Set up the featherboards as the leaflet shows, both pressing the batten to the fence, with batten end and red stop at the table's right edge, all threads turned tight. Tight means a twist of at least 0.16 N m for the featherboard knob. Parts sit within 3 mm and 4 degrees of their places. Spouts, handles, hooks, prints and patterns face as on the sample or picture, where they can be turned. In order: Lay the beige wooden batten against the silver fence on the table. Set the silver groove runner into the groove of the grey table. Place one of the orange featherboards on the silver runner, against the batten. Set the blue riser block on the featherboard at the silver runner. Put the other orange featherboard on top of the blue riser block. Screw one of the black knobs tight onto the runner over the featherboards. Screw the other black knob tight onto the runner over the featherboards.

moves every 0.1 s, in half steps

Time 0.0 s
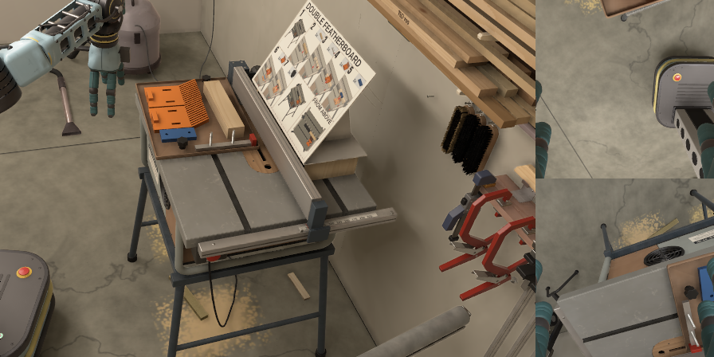C540 R431696540500600500499500600112t519434631i519566631m481566631r481434631e393653474 L412703644500600500501500400112t519566631i519434631m481434631r481566631e342669664

R497498496 L496498498
B503499499
B510495498
R501500498 B520490495
L505500494 B530486493
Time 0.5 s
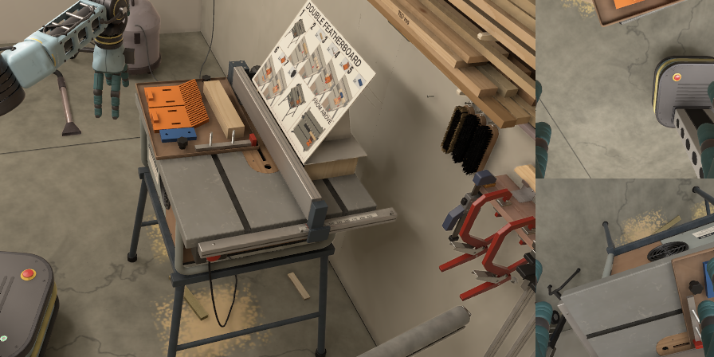C540 R436695536500600500499500600112t519434631i519566631m481566631r481434631e397653471 L418703641500600500500500400112t519566631i519434631m481434631r481566631e346669662

B539482491
B546478489
B551475488
B554474487
B555473487
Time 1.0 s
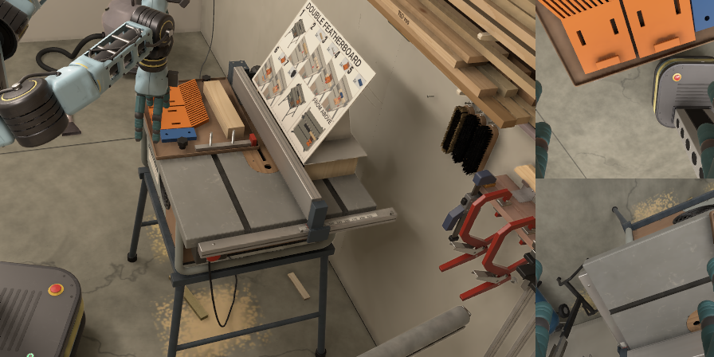C540 R462696519500600500504500600112t519434631i519566631m481566631r481434631e418653457 L449703624500600500496500400112t519566631i519434631m481434631r481566631e376668649

B555473487
B552475488
B548477488
R494498500 B541480490
B533484492
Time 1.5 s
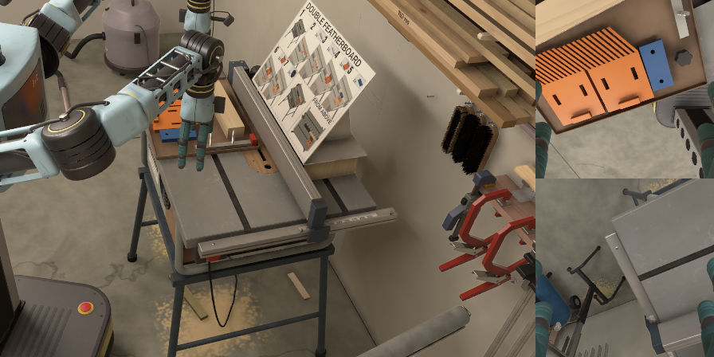C540 R487696500500600500508500600112t519434631i519566631m481566631r481434631e441653440 L478703606500600500492500400112t519566631i519434631m481434631r481566631e406669634

B524489494
B514493496
hold
hold
hold
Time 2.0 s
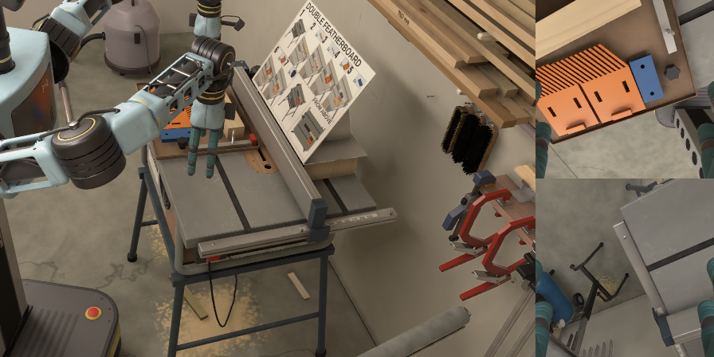C540 R490696497500600500509500600112t519434631i519566631m481566631r481434631e446653435 L482703602500600500491500400112t519566631i519434631m481434631r481566631e414669630

hold
hold
hold
hold
hold
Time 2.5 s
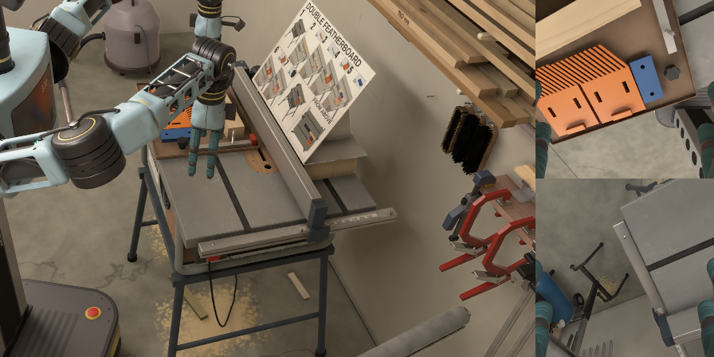C540 R491696497500600500509500600112t519434631i519566631m481566631r481434631e446653435 L483703602500600500491500400112t519566631i519434631m481434631r481566631e414669629

hold
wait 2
E505505
E525523
E550547
E566562
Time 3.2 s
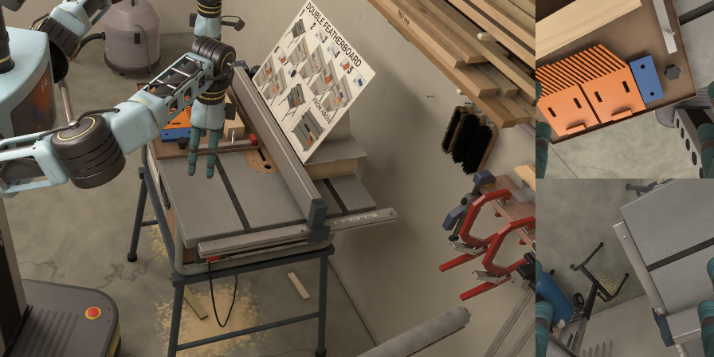C540 R491696497500600500509500600112t519434631i519566631m481566631r481434631e446653435 L483703602500600500491500400112t519566631i519434631m481434631r481566631e414669629

E560557
hold
hold
hold
hold
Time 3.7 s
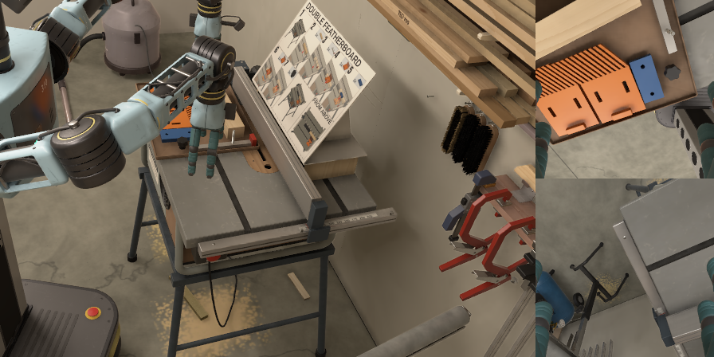C540 R491696497500600500509500600112t519434631i519566631m481566631r481434631e446653435 L483703602500600500491500400112t519566631i519434631m481434631r481566631e414669629

hold
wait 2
R483498475 L499502502500514500500t500489500i500511500m500511500r500489500
R469500450 L499504504500530500500t500488500i500512500m500512500r500488500
R456498425 L501508508500550500500t500489500i500511500m500511500r500489500
R446498411 L503510510500564500500t500489499i500511499m500511499r500489499
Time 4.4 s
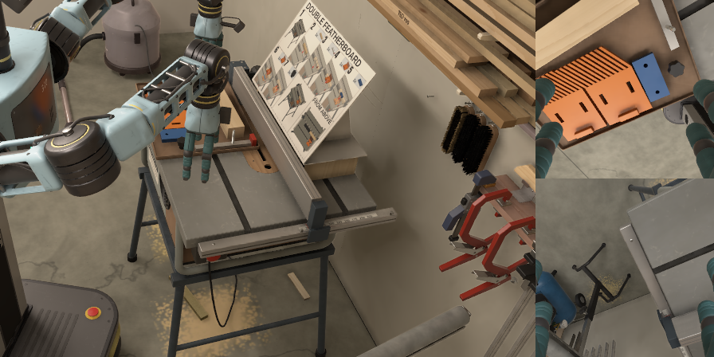C540 R487696491500600500509500600112t519434631i519566631m481566631r481434631e445653428 L483704603500600500479500402094t519555631i519444631m481444631r481556631e414669629

R441498405e459502403 L505514514500580500500t500489500i500511500m500511500r500489500
R441500402e452504403 L507518518500594500500t500496500i500502500m500502500r500498500
R439500401e447506407 L507520520501604498500t500491500i500515500m500515500r500485500
R439500401e443512409 L506520522501608498500t500497500i500504500m500504500r500496500
R437500399e438516412 L506520522501610498500
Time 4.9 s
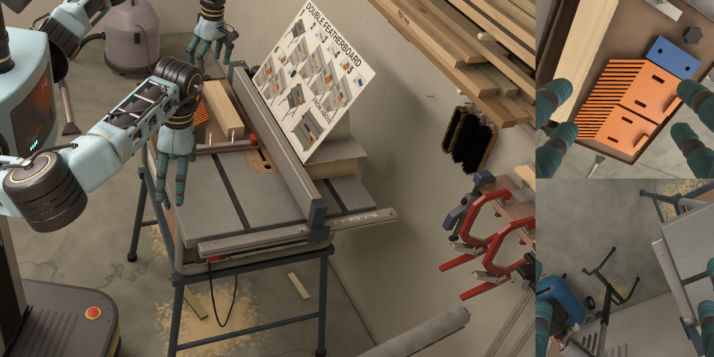C540 R478696475501600500509500600112t519434631i519566631m481566631r481434631e435654409 L484707606500600500432500427072t519544631i519456632m481456632r481544632e414671630

R439500401e434520417 L507520520500610500500i500499500m500499500r500501500
R439500401e431524422 L509522522500610500500
R442500403e429522431 L509522522500610500500
R450500416e438524442 L509520522500610500500
R460500433e449520458 L507520520501612498500e504512501
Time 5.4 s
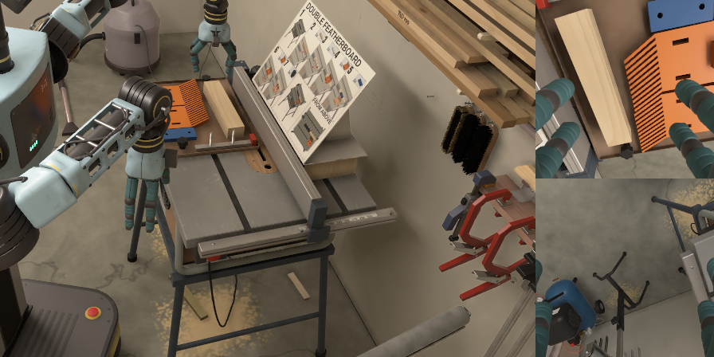C540 R466696455501600500509500600112t519434631i519566631m481566631r481434631e422658394 L487712611499600500400499499070t519543631i519457631m481457631r481543631e414672630

R474500458 L509520522501612498500
L508522523501612498500
L508522523500610500500
L508522523500610500500
L506520522500610500500
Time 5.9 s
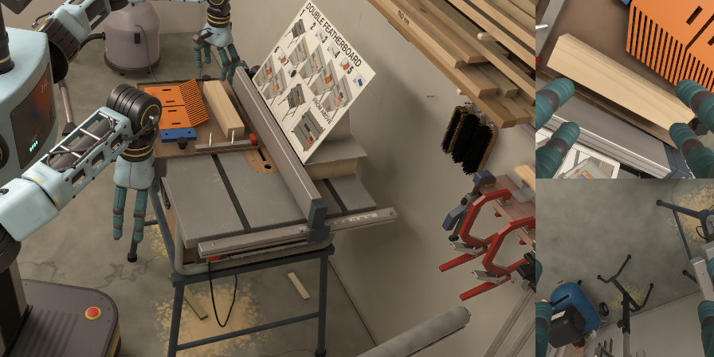C540 R463696450500600500509500600112t519434631i519566631m481566631r481434631e418660390 L489716615500600500426500567070t519543631i519457631m481457631r481543631e414674630

L507520520500610500500
L507520520501612498500
L509520522501612498500
L508520523501612498500
L509520522500610500500e505492496
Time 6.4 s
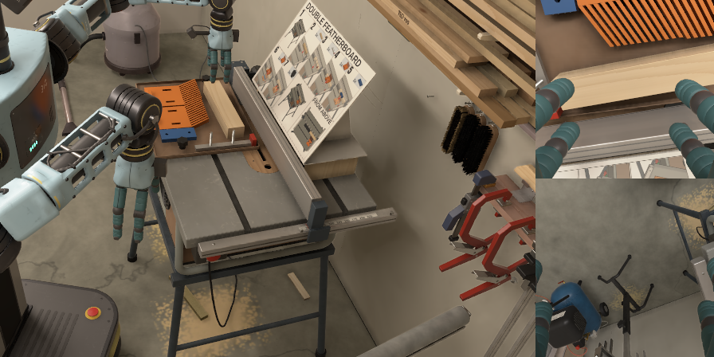C540 R463696449500600500509500600112t519434631i519566631m481566631r481434631e418660390 L490720620500600500492500600070t519543631i519457631m481457631r481543631e415675630

L509520522500610500500e507494498
L507520520501610498500e508500499
L506522522501610498500e508506499
L506520522501608498500e508506499
L506518519501596498500e507500498
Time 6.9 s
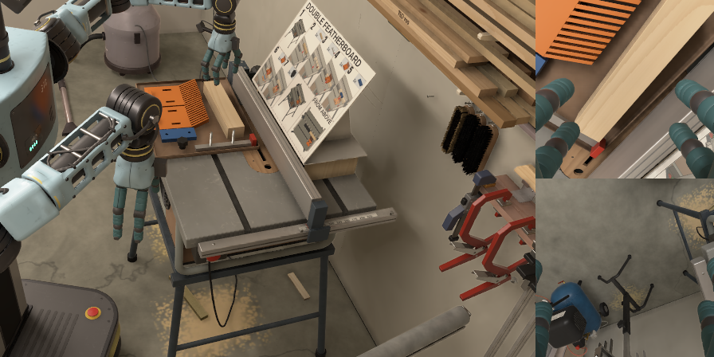C540 R463696449500600500509500600112t519434631i519566631m481566631r481434631e418660390 L492725624500600500561500579070t519543631i519457631m481457631r481543631e416675630

L505514516501582498500
L505510511501564498500
L501508508500550500500
L501506506500538500500
L501504506500532500500
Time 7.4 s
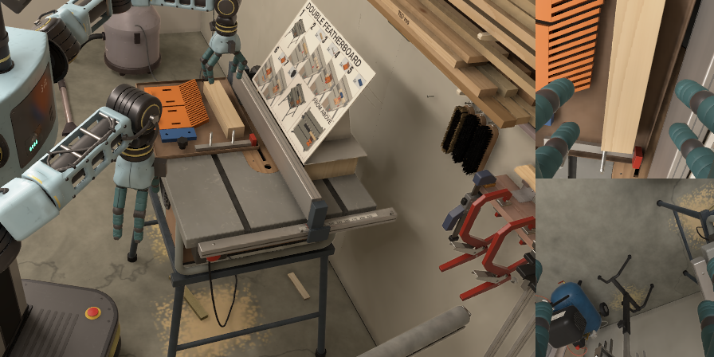C540 R463696449500600500509500600112t519434631i519566631m481566631r481434631e418660390 L494727627500600500589500545070t519543631i519457631m481457631r481543631e417675629

L500502503501522498500
hold
hold
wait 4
R497498498 L497498498
R495498496 L495496496
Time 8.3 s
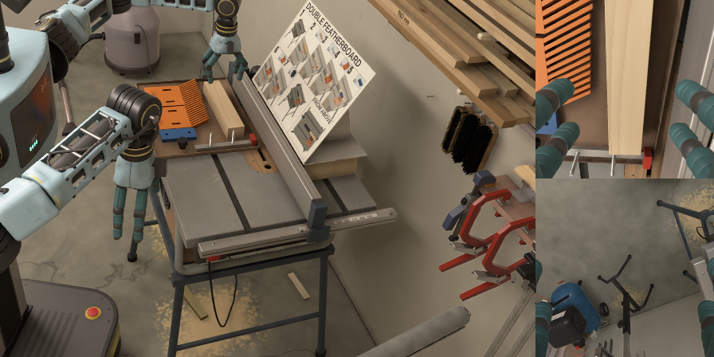C540 R463696449500600500509500600112t519434631i519566631m481566631r481434631e418660390 L494728627500600500593500536070t519543631i519457631m481457631r481543631e417675629

hold
hold
hold
hold
L500526500
L502554501502502501500
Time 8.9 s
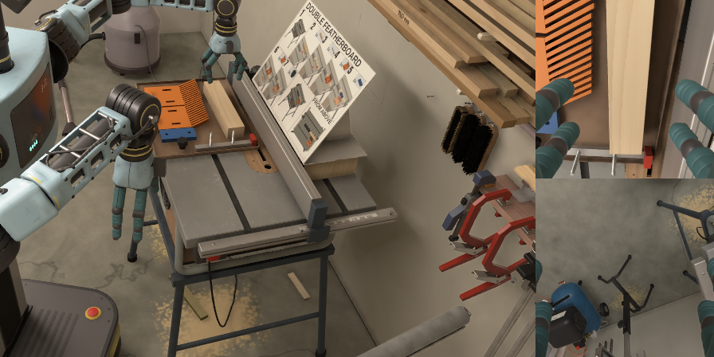C540 R462696449500600500509500600112t519434631i519566631m481566631r481434631e417660390 L494728627501600500593500537070t519543631i519457631m481457631r481543631e417675630

L502580501
L502592501500502500500
L502588501
L500582500
L498570499
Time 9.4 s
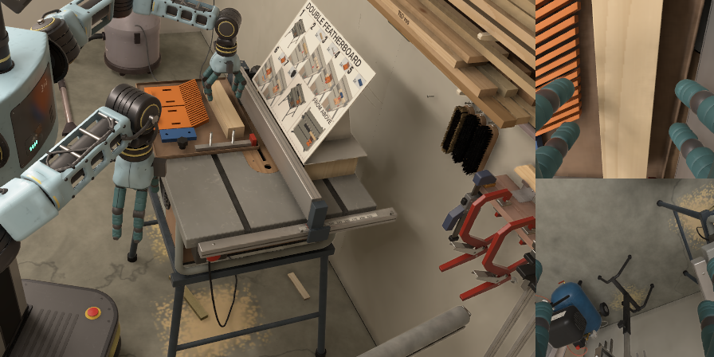C540 R463696449500600500509500600112t519434631i519566631m481566631r481434631e417660390 L495745628500600500593500536070t519543631i519457631m481457631r481543631e419678629

L498560499
L498540499
L498522499500500500500
hold
hold
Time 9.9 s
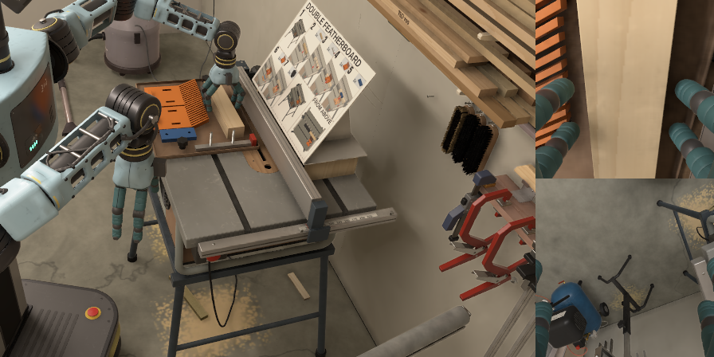C540 R462696449500600500509500600112t519434631i519566631m481566631r481434631e417660390 L495753628500600500593500536070t519543631i519457631m481457631r481543631e420679628

hold
hold
Lt500495500i500504500m500504500r500496500
hold
hold
Lt500495500i500504500m500504500r500496500
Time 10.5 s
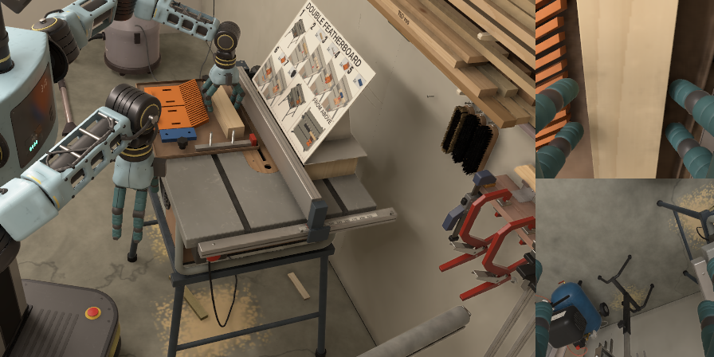C540 R462696449500600500509500600112t519434631i519566631m481566631r481434631e417660390 L495753628500600500593500536062t519538631i519460631m481460631r481540631e420679628

Lt500495500i500504500m500504500r500496500
Lt500495500i500504500m500504500r500496500
Lt500495500i500505500m500505500r500495500
Lt500495500i500505500m500505500r500495500
Lt500495500i500505500m500505500r500495500
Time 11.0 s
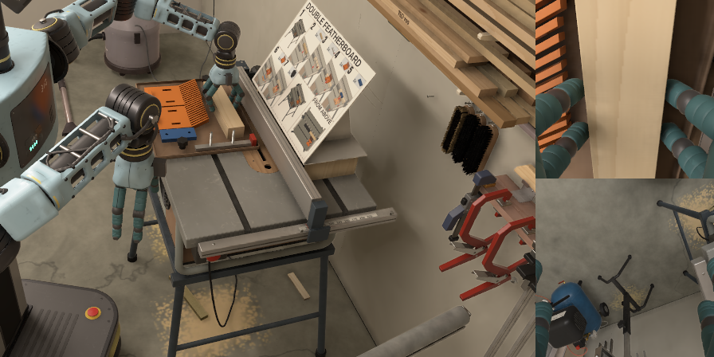C540 R462696449500600500509500600112t519434631i519566631m481566631r481434631e417660390 L495753628500600500593500536049t519532631i519466632m481466632r481534632e420679628

Lt500501500i500505500m500505500r500495500
Lt500502500i500501500m500505500r500495500
Lm500500499r500494500
Lt500492499i500510498m500510498r500490498
Lt500479494i500530490m500529490r500471490
Lt500468488i500545479m500545479r500456478
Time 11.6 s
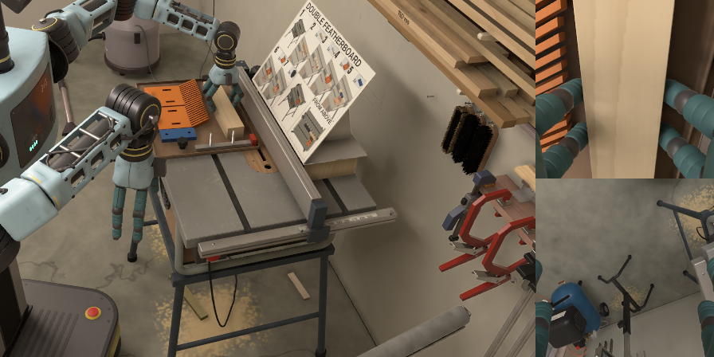C540 R463696449500600500509500600112t519434631i519566631m481566631r481434631e417660390 L495753628500600500593500536045t519530631i519469631m481469631r481530631e420679628

Lt500468486i500548475m500548475r500453474
L497478498m500548475
L497448498
L503418485
L512398464t500470488
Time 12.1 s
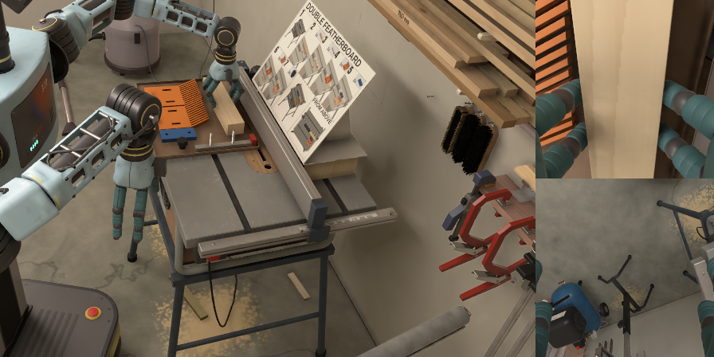C540 R463696449500600500509500600112t519434631i519566631m481566631r481434631e417660390 L495748627500600500593500536043t519528630i519469631m481469631r481528631e419678629

L525404432
R498500496 L539430400
L549460375
L555482361500502500500e580470455
L556492355e581470448
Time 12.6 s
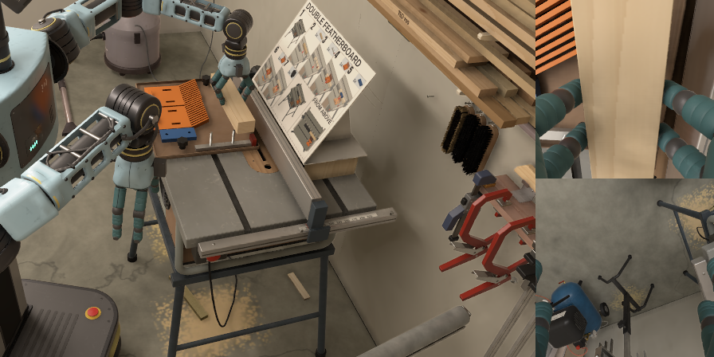C540 R463696449500600500509500600112t519434631i519566631m481566631r481434631e417660390 L502736610499600500594500535043t519528630i519469631m481469631r481528631e427674625

L556494355e585472438
L555496354e586476429
L556496353e585482421
L556496353e584488413
L556496353e584494403
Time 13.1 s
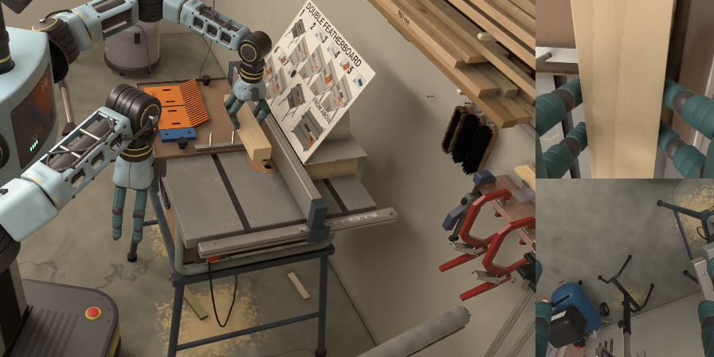C540 R463696449500600500509500600112t519434631i519566631m481566631r481434631e417660390 L514736582499600501594501535043t519528630i519469631m481469631r481528631e444669611

L556498353e578496394
L558498354
L555510361
L548530374
L535552402
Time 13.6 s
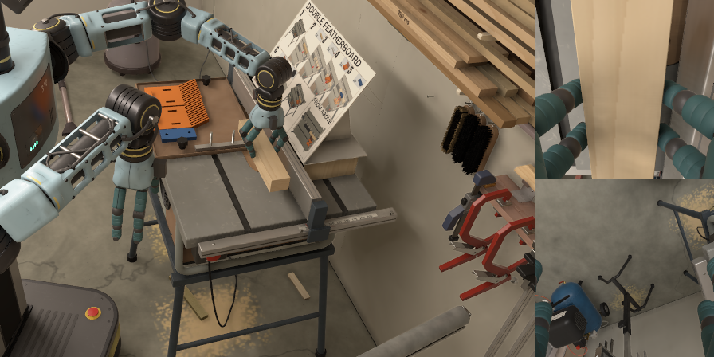C540 R463696449500600500509500600112t519434631i519566631m481566631r481434631e417660390 L525737555499600501594501535043t519528630i519469631m481469631r481528631e458670590

L523570435
L512566467
L505546486
hold
hold
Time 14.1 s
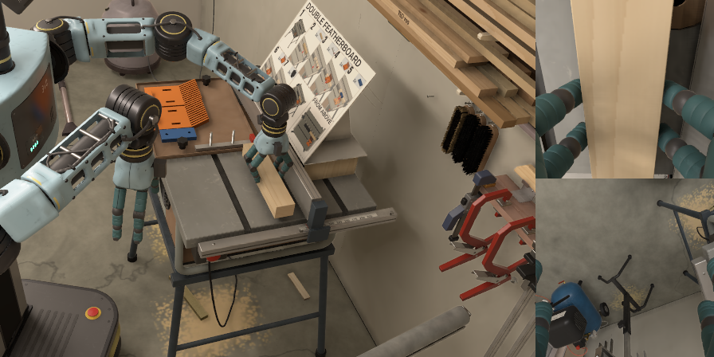C540 R463696449500600500509500600112t519434631i519566631m481566631r481434631e417660390 L528748546499600500594501535043t519528630i519469631m481469631r481528631e462677581

hold
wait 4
L498496503
hold
hold
L496496502
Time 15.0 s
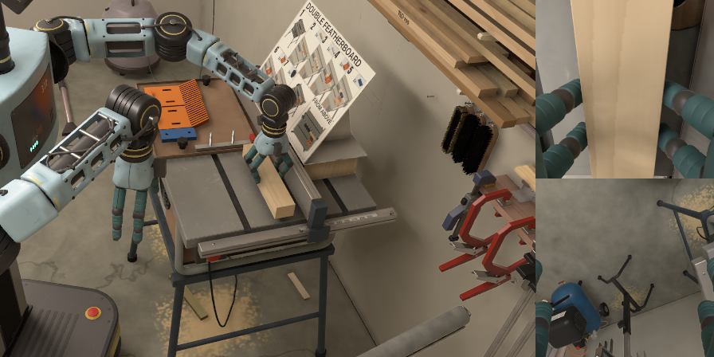C540 R463696449500600500509500600112t519434631i519566631m481566631r481434631e417660390 L528749546500600500594500535043t519528630i519469631m481469631r481528631e462677581

hold
hold
hold
L498510503498502499500
L497524508e501512498
L497530508e502516497
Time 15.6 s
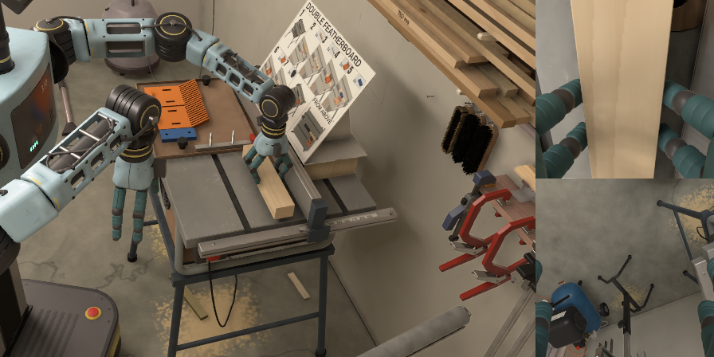C540 R463696449500600500509500600112t519434631i519566631m481566631r481434631e417660390 L528750547500600500594500534043t519528630i519469631m481469631r481528631e462678582

L498526506e502514494
L498516503498500499500e502506494
Le504506495
hold
hold
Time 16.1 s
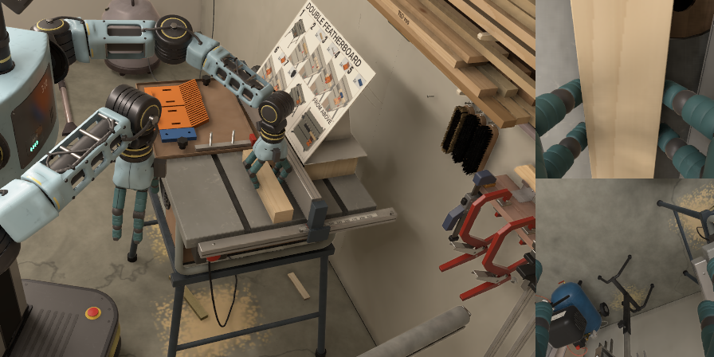C540 R463696449500600500509500600112t519434631i519566631m481566631r481434631e417660390 L528754547500600499594500534043t519528630i519469631m481469631r481528631e462679581

hold
Li500548474m500548473r500454475
L497498500t500477492i500539483m500539483r500464484
Lt500492498i500514497m500514497r500487497
Lt500501500i500499500m500499500r500501500
Lt500503500i500497500m500497500r500503500
Lt500504500i500495500m500495500r500504500
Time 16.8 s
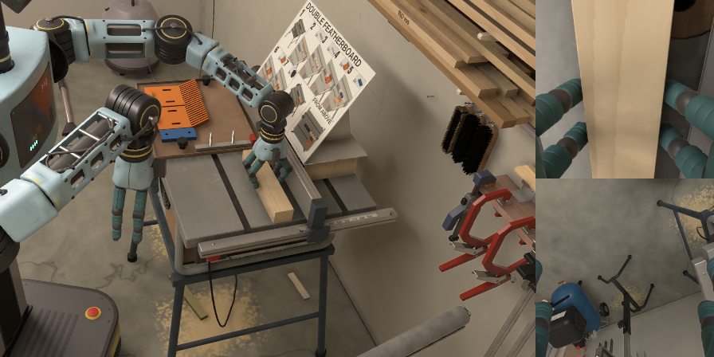C540 R462696449500600500509500600112t519434631i519566631m481566631r481434631e417660390 L528754547500600499594500534049t519531630i519467631m481467631r481531631e462680581

Lt500509501i500492500m500492500r500509500
Lt500510501r500509500
Lt500510501i500496500m500496500r500506500
Lt500507500i500499500m500499500
hold
L499494502t500502499i500502500m500502500r500499500
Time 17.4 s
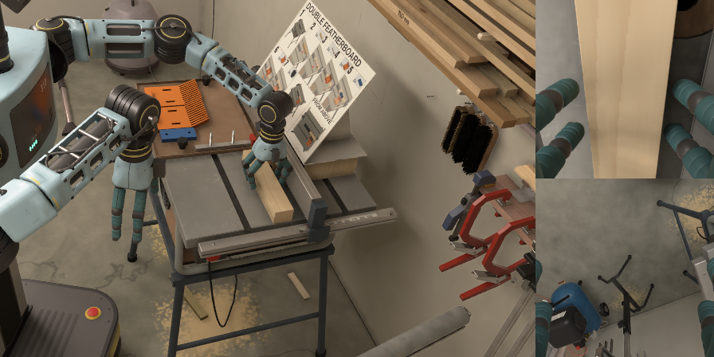C540 R462696449500600500509500600112t519434631i519566631m481566631r481434631e417660390 L528754547500600499594500534065t519541632i519460631m481461631r481539631e462680582

L496472499t500496500i500508500m500508500r500492500
L488450496502502497500t500490499i500515499m500515499r500485499
L460454480506500485500t500498500i500499500m500499500r500501500
L427472464512500474500t500501500r500506500e475444554
L401494452513500465500e475440548
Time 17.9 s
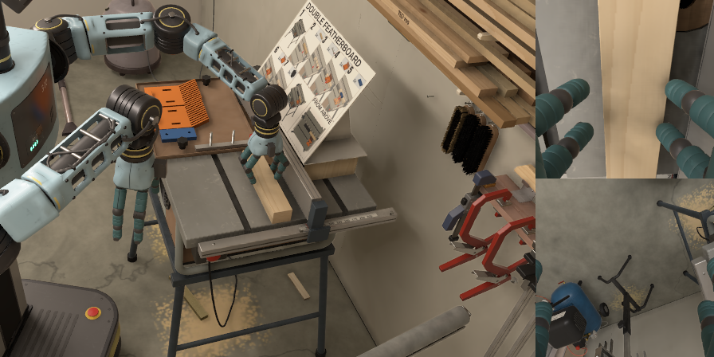C540 R463696449500600500509500600112t519434631i519566631m481566631r481434631e417660390 L524748545507600502594493534055t519537631i519466631m481466631r481535631e460674587

L396510449513500465500m500495500e479452532
L417532461510500473500r500502500e491476513
L447548474505500484500e500500500
L472542487
hold
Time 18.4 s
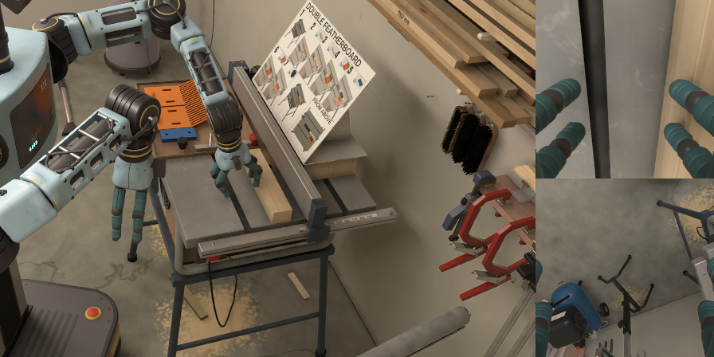C540 R462696449500600500509500600112t519434631i519566631m481566631r481434631e417660390 L511754538524597509591474533061t519539631i519461631m481461631r481539631e457669591

L494510498
hold
hold
hold
hold
hold
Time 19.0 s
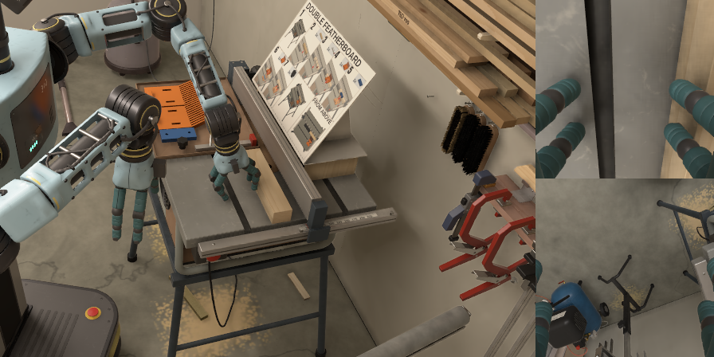C540 R463696449500600500509500600112t519434631i519566631m481566631r481434631e417660390 L510755538524597509591474533061t519539631i519461631m481461631r481539631e458669590

L511498505
L525498511
L537498514
L541500518
L541498518
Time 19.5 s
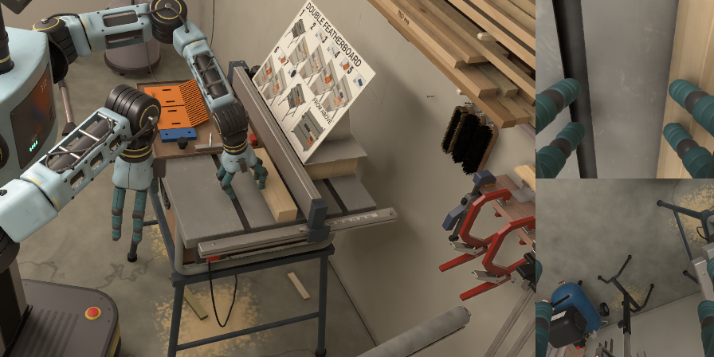C540 R462696449500600500509500600112t519434631i519566631m481566631r481434631e417660390 L516755540524597509591475533061t519539631i519461631m481461631r481539631e458670590

L540498517
L532498514
L523498509
L512498507
Lt500501500
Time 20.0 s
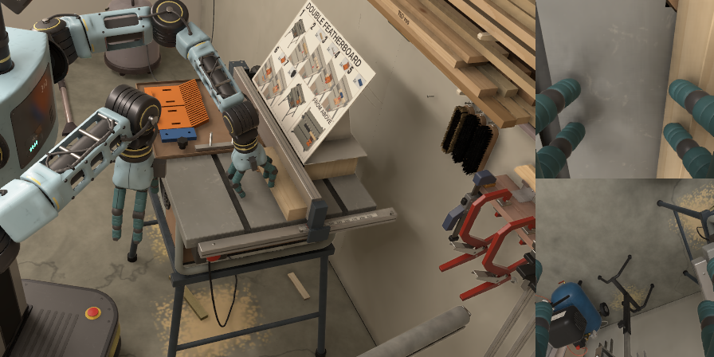C540 R462696449500600500509500600112t519434631i519566631m481566631r481434631e417660390 L521755542524597509591475533061t519538631i519461631m481461631r481538631e459672589

L496500499
L488500496
hold
L490498497
hold
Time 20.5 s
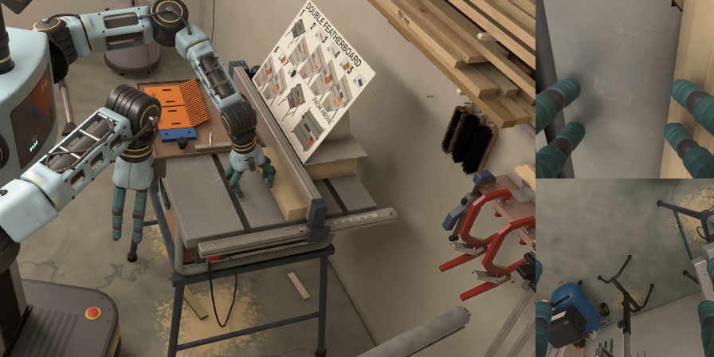C540 R463696449500600500509500600112t519434631i519566631m481566631r481434631e417660390 L520755541524597509591474533062t519539631i519461631m481461631r481539631e459672589

hold
hold
hold
L505498504
L509498504
L511500505
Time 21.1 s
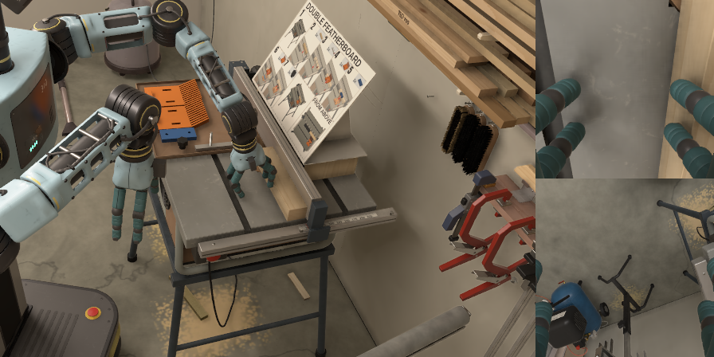C540 R462696449500600500509500600112t519434631i519566631m481566631r481434631e417660390 L520755542524597509591475533062t519539631i519461631m481461631r481539631e459672589

L506500505
L502500507
L500500510
hold
L497500508
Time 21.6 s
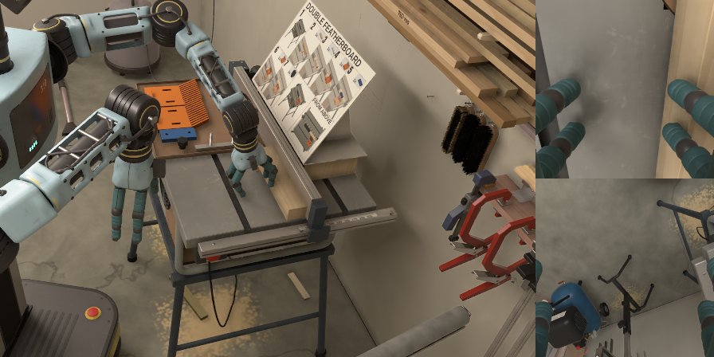C540 R462696449500600500509500600112t519434631i519566631m481566631r481434631e417660390 L521755542524597509591474533060t519538631i519461631m481461631r481538631e459672589

L492500501r500502500
L487500498
L485500497t500502500
hold
Lt500500499
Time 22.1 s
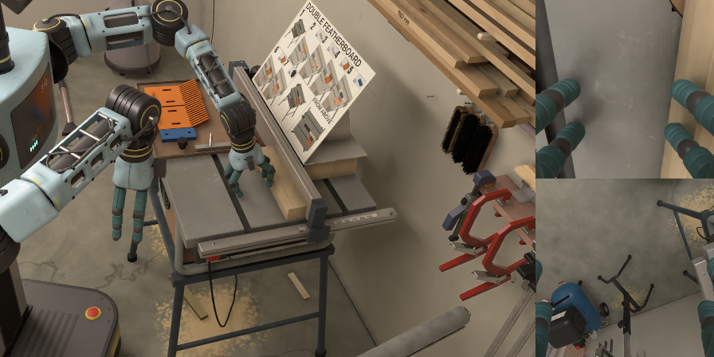C540 R463696449500600500509500600112t519434631i519566631m481566631r481434631e417660390 L519755542524597509591474533062t519540631i519461631m481461631r481539631e458672590

Lt500499500
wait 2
L503498502
L509498504e504494488
L511498505e505496486
L509498504501498498500e503502492
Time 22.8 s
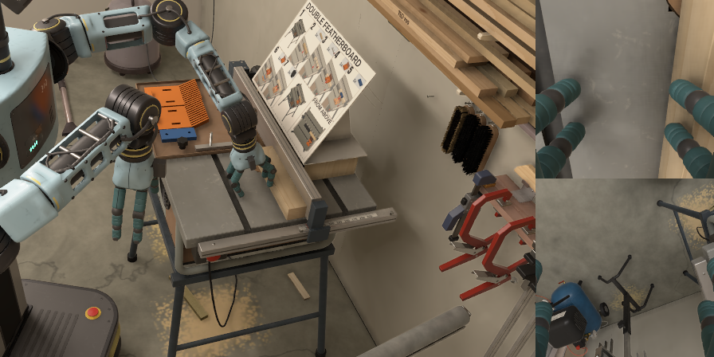C540 R462696449500600500509500600112t519434631i519566631m481566631r481434631e417660390 L520755542524597509591475533061t519539631i519461631m481461631r481539631e459671589

L504498501e503502492
L504498498t500501500r500501500e503502492
L502498497e503502492
L504498495
L504500495t500502500
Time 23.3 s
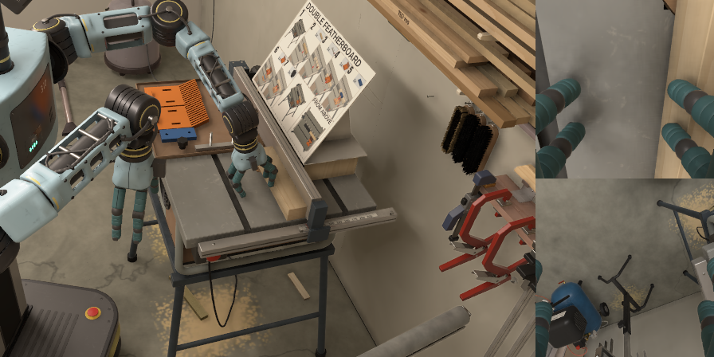C540 R462696449500600500509500600112t519434631i519566631m481566631r481434631e417660390 L521755542524597509590474534060t519538631i519461631m481461631r481537631e459672588

L501500496t500503500r500503500
L492500497
L485498497r500504500
L486498499t500503500
Lt500501500r500501500
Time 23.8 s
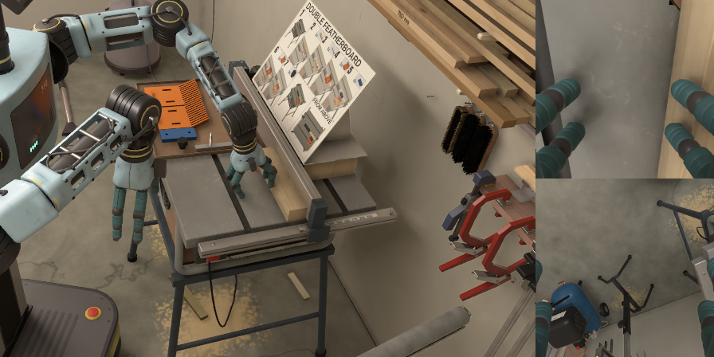C540 R463696449500600500509500600112t519434631i519566631m481566631r481434631e417660390 L520755541525596509590474534063t519540631i519461631m481461631r481540631e459671588

Lt500499500r500499500
hold
L497500500
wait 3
L503498502
L509498504
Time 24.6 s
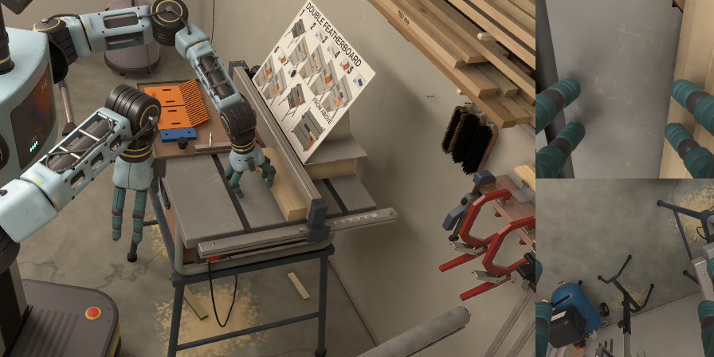C540 R462696449500600500509500600112t519434631i519566631m481566631r481434631e417660390 L520755541524597509590474534062t519539631i519461631m481461631r481540631e459671588

L511498505
hold
L502500504
hold
L499500504
hold
L492500501
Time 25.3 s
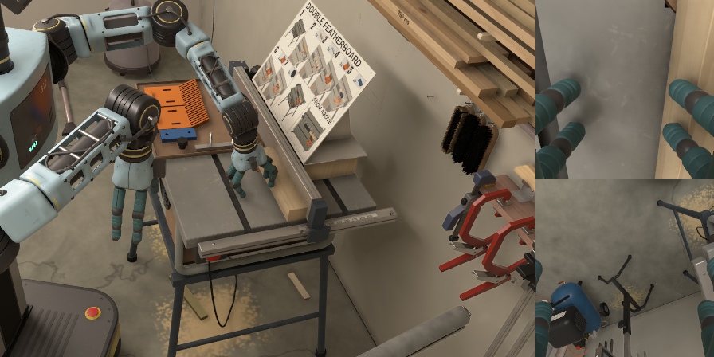C540 R462696449500600500509500600112t519434631i519566631m481566631r481434631e417660390 L521755542525596509590474534061t519538631i519461631m481461631r481538631e459672588

L485500497r500502500
L485500497t500501500
Lr500501500
hold
hold
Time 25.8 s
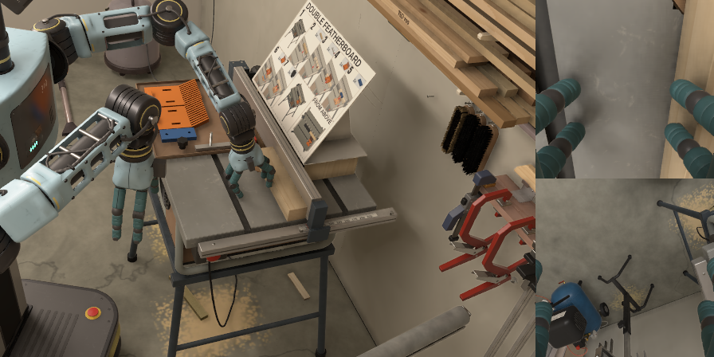C540 R463696449500600500509500600112t519434631i519566631m481566631r481434631e417660390 L519755541524597509590474534062t519539631i519461631m481461631r481539631e459671589

L497498500
hold
L497494500t500506500i500494500m500494500r500506500
L497468500t500510500i500489500m500490500r500510500
L497438500i500490500
L497410500e487460511
L496392505497494500500e483450513
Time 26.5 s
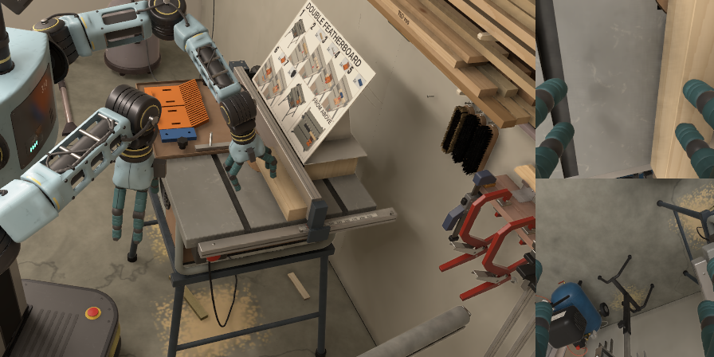C540 R463696449500600500509500600112t519434631i519566631m481566631r481434631e417660390 L519746541525596509590474534081t519549631i519452631m481452631r481549631e458668590

L492394514492470501500
L487406525484444501500
L480436537480420500500
L476464542476406499500
L474486545476398499500e478494536
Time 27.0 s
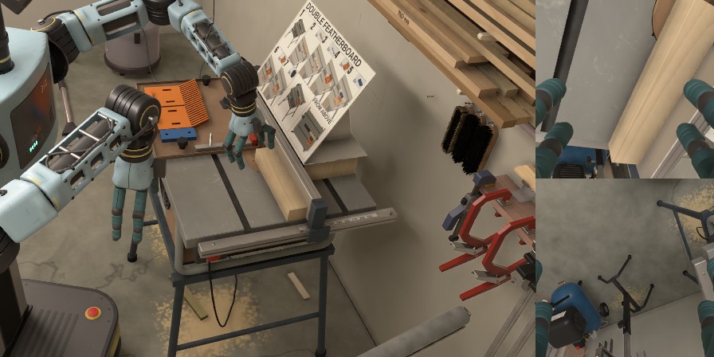C540 R462696449500600500509500600112t519434631i519566631m481566631r481434631e417660390 L516732547521597508568480571082t519549631i519451631m481451631r481549631e453662596

L475496548476396499500e478494533
L475498548476394502500
L475498548478394503500
L475498548480394503500
L473500547480392503500
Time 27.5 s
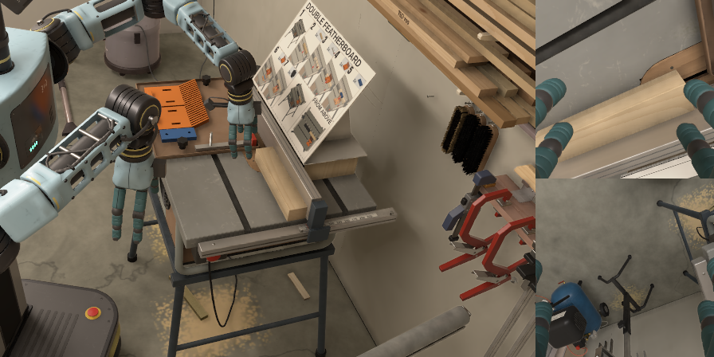C540 R462696449500600500509500600112t519434631i519566631m481566631r481434631e417660390 L512731556515599506504494600082t519549631i519451631m481451631r481549631e448661603

L473500547482392504500e478502531
L473500547482392504500e476500529
L476498547485392504500e475498527
L475500548486392505500
L476498547486392505500e476518532
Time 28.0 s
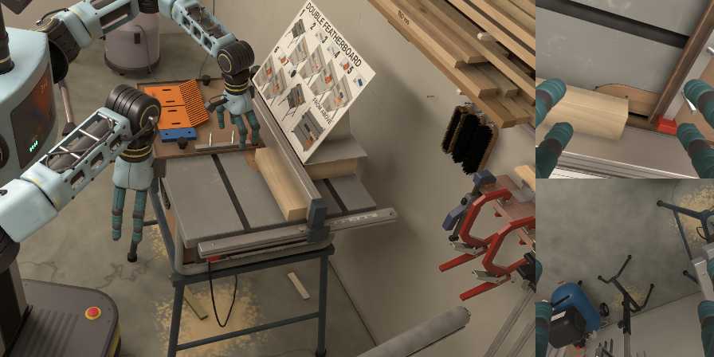C540 R462696449500600500509500600112t519434631i519566631m481566631r481434631e417660390 L507732565510599504437503577082t519549631i519451631m481451631r481549631e443662610

L473498547488392506500
L473500547489392505500
L473498547491392506500
L474500545492394507500
L475498544494398508500
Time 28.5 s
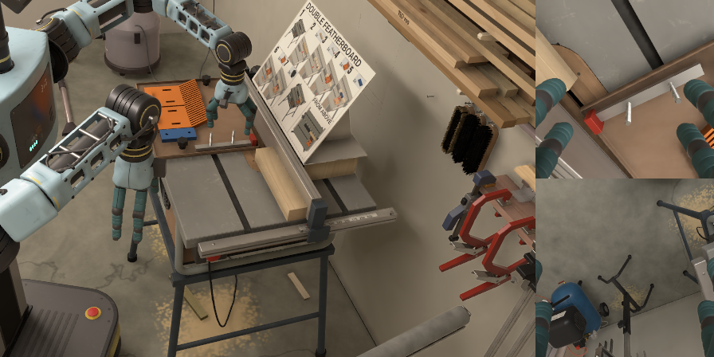C540 R462696449500600500509500600112t519434631i519566631m481566631r481434631e417660390 L502732573505600501403504522082t519549631i519451631m481451631r481549631e438665616

L480500537495412506500
L483498530496430505500
L486498522498448503500
L488498516499462502500
L493498510500474503500
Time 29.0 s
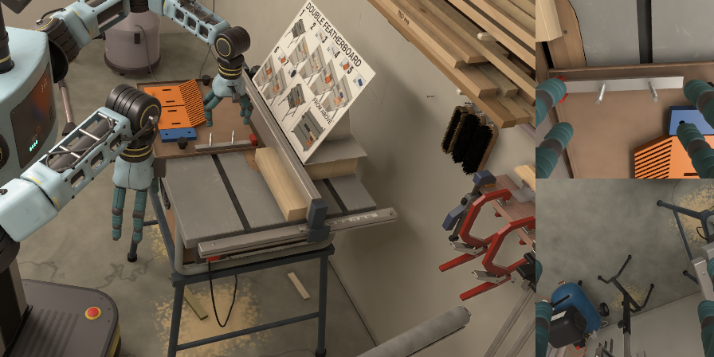C540 R463696449500600500509500600112t519434631i519566631m481566631r481434631e417660390 L499732580501600500404501473082t519549631i519451631m481451631r481549631e434667619

hold
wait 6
L498500499
hold
hold
L498522499
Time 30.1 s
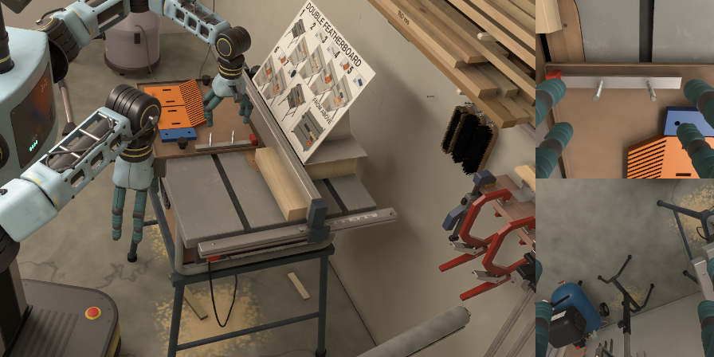C540 R463696449500600500509500600112t519434631i519566631m481566631r481434631e417660390 L499732580500600500405500469082t519549631i519451631m481451631r481549631e434667619

L497546500
L497568500
L497578500
L497574500
L497568500
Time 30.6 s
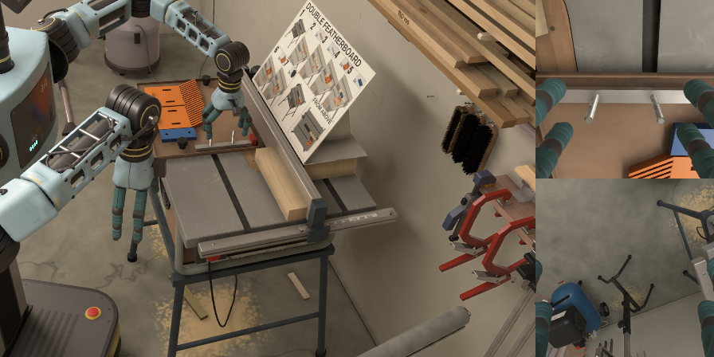C540 R463696449500600500509500600112t519434631i519566631m481566631r481434631e417660390 L499743580499600500405499469082t519549631i519451631m481451631r481549631e436670619

L497558500
L498550499
L498534499
L498518499
hold
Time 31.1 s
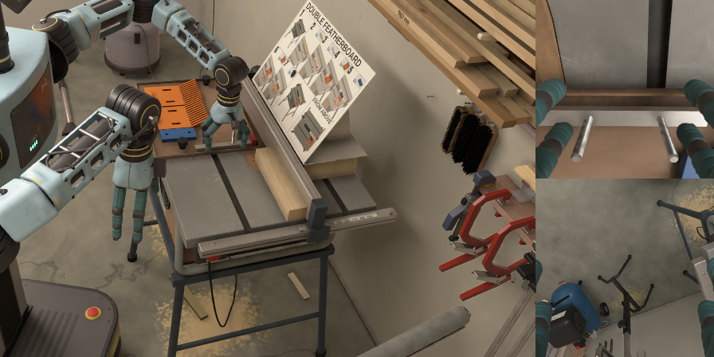C540 R463696449500600500509500600112t519434631i519566631m481566631r481434631e417660390 L499753580499600500405500469082t519549631i519451631m481451631r481549631e437673618

hold
hold
Lt500494500i500506500m500506500r500494500
L497498500t500499500i500502500m500502500r500498500
Lt500495500i500508500m500509500r500491500
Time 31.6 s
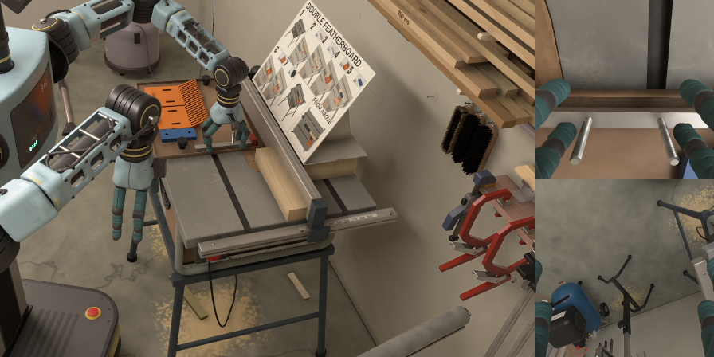C540 R463696449500600500509500600112t519434631i519566631m481566631r481434631e417660390 L499753580500600500405500469076t519546631i519454631m481454631r481546631e437673618

L497494500t500496500i500504500m500504500r500496500
L497468498498502499500i500505500m500505500r500495500
L498440489500508497500t500495500i500505500m500505500r500499500
L501430461502530494500t500495500i500505500m500501500
L505440432506554492500t500495500m500499500e522470477
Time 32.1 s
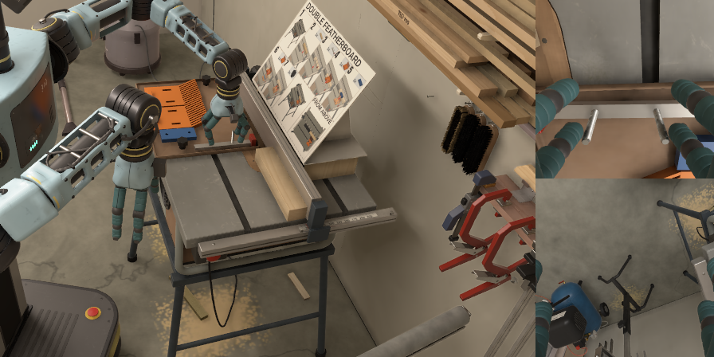C540 R462696449500600500509500600112t519434631i519566631m481566631r481434631e417660390 L499745577502600500403502477062t519539631i519461631m481460631r481543631e436672619

L508462404507574490500t500494500i500509500m500510500r500489500e538470461
L512480389510586490500t500489499i500518498m500520498r500479498
L511492384511590488500t500499500i500502500m500502500r500498500
L510496381511592488500t500503500i500496500m500497500r500502500
L509498380514592488500
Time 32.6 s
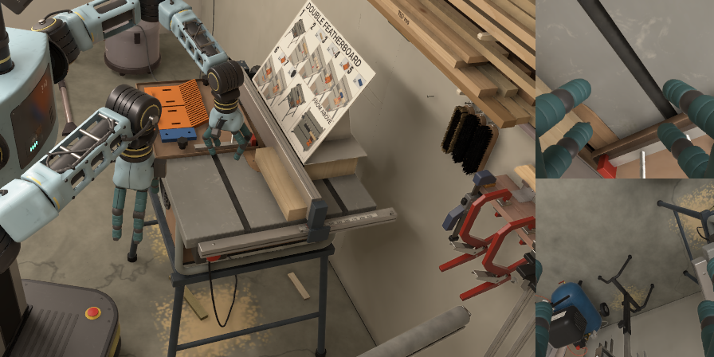C540 R463696449500600500509500600112t519434631i519566631m481566631r481434631e417660390 L502742556510599504406508534052t519535631i519467631m481466631r481535631e445667610

L509498380515592489500e556484420
L509500380517590490500
L509502383519590491500
L510512385520588493500i500499500
L510524391520584493500
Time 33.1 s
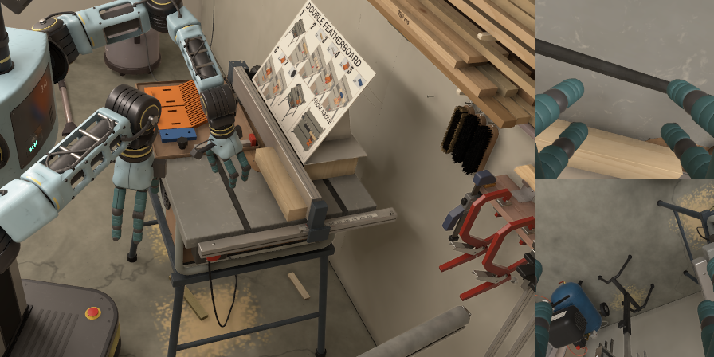C540 R463696449500600500509500600112t519434631i519566631m481566631r481434631e417660390 L505742533520598508443505582057t519537631i519464631m481463631r481537631e455665594

L506546415516566495500
L503560442511544495500e525524442
L500552470
hold
hold
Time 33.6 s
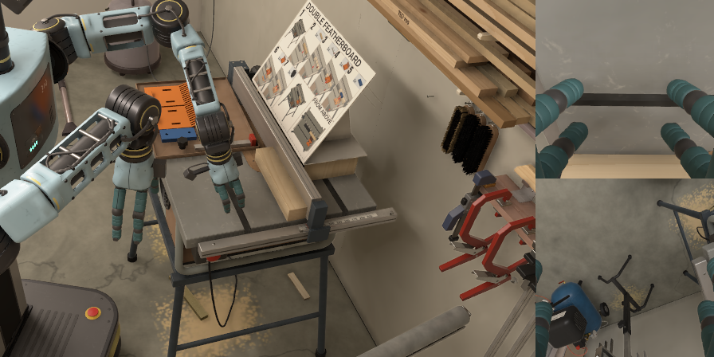C540 R463696449500600500509500600112t519434631i519566631m481566631r481434631e417660390 L505751524524597509465500594058t519537631i519463631m481463631r481537631e460669582

hold
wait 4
L499498504
hold
hold
hold
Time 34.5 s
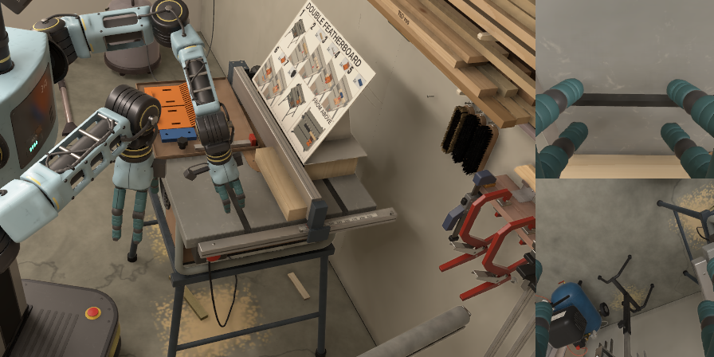C540 R462696449500600500509500600112t519434631i519566631m481566631r481434631e417660390 L506751524524597509465500594058t519537631i519463631m481463631r481537631e460669583

hold
L497470500t500512500i500488500m500488500r500512500
L498440503r500513500
L497410510498494499500i500489500m500489500r500511500
L495398524494484501500e478454531
L491410556489460505500
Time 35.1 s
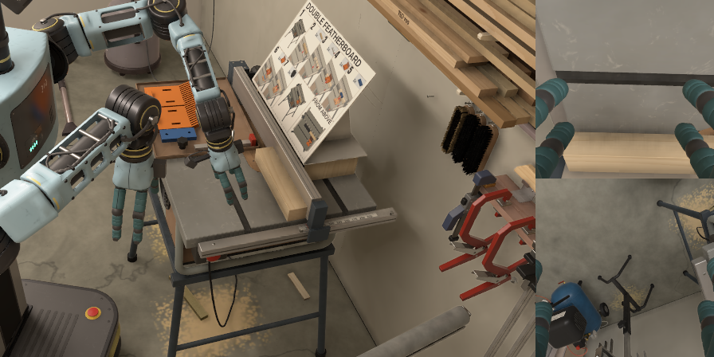C540 R462696449500600500509500600112t519434631i519566631m481566631r481434631e417660390 L505740525524597508463501593081t519549631i519452631m481452631r481548631e458664586

L488430588482434507500
L485458615478414509500
L486480631476402509500
L484494637477398511500
L483498639479396512500e442518586
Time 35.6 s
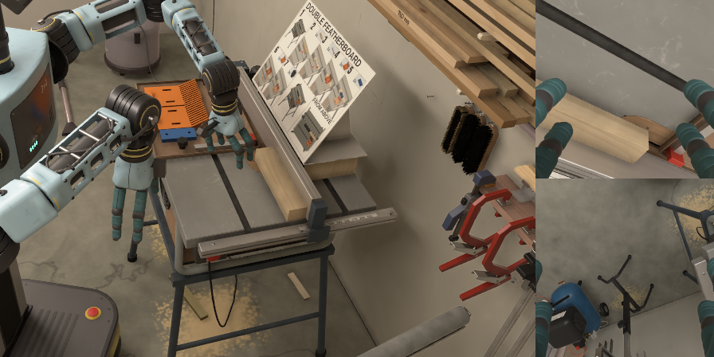C540 R463696449500600500509500600112t519434631i519566631m481566631r481434631e417660390 L503732545515599505421509560082t519549631i519451631m481451631r481549631e449663603

L481500637483394513500e438514578
L481500637485396514500
L483500631489400515500
L484500620491408513500
L488500598495424511500
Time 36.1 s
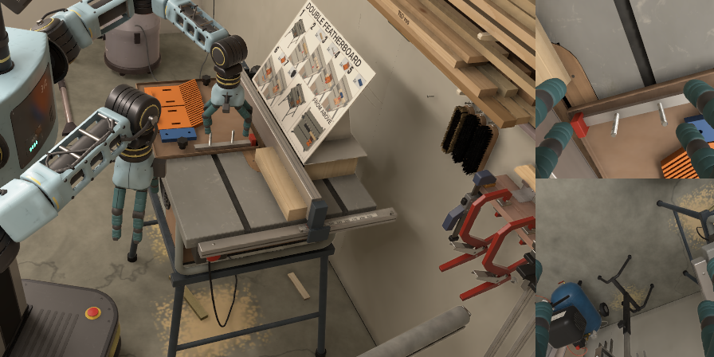C540 R462696449500600500509500600112t519434631i519566631m481566631r481434631e417660390 L500732571504600501400504496082t519549631i519451631m481451631r481549631e437666617

L490498572497442508500
L492498544498466506500
L496498522500482503500
hold
hold
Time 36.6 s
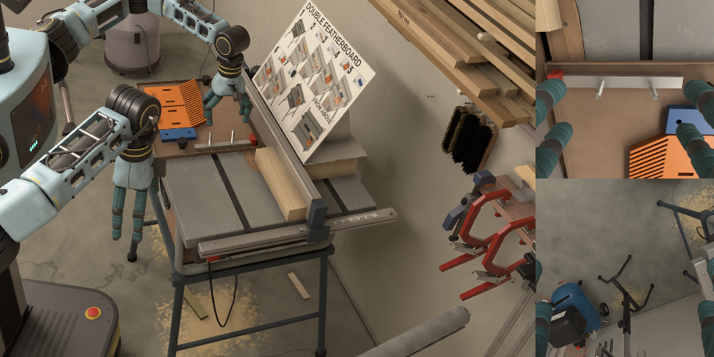C540 R463696449500600500509500600112t519434631i519566631m481566631r481434631e417660390 L499732581500600500405500470082t519549631i519451631m481451631r481549631e433668620

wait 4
L497498498
hold
hold
hold
L497524498
L497548498e508506496
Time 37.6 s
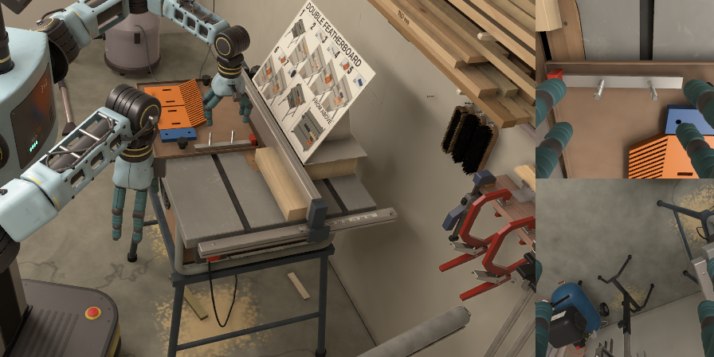C540 R462696449500600500509500600112t519434631i519566631m481566631r481434631e417660390 L499732581500600500405500470082t519549631i519451631m481451631r481549631e433668620

L497570498500502500500
L496576499
L496574499
L497566500
L498558499e510526497
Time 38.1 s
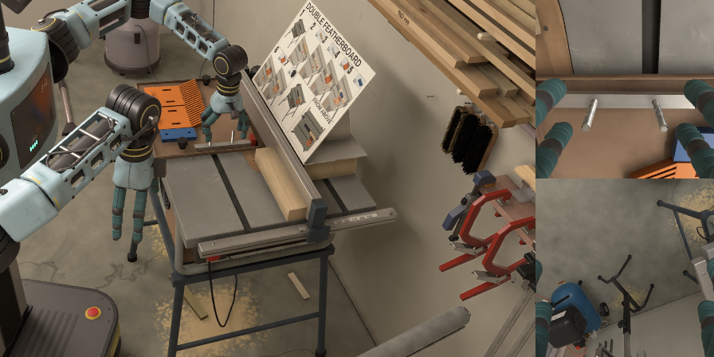C540 R463696449500600500509500600112t519434631i519566631m481566631r481434631e417660390 L499746581500600500404500471082t519549631i519451631m481451631r481549631e435671619

L498550499
L498534499
L497520500
hold
hold
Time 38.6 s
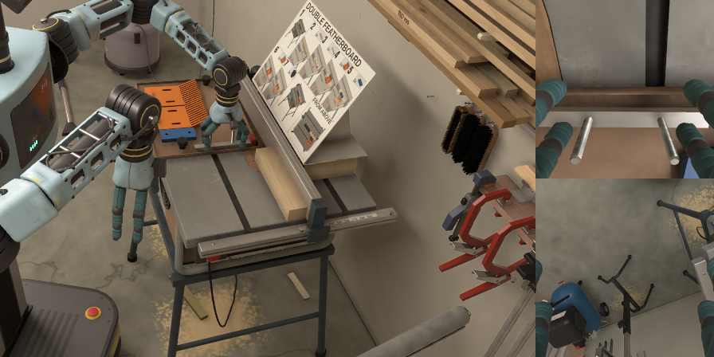C540 R463696449500600500509500600112t519434631i519566631m481566631r481434631e417660390 L499753580500600500404500471082t519549631i519451631m481451631r481549631e436675619

hold
hold
Lt500488500i500511500m500511500r500489500
hold
Lt500499500i500501500m500501500r500499500
Lt500498500i500506500m500506500r500493500
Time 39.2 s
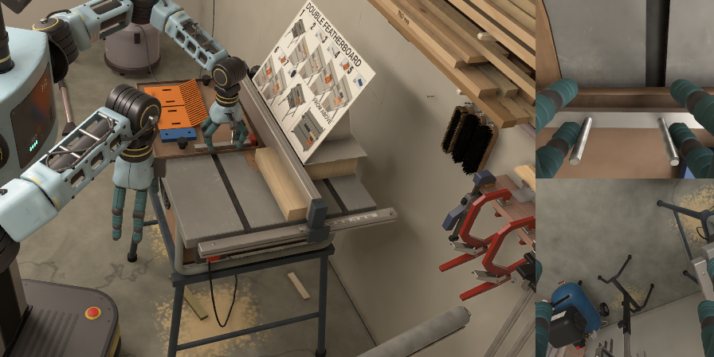C540 R463696449500600500509500600112t519434631i519566631m481566631r481434631e417660390 L499753580500600500404500471067t519541631i519458631m481457631r481543631e436675619

Lt500493499i500513499m500515499r500485499
Lt500483498i500525496m500526496r500474496
Lt500485498i500522496m500526496r500475496
Lt500503501i500494501m500504500r500496500
Li500486502m500505500r500496500
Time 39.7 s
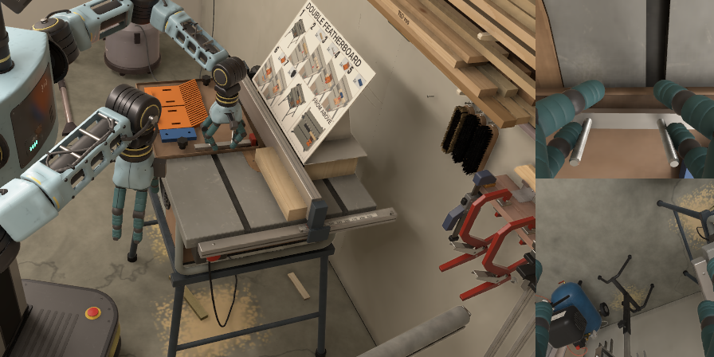C540 R463696449500600500509500600112t519434631i519566631m481566631r481434631e417660390 L499753581500600500404500471040t519530631i519475630m481459631r481541631e436675619

Lr500495500
Lt500504500m500507499r500493499
Lm500508500r500492500
Lm500509499r500491499
Lm500510499r500490499
Lm500511499
L497480498m500511499r500489499
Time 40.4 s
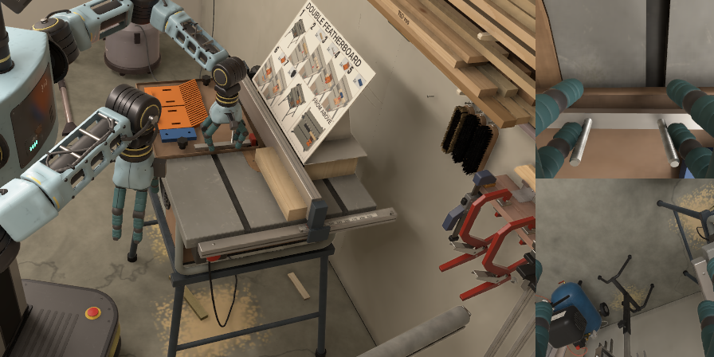C540 R463696449500600500509500600112t519434631i519566631m481566631r481434631e417660390 L499753581500600500404500471058t519537631i519463631m481459631r481541631e436675619

L499450494500504500500m500512499r500488499
L501430476501518498500m500513499r500487499
L503432445504542495500
L505450415507564490500m500514499r500486499
L510472395508580489500m500515499r500485499e548478455
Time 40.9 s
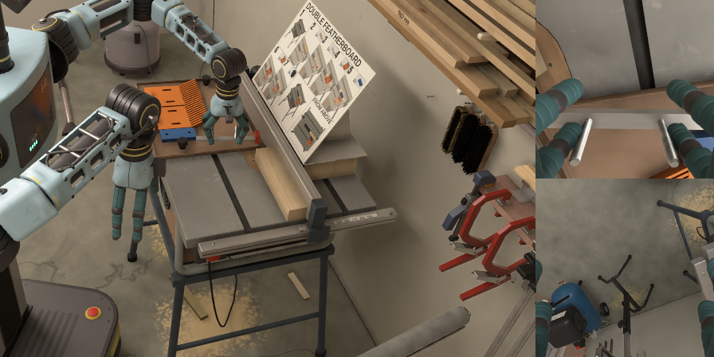C540 R462696449500600500509500600112t519434631i519566631m481566631r481434631e417660390 L499743572503600501400504493058t519537631i519463631m481459631r481541631e437672618

L511486384511586488500m500516499r500484499e555478446
L512494382511590488500e558480438
L510496381514590488500m500517499r500483499e557482433
L510498381515592489500m500518498r500482498
L509498380515590489500r500481498
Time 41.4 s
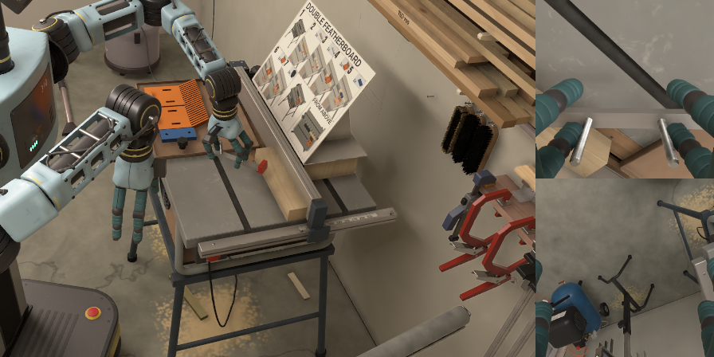C540 R463696449500600500509500600112t519434631i519566631m481566631r481434631e417660390 L502742550513599506414508551058t519537631i519463631m481459631r481541631e448668606

L509498380517590490500m500519498
L510504381519588491500m500520498r500480498
L511516384520588493500m500520497r500479498e547496403
L508534402519574494500m500521497e539508412
L505554429514554495500r500478497e530518428
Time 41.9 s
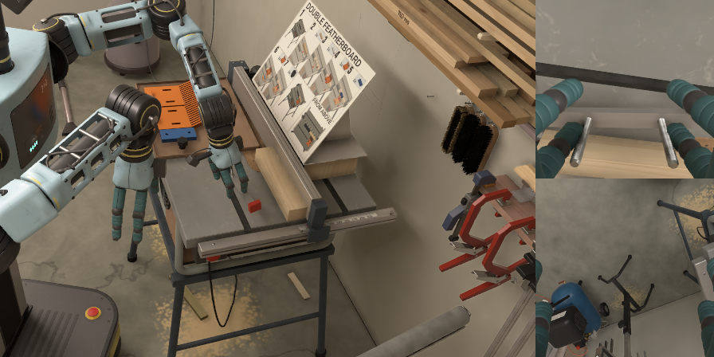C540 R463696449500600500509500600112t519434631i519566631m481566631r481434631e417660390 L505745528521597509456502590058t519537631i519463631m481460631r481541631e458667589

L502556460508532496500m500522497r500477497
L500542483m500523497
Lm500523496r500476497
L497506500m500524496
L497500500r500475496
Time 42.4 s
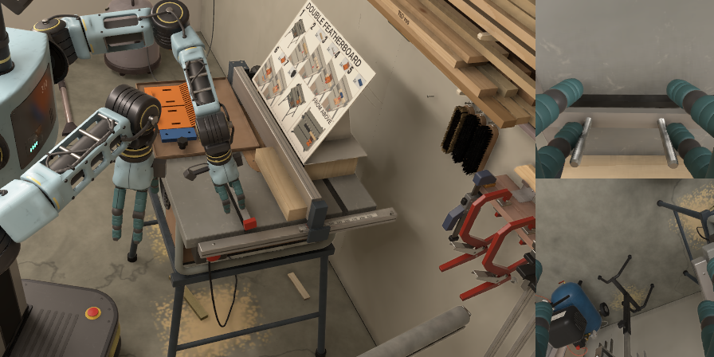C540 R462696449500600500509500600112t519434631i519566631m481566631r481434631e417660390 L505751524524597509465500594058t519537631i519463631m481460631r481540631e460670583

Lm500525496
Lm500526495r500474496
Lr500473496
L497502500500500497500m500527495r500473495
L494510501500500493500r500472495
L494516501m500528494
L494520501r500471495
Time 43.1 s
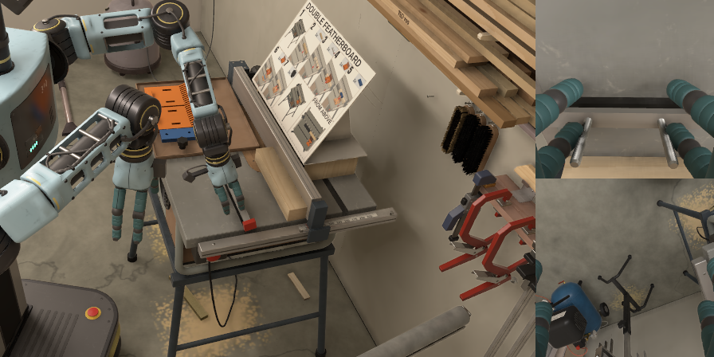C540 R463696449500600500509500600112t519434631i519566631m481566631r481434631e417660390 L505752524525596509465500594058t519537631i519463631m481460631r481540631e460671583

L497518500m500529494r500470494
L497514500500500497500m500529494
L497510500m500530494r500469494
Lm500530493
L496502499m500531493r500468493
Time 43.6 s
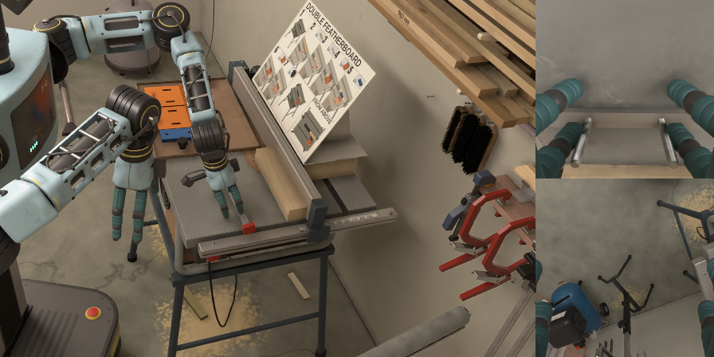C540 R463696449500600500509500600112t519434631i519566631m481566631r481434631e417660390 L505756524527596509465501594058t519537631i519463631m481460631r481540631e461672583

L494500498
Lm500532493r500467493
Lm500532492r500467492
L499498502497500508500m500533492r500466492
L505498504492500521500
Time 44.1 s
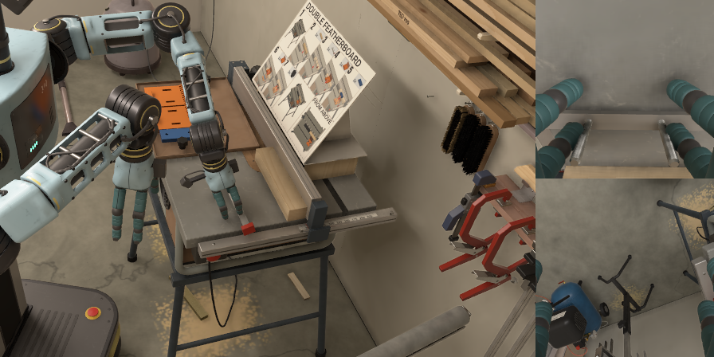C540 R463696449500600500509500600112t519434631i519566631m481566631r481434631e417660390 L504756523527596509465501594058t519537631i519463631m481460631r481540631e461672583

L510500507487500535500m500534492r500465492
L512500507485500541500m500534491r500465491
L510500510487500535500m500535491r500464491
L504500508
L498498509m500536491r500463490
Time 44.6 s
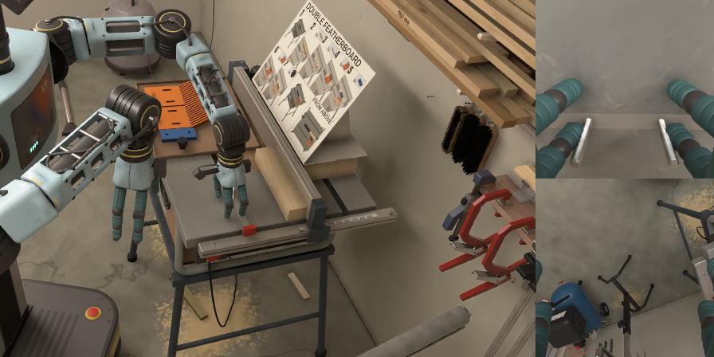C540 R463696449500600500509500600112t519434631i519566631m481566631r481434631e417660390 L506756524505600501465500594058t519537631i519463631m481460631r481540631e461677583

L496498509498500503500
L496498509m500536490r500462490
Lm500537490
Lr500461489
Lm500538489
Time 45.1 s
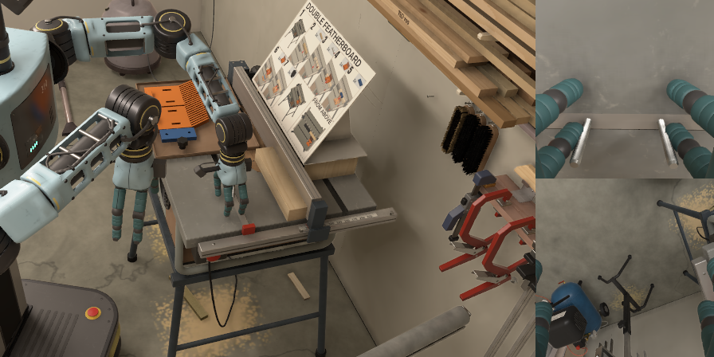C540 R463696449500600500509500600112t519434631i519566631m481566631r481434631e417660390 L506756525503600500466501594058t519537631i519463631m481460631r481540631e461677584

hold
Lm500539489r500461489
hold
Lt500513500i500487500m500528496r500472496
Lt500519500i500481500m500520500r500480500
Lm500517501r500483501
Lm500515502r500486502
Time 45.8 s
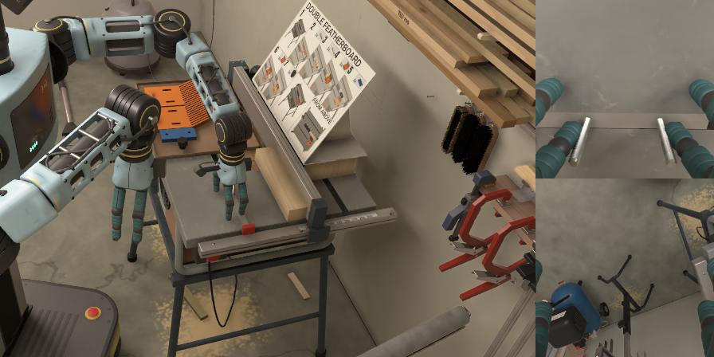C540 R462696449500600500509500600112t519434631i519566631m481566631r481434631e417660390 L506756526503600500465501594091t519554631i519447632m481458633r481540633e461677584

Lm500513501r500489501
Lm500510501r500493501
Lm500507501r500496501
Lm500504501r500499501
Lm500501500r500501500
Lm500499500r500504499
Lm500496499r500507499
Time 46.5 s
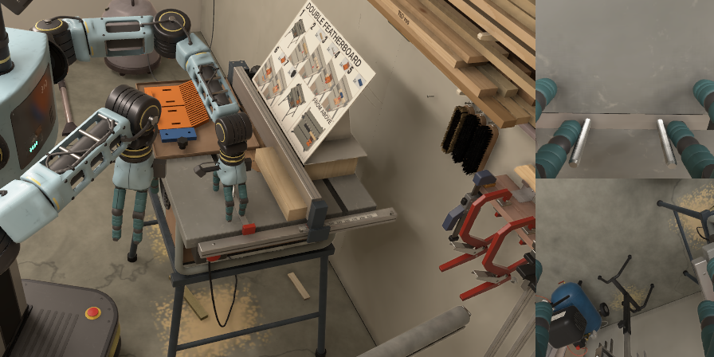C540 R463696449500600500509500600112t519434631i519566631m481566631r481434631e417660390 L506756526503600500465501594095t519556631i519445631m481457634r481543634e461677584

Lm500494499r500510498
Lm500491498r500511498
Lm500490498r500509498
Lm500492498r500506498
Lm500494499
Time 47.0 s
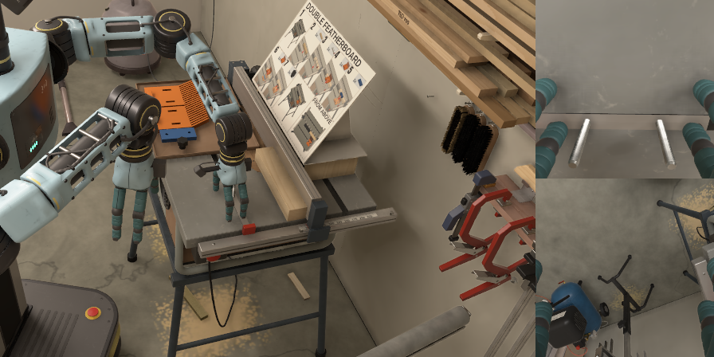C540 R462696449500600500509500600112t519434631i519566631m481566631r481434631e417660390 L506756526503600500465501594095t519556631i519445631m481446632r481555631e461677584

hold
Lr500501500
hold
L497482500t500488500i500511500m500511500r500488500
L497454500
L498422503t500489500i500511500m500511500r500488500e494462508
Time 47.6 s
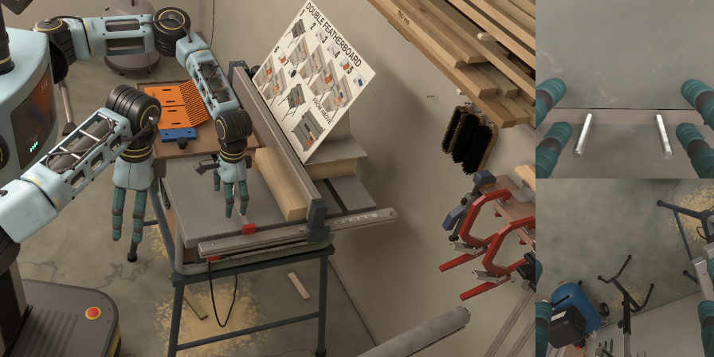C540 R463696449500600500509500600112t519434631i519566631m481566631r481434631e417660390 L506753526503600500465501594077t519546631i519453631m481452632r481547631e461676585

L496400505t500489500i500511500m500510500r500488500e489448512
L486394519500492500500t500488500i500511500m500511500r500488500e484448525
L468400541500478500500t500488500i500511500m500511500r500488500e473450547
L450420568499464502500t500488500i500511500m500511500r500488500
L431448594499450502500t500488500i500512500m500511500r500488500
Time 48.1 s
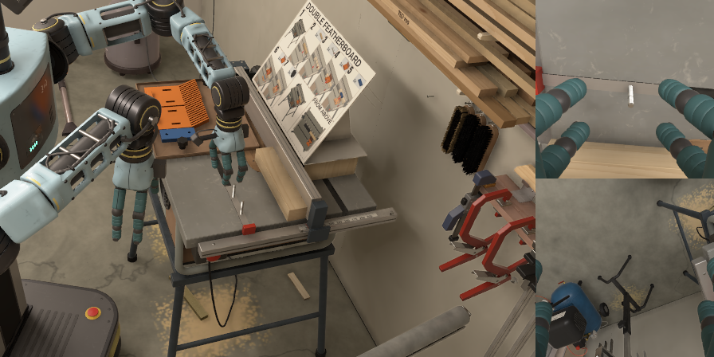C540 R463696449500600500509500600112t519434631i519566631m481566631r481434631e417660390 L501735532504600500455501589046t519529631i519467631m481466632r481531631e456666592

L420474610498442503500t500495500i500512500m500512500r500489500
L414490618498436503500t500494500i500506500m500511500r500495500
L411498621498434503500i500506500m500506500r500495500
L410502623500434503500t500496499i500505499m500504499r500496499
L408502621500434503500t500492497i500513496m500511496r500487496
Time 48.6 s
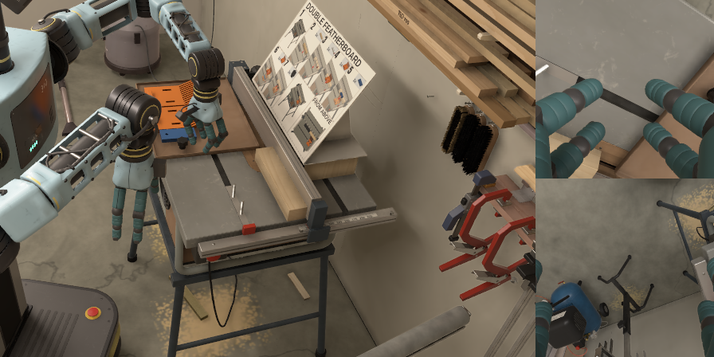C540 R463696449500600500509500600112t519434631i519566631m481566631r481434631e417660390 L485732555503600500422503563028t519521631i519478631m481477631r481522631e441667614

L408502621500434503500t500499500i500502500m500502500r500499500
L410500620499434504500
L410500620499432504500t500504501m500496501
L410500620499432504500
L410502620500432503500t500501500
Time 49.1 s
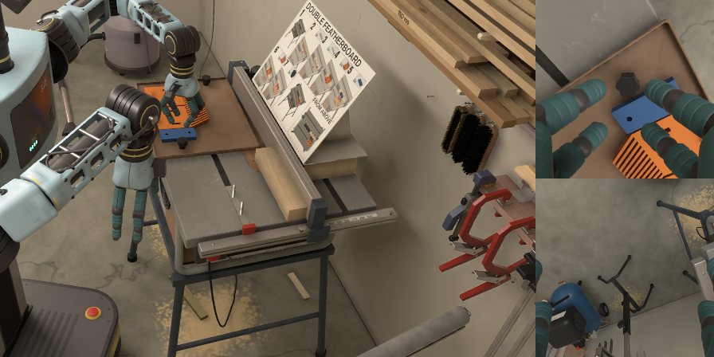C540 R462696449500600500509500600112t519434631i519566631m481566631r481434631e417660390 L468732578502600499403502523026t519521631i519479631m481479631r481521631e415677630

L410502620500434503500i500499500e346586521
L410502620500434503500e350588502
L416502612500438503500
L425502596502446504500
L439502577502456504500e409524483
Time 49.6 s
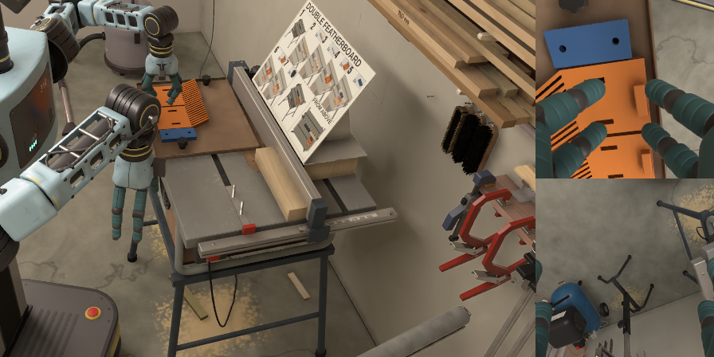C540 R462696449500600500509500600112t519434631i519566631m481566631r481434631e417660390 L453733600502600499401501483027t519522631i519479631m481478631r481521631e386693631

L453502560502466504500e433502486
L468500541503478502500e454486491
L479500525
L489500512502494501500
hold
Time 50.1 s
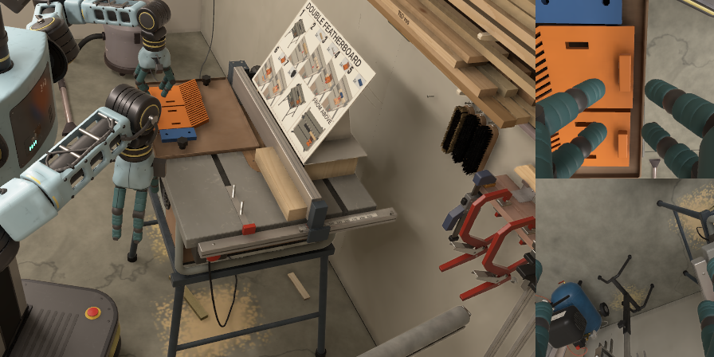C540 R462696449500600500509500600112t519434631i519566631m481566631r481434631e418660390 L448733606500600500404500471027t519522631i519479631m481478631r481521631e376693629

hold
L498498499
L498498499
L498510499
L498534499
L498558499
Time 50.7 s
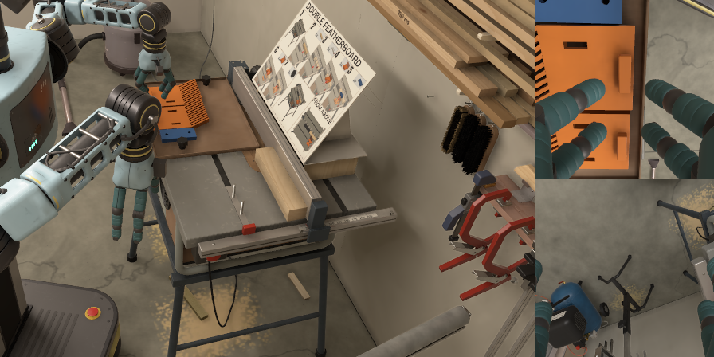C540 R462696449500600500509500600112t519434631i519566631m481566631r481434631e417660390 L448736606500600500404500471027t519522631i519478631m481478631r481521631e376693629

L498574499
L498576499e491500498
L496570499e494500498
L496562499e498500499
L496554499
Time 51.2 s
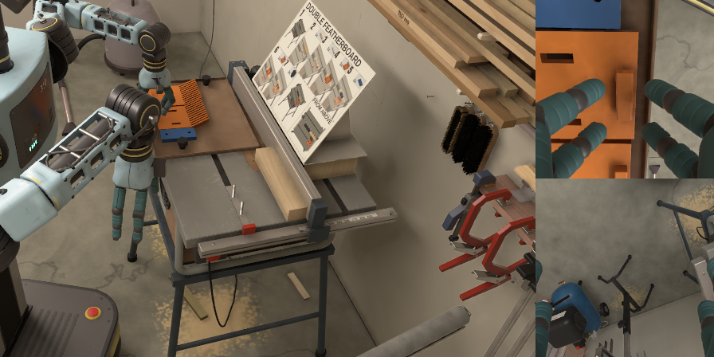C540 R462696449500600500509500600112t519434631i519566631m481566631r481434631e417660390 L448750606500600500404500470027t519522631i519478631m481478631r481521631e375692629

L498542499
L498526499
hold
hold
hold
hold
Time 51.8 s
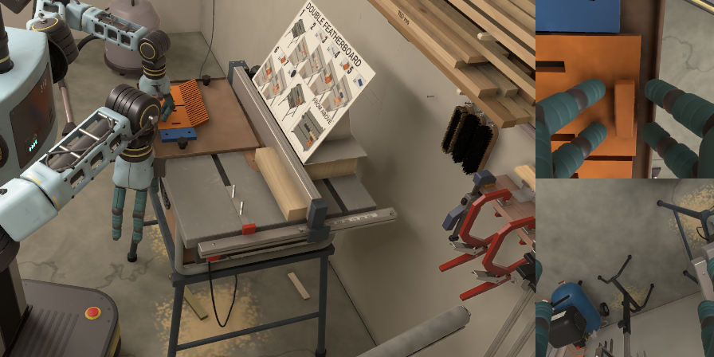C540 R462696449500600500509500600112t519434631i519566631m481566631r481434631e418660390 L448754606500600500404500471027t519522631i519478631m481478631r481521631e375692629

Lt500495500i500506500m500504500r500495500
hold
Lt500495500m500504500r500495500
Lt500495500i500506500m500504500r500495500
Lt500495500i500506500m500504500r500495500
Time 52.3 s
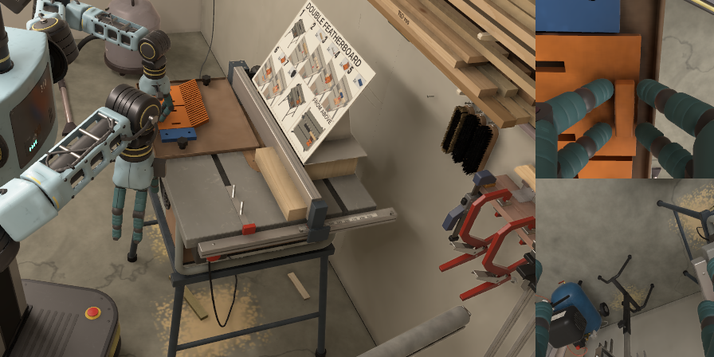C540 R462696449500600500509500600112t519434631i519566631m481566631r481434631e418660390 L448754606500600500404500471014t519515631i519485631m481483631r481515631e375692629

Lt500495500m500504500r500495500
Lt500501500i500501500m500504500r500497500
Lt500501499m500504500r500500499
Lt500494497i500510496m500507497r500491496
Lt500481492i500527486m500524488r500473486
Lt500471484i500540472m500537474r500460472
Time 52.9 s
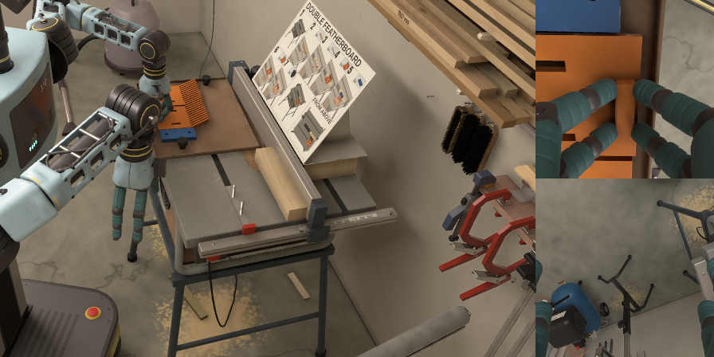C540 R463696449500600500509500600112t519434631i519566631m481566631r481434631e418660390 L448754606500600500404500470008t519512630i519488631m481487630r481512631e375692629

Lt500470482i500543466m500541469r500457467
L498482499m500541468
L498452499r500459468e498506499
L507424483e515504503
L521410461i500543465e543498512
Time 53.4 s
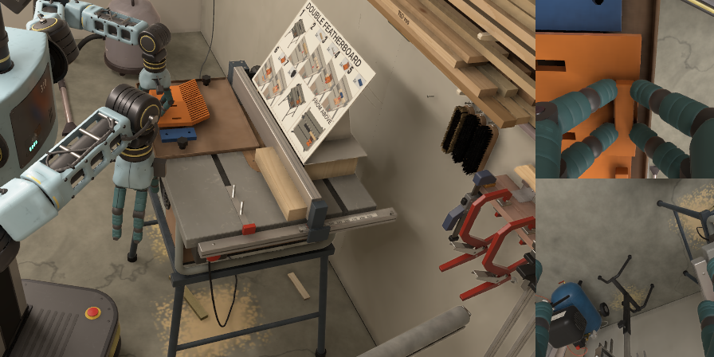C540 R462696449500600500509500600112t519434631i519566631m481566631r481434631e418660390 L448747605500600500404500470007t519511630i519488631m481487630r481511630e375692629

L539420430e581482522
L557446403500498500500e618466525
L566472382
L572488372500496500500
L573496367
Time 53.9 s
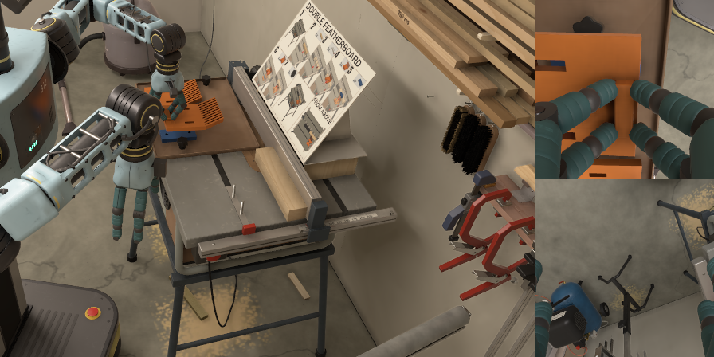C540 R463696449500600500509500600112t519434631i519566631m481566631r481434631e418660390 L460738586499600501405500469007t519511630i519488631m481487630r481511630e397686633

L574500366
L575500364498498499500
L575500364e657438434
L575500364
L577498365498496496500
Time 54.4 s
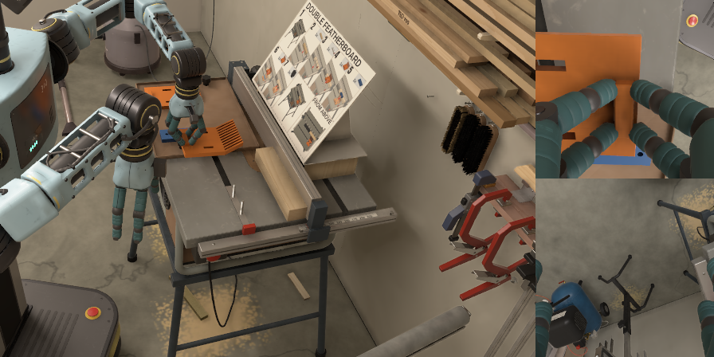C540 R463696449500600500509500600112t519434631i519566631m481566631r481434631e417660390 L475738560499600501405499468007t519511630i519488631m481487630r481511630e429674624

L577498365
L577500365
L575500364497498498500
L577500365498498499500
L569504375e574498378
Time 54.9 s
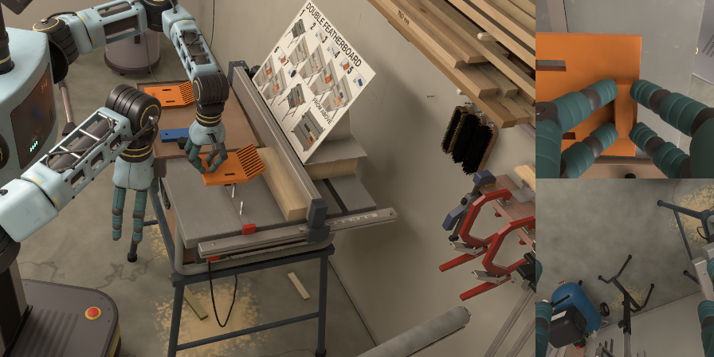C540 R463696449500600500509500600112t519434631i519566631m481566631r481434631e417660390 L490738535499600501406499466007t519511630i519488631m481487630r481511630e451669602

L559510392
L542514422498498496500
L526512455
L513506479
hold
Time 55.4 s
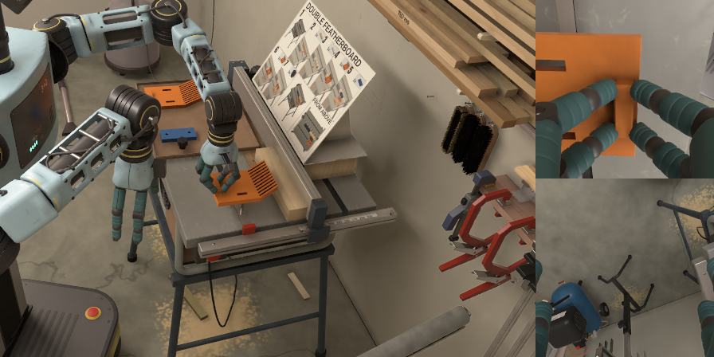C540 R463696449500600500509500600112t519434631i519566631m481566631r481434631e417660390 L497740522500600500406500465007t519511630i519488631m481487630r481511630e459670587

hold
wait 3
L498500503
hold
hold
hold
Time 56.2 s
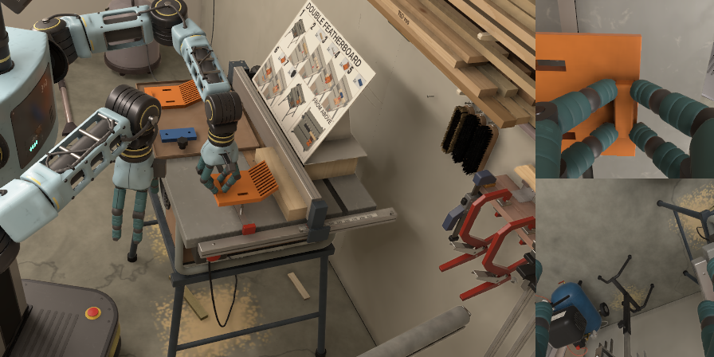C540 R463696449500600500509500600112t519434631i519566631m481566631r481434631e417660390 L497741522500600500406500465007t519511630i519488631m481487630r481511630e459670587

L499498502
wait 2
L497508500501500496500
L497518500503498492500
L497526500
L497526500
L497518500
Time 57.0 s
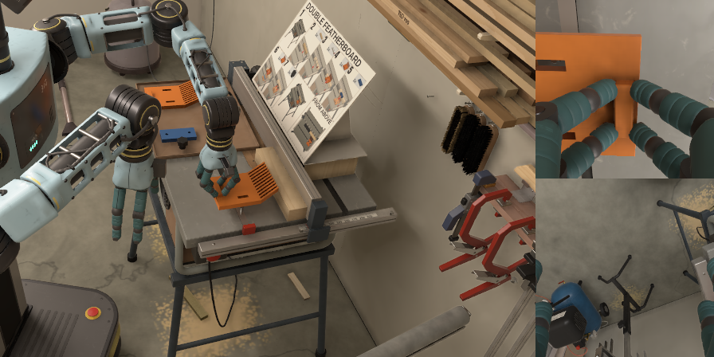C540 R462696449500600500509500600112t519434631i519566631m481566631r481434631e417660390 L497744522503600501407503465007t519511630i519488631m481487630r481511630e459671587

hold
hold
hold
hold
L497522500
L499544502
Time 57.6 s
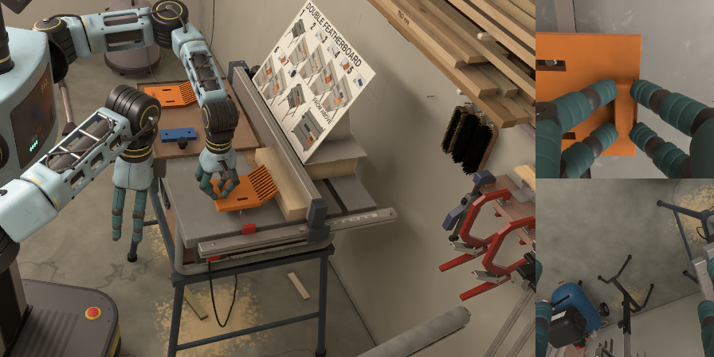C540 R462696449500600500509500600112t519434631i519566631m481566631r481434631e417660390 L497746522503600501407503465007t519511630i519488631m481487630r481511630e460672587

L499556502
L500552503
L506536505
L509520504
L509506504
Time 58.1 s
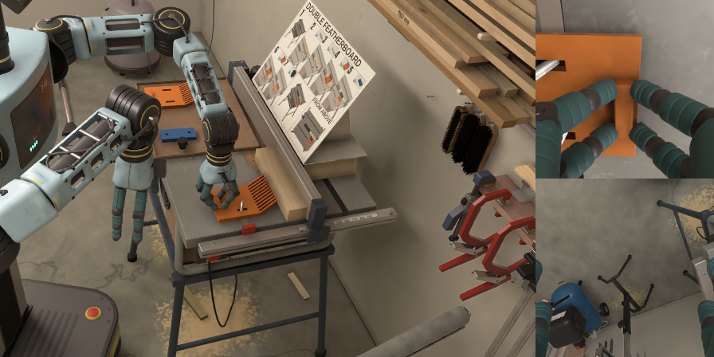C540 R463696449500600500509500600112t519434631i519566631m481566631r481434631e417660390 L498755523503600501407503465007t519511630i519488631m481487630r481511630e460677586

Le502498494
hold
hold
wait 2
Lt500485493i500526486m500524487r500477487
Lt500499500i500499500m500499500r500499500
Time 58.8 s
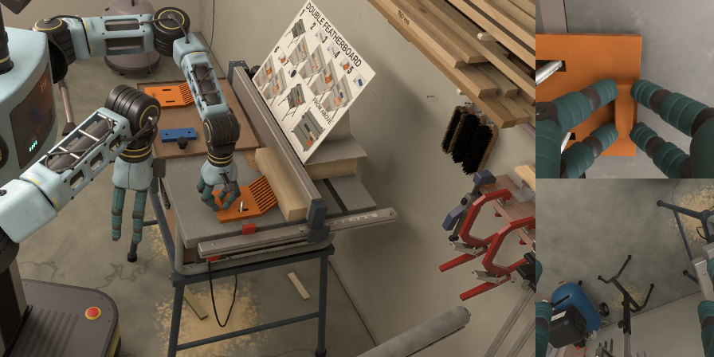C540 R462696449500600500509500600112t519434631i519566631m481566631r481434631e417660390 L499755523503600501407503465008t519512630i519488631m481487630r481511631e461676585

Lt500502500i500498500m500498500r500502500
L500500503t500504500i500496500m500496500r500504500
Lt500508500i500491500m500492500r500509500
Lt500510500m500492500r500510499
Lr500508500
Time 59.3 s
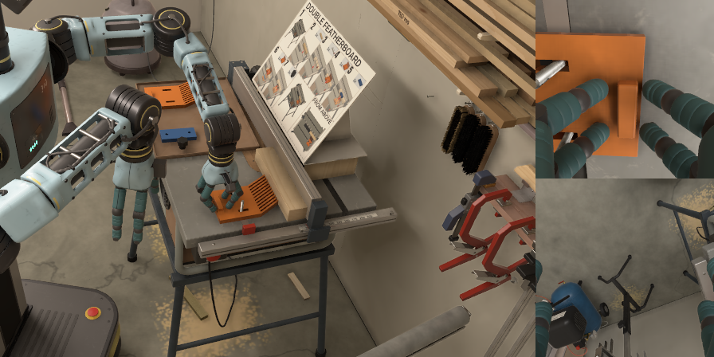C540 R463696449500600500509500600112t519434631i519566631m481566631r481434631e417660390 L499755523503600501407504465026t519522630i519480631m481479631r481521631e460676585

Lt500503501m500497500r500503500
hold
hold
L499466502t500512500i500487500m500487500r500513500
L498434503t500524500i500475500m500475500r500525500
L493402510t500535500i500465500m500464500r500535500
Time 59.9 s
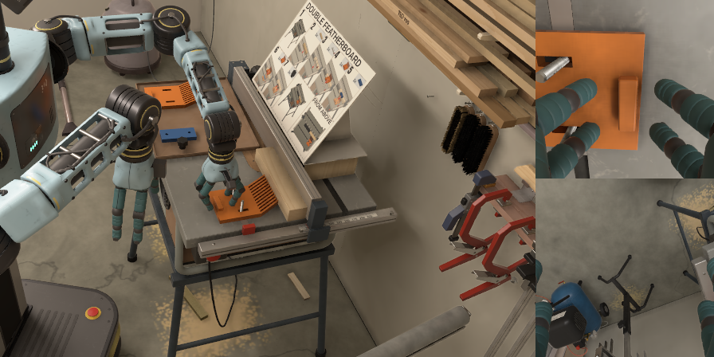C540 R463696449500600500509500600112t519434631i519566631m481566631r481434631e417660390 L499752523503600501407504464049t519533632i519469632m481469631r481532631e460675586

L486392522t500528500i500470500m500470500r500530500e482448529
L471410556499502502500t500517499i500480499
L455438591500504503500m500491499
L441466621500504503500
L432486636500504503500
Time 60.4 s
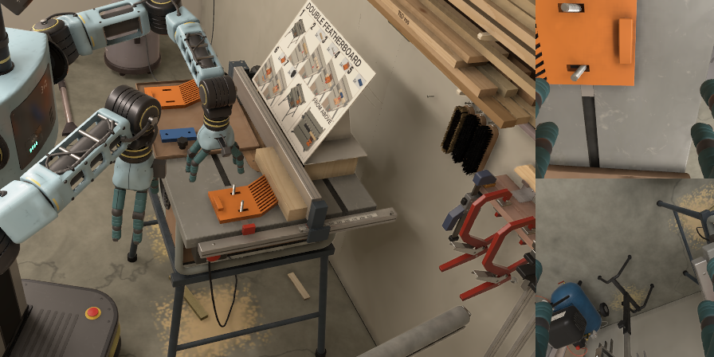C540 R462696449500600500509500600112t519434631i519566631m481566631r481434631e417660390 L494736534503600501406503466106t519561631i519439632m481439631r481561631e453668599

L430494642500504503500
L427500643499504504500
L429500641500504503500e387526603
L429502641500504503500e377534593
L429502641502504504500e367538583
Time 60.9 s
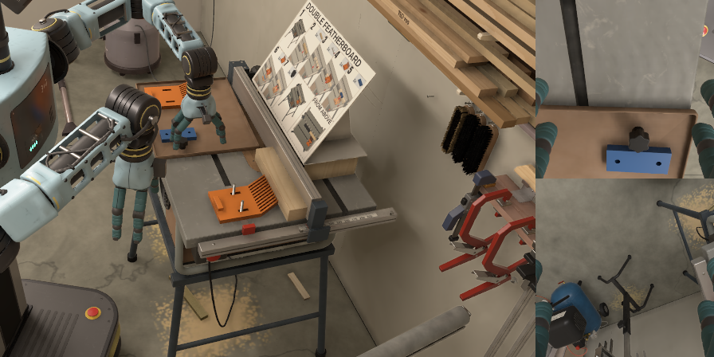C540 R463696449500600500509500600112t519434631i519566631m481566631r481434631e417660390 L481735562503600500405503469107t519561631i519438631m481439631r481561631e432672622

L429502641501504506500
L432502634501504506500
L437502620500504503500
L449500597500504503500
L464500570
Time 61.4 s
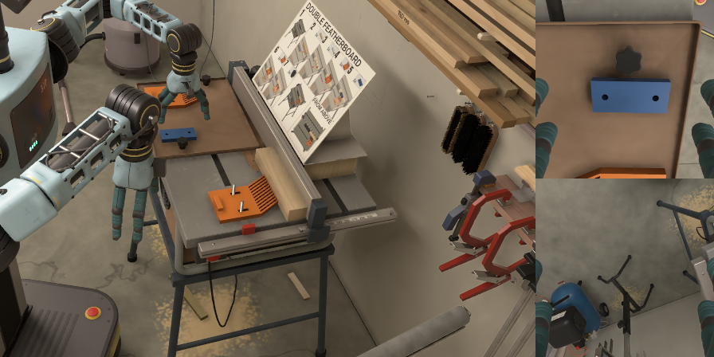C540 R462696449500600500509500600112t519434631i519566631m481566631r481434631e417660390 L469736586501600499404501471107t519561631i519438631m481439631r481561631e407682632

L476500542
hold
hold
hold
hold
hold
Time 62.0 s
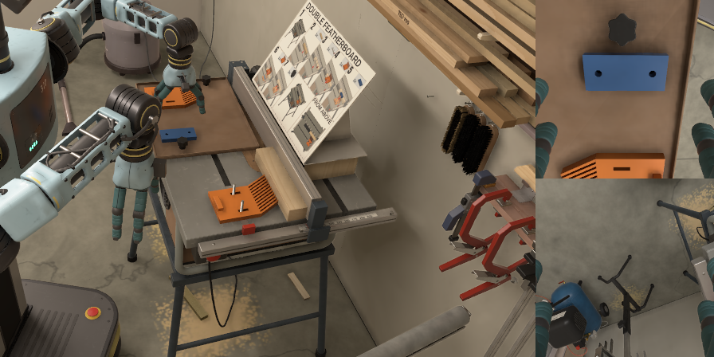C540 R463696449500600500509500600112t519434631i519566631m481566631r481434631e417660390 L466736592500600500404500472107t519561631i519438631m481439631r481561631e401684633

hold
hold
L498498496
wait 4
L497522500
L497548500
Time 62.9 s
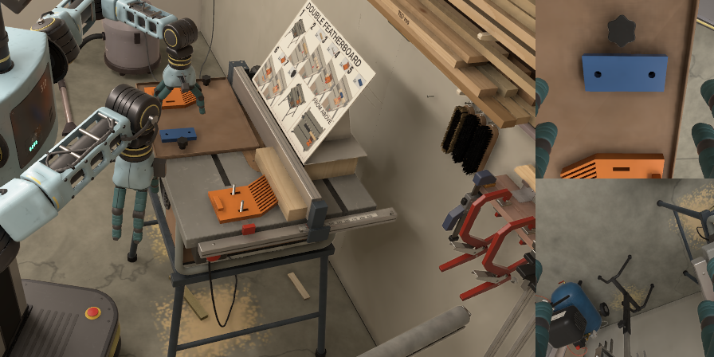C540 R463696449500600500509500600112t519434631i519566631m481566631r481434631e417660390 L466736591500600500404500472107t519561631i519438631m481439631r481561631e402684633

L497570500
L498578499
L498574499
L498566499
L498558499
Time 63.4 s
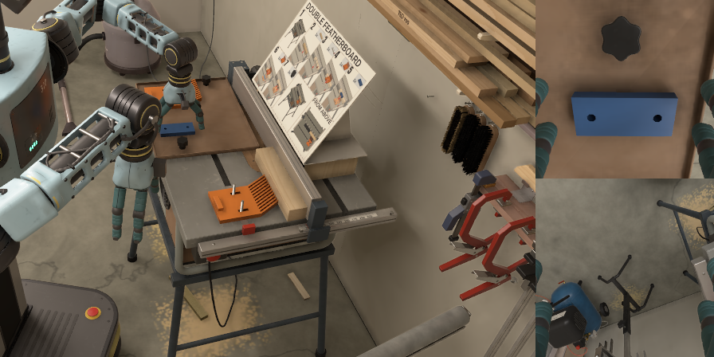C540 R463696449500600500509500600112t519434631i519566631m481566631r481434631e417660390 L466750591500600500404500472107t519561631i519438631m481439631r481561631e403684633

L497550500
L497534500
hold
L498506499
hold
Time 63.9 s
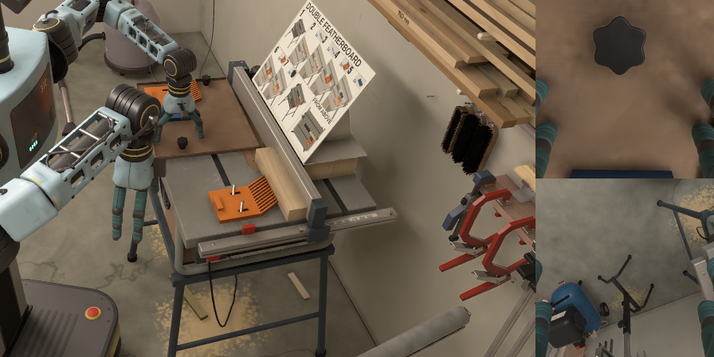C540 R463696449500600500509500600112t519434631i519566631m481566631r481434631e417660390 L466757592500600500404500472107t519561631i519438631m481439631r481561631e404684633

hold
hold
L498470499
L497442500
L497412500
L495398506
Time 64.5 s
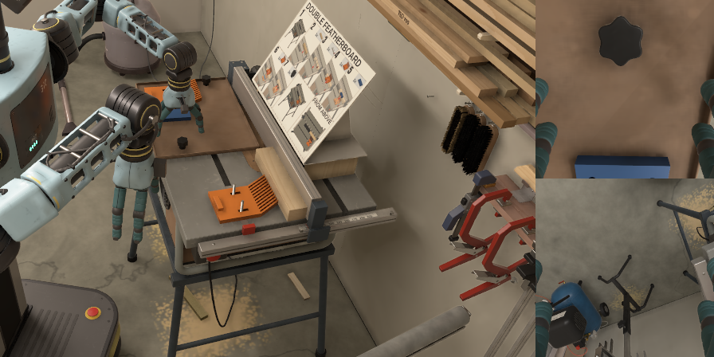C540 R463696449500600500509500600112t519434631i519566631m481566631r481434631e417660390 L466750592500600499404500472107t519561631i519438631m481439631r481561631e402684633

L489404532e467510501
L481418563e453522500
L471446593502502501500e434532499
L468472608e428532497
L469488604e438528494
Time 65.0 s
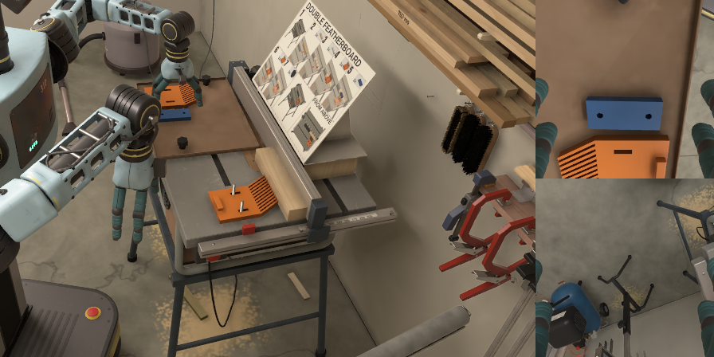C540 R462696449500600500509500600112t519434631i519566631m481566631r481434631e417660390 L463736603501600499404501473107t519561631i519438631m481439631r481561631e392688633

L473496587e453522493
L483498557
L490500530
hold
hold
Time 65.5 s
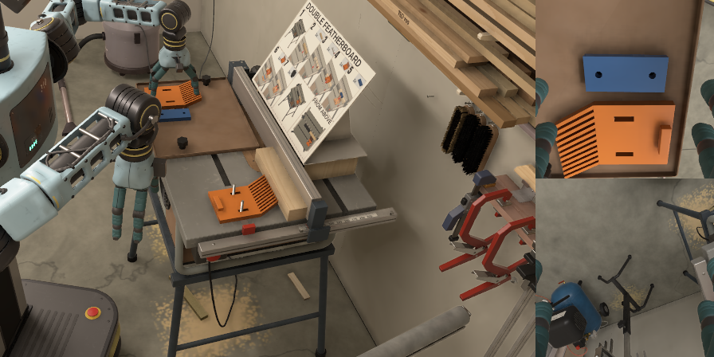C540 R463696449500600500509500600112t519434631i519566631m481566631r481434631e417660390 L460736615500600500404500473107t519561631i519438631m481439631r481561631e386691632

hold
hold
L497522498
L498546499
L498570499
L497576500
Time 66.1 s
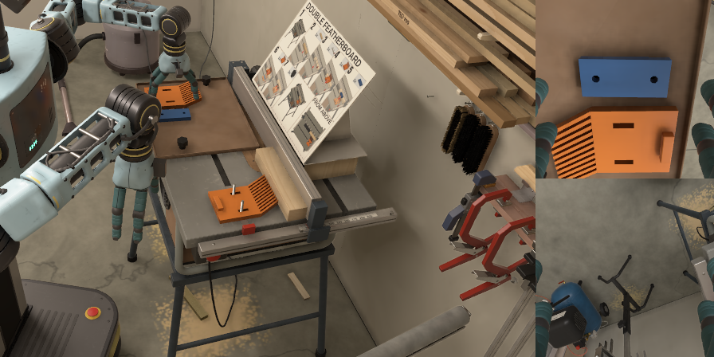C540 R462696449500600500509500600112t519434631i519566631m481566631r481434631e417660390 L460741615500600500404500473107t519561631i519438631m481439631r481561631e386690632

L496574499
L496566499
L498558499e503506500
L498550499e504504501
L498534499
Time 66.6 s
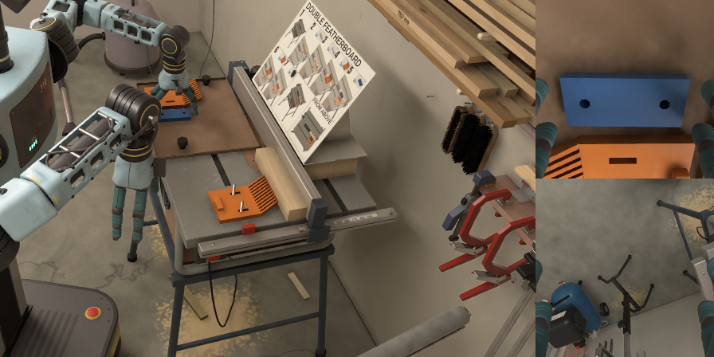C540 R462696449500600500509500600112t519434631i519566631m481566631r481434631e417660390 L460754615500600500404500473107t519561631i519438631m481439631r481561631e386690632

hold
hold
hold
hold
Lt500495500i500504500m500505500r500496500
hold
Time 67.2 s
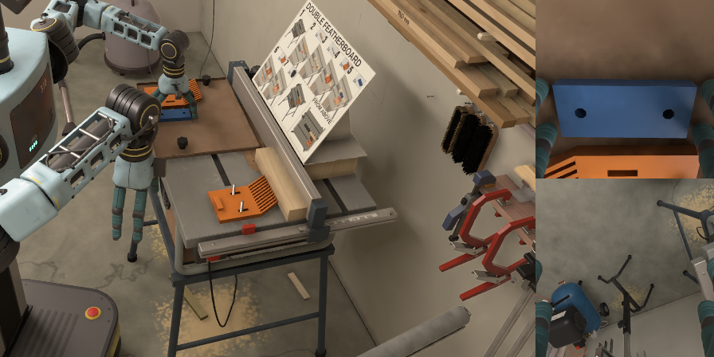C540 R462696449500600500509500600112t519434631i519566631m481566631r481434631e417660390 L460757615500600500404500473105t519560631i519439631m481439631r481561631e386690632

Li500504500m500505500
Lt500496500i500504500m500505500r500496500
Lt500495500i500504500m500505500r500496500
Lt500501500m500501500
Lt500494501i500508502m500510502r500492502
Lt500479501i500531501m500533500r500470501
Lt500464499i500550495m500552494r500450495
Lt500461497i500556490m500558489r500443490
L498494499i500556490
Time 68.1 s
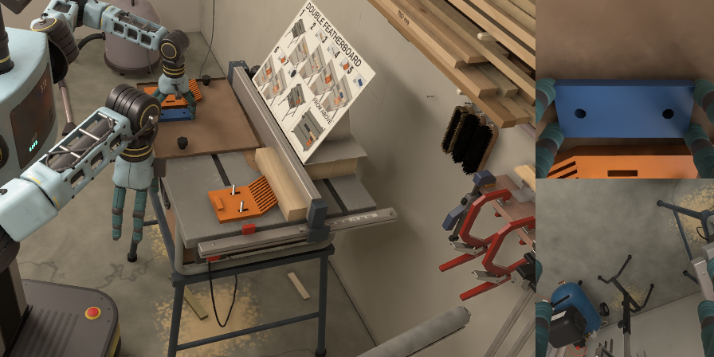C540 R463696449500600500509500600112t519434631i519566631m481566631r481434631e417660390 L460757615500600500404500473091t519553631i519446632m481446631r481553632e386690632

L498470499500502500500r500445490
L502440494
L511418478500512500500
L523412455500522500500
L542432426500536500500
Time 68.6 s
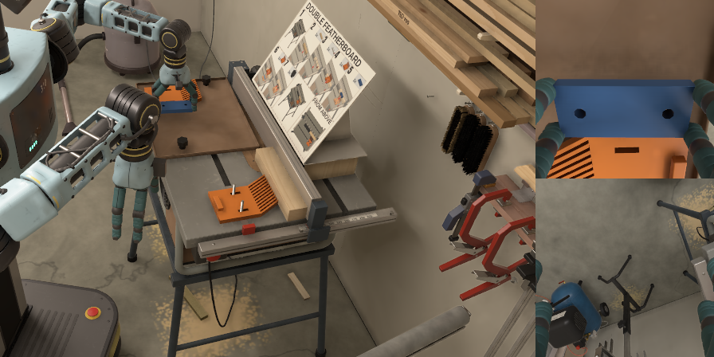C540 R462696449500600500509500600112t519434631i519566631m481566631r481434631e417660390 L461747612500600500403500477091t519553631i519446632m481446631r481553632e387690632

L555458401500548500500
L565480384500556500500
L568492376500558500500
L568496374500560500500
L568498374498560499500e634446462
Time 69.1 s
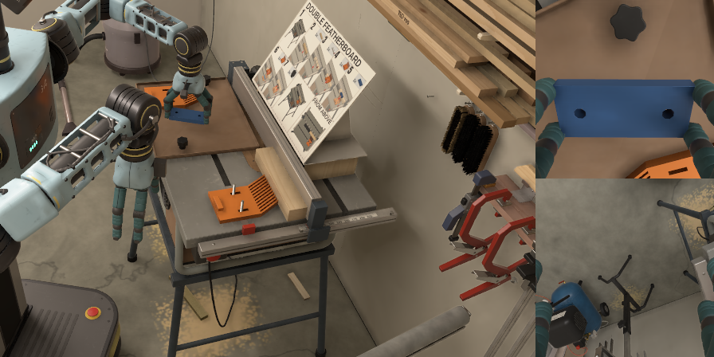C540 R463696449500600500509500600112t519434631i519566631m481566631r481434631e418660390 L474741592500600501401500512091t519553631i519446632m481446631r481553632e409682632

L571498373498562499500
L571498373498562499500
L569498375498562499500
L571500373498562499500
L571500373498560499500
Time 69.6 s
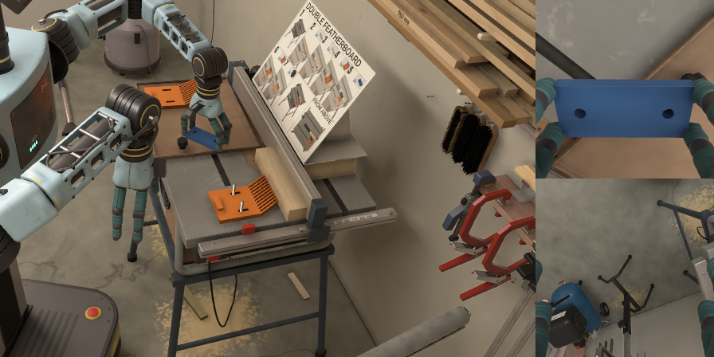C540 R463696449500600500509500600112t519434631i519566631m481566631r481434631e417660390 L488741568499600501414499551091t519553631i519446632m481446631r481553632e434672620

L571500373498560499500
L569500372498562499500e595488394
L571500373497562498500e587496388
L569500375497562498500e578502384
L569502379497558498500e568510381
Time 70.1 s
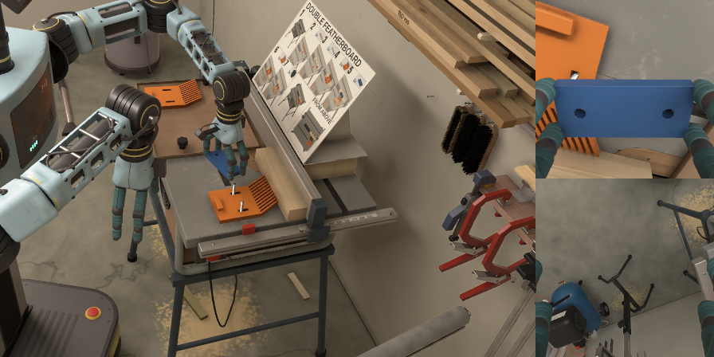C540 R463696449500600500509500600112t519434631i519566631m481566631r481434631e417660390 L502741543499600501442499581091t519553631i519446632m481446631r481553632e453670600

L558508394498552499500
L548512414500542497500
L531512444500528497500
hold
hold
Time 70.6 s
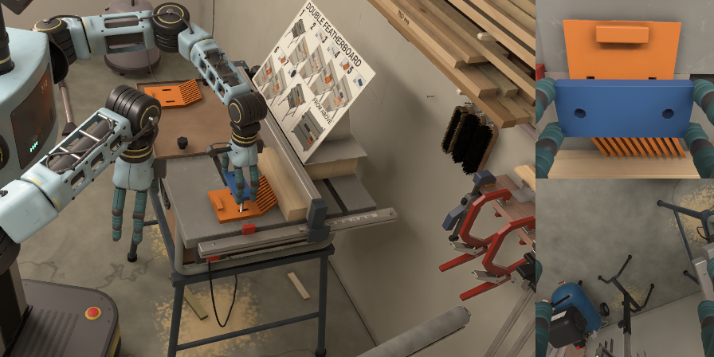C540 R463696449500600500509500600112t519434631i519566631m481566631r481434631e417660390 L511743527499600501465499594091t519553631i519446632m481446631r481553632e461673583

hold
L499498502498500499500
hold
L497500500
L499510502500502497500
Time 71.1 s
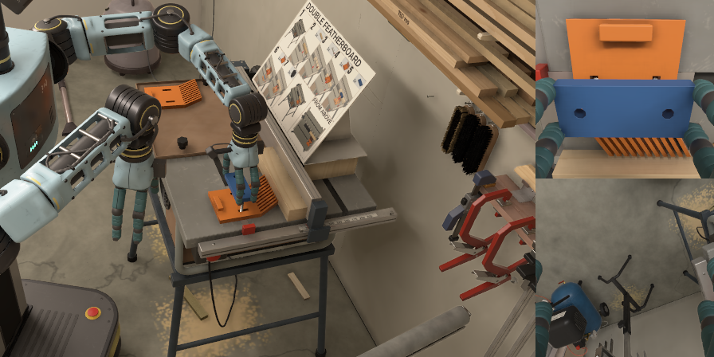C540 R463696449500600500509500600112t519434631i519566631m481566631r481434631e417660390 L511743527500600500465500594091t519553631i519446632m481446631r481553632e461673583

L498520503501502496500
L498526503
L498526503
L499518502
hold
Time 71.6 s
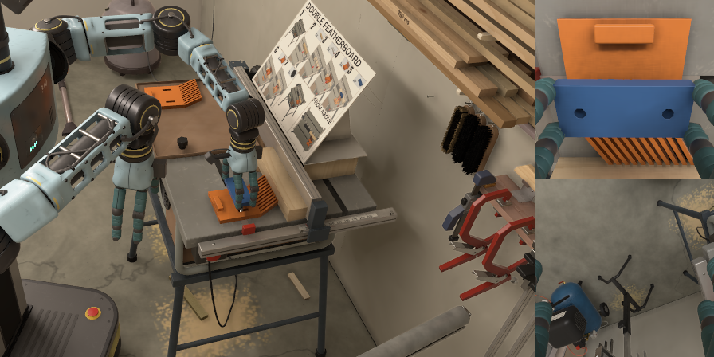C540 R463696449500600500509500600112t519434631i519566631m481566631r481434631e417660390 L511748527502600500466500594091t519553631i519446632m481446631r481553632e461675584

hold
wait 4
L498498503
hold
hold
hold
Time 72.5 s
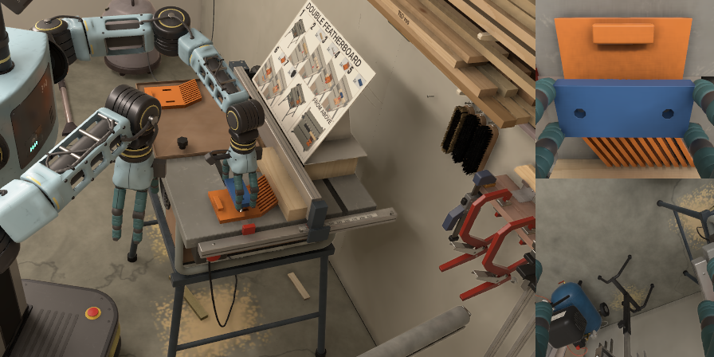C540 R463696449500600500509500600112t519434631i519566631m481566631r481434631e417660390 L511748528502600500466500594091t519553631i519446632m481446631r481553632e461675584

hold
L497516500
L497530500
L499538502501502498500
L499534502
hold
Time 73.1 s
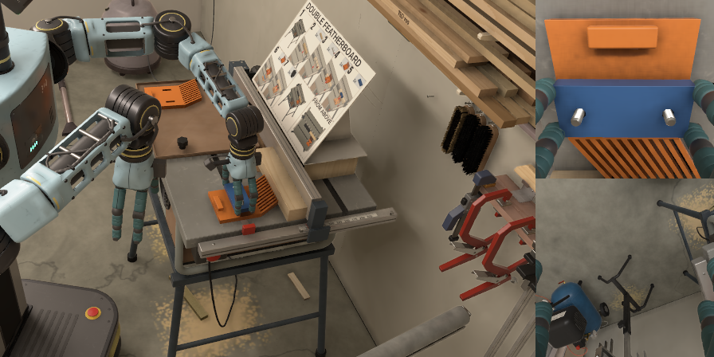C540 R463696449500600500509500600112t519434631i519566631m481566631r481434631e417660390 L511753528502600501467500594091t519553631i519446632m481446631r481553632e461678583

L497512500
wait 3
Lt500471499i500544496m500545495r500458496
Lt500490501i500515501m500516501r500486501
Lt500501500i500499500m500499500r500501500
Lt500503500i500497500m500497500r500503500
Lt500505500i500495500m500495500r500505500
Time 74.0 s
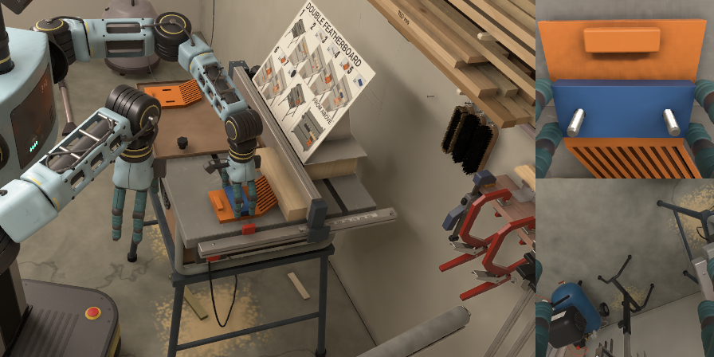C540 R463696449500600500509500600112t519434631i519566631m481566631r481434631e417660390 L511755528502600501467500594095t519555631i519444631m481444631r481555632e461678583

Lt500511500i500491500m500491500r500510500
Lt500509500
Lt500505500i500496500m500496500r500505500
Lr500501499
hold
hold
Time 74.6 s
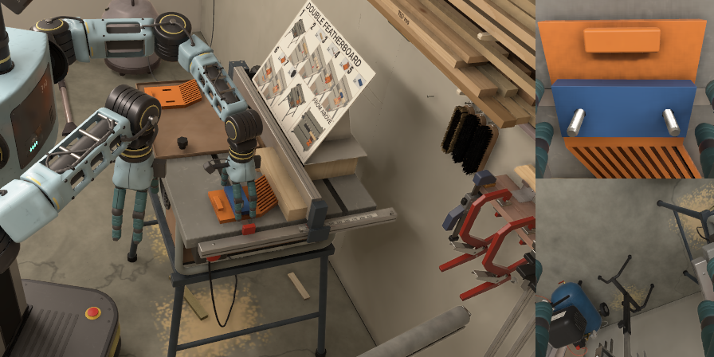C540 R462696449500600500509500600112t519434631i519566631m481566631r481434631e417660390 L511755527502600501467500594112t519565631i519436631m481436631r481564631e461678583

L499468502t500488500i500511500m500512500r500490500e498478499
L498434503r500488500
L495402506500496500500t500489500i500510499m500512500r500488500
L488388516500492500500t500489500i500509499m500511500r500489500
L469398542499482502500t500488500i500510500m500511500r500489500
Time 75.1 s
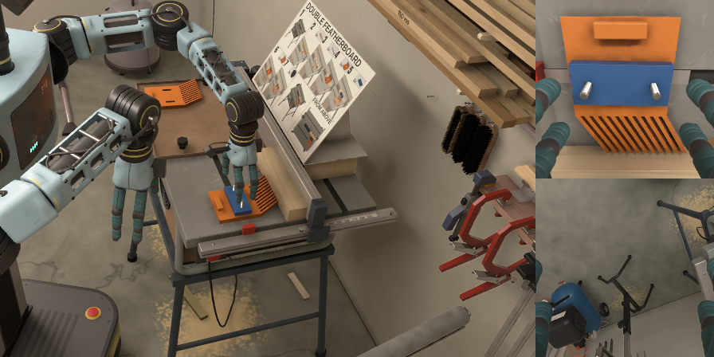C540 R462696449500600500509500600112t519434631i519566631m481566631r481434631e417660390 L510741529503600501465500594084t519549631i519449631m481451631r481550631e460672585

L451420573499470502500t500489500i500511500m500511500r500489500
L431450601499460502500t500489500i500512500m500511500r500489500e445474606
L421474618499452502500t500489500i500511500m500511500r500489500e429482617
L412490627499450502500t500488500i500511500m500511500r500489500
L411498628499448502500t500488500i500512500m500512500r500488500
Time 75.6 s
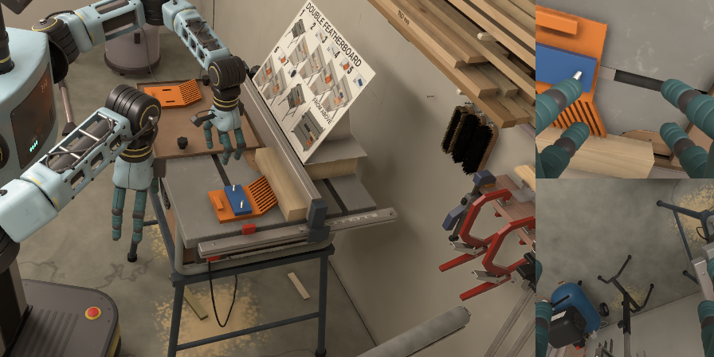C540 R462696449500600500509500600112t519434631i519566631m481566631r481434631e417660390 L497733549503600500441502581051t519531631i519464631m481466631r481534631e449667605

L411500628499446502500t500489500i500512500m500512500r500488500
L411502628499446504500t500494500i500512500m500511500r500489500
L410502630499446504500t500495500i500506500m500506500r500494500
L408502629499446504500t500498500i500506500m500504500r500495500
L410500630500446503500t500495499i500505499m500505499r500494499
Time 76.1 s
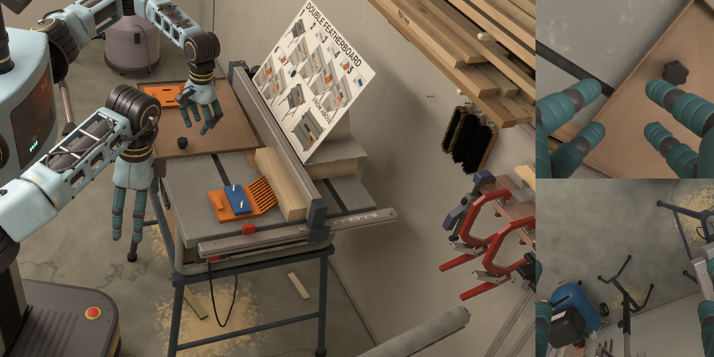C540 R463696449500600500509500600112t519434631i519566631m481566631r481434631e417660390 L481732573502600499416502555029t519522631i519476631m481477631r481523631e427673625

L411502628500446503500t500499500i500503500m500501500r500498500
L411502628500446503500
L411502628500446503500t500502500m500499500r500501500
L410500630500446503500e358572508
L410500630502446504500e362570495
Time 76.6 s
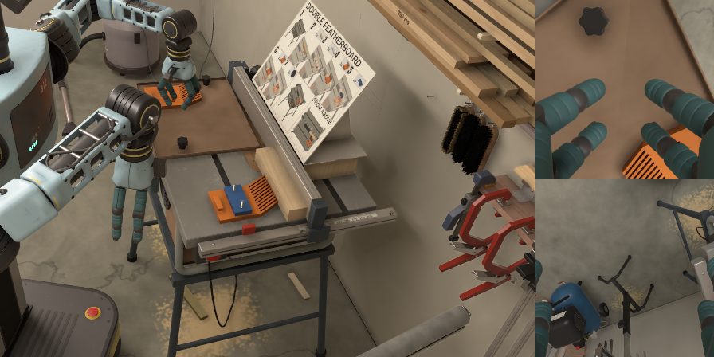C540 R462696449500600500509500600112t519434631i519566631m481566631r481434631e417660390 L464732599502600499403502522027t519522631i519479631m481478631r481521631e398686633

L409502627502446504500
L409502627500446503500e379538476
L411502625500446503500e384512472
L414502621503448502500e394486472
L426500604503456502500e419478475
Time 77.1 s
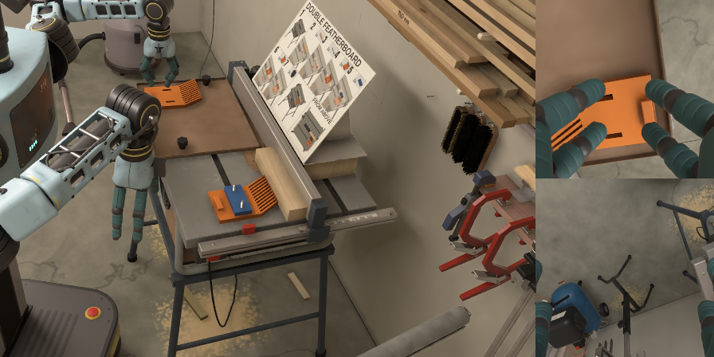C540 R462696449500600500509500600112t519434631i519566631m481566631r481434631e417660390 L448733622501600499401501487027t519522631i519479631m481478631r481521631e374693629

L440500585503466502500e443480480
L455498564503474502500e461480486
L467498548502480501500e470474490
L478498531
hold
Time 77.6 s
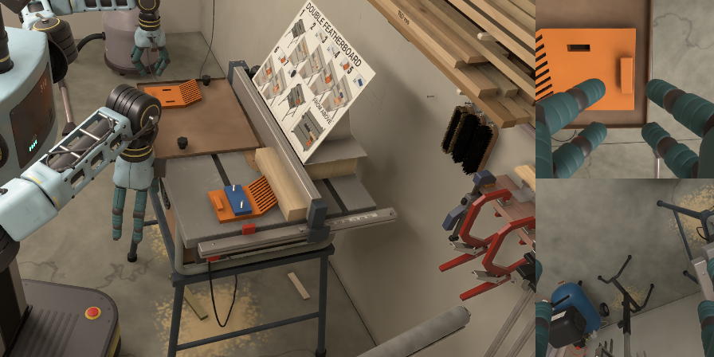C540 R463696449500600500509500600112t519434631i519566631m481566631r481434631e418660390 L440733633501600499404500472027t519522631i519479631m481478631r481521631e365689626

hold
hold
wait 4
L498498496
hold
hold
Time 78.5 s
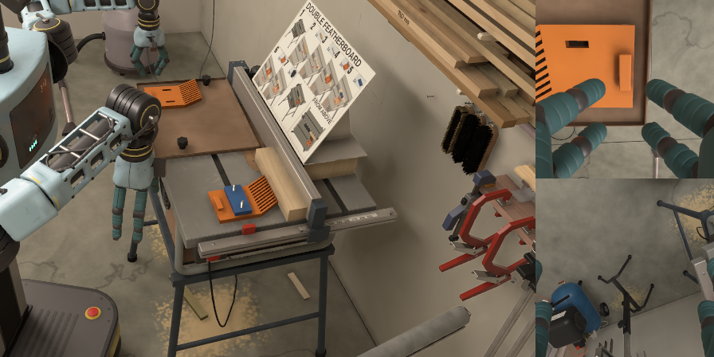C540 R463696449500600500509500600112t519434631i519566631m481566631r481434631e418660390 L440733634500600500404500472027t519522631i519479631m481478631r481521631e364688626

hold
hold
L498522499
L498546499
L498568499
L497578498e497504498
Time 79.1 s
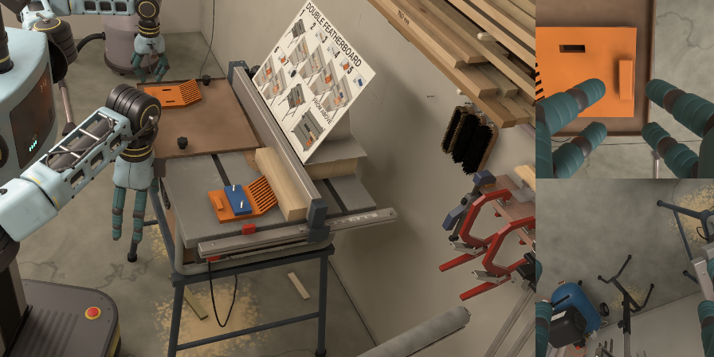C540 R463696449500600500509500600112t519434631i519566631m481566631r481434631e418660390 L440740634500600500404500472027t519522631i519479631m481478631r481521631e364688625

L496574499e501506498
L497566498e498504499
L498556499e500504500
L498550499e506502502
L498534499e500506500
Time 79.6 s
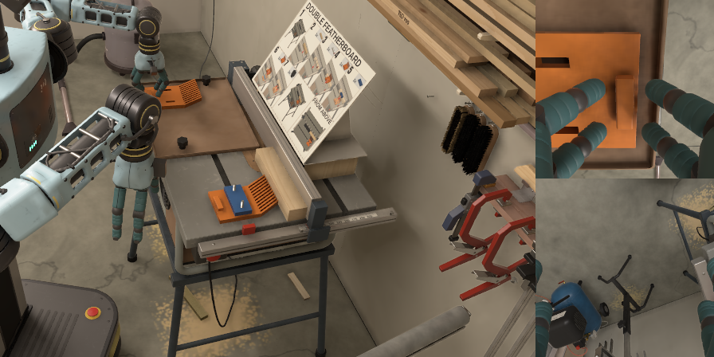C540 R463696449500600500509500600112t519434631i519566631m481566631r481434631e418660390 L440752634500600500404500471027t519522631i519479631m481478631r481521631e364689625

Le500502500
hold
hold
hold
Lt500495500i500506500m500505500r500495500
hold
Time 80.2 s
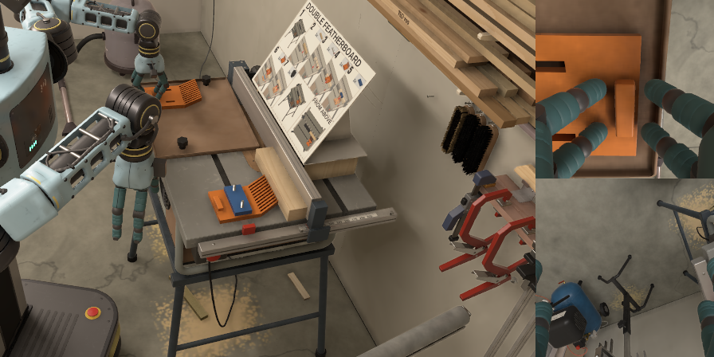C540 R463696449500600500509500600112t519434631i519566631m481566631r481434631e418660390 L440754634500600500404500472023t519520631i519481631m481480631r481520631e364689626

Lt500495500i500506500m500505500r500495500
Lt500495500i500506500m500505500r500495500
Lt500495500i500506500m500505500r500495500
Lt500495500i500506500m500505500r500495500
Lt499500500i500501500m500505500r500499500
Lt500494498i500510496m500508497r500491497
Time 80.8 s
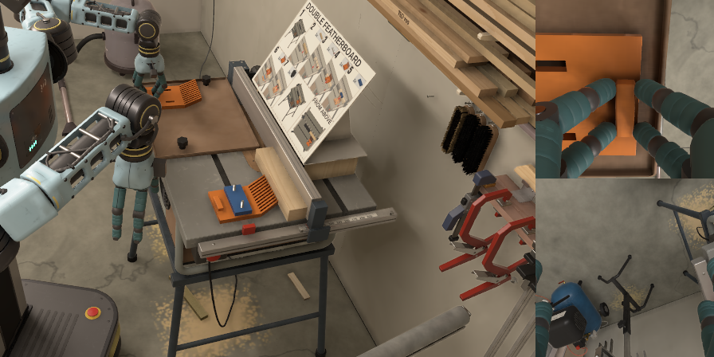C540 R463696449500600500509500600112t519434631i519566631m481566631r481434631e418660390 L440754634501600500404500472012t518515632i519487632m481486632r481514632e364689625

Lt500483491i500527485m500525486r500474486
Lt500472483i500540471m500538473r500460472
L498494499t500470481i500543466m500541468r500457467
L497468498r500458467
L499440494
L509418477
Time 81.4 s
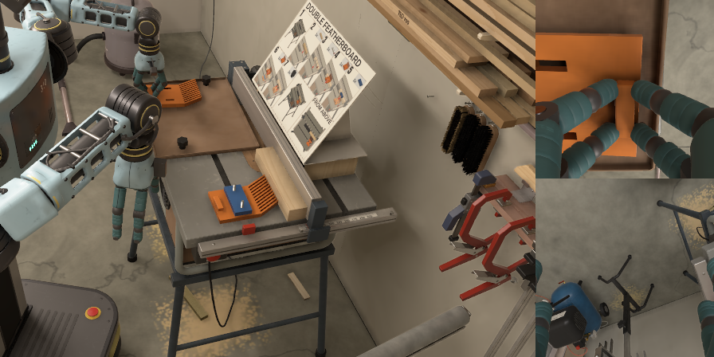C540 R463696449500600500509500600112t519434631i519566631m481566631r481434631e418660390 L440751634500600500404500472007t518512630i519488631m481488631r481512631e364688625

L523412452500498500500t500472483r500459468e520500510
L538432421
L551458396
L559480379500498500500
L562492372
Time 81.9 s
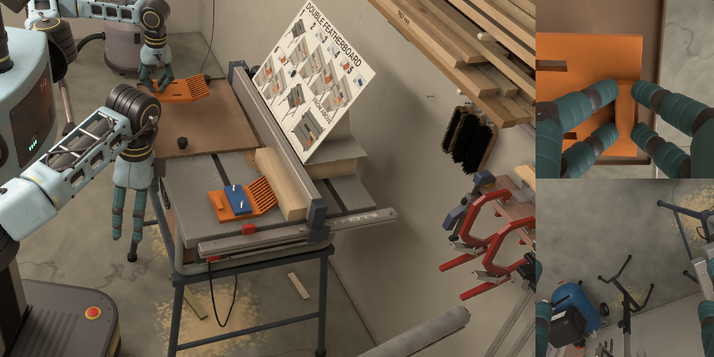C540 R463696449500600500509500600112t519434631i519566631m481566631r481434631e418660390 L448739619500600500404500470007t518512630i519488631m481488631r481512631e372687629

L563496370500498500500
L561498369
L563498367498498499500
L563500367
L564500369498498499500
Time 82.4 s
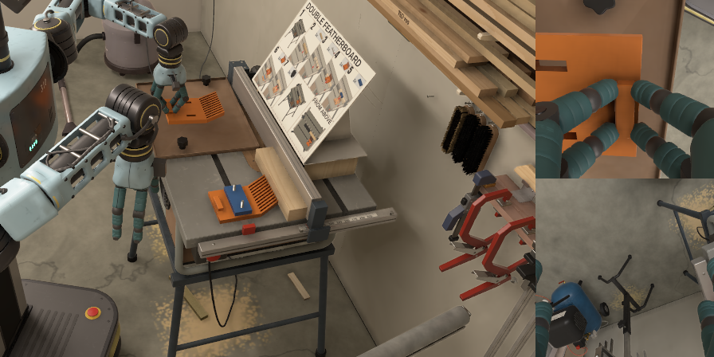C540 R463696449500600500509500600112t519434631i519566631m481566631r481434631e417660390 L460738594499600501405500469007t518512630i519488631m481488631r481512631e395683633

L564500369
L565498367498498499500
L564498366e647476452
L564498366e645474438
L565498367500498497500e638474427
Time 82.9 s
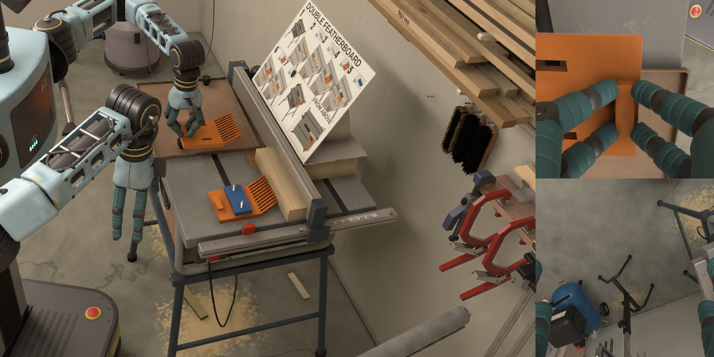C540 R463696449500600500509500600112t519434631i519566631m481566631r481434631e417660390 L473739569499600501405499468007t518512630i519488631m481488631r481512631e424679627

L564498369500496497500e628478417
L565498367e620480404
L565500367
L564498369
L566498370497498498500t500473484i500543466m500541467
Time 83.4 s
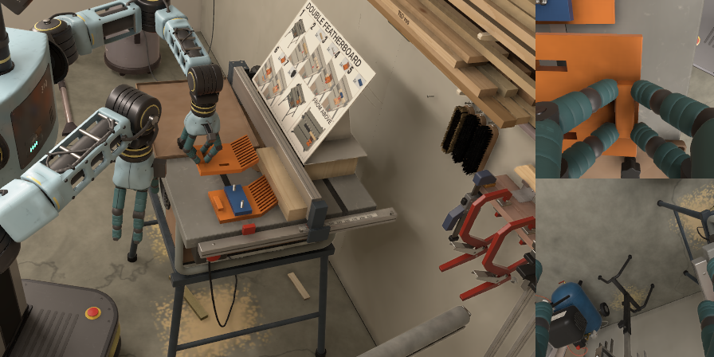C540 R463696449500600500509500600112t519434631i519566631m481566631r481434631e417660390 L486739544499600501406500467007t518512630i519488631m481488631r481512631e447675609

L562500375
L554508389
L543514410
L528512441500498497500
hold
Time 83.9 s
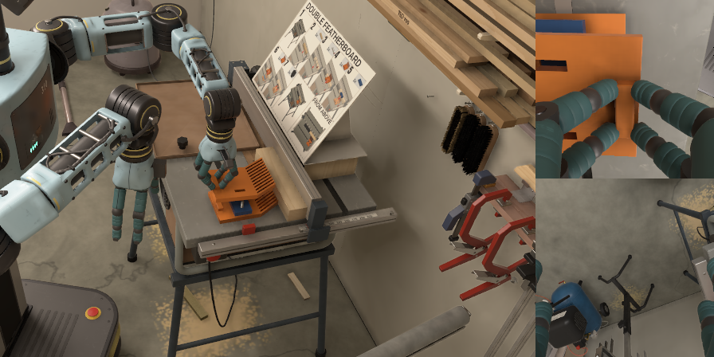C540 R463696449500600500509500600112t519434631i519566631m481566631r481434631e417660390 L496740524499600500406499466007t518512630i519488631m481488631r481512631e459676590

hold
L501500498
hold
L500500500500500497500
hold
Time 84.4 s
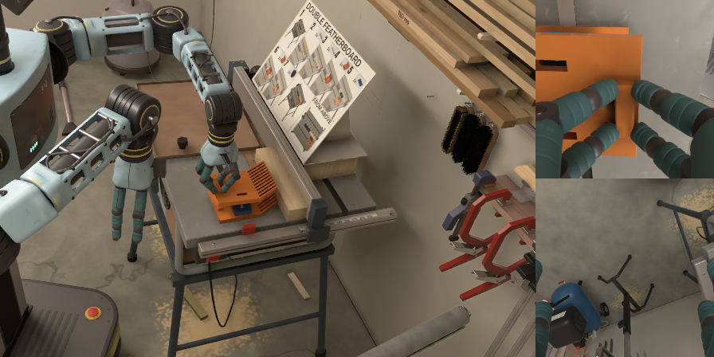C540 R462696449500600500509500600112t519434631i519566631m481566631r481434631e417660390 L497741522500600500406500465007t518512630i519488631m481488631r481512631e459677588

hold
L499504502502500494500
L497510500502500491500
L497516500503500490500e500498500
L497518500e500498500
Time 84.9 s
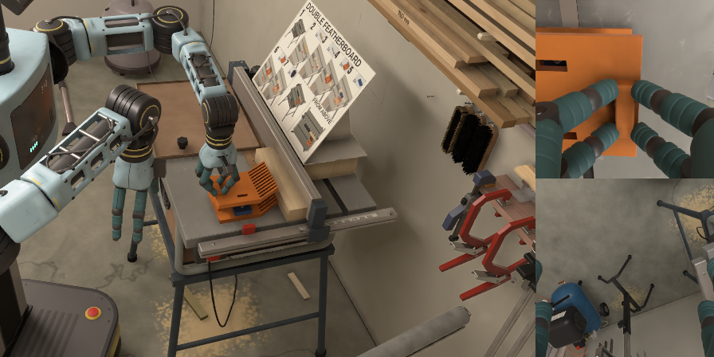C540 R463696449500600500509500600112t519434631i519566631m481566631r481434631e417660390 L497742522504600501406504465007t518512630i519488631m481488631r481512631e459677589

L499518502
L499518502
L499512502
hold
hold
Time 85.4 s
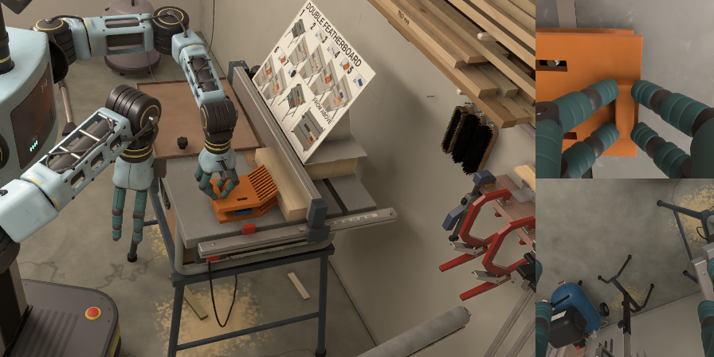C540 R462696449500600500509500600112t519434631i519566631m481566631r481434631e417660390 L497745522505600502406505465007t518512630i519488631m481488631r481512631e459677588

hold
hold
hold
hold
L498498503
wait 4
L500512500
L502522501
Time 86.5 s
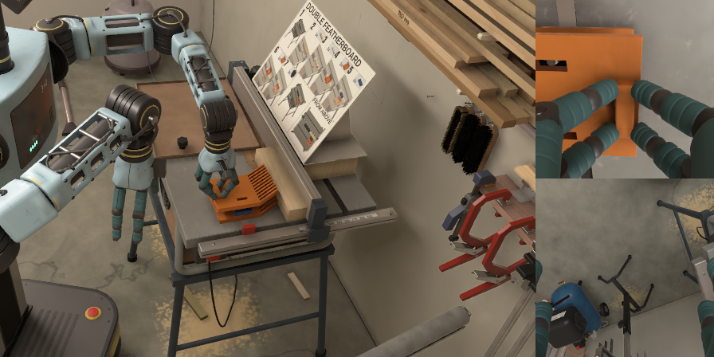C540 R463696449500600500509500600112t519434631i519566631m481566631r481434631e417660390 L497746522505600501406505465007t518512630i519488631m481488631r481512631e459677589

L506524505
L511514505t501474485i499543465m499541466
L508506506
hold
hold
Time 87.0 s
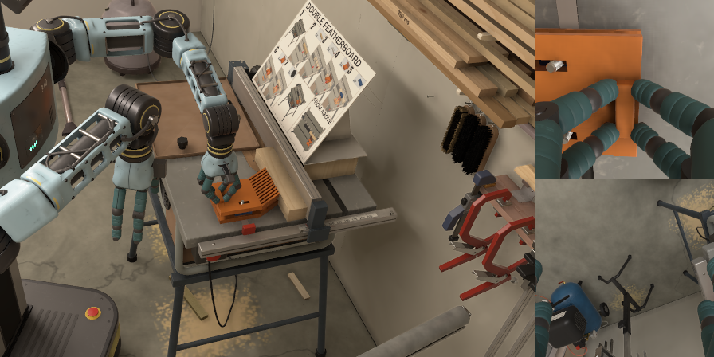C540 R462696449500600500509500600112t519434631i519566631m481566631r481434631e417660390 L499749523505600501406505465007t519512630i519489631m481488631r481512631e460679588

hold
hold
L502500501500498500500t500479490i499535477m499534477r499466478
Lt500493497i500513494m500513494r500487494
Lt500501500i500499500m500499500r500501500
L500498503500500500500t500503500i500497500m500497500r500503500
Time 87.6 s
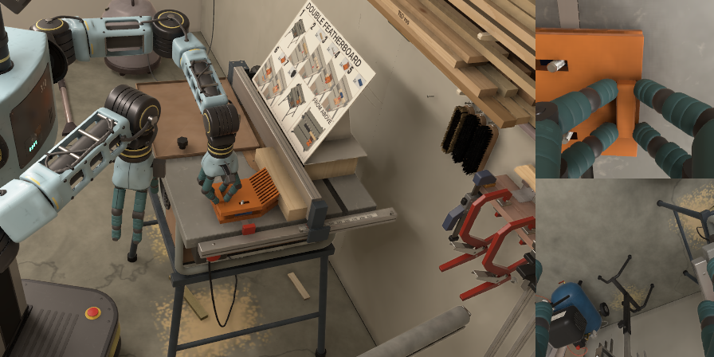C540 R462696449500600500509500600112t519434631i519566631m481566631r481434631e417660390 L499749523505600501407505465011t519514630i519487631m481487631r481514631e460679588

Lt500504500i500495500m500495500r500504500
Lt500509500i500489500m500490500r500509500
Lt500510500i500491500r500509500
L497500500t500506500i500494500m500494500r500506500
Lt500501501r500502500
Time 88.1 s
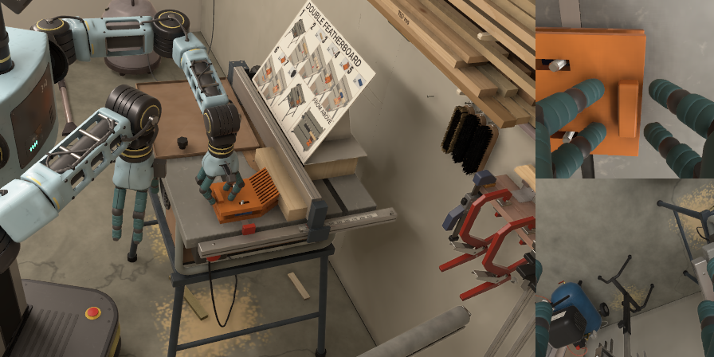C540 R463696449500600500509500600112t519434631i519566631m481566631r481434631e417660390 L499749523504600502407505465030t519524631i519478631m481478631r481523631e460679588

hold
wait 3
L497468500
L496438505500498500500
L488414523500490500500
L477410545499478502500
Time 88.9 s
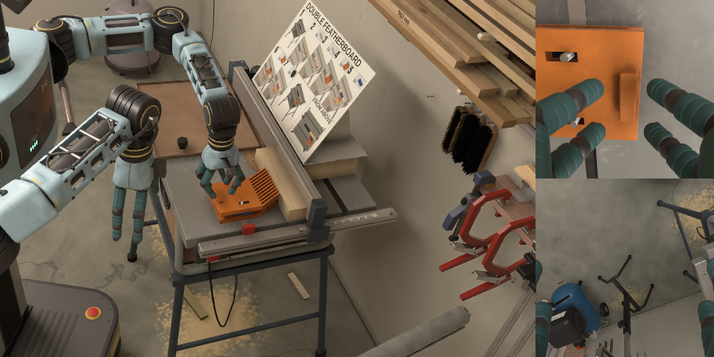C540 R463696449500600500509500600112t519434631i519566631m481566631r481434631e417660390 L499742524505600502407505464029t519523631i519478631m481477631r481523631e459677589

L462430576499464502500e461466573
L448456601496452502500
L438480618498442503500
L432492626498438503500
L431496631498436503500
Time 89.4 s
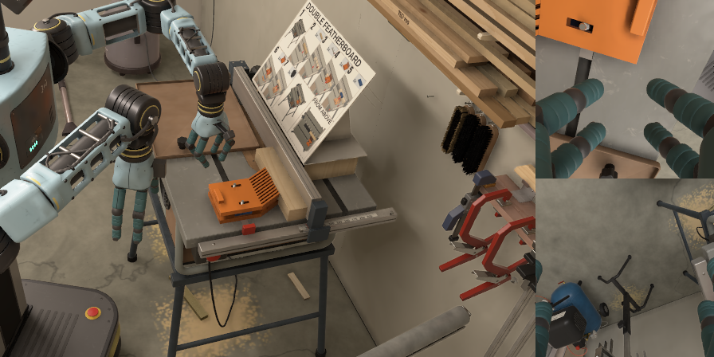C540 R462696449500600500509500600112t519434631i519566631m481566631r481434631e417660390 L490733542504600501422503437029t519523631i519477631m481477631r481523631e448673607

L431500631498436503500
L431500631499436504500
L431500628499436504500
L436500621499440504500
L440500612499444504500
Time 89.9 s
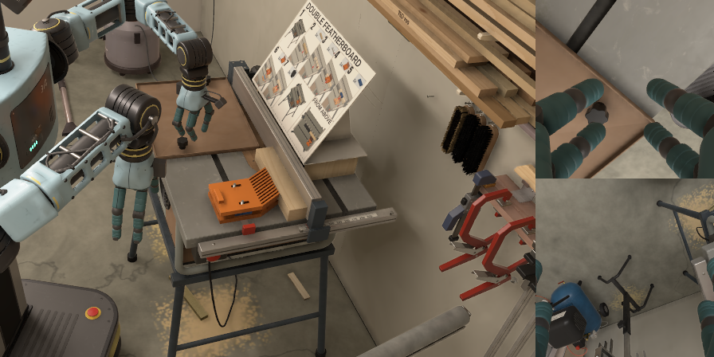C540 R462696449500600500509500600112t519434631i519566631m481566631r481434631e417660390 L477733567502600500454501411029t519523631i519477631m481477631r481523631e427677625

L451500591499454504500
L463500567500466503500
L478500541500480503500
L487500521
L494500508502496501500
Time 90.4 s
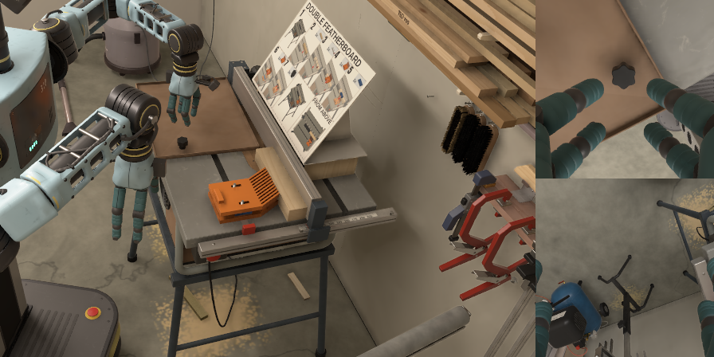C540 R462696449500600500509500600112t519434631i519566631m481566631r481434631e417660390 L471733579501600499475500403029t519523631i519477631m481477631r481523631e413680631

hold
L497500500
hold
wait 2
L498522499t500497499i500504499m500503499r500496499
L498546499t500493498i500510497m500509498r500490497
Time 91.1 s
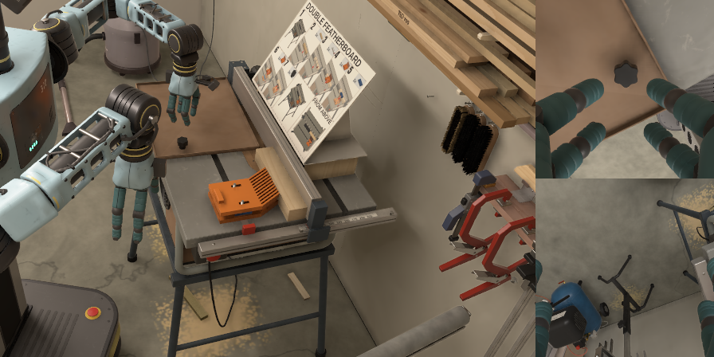C540 R462696449500600500509500600112t519434631i519566631m481566631r481434631e417660390 L471734580500600500476500403029t519522631i519478631m481478631r481523631e413680631

L498570499t500497499i500504499m500503499r500496499
L498578499t500494499i500509498m500508498r500492498
L498574499t500502501i500496501m500497501r500504501
L497566500
L496558499r500505502
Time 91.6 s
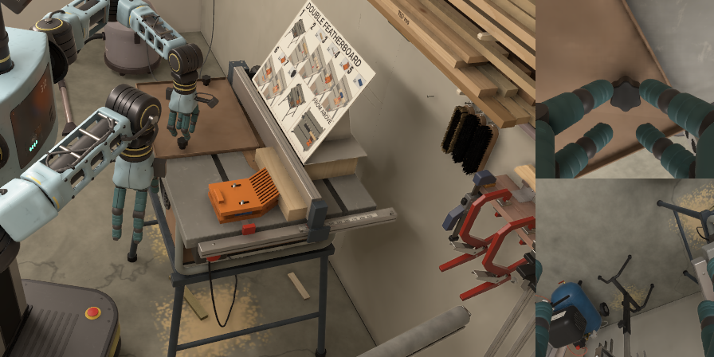C540 R463696449500600500509500600112t519434631i519566631m481566631r481434631e417660390 L471748580500600500476500403020t519519631i519483630m481482630r481518630e414682630

L497550498
L498534499
hold
hold
L497502500
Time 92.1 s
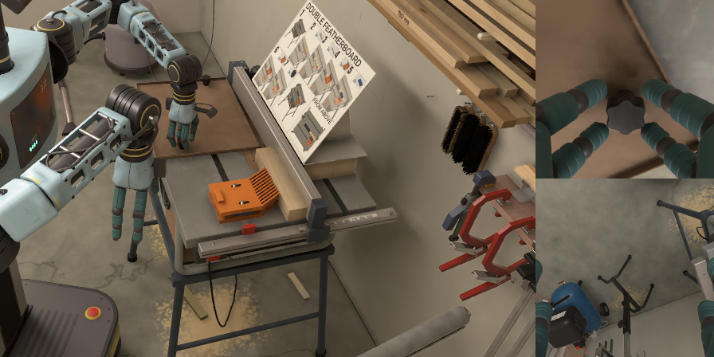C540 R463696449500600500509500600112t519434631i519566631m481566631r481434631e417660390 L471754580500600500476500403024t519520631i519480631m481480631r481521631e415683630

hold
hold
L498498499t500495500i500504501m500504501r500495500
L498498499
Lm500504500r500495500
Lt500495500i500505500m500505500r500495500
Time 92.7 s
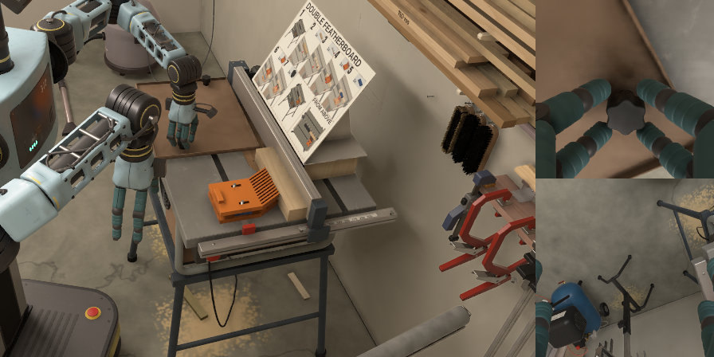C540 R463696449500600500509500600112t519434631i519566631m481566631r481434631e417660390 L471754580500600500476500403016t519515631i519483631m481483631r481517631e415683630

Lt500495500i500506500m500506500r500495500
Lt500495500i500506500r500495500
Lt500495500i500506500m500505500r500495500
Lt500495500i500506500m500506500r500494500
Lt500498499i500505498m500505498r500495498
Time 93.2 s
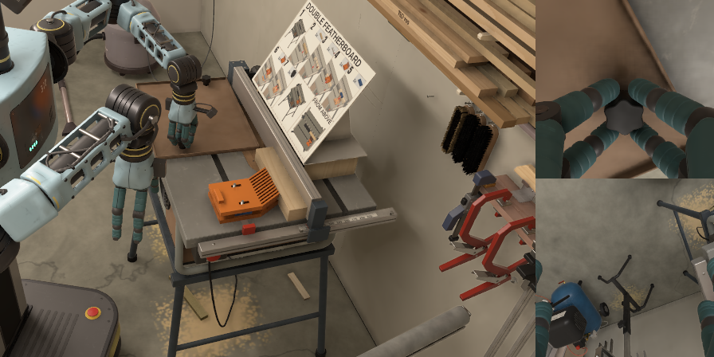C540 R463696449500600500509500600112t519434631i519566631m481566631r481434631e417660390 L471754580500600500476500403005t519510631i519489632m481488632r481512632e415683630

Lt500495497i500510495m500511495r500490495
Lt499492495i500515492m500516492r500485492
Lt499491495i500515492m500515492r500485492
L498494499t499491496i500515493m500515493r500485493
L498466499
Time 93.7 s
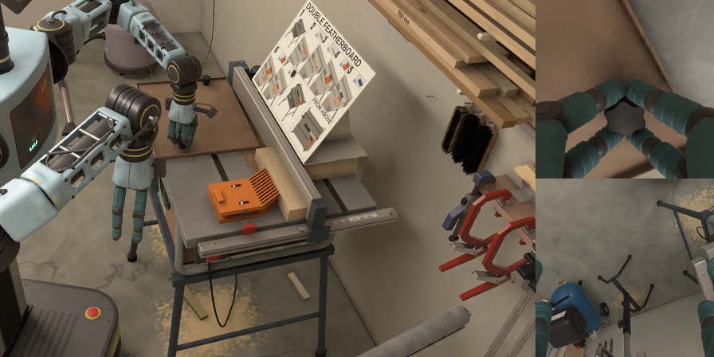C540 R463696449500600500509500600112t519434631i519566631m481566631r481434631e417660390 L471754580500600500476500403000t519507629i519493630m481492630r481508630e415683630

L502436494500498500500
Re503500502 L517416473500492500500e526478492
L535416449500486500500
L558438418500478500500
L571464396500472500500
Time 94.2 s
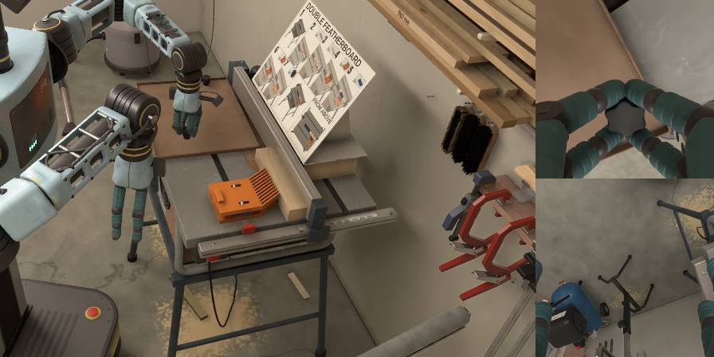C540 R462696449500600500509500600112t519434631i519566631m481566631r481434631e418660390 L475741574500600500482500402000t519507629i519493630m481492630r481508630e421679628

L582484382500468500500
L584494376500466500500
L585496374498464499500e621484396
L586498372498464499500e609488389
L586500372498464499500e598490381
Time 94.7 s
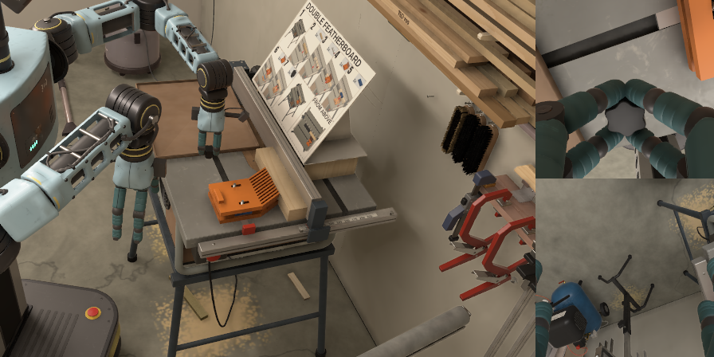C540 R463696449500600500509500600112t519434631i519566631m481566631r481434631e417660390 L492739551499600500504500400000t519507629i519493630m481492630r481508630e446675611

L588500373500464497500
L587500375500464497500
L584502378500466497500
L572508392498470496500
L559514412498476496500
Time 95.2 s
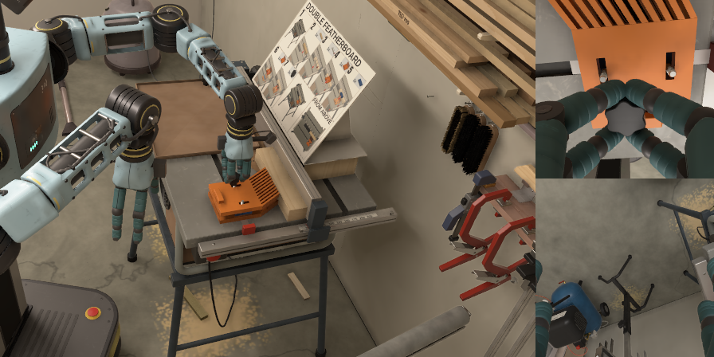C540 R463696449500600500509500600112t519434631i519566631m481566631r481434631e417660390 L509740527499600501527501404000t519507629i519493630m481492630r481508630e460676586

L537514443498484496500
hold
L507504490
hold
hold
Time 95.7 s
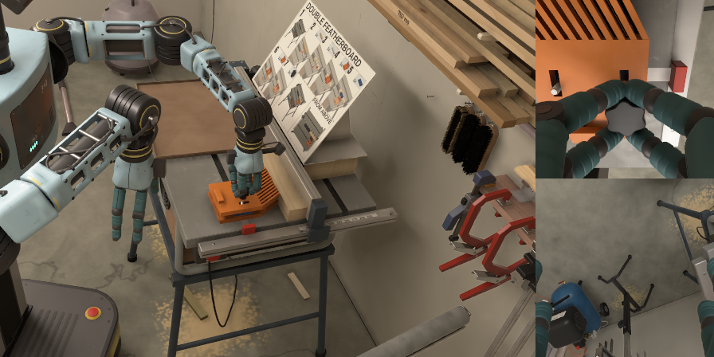C540 R462696449500600500509500600112t519434631i519566631m481566631r481434631e417660390 L513741520500600500534500406000t519507629i519493630m481492630r481508630e463678577

hold
L500510503
L500518503
L500524503
L499522502
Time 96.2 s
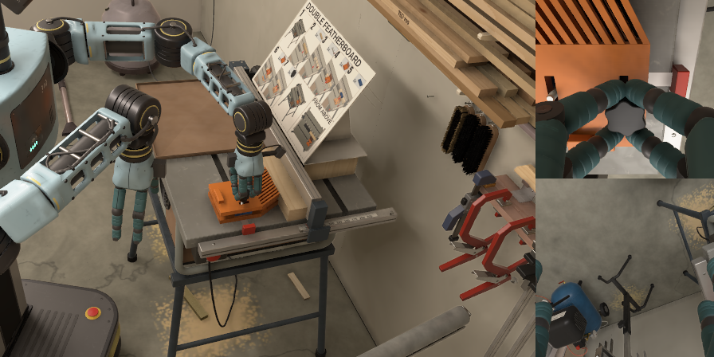C540 R463696449500600500509500600112t519434631i519566631m481566631r481434631e417660390 L514744520500600500534500406000t519507629i519493630m481492630r481508630e463679577

hold
hold
L498506503
hold
hold
hold
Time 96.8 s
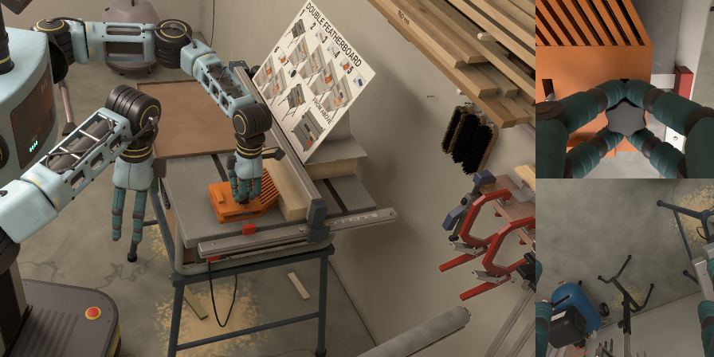C540 R462696449500600500509500600112t519434631i519566631m481566631r481434631e417660390 L514745520500600500534500406000t519507629i519494630m481492630r481508630e463680577

L499498502500548500500e500498497
L498498503500596500500
L496498502500638500500
L496496502500654500500e501498496
L497496500501660498500
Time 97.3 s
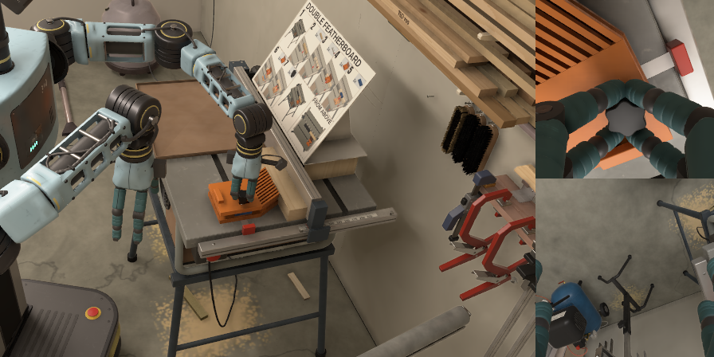C540 R463696449500600500509500600112t519434631i519566631m481566631r481434631e417660390 L514745520500600500476500403000t519507629i519494630m481492630r481508630e463680577

L499496502501662498500
L499496502500664500500
L499498502500664500500e501506498
L499498502500664500500
L497498500500664500500
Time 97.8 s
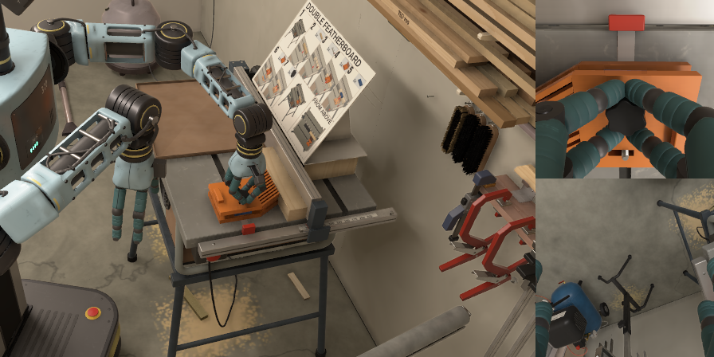C540 R463696449500600500509500600112t519434631i519566631m481566631r481434631e417660390 L514745520500600500403500476000t519507629i519493630m481492630r481509630e463680577

L497498500500664500500e501502498
L497498500500664500500
L499498502500664500500
L499496502500664500500e501502498
L497498500500662500500
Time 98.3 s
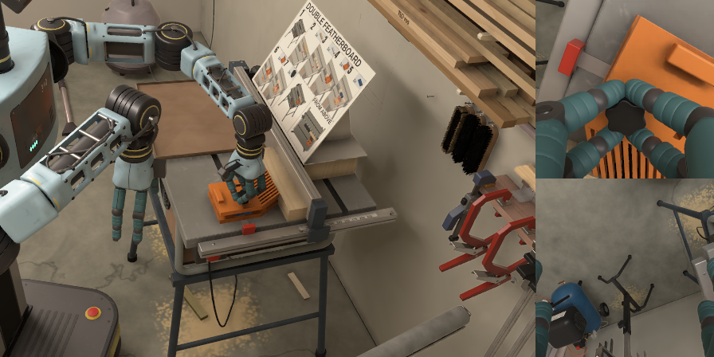C540 R463696449500600500509500600112t519434631i519566631m481566631r481434631e417660390 L514745520500600500435500576000t519506629i519493630m481492630r481508630e463681577

L496498502500662500500
L496498502500664500500e502500497
L496498502500664500500
L497498500500664500500
L497498500501664498500
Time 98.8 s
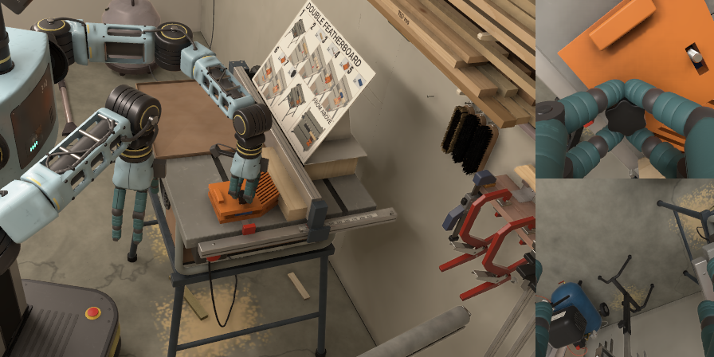C540 R463696449500600500509500600112t519434631i519566631m481566631r481434631e417660390 L514745520500600500537500593000t519506629i519493630m481492630r481508630e463681577

L497498500501664498500e502498497
L496498502501664498500
L496498502500664500500
L498498503500662500500
L498498503500662500500e502500497
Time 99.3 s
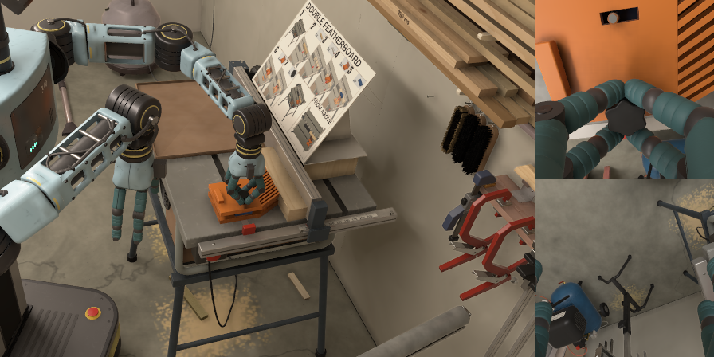C540 R463696449500600500509500600112t519434631i519566631m481566631r481434631e417660390 L514746520500600500600500510000t519506629i519493630m481492630r481508630e463682577

L498498503501656498500
L497496500501616498500
hold
hold
L497498500500510500500
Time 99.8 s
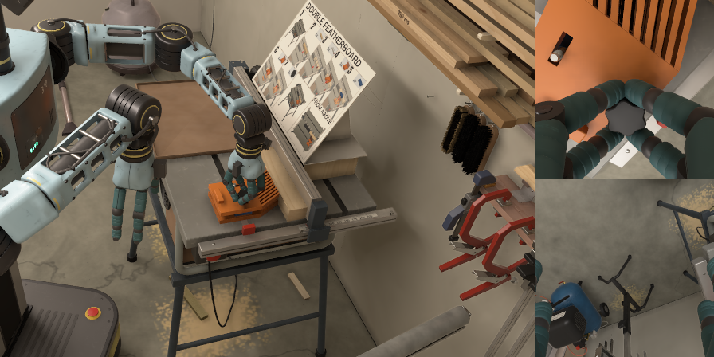C540 R463696449500600500509500600112t519434631i519566631m481566631r481434631e417660390 L514746520500600500582500442000t519506629i519493630m481492630r481508630e463682577

hold
hold
hold
Li500513493
L499498502500498500500t499497499i500507496m500508496r500491496
L499498502500494500500t499505500i500497499m500498499r500501499
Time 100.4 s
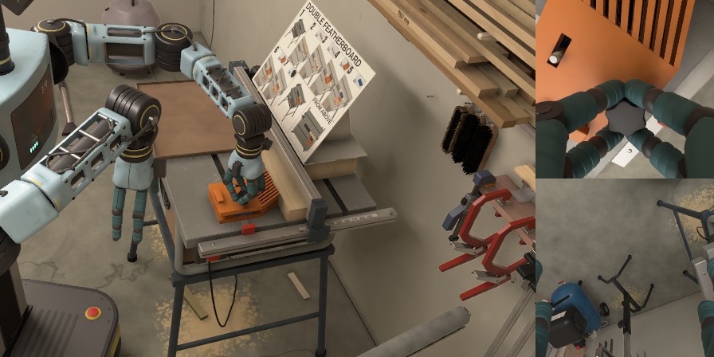C540 R463696449500600500509500600112t519434631i519566631m481566631r481434631e417660390 L514746520500600500581500441000t519507630i519493630m481492630r481509630e463682577

L499498502500484500500t499511502i500490501m500491501r500509501
L499498502500466500500t499511502i500489502m500490501r500510501
L499498502500444500500t499511502i500488502m500490501r500510501
L499498502500410500500t499508501i500494501m500495501r500507501
L499500502500380500500i500498500m500499500r500507501e502494497
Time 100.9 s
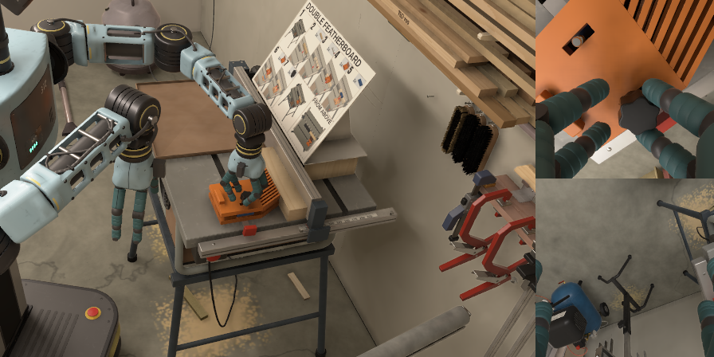C540 R462696449500600500509500600112t519434631i519566631m481566631r481434631e417660390 L514745520500600500596500472024t519521632i519481631m481481631r481516630e463682577

L499498502500360500500
L499498502500350500500
L500498503500346500500t500497499i500505499m500504499r500498500
L499500504500344500500t500492498i500510497m500509497r500491498
L498500503500344500500t500489497i500514495m500514495r500484495e502496497
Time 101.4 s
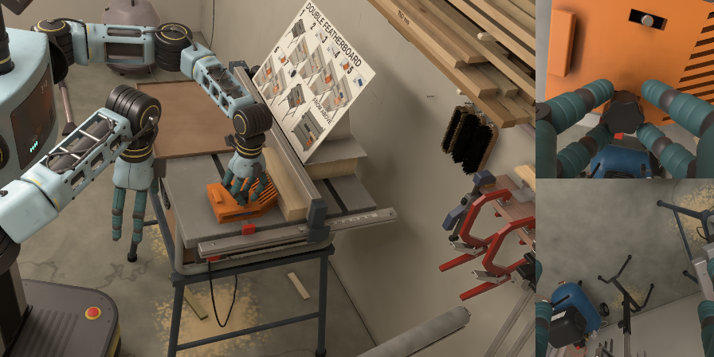C540 R463696449500600500509500600112t519434631i519566631m481566631r481434631e417660390 L514745520500600500575500566014t519517630i519487630m481486630r481515630e463682577

L497500500500344500500t500499500i500497500m500497500r500501500
L497498500500344500500i500493502m500493502
L497498500500344500500i500490503m500491503r500509503
L499498502500344500500m500495502r500506502e502498497
L499498502500344500500i500498501m500499501r500502501
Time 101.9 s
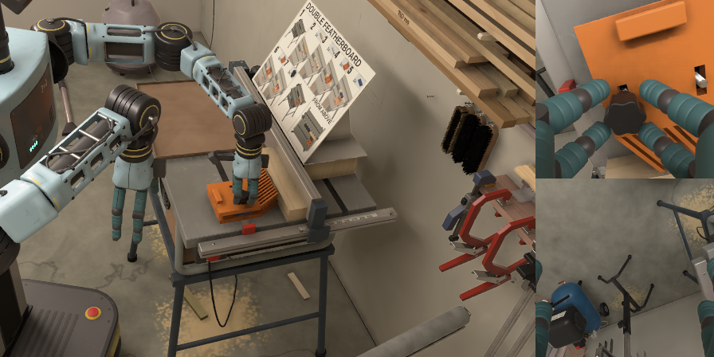C540 R462696449500600500509500600112t519434631i519566631m481566631r481434631e417660390 L514745520500600500481500598020t519518631i519481631m481481632r481519632e463681577

L499498502500344500500m500501500
L499498502500344500500e501498498
L497500500498344499500
L498500503498344499500e503496500
L497498500498344499500
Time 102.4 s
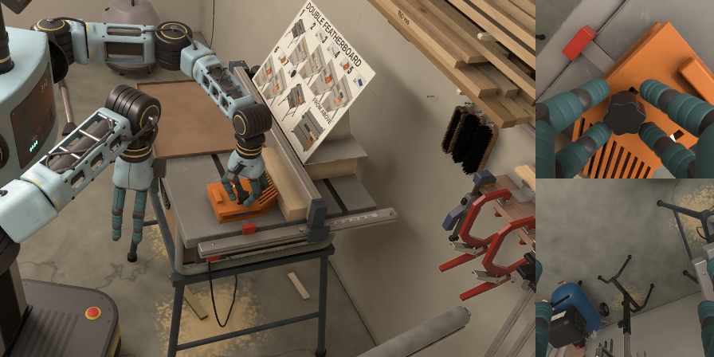C540 R462696449500600500509500600112t519434631i519566631m481566631r481434631e417660390 L514745520500600500406500533020t519518631i519481632m481482631r481519632e463681577

L499498502500344500500
Re502502501 L497498500500344500500e501496496
L497498500500346500500
L499498502500346500500
L498498503500344500500e498494499
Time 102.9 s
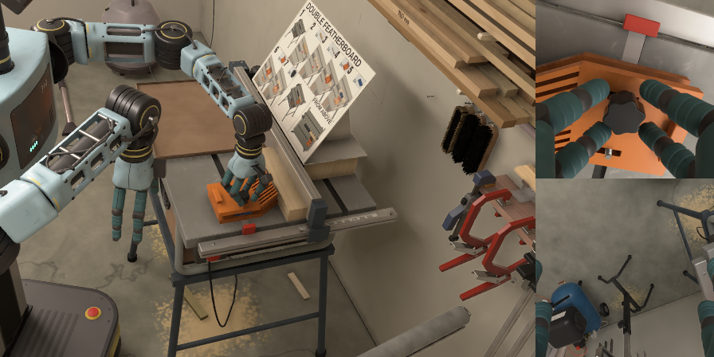C540 R463696449500600500509500600112t519434631i519566631m481566631r481434631e417660390 L514745520500600500417500444020t519518631i519481632m481482631r481519632e463680576

L498500503500344500500
L498500503500344500500
L497500500500344500500e498498499
L497498500500352500500
L497498500500390500500
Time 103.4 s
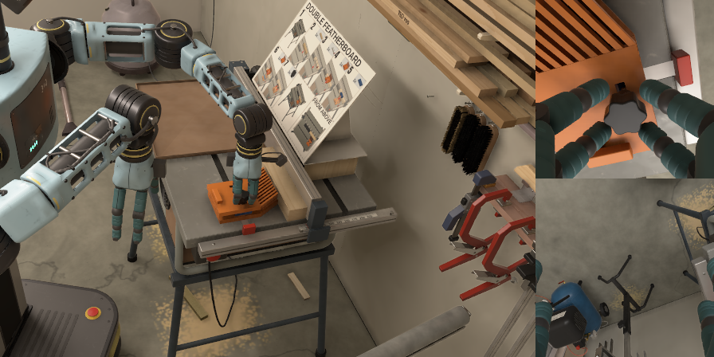C540 R463696449500600500509500600112t519434631i519566631m481566631r481434631e417660390 L514745520500600500516500401020t519518631i519481632m481482631r481519632e463680576

hold
hold
hold
hold
hold
Lt500496500i500506499m500506499r500494499
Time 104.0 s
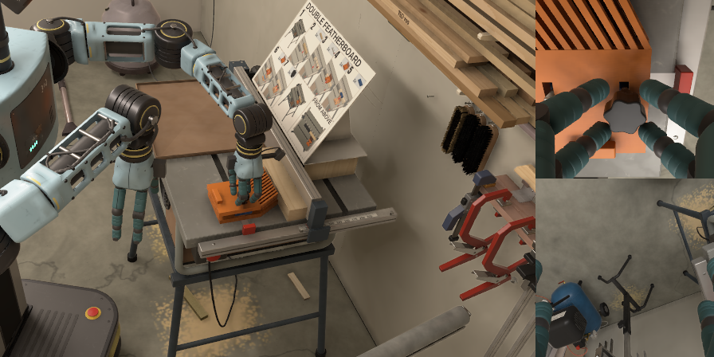C540 R462696449500600500509500600112t519434631i519566631m481566631r481434631e417660390 L514745520500600500534500406020t519518631i519481632m481482631r481519632e463680576

L499498502501502498500
L499498502501508498500t500496501i500506500m500506500r500494500
L499498502500522500500t500496500i500505500m500505500r500495500
L497500500500562500500t500495500i500505500m500504500r500495500e500500497
L497500500500604500500t500494500i500505500m500505500r500495500
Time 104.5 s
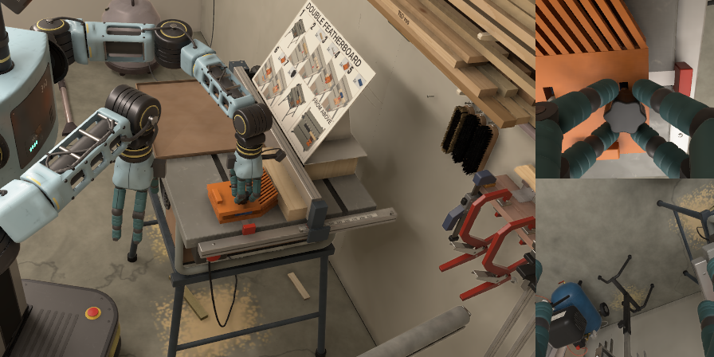C540 R462696449500600500509500600112t519434631i519566631m481566631r481434631e417660390 L514745520500600500523500403008t519512631i519488631m481489631r481512631e463680576

L497500500500638500500t500498499i500503499m500503499r500497499
L499500502500652500500t500496498i500510496m500508497r500491496e500502497
L499500502500658500500t500493496i500516492m500513493r500486493
L499500502500660500500t500491495i500517491m500514492r500485492
L497498500500662500500t499490496i500515493m500514493r500485493
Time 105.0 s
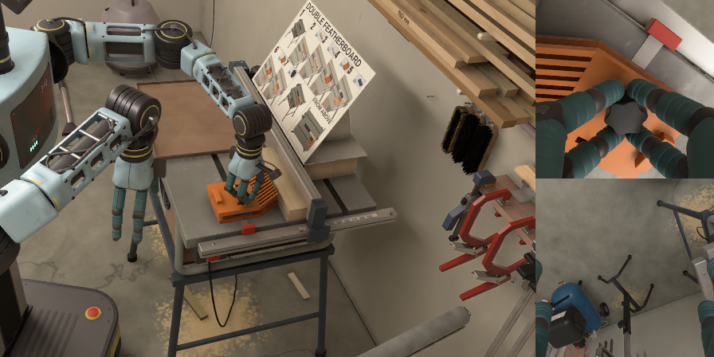C540 R463696449500600500509500600112t519434631i519566631m481566631r481434631e417660390 L514746520500600500433500426001t519509630i519492630m481493630r481508630e463680576

L497498500500662500500t499491496e500504500
L496496502500662500500
L497496500500662500500
L497498500500662500500e501502498
L499498502500660500500
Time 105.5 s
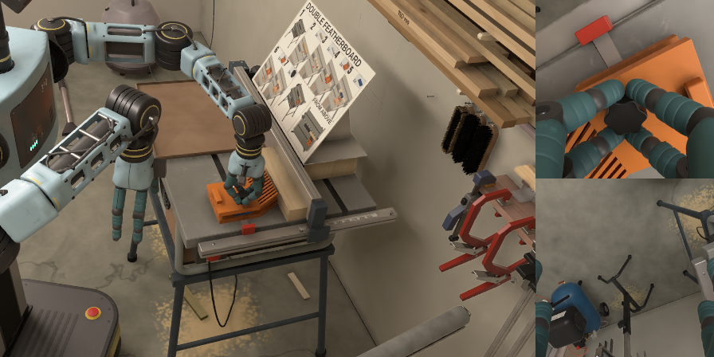C540 R463696449500600500509500600112t519434631i519566631m481566631r481434631e417660390 L514746520500600500403500525000t519508630i519492630m481493630r481507630e463681577

L499498502500660500500
L497498500500660500500e502502497
L496498502500662500500
L496498502500662500500
L498498503500662500500e502498497
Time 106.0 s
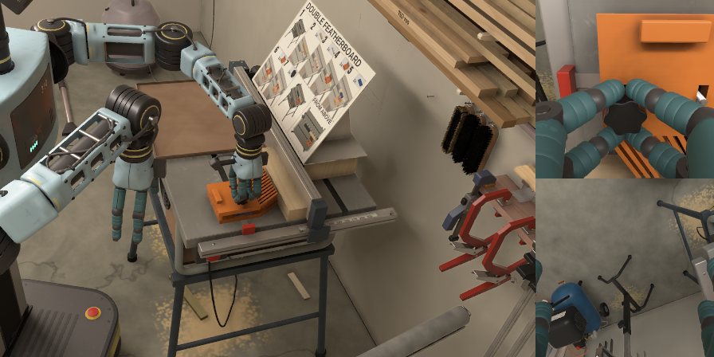C540 R463696449500600500509500600112t519434631i519566631m481566631r481434631e417660390 L514746520500600500476500597000t519508630i519492630m481493630r481507630e463682577

L498498503500662500500
L498498503501662498500
L498498503501662498500
L498498503501660498500
L498498503500660500500e504498495
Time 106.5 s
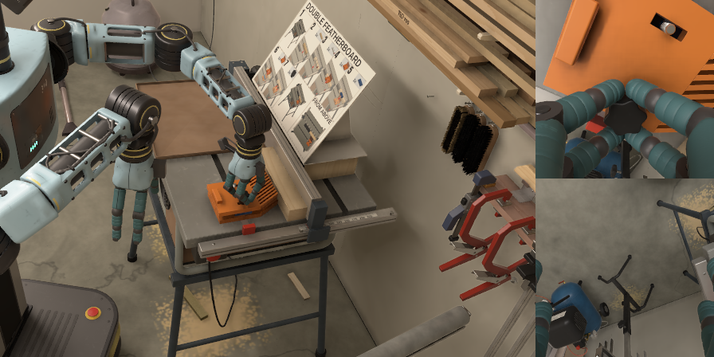C540 R463696449500600500509500600112t519434631i519566631m481566631r481434631e417660390 L514746520500600500574500567000t519508630i519492630m481493630r481507630e463682577

L498498503500660500500
L499498502500662500500
L499498502501662498500
L499498502501654498500
L497498500501614498500e501500496
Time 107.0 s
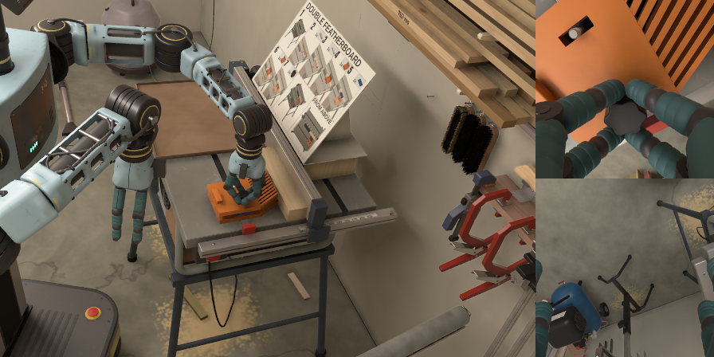C540 R462696449500600500509500600112t519434631i519566631m481566631r481434631e417660390 L514746520500600500594500467000t519508630i519492630m481493630r481507630e463683577

hold
L499498502500530500500
hold
hold
hold
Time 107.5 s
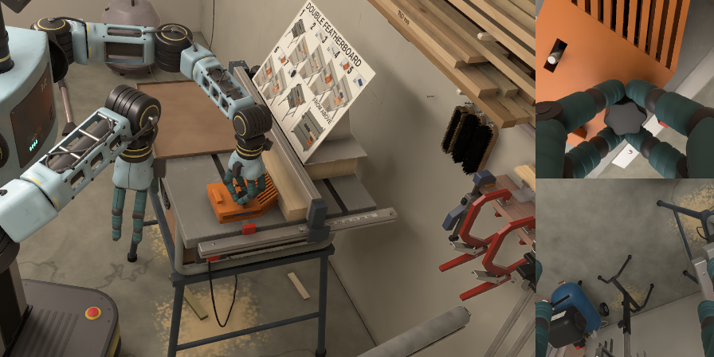C540 R462696449500600500509500600112t519434631i519566631m481566631r481434631e417660390 L514746520500600500580500441000t519508630i519492630m481493630r481507630e463682577

hold
L499498502500498500500r500487494
Lt499497498i500508496m500507496r500493496
L497498500500494500500t499505500i500497499m500496499r500504499
L497498500498488499500t499511501i500489501m500488501r500511501
L497496500498474499500t499511502i500488501m500487502r500512502
L498496503500452500500t500509501i500488501m500487502r500513502
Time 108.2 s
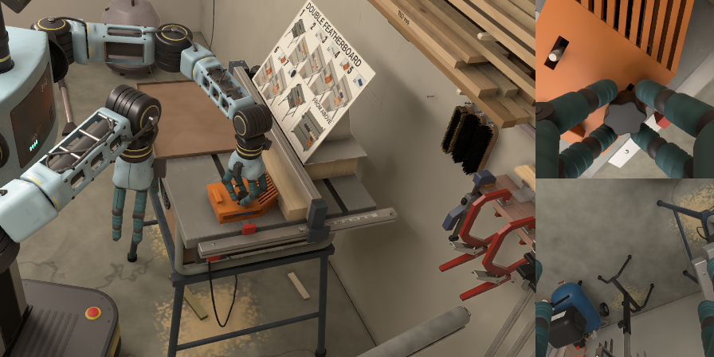C540 R463696449500600500509500600112t519434631i519566631m481566631r481434631e417660390 L514746520500600500584500446016t518517631i519485631m481485630r481515630e463682577

L498498503500418500500t500503501i500494501m500494501r500507501
L499498502500384500500i500498500m500499500r500502500e504496495
L499498502500360500500t500499500i500501500
L499498502500350500500
L497498500500346500500r500499500
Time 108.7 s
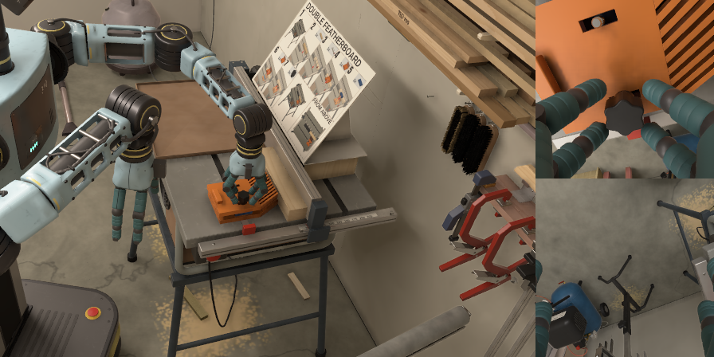C540 R463696449500600500509500600112t519434631i519566631m481566631r481434631e417660390 L514745520500600500599500515024t519520631i519480631m481480631r481521631e463682577

L497500500500344500500e501498496
L497500500500342500500
L499498502500342500500
L499498502500342500500e502496497
L499498502500344500500
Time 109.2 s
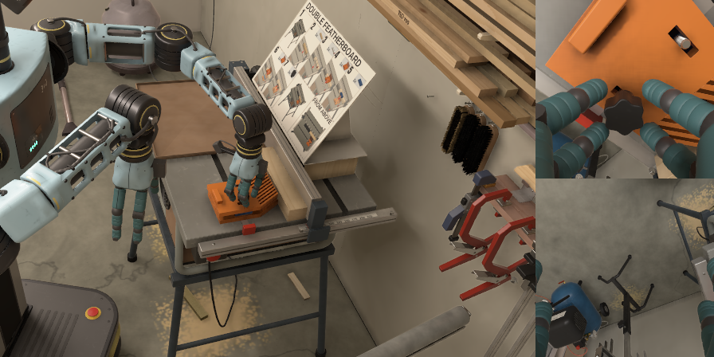C540 R462696449500600500509500600112t519434631i519566631m481566631r481434631e417660390 L514745520500600500536500593023t519520631i519480631m481480631r481520631e463682577

L499498502500344500500
L499500502500344500500e500498497
L499500502498342499500
L497500500498342499500
L497498500498342499500e501498498
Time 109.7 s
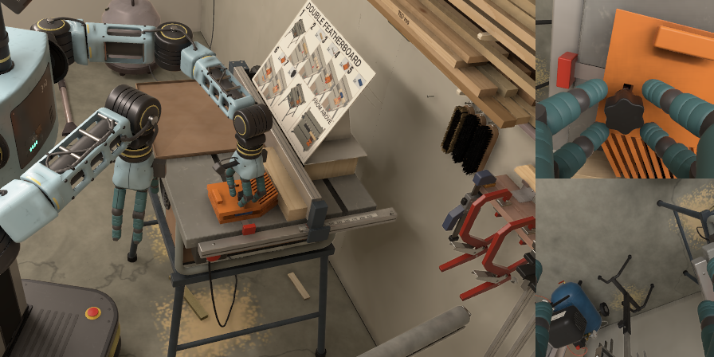C540 R462696449500600500509500600112t519434631i519566631m481566631r481434631e417660390 L514746520500600500437500578023t519520631i519480631m481480631r481520631e463681576

L497498500500342500500
L499498502500342500500
L499498502500344500500e501496498
L498498503498344499500
L498498503498344499500
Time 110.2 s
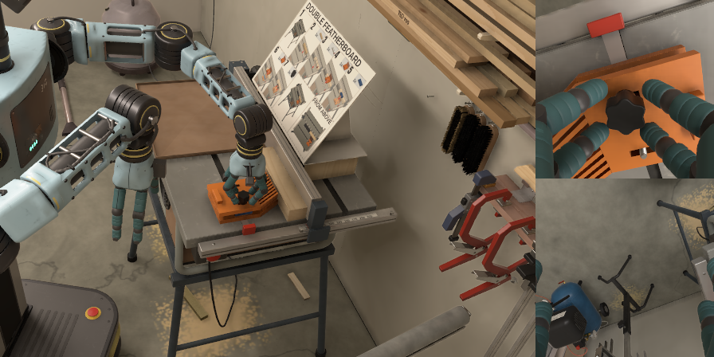C540 R463696449500600500509500600112t519434631i519566631m481566631r481434631e417660390 L514745520500600500401500484023t519520631i519480631m481480631r481520631e463681576

Re502502501 L496498502498342499500e500494497
L497500500500342500500
L497500500500342500500
Re500500500 L497498500500342500500e502494494
L499498502500344500500
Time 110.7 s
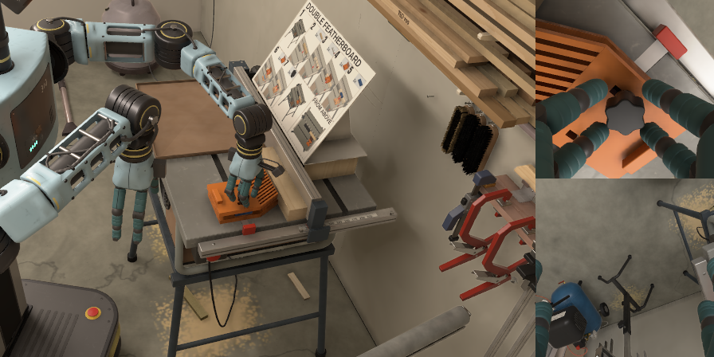C540 R463696449500600500509500600112t519434631i519566631m481566631r481434631e417660390 L514746520500600500466500406023t519520631i519480631m481480631r481520631e463680576

L499498502500350500500
L499500502500390500500
L497500500500434500500
hold
hold
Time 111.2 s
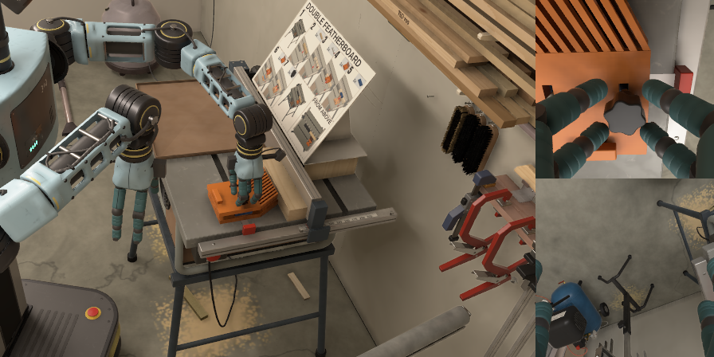C540 R463696449500600500509500600112t519434631i519566631m481566631r481434631e417660390 L514746520500600500533500406023t519520631i519480631m481480631r481520631e463680576

hold
hold
Lt500495500i500505500m500505500r500495500
L499498502500502500500
Lt500495500i500505500m500505500r500495500
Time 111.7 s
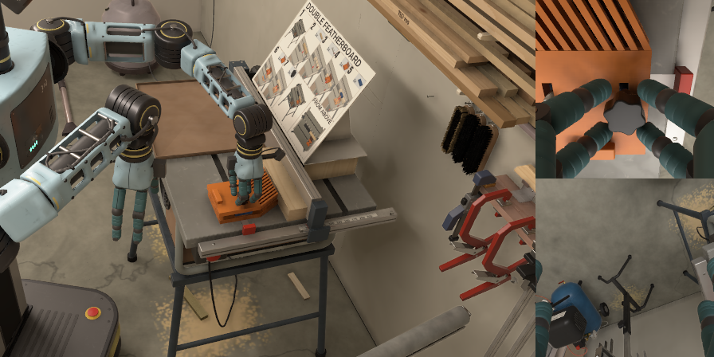C540 R462696449500600500509500600112t519434631i519566631m481566631r481434631e417660390 L514746520500600500534500406016t518516631i519484631m481484631r481516631e463680576

L499498502500504500500t500495500i500505500m500505500r500495500
L499500502500508500500t500495500i500505500m500505500r500495500
L496500502500520500500t500495500i500505500m500505500r500495500
L496500502500560500500t500495500i500505500m500505500r500495500e500496497
L496500502500602500500t500494500i500505500m500505500r500499500
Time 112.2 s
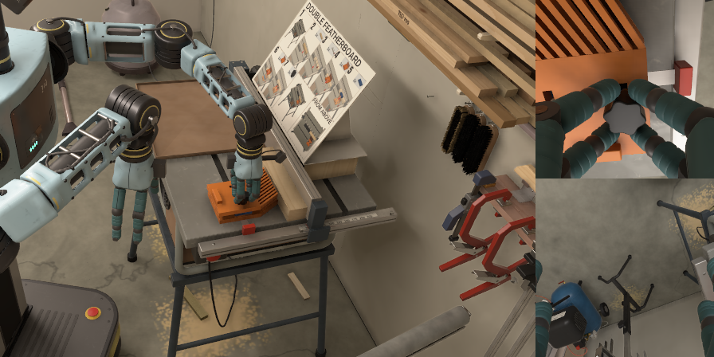C540 R462696449500600500509500600112t519434631i519566631m481566631r481434631e417660390 L514746520500600500517500402004t519509632i519489632m481489631r481511632e463680576

L499500502498636499500t500494500i500501500m500506500
L499500502498652499500i500500499m500506499
L499500502500658500500t500496498i500506498m500505498r500493498e500508500
L499502502500660500500t499493496i500513495m500510495r500487495
L499502502500662500500t499490494i500519492m500516492r500482492e501502498
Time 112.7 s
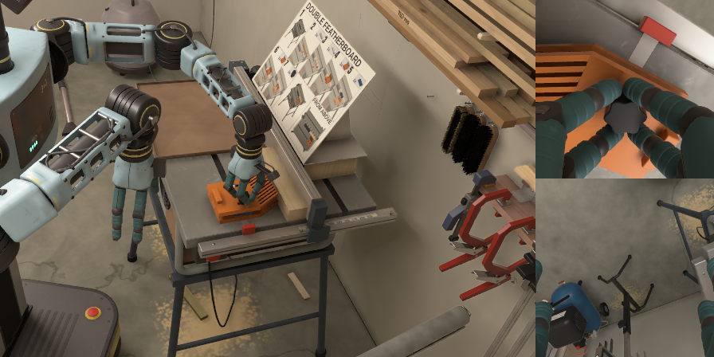C540 R463696449500600500509500600112t519434631i519566631m481566631r481434631e417660390 L514746520500600500426500433000t520506631i519491631m481492631r481509631e463680576

L499500502500662500500t499488494i500519491m500517491r500482491
L499500502500662500500m500516492
L499498502500662500500e501504498
L497498500500662500500t499490495
L497498500500662500500
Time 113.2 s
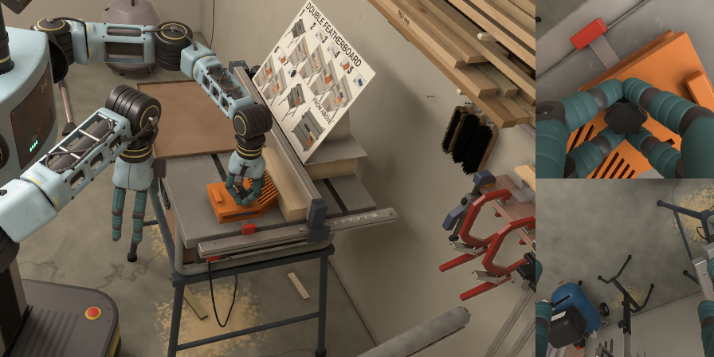C540 R462696449500600500509500600112t519434631i519566631m481566631r481434631e417660390 L514746520500600500406500534000t520505631i519492631m481494630r481507630e463681577

L497498500500662500500e501500498
L499498502500662500500
L499498502500662500500
L498498503500662500500e502500497
L498498503500662500500
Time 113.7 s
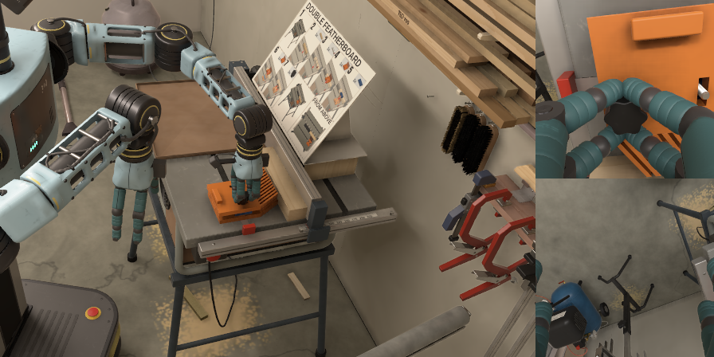C540 R463696449500600500509500600112t519434631i519566631m481566631r481434631e417660390 L514746520500600500486500599000t520505630i519492631m481494630r481507630e463682577

L498498503500660500500
L498498503501660498500
L498498503501662498500e502500497
L498500503501662498500
L499498502500662500500
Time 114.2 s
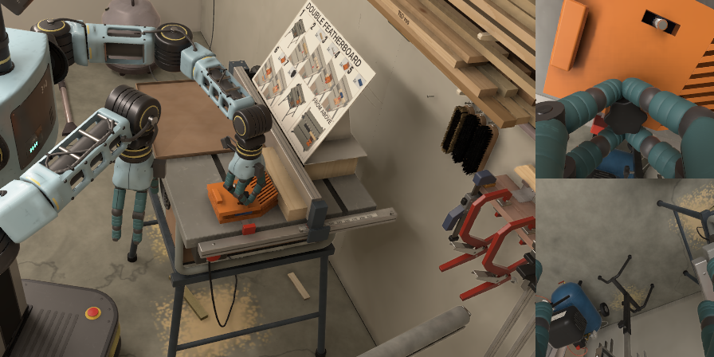C540 R462696449500600500509500600112t519434631i519566631m481566631r481434631e417660390 L514746520500600500581500559000t520505630i519492631m481494630r481507630e463682577

L499498502500662500500
L499500502500662500500e501500496
L499500502500662500500
L499498502500654500500
L499498502500614500500
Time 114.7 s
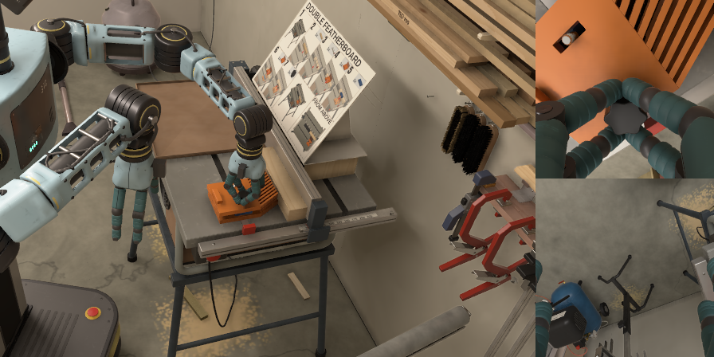C540 R462696449500600500509500600112t519434631i519566631m481566631r481434631e417660390 L514746520499600500591501458000t520505630i519492631m481494630r481507630e463682576

hold
hold
L499498502500510497500t499493497i500512494m500510495r500490495
hold
hold
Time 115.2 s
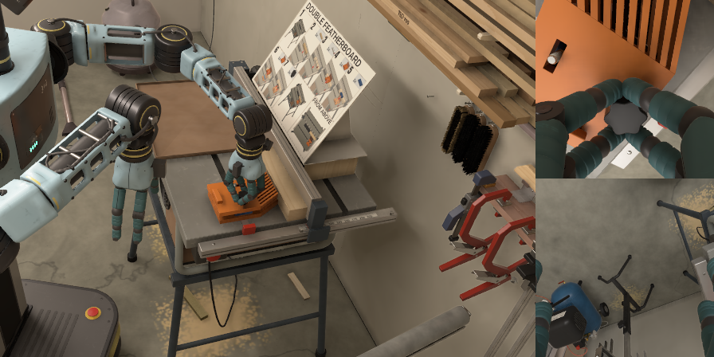C540 R462696449500600500509500600112t519434631i519566631m481566631r481434631e417660390 L514746520500600500581500441000t520505631i519492631m481494631r481508630e463683577

hold
Lt499493497i500512495r500489496
L497500500500498500500t499498498i500507496m500505497r500495497
L497500500500494500500t499507500i500497499m500495500r500504500
L497500500500488500500t499513500i500490500m500488500r500511500
L499498502500474500500t499514501i500488501m500487501r500512501
L499498502500454500500t499513501i500488501m500487501r500513501
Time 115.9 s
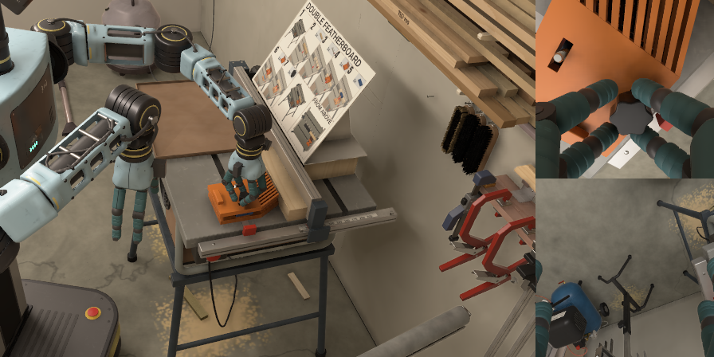C540 R462696449500600500509500600112t519434631i519566631m481566631r481434631e417660390 L514746520500600500584500446014t520515631i519485631m481485631r481514630e463683577

L499498502500418500500t499510500i500494500m500494500r500510501e502494494
L499498502500384500500t498506500i500498500m500498500r500509501
L499498502500360500500i500501500m500501500
L500498503500348500500t500496499i500506498m500506498r500497499e502496497
L499498502500344500500t501488497i500516495m500516495r500482495
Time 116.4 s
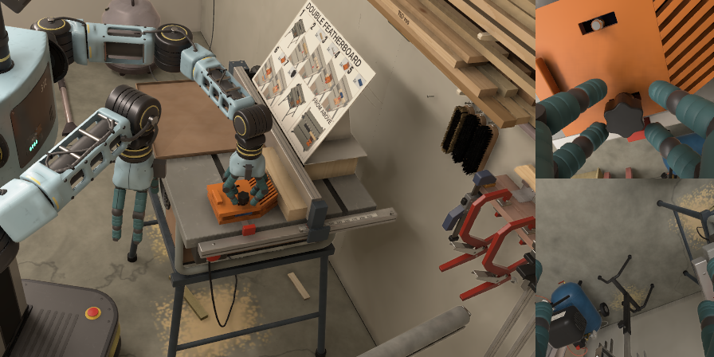C540 R463696449500600500509500600112t519434631i519566631m481566631r481434631e417659390 L514746520500600500599500515027t518524631i519481631m481481631r481523631e463682577

L499498502500344500500t501496500i500499500m500500501r500497500
L497498500500344500500t500496499i500508498m500508498r500493498
L498498503500344500500t500503502i500491503m500492503r500507503e501494498
L498500503500342500500m500494501r500505502
L499498502500342500500i500493502
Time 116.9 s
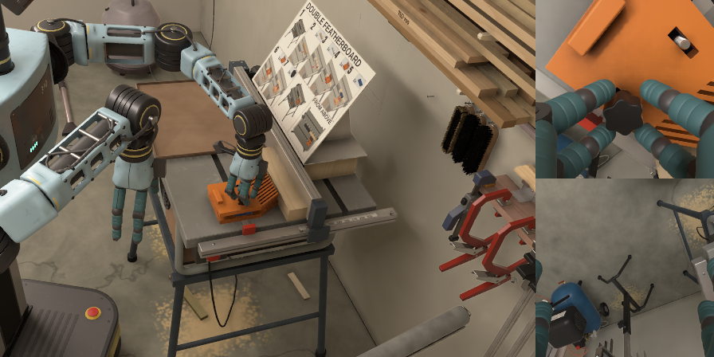C540 R463696449500600500509500600112t519434631i519566631m481566631r481434631e417660390 L514746520500600500536500593019t519519631i519484631m481484631r481517631e463681577

L497498500500342500500
L497498500500342500500m500499500r500501500e501498498
L497500500500342500500
L499500502498344499500
L499498502498344499500e501498498
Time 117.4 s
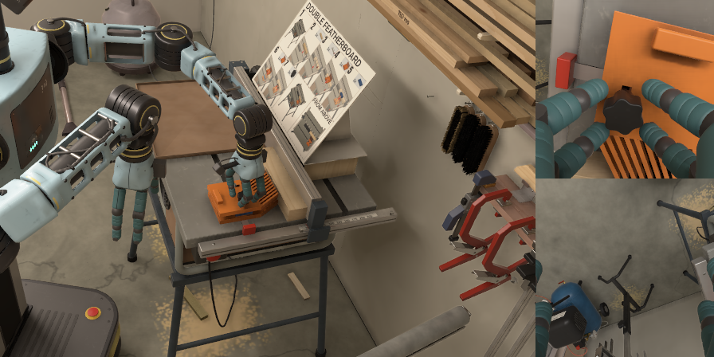C540 R462696449500600500509500600112t519434631i519566631m481566631r481434631e417660390 L514746520500600500437500577023t519519631i519481631m481480631r481519631e463681576

L499498502498344499500
L497498500500342500500
L497500500500342500500e501496498
L497500500500342500500
L499498502500342500500
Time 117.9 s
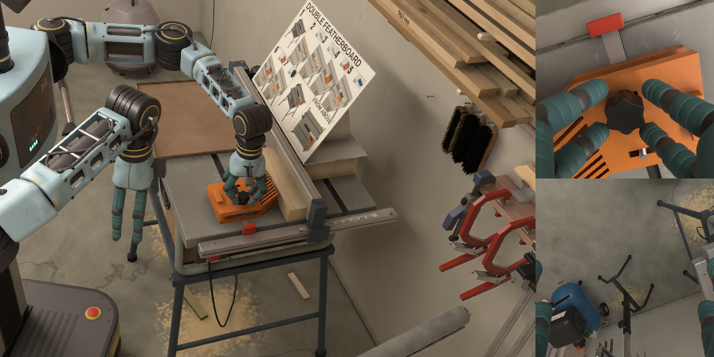C540 R463696449500600500509500600112t519434631i519566631m481566631r481434631e417659390 L514746520500600500401500483023t519519631i519481631m481480631r481519631e463681576

Re502502501 L498498503500344500500e500494497
L498498503500344500500
L497498500500344500500
L497498500500342500500e500498497
L497498500500342500500
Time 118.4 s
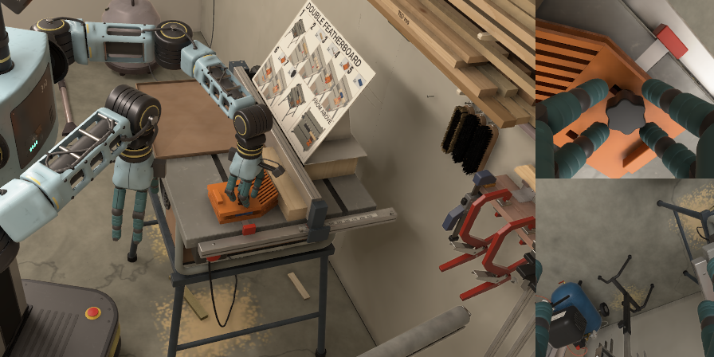C540 R462696449500600500509500600112t519434631i519566631m481566631r481434631e417660390 L514746520500600500456500410023t519519631i519481631m481480631r481519631e463680576

L499500502500350500500
Re502500501 L499500502500390500500e500494497
L499500502501436498500
L497498500501472498500
hold
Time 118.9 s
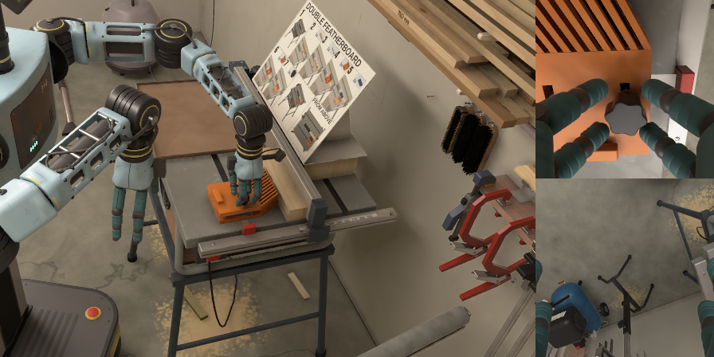C540 R463696449500600500509500600112t519434631i519566631m481566631r481434631e417660390 L514746520500600500532500405023t519519631i519481631m481480631r481519631e463679576

hold
hold
hold
Lt500495500i500506500m500505500r500495500
hold
L499498502500502500500t500495500r500495500
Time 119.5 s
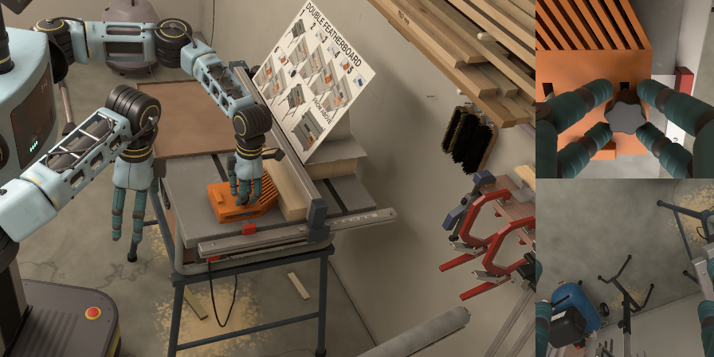C540 R462696449500600500509500600112t519434631i519566631m481566631r481434631e417660390 L514746520500600500534500406014t519515631i519485631m481484631r481516631e463679576

L499500502500504500500t500494500i500506500m500505500r500495500
L499500502500508500500t500495500i500506500m500505500r500495500
L497502500500520500500t500494500i500506500m500505500r500495500
L496500502500558500500t500494500i500506500m500505500r500495500
L496500502500602500500t500494500i500501500m500499500r500500499
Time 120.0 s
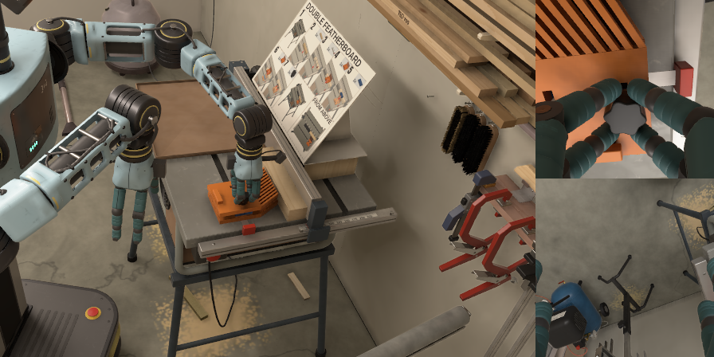C540 R462696449500600500509500600112t519434631i519566631m481566631r481434631e417660390 L514746520500600501518501402003t519509632i519490632m481489631r481512632e463679576

L498500503500636500500t500497499i500505498m500504499r500495498
L499500502500652500500t500494496i500511494m500510495r500489495e500508500
L499500502500658500500t500491495i500517492m500516493r500483493
L499500502500660500500t499491494i500517491m500516492r500483492e501502498
L499498502499662502500t499491496i500517492r500484493
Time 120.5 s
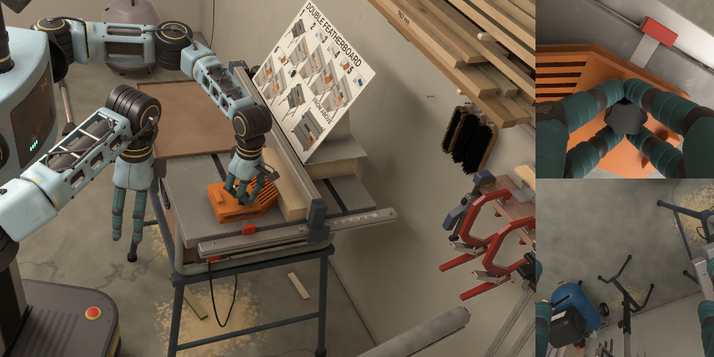C540 R463696449500600500509500600112t519434631i519566631m481566631r481434631e417659390 L514746520500600500426501433000t519506630i519493631m481492630r481508630e463681576

L498498503500662500500r500485493
L497498500500662500500e501502498
L496498502500662500500
L497498500500662500500
L499498502500662500500e502502497
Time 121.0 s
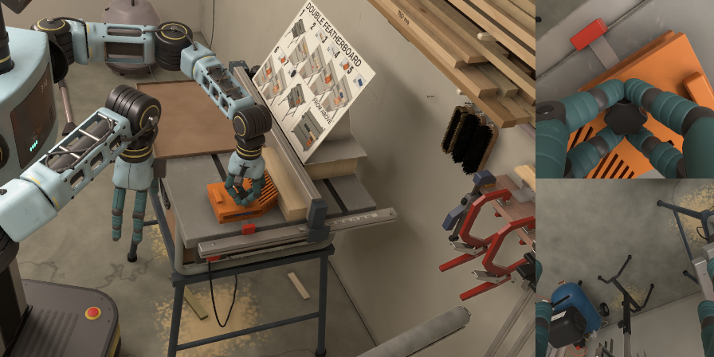C540 R463696449500600500509500600112t519434631i519566631m481566631r481434631e417659390 L514746520500600500406500534000t519506630i519493631m481492630r481508630e463681577

L499498502500662500500
L499498502500662500500
L498498503500662500500e502500497
L498498503500662500500
L498498503501662498500
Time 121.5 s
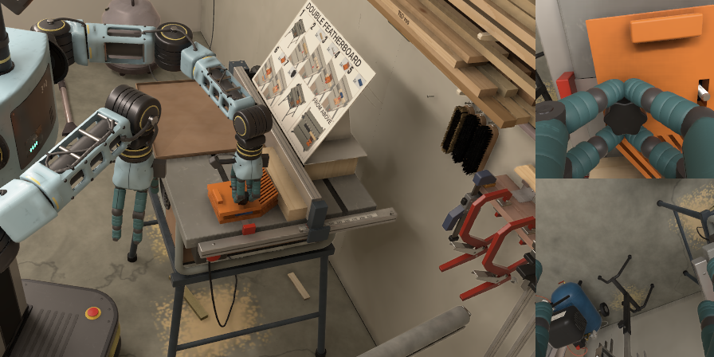C540 R462696449500600500509500600112t519434631i519566631m481566631r481434631e417660390 L514746520500600500486500599000t519506630i519493631m481492630r481508630e463681577

L499498502501662498500
L499498502501662498500e502504494
L499498502500662500500
L499498502500660500500
L499498502500660500500e500500497
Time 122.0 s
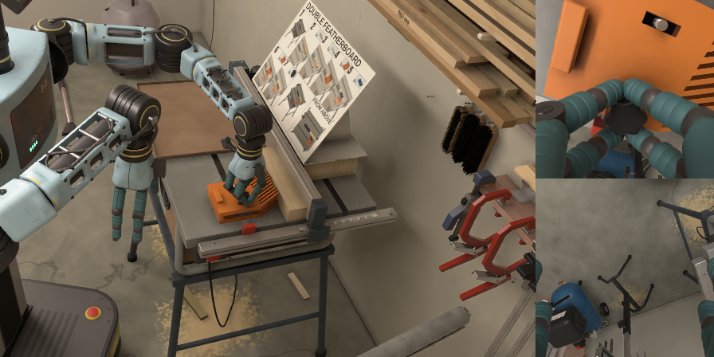C540 R462696449500600500509500600112t519434631i519566631m481566631r481434631e417659390 L514746520500600500581500559000t519506630i519493631m481492630r481508630e463682576

L499498502500662500500
L497498500498662499500
L497498500498662499500e500500500
L497498500498654499500
L498498503501614498500
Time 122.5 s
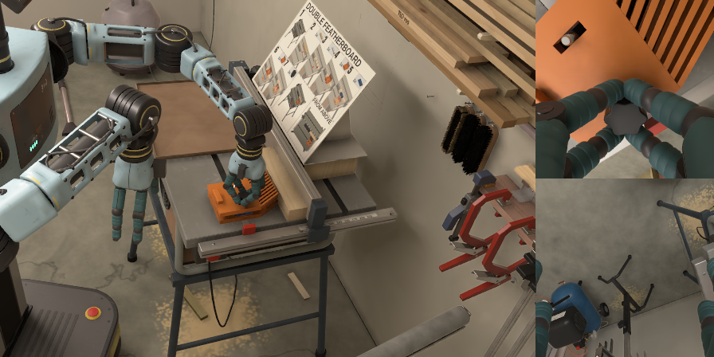C540 R462696449500600500509500600112t519434631i519566631m481566631r481434631e417659390 L514746520500600500591500458000t519506630i519493631m481492630r481508630e463683577

hold
hold
L499498502500510500500t499494498i500511495m500509497r500490496
hold
Lt499494497m500509496
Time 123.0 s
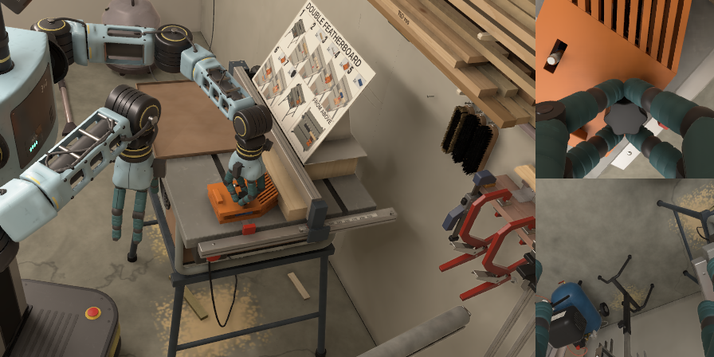C540 R462696449500600500509500600112t519434631i519566631m481566631r481434631e417659390 L514746520500600500581500441000t519506631i519493631m481492630r481508631e463683576

Li500512495
hold
Lt499498498i500506496m500505497r500495497
L497498500498498499500t499507500i500496499m500496500r500504499
L497498500498494499500t499513501i500489500m500489501r500510501
L499498502500490500500t499513501i500487501m500488501r500511501
L499498502500474500500t499512501i500488501m500489501r500511501
L499496502500458500500t499509500i500495500m500495500r500508500
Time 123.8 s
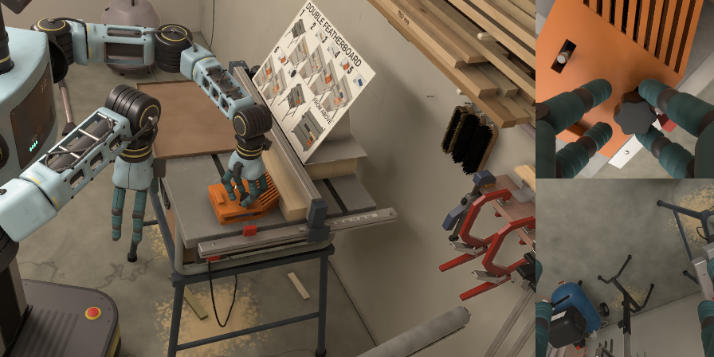C540 R462696449500600500509500600112t519434631i519566631m481566631r481434631e417659390 L514746520500600500584500445021t519519631i519482631m481481631r481517631e463683577

L499490502500436500500m500499500r500507500e501492498
L499482502500420500500t500501500r500503500e501486498
L497472500500398500500t500497500r500499500
L494464501500380500500t500496500r500497500
L486468502500366500500
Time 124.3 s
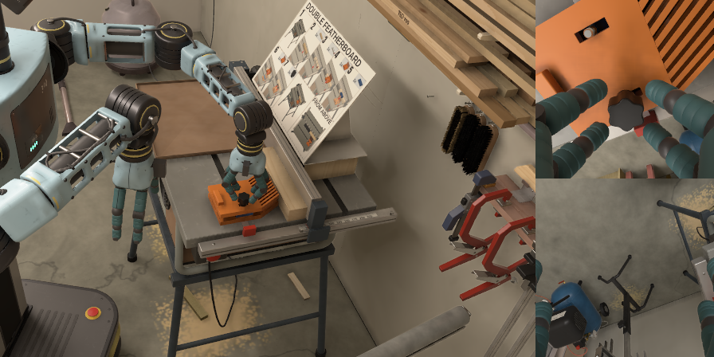C540 R462696449500600500509500600112t519434631i519566631m481566631r481434631e417660390 L514743520500600500600500498025t518521631i519480631m481480631r481522631e463681577

L473474500500358500500e495486516
L451486499500356500500e495484524
L431498499500356500500
L415508497499356502500
L410512498499356502500
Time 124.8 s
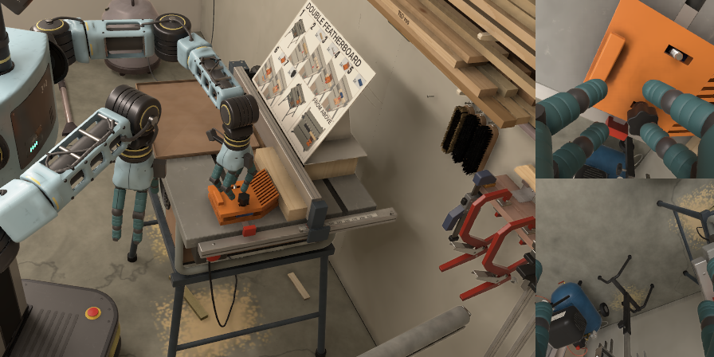C540 R462696449500600500509500600112t519434631i519566631m481566631r481434631e417660390 L505740519501600500560499580024t518520631i519480631m481480631r481520631e461678583

L407514499499356502500e488496536
L410516498499360502500
L424530499499384502500
L444546499499412502500
L467558501500446503500
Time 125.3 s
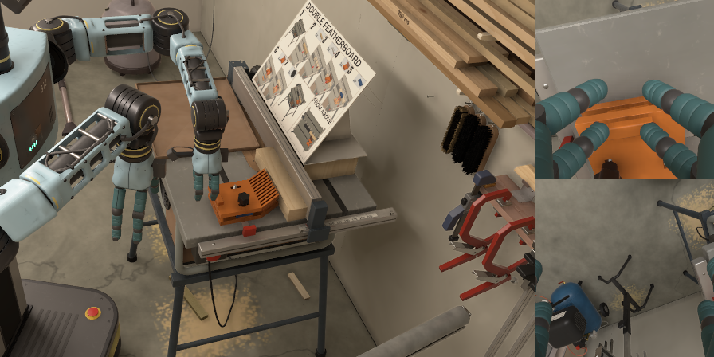C540 R462696449500600500509500600112t519434631i519566631m481566631r481434631e417660390 L489745519501600500479500598024t518520631i519480631m481480631r481520631e459679589

L484558501499468502500
L492544501
hold
L497510500500498500500
L499502502
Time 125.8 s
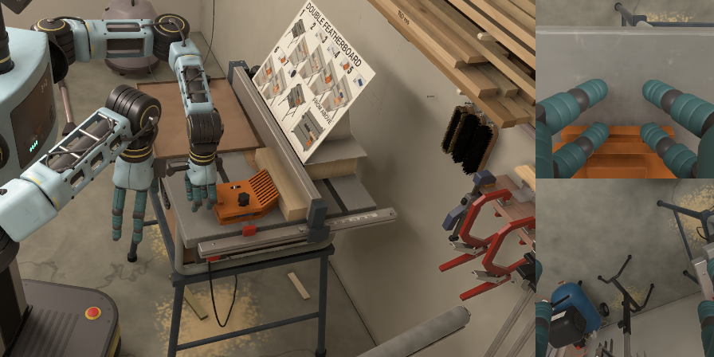C540 R463696449500600500509500600112t519434631i519566631m481566631r481434631e417659390 L488753519500600500465500594024t518520631i519480631m481480631r481520631e459682589

hold
hold
L506498502
L513498502
L516498502
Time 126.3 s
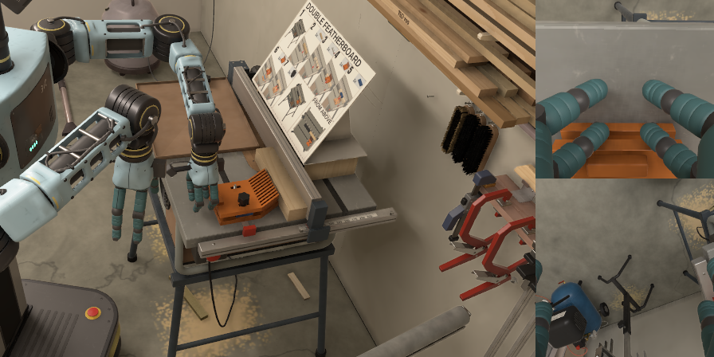C540 R462696449500600500509500600112t519434631i519566631m481566631r481434631e417659390 L489753519500600500465500594024t518520631i519480631m481480631r481520631e460682588

L513500502
L509500502
L506500502
L503498502
hold
Lr500499500
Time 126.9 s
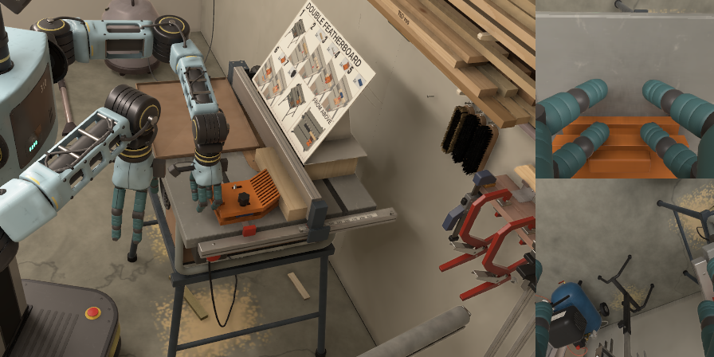C540 R462696449500600500509500600112t519434631i519566631m481566631r481434631e417659390 L491753519500600500465500594024t518520631i519480631m481480631r481520631e460683588

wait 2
L497480500
L494460498500494500500
Re500500500 L504444498500470500500e501472498
L518440499500440500500e501470496
L534450500500406500500e504478488
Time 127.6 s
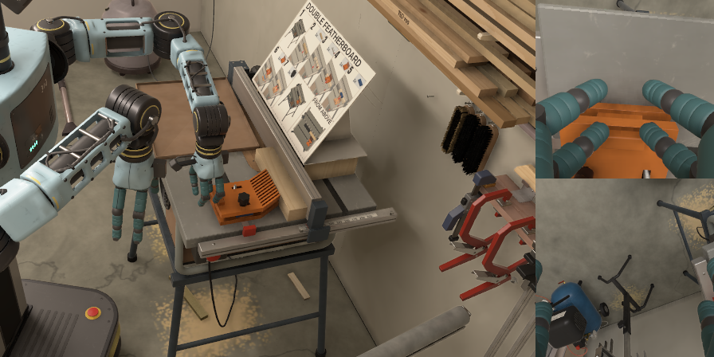C540 R463696449500600500509500600112t519434631i519566631m481566631r481434631e417659390 L491746519500600500454500589024t518520631i519480631m481480631r481519631e460679588

Re504504501 L546462499500380500500e505484479
L553474499500366500500e509490472
L557480500500358500500e507494473
L557482500498356499500e509492467
L558482503500356497500
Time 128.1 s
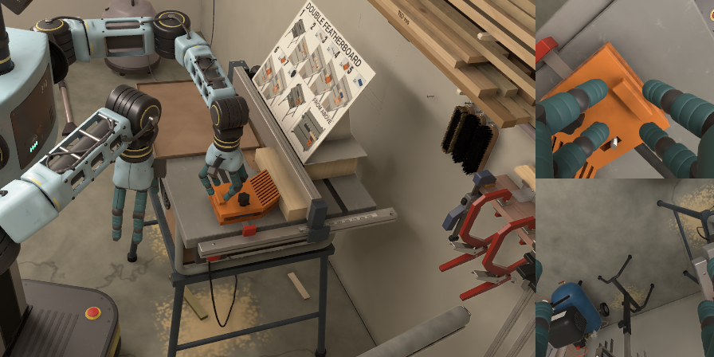C540 R463696449500600500509500600112t519434631i519566631m481566631r481434631e417660390 L502740519499600500403499523024t518520631i519480631m481480631r481519631e461677583

L553488502501356498500
L552492501501356498500
L549498501501354498500
L544504500500354497500e508500466
L532512501500354497500
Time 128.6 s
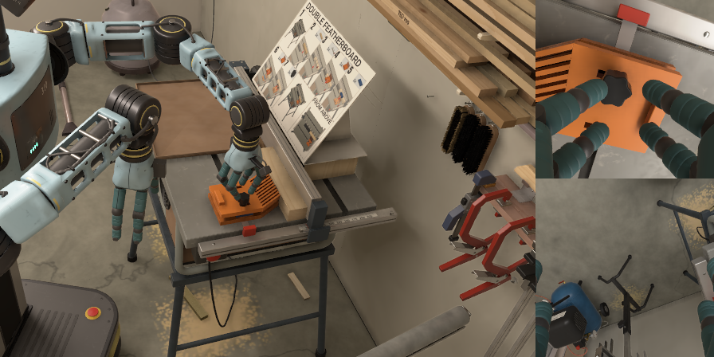C540 R463696449500600500509500600112t519434631i519566631m481566631r481434631e417661390 L512739519499600500426500432024t518520631i519480631m481480631r481519631e463677577

L516522502500356497500
L504528501498360499500
L499530502498366499500
L497526500500386500500e500506493
L499520502500410500500e502506494
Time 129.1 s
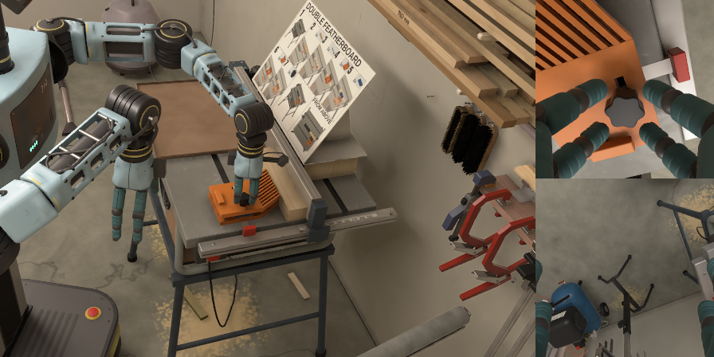C540 R463696449500600500509500600112t519434631i519566631m481566631r481434631e417660390 L514744519500600500509500400024t518520631i519480631m481480631r481519631e463679575

Re502494501 L499512502500442500500e500500493
Le502500494
hold
hold
hold
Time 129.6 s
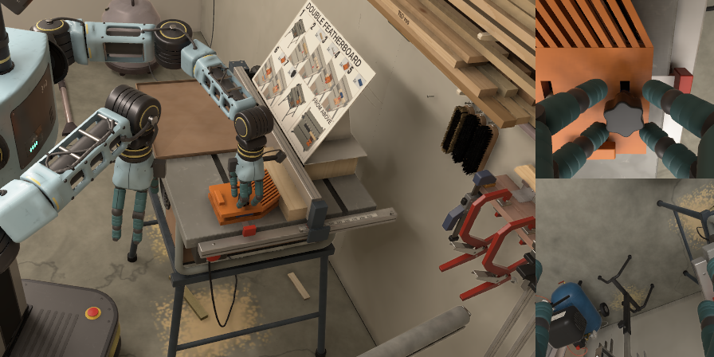C540 R462696449500600500509500600112t519434631i519566631m481566631r481434631e417660390 L515746519500600500534500406024t518520631i519480631m481480631r481519631e463679575

hold
Lt500496500i500504500m500505500r500495500
hold
L497498500500502500500t500496500i500504500m500505500
L497498500500504500500t500496500i500504500m500505500r500495500
L497500500500508500500t500496500i500504500m500505500r500495500
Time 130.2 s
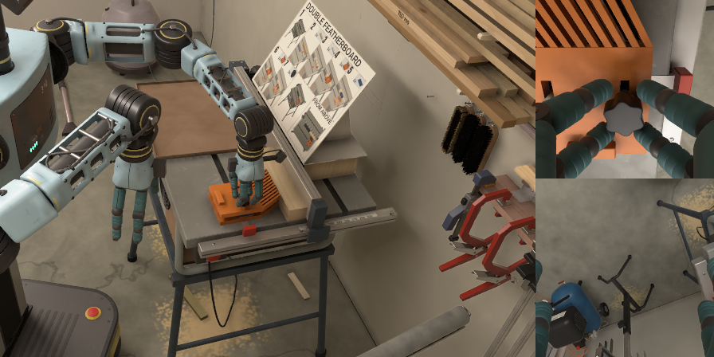C540 R463696449500600500509500600112t519434631i519566631m481566631r481434631e417660390 L514746518500600500533500406015t518515631i519484631m481485631r481514631e463679574

L496500502501520498500t500496500i500504500m500505500
L498502503501558498500t500496500i500504500m500501500r500498500
L498500503500602500500t500496500i500504500m500499500r500501500
L498500503500636500500t500498500i500504500
L498500503500652500500t500502500i500505500e500506500
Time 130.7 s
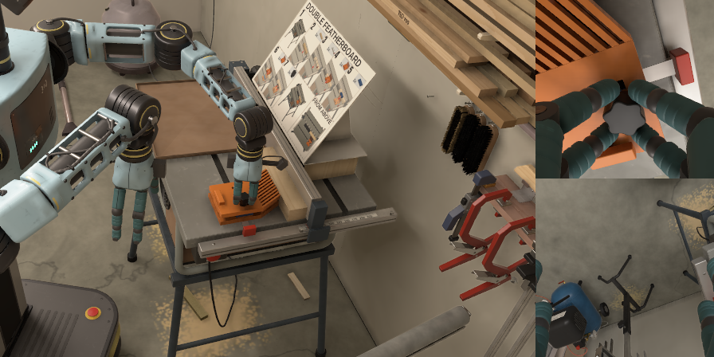C540 R462696449500600500509500600112t519434631i519566631m481566631r481434631e417660390 L514746519500600500491500400005t518510631i519489631m481488631r481513631e463680575

L498500503500658500500t500498499i500504498m500505498r500494498
L496500502500660500500t500494498i500509496m500512496r500487496
L496500502500662500500t500490496i500514493m500517493r500482492e502506501
L498498503500662500500r500483492
L498498503500662500500m500515493
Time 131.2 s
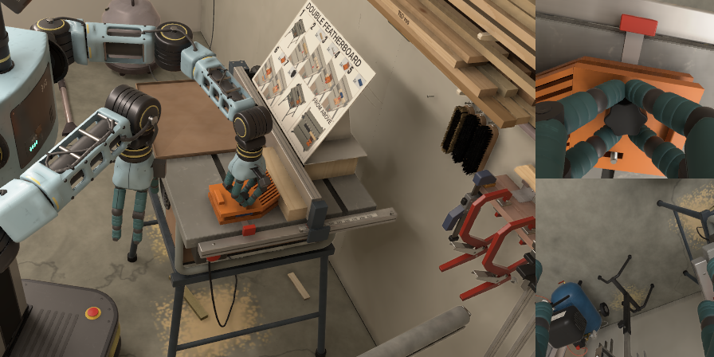C540 R462696449500600500509500600112t519434631i519566631m481566631r481434631e417660390 L514746519500600500413500450000t519507630i519493630m481490630r481510631e463681575

L498498503500662500500t500493497i500512494m500515493r500484493e501502498
L498498503500662500500
L498498503500662500500
L498498503500662500500e502502497
L498498503500662500500
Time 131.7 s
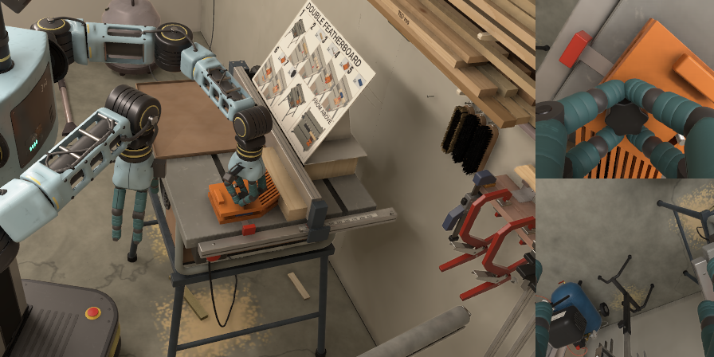C540 R462696449500600500509500600112t519434631i519566631m481566631r481434631e417659390 L514747519500600500422500562000t520506629i519494630m481492630r481509630e463681576

L498498503500662500500
L498498503500662500500e501500498
L498498503500660500500
L498498503500660500500
L498498503500662500500
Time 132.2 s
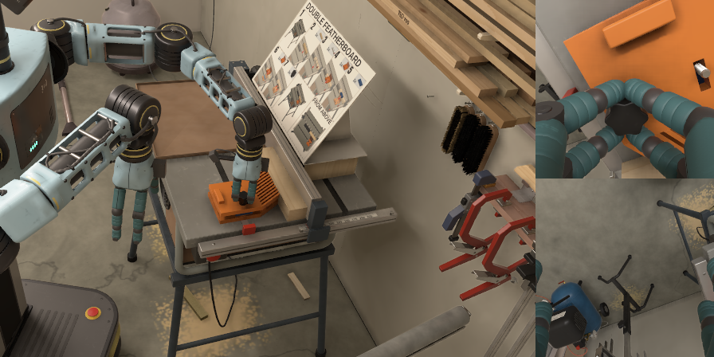C540 R462696449500600500509500600112t519434631i519566631m481566631r481434631e417660390 L514747519500600500518500598000t520506629i519493630m481492630r481509630e463682576

L498498503501662498500e501500498
L498498503501662498500
L498498503501662498500
L498498503500662500500
L498498503500662500500e501500498
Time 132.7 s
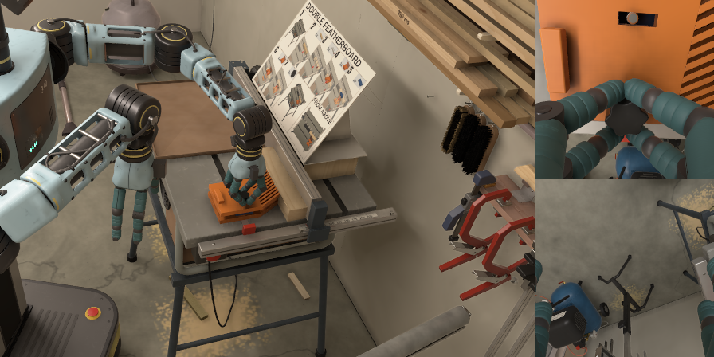C540 R462696449500600500509500600112t519434631i519566631m481566631r481434631e417660390 L514747520500600500595500530000t520506629i519493630m481492630r481509630e463682577

L498498503500662500500
L498498503500654500500
L499498502500614500500
hold
hold
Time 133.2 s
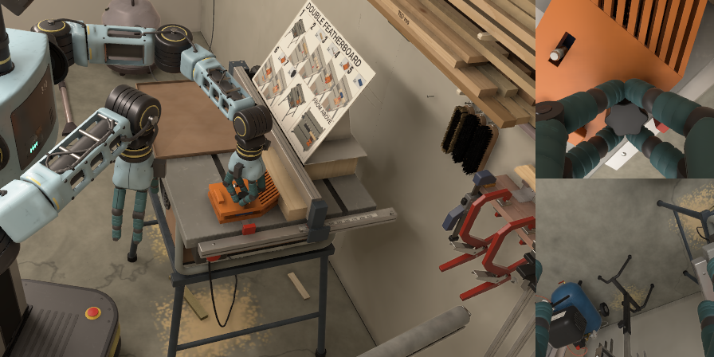C540 R462696449500600500509500600112t519434631i519566631m481566631r481434631e417660390 L514747520500600500583500445000t520506629i519493630m481492630r481509630e463683577

L497498500t499496498i500508496m500509496r500490495
hold
hold
Lt499496499m500509496r500490496
Lt499500500i500503498m500504498r500495498
Lt499507501i500494500m500495500r500504500
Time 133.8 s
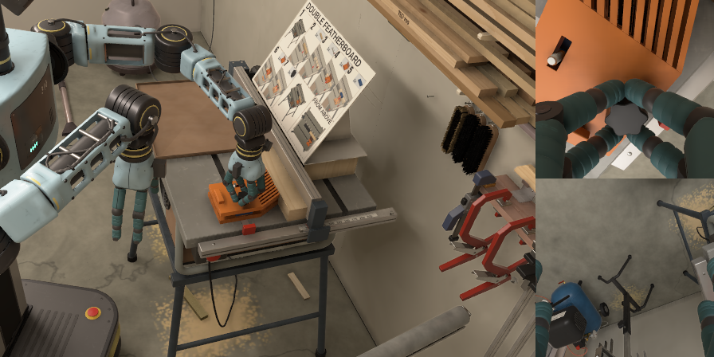C540 R462696449500600500509500600112t519434631i519566631m481566631r481434631e417660390 L514747520500600500581500441000t519507630i519493630m481491630r481509630e463683577

Lt499512501i500488501m500489500r500510500
L499498502500496500500t499513502i500487502m500489501r500510501
L499498502500490500500t499513502m500491501r500510501
L500498503500474500500t499509501i500495501m500496501r500508501
L499498502498452499500t500502500i500499500r500504500e501494498
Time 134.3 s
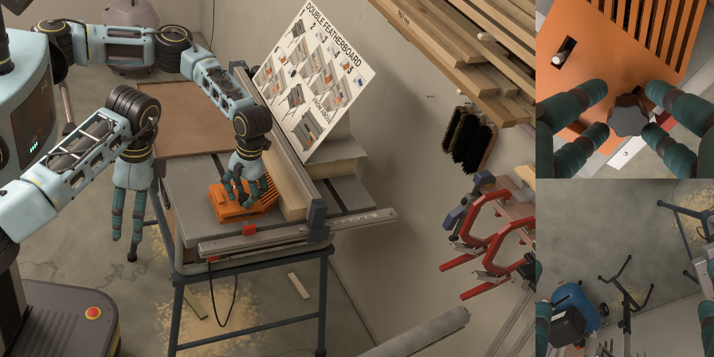C540 R463696449500600500509500600112t519434631i519566631m481566631r481434631e417660390 L514746520500600500585500448027t518523632i519480631m481480631r481521631e463683577

L497498500498414499500t500498500r500499500
L497498500500380500500
L497498500500354500500
Re503500502 L497498500500342500500e501498496
L499498502500338500500
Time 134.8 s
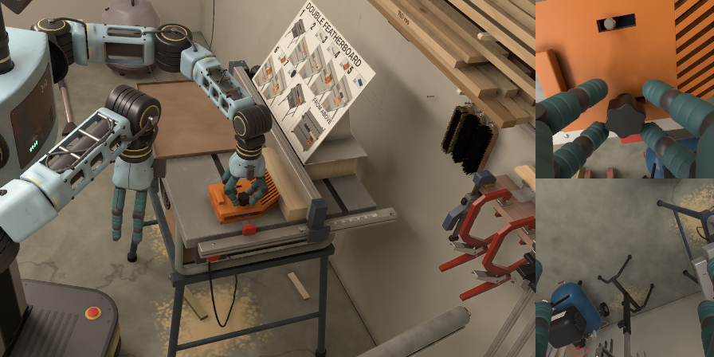C540 R463696449500600500509500600112t519434631i519566631m481566631r481434631e417660390 L514746520500600500596500529024t518520632i519480631m481480631r481520631e463682577

L499498502500336500500
L499500502500336500500e501496496
L497500500500334500500
L497498500500334500500
L497498500500334500500e501494498
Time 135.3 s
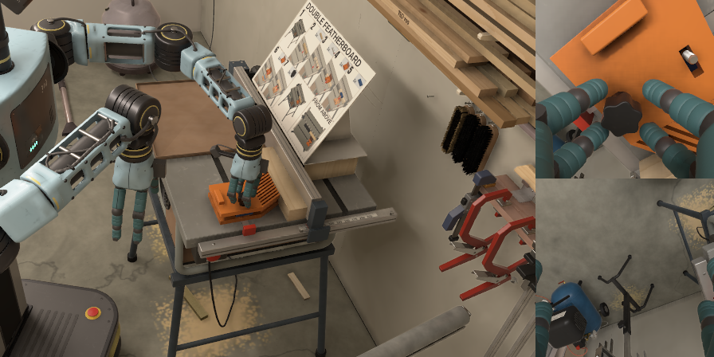C540 R462696449500600500509500600112t519434631i519566631m481566631r481434631e417660390 L514746520500600500518500598023t518520632i519480631m481480631r481520631e463682577

L499498502500336500500
L499500502500336500500
L499500502498336499500
Re502500501 L498500503498336499500e500498500
L498498503498336499500
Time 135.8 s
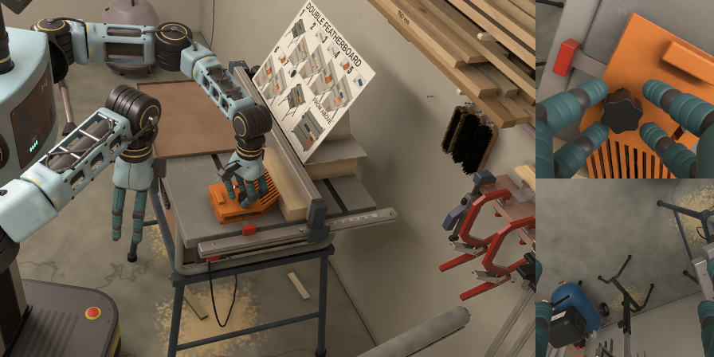C540 R463696449500600500509500600112t519434631i519566631m481566631r481434631e417660390 L514746520500600500420500560023t518520632i519480631m481480631r481520631e463681576

L498498503500334500500
L497498500500334500500e502498497
L497498500500342500500
L497498500500384500500
hold
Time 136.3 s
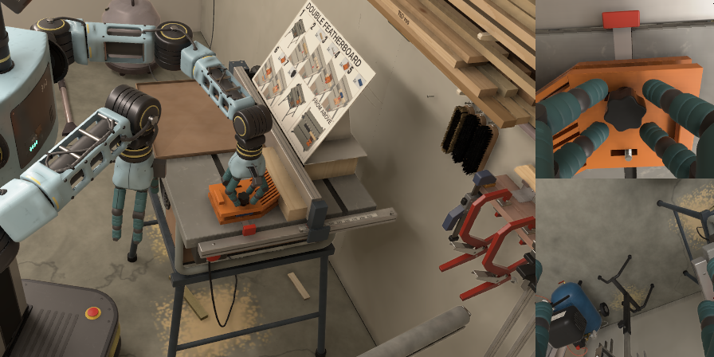C540 R463696449500600500509500600112t519434631i519566631m481566631r481434631e417659390 L514746520500600500406500466023t518520632i519480631m481480631r481520631e463681576

hold
hold
hold
hold
L498500499t500494500i500505500m500506500r500495500
L500500497
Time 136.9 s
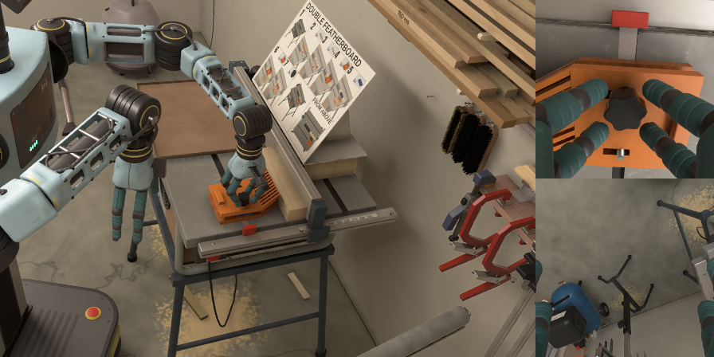C540 R462696449500600500509500600112t519434631i519566631m481566631r481434631e417659390 L514746520500600500408500460022t518519632i519481631m481481631r481519631e463681576

L501500496t500494500i500505500r500495500
Lt500494500i500505500m500506500r500495500
L498498499498504499500t500494500i500505500m500506500r500495500
L497498500498514499500t500494500i500505500m500506500r500495500
L498498503500544500500t500499499i500505500m500506500r500494500e500496500
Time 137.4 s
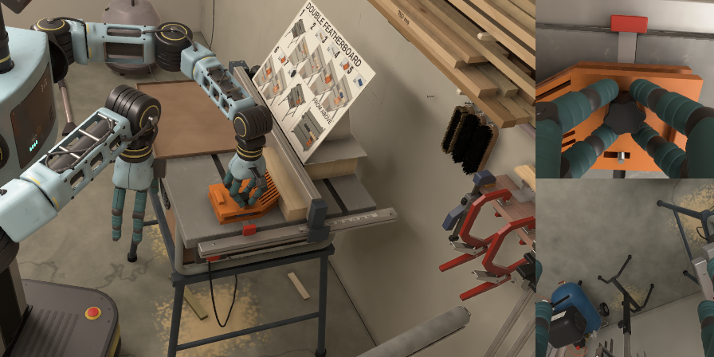C540 R462696449500600500509500600112t519434631i519566631m481566631r481434631e417659390 L514746519500600500408500462006t518510632i519488631m481489632r481512631e463681576

L498500503500574500500i500505500m500501499r500494500
L496500505500598500500i500506499r500494499
L496500505500610500500t500498499i500502499m500503499r500497499
L496500505500616500500t500494498i500507497m500510496r500492496e500502503
L496500505500618500500t500490496i500513493m500517493r500487493
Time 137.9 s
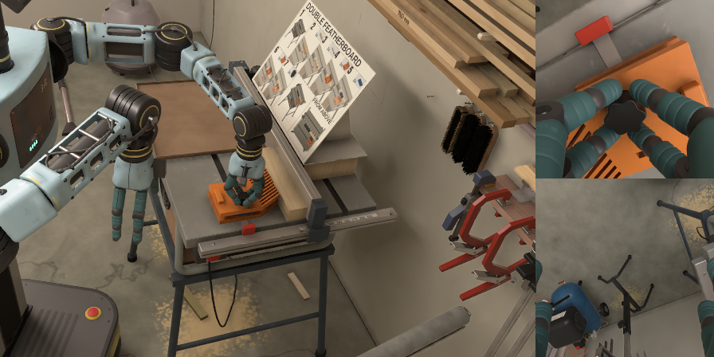C540 R462696449500600500509500600112t519434631i519566631m481566631r481434631e417659390 L514746520500600500402500521004t519510631i519490632m481490631r481510632e463681576

L496500505500618500500t500488495i500517491m500518491r500482491
L496500505500612500500m500517492
L498500503500582500500
L498500503500548500500t499491496
hold
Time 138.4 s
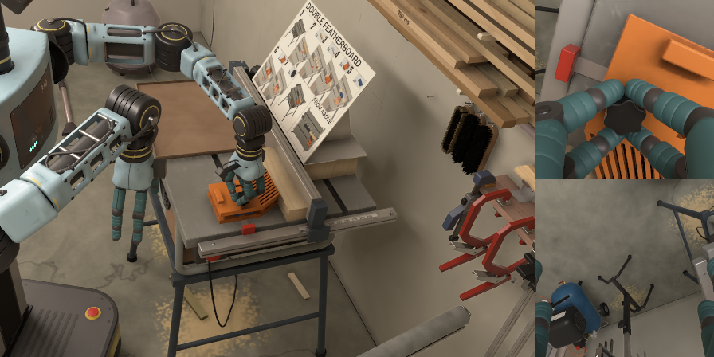C540 R462696449500600500509500600112t519434631i519566631m481566631r481434631e417660390 L514747520500600500435500576000t519507630i519492631m481493631r481508631e463682577

hold
L498498503500502500500
hold
hold
L498500503500534500500e501492498
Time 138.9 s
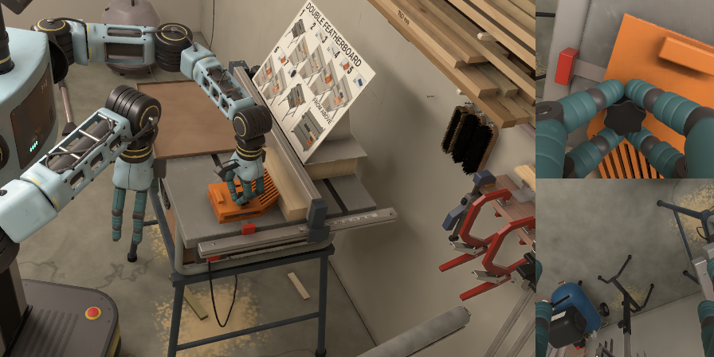C540 R463696449500600500509500600112t519434631i519566631m481566631r481434631e417660390 L514747520500600500437500578000t519507630i519492631m481493631r481508631e463682577

L498500503500570500500
L498498503500600500500
L498498503500612500500
L498500503500618500500
L498500503500614500500
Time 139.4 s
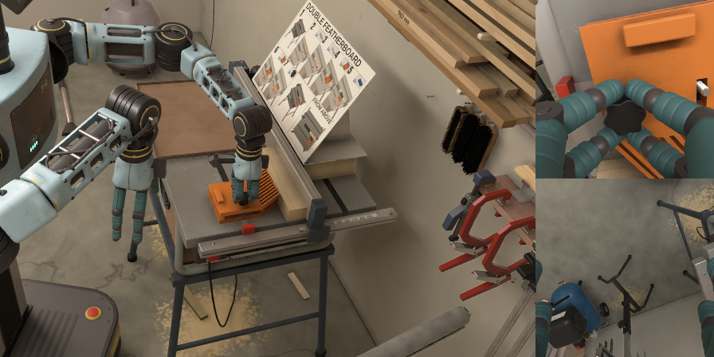C540 R463696449500600500509500600112t519434631i519566631m481566631r481434631e417660390 L514747520500600500491500600000t519507630i519492631m481493631r481508631e463682577

L498498503500584500500
hold
hold
hold
hold
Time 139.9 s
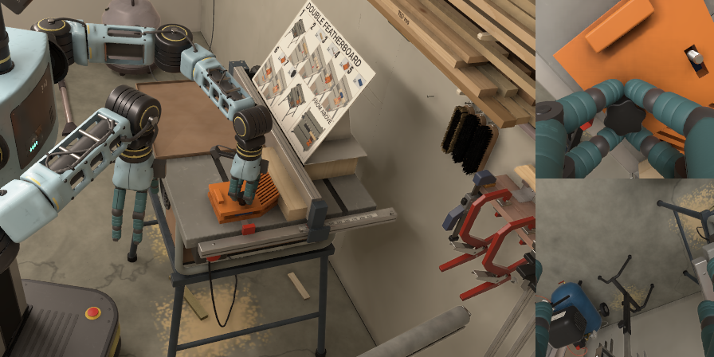C540 R463696449500600500509500600112t519434631i519566631m481566631r481434631e417660390 L514747520500600500527500596000t519507630i519492631m481493631r481508631e463682577

hold
L498498503500532500500e501492498
L498498503500564500500
L498498503500592500500
L498498503500602500500
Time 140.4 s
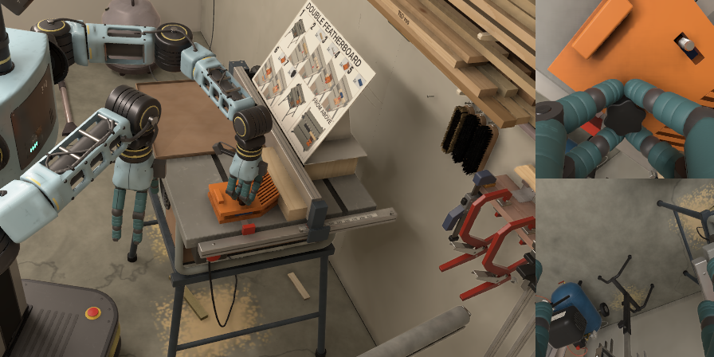C540 R463696449500600500509500600112t519434631i519566631m481566631r481434631e417660390 L514747520500600500551500586000t519507630i519492631m481493631r481508631e463682577

L498498503500606500500
L498498503498602499500e501500498
L498498503500576497500
L498498503501546498500
hold
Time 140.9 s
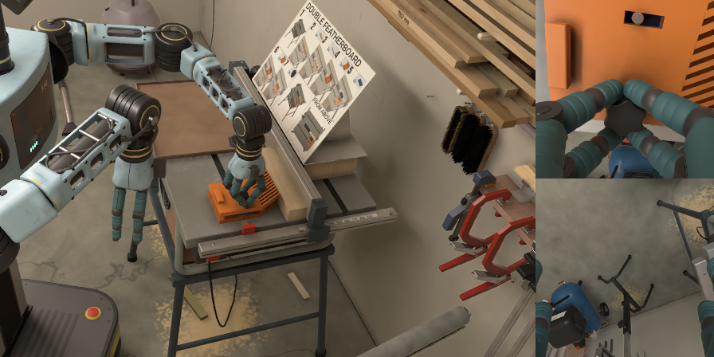C540 R463696449500600500509500600112t519434631i519566631m481566631r481434631e417660390 L514747520500600500590500544000t519507630i519492631m481494630r481508631e463682577

L499498504500508500500
hold
hold
hold
L498498503500522500500t499490495i500519490m500517490r500481490
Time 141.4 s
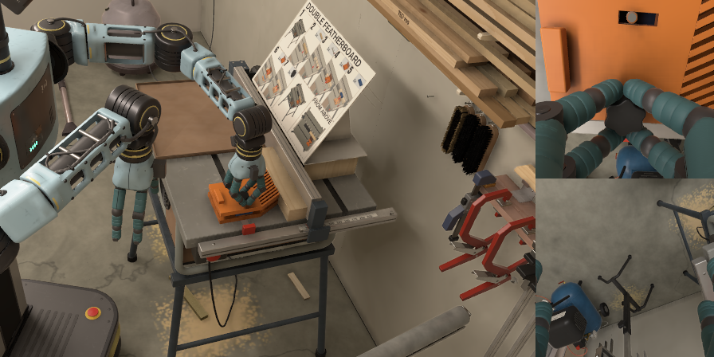C540 R462696449500600500509500600112t519434631i519566631m481566631r481434631e417660390 L514747520500600500592500540000t519506630i519491631m481494630r481508631e463682577

L498498503500544500500t499489494i500521489m500520489r500479488
L498498503500564500500t499488494i500522488r500478488
L499498504500572500500
L499498504501574498500
L499498504501572498500
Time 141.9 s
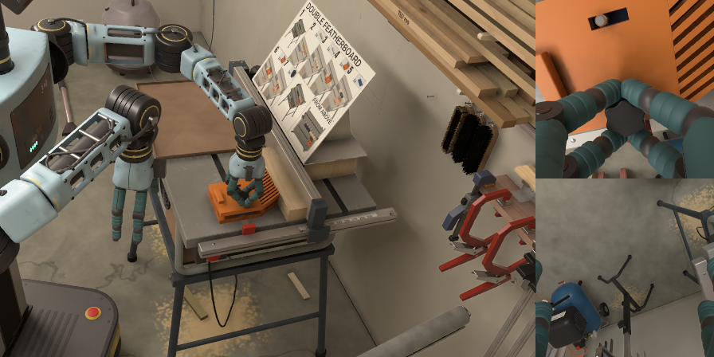C540 R463696449500600500509500600112t519434631i519566631m481566631r481434631e417660390 L514747520500600500600500504000t520504629i519492631m481496630r481507631e463683577

L498496503500554500500
hold
hold
hold
hold
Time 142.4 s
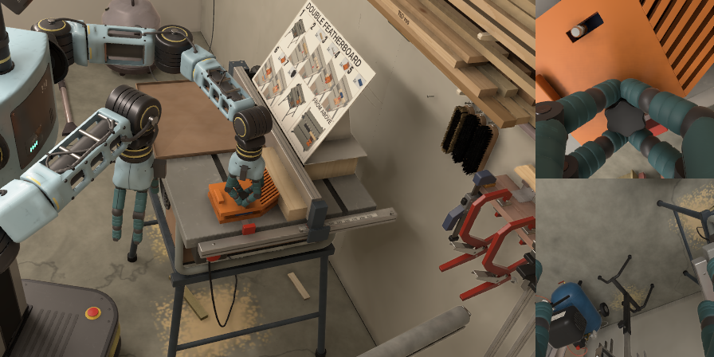C540 R463696449500600500509500600112t519434631i519566631m481566631r481434631e417660390 L514747520499600500598501481000t520504629i519492631m481497629r481508631e463683577

hold
L499498504500502497500t499488494i500525486m500521487r500474485
L499498504500508497500t499486492i500529482m500525484r500471482e503490500
L499498504501526498500t499485491i500530481m500525482r500470480
L500496503500546500500m500525482
L500496503500562500500
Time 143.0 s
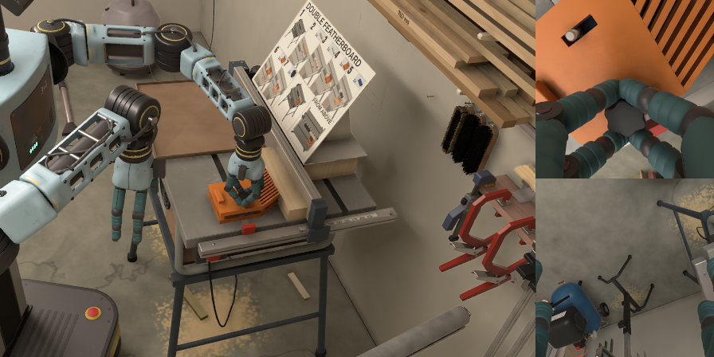C540 R462696449500600500509500600112t519434631i519566631m481566631r481434631e417660390 L514747520500600500596500471000t520503628i519492631m481498629r481508631e463682577

L500496503500568500500
L500496503498552499500t498486492
Lm500525483
hold
L500496503501506498500
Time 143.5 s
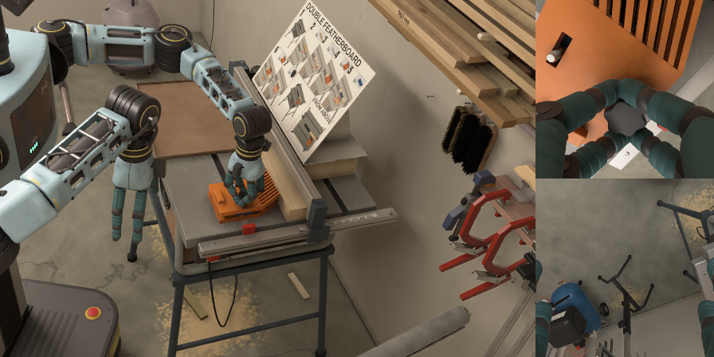C540 R462696449500600500509500600112t519434631i519566631m481566631r481434631e417660390 L514747520500600500583500444000t520502628i519492631m481499629r481508631e463683577

Lr500469480
hold
Lt499487492m500524483
L500496503498500499500t499495496i500520488m500514490r500479488
L499496504498496499500t499511501i500500497m500493499r500500497
L499496504498490499500t499522503i500485500m500478502r500515500
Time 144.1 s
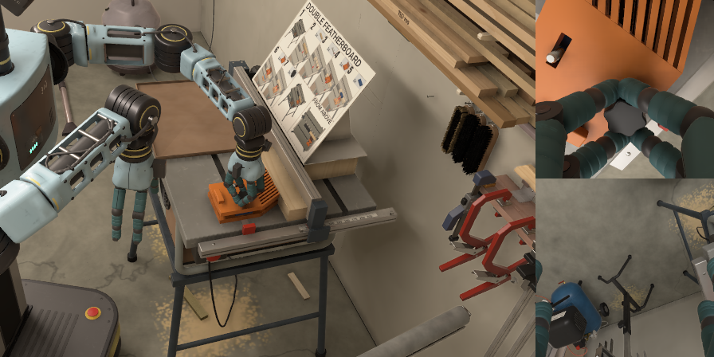C540 R462696449500600500509500600112t519434631i519566631m481566631r481434631e417660390 L514747520500600500582500443000t520503628i519491630m481498628r481509631e463683577

L499496504500482500500t499523503i500482500m500476502r500516500
L499496504500470500500t499523503i500481501m500473504
L498500506500460500500t499508501m500477502
L498498503500454500500t499501500i500497500m500493501
L497500500500456500500i500501500m500501500
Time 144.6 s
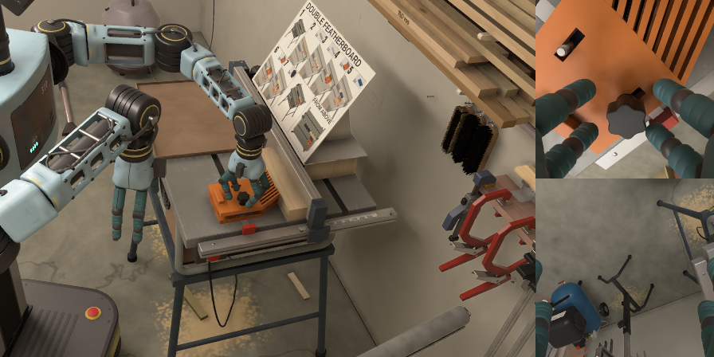C540 R462696449500600500509500600112t519434631i519566631m481566631r481434631e417660390 L514747521500600500592500460039t519527631i519472631m481471631r481525631e463683577

L497498500500468500500i500503500
hold
L497498500500492500500
hold
hold
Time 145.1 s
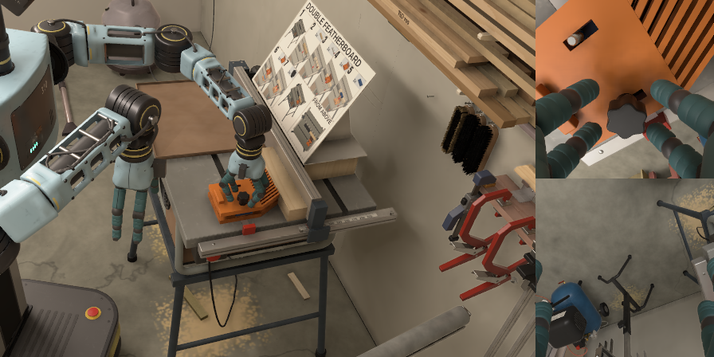C540 R462696449500600500509500600112t519434631i519566631m481566631r481434631e417660390 L514747520500600500597500474035t519526631i519475631m481475631r481525631e463683577

hold
L498466506500498500500e499480504
Re500494500 L494436515500494500500e497466515
L487418545500482500500e488456543
L479426579500468500500
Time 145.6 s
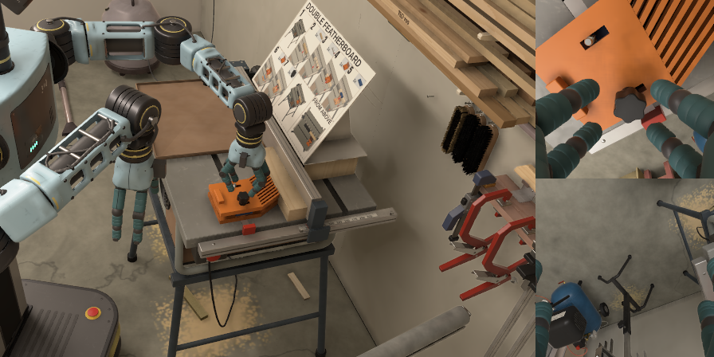C540 R462696449500600500509500600112t519434631i519566631m481566631r481434631e417659390 L513738523500600500598500479035t519526631i519475631m481475631r481525631e462679580

L472448613500456500500
L466472634500448500500
L464488644500442500500
L463496649500440500500e434496613
L462498650500438503500
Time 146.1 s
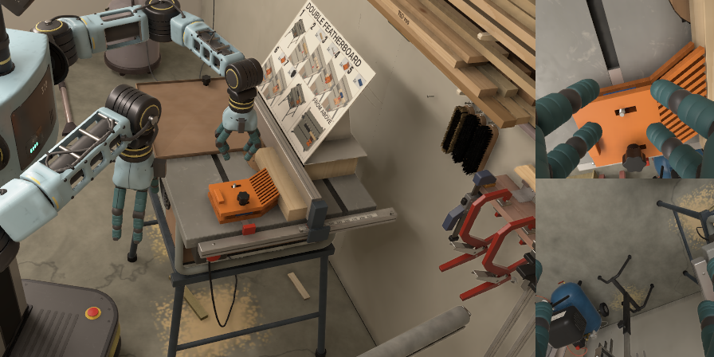C540 R463696449500600500509500600112t519434631i519566631m481566631r481434631e417660390 L507733549501600500599499514035t519526631i519475631m481475631r481525631e453676601

L462500650500438503500
L460502652500438503500
L460502652502438501500
L460500652502438501500
L462500650502440501500
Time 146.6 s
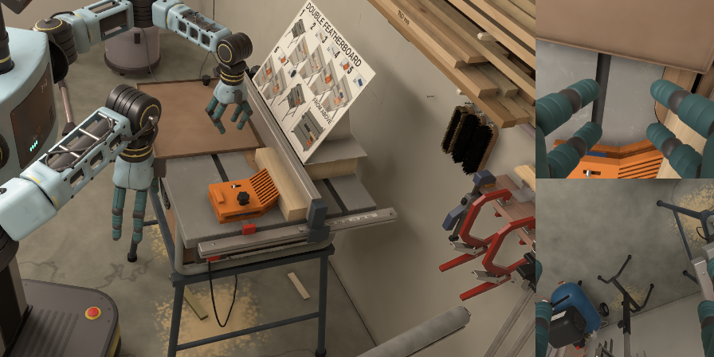C540 R463696449500600500509500600112t519434631i519566631m481566631r481434631e417659390 L500733578500600500585500553035t519526631i519475631m481475631r481525631e437677619

L462498650502440501500
L462500650502440501500
L460500649502438501500
L461500648500438500500
L461498648500438500500
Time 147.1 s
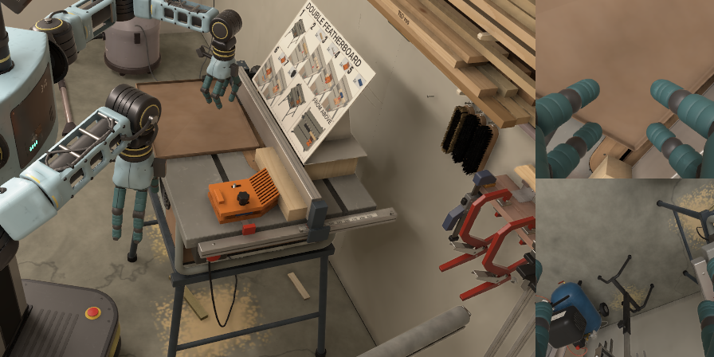C540 R462696449500600500509500600112t519434631i519566631m481566631r481434631e417659390 L493733607500600499557500582035t519526631i519475631m481475631r481525631e421680628

L461498648502440501500
L461498648502440501500
L461500648502440501500
L461498648503440500500
L462500646503440500500
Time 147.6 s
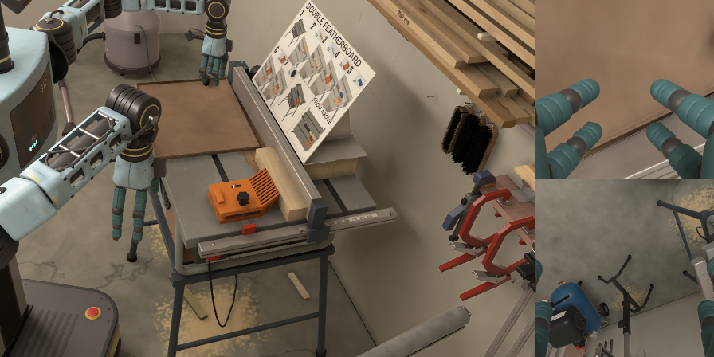C540 R463696449500600500509500600112t519434631i519566631m481566631r481434631e417659390 L486733636500600499520501598035t519526631i519475631m481475631r481525631e410681632

L463498642503442500500
L466498634502444501500
L472498606502456501500
L480498577503468500500
L484498555503476500500
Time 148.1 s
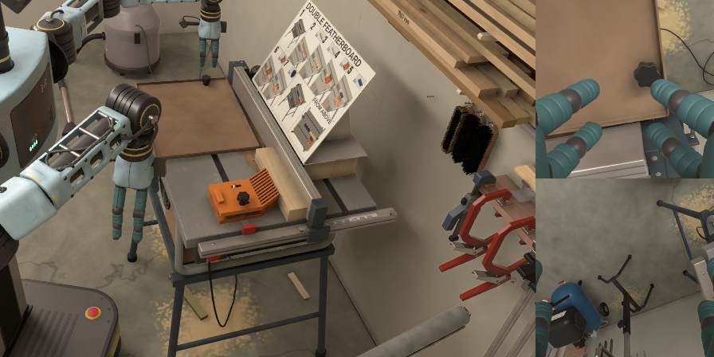C540 R463696449500600500509500600112t519434631i519566631m481566631r481434631e417659390 L481734659500600499488501599035t519526631i519475631m481475631r481525631e409681632

L489498542503482500500
L492498528
hold
hold
L497498500501498498500
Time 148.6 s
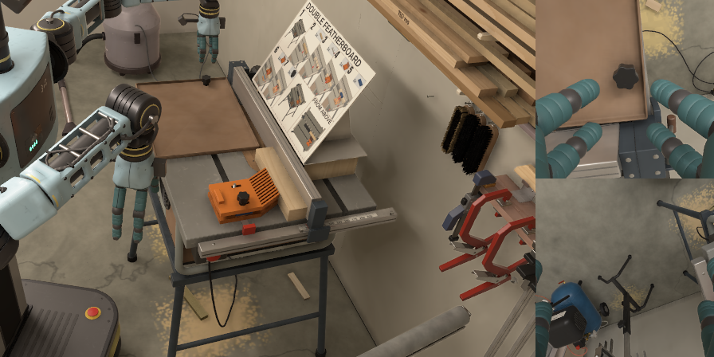C540 R463696449500600500509500600112t519434631i519566631m481566631r481434631e417659390 L479734663500600500482500598035t519526631i519475631m481475631r481525631e410681632

hold
hold
L498498499500500500500
hold
hold
hold
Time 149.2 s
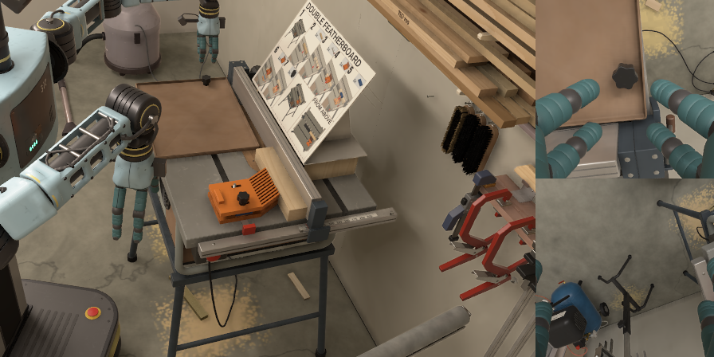C540 R463696449500600500509500600112t519434631i519566631m481566631r481434631e417659390 L479734664500600500481500598035t519526631i519475631m481475631r481525631e409681632

hold
hold
L498496496
hold
L498496496
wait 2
L498508499500490500500t500496500i500504500m500505500r500496500
L498520499500478500500
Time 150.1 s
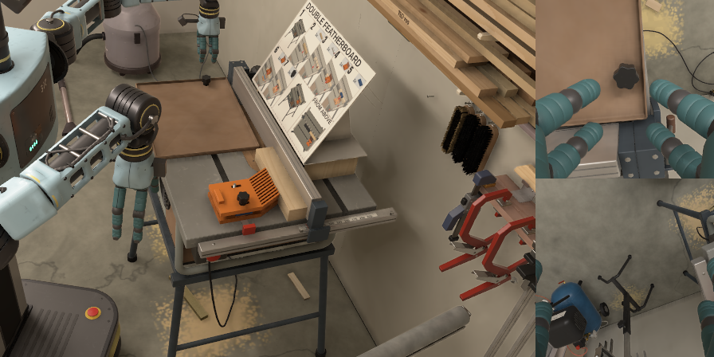C540 R463696449500600500509500600112t519434631i519566631m481566631r481434631e417659390 L479734663500600500480500598034t519525631i519475631m481475631r481525631e409681632

L500536500500466500500t500496500r500496500
L500546500500458500500t500497499i500504499m500505499r500495499
L500552500500452500500t500491498i500513497m500513496r500486496
L500552500500452500500t500497499i500504499m500504499r500496499
L500554500500458500500t500494498i500510497m500510497r500490497
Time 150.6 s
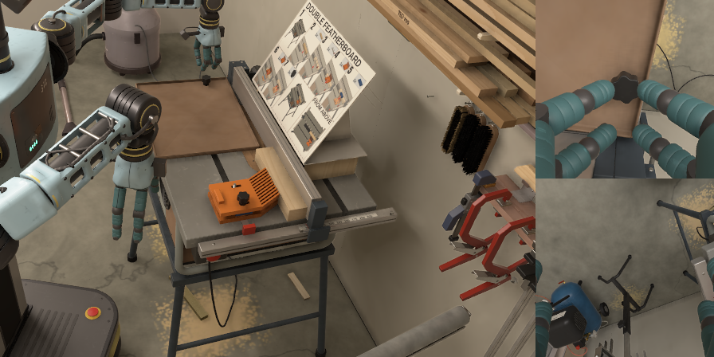C540 R463696449500600500509500600112t519434631i519566631m481566631r481434631e417659390 L480743664500600500452500588015t519516629i519485629m481486629r481514629e410682631

L498556499501470498500t500504502i500494502m500493502r500507502
L498558499501482498500
L498556499t500505502
L498540499
hold
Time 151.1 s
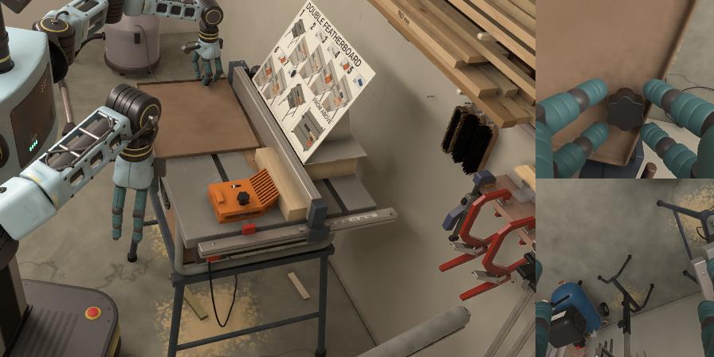C540 R463696449500600500509500600112t519434631i519566631m481566631r481434631e417659390 L480754664500600500443500582025t519520631i519480631m481480631r481520631e412683631

hold
hold
hold
Lt500495500i500505500m500504500r500496500
hold
Lt500495500m500504500r500496500
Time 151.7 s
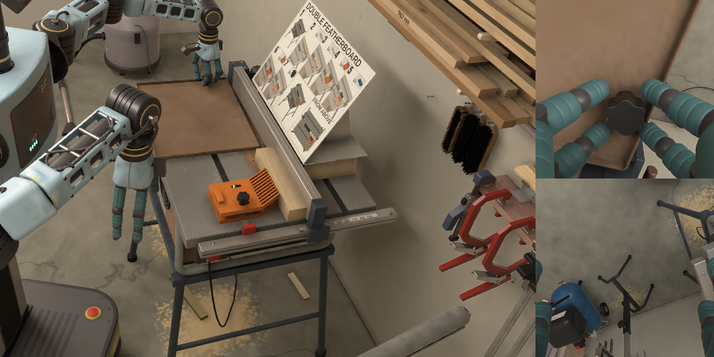C540 R463696449500600500509500600112t519434631i519566631m481566631r481434631e417659390 L480755664500600500443500582019t519517631i519482631m481482631r481518631e412683631

Lt500495500i500505500m500504500r500496500
Lt500495500i500505500m500504500r500496500
Lt500495500m500504500r500496500
Lt500495500i500505500m500504500r500496500
Lt500495500i500505500m500504500r500496500
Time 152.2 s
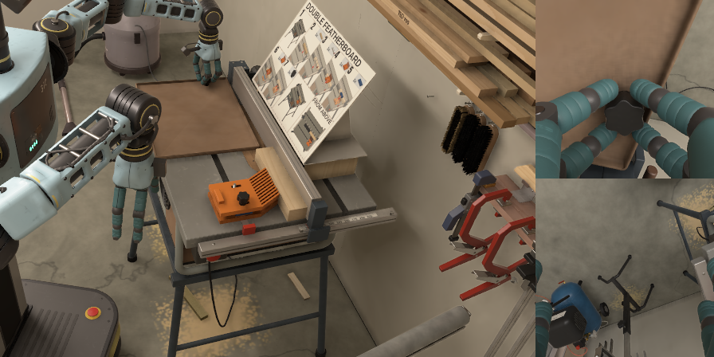C540 R463696449500600500509500600112t519434631i519566631m481566631r481434631e417659390 L480754664500600500443500582007t519511631i519488631m481487631r481513631e412683631

Li500505500m500499500r500496500
Lt500500499i500505500m500499500r500501500
Li500506500r500501500
Lt500495498i500506497m500507498r500494498
Lt500490497i500511494m500513495r500487495
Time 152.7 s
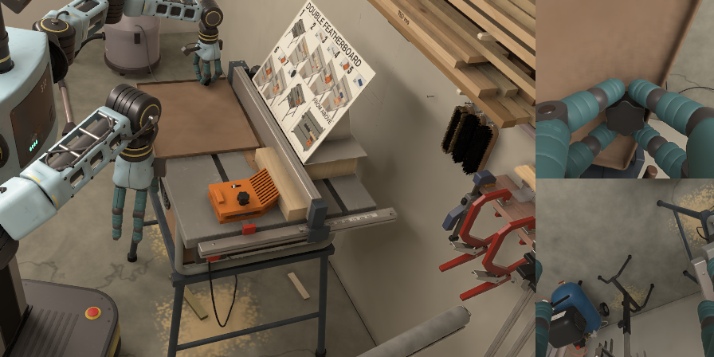C540 R463696449500600500509500600112t519434631i519566631m481566631r481434631e417659390 L480754664500600500443500582000t519509631i519493632m481487631r481513631e412683631

Lt500490497m500513495
L497492498
L498466496500498500500
L499434492500494500500
L505416466500480500500
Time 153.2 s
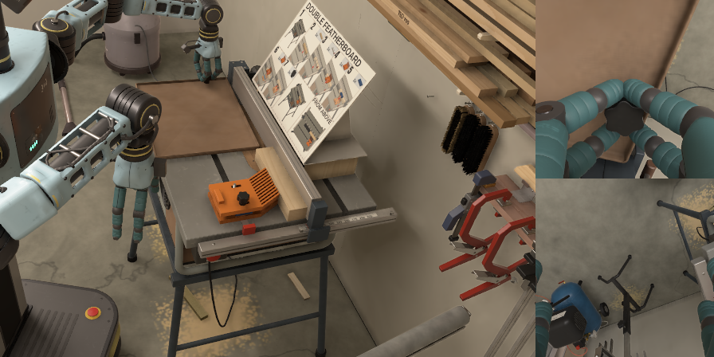C540 R463696449500600500509500600112t519434631i519566631m481566631r481434631e417659390 L480751663500600500442500582000t519505630i519493631m481489631r481511631e411683631

L511414438500460500500i500511495m500511495r500488495
L519436403500438500500t500493497i500512494m500513495r500486494
L526462377500422500500t499492496i500514493m500514494r500485493
L527482361500412500500t499491496m500514494r500485493
L529494352497408500500i500515493m500514494r500485493
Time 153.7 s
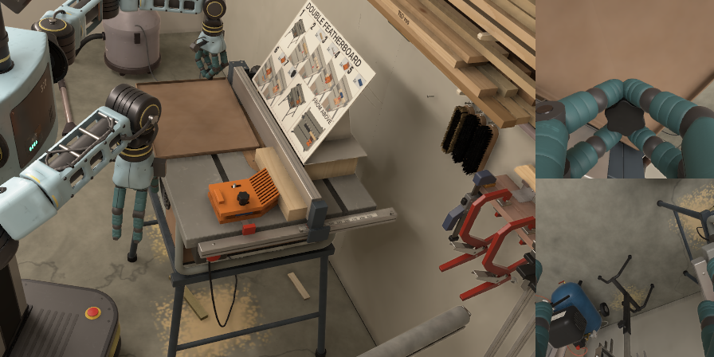C540 R463696449500600500509500600112t519434631i519566631m481566631r481434631e417659390 L484740646500600501416500554000t519505630i519493631m481491630r481509630e408681632

L528498350497406500500
L530498348497404500500i500515492
L530498348498404499500
L530498348498404499500
Re502500501 L530500348498404499500e561498481
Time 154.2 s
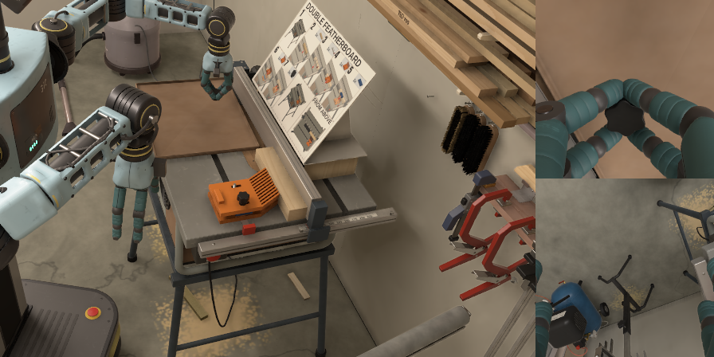C540 R463696449500600500509500600112t519434631i519566631m481566631r481434631e417659390 L490739618500600501400500494000t519505630i519493631m481491630r481509630e415682630

L528500347497404500500
L530498348498404499500
L528498350498404499500
L530498351498404499500
L528500350498404499500
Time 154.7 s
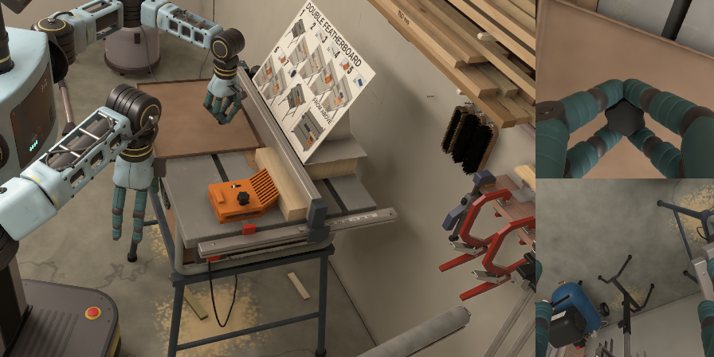C540 R463696449500600500509500600112t519434631i519566631m481566631r481434631e417659390 L497739589500600501424500435000t519505630i519493631m481491630r481509630e429682624

L530500351498404499500e591500437
L530498351498404499500e589496429
L530498351498404499500
L529498352498406499500
L529498352498406499500
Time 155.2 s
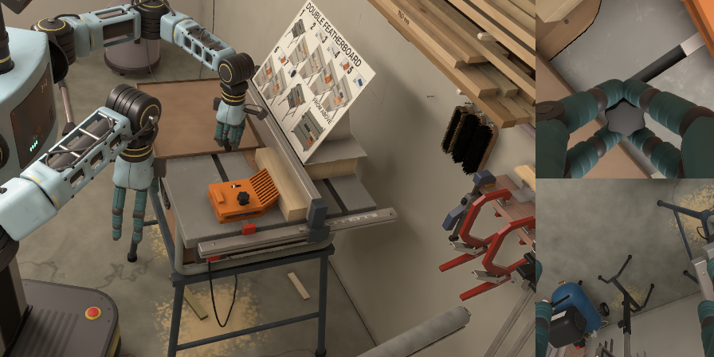C540 R463696449500600500509500600112t519434631i519566631m481566631r481434631e417659390 L503739560500600500478500403000t519505630i519493631m481491630r481509630e446682611

L528500357498408499500
L523506373498418499500
L518514394498432499500e548502418
L511512431498454499500e530500442
Re503504500 Le515500469
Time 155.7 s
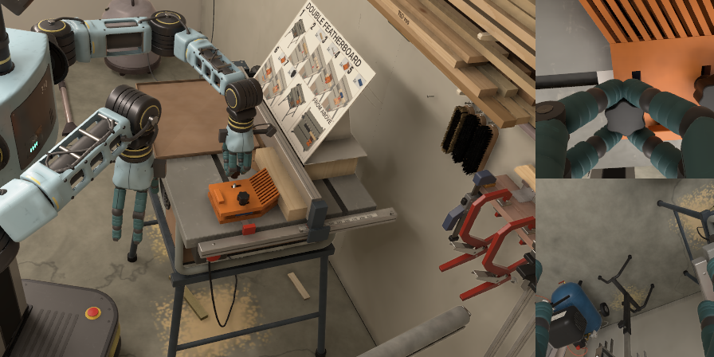C540 R463696449500600500509500600112t519434631i519566631m481566631r481434631e417660390 L508741536499600500529500404000t519505630i519493631m481491630r481509630e457683594

Lt499493497i500513494m500511495r500488495
Lt499494497i500510495m500509496r500490496
hold
hold
hold
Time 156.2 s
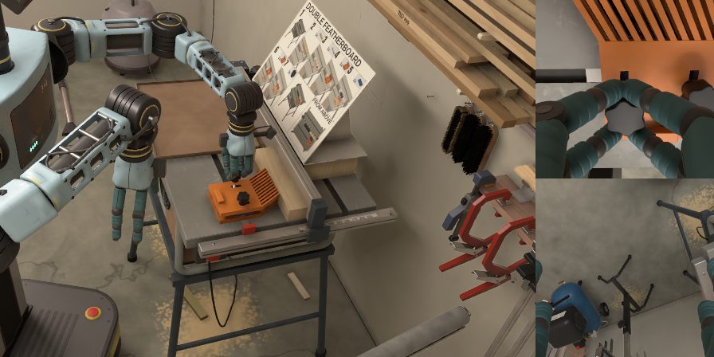C540 R463696449500600500509500600112t519434631i519566631m481566631r481434631e417660390 L508741535500600500533500406000t519505630i519493631m481491630r481510631e458683593

hold
L498500503
hold
hold
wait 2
L499510502
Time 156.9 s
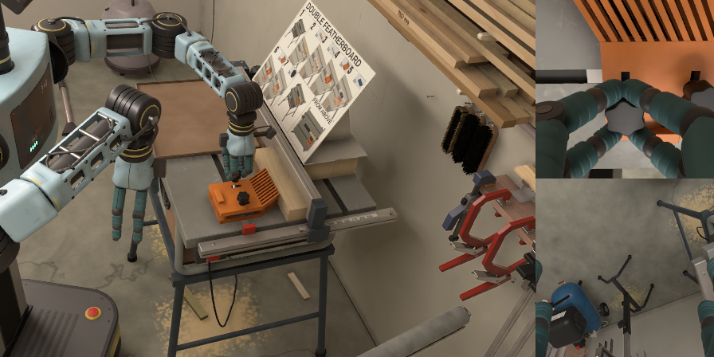C540 R463696449500600500509500600112t519434631i519566631m481566631r481434631e417660390 L508741535500600500533500406000t519505630i519493631m481491630r481510631e458683593

L498520503
L498524503
L499522502
hold
hold
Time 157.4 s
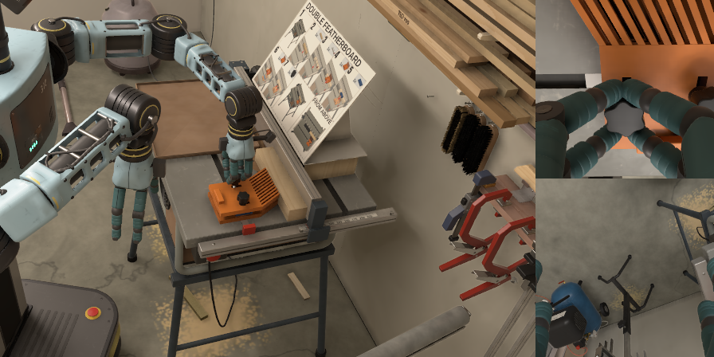C540 R462696449500600500509500600112t519434631i519566631m481566631r481434631e417660390 L508745535500600499533499406000t519505630i519493631m481490630r481509631e458684593

Li500512494m500511495r500488494
Lt499493497i500514494m500513495r500487494
Lt500492496i500515492m500514493r500485493
Lt500493497i500513494m500512495r500488495
L498502503501504498500t499491496i500515492m500514493r500486493
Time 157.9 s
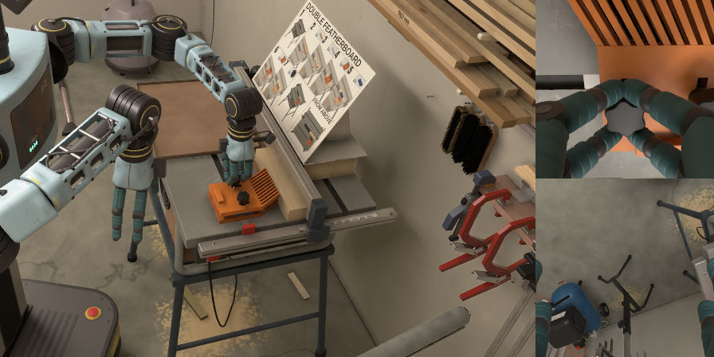C540 R462696449500600500509500600112t519434631i519566631m481566631r481434631e417660390 L508745535500600499533499406000t519505630i519493630m481491630r481509630e458685593

L499502502501524498500
L499502502500548500500i500515493
L499500502500576500500
L499500502500598500500m500513494
L499500502500622500500e504494495
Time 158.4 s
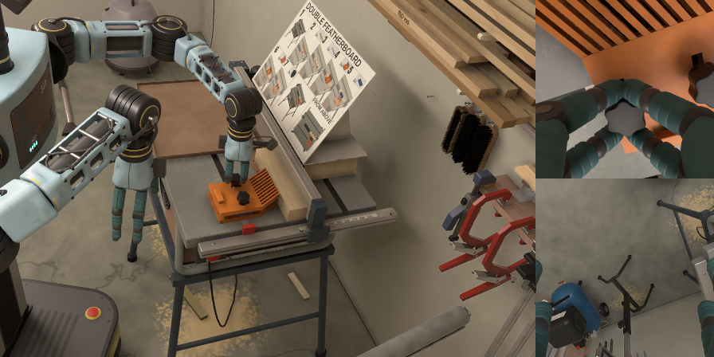C540 R462696449500600500509500600112t519434631i519566631m481566631r481434631e417660390 L508745535500600500493500400000t519504630i519493630m481491630r481509630e458685593

Re499494502 L499502502500640500500
L498502503500652500500
L498500503500658500500
L498502503500660500500
L498502503500660500500
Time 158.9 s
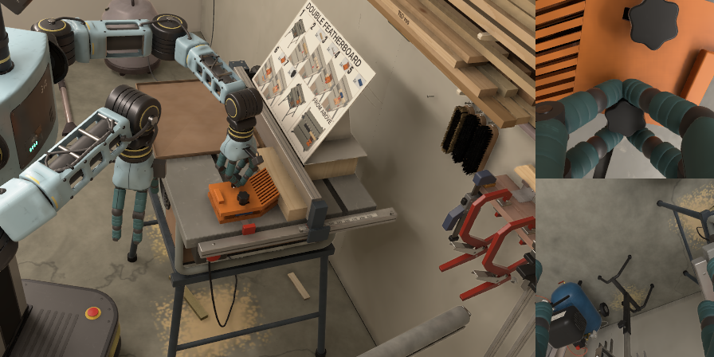C540 R462696449500600500509500600112t519434631i519566631m481566631r481434631e417659390 L508745535500600500412500453000t519504630i519493630m481492630r481509630e458684593

L498502503500660500500
L498502503500660500500e502496497
L498502503500660500500
L498500503500660500500
L498500503500660500500
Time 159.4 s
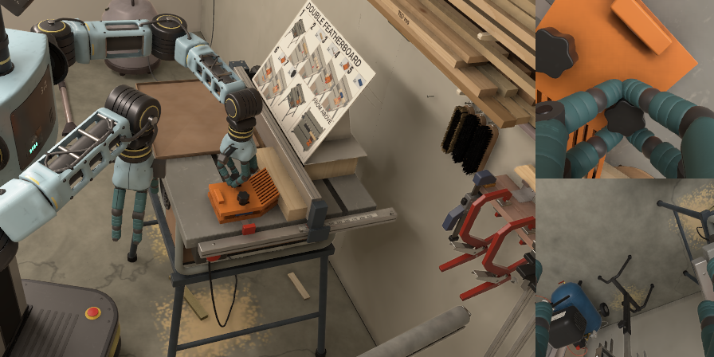C540 R462696449500600500509500600112t519434631i519566631m481566631r481434631e417660390 L508745535500600500416500555000t519504630i519493631m481492630r481509630e458684593

L499502504501660498500e502498497
L499502504501660498500
L499502504501660498500
L499502504500660500500
L499502504500660500500e504496495
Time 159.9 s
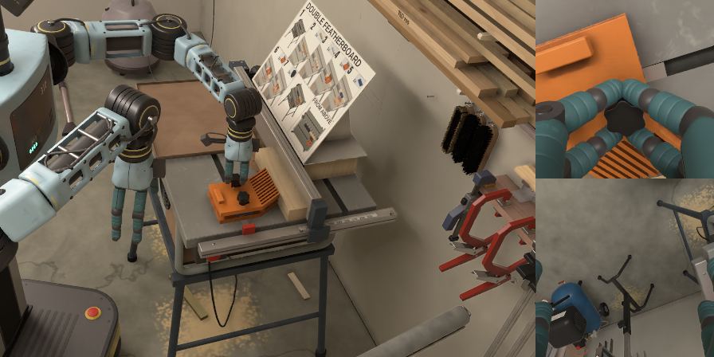C540 R462696449500600500509500600112t519434631i519566631m481566631r481434631e417660390 L508746535500600500508500600000t519504630i519493631m481491630r481508630e458684593

L499502504500660500500
L500502503501662498500
L500502503501660498500
L500502503501660498500
L500502503500660500500e500498497
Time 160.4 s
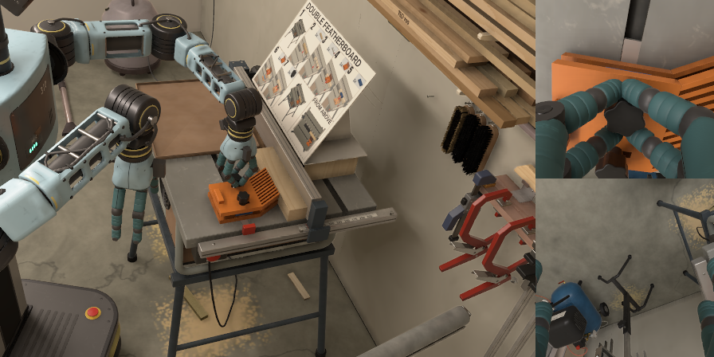C540 R462696449500600500509500600112t519434631i519566631m481566631r481434631e417660390 L508746535500600500591500541000t519504630i519493631m481491630r481508630e458684593

Re503498500 L500502503500652500500
L499502502500614500500
hold
hold
hold
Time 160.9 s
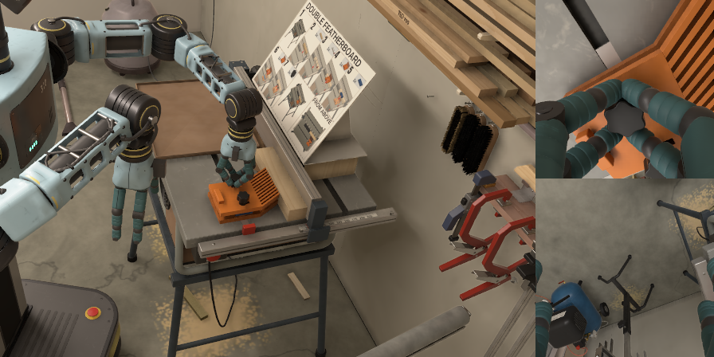C540 R462696449500600500509500600112t519434631i519566631m481566631r481434631e417659390 L508746535500600500598500482000t519504630i519493631m481491630r481508630e458684592

hold
hold
Lt499492496
Lt499498498i500509495m500508496r500492496
L499500502500494500500t499507501i500497499m500497500r500502500
L499500502500488500500t499514501i500489500m500490501r500510501
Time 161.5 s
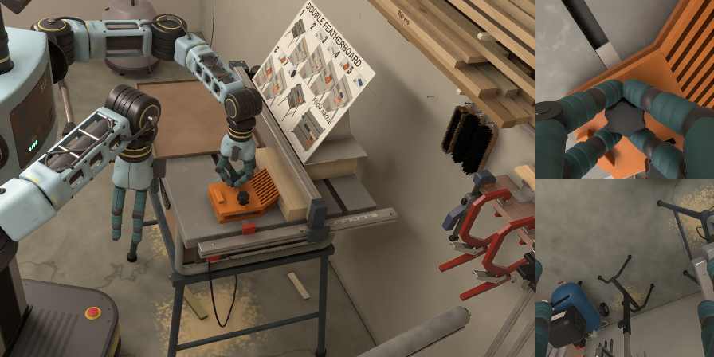C540 R462696449500600500509500600112t519434631i519566631m481566631r481434631e417659390 L508746535500600500598500481000t519505630i519492630m481491630r481509630e458684593

L500500503500472500500t499515502i500488501m500489501r500511501e502492497
L500498503500452500500t499515501i500487501m500489501r500511501
L499496502500416500500t500506501i500494501m500495501r500508501
L497496500500384500500t500501500i500498500m500499500r500502500
L497496500500362500500t500498500i500501500m500501500r500499500
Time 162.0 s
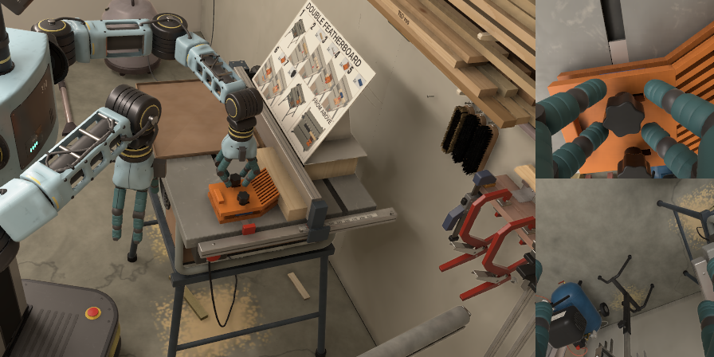C540 R462696449500600500509500600112t519434631i519566631m481566631r481434631e417660390 L508745535500600500596500529025t518521631i519480631m481480631r481521631e458684593

L497496500500350500500e502498497
L499496502500346500500
L499498502500344500500
L497498500500344500500
L497500500500344500500
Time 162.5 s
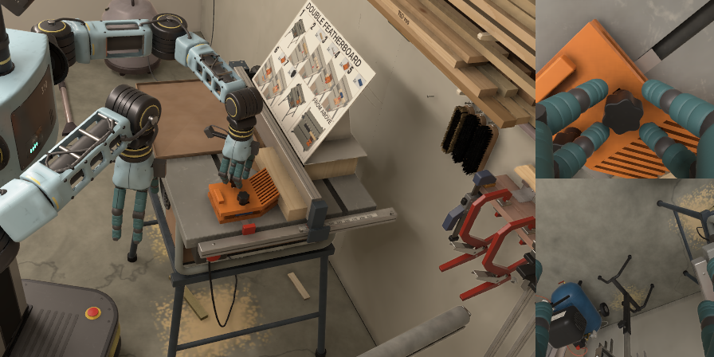C540 R462696449500600500509500600112t519434631i519566631m481566631r481434631e417660390 L508745535500600500525500597023t518519631i519481631m481481631r481519631e458684593

L497500500500344500500e502498497
Re501498498 L497500500500344500500
L499498502500344500500
L497498500500344500500
L497498500500344500500
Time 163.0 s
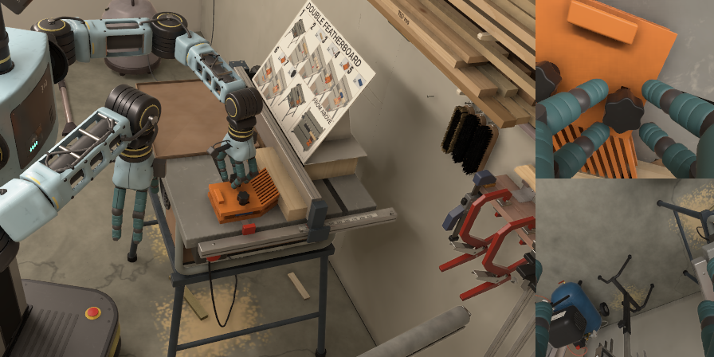C540 R462696449500600500509500600112t519434631i519566631m481566631r481434631e417660390 L508745535500600500429500570023t518519631i519481631m481481631r481519631e458683593

L497498500500344500500
L499500502500344500500
L499500502500344500500
L499498502498344499500e500504500
L497498500500344497500
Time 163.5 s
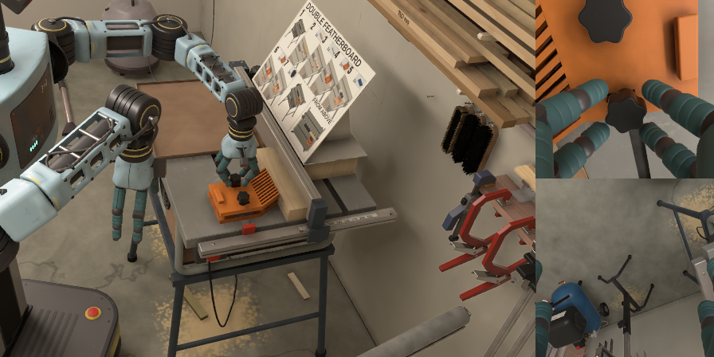C540 R463696449500600500509500600112t519434631i519566631m481566631r481434631e417660390 L508745535500600500404500474023t518519631i519481631m481481631r481519631e458684593

L497500500501344498500
L497500500500344500500e504498495
L498500499500344500500
L500498500500344500500
L499498502500344500500
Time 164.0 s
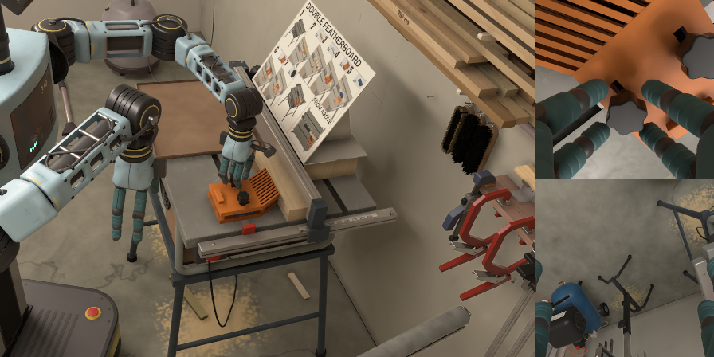C540 R463696449500600500509500600112t519434631i519566631m481566631r481434631e417660390 L508745535500600500474500403023t518519631i519481631m481481631r481519631e458684593

L499498502500350500500
L497498500500390500500e502498497
Re500496500 L497500500500434500500
Le502494497
Re500492500
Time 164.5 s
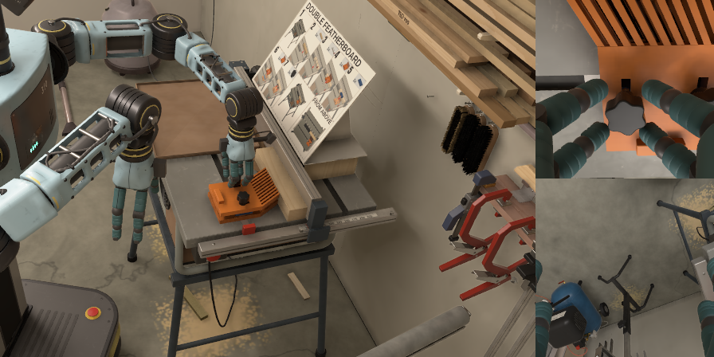C540 R463696449500600500509500600112t519434631i519566631m481566631r481434631e417660390 L508745535500600500533500405023t518519631i519481631m481481631r481519631e458684593

Le500508497
Re503496500
Le501504498
Re503506502
Le502494497
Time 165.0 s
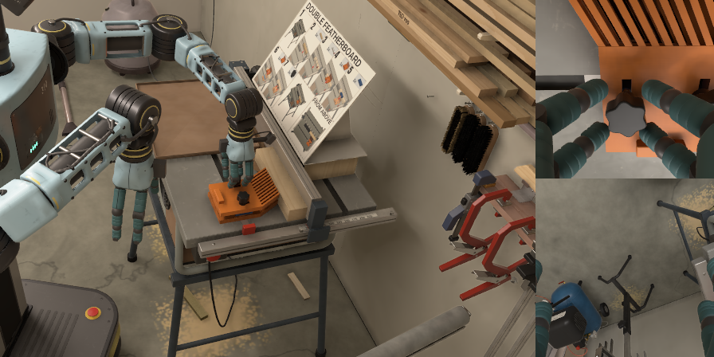C540 R463696449500600500509500600112t519434631i519566631m481566631r481434631e417660390 L508745535500600500533500406023t518519631i519481631m481481631r481519631e458684593

hold
hold
hold
Lt500495500i500505500m500505500r500495500
hold
L497498500500502500500t500495500
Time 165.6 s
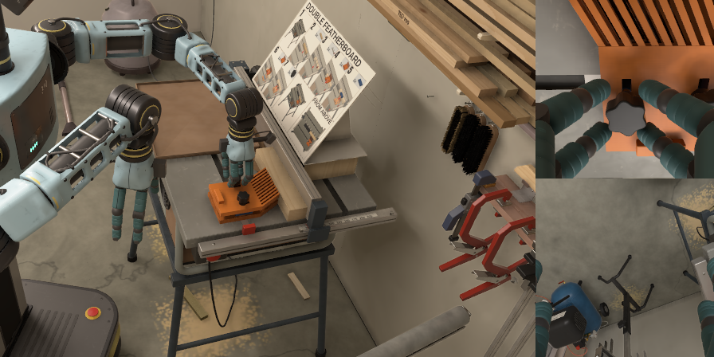C540 R463696449500600500509500600112t519434631i519566631m481566631r481434631e417660390 L508745535500600500533500406017t518516631i519484631m481483631r481516631e458684593

L497498500500504500500t500495500i500505500m500505500r500495500
L497498500500508500500t500495500i500505500m500505500r500495500
L499498502498516499500t500495500i500505500m500505500r500495500
L499500502498534499500t501500500i500505500m500505500r500495500
L499500502500556500500t500501500i500505500m500502500r500494500
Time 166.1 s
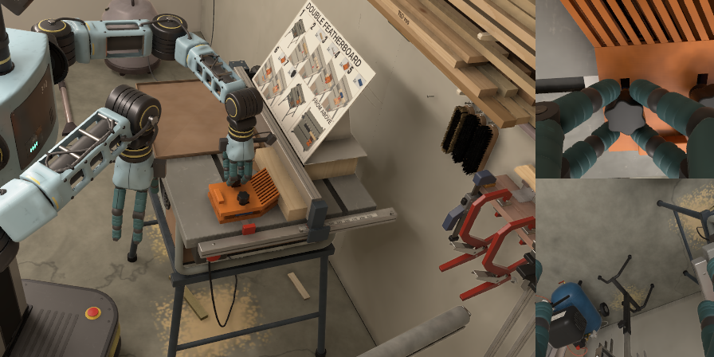C540 R463696449500600500509500600112t519434631i519566631m481566631r481434631e417660390 L508745535500600500525500403005t519511631i519490631m481489631r481512632e458684593

L499500502501590498500i500505500m500499500
L499500502501620498500t500497499i500503499m500504499r500495498
L499500502500640500500t500492497i500509496m500510496r500490495
L499500502500648500500t500488495i500514492m500516492r500484491e502496497
L499500502500652500500i500515491m500516492r500483491
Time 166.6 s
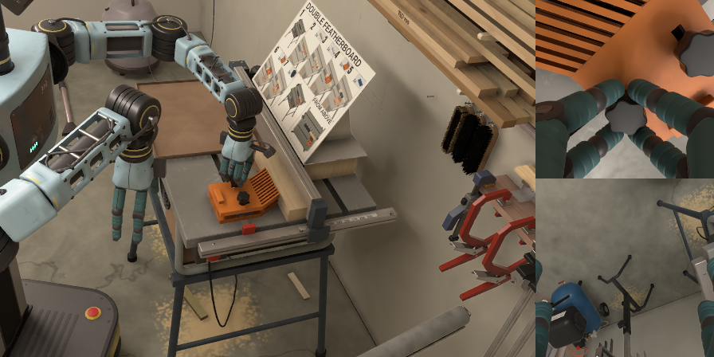C540 R463696449500600500509500600112t519434631i519566631m481566631r481434631e417660390 L508745535500600500453500412000t519509630i519492631m481492630r481510631e458685593

L497500500500654500500i500514492m500514493
L497498500500654500500
L496498502500654500500e502496497
L498498503500654500500
L498498503500656500500
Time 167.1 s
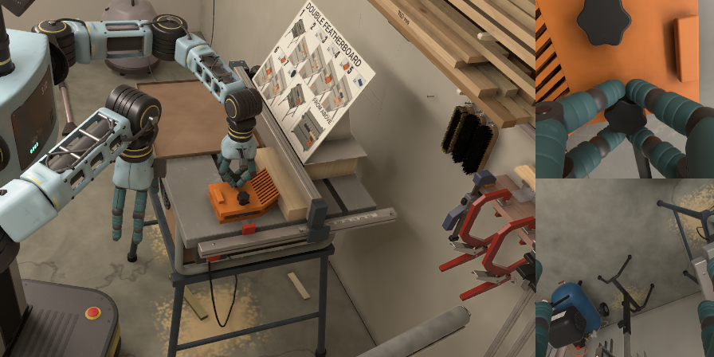C540 R463696449500600500509500600112t519434631i519566631m481566631r481434631e417660390 L508746535500600500400500495000t519508630i519492630m481493630r481509631e458684593

L498498503500656500500
L498498503500654500500e502496497
L498498503500654500500
L498498503500654500500
L498498503500654500500
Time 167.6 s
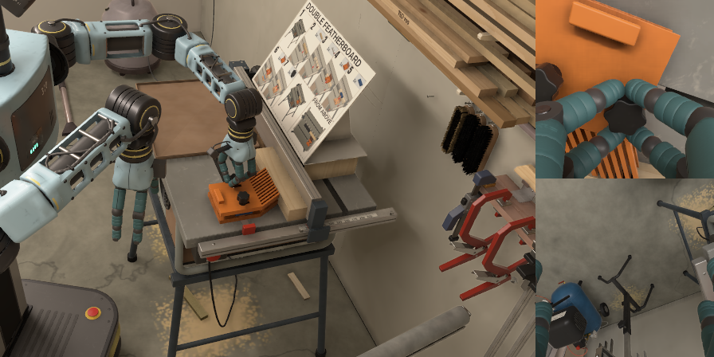C540 R463696449500600500509500600112t519434631i519566631m481566631r481434631e417660390 L508746535500600500445500583000t519508630i519492630m481493630r481508630e458684593

L498498503500654500500e501498496
L498498503501654498500
L498498503501656498500
L498498503501654498500
L499498504500654500500
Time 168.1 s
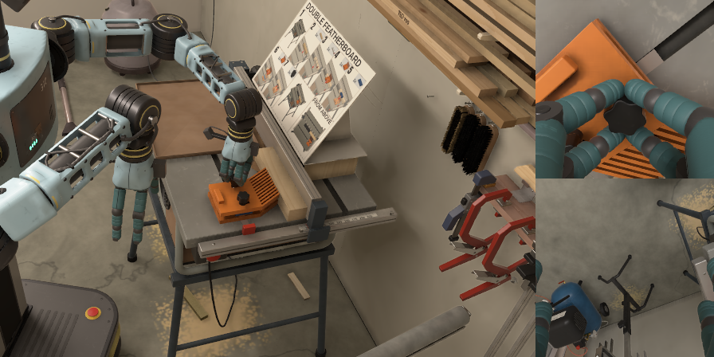C540 R463696449500600500509500600112t519434631i519566631m481566631r481434631e417659390 L508746535500600500534500594000t519507630i519492630m481493630r481508630e458684593

L499496504500654500500e501498498
L499496504500654500500
L499496504501654498500
L499496504501648498500e501494498
L499496504501610498500
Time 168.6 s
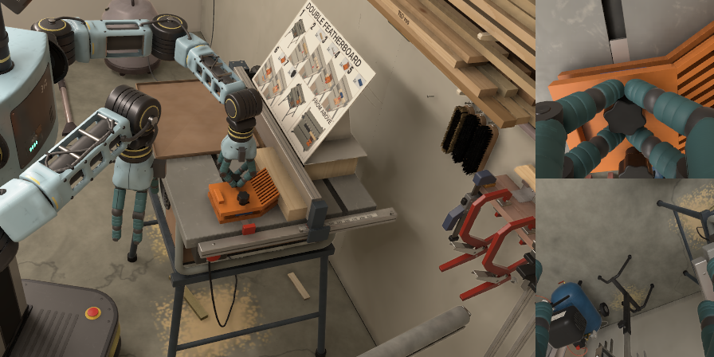C540 R463696449500600500509500600112t519434631i519566631m481566631r481434631e417659390 L508746535500600500600500509000t519507630i519492630m481493630r481508630e458684593

hold
hold
hold
L500496503500502500500
hold
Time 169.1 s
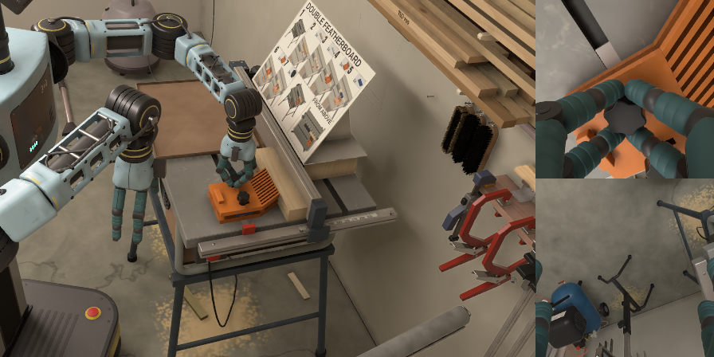C540 R462696449500600500509500600112t519434631i519566631m481566631r481434631e417659390 L508746535500600500598500481000t519507630i519492630m481493630r481508630e458683593

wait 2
Li500514493r500486493
Lt499497498i500509496m500507496r500491496
L499496504498494499500t499505500i500498499m500496499r500502499
L499496504498488499500t499511501i500490500m500489501r500510500
L499496504500472500500t500511502i500489501m500488502r500511501
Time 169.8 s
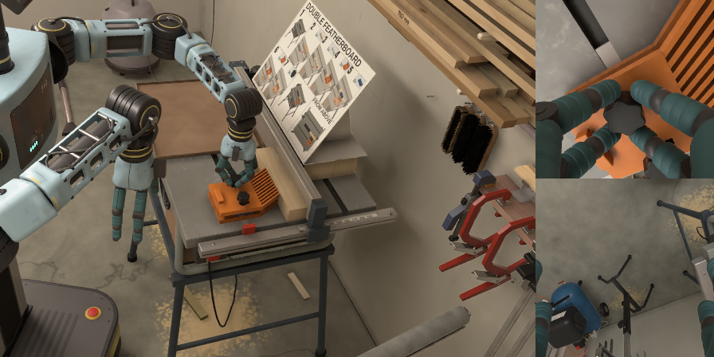C540 R463696449500600500509500600112t519434631i519566631m481566631r481434631e417659390 L508746535500600500599500484010t518514630i519488630m481488630r481513630e458683593

L499496502500450500500t500510502i500489501m500488502r500511501
L497498500500416500500t500504501i500494501m500493501r500506501
L498498499500384500500t500501500i500498500m500498500r500502500
L497498500500362500500m500501500e502496497
L497498500500350500500t500499500i500501500r500499500
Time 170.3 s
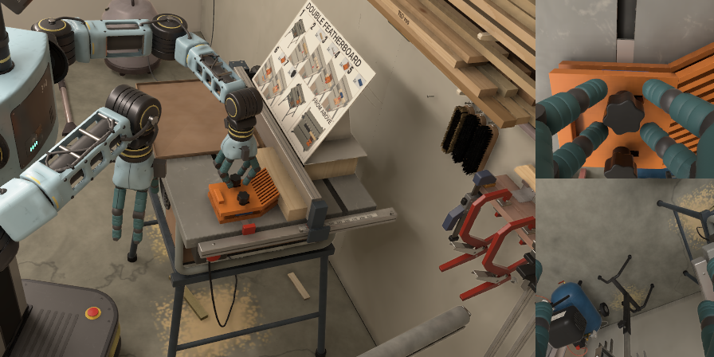C540 R463696449500600500509500600112t519434631i519566631m481566631r481434631e417659390 L508745535500600500588500547024t519520631i519480631m481480631r481520631e458684593

L497498500500346500500
L499498502500344500500t500499500
L499500502500344500500
L499500502500344500500e504498495
L497498500500344500500
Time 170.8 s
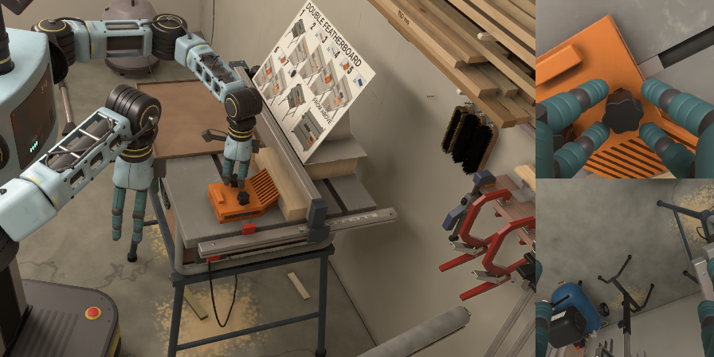C540 R463696449500600500509500600112t519434631i519566631m481566631r481434631e417660390 L508745535500600500504500600022t519519631i519481631m481481631r481519631e458684593

L497498500500344500500
L497498500500344500500
L499498502500344500500
L499500502500344500500e500500497
L499500502498344499500
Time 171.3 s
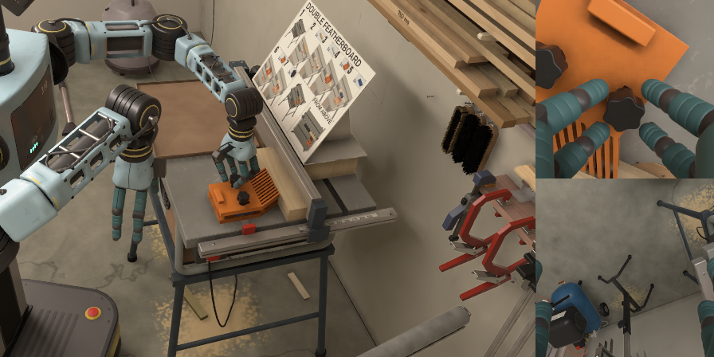C540 R463696449500600500509500600112t519434631i519566631m481566631r481434631e417660390 L508745535500600500416499554022t519519631i519481631m481481631r481519631e458684593

L498498499498344499500
L497500500498344499500e500502500
L497500500500344500500
L499498502500344500500
L497498500500342500500e502498497
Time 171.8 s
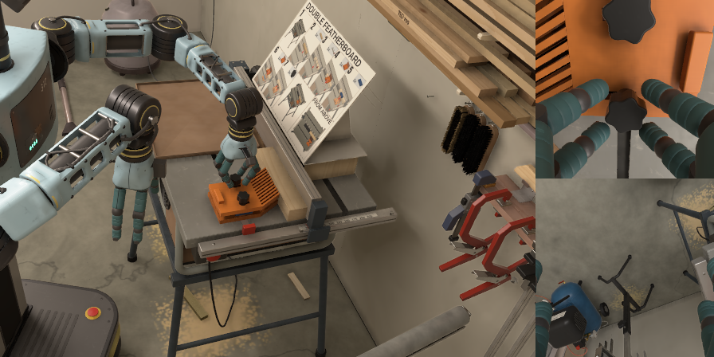C540 R463696449500600500509500600112t519434631i519566631m481566631r481434631e417659390 L508745535500600500411500454022t519519631i519481631m481481631r481519631e458684593

L497498500500342500500
L497498500500344500500
L497498500500344500500
L499500502500344500500e502498497
L499500502500352500500
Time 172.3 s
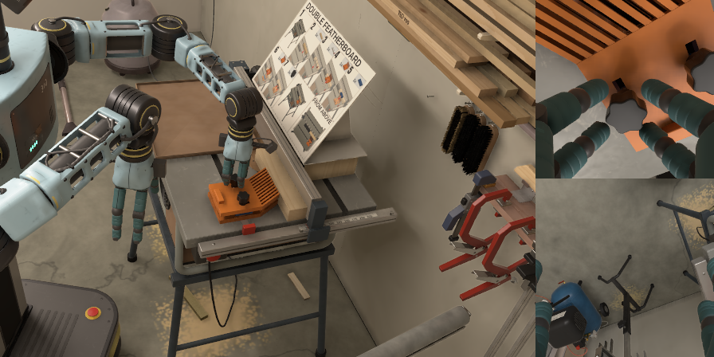C540 R463696449500600500509500600112t519434631i519566631m481566631r481434631e417659390 L508745535500600500495500400022t519519631i519481631m481481631r481519631e458685593

L499498502500390500500
L497498500500436500500
hold
hold
hold
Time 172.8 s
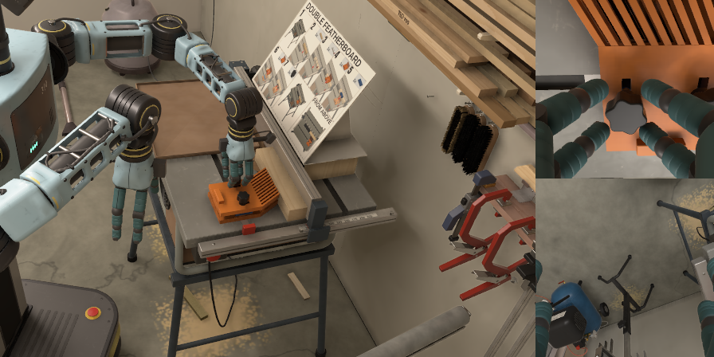C540 R462696449500600500509500600112t519434631i519566631m481566631r481434631e417660390 L508745535500600500533500406022t519519631i519481631m481481631r481519631e458684593

hold
Lt500494500i500505500m500506500r500495500
hold
Lt500494500i500505500m500506500r500495500
L499498502500502500500t500494500i500505500m500506500r500495500
L499498502500508500500t500494500i500505500m500506500r500495500
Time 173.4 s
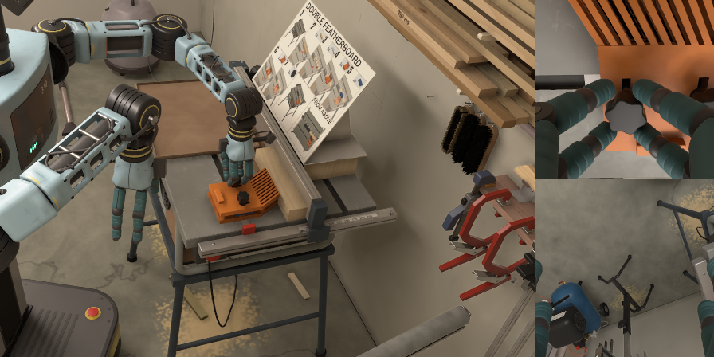C540 R462696449500600500509500600112t519434631i519566631m481566631r481434631e417660390 L508745535500600500532500405010t519512632i519486631m481487631r481514631e458684593

L497498500500516500500t500494500i500505500m500506500r500495500
L497500500500534500500t500493499i500505500m500506499r500500499
L497500500500556500500i500505500m500507499r500500499
L499502502500590500500t500497498i500502499m500504498r500497498
L499500502500620500500t500494497i500507497m500509496r500490497e500500497
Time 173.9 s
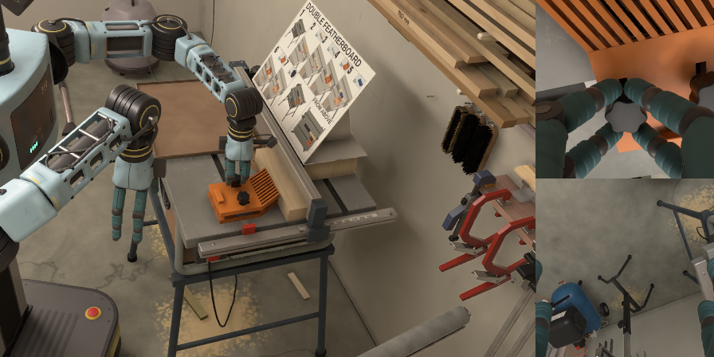C540 R462696449500600500509500600112t519434631i519566631m481566631r481434631e417660390 L508745535500600500506500400001t519507632i519490632m481491632r481513631e458685593

Re502496501 L499500502500640500500t499490495i500513493m500514493r500484494
L497500500498648499500t499488494i500516492m500517491r500482492e501496498
L497500500498652499500
L497498500498654499500
L499498502500654500500
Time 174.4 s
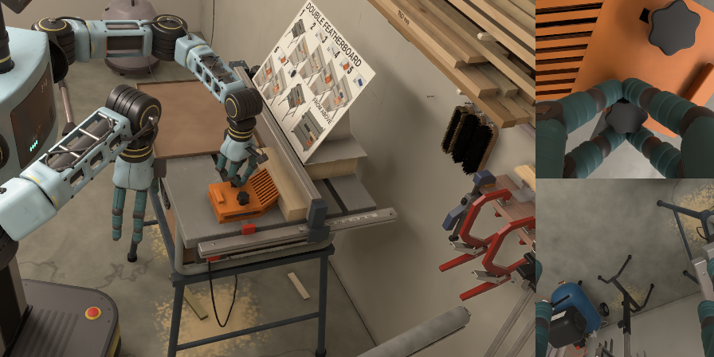C540 R463696449500600500509500600112t519434631i519566631m481566631r481434631e417659390 L508746535500600500421500438000t520505630i519492630m481494630r481508630e458684593

L499498502500654500500e504494495
L499498502500654500500
L497498500500654500500
L496498502500656500500
L498498503500656500500e500498497
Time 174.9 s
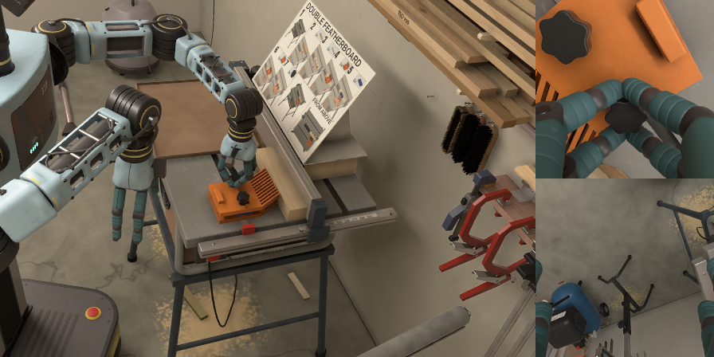C540 R463696449500600500509500600112t519434631i519566631m481566631r481434631e417660390 L508746535500600500407500536000t520505630i519492630m481495630r481508630e458684593

Re503496500 L498498503500656500500
L498498503500654500500e502494497
L498498503500654500500
L498498503500654500500
L498498503500654500500
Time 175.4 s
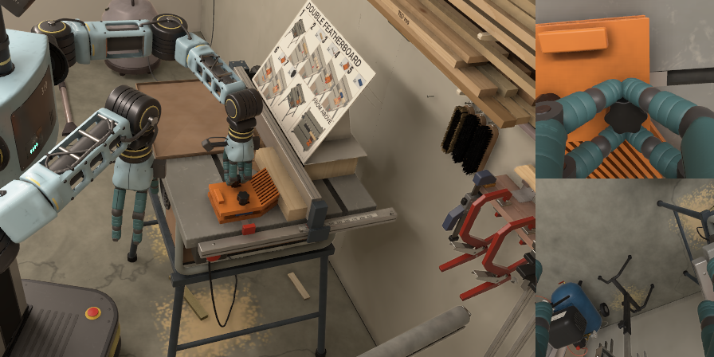C540 R462696449500600500509500600112t519434631i519566631m481566631r481434631e417660390 L508746535500600500483500599000t520504630i519492630m481494630r481508630e458684593

L498498503500654500500e500498497
L498498503501654498500
L499498504501654498500
L499498504500654500500
L499498504500654500500e501498498
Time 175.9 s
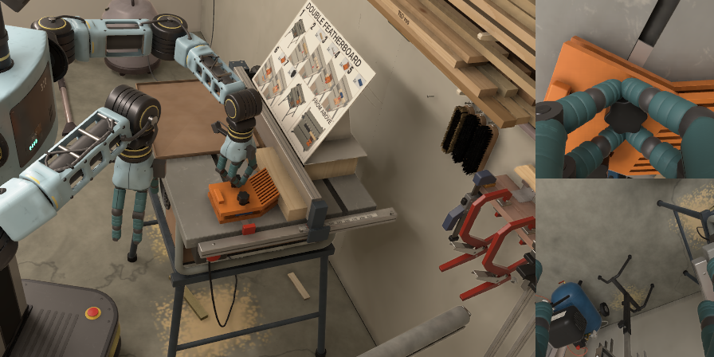C540 R462696449500600500509500600112t519434631i519566631m481566631r481434631e417659390 L508746535500600500576500565000t520504630i519492630m481494630r481508630e458684592

L499498504500654500500
L499498504501648498500
L499498504500608500500
L500498503500564500500
hold
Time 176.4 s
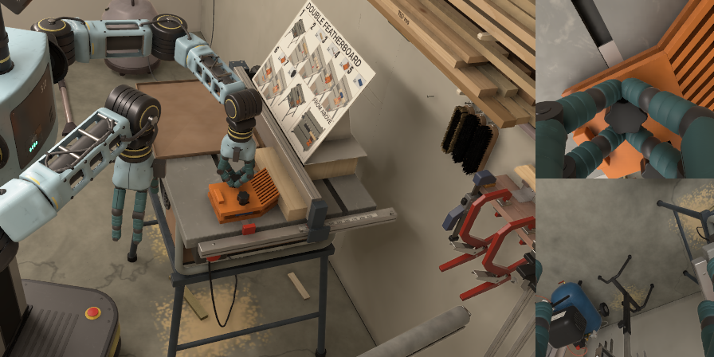C540 R462696449500600500509500600112t519434631i519566631m481566631r481434631e417659390 L508746535500600500599500485000t520504630i519492630m481494630r481508630e458684592

hold
hold
hold
Lt499492496m500514493r500487494
L500498503500498497500t499497498i500509496m500508496r500492497
L500498503500494497500t499507500i500498499m500496499r500503500
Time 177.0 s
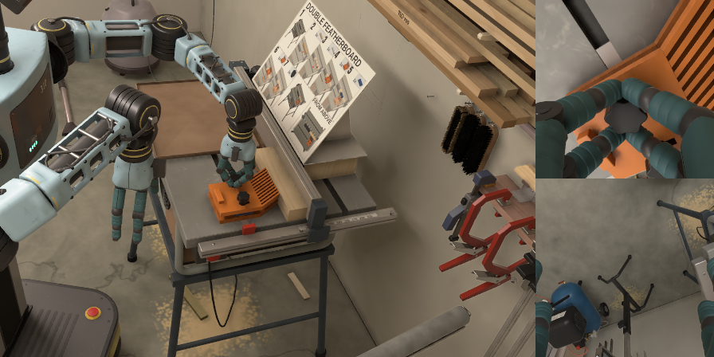C540 R462696449500600500509500600112t519434631i519566631m481566631r481434631e417659390 L508746535500600500598500481000t520505630i519492630m481494630r481508630e458684592

L500498503498488499500t499514501i500490500m500488500r500510501
L500498503500472500500t499514501i500489501m500487501r500512501
L500498503500450500500t499514501i500488501m500486501r500513501e502492497
L499498502500414500500t499506501i500493501m500491501r500508501
L497496500500382500500t500501500i500498500m500497500r500502500
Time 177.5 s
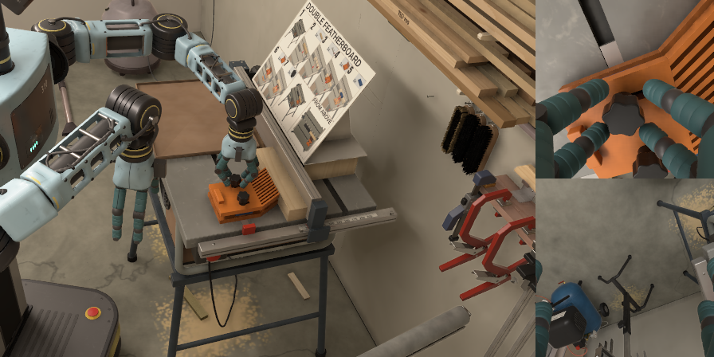C540 R463696449500600500509500600112t519434631i519566631m481566631r481434631e417660390 L508746535500600500600500498023t519520631i519481631m481481631r481519631e458683593

L497496500500358500500t500498500m500501500
L497496500500348500500
L497498500500342500500i500501500r500499500e502498497
Re502494501 L497500500500342500500
L499500502500340500500
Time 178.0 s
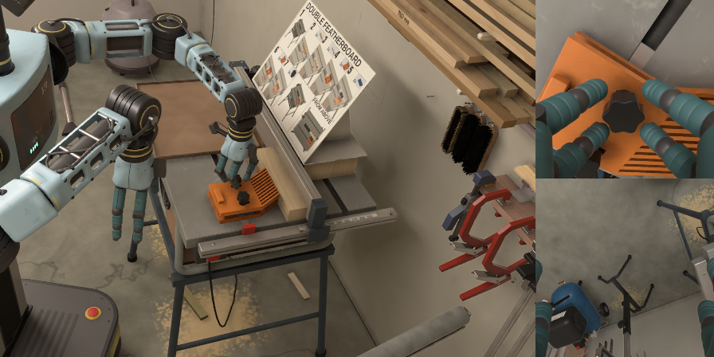C540 R463696449500600500509500600112t519434631i519566631m481566631r481434631e417660390 L508746535500600500552500586023t519519631i519481631m481480631r481520631e458683593

L500498500500340500500
L497500500500340500500
L497498500498340499500
L497498500498340499500
L499498502500340500500
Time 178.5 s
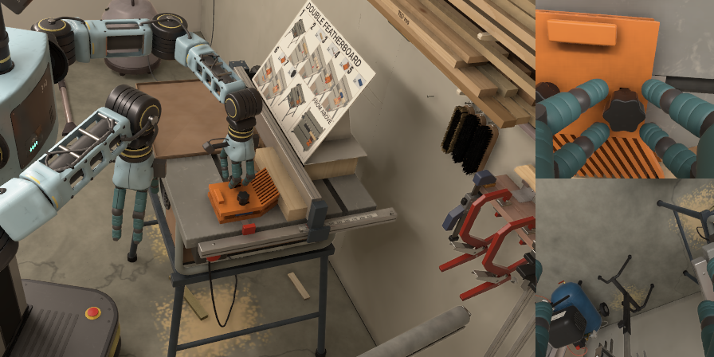C540 R463696449500600500509500600112t519434631i519566631m481566631r481434631e417659390 L508745535500600500459500591022t519519631i519481631m481481631r481520631e458684593

L499500502500340500500e504500495
L499500502500342500500
L497498500500342500500
L497498500500340500500
L497498500498340499500e502498497
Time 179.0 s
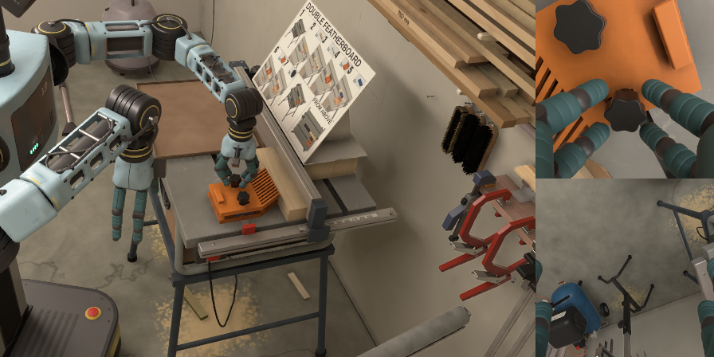C540 R463696449500600500509500600112t519434631i519566631m481566631r481434631e417660390 L508745535500600500400500498022t519519631i519481631m481481631r481520631e458684593

L497500500500340500500
L499500502500340500500
L499500502500340500500
L499498502500340500500
L497498500501348498500e502498497
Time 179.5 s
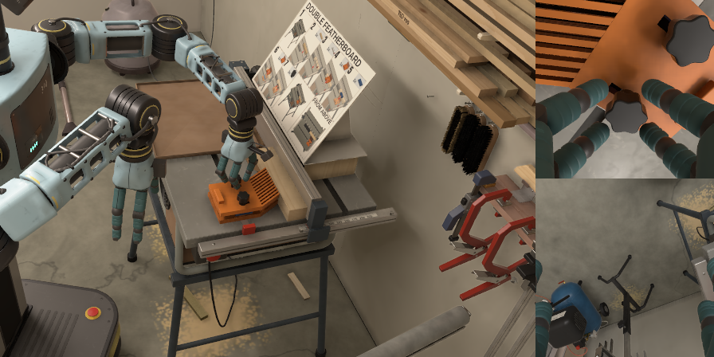C540 R463696449500600500509500600112t519434631i519566631m481566631r481434631e417659390 L508745535500600500454500411022t519519631i519481631m481481631r481520631e458685593

L497498500500388500500
hold
L497498500500472500500
hold
hold
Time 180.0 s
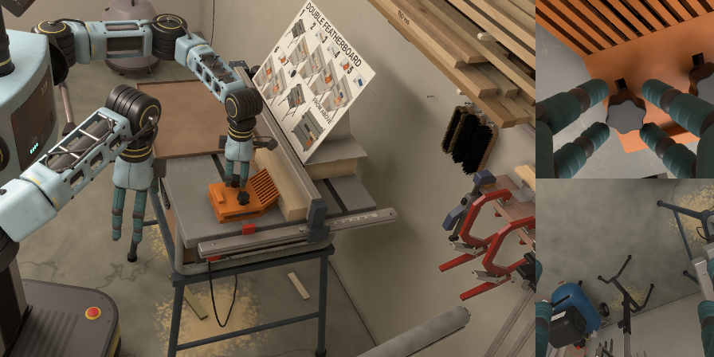C540 R462696449500600500509500600112t519434631i519566631m481566631r481434631e417660390 L508745535500600500502500400022t519519631i519481631m481481631r481520631e458684593

hold
Lt500495500i500505500m500504500r500496500
hold
L500498500500502500500m500504500r500496500
L499498502500504500500t500495500i500505500m500504500r500496500
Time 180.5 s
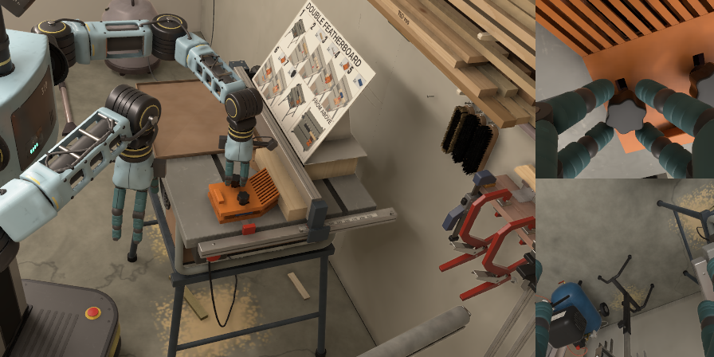C540 R462696449500600500509500600112t519434631i519566631m481566631r481434631e417660390 L508745535500600500502500400013t519515631i519485631m481484631r481516631e458684593

L499498502500508500500t500495500i500505500m500504500r500496500
L497500500498516499500t500495500i500505500m500504500r500496500
L497500500498534499500t500495500i500505500m500504500r500496500
L497502500500556500500t500495500i500505500m500504500r500496500
L499502502500592500500t500495500i500500499m500499500r500501500
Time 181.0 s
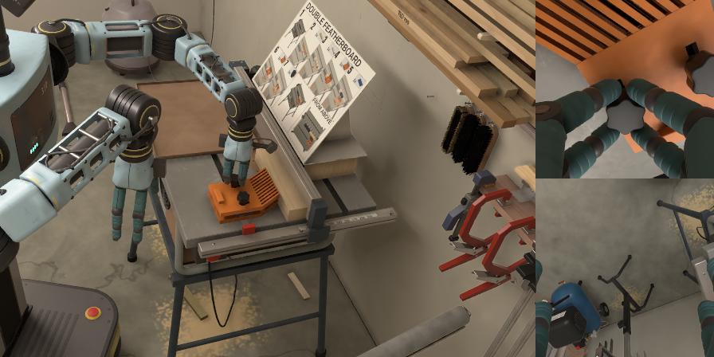C540 R462696449500600500509500600112t519434631i519566631m481566631r481434631e417660390 L508745535500600500481500402002t519508632i519490632m481489631r481513631e458684593

L499502502500624500500t500498499i500504498m500503499r500496499e504498495
L499500502500648500500t500495497i500510495m500509496r500490496
L498500503500658500500t499492495i500516493m500515493r500484493
L496500502500662500500i500515493m500515493r500484492
L497498500500662500500t499492496i500515493r500485493e501496498
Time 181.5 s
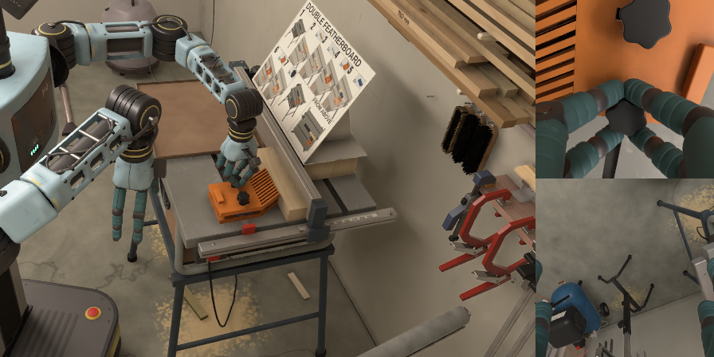C540 R463696449500600500509500600112t519434631i519566631m481566631r481434631e417661391 L508746535500600500408500461000t519506630i519493630m481492630r481510630e458685592

L496498502500664500500
L498498503500664500500
L498498503500664500500
L498498503500664500500e501498498
L498498503500664500500
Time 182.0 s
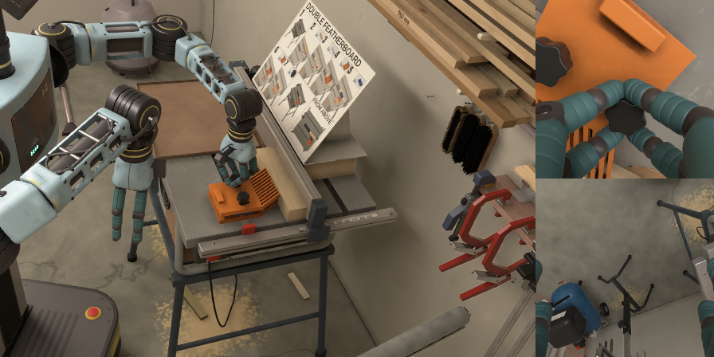C540 R463696449500600500509500600112t519434631i519566631m481566631r481434631e417661391 L508746535500600500423500564000t520505630i519493630m481492630r481509630e458685593

L498498503500664500500
L498498503500664500500e501496498
L499498504500662500500
L499498504500662500500
L499498504500662500500
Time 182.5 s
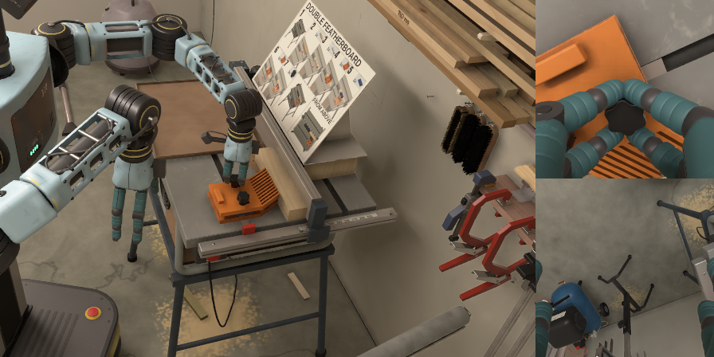C540 R462696449500600500509500600112t519434631i519566631m481566631r481434631e417661391 L508746535500600500521500598000t519505630i519493630m481492630r481509630e458684593

L500498503500664500500e501498498
L500498503500664500500
L500498503498664499500
L500498503498664499500e502496497
L500498503500664497500
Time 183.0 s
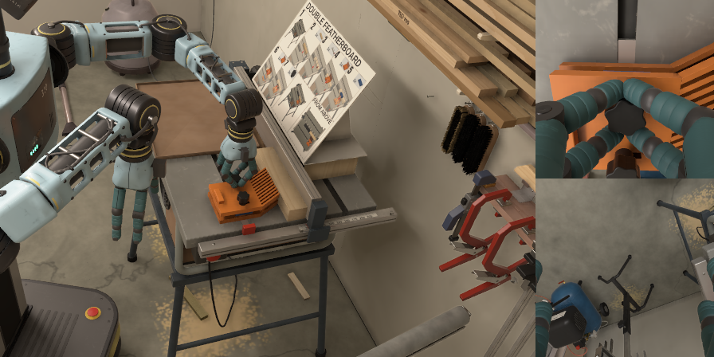C540 R462696449500600500509500600112t519434631i519566631m481566631r481434631e417661391 L508746535499600500597501526000t519505630i519493630m481492630r481509630e458684593

L500498503500656497500
L499498502501614498500
L499498502500568500500
hold
Lt499495498i500509496m500508496r500491496
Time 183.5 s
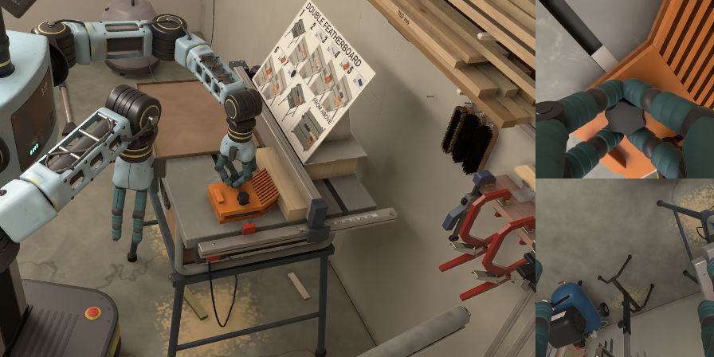C540 R463696449500600500509500600112t519434631i519566631m481566631r481434631e417660391 L508746535500600500594500465000t519505630i519493630m481492630r481509630e458684593

Lt499494498i500511495m500510496r500489496
Lt499493497i500513494m500511495r500488495
Lt499495498i500510496m500509497r500490496
Lt499499499i500505497m500505498r500495497
L500498500500498500500t499507501i500495500m500496500r500503500
L500498500500494500500t499513501i500489501m500490501r500509501
L500498500500488500500t499514501i500488501m500489501r500510501
L499498502500472500500t499511501i500488501m500490501r500510501
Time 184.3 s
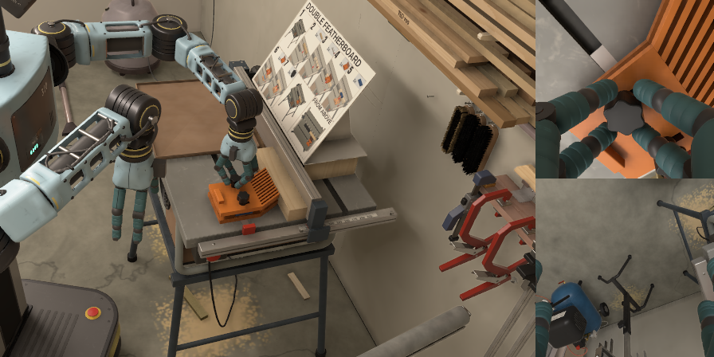C540 R463696449500600500509500600112t519434631i519566631m481566631r481434631e417660391 L508746535500600500594500467015t519516631i519485631m481485631r481515631e458684592

L497498500500452500500t500504500i500495500m500495500r500505500
L497498500500416500500m500499500r500501500e501496498
L497498500500384500500t500499500i500501500
L497498500500360500500
L499498502500348500500
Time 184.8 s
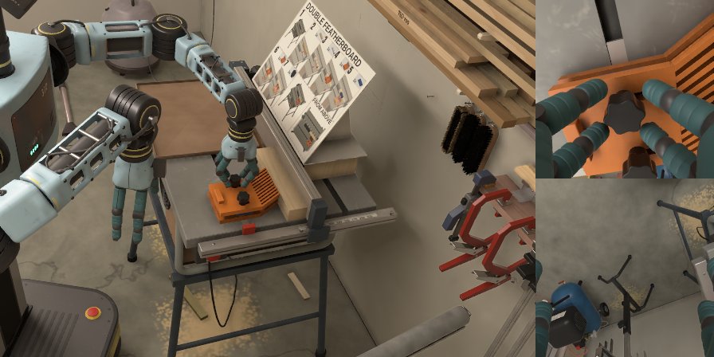C540 R462696449500600500509500600112t519434631i519566631m481566631r481434631e417661391 L508746535500600500597500522023t518520631i519480631m481480631r481520631e458684592

L499498502500344500500e502498497
L499498502500342500500
L497498500500342500500
L497500500500342500500
L497500500500342500500e504498495
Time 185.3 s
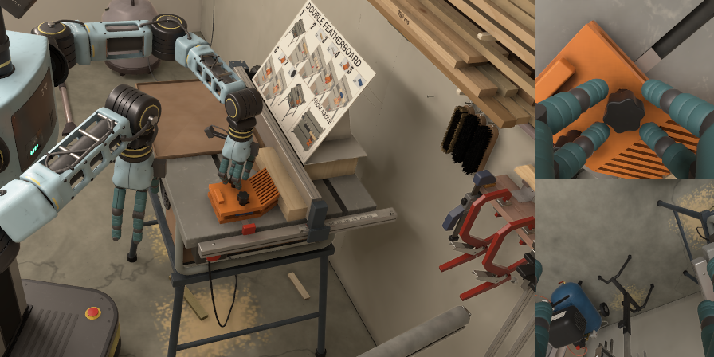C540 R462696449500600500509500600112t519434631i519566631m481566631r481434631e417660391 L508746535500600500529500596023t518519631i519481631m481481631r481519631e458684593

L499500502500340500500
L499498502500340500500
L498498499500340500500
L497498500500342500500
L497498500500342500500e502498497
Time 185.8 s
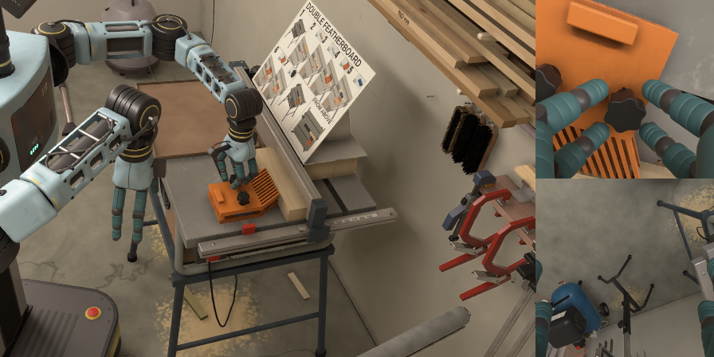C540 R462696449500600500509500600112t519434631i519566631m481566631r481434631e417660391 L508746535500600500430500572023t518519631i519481631m481481631r481519631e458684592

L499500502500342500500
L499500502500340500500
L497498500500340500500
L497498500500342500500e502498497
L497498500501342498500
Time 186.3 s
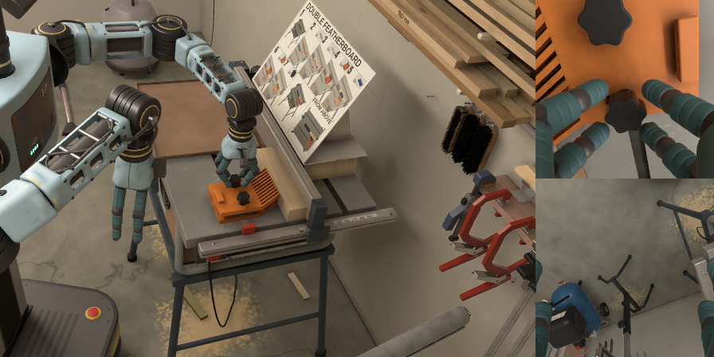C540 R463696449500600500509500600112t519434631i519566631m481566631r481434631e417661391 L508746535499600500404500474023t518519631i519481631m481481631r481519631e458684592

L499500502501350498500
L497498500500388497500
L497498500498434499500
hold
hold
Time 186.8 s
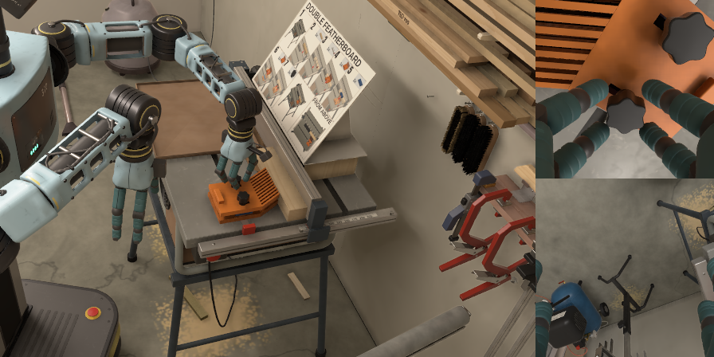C540 R463696449500600500509500600112t519434631i519566631m481566631r481434631e417661391 L508746535500600500442500419023t518519631i519481631m481481631r481519631e458684593

hold
hold
Lt500495500i500505500m500505500r500495500
hold
L499500502500502500500t500495500i500505500m500505500r500495500
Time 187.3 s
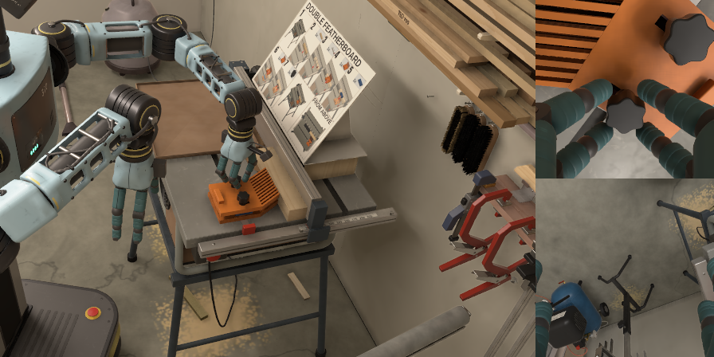C540 R462696449500600500509500600112t519434631i519566631m481566631r481434631e417661391 L508746535500600500444500417015t518515631i519484631m481484631r481516631e458684593

L499500502500504500500t500495500i500505500m500505500r500495500
L499500502500508500500t500495500i500505500m500505500r500495500
L497500500500516500500t500495500i500505500m500505500r500495500
L497500500500534500500t500501500i500505500m500505500r500494500
L499500502500556500500t500499500i500501500m500501500r500498500
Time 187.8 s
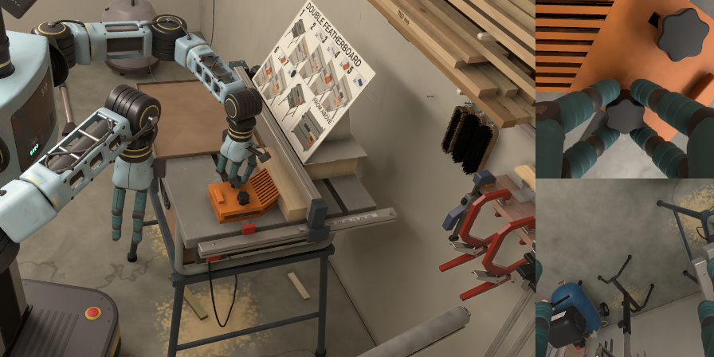C540 R462696449500600500509500600112t519434631i519566631m481566631r481434631e417660391 L508746535500600500435500424007t519512632i519489632m481489632r481512632e458685593

L499502502500590500500t500495498i500507497m500506497r500493497e502494497
L499502502500620500500t500490496i500511495m500511495r500488494
L497500500501642498500i500512494m500511494r500487493
L497498500500652500500t500492497i500512494m500511495r500487494
L499498502500654500500t499492497i500513494m500511495r500487494e502498497
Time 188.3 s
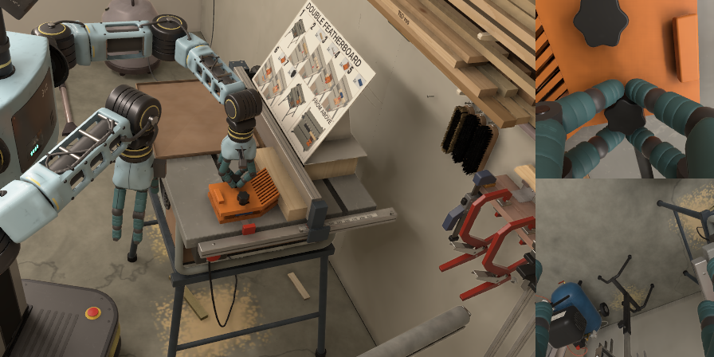C540 R463696449500600500509500600112t519434631i519566631m481566631r481434631e417661391 L508746535500600500400500497000t519508630i519492630m481493630r481508630e458684593

L499498502500656500500t499492496i500514493m500512494r500486493
L499498502500656500500
L499498502500658500500
L499498502500658500500e501498496
L499498502500656500500
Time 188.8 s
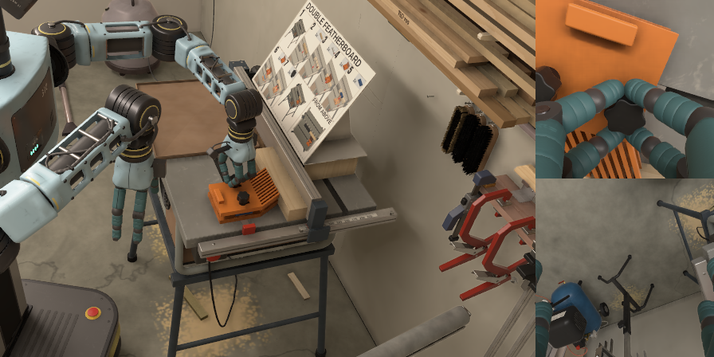C540 R463696449500600500509500600112t519434631i519566631m481566631r481434631e417661391 L508746535500600500448500585000t519507630i519492630m481493630r481508630e458685593

L499498502500656500500
L499498502501656498500
L499498502500658500500
L499498502500658500500e502494497
L499498502500658500500
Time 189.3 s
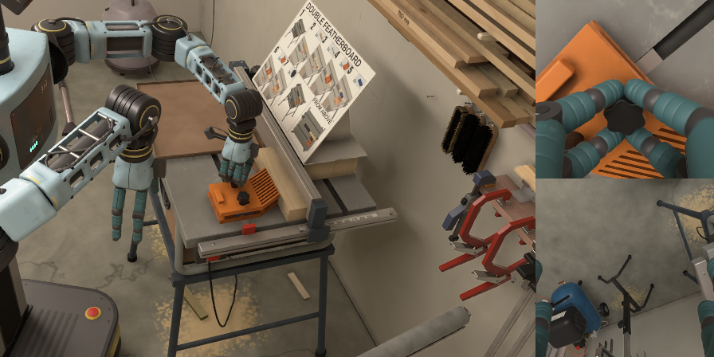C540 R462696449500600500509500600112t519434631i519566631m481566631r481434631e417659390 L508746535500600500548500588000t519507629i519492630m481493630r481507630e458685592

L499498502500656500500
L499498502500656500500
L499498502500656500500
L499498502498658499500e501498498
L499498502500650497500
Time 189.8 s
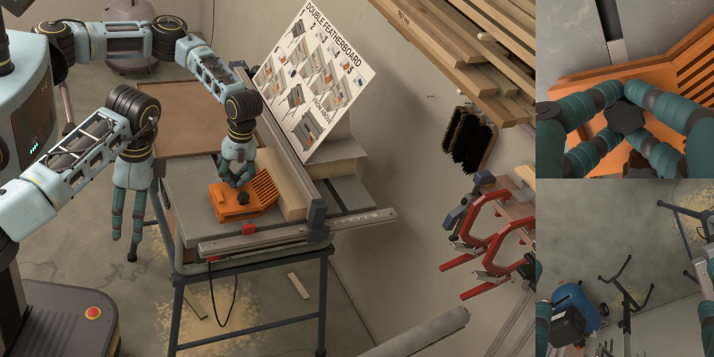C540 R462696449500600500509500600112t519434631i519566631m481566631r481434631e417660390 L508746535500600500600500502000t519507629i519492630m481493630r481507630e458685592

L499498502500610497500
L499498502501564498500
L499498502500528500500
hold
hold
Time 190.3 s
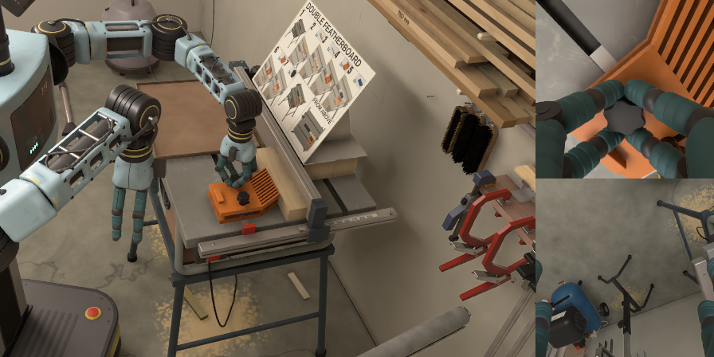C540 R462696449500600500509500600112t519434631i519566631m481566631r481434631e417660390 L508746535500600500594500465000t519507629i519492630m481493630r481507630e458684592

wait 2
Lt499493497i500513494r500488494
Lt499497498i500508496m500507496r500493496
L499498502500494500500t499506501i500497500m500496500r500503500
L499498502500488500500t499511501i500490501m500489501r500511501
L499498502500472500500t499512502i500489501m500488502r500512502
L499498502500450500500t500510501i500489501m500489502r500512501
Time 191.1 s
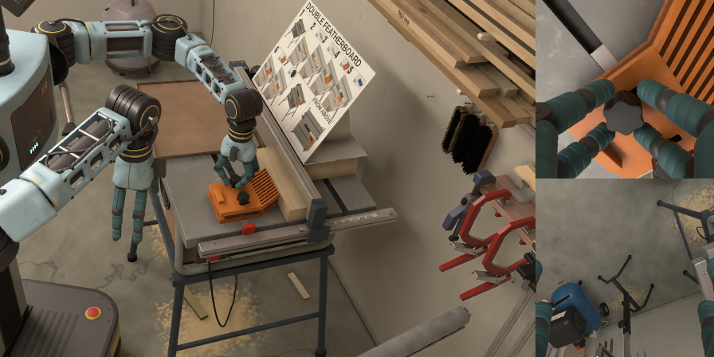C540 R463696449500600500509500600112t519434631i519566631m481566631r481434631e417660390 L508746535500600500596500472018t518518631i519484631m481483631r481517631e458684592

L497498500500414500500t500504501i500494501m500494501r500506501
L497498500500382500500t500501500i500498500m500499500r500501500e502494497
L497498500500358500500t500499500i500501500
L499496502500346500500
L498498499500340500500t500499500i500501500
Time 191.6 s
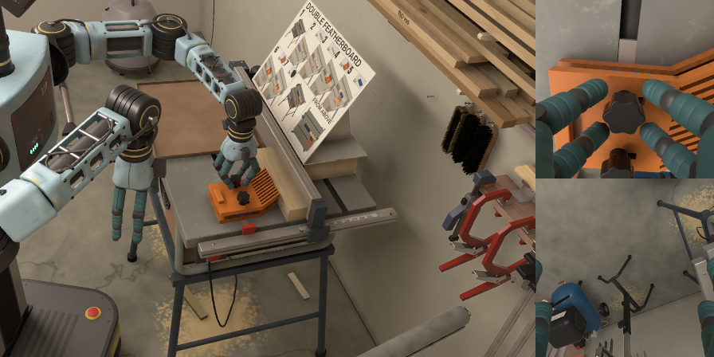C540 R462696449500600500509500600112t519434631i519566631m481566631r481434631e417660391 L508746535500600500586500552023t519520631i519481631m481481631r481520631e458684593

L498498499500340500500
L497498500500340500500e504498495
L499498502500340500500
L499498502500338500500
L499498502500338500500
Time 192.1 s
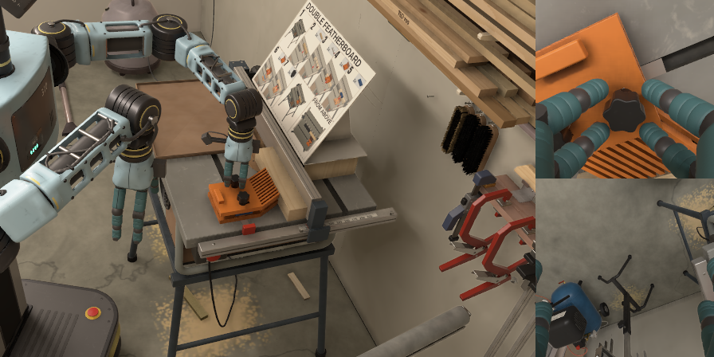C540 R462696449500600500509500600112t519434631i519566631m481566631r481434631e417660391 L508746535500600500495500600022t519519631i519481631m481481631r481519631e458684592

L497498500500338500500e501498498
L497500500500338500500
L497500500500340500500
L497498500498340499500
L497498500498340499500e501500498
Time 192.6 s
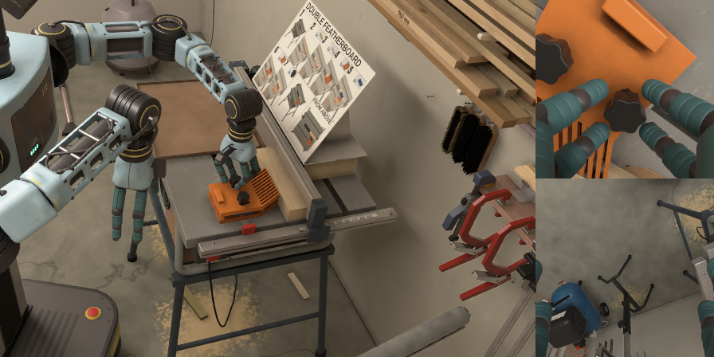C540 R462696449500600500509500600112t519434631i519566631m481566631r481434631e417661391 L508746535500600500415500552022t519519631i519481631m481481631r481519631e458684592

L499498502500338500500
L499500502500338500500
L499500502500338500500e502498497
L497500500500338500500
L497498500500340500500
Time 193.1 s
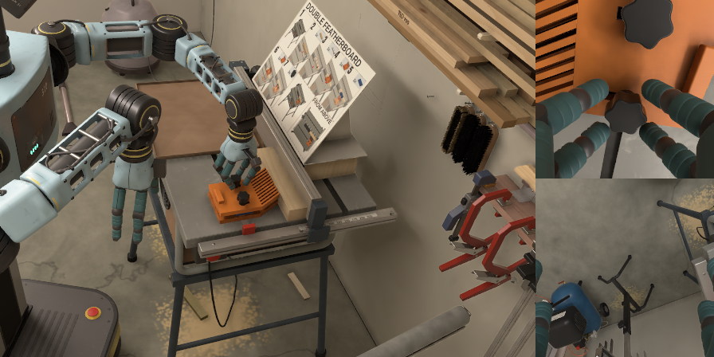C540 R463696449500600500509500600112t519434631i519566631m481566631r481434631e417660391 L508746535500600500420500440022t519519631i519481631m481481631r481519631e458684592

L497498500500340500500
L497498500500340500500e502498497
L499500502500338500500
L499498502501346498500
L499498502501386498500
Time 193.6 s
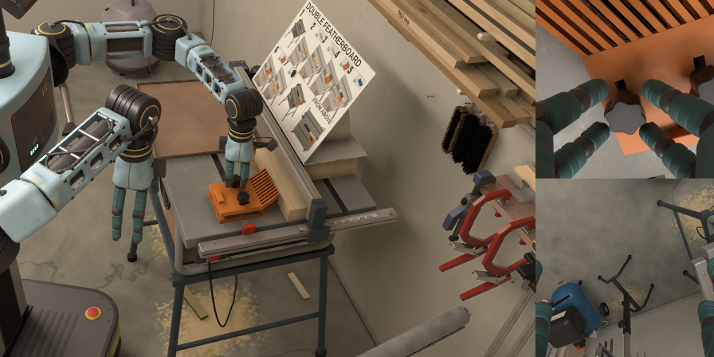C540 R463696449500600500509500600112t519434631i519566631m481566631r481434631e417661391 L508746535500600500512500401022t519519631i519481631m481481631r481519631e458684592

L497498500
L497500500500472500500
hold
hold
hold
Lt500495500i500505500m500505500r500495500
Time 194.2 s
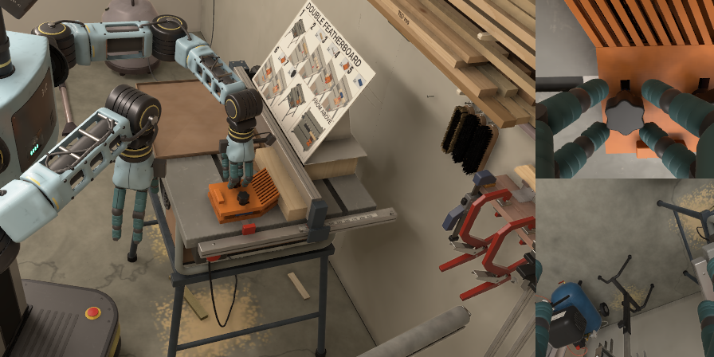C540 R463696449500600500509500600112t519434631i519566631m481566631r481434631e417661391 L508746535500600500532500405022t519519631i519481631m481481631r481519631e458685592

hold
Lt500495500i500505500m500505500r500495500
L497498500500504500500t500495500i500505500m500505500r500495500
L497498500500508500500t500495500i500505500m500505500r500495500
L497498500500516500500t500495500i500505500m500505500r500495500
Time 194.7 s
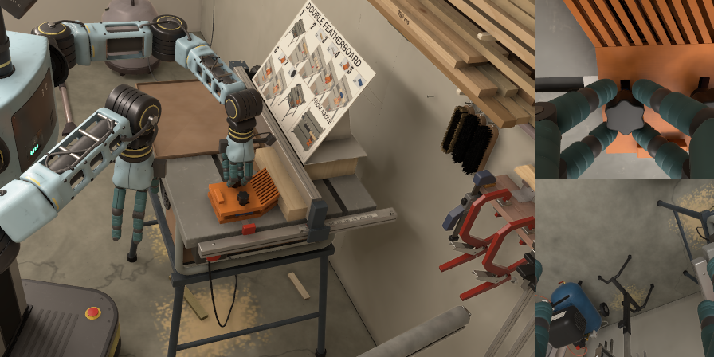C540 R462696449500600500509500600112t519434631i519566631m481566631r481434631e417661391 L508746535500600500531500405010t519513631i519487631m481487631r481514631e458685592

L499500502500534500500i500505500m500505500r500497500
L499500502500556500500t500498499i500504499m500503499r500496499
L499500502500592500500t500494497i500509496m500509496r500490496e501496498
L499500502498624499500t500491495i500514493m500513493r500484492
L499500502498646499500
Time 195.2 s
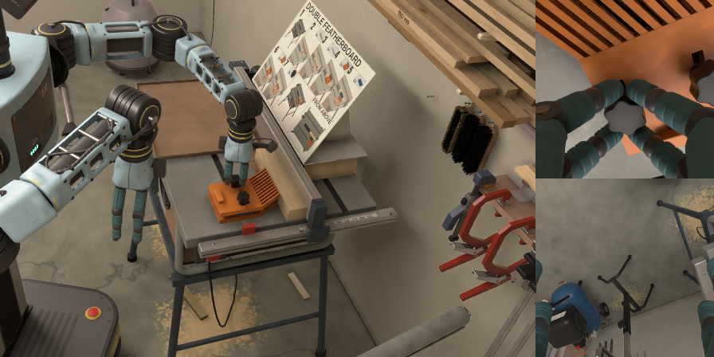C540 R462696449500600500509500600112t519434631i519566631m481566631r481434631e417661391 L508746535500600500488500401000t519508630i519492631m481492630r481509631e458684592

L499498502498656499500t500492496i500513493m500512494r500485493e502496497
L499498502500660500500i500513493m500512494r500486493
L497498500500662500500
L497498500500662500500
L497498500500662500500e502498497
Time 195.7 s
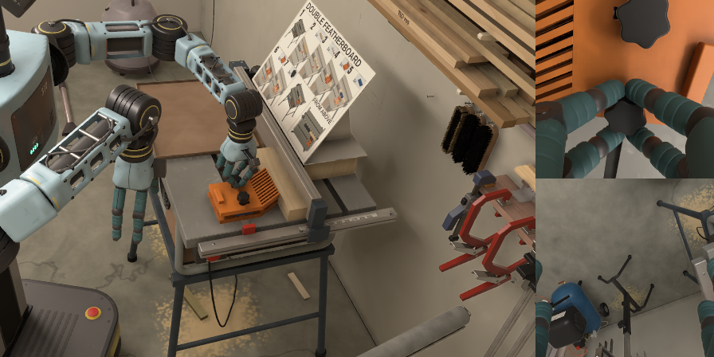C540 R463696449500600500509500600112t519434631i519566631m481566631r481434631e417660390 L508746535500600500407500462000t519507630i519492630m481493630r481509630e458684592

L499498502500662500500
L499498502500664500500
L499498502500664500500
L499498502500662500500e501496498
L498498503500662500500
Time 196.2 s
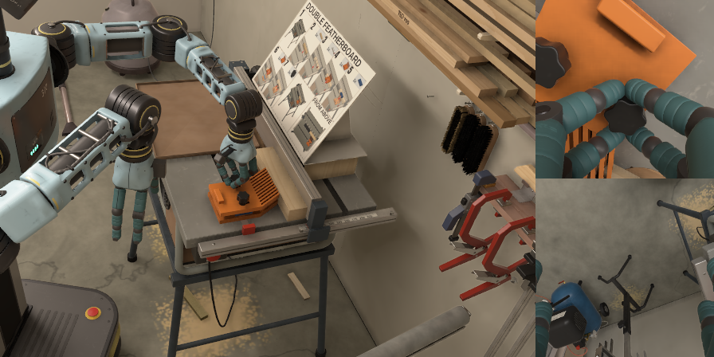C540 R462696449500600500509500600112t519434631i519566631m481566631r481434631e417661391 L508747535500600500424500565000t519507629i519492630m481493629r481508630e458685592

L498498503500662500500
L498498503500662500500
L498498503500654500500e502496497
L498498503500614500500
L499498502500568500500
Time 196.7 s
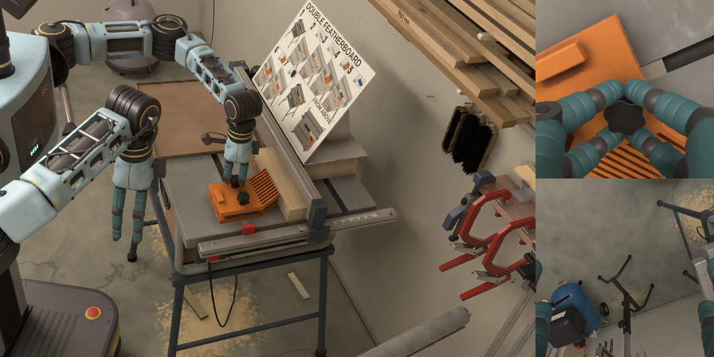C540 R463696449500600500509500600112t519434631i519566631m481566631r481434631e417661391 L508747535500600500516500599000t519507629i519492630m481493629r481508630e458684593

hold
hold
hold
hold
L498498503500536500500
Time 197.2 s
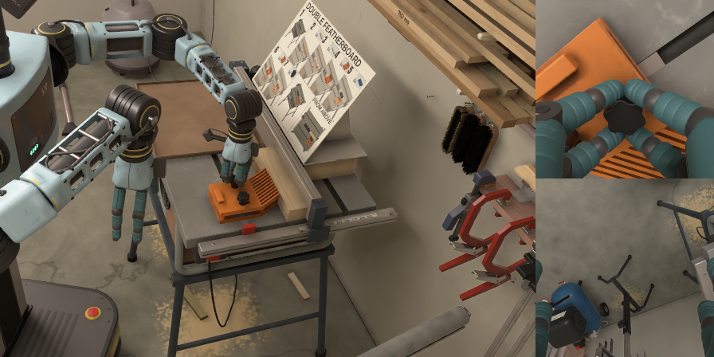C540 R462696449500600500509500600112t519434631i519566631m481566631r481434631e417660391 L508747535500600500529500596000t519507629i519492630m481493629r481508630e458684592

L498498503500570500500
L498498503500600500500
L498498503500612500500
L498496503500618500500e502496497
L499496502500614500500
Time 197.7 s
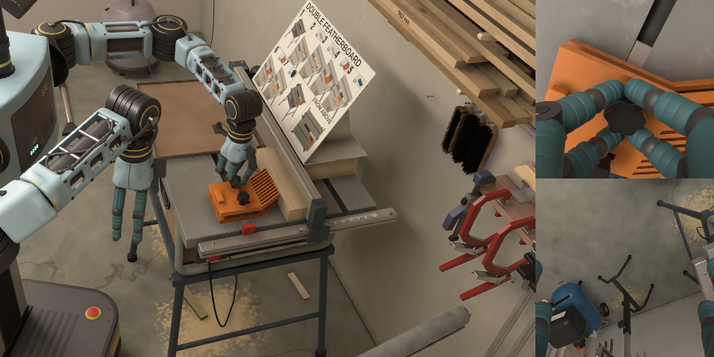C540 R463696449500600500509500600112t519434631i519566631m481566631r481434631e417661391 L508747535500600500577500564000t519507629i519492630m481493629r481508630e458685593

L499496502500584500500
hold
hold
hold
L498498503500502497500
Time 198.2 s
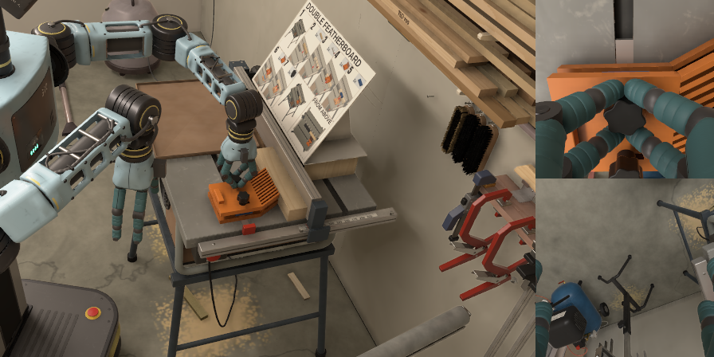C540 R463696449500600500509500600112t519434631i519566631m481566631r481434631e417661391 L508747535499600500595501532000t519507629i519492630m481493629r481508630e458684592

hold
hold
hold
L499496502500534500500
L499496502500570500500
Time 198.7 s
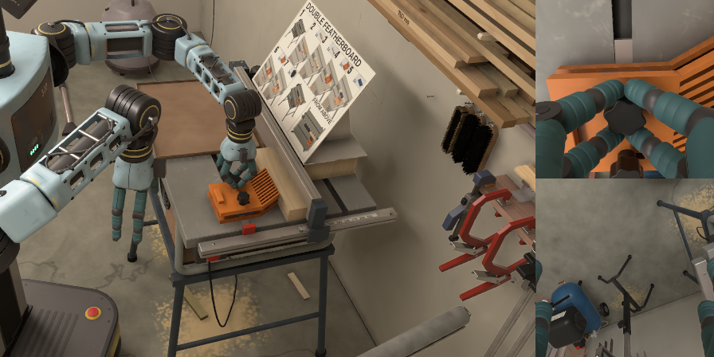C540 R463696449500600500509500600112t519434631i519566631m481566631r481434631e417661391 L508747535500600500596500529000t519507629i519492630m481493629r481508630e458684593

L499496502500600500500
L499496502500612500500e502496497
L499496502500618500500
L499496502500614500500
L499496502500584500500
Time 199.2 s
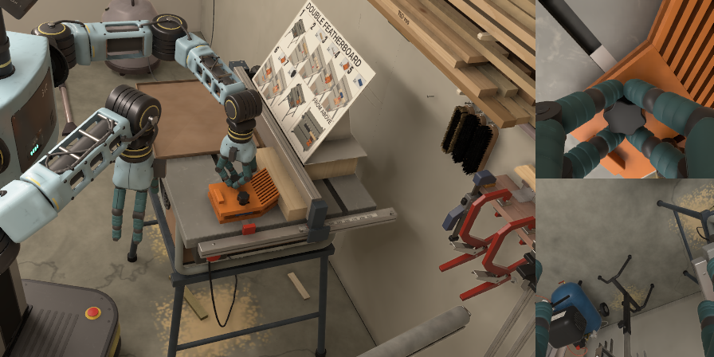C540 R463696449500600500509500600112t519434631i519566631m481566631r481434631e417661391 L508747535500600500591500459000t520506629i519492630m481493629r481508630e458684593

L499498502500550500500
hold
hold
hold
L500496503
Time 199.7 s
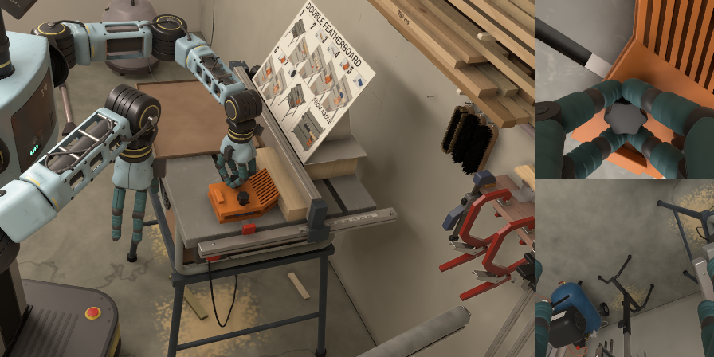C540 R462696449500600500509500600112t519434631i519566631m481566631r481434631e417661391 L508747535500600500580500440000t520505629i519491630m481495629r481508630e458684592

hold
Lt499495498r500487494
L500496503498498499500t499499499i500508496m500504498r500492496
L500496503498494499500t499508502i500497500m500493501r500503500
L500496503500488500500t499514502i500490501m500486502r500511501
L500496503501480498500t499515502i500489501m500484502r500512501
L499498502501470498500t499513501i500489500m500484502r500513501
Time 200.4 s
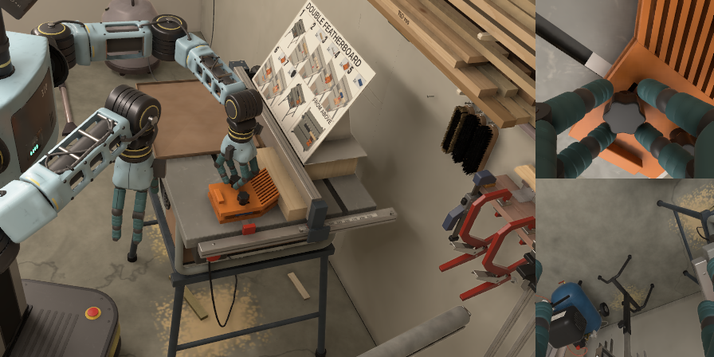C540 R463696449500600500509500600112t519434631i519566631m481566631r481434631e417661391 L508746535500600500584500446020t519518631i519483631m481484630r481517631e458684592

L497498500500458500500t499505500i500495500r500506500
L497498500500444500500t500501500m500497500r500501500
L497498500500430500500t500498500i500501500m500501500
L498498499500406500500e501496498
L497498500500384500500m500502500
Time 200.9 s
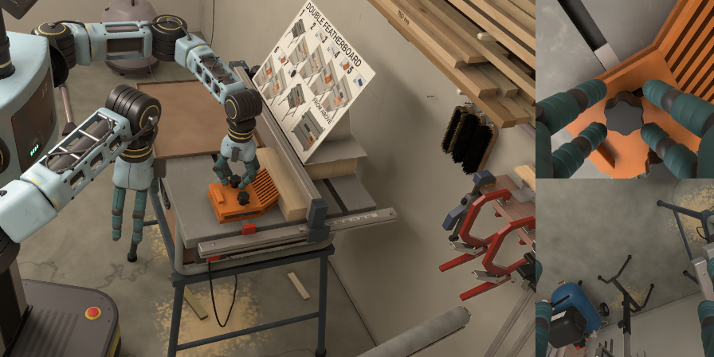C540 R463696449500600500509500600112t519434631i519566631m481566631r481434631e417661391 L508746535500600500599500487024t519520631i519480631m481479631r481520631e458685593

L497498500500366500500
L497498500500356500500
L497498500500352500500e501498498
L499498502500352500500
L500498500500352500500
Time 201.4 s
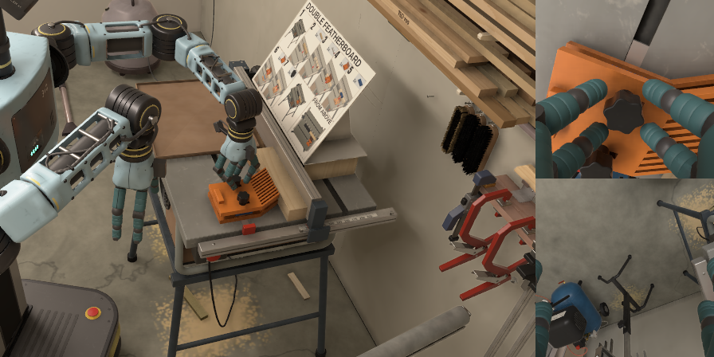C540 R463696449500600500509500600112t519434631i519566631m481566631r481434631e417661391 L508746535500600500567500574024t519520631i519480631m481480631r481520631e458684593

L500500500500352500500
L497500500500352500500e501498498
L497500500498352499500
L497498500498350499500
L497498500500358500500
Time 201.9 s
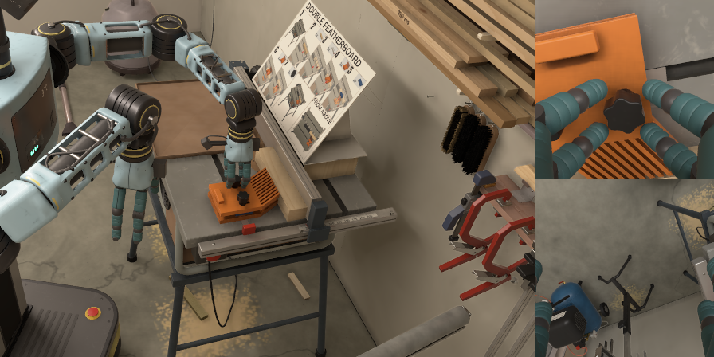C540 R462696449500600500509500600112t519434631i519566631m481566631r481434631e417661391 L508746535500600500475500597024t519520631i519480631m481480631r481520631e458684593

L499498502500394500500
hold
hold
hold
hold
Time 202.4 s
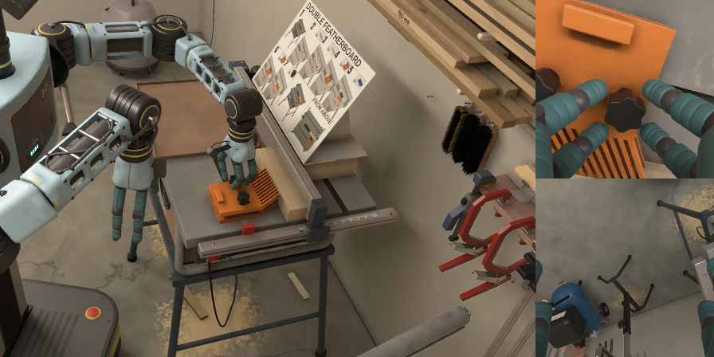C540 R462696449500600500509500600112t519434631i519566631m481566631r481434631e417661391 L508746535500600500442500581024t519520631i519480631m481480631r481520631e458685592

L497500500
Lt500496500i500504500m500504500r500496500
hold
Lt500496500m500504500r500496500
Lt500496500i500504500m500504500r500496500
L497498500500502500500t500496500i500504500m500504500r500496500
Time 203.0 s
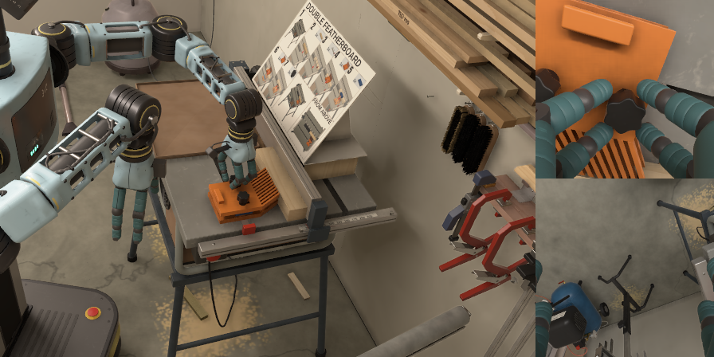C540 R462696449500600500509500600112t519434631i519566631m481566631r481434631e417661391 L508746535500600500442500582015t519515631i519484631m481484631r481516631e458685593

Lt500496500m500504500r500496500
L497498500500506500500t500496500i500504500m500504500r500496500
L499498502500512500500t500496500i500504500m500504500r500496500
L499500502500520500500t500496500m500504500r500496500
L499500502500538500500t500495500i500499500m500505500r500496500e501494498
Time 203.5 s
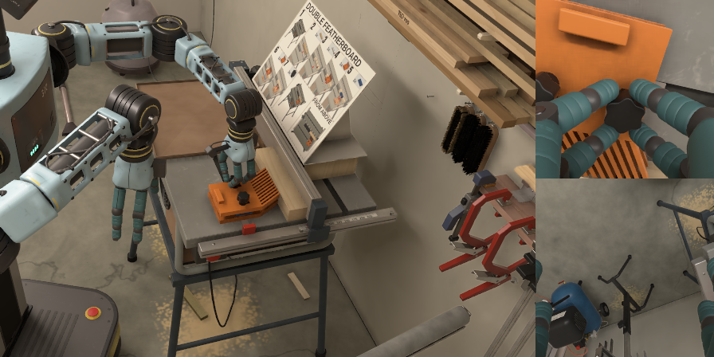C540 R462696449500600500509500600112t519434631i519566631m481566631r481434631e417661391 L508746535500600500447500585006t519510631i519488631m481489631r481511631e458685593

L499500502500554500500t500495500i500499500m500505500r500501500
L499500502500566500500t500495500m500505500r500501500
L497502500500572500500t499498500i500501500r500499500
L497502500500574500500t499494497i500511496m500510496r500488496
L497502500500570500500t499489493i500520491m500517490r500479490
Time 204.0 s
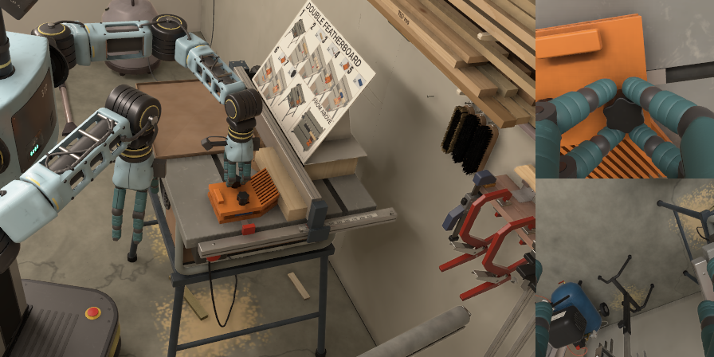C540 R463696449500600500509500600112t519434631i519566631m481566631r481434631e417661391 L508746535500600500485500599002t520505631i519487631m481494631r481509631e458684592

L498502503500552500500t499484490i500527485m500524485r500474485
Lt499485492i500525486
L498498503t498487493m500521487r500476486
hold
hold
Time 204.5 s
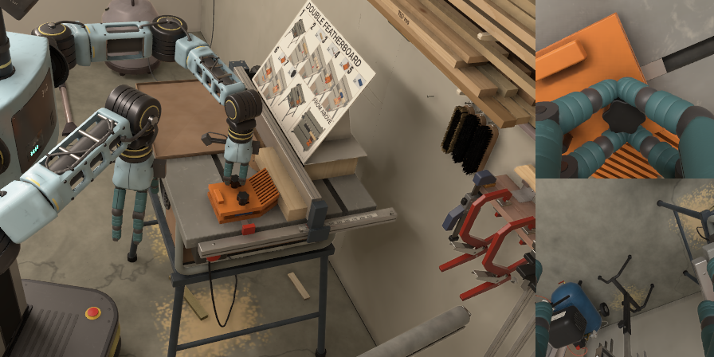C540 R463696449500600500509500600112t519434631i519566631m481566631r481434631e417661391 L508747535500600500508500600000t521501629i519490630m481497629r481507630e458685593

hold
L496498502500502500500t498486492i500528484m500524484r500473483
L496498502500506500500t498484490i500531481m500527481r500470480
L498498503500522500500t498483489i500532480m500528480r500469479
L498498503500540500500
L498498503500552500500e502492497
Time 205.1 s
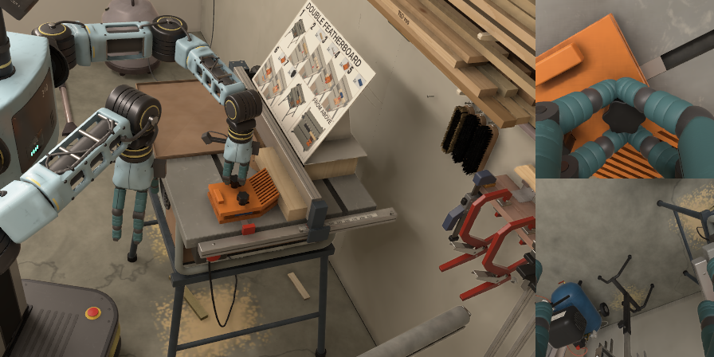C540 R463696449500600500509500600112t519434631i519566631m481566631r481434631e417661391 L508747535500600500517500599000t521500628i519490630m481498629r481507630e458685593

L498496503500560500500
L497496500500562500500
L497496500500560500500
L496496502500544500500
hold
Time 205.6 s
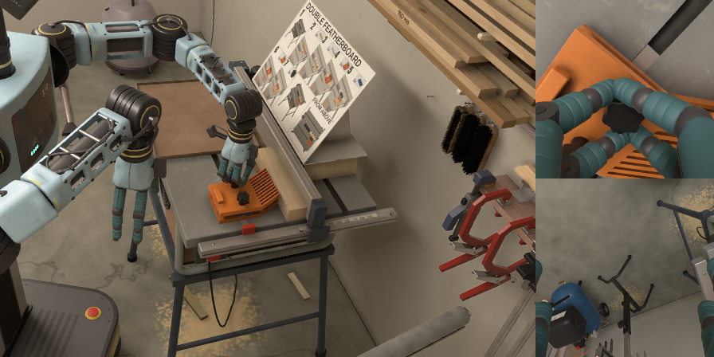C540 R463696449500600500509500600112t519434631i519566631m481566631r481434631e417661391 L508747535500600500552500585000t521499628i519489630m481499629r481508631e458684593

L496496502500512500500
hold
hold
hold
L495496504500500500500t498486491m500525482
L496496505500496500500t498495495i500523487m500515489r500478486
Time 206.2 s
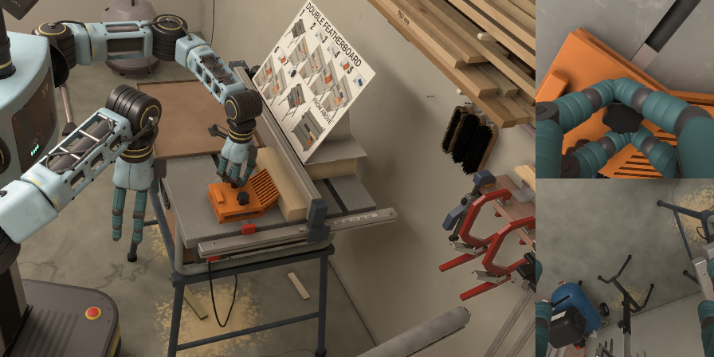C540 R463696449500600500509500600112t519434631i519566631m481566631r481434631e417661391 L508747535500600500556500583000t521499628i519489630m481499629r481508631e458684593

L495496506500490500500t498512502i500503497m500494499r500499497
L494496508500482500500t498523503i500488500m500478502r500515500
L494496508500470500500t498525504i500485501m500474503r500516501
L495496504500460500500t499525503i500485501m500472503
L493498500500456500500t499510501i500488501m500473503
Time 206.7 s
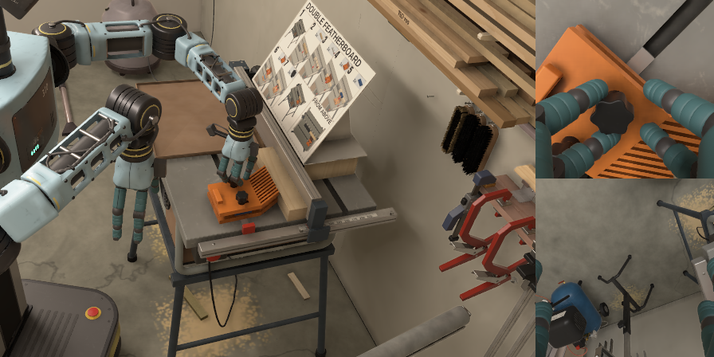C540 R463696449500600500509500600112t519434631i519566631m481566631r481434631e417661391 L509746537500600500544500590028t519523631i519480630m481488628r481522631e457684594

L494500495500456500500t500502500i500489501m500474503
L497498498500468500500i500497500m500488501
L500500500500480500500t500498500i500502500m500503501
L499500502i500504500m500509500
hold
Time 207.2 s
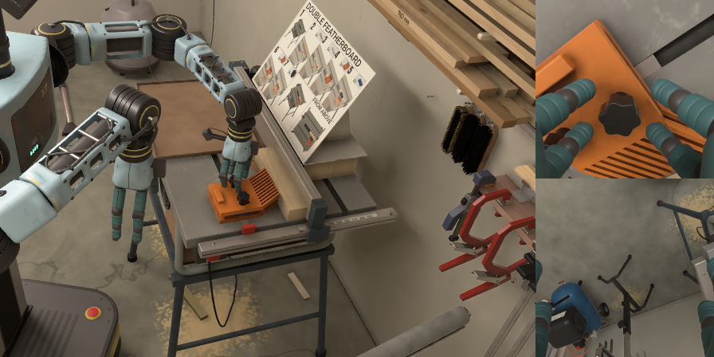C540 R462696449500600500509500600112t519434631i519566631m481566631r481434631e417661391 L508746536500600500525500597036t519525631i519473631m481470631r481525631e457685593

hold
hold
Re501490498 L497478500t500506500i500494500m500495500r500507500e501482498
L497456500i500494500
L497428500r500506500
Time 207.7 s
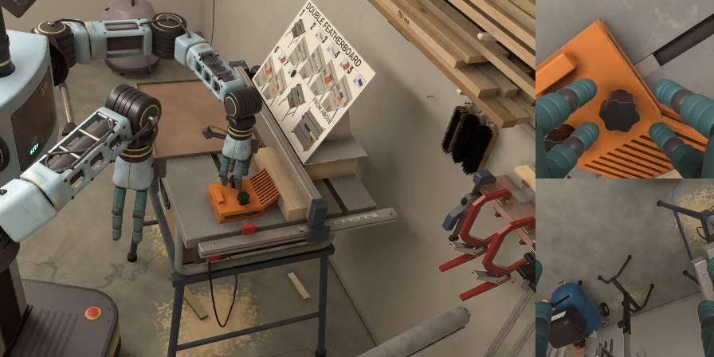C540 R463696449500600500509500600112t519434631i519566631m481566631r481434631e417660390 L508744536500600500525500597042t519529631i519471631m481471631r481529631e457683594

L497412500
L499398502
L500392500
L497402500
L497420500
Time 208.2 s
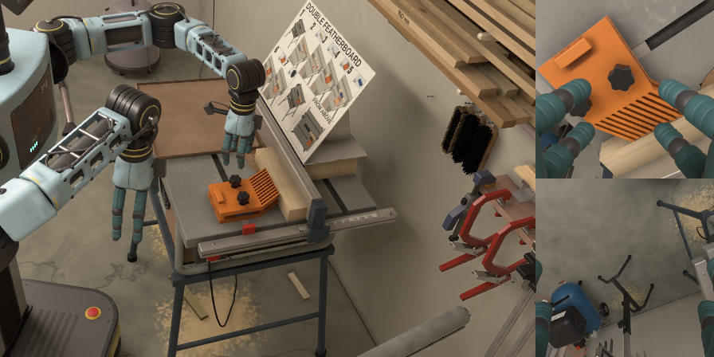C540 R463696449500600500509500600112t519434631i519566631m481566631r481434631e417659390 L508726536500600500525500597046t519531631i519469631m481469631r481531631e457676593

L497448500
hold
hold
hold
hold
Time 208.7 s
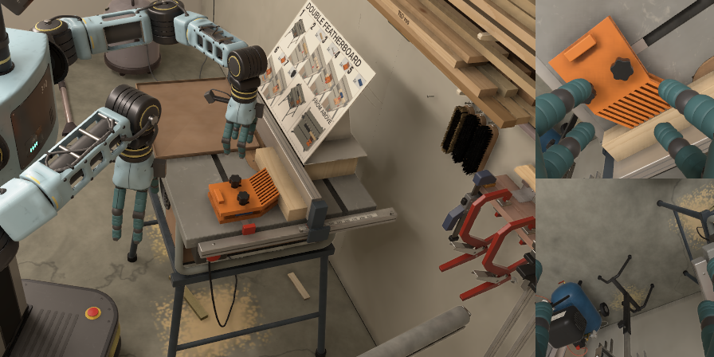C540 R463696449500600500509500600112t519434631i519566631m481566631r481434631e417659390 L508719536500600500525500597046t519531631i519469631m481469631r481531631e457674593

hold
hold
hold
hold
hold
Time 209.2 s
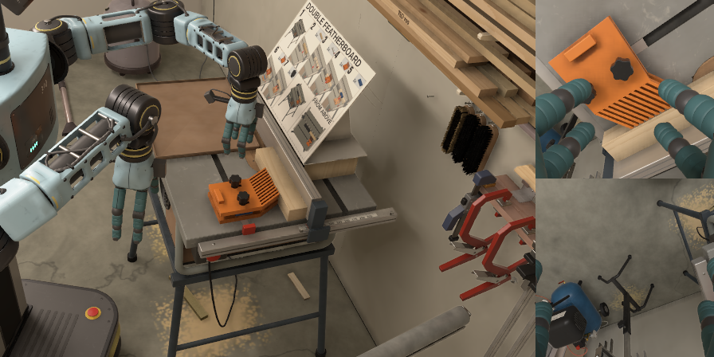C540 R462696449500600500509500600112t519434631i519566631m481566631r481434631e417659390 L508719536500600500525500597046t519531631i519469631m481469631r481531631e457674593

hold
hold
hold
hold
hold
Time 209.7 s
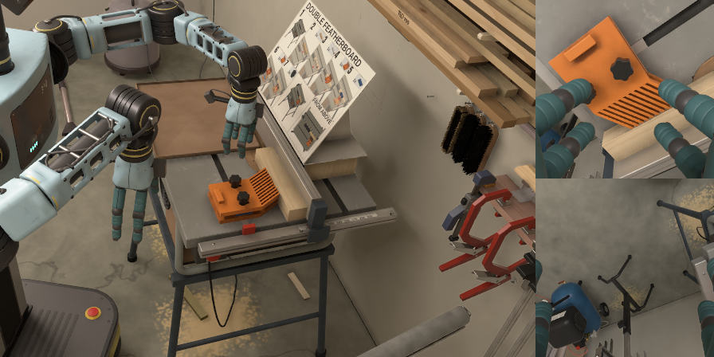C540 R463696449500600500509500600112t519434631i519566631m481566631r481434631e417659390 L508719536500600500525500597046t519531631i519469631m481469631r481531631e457674593

done
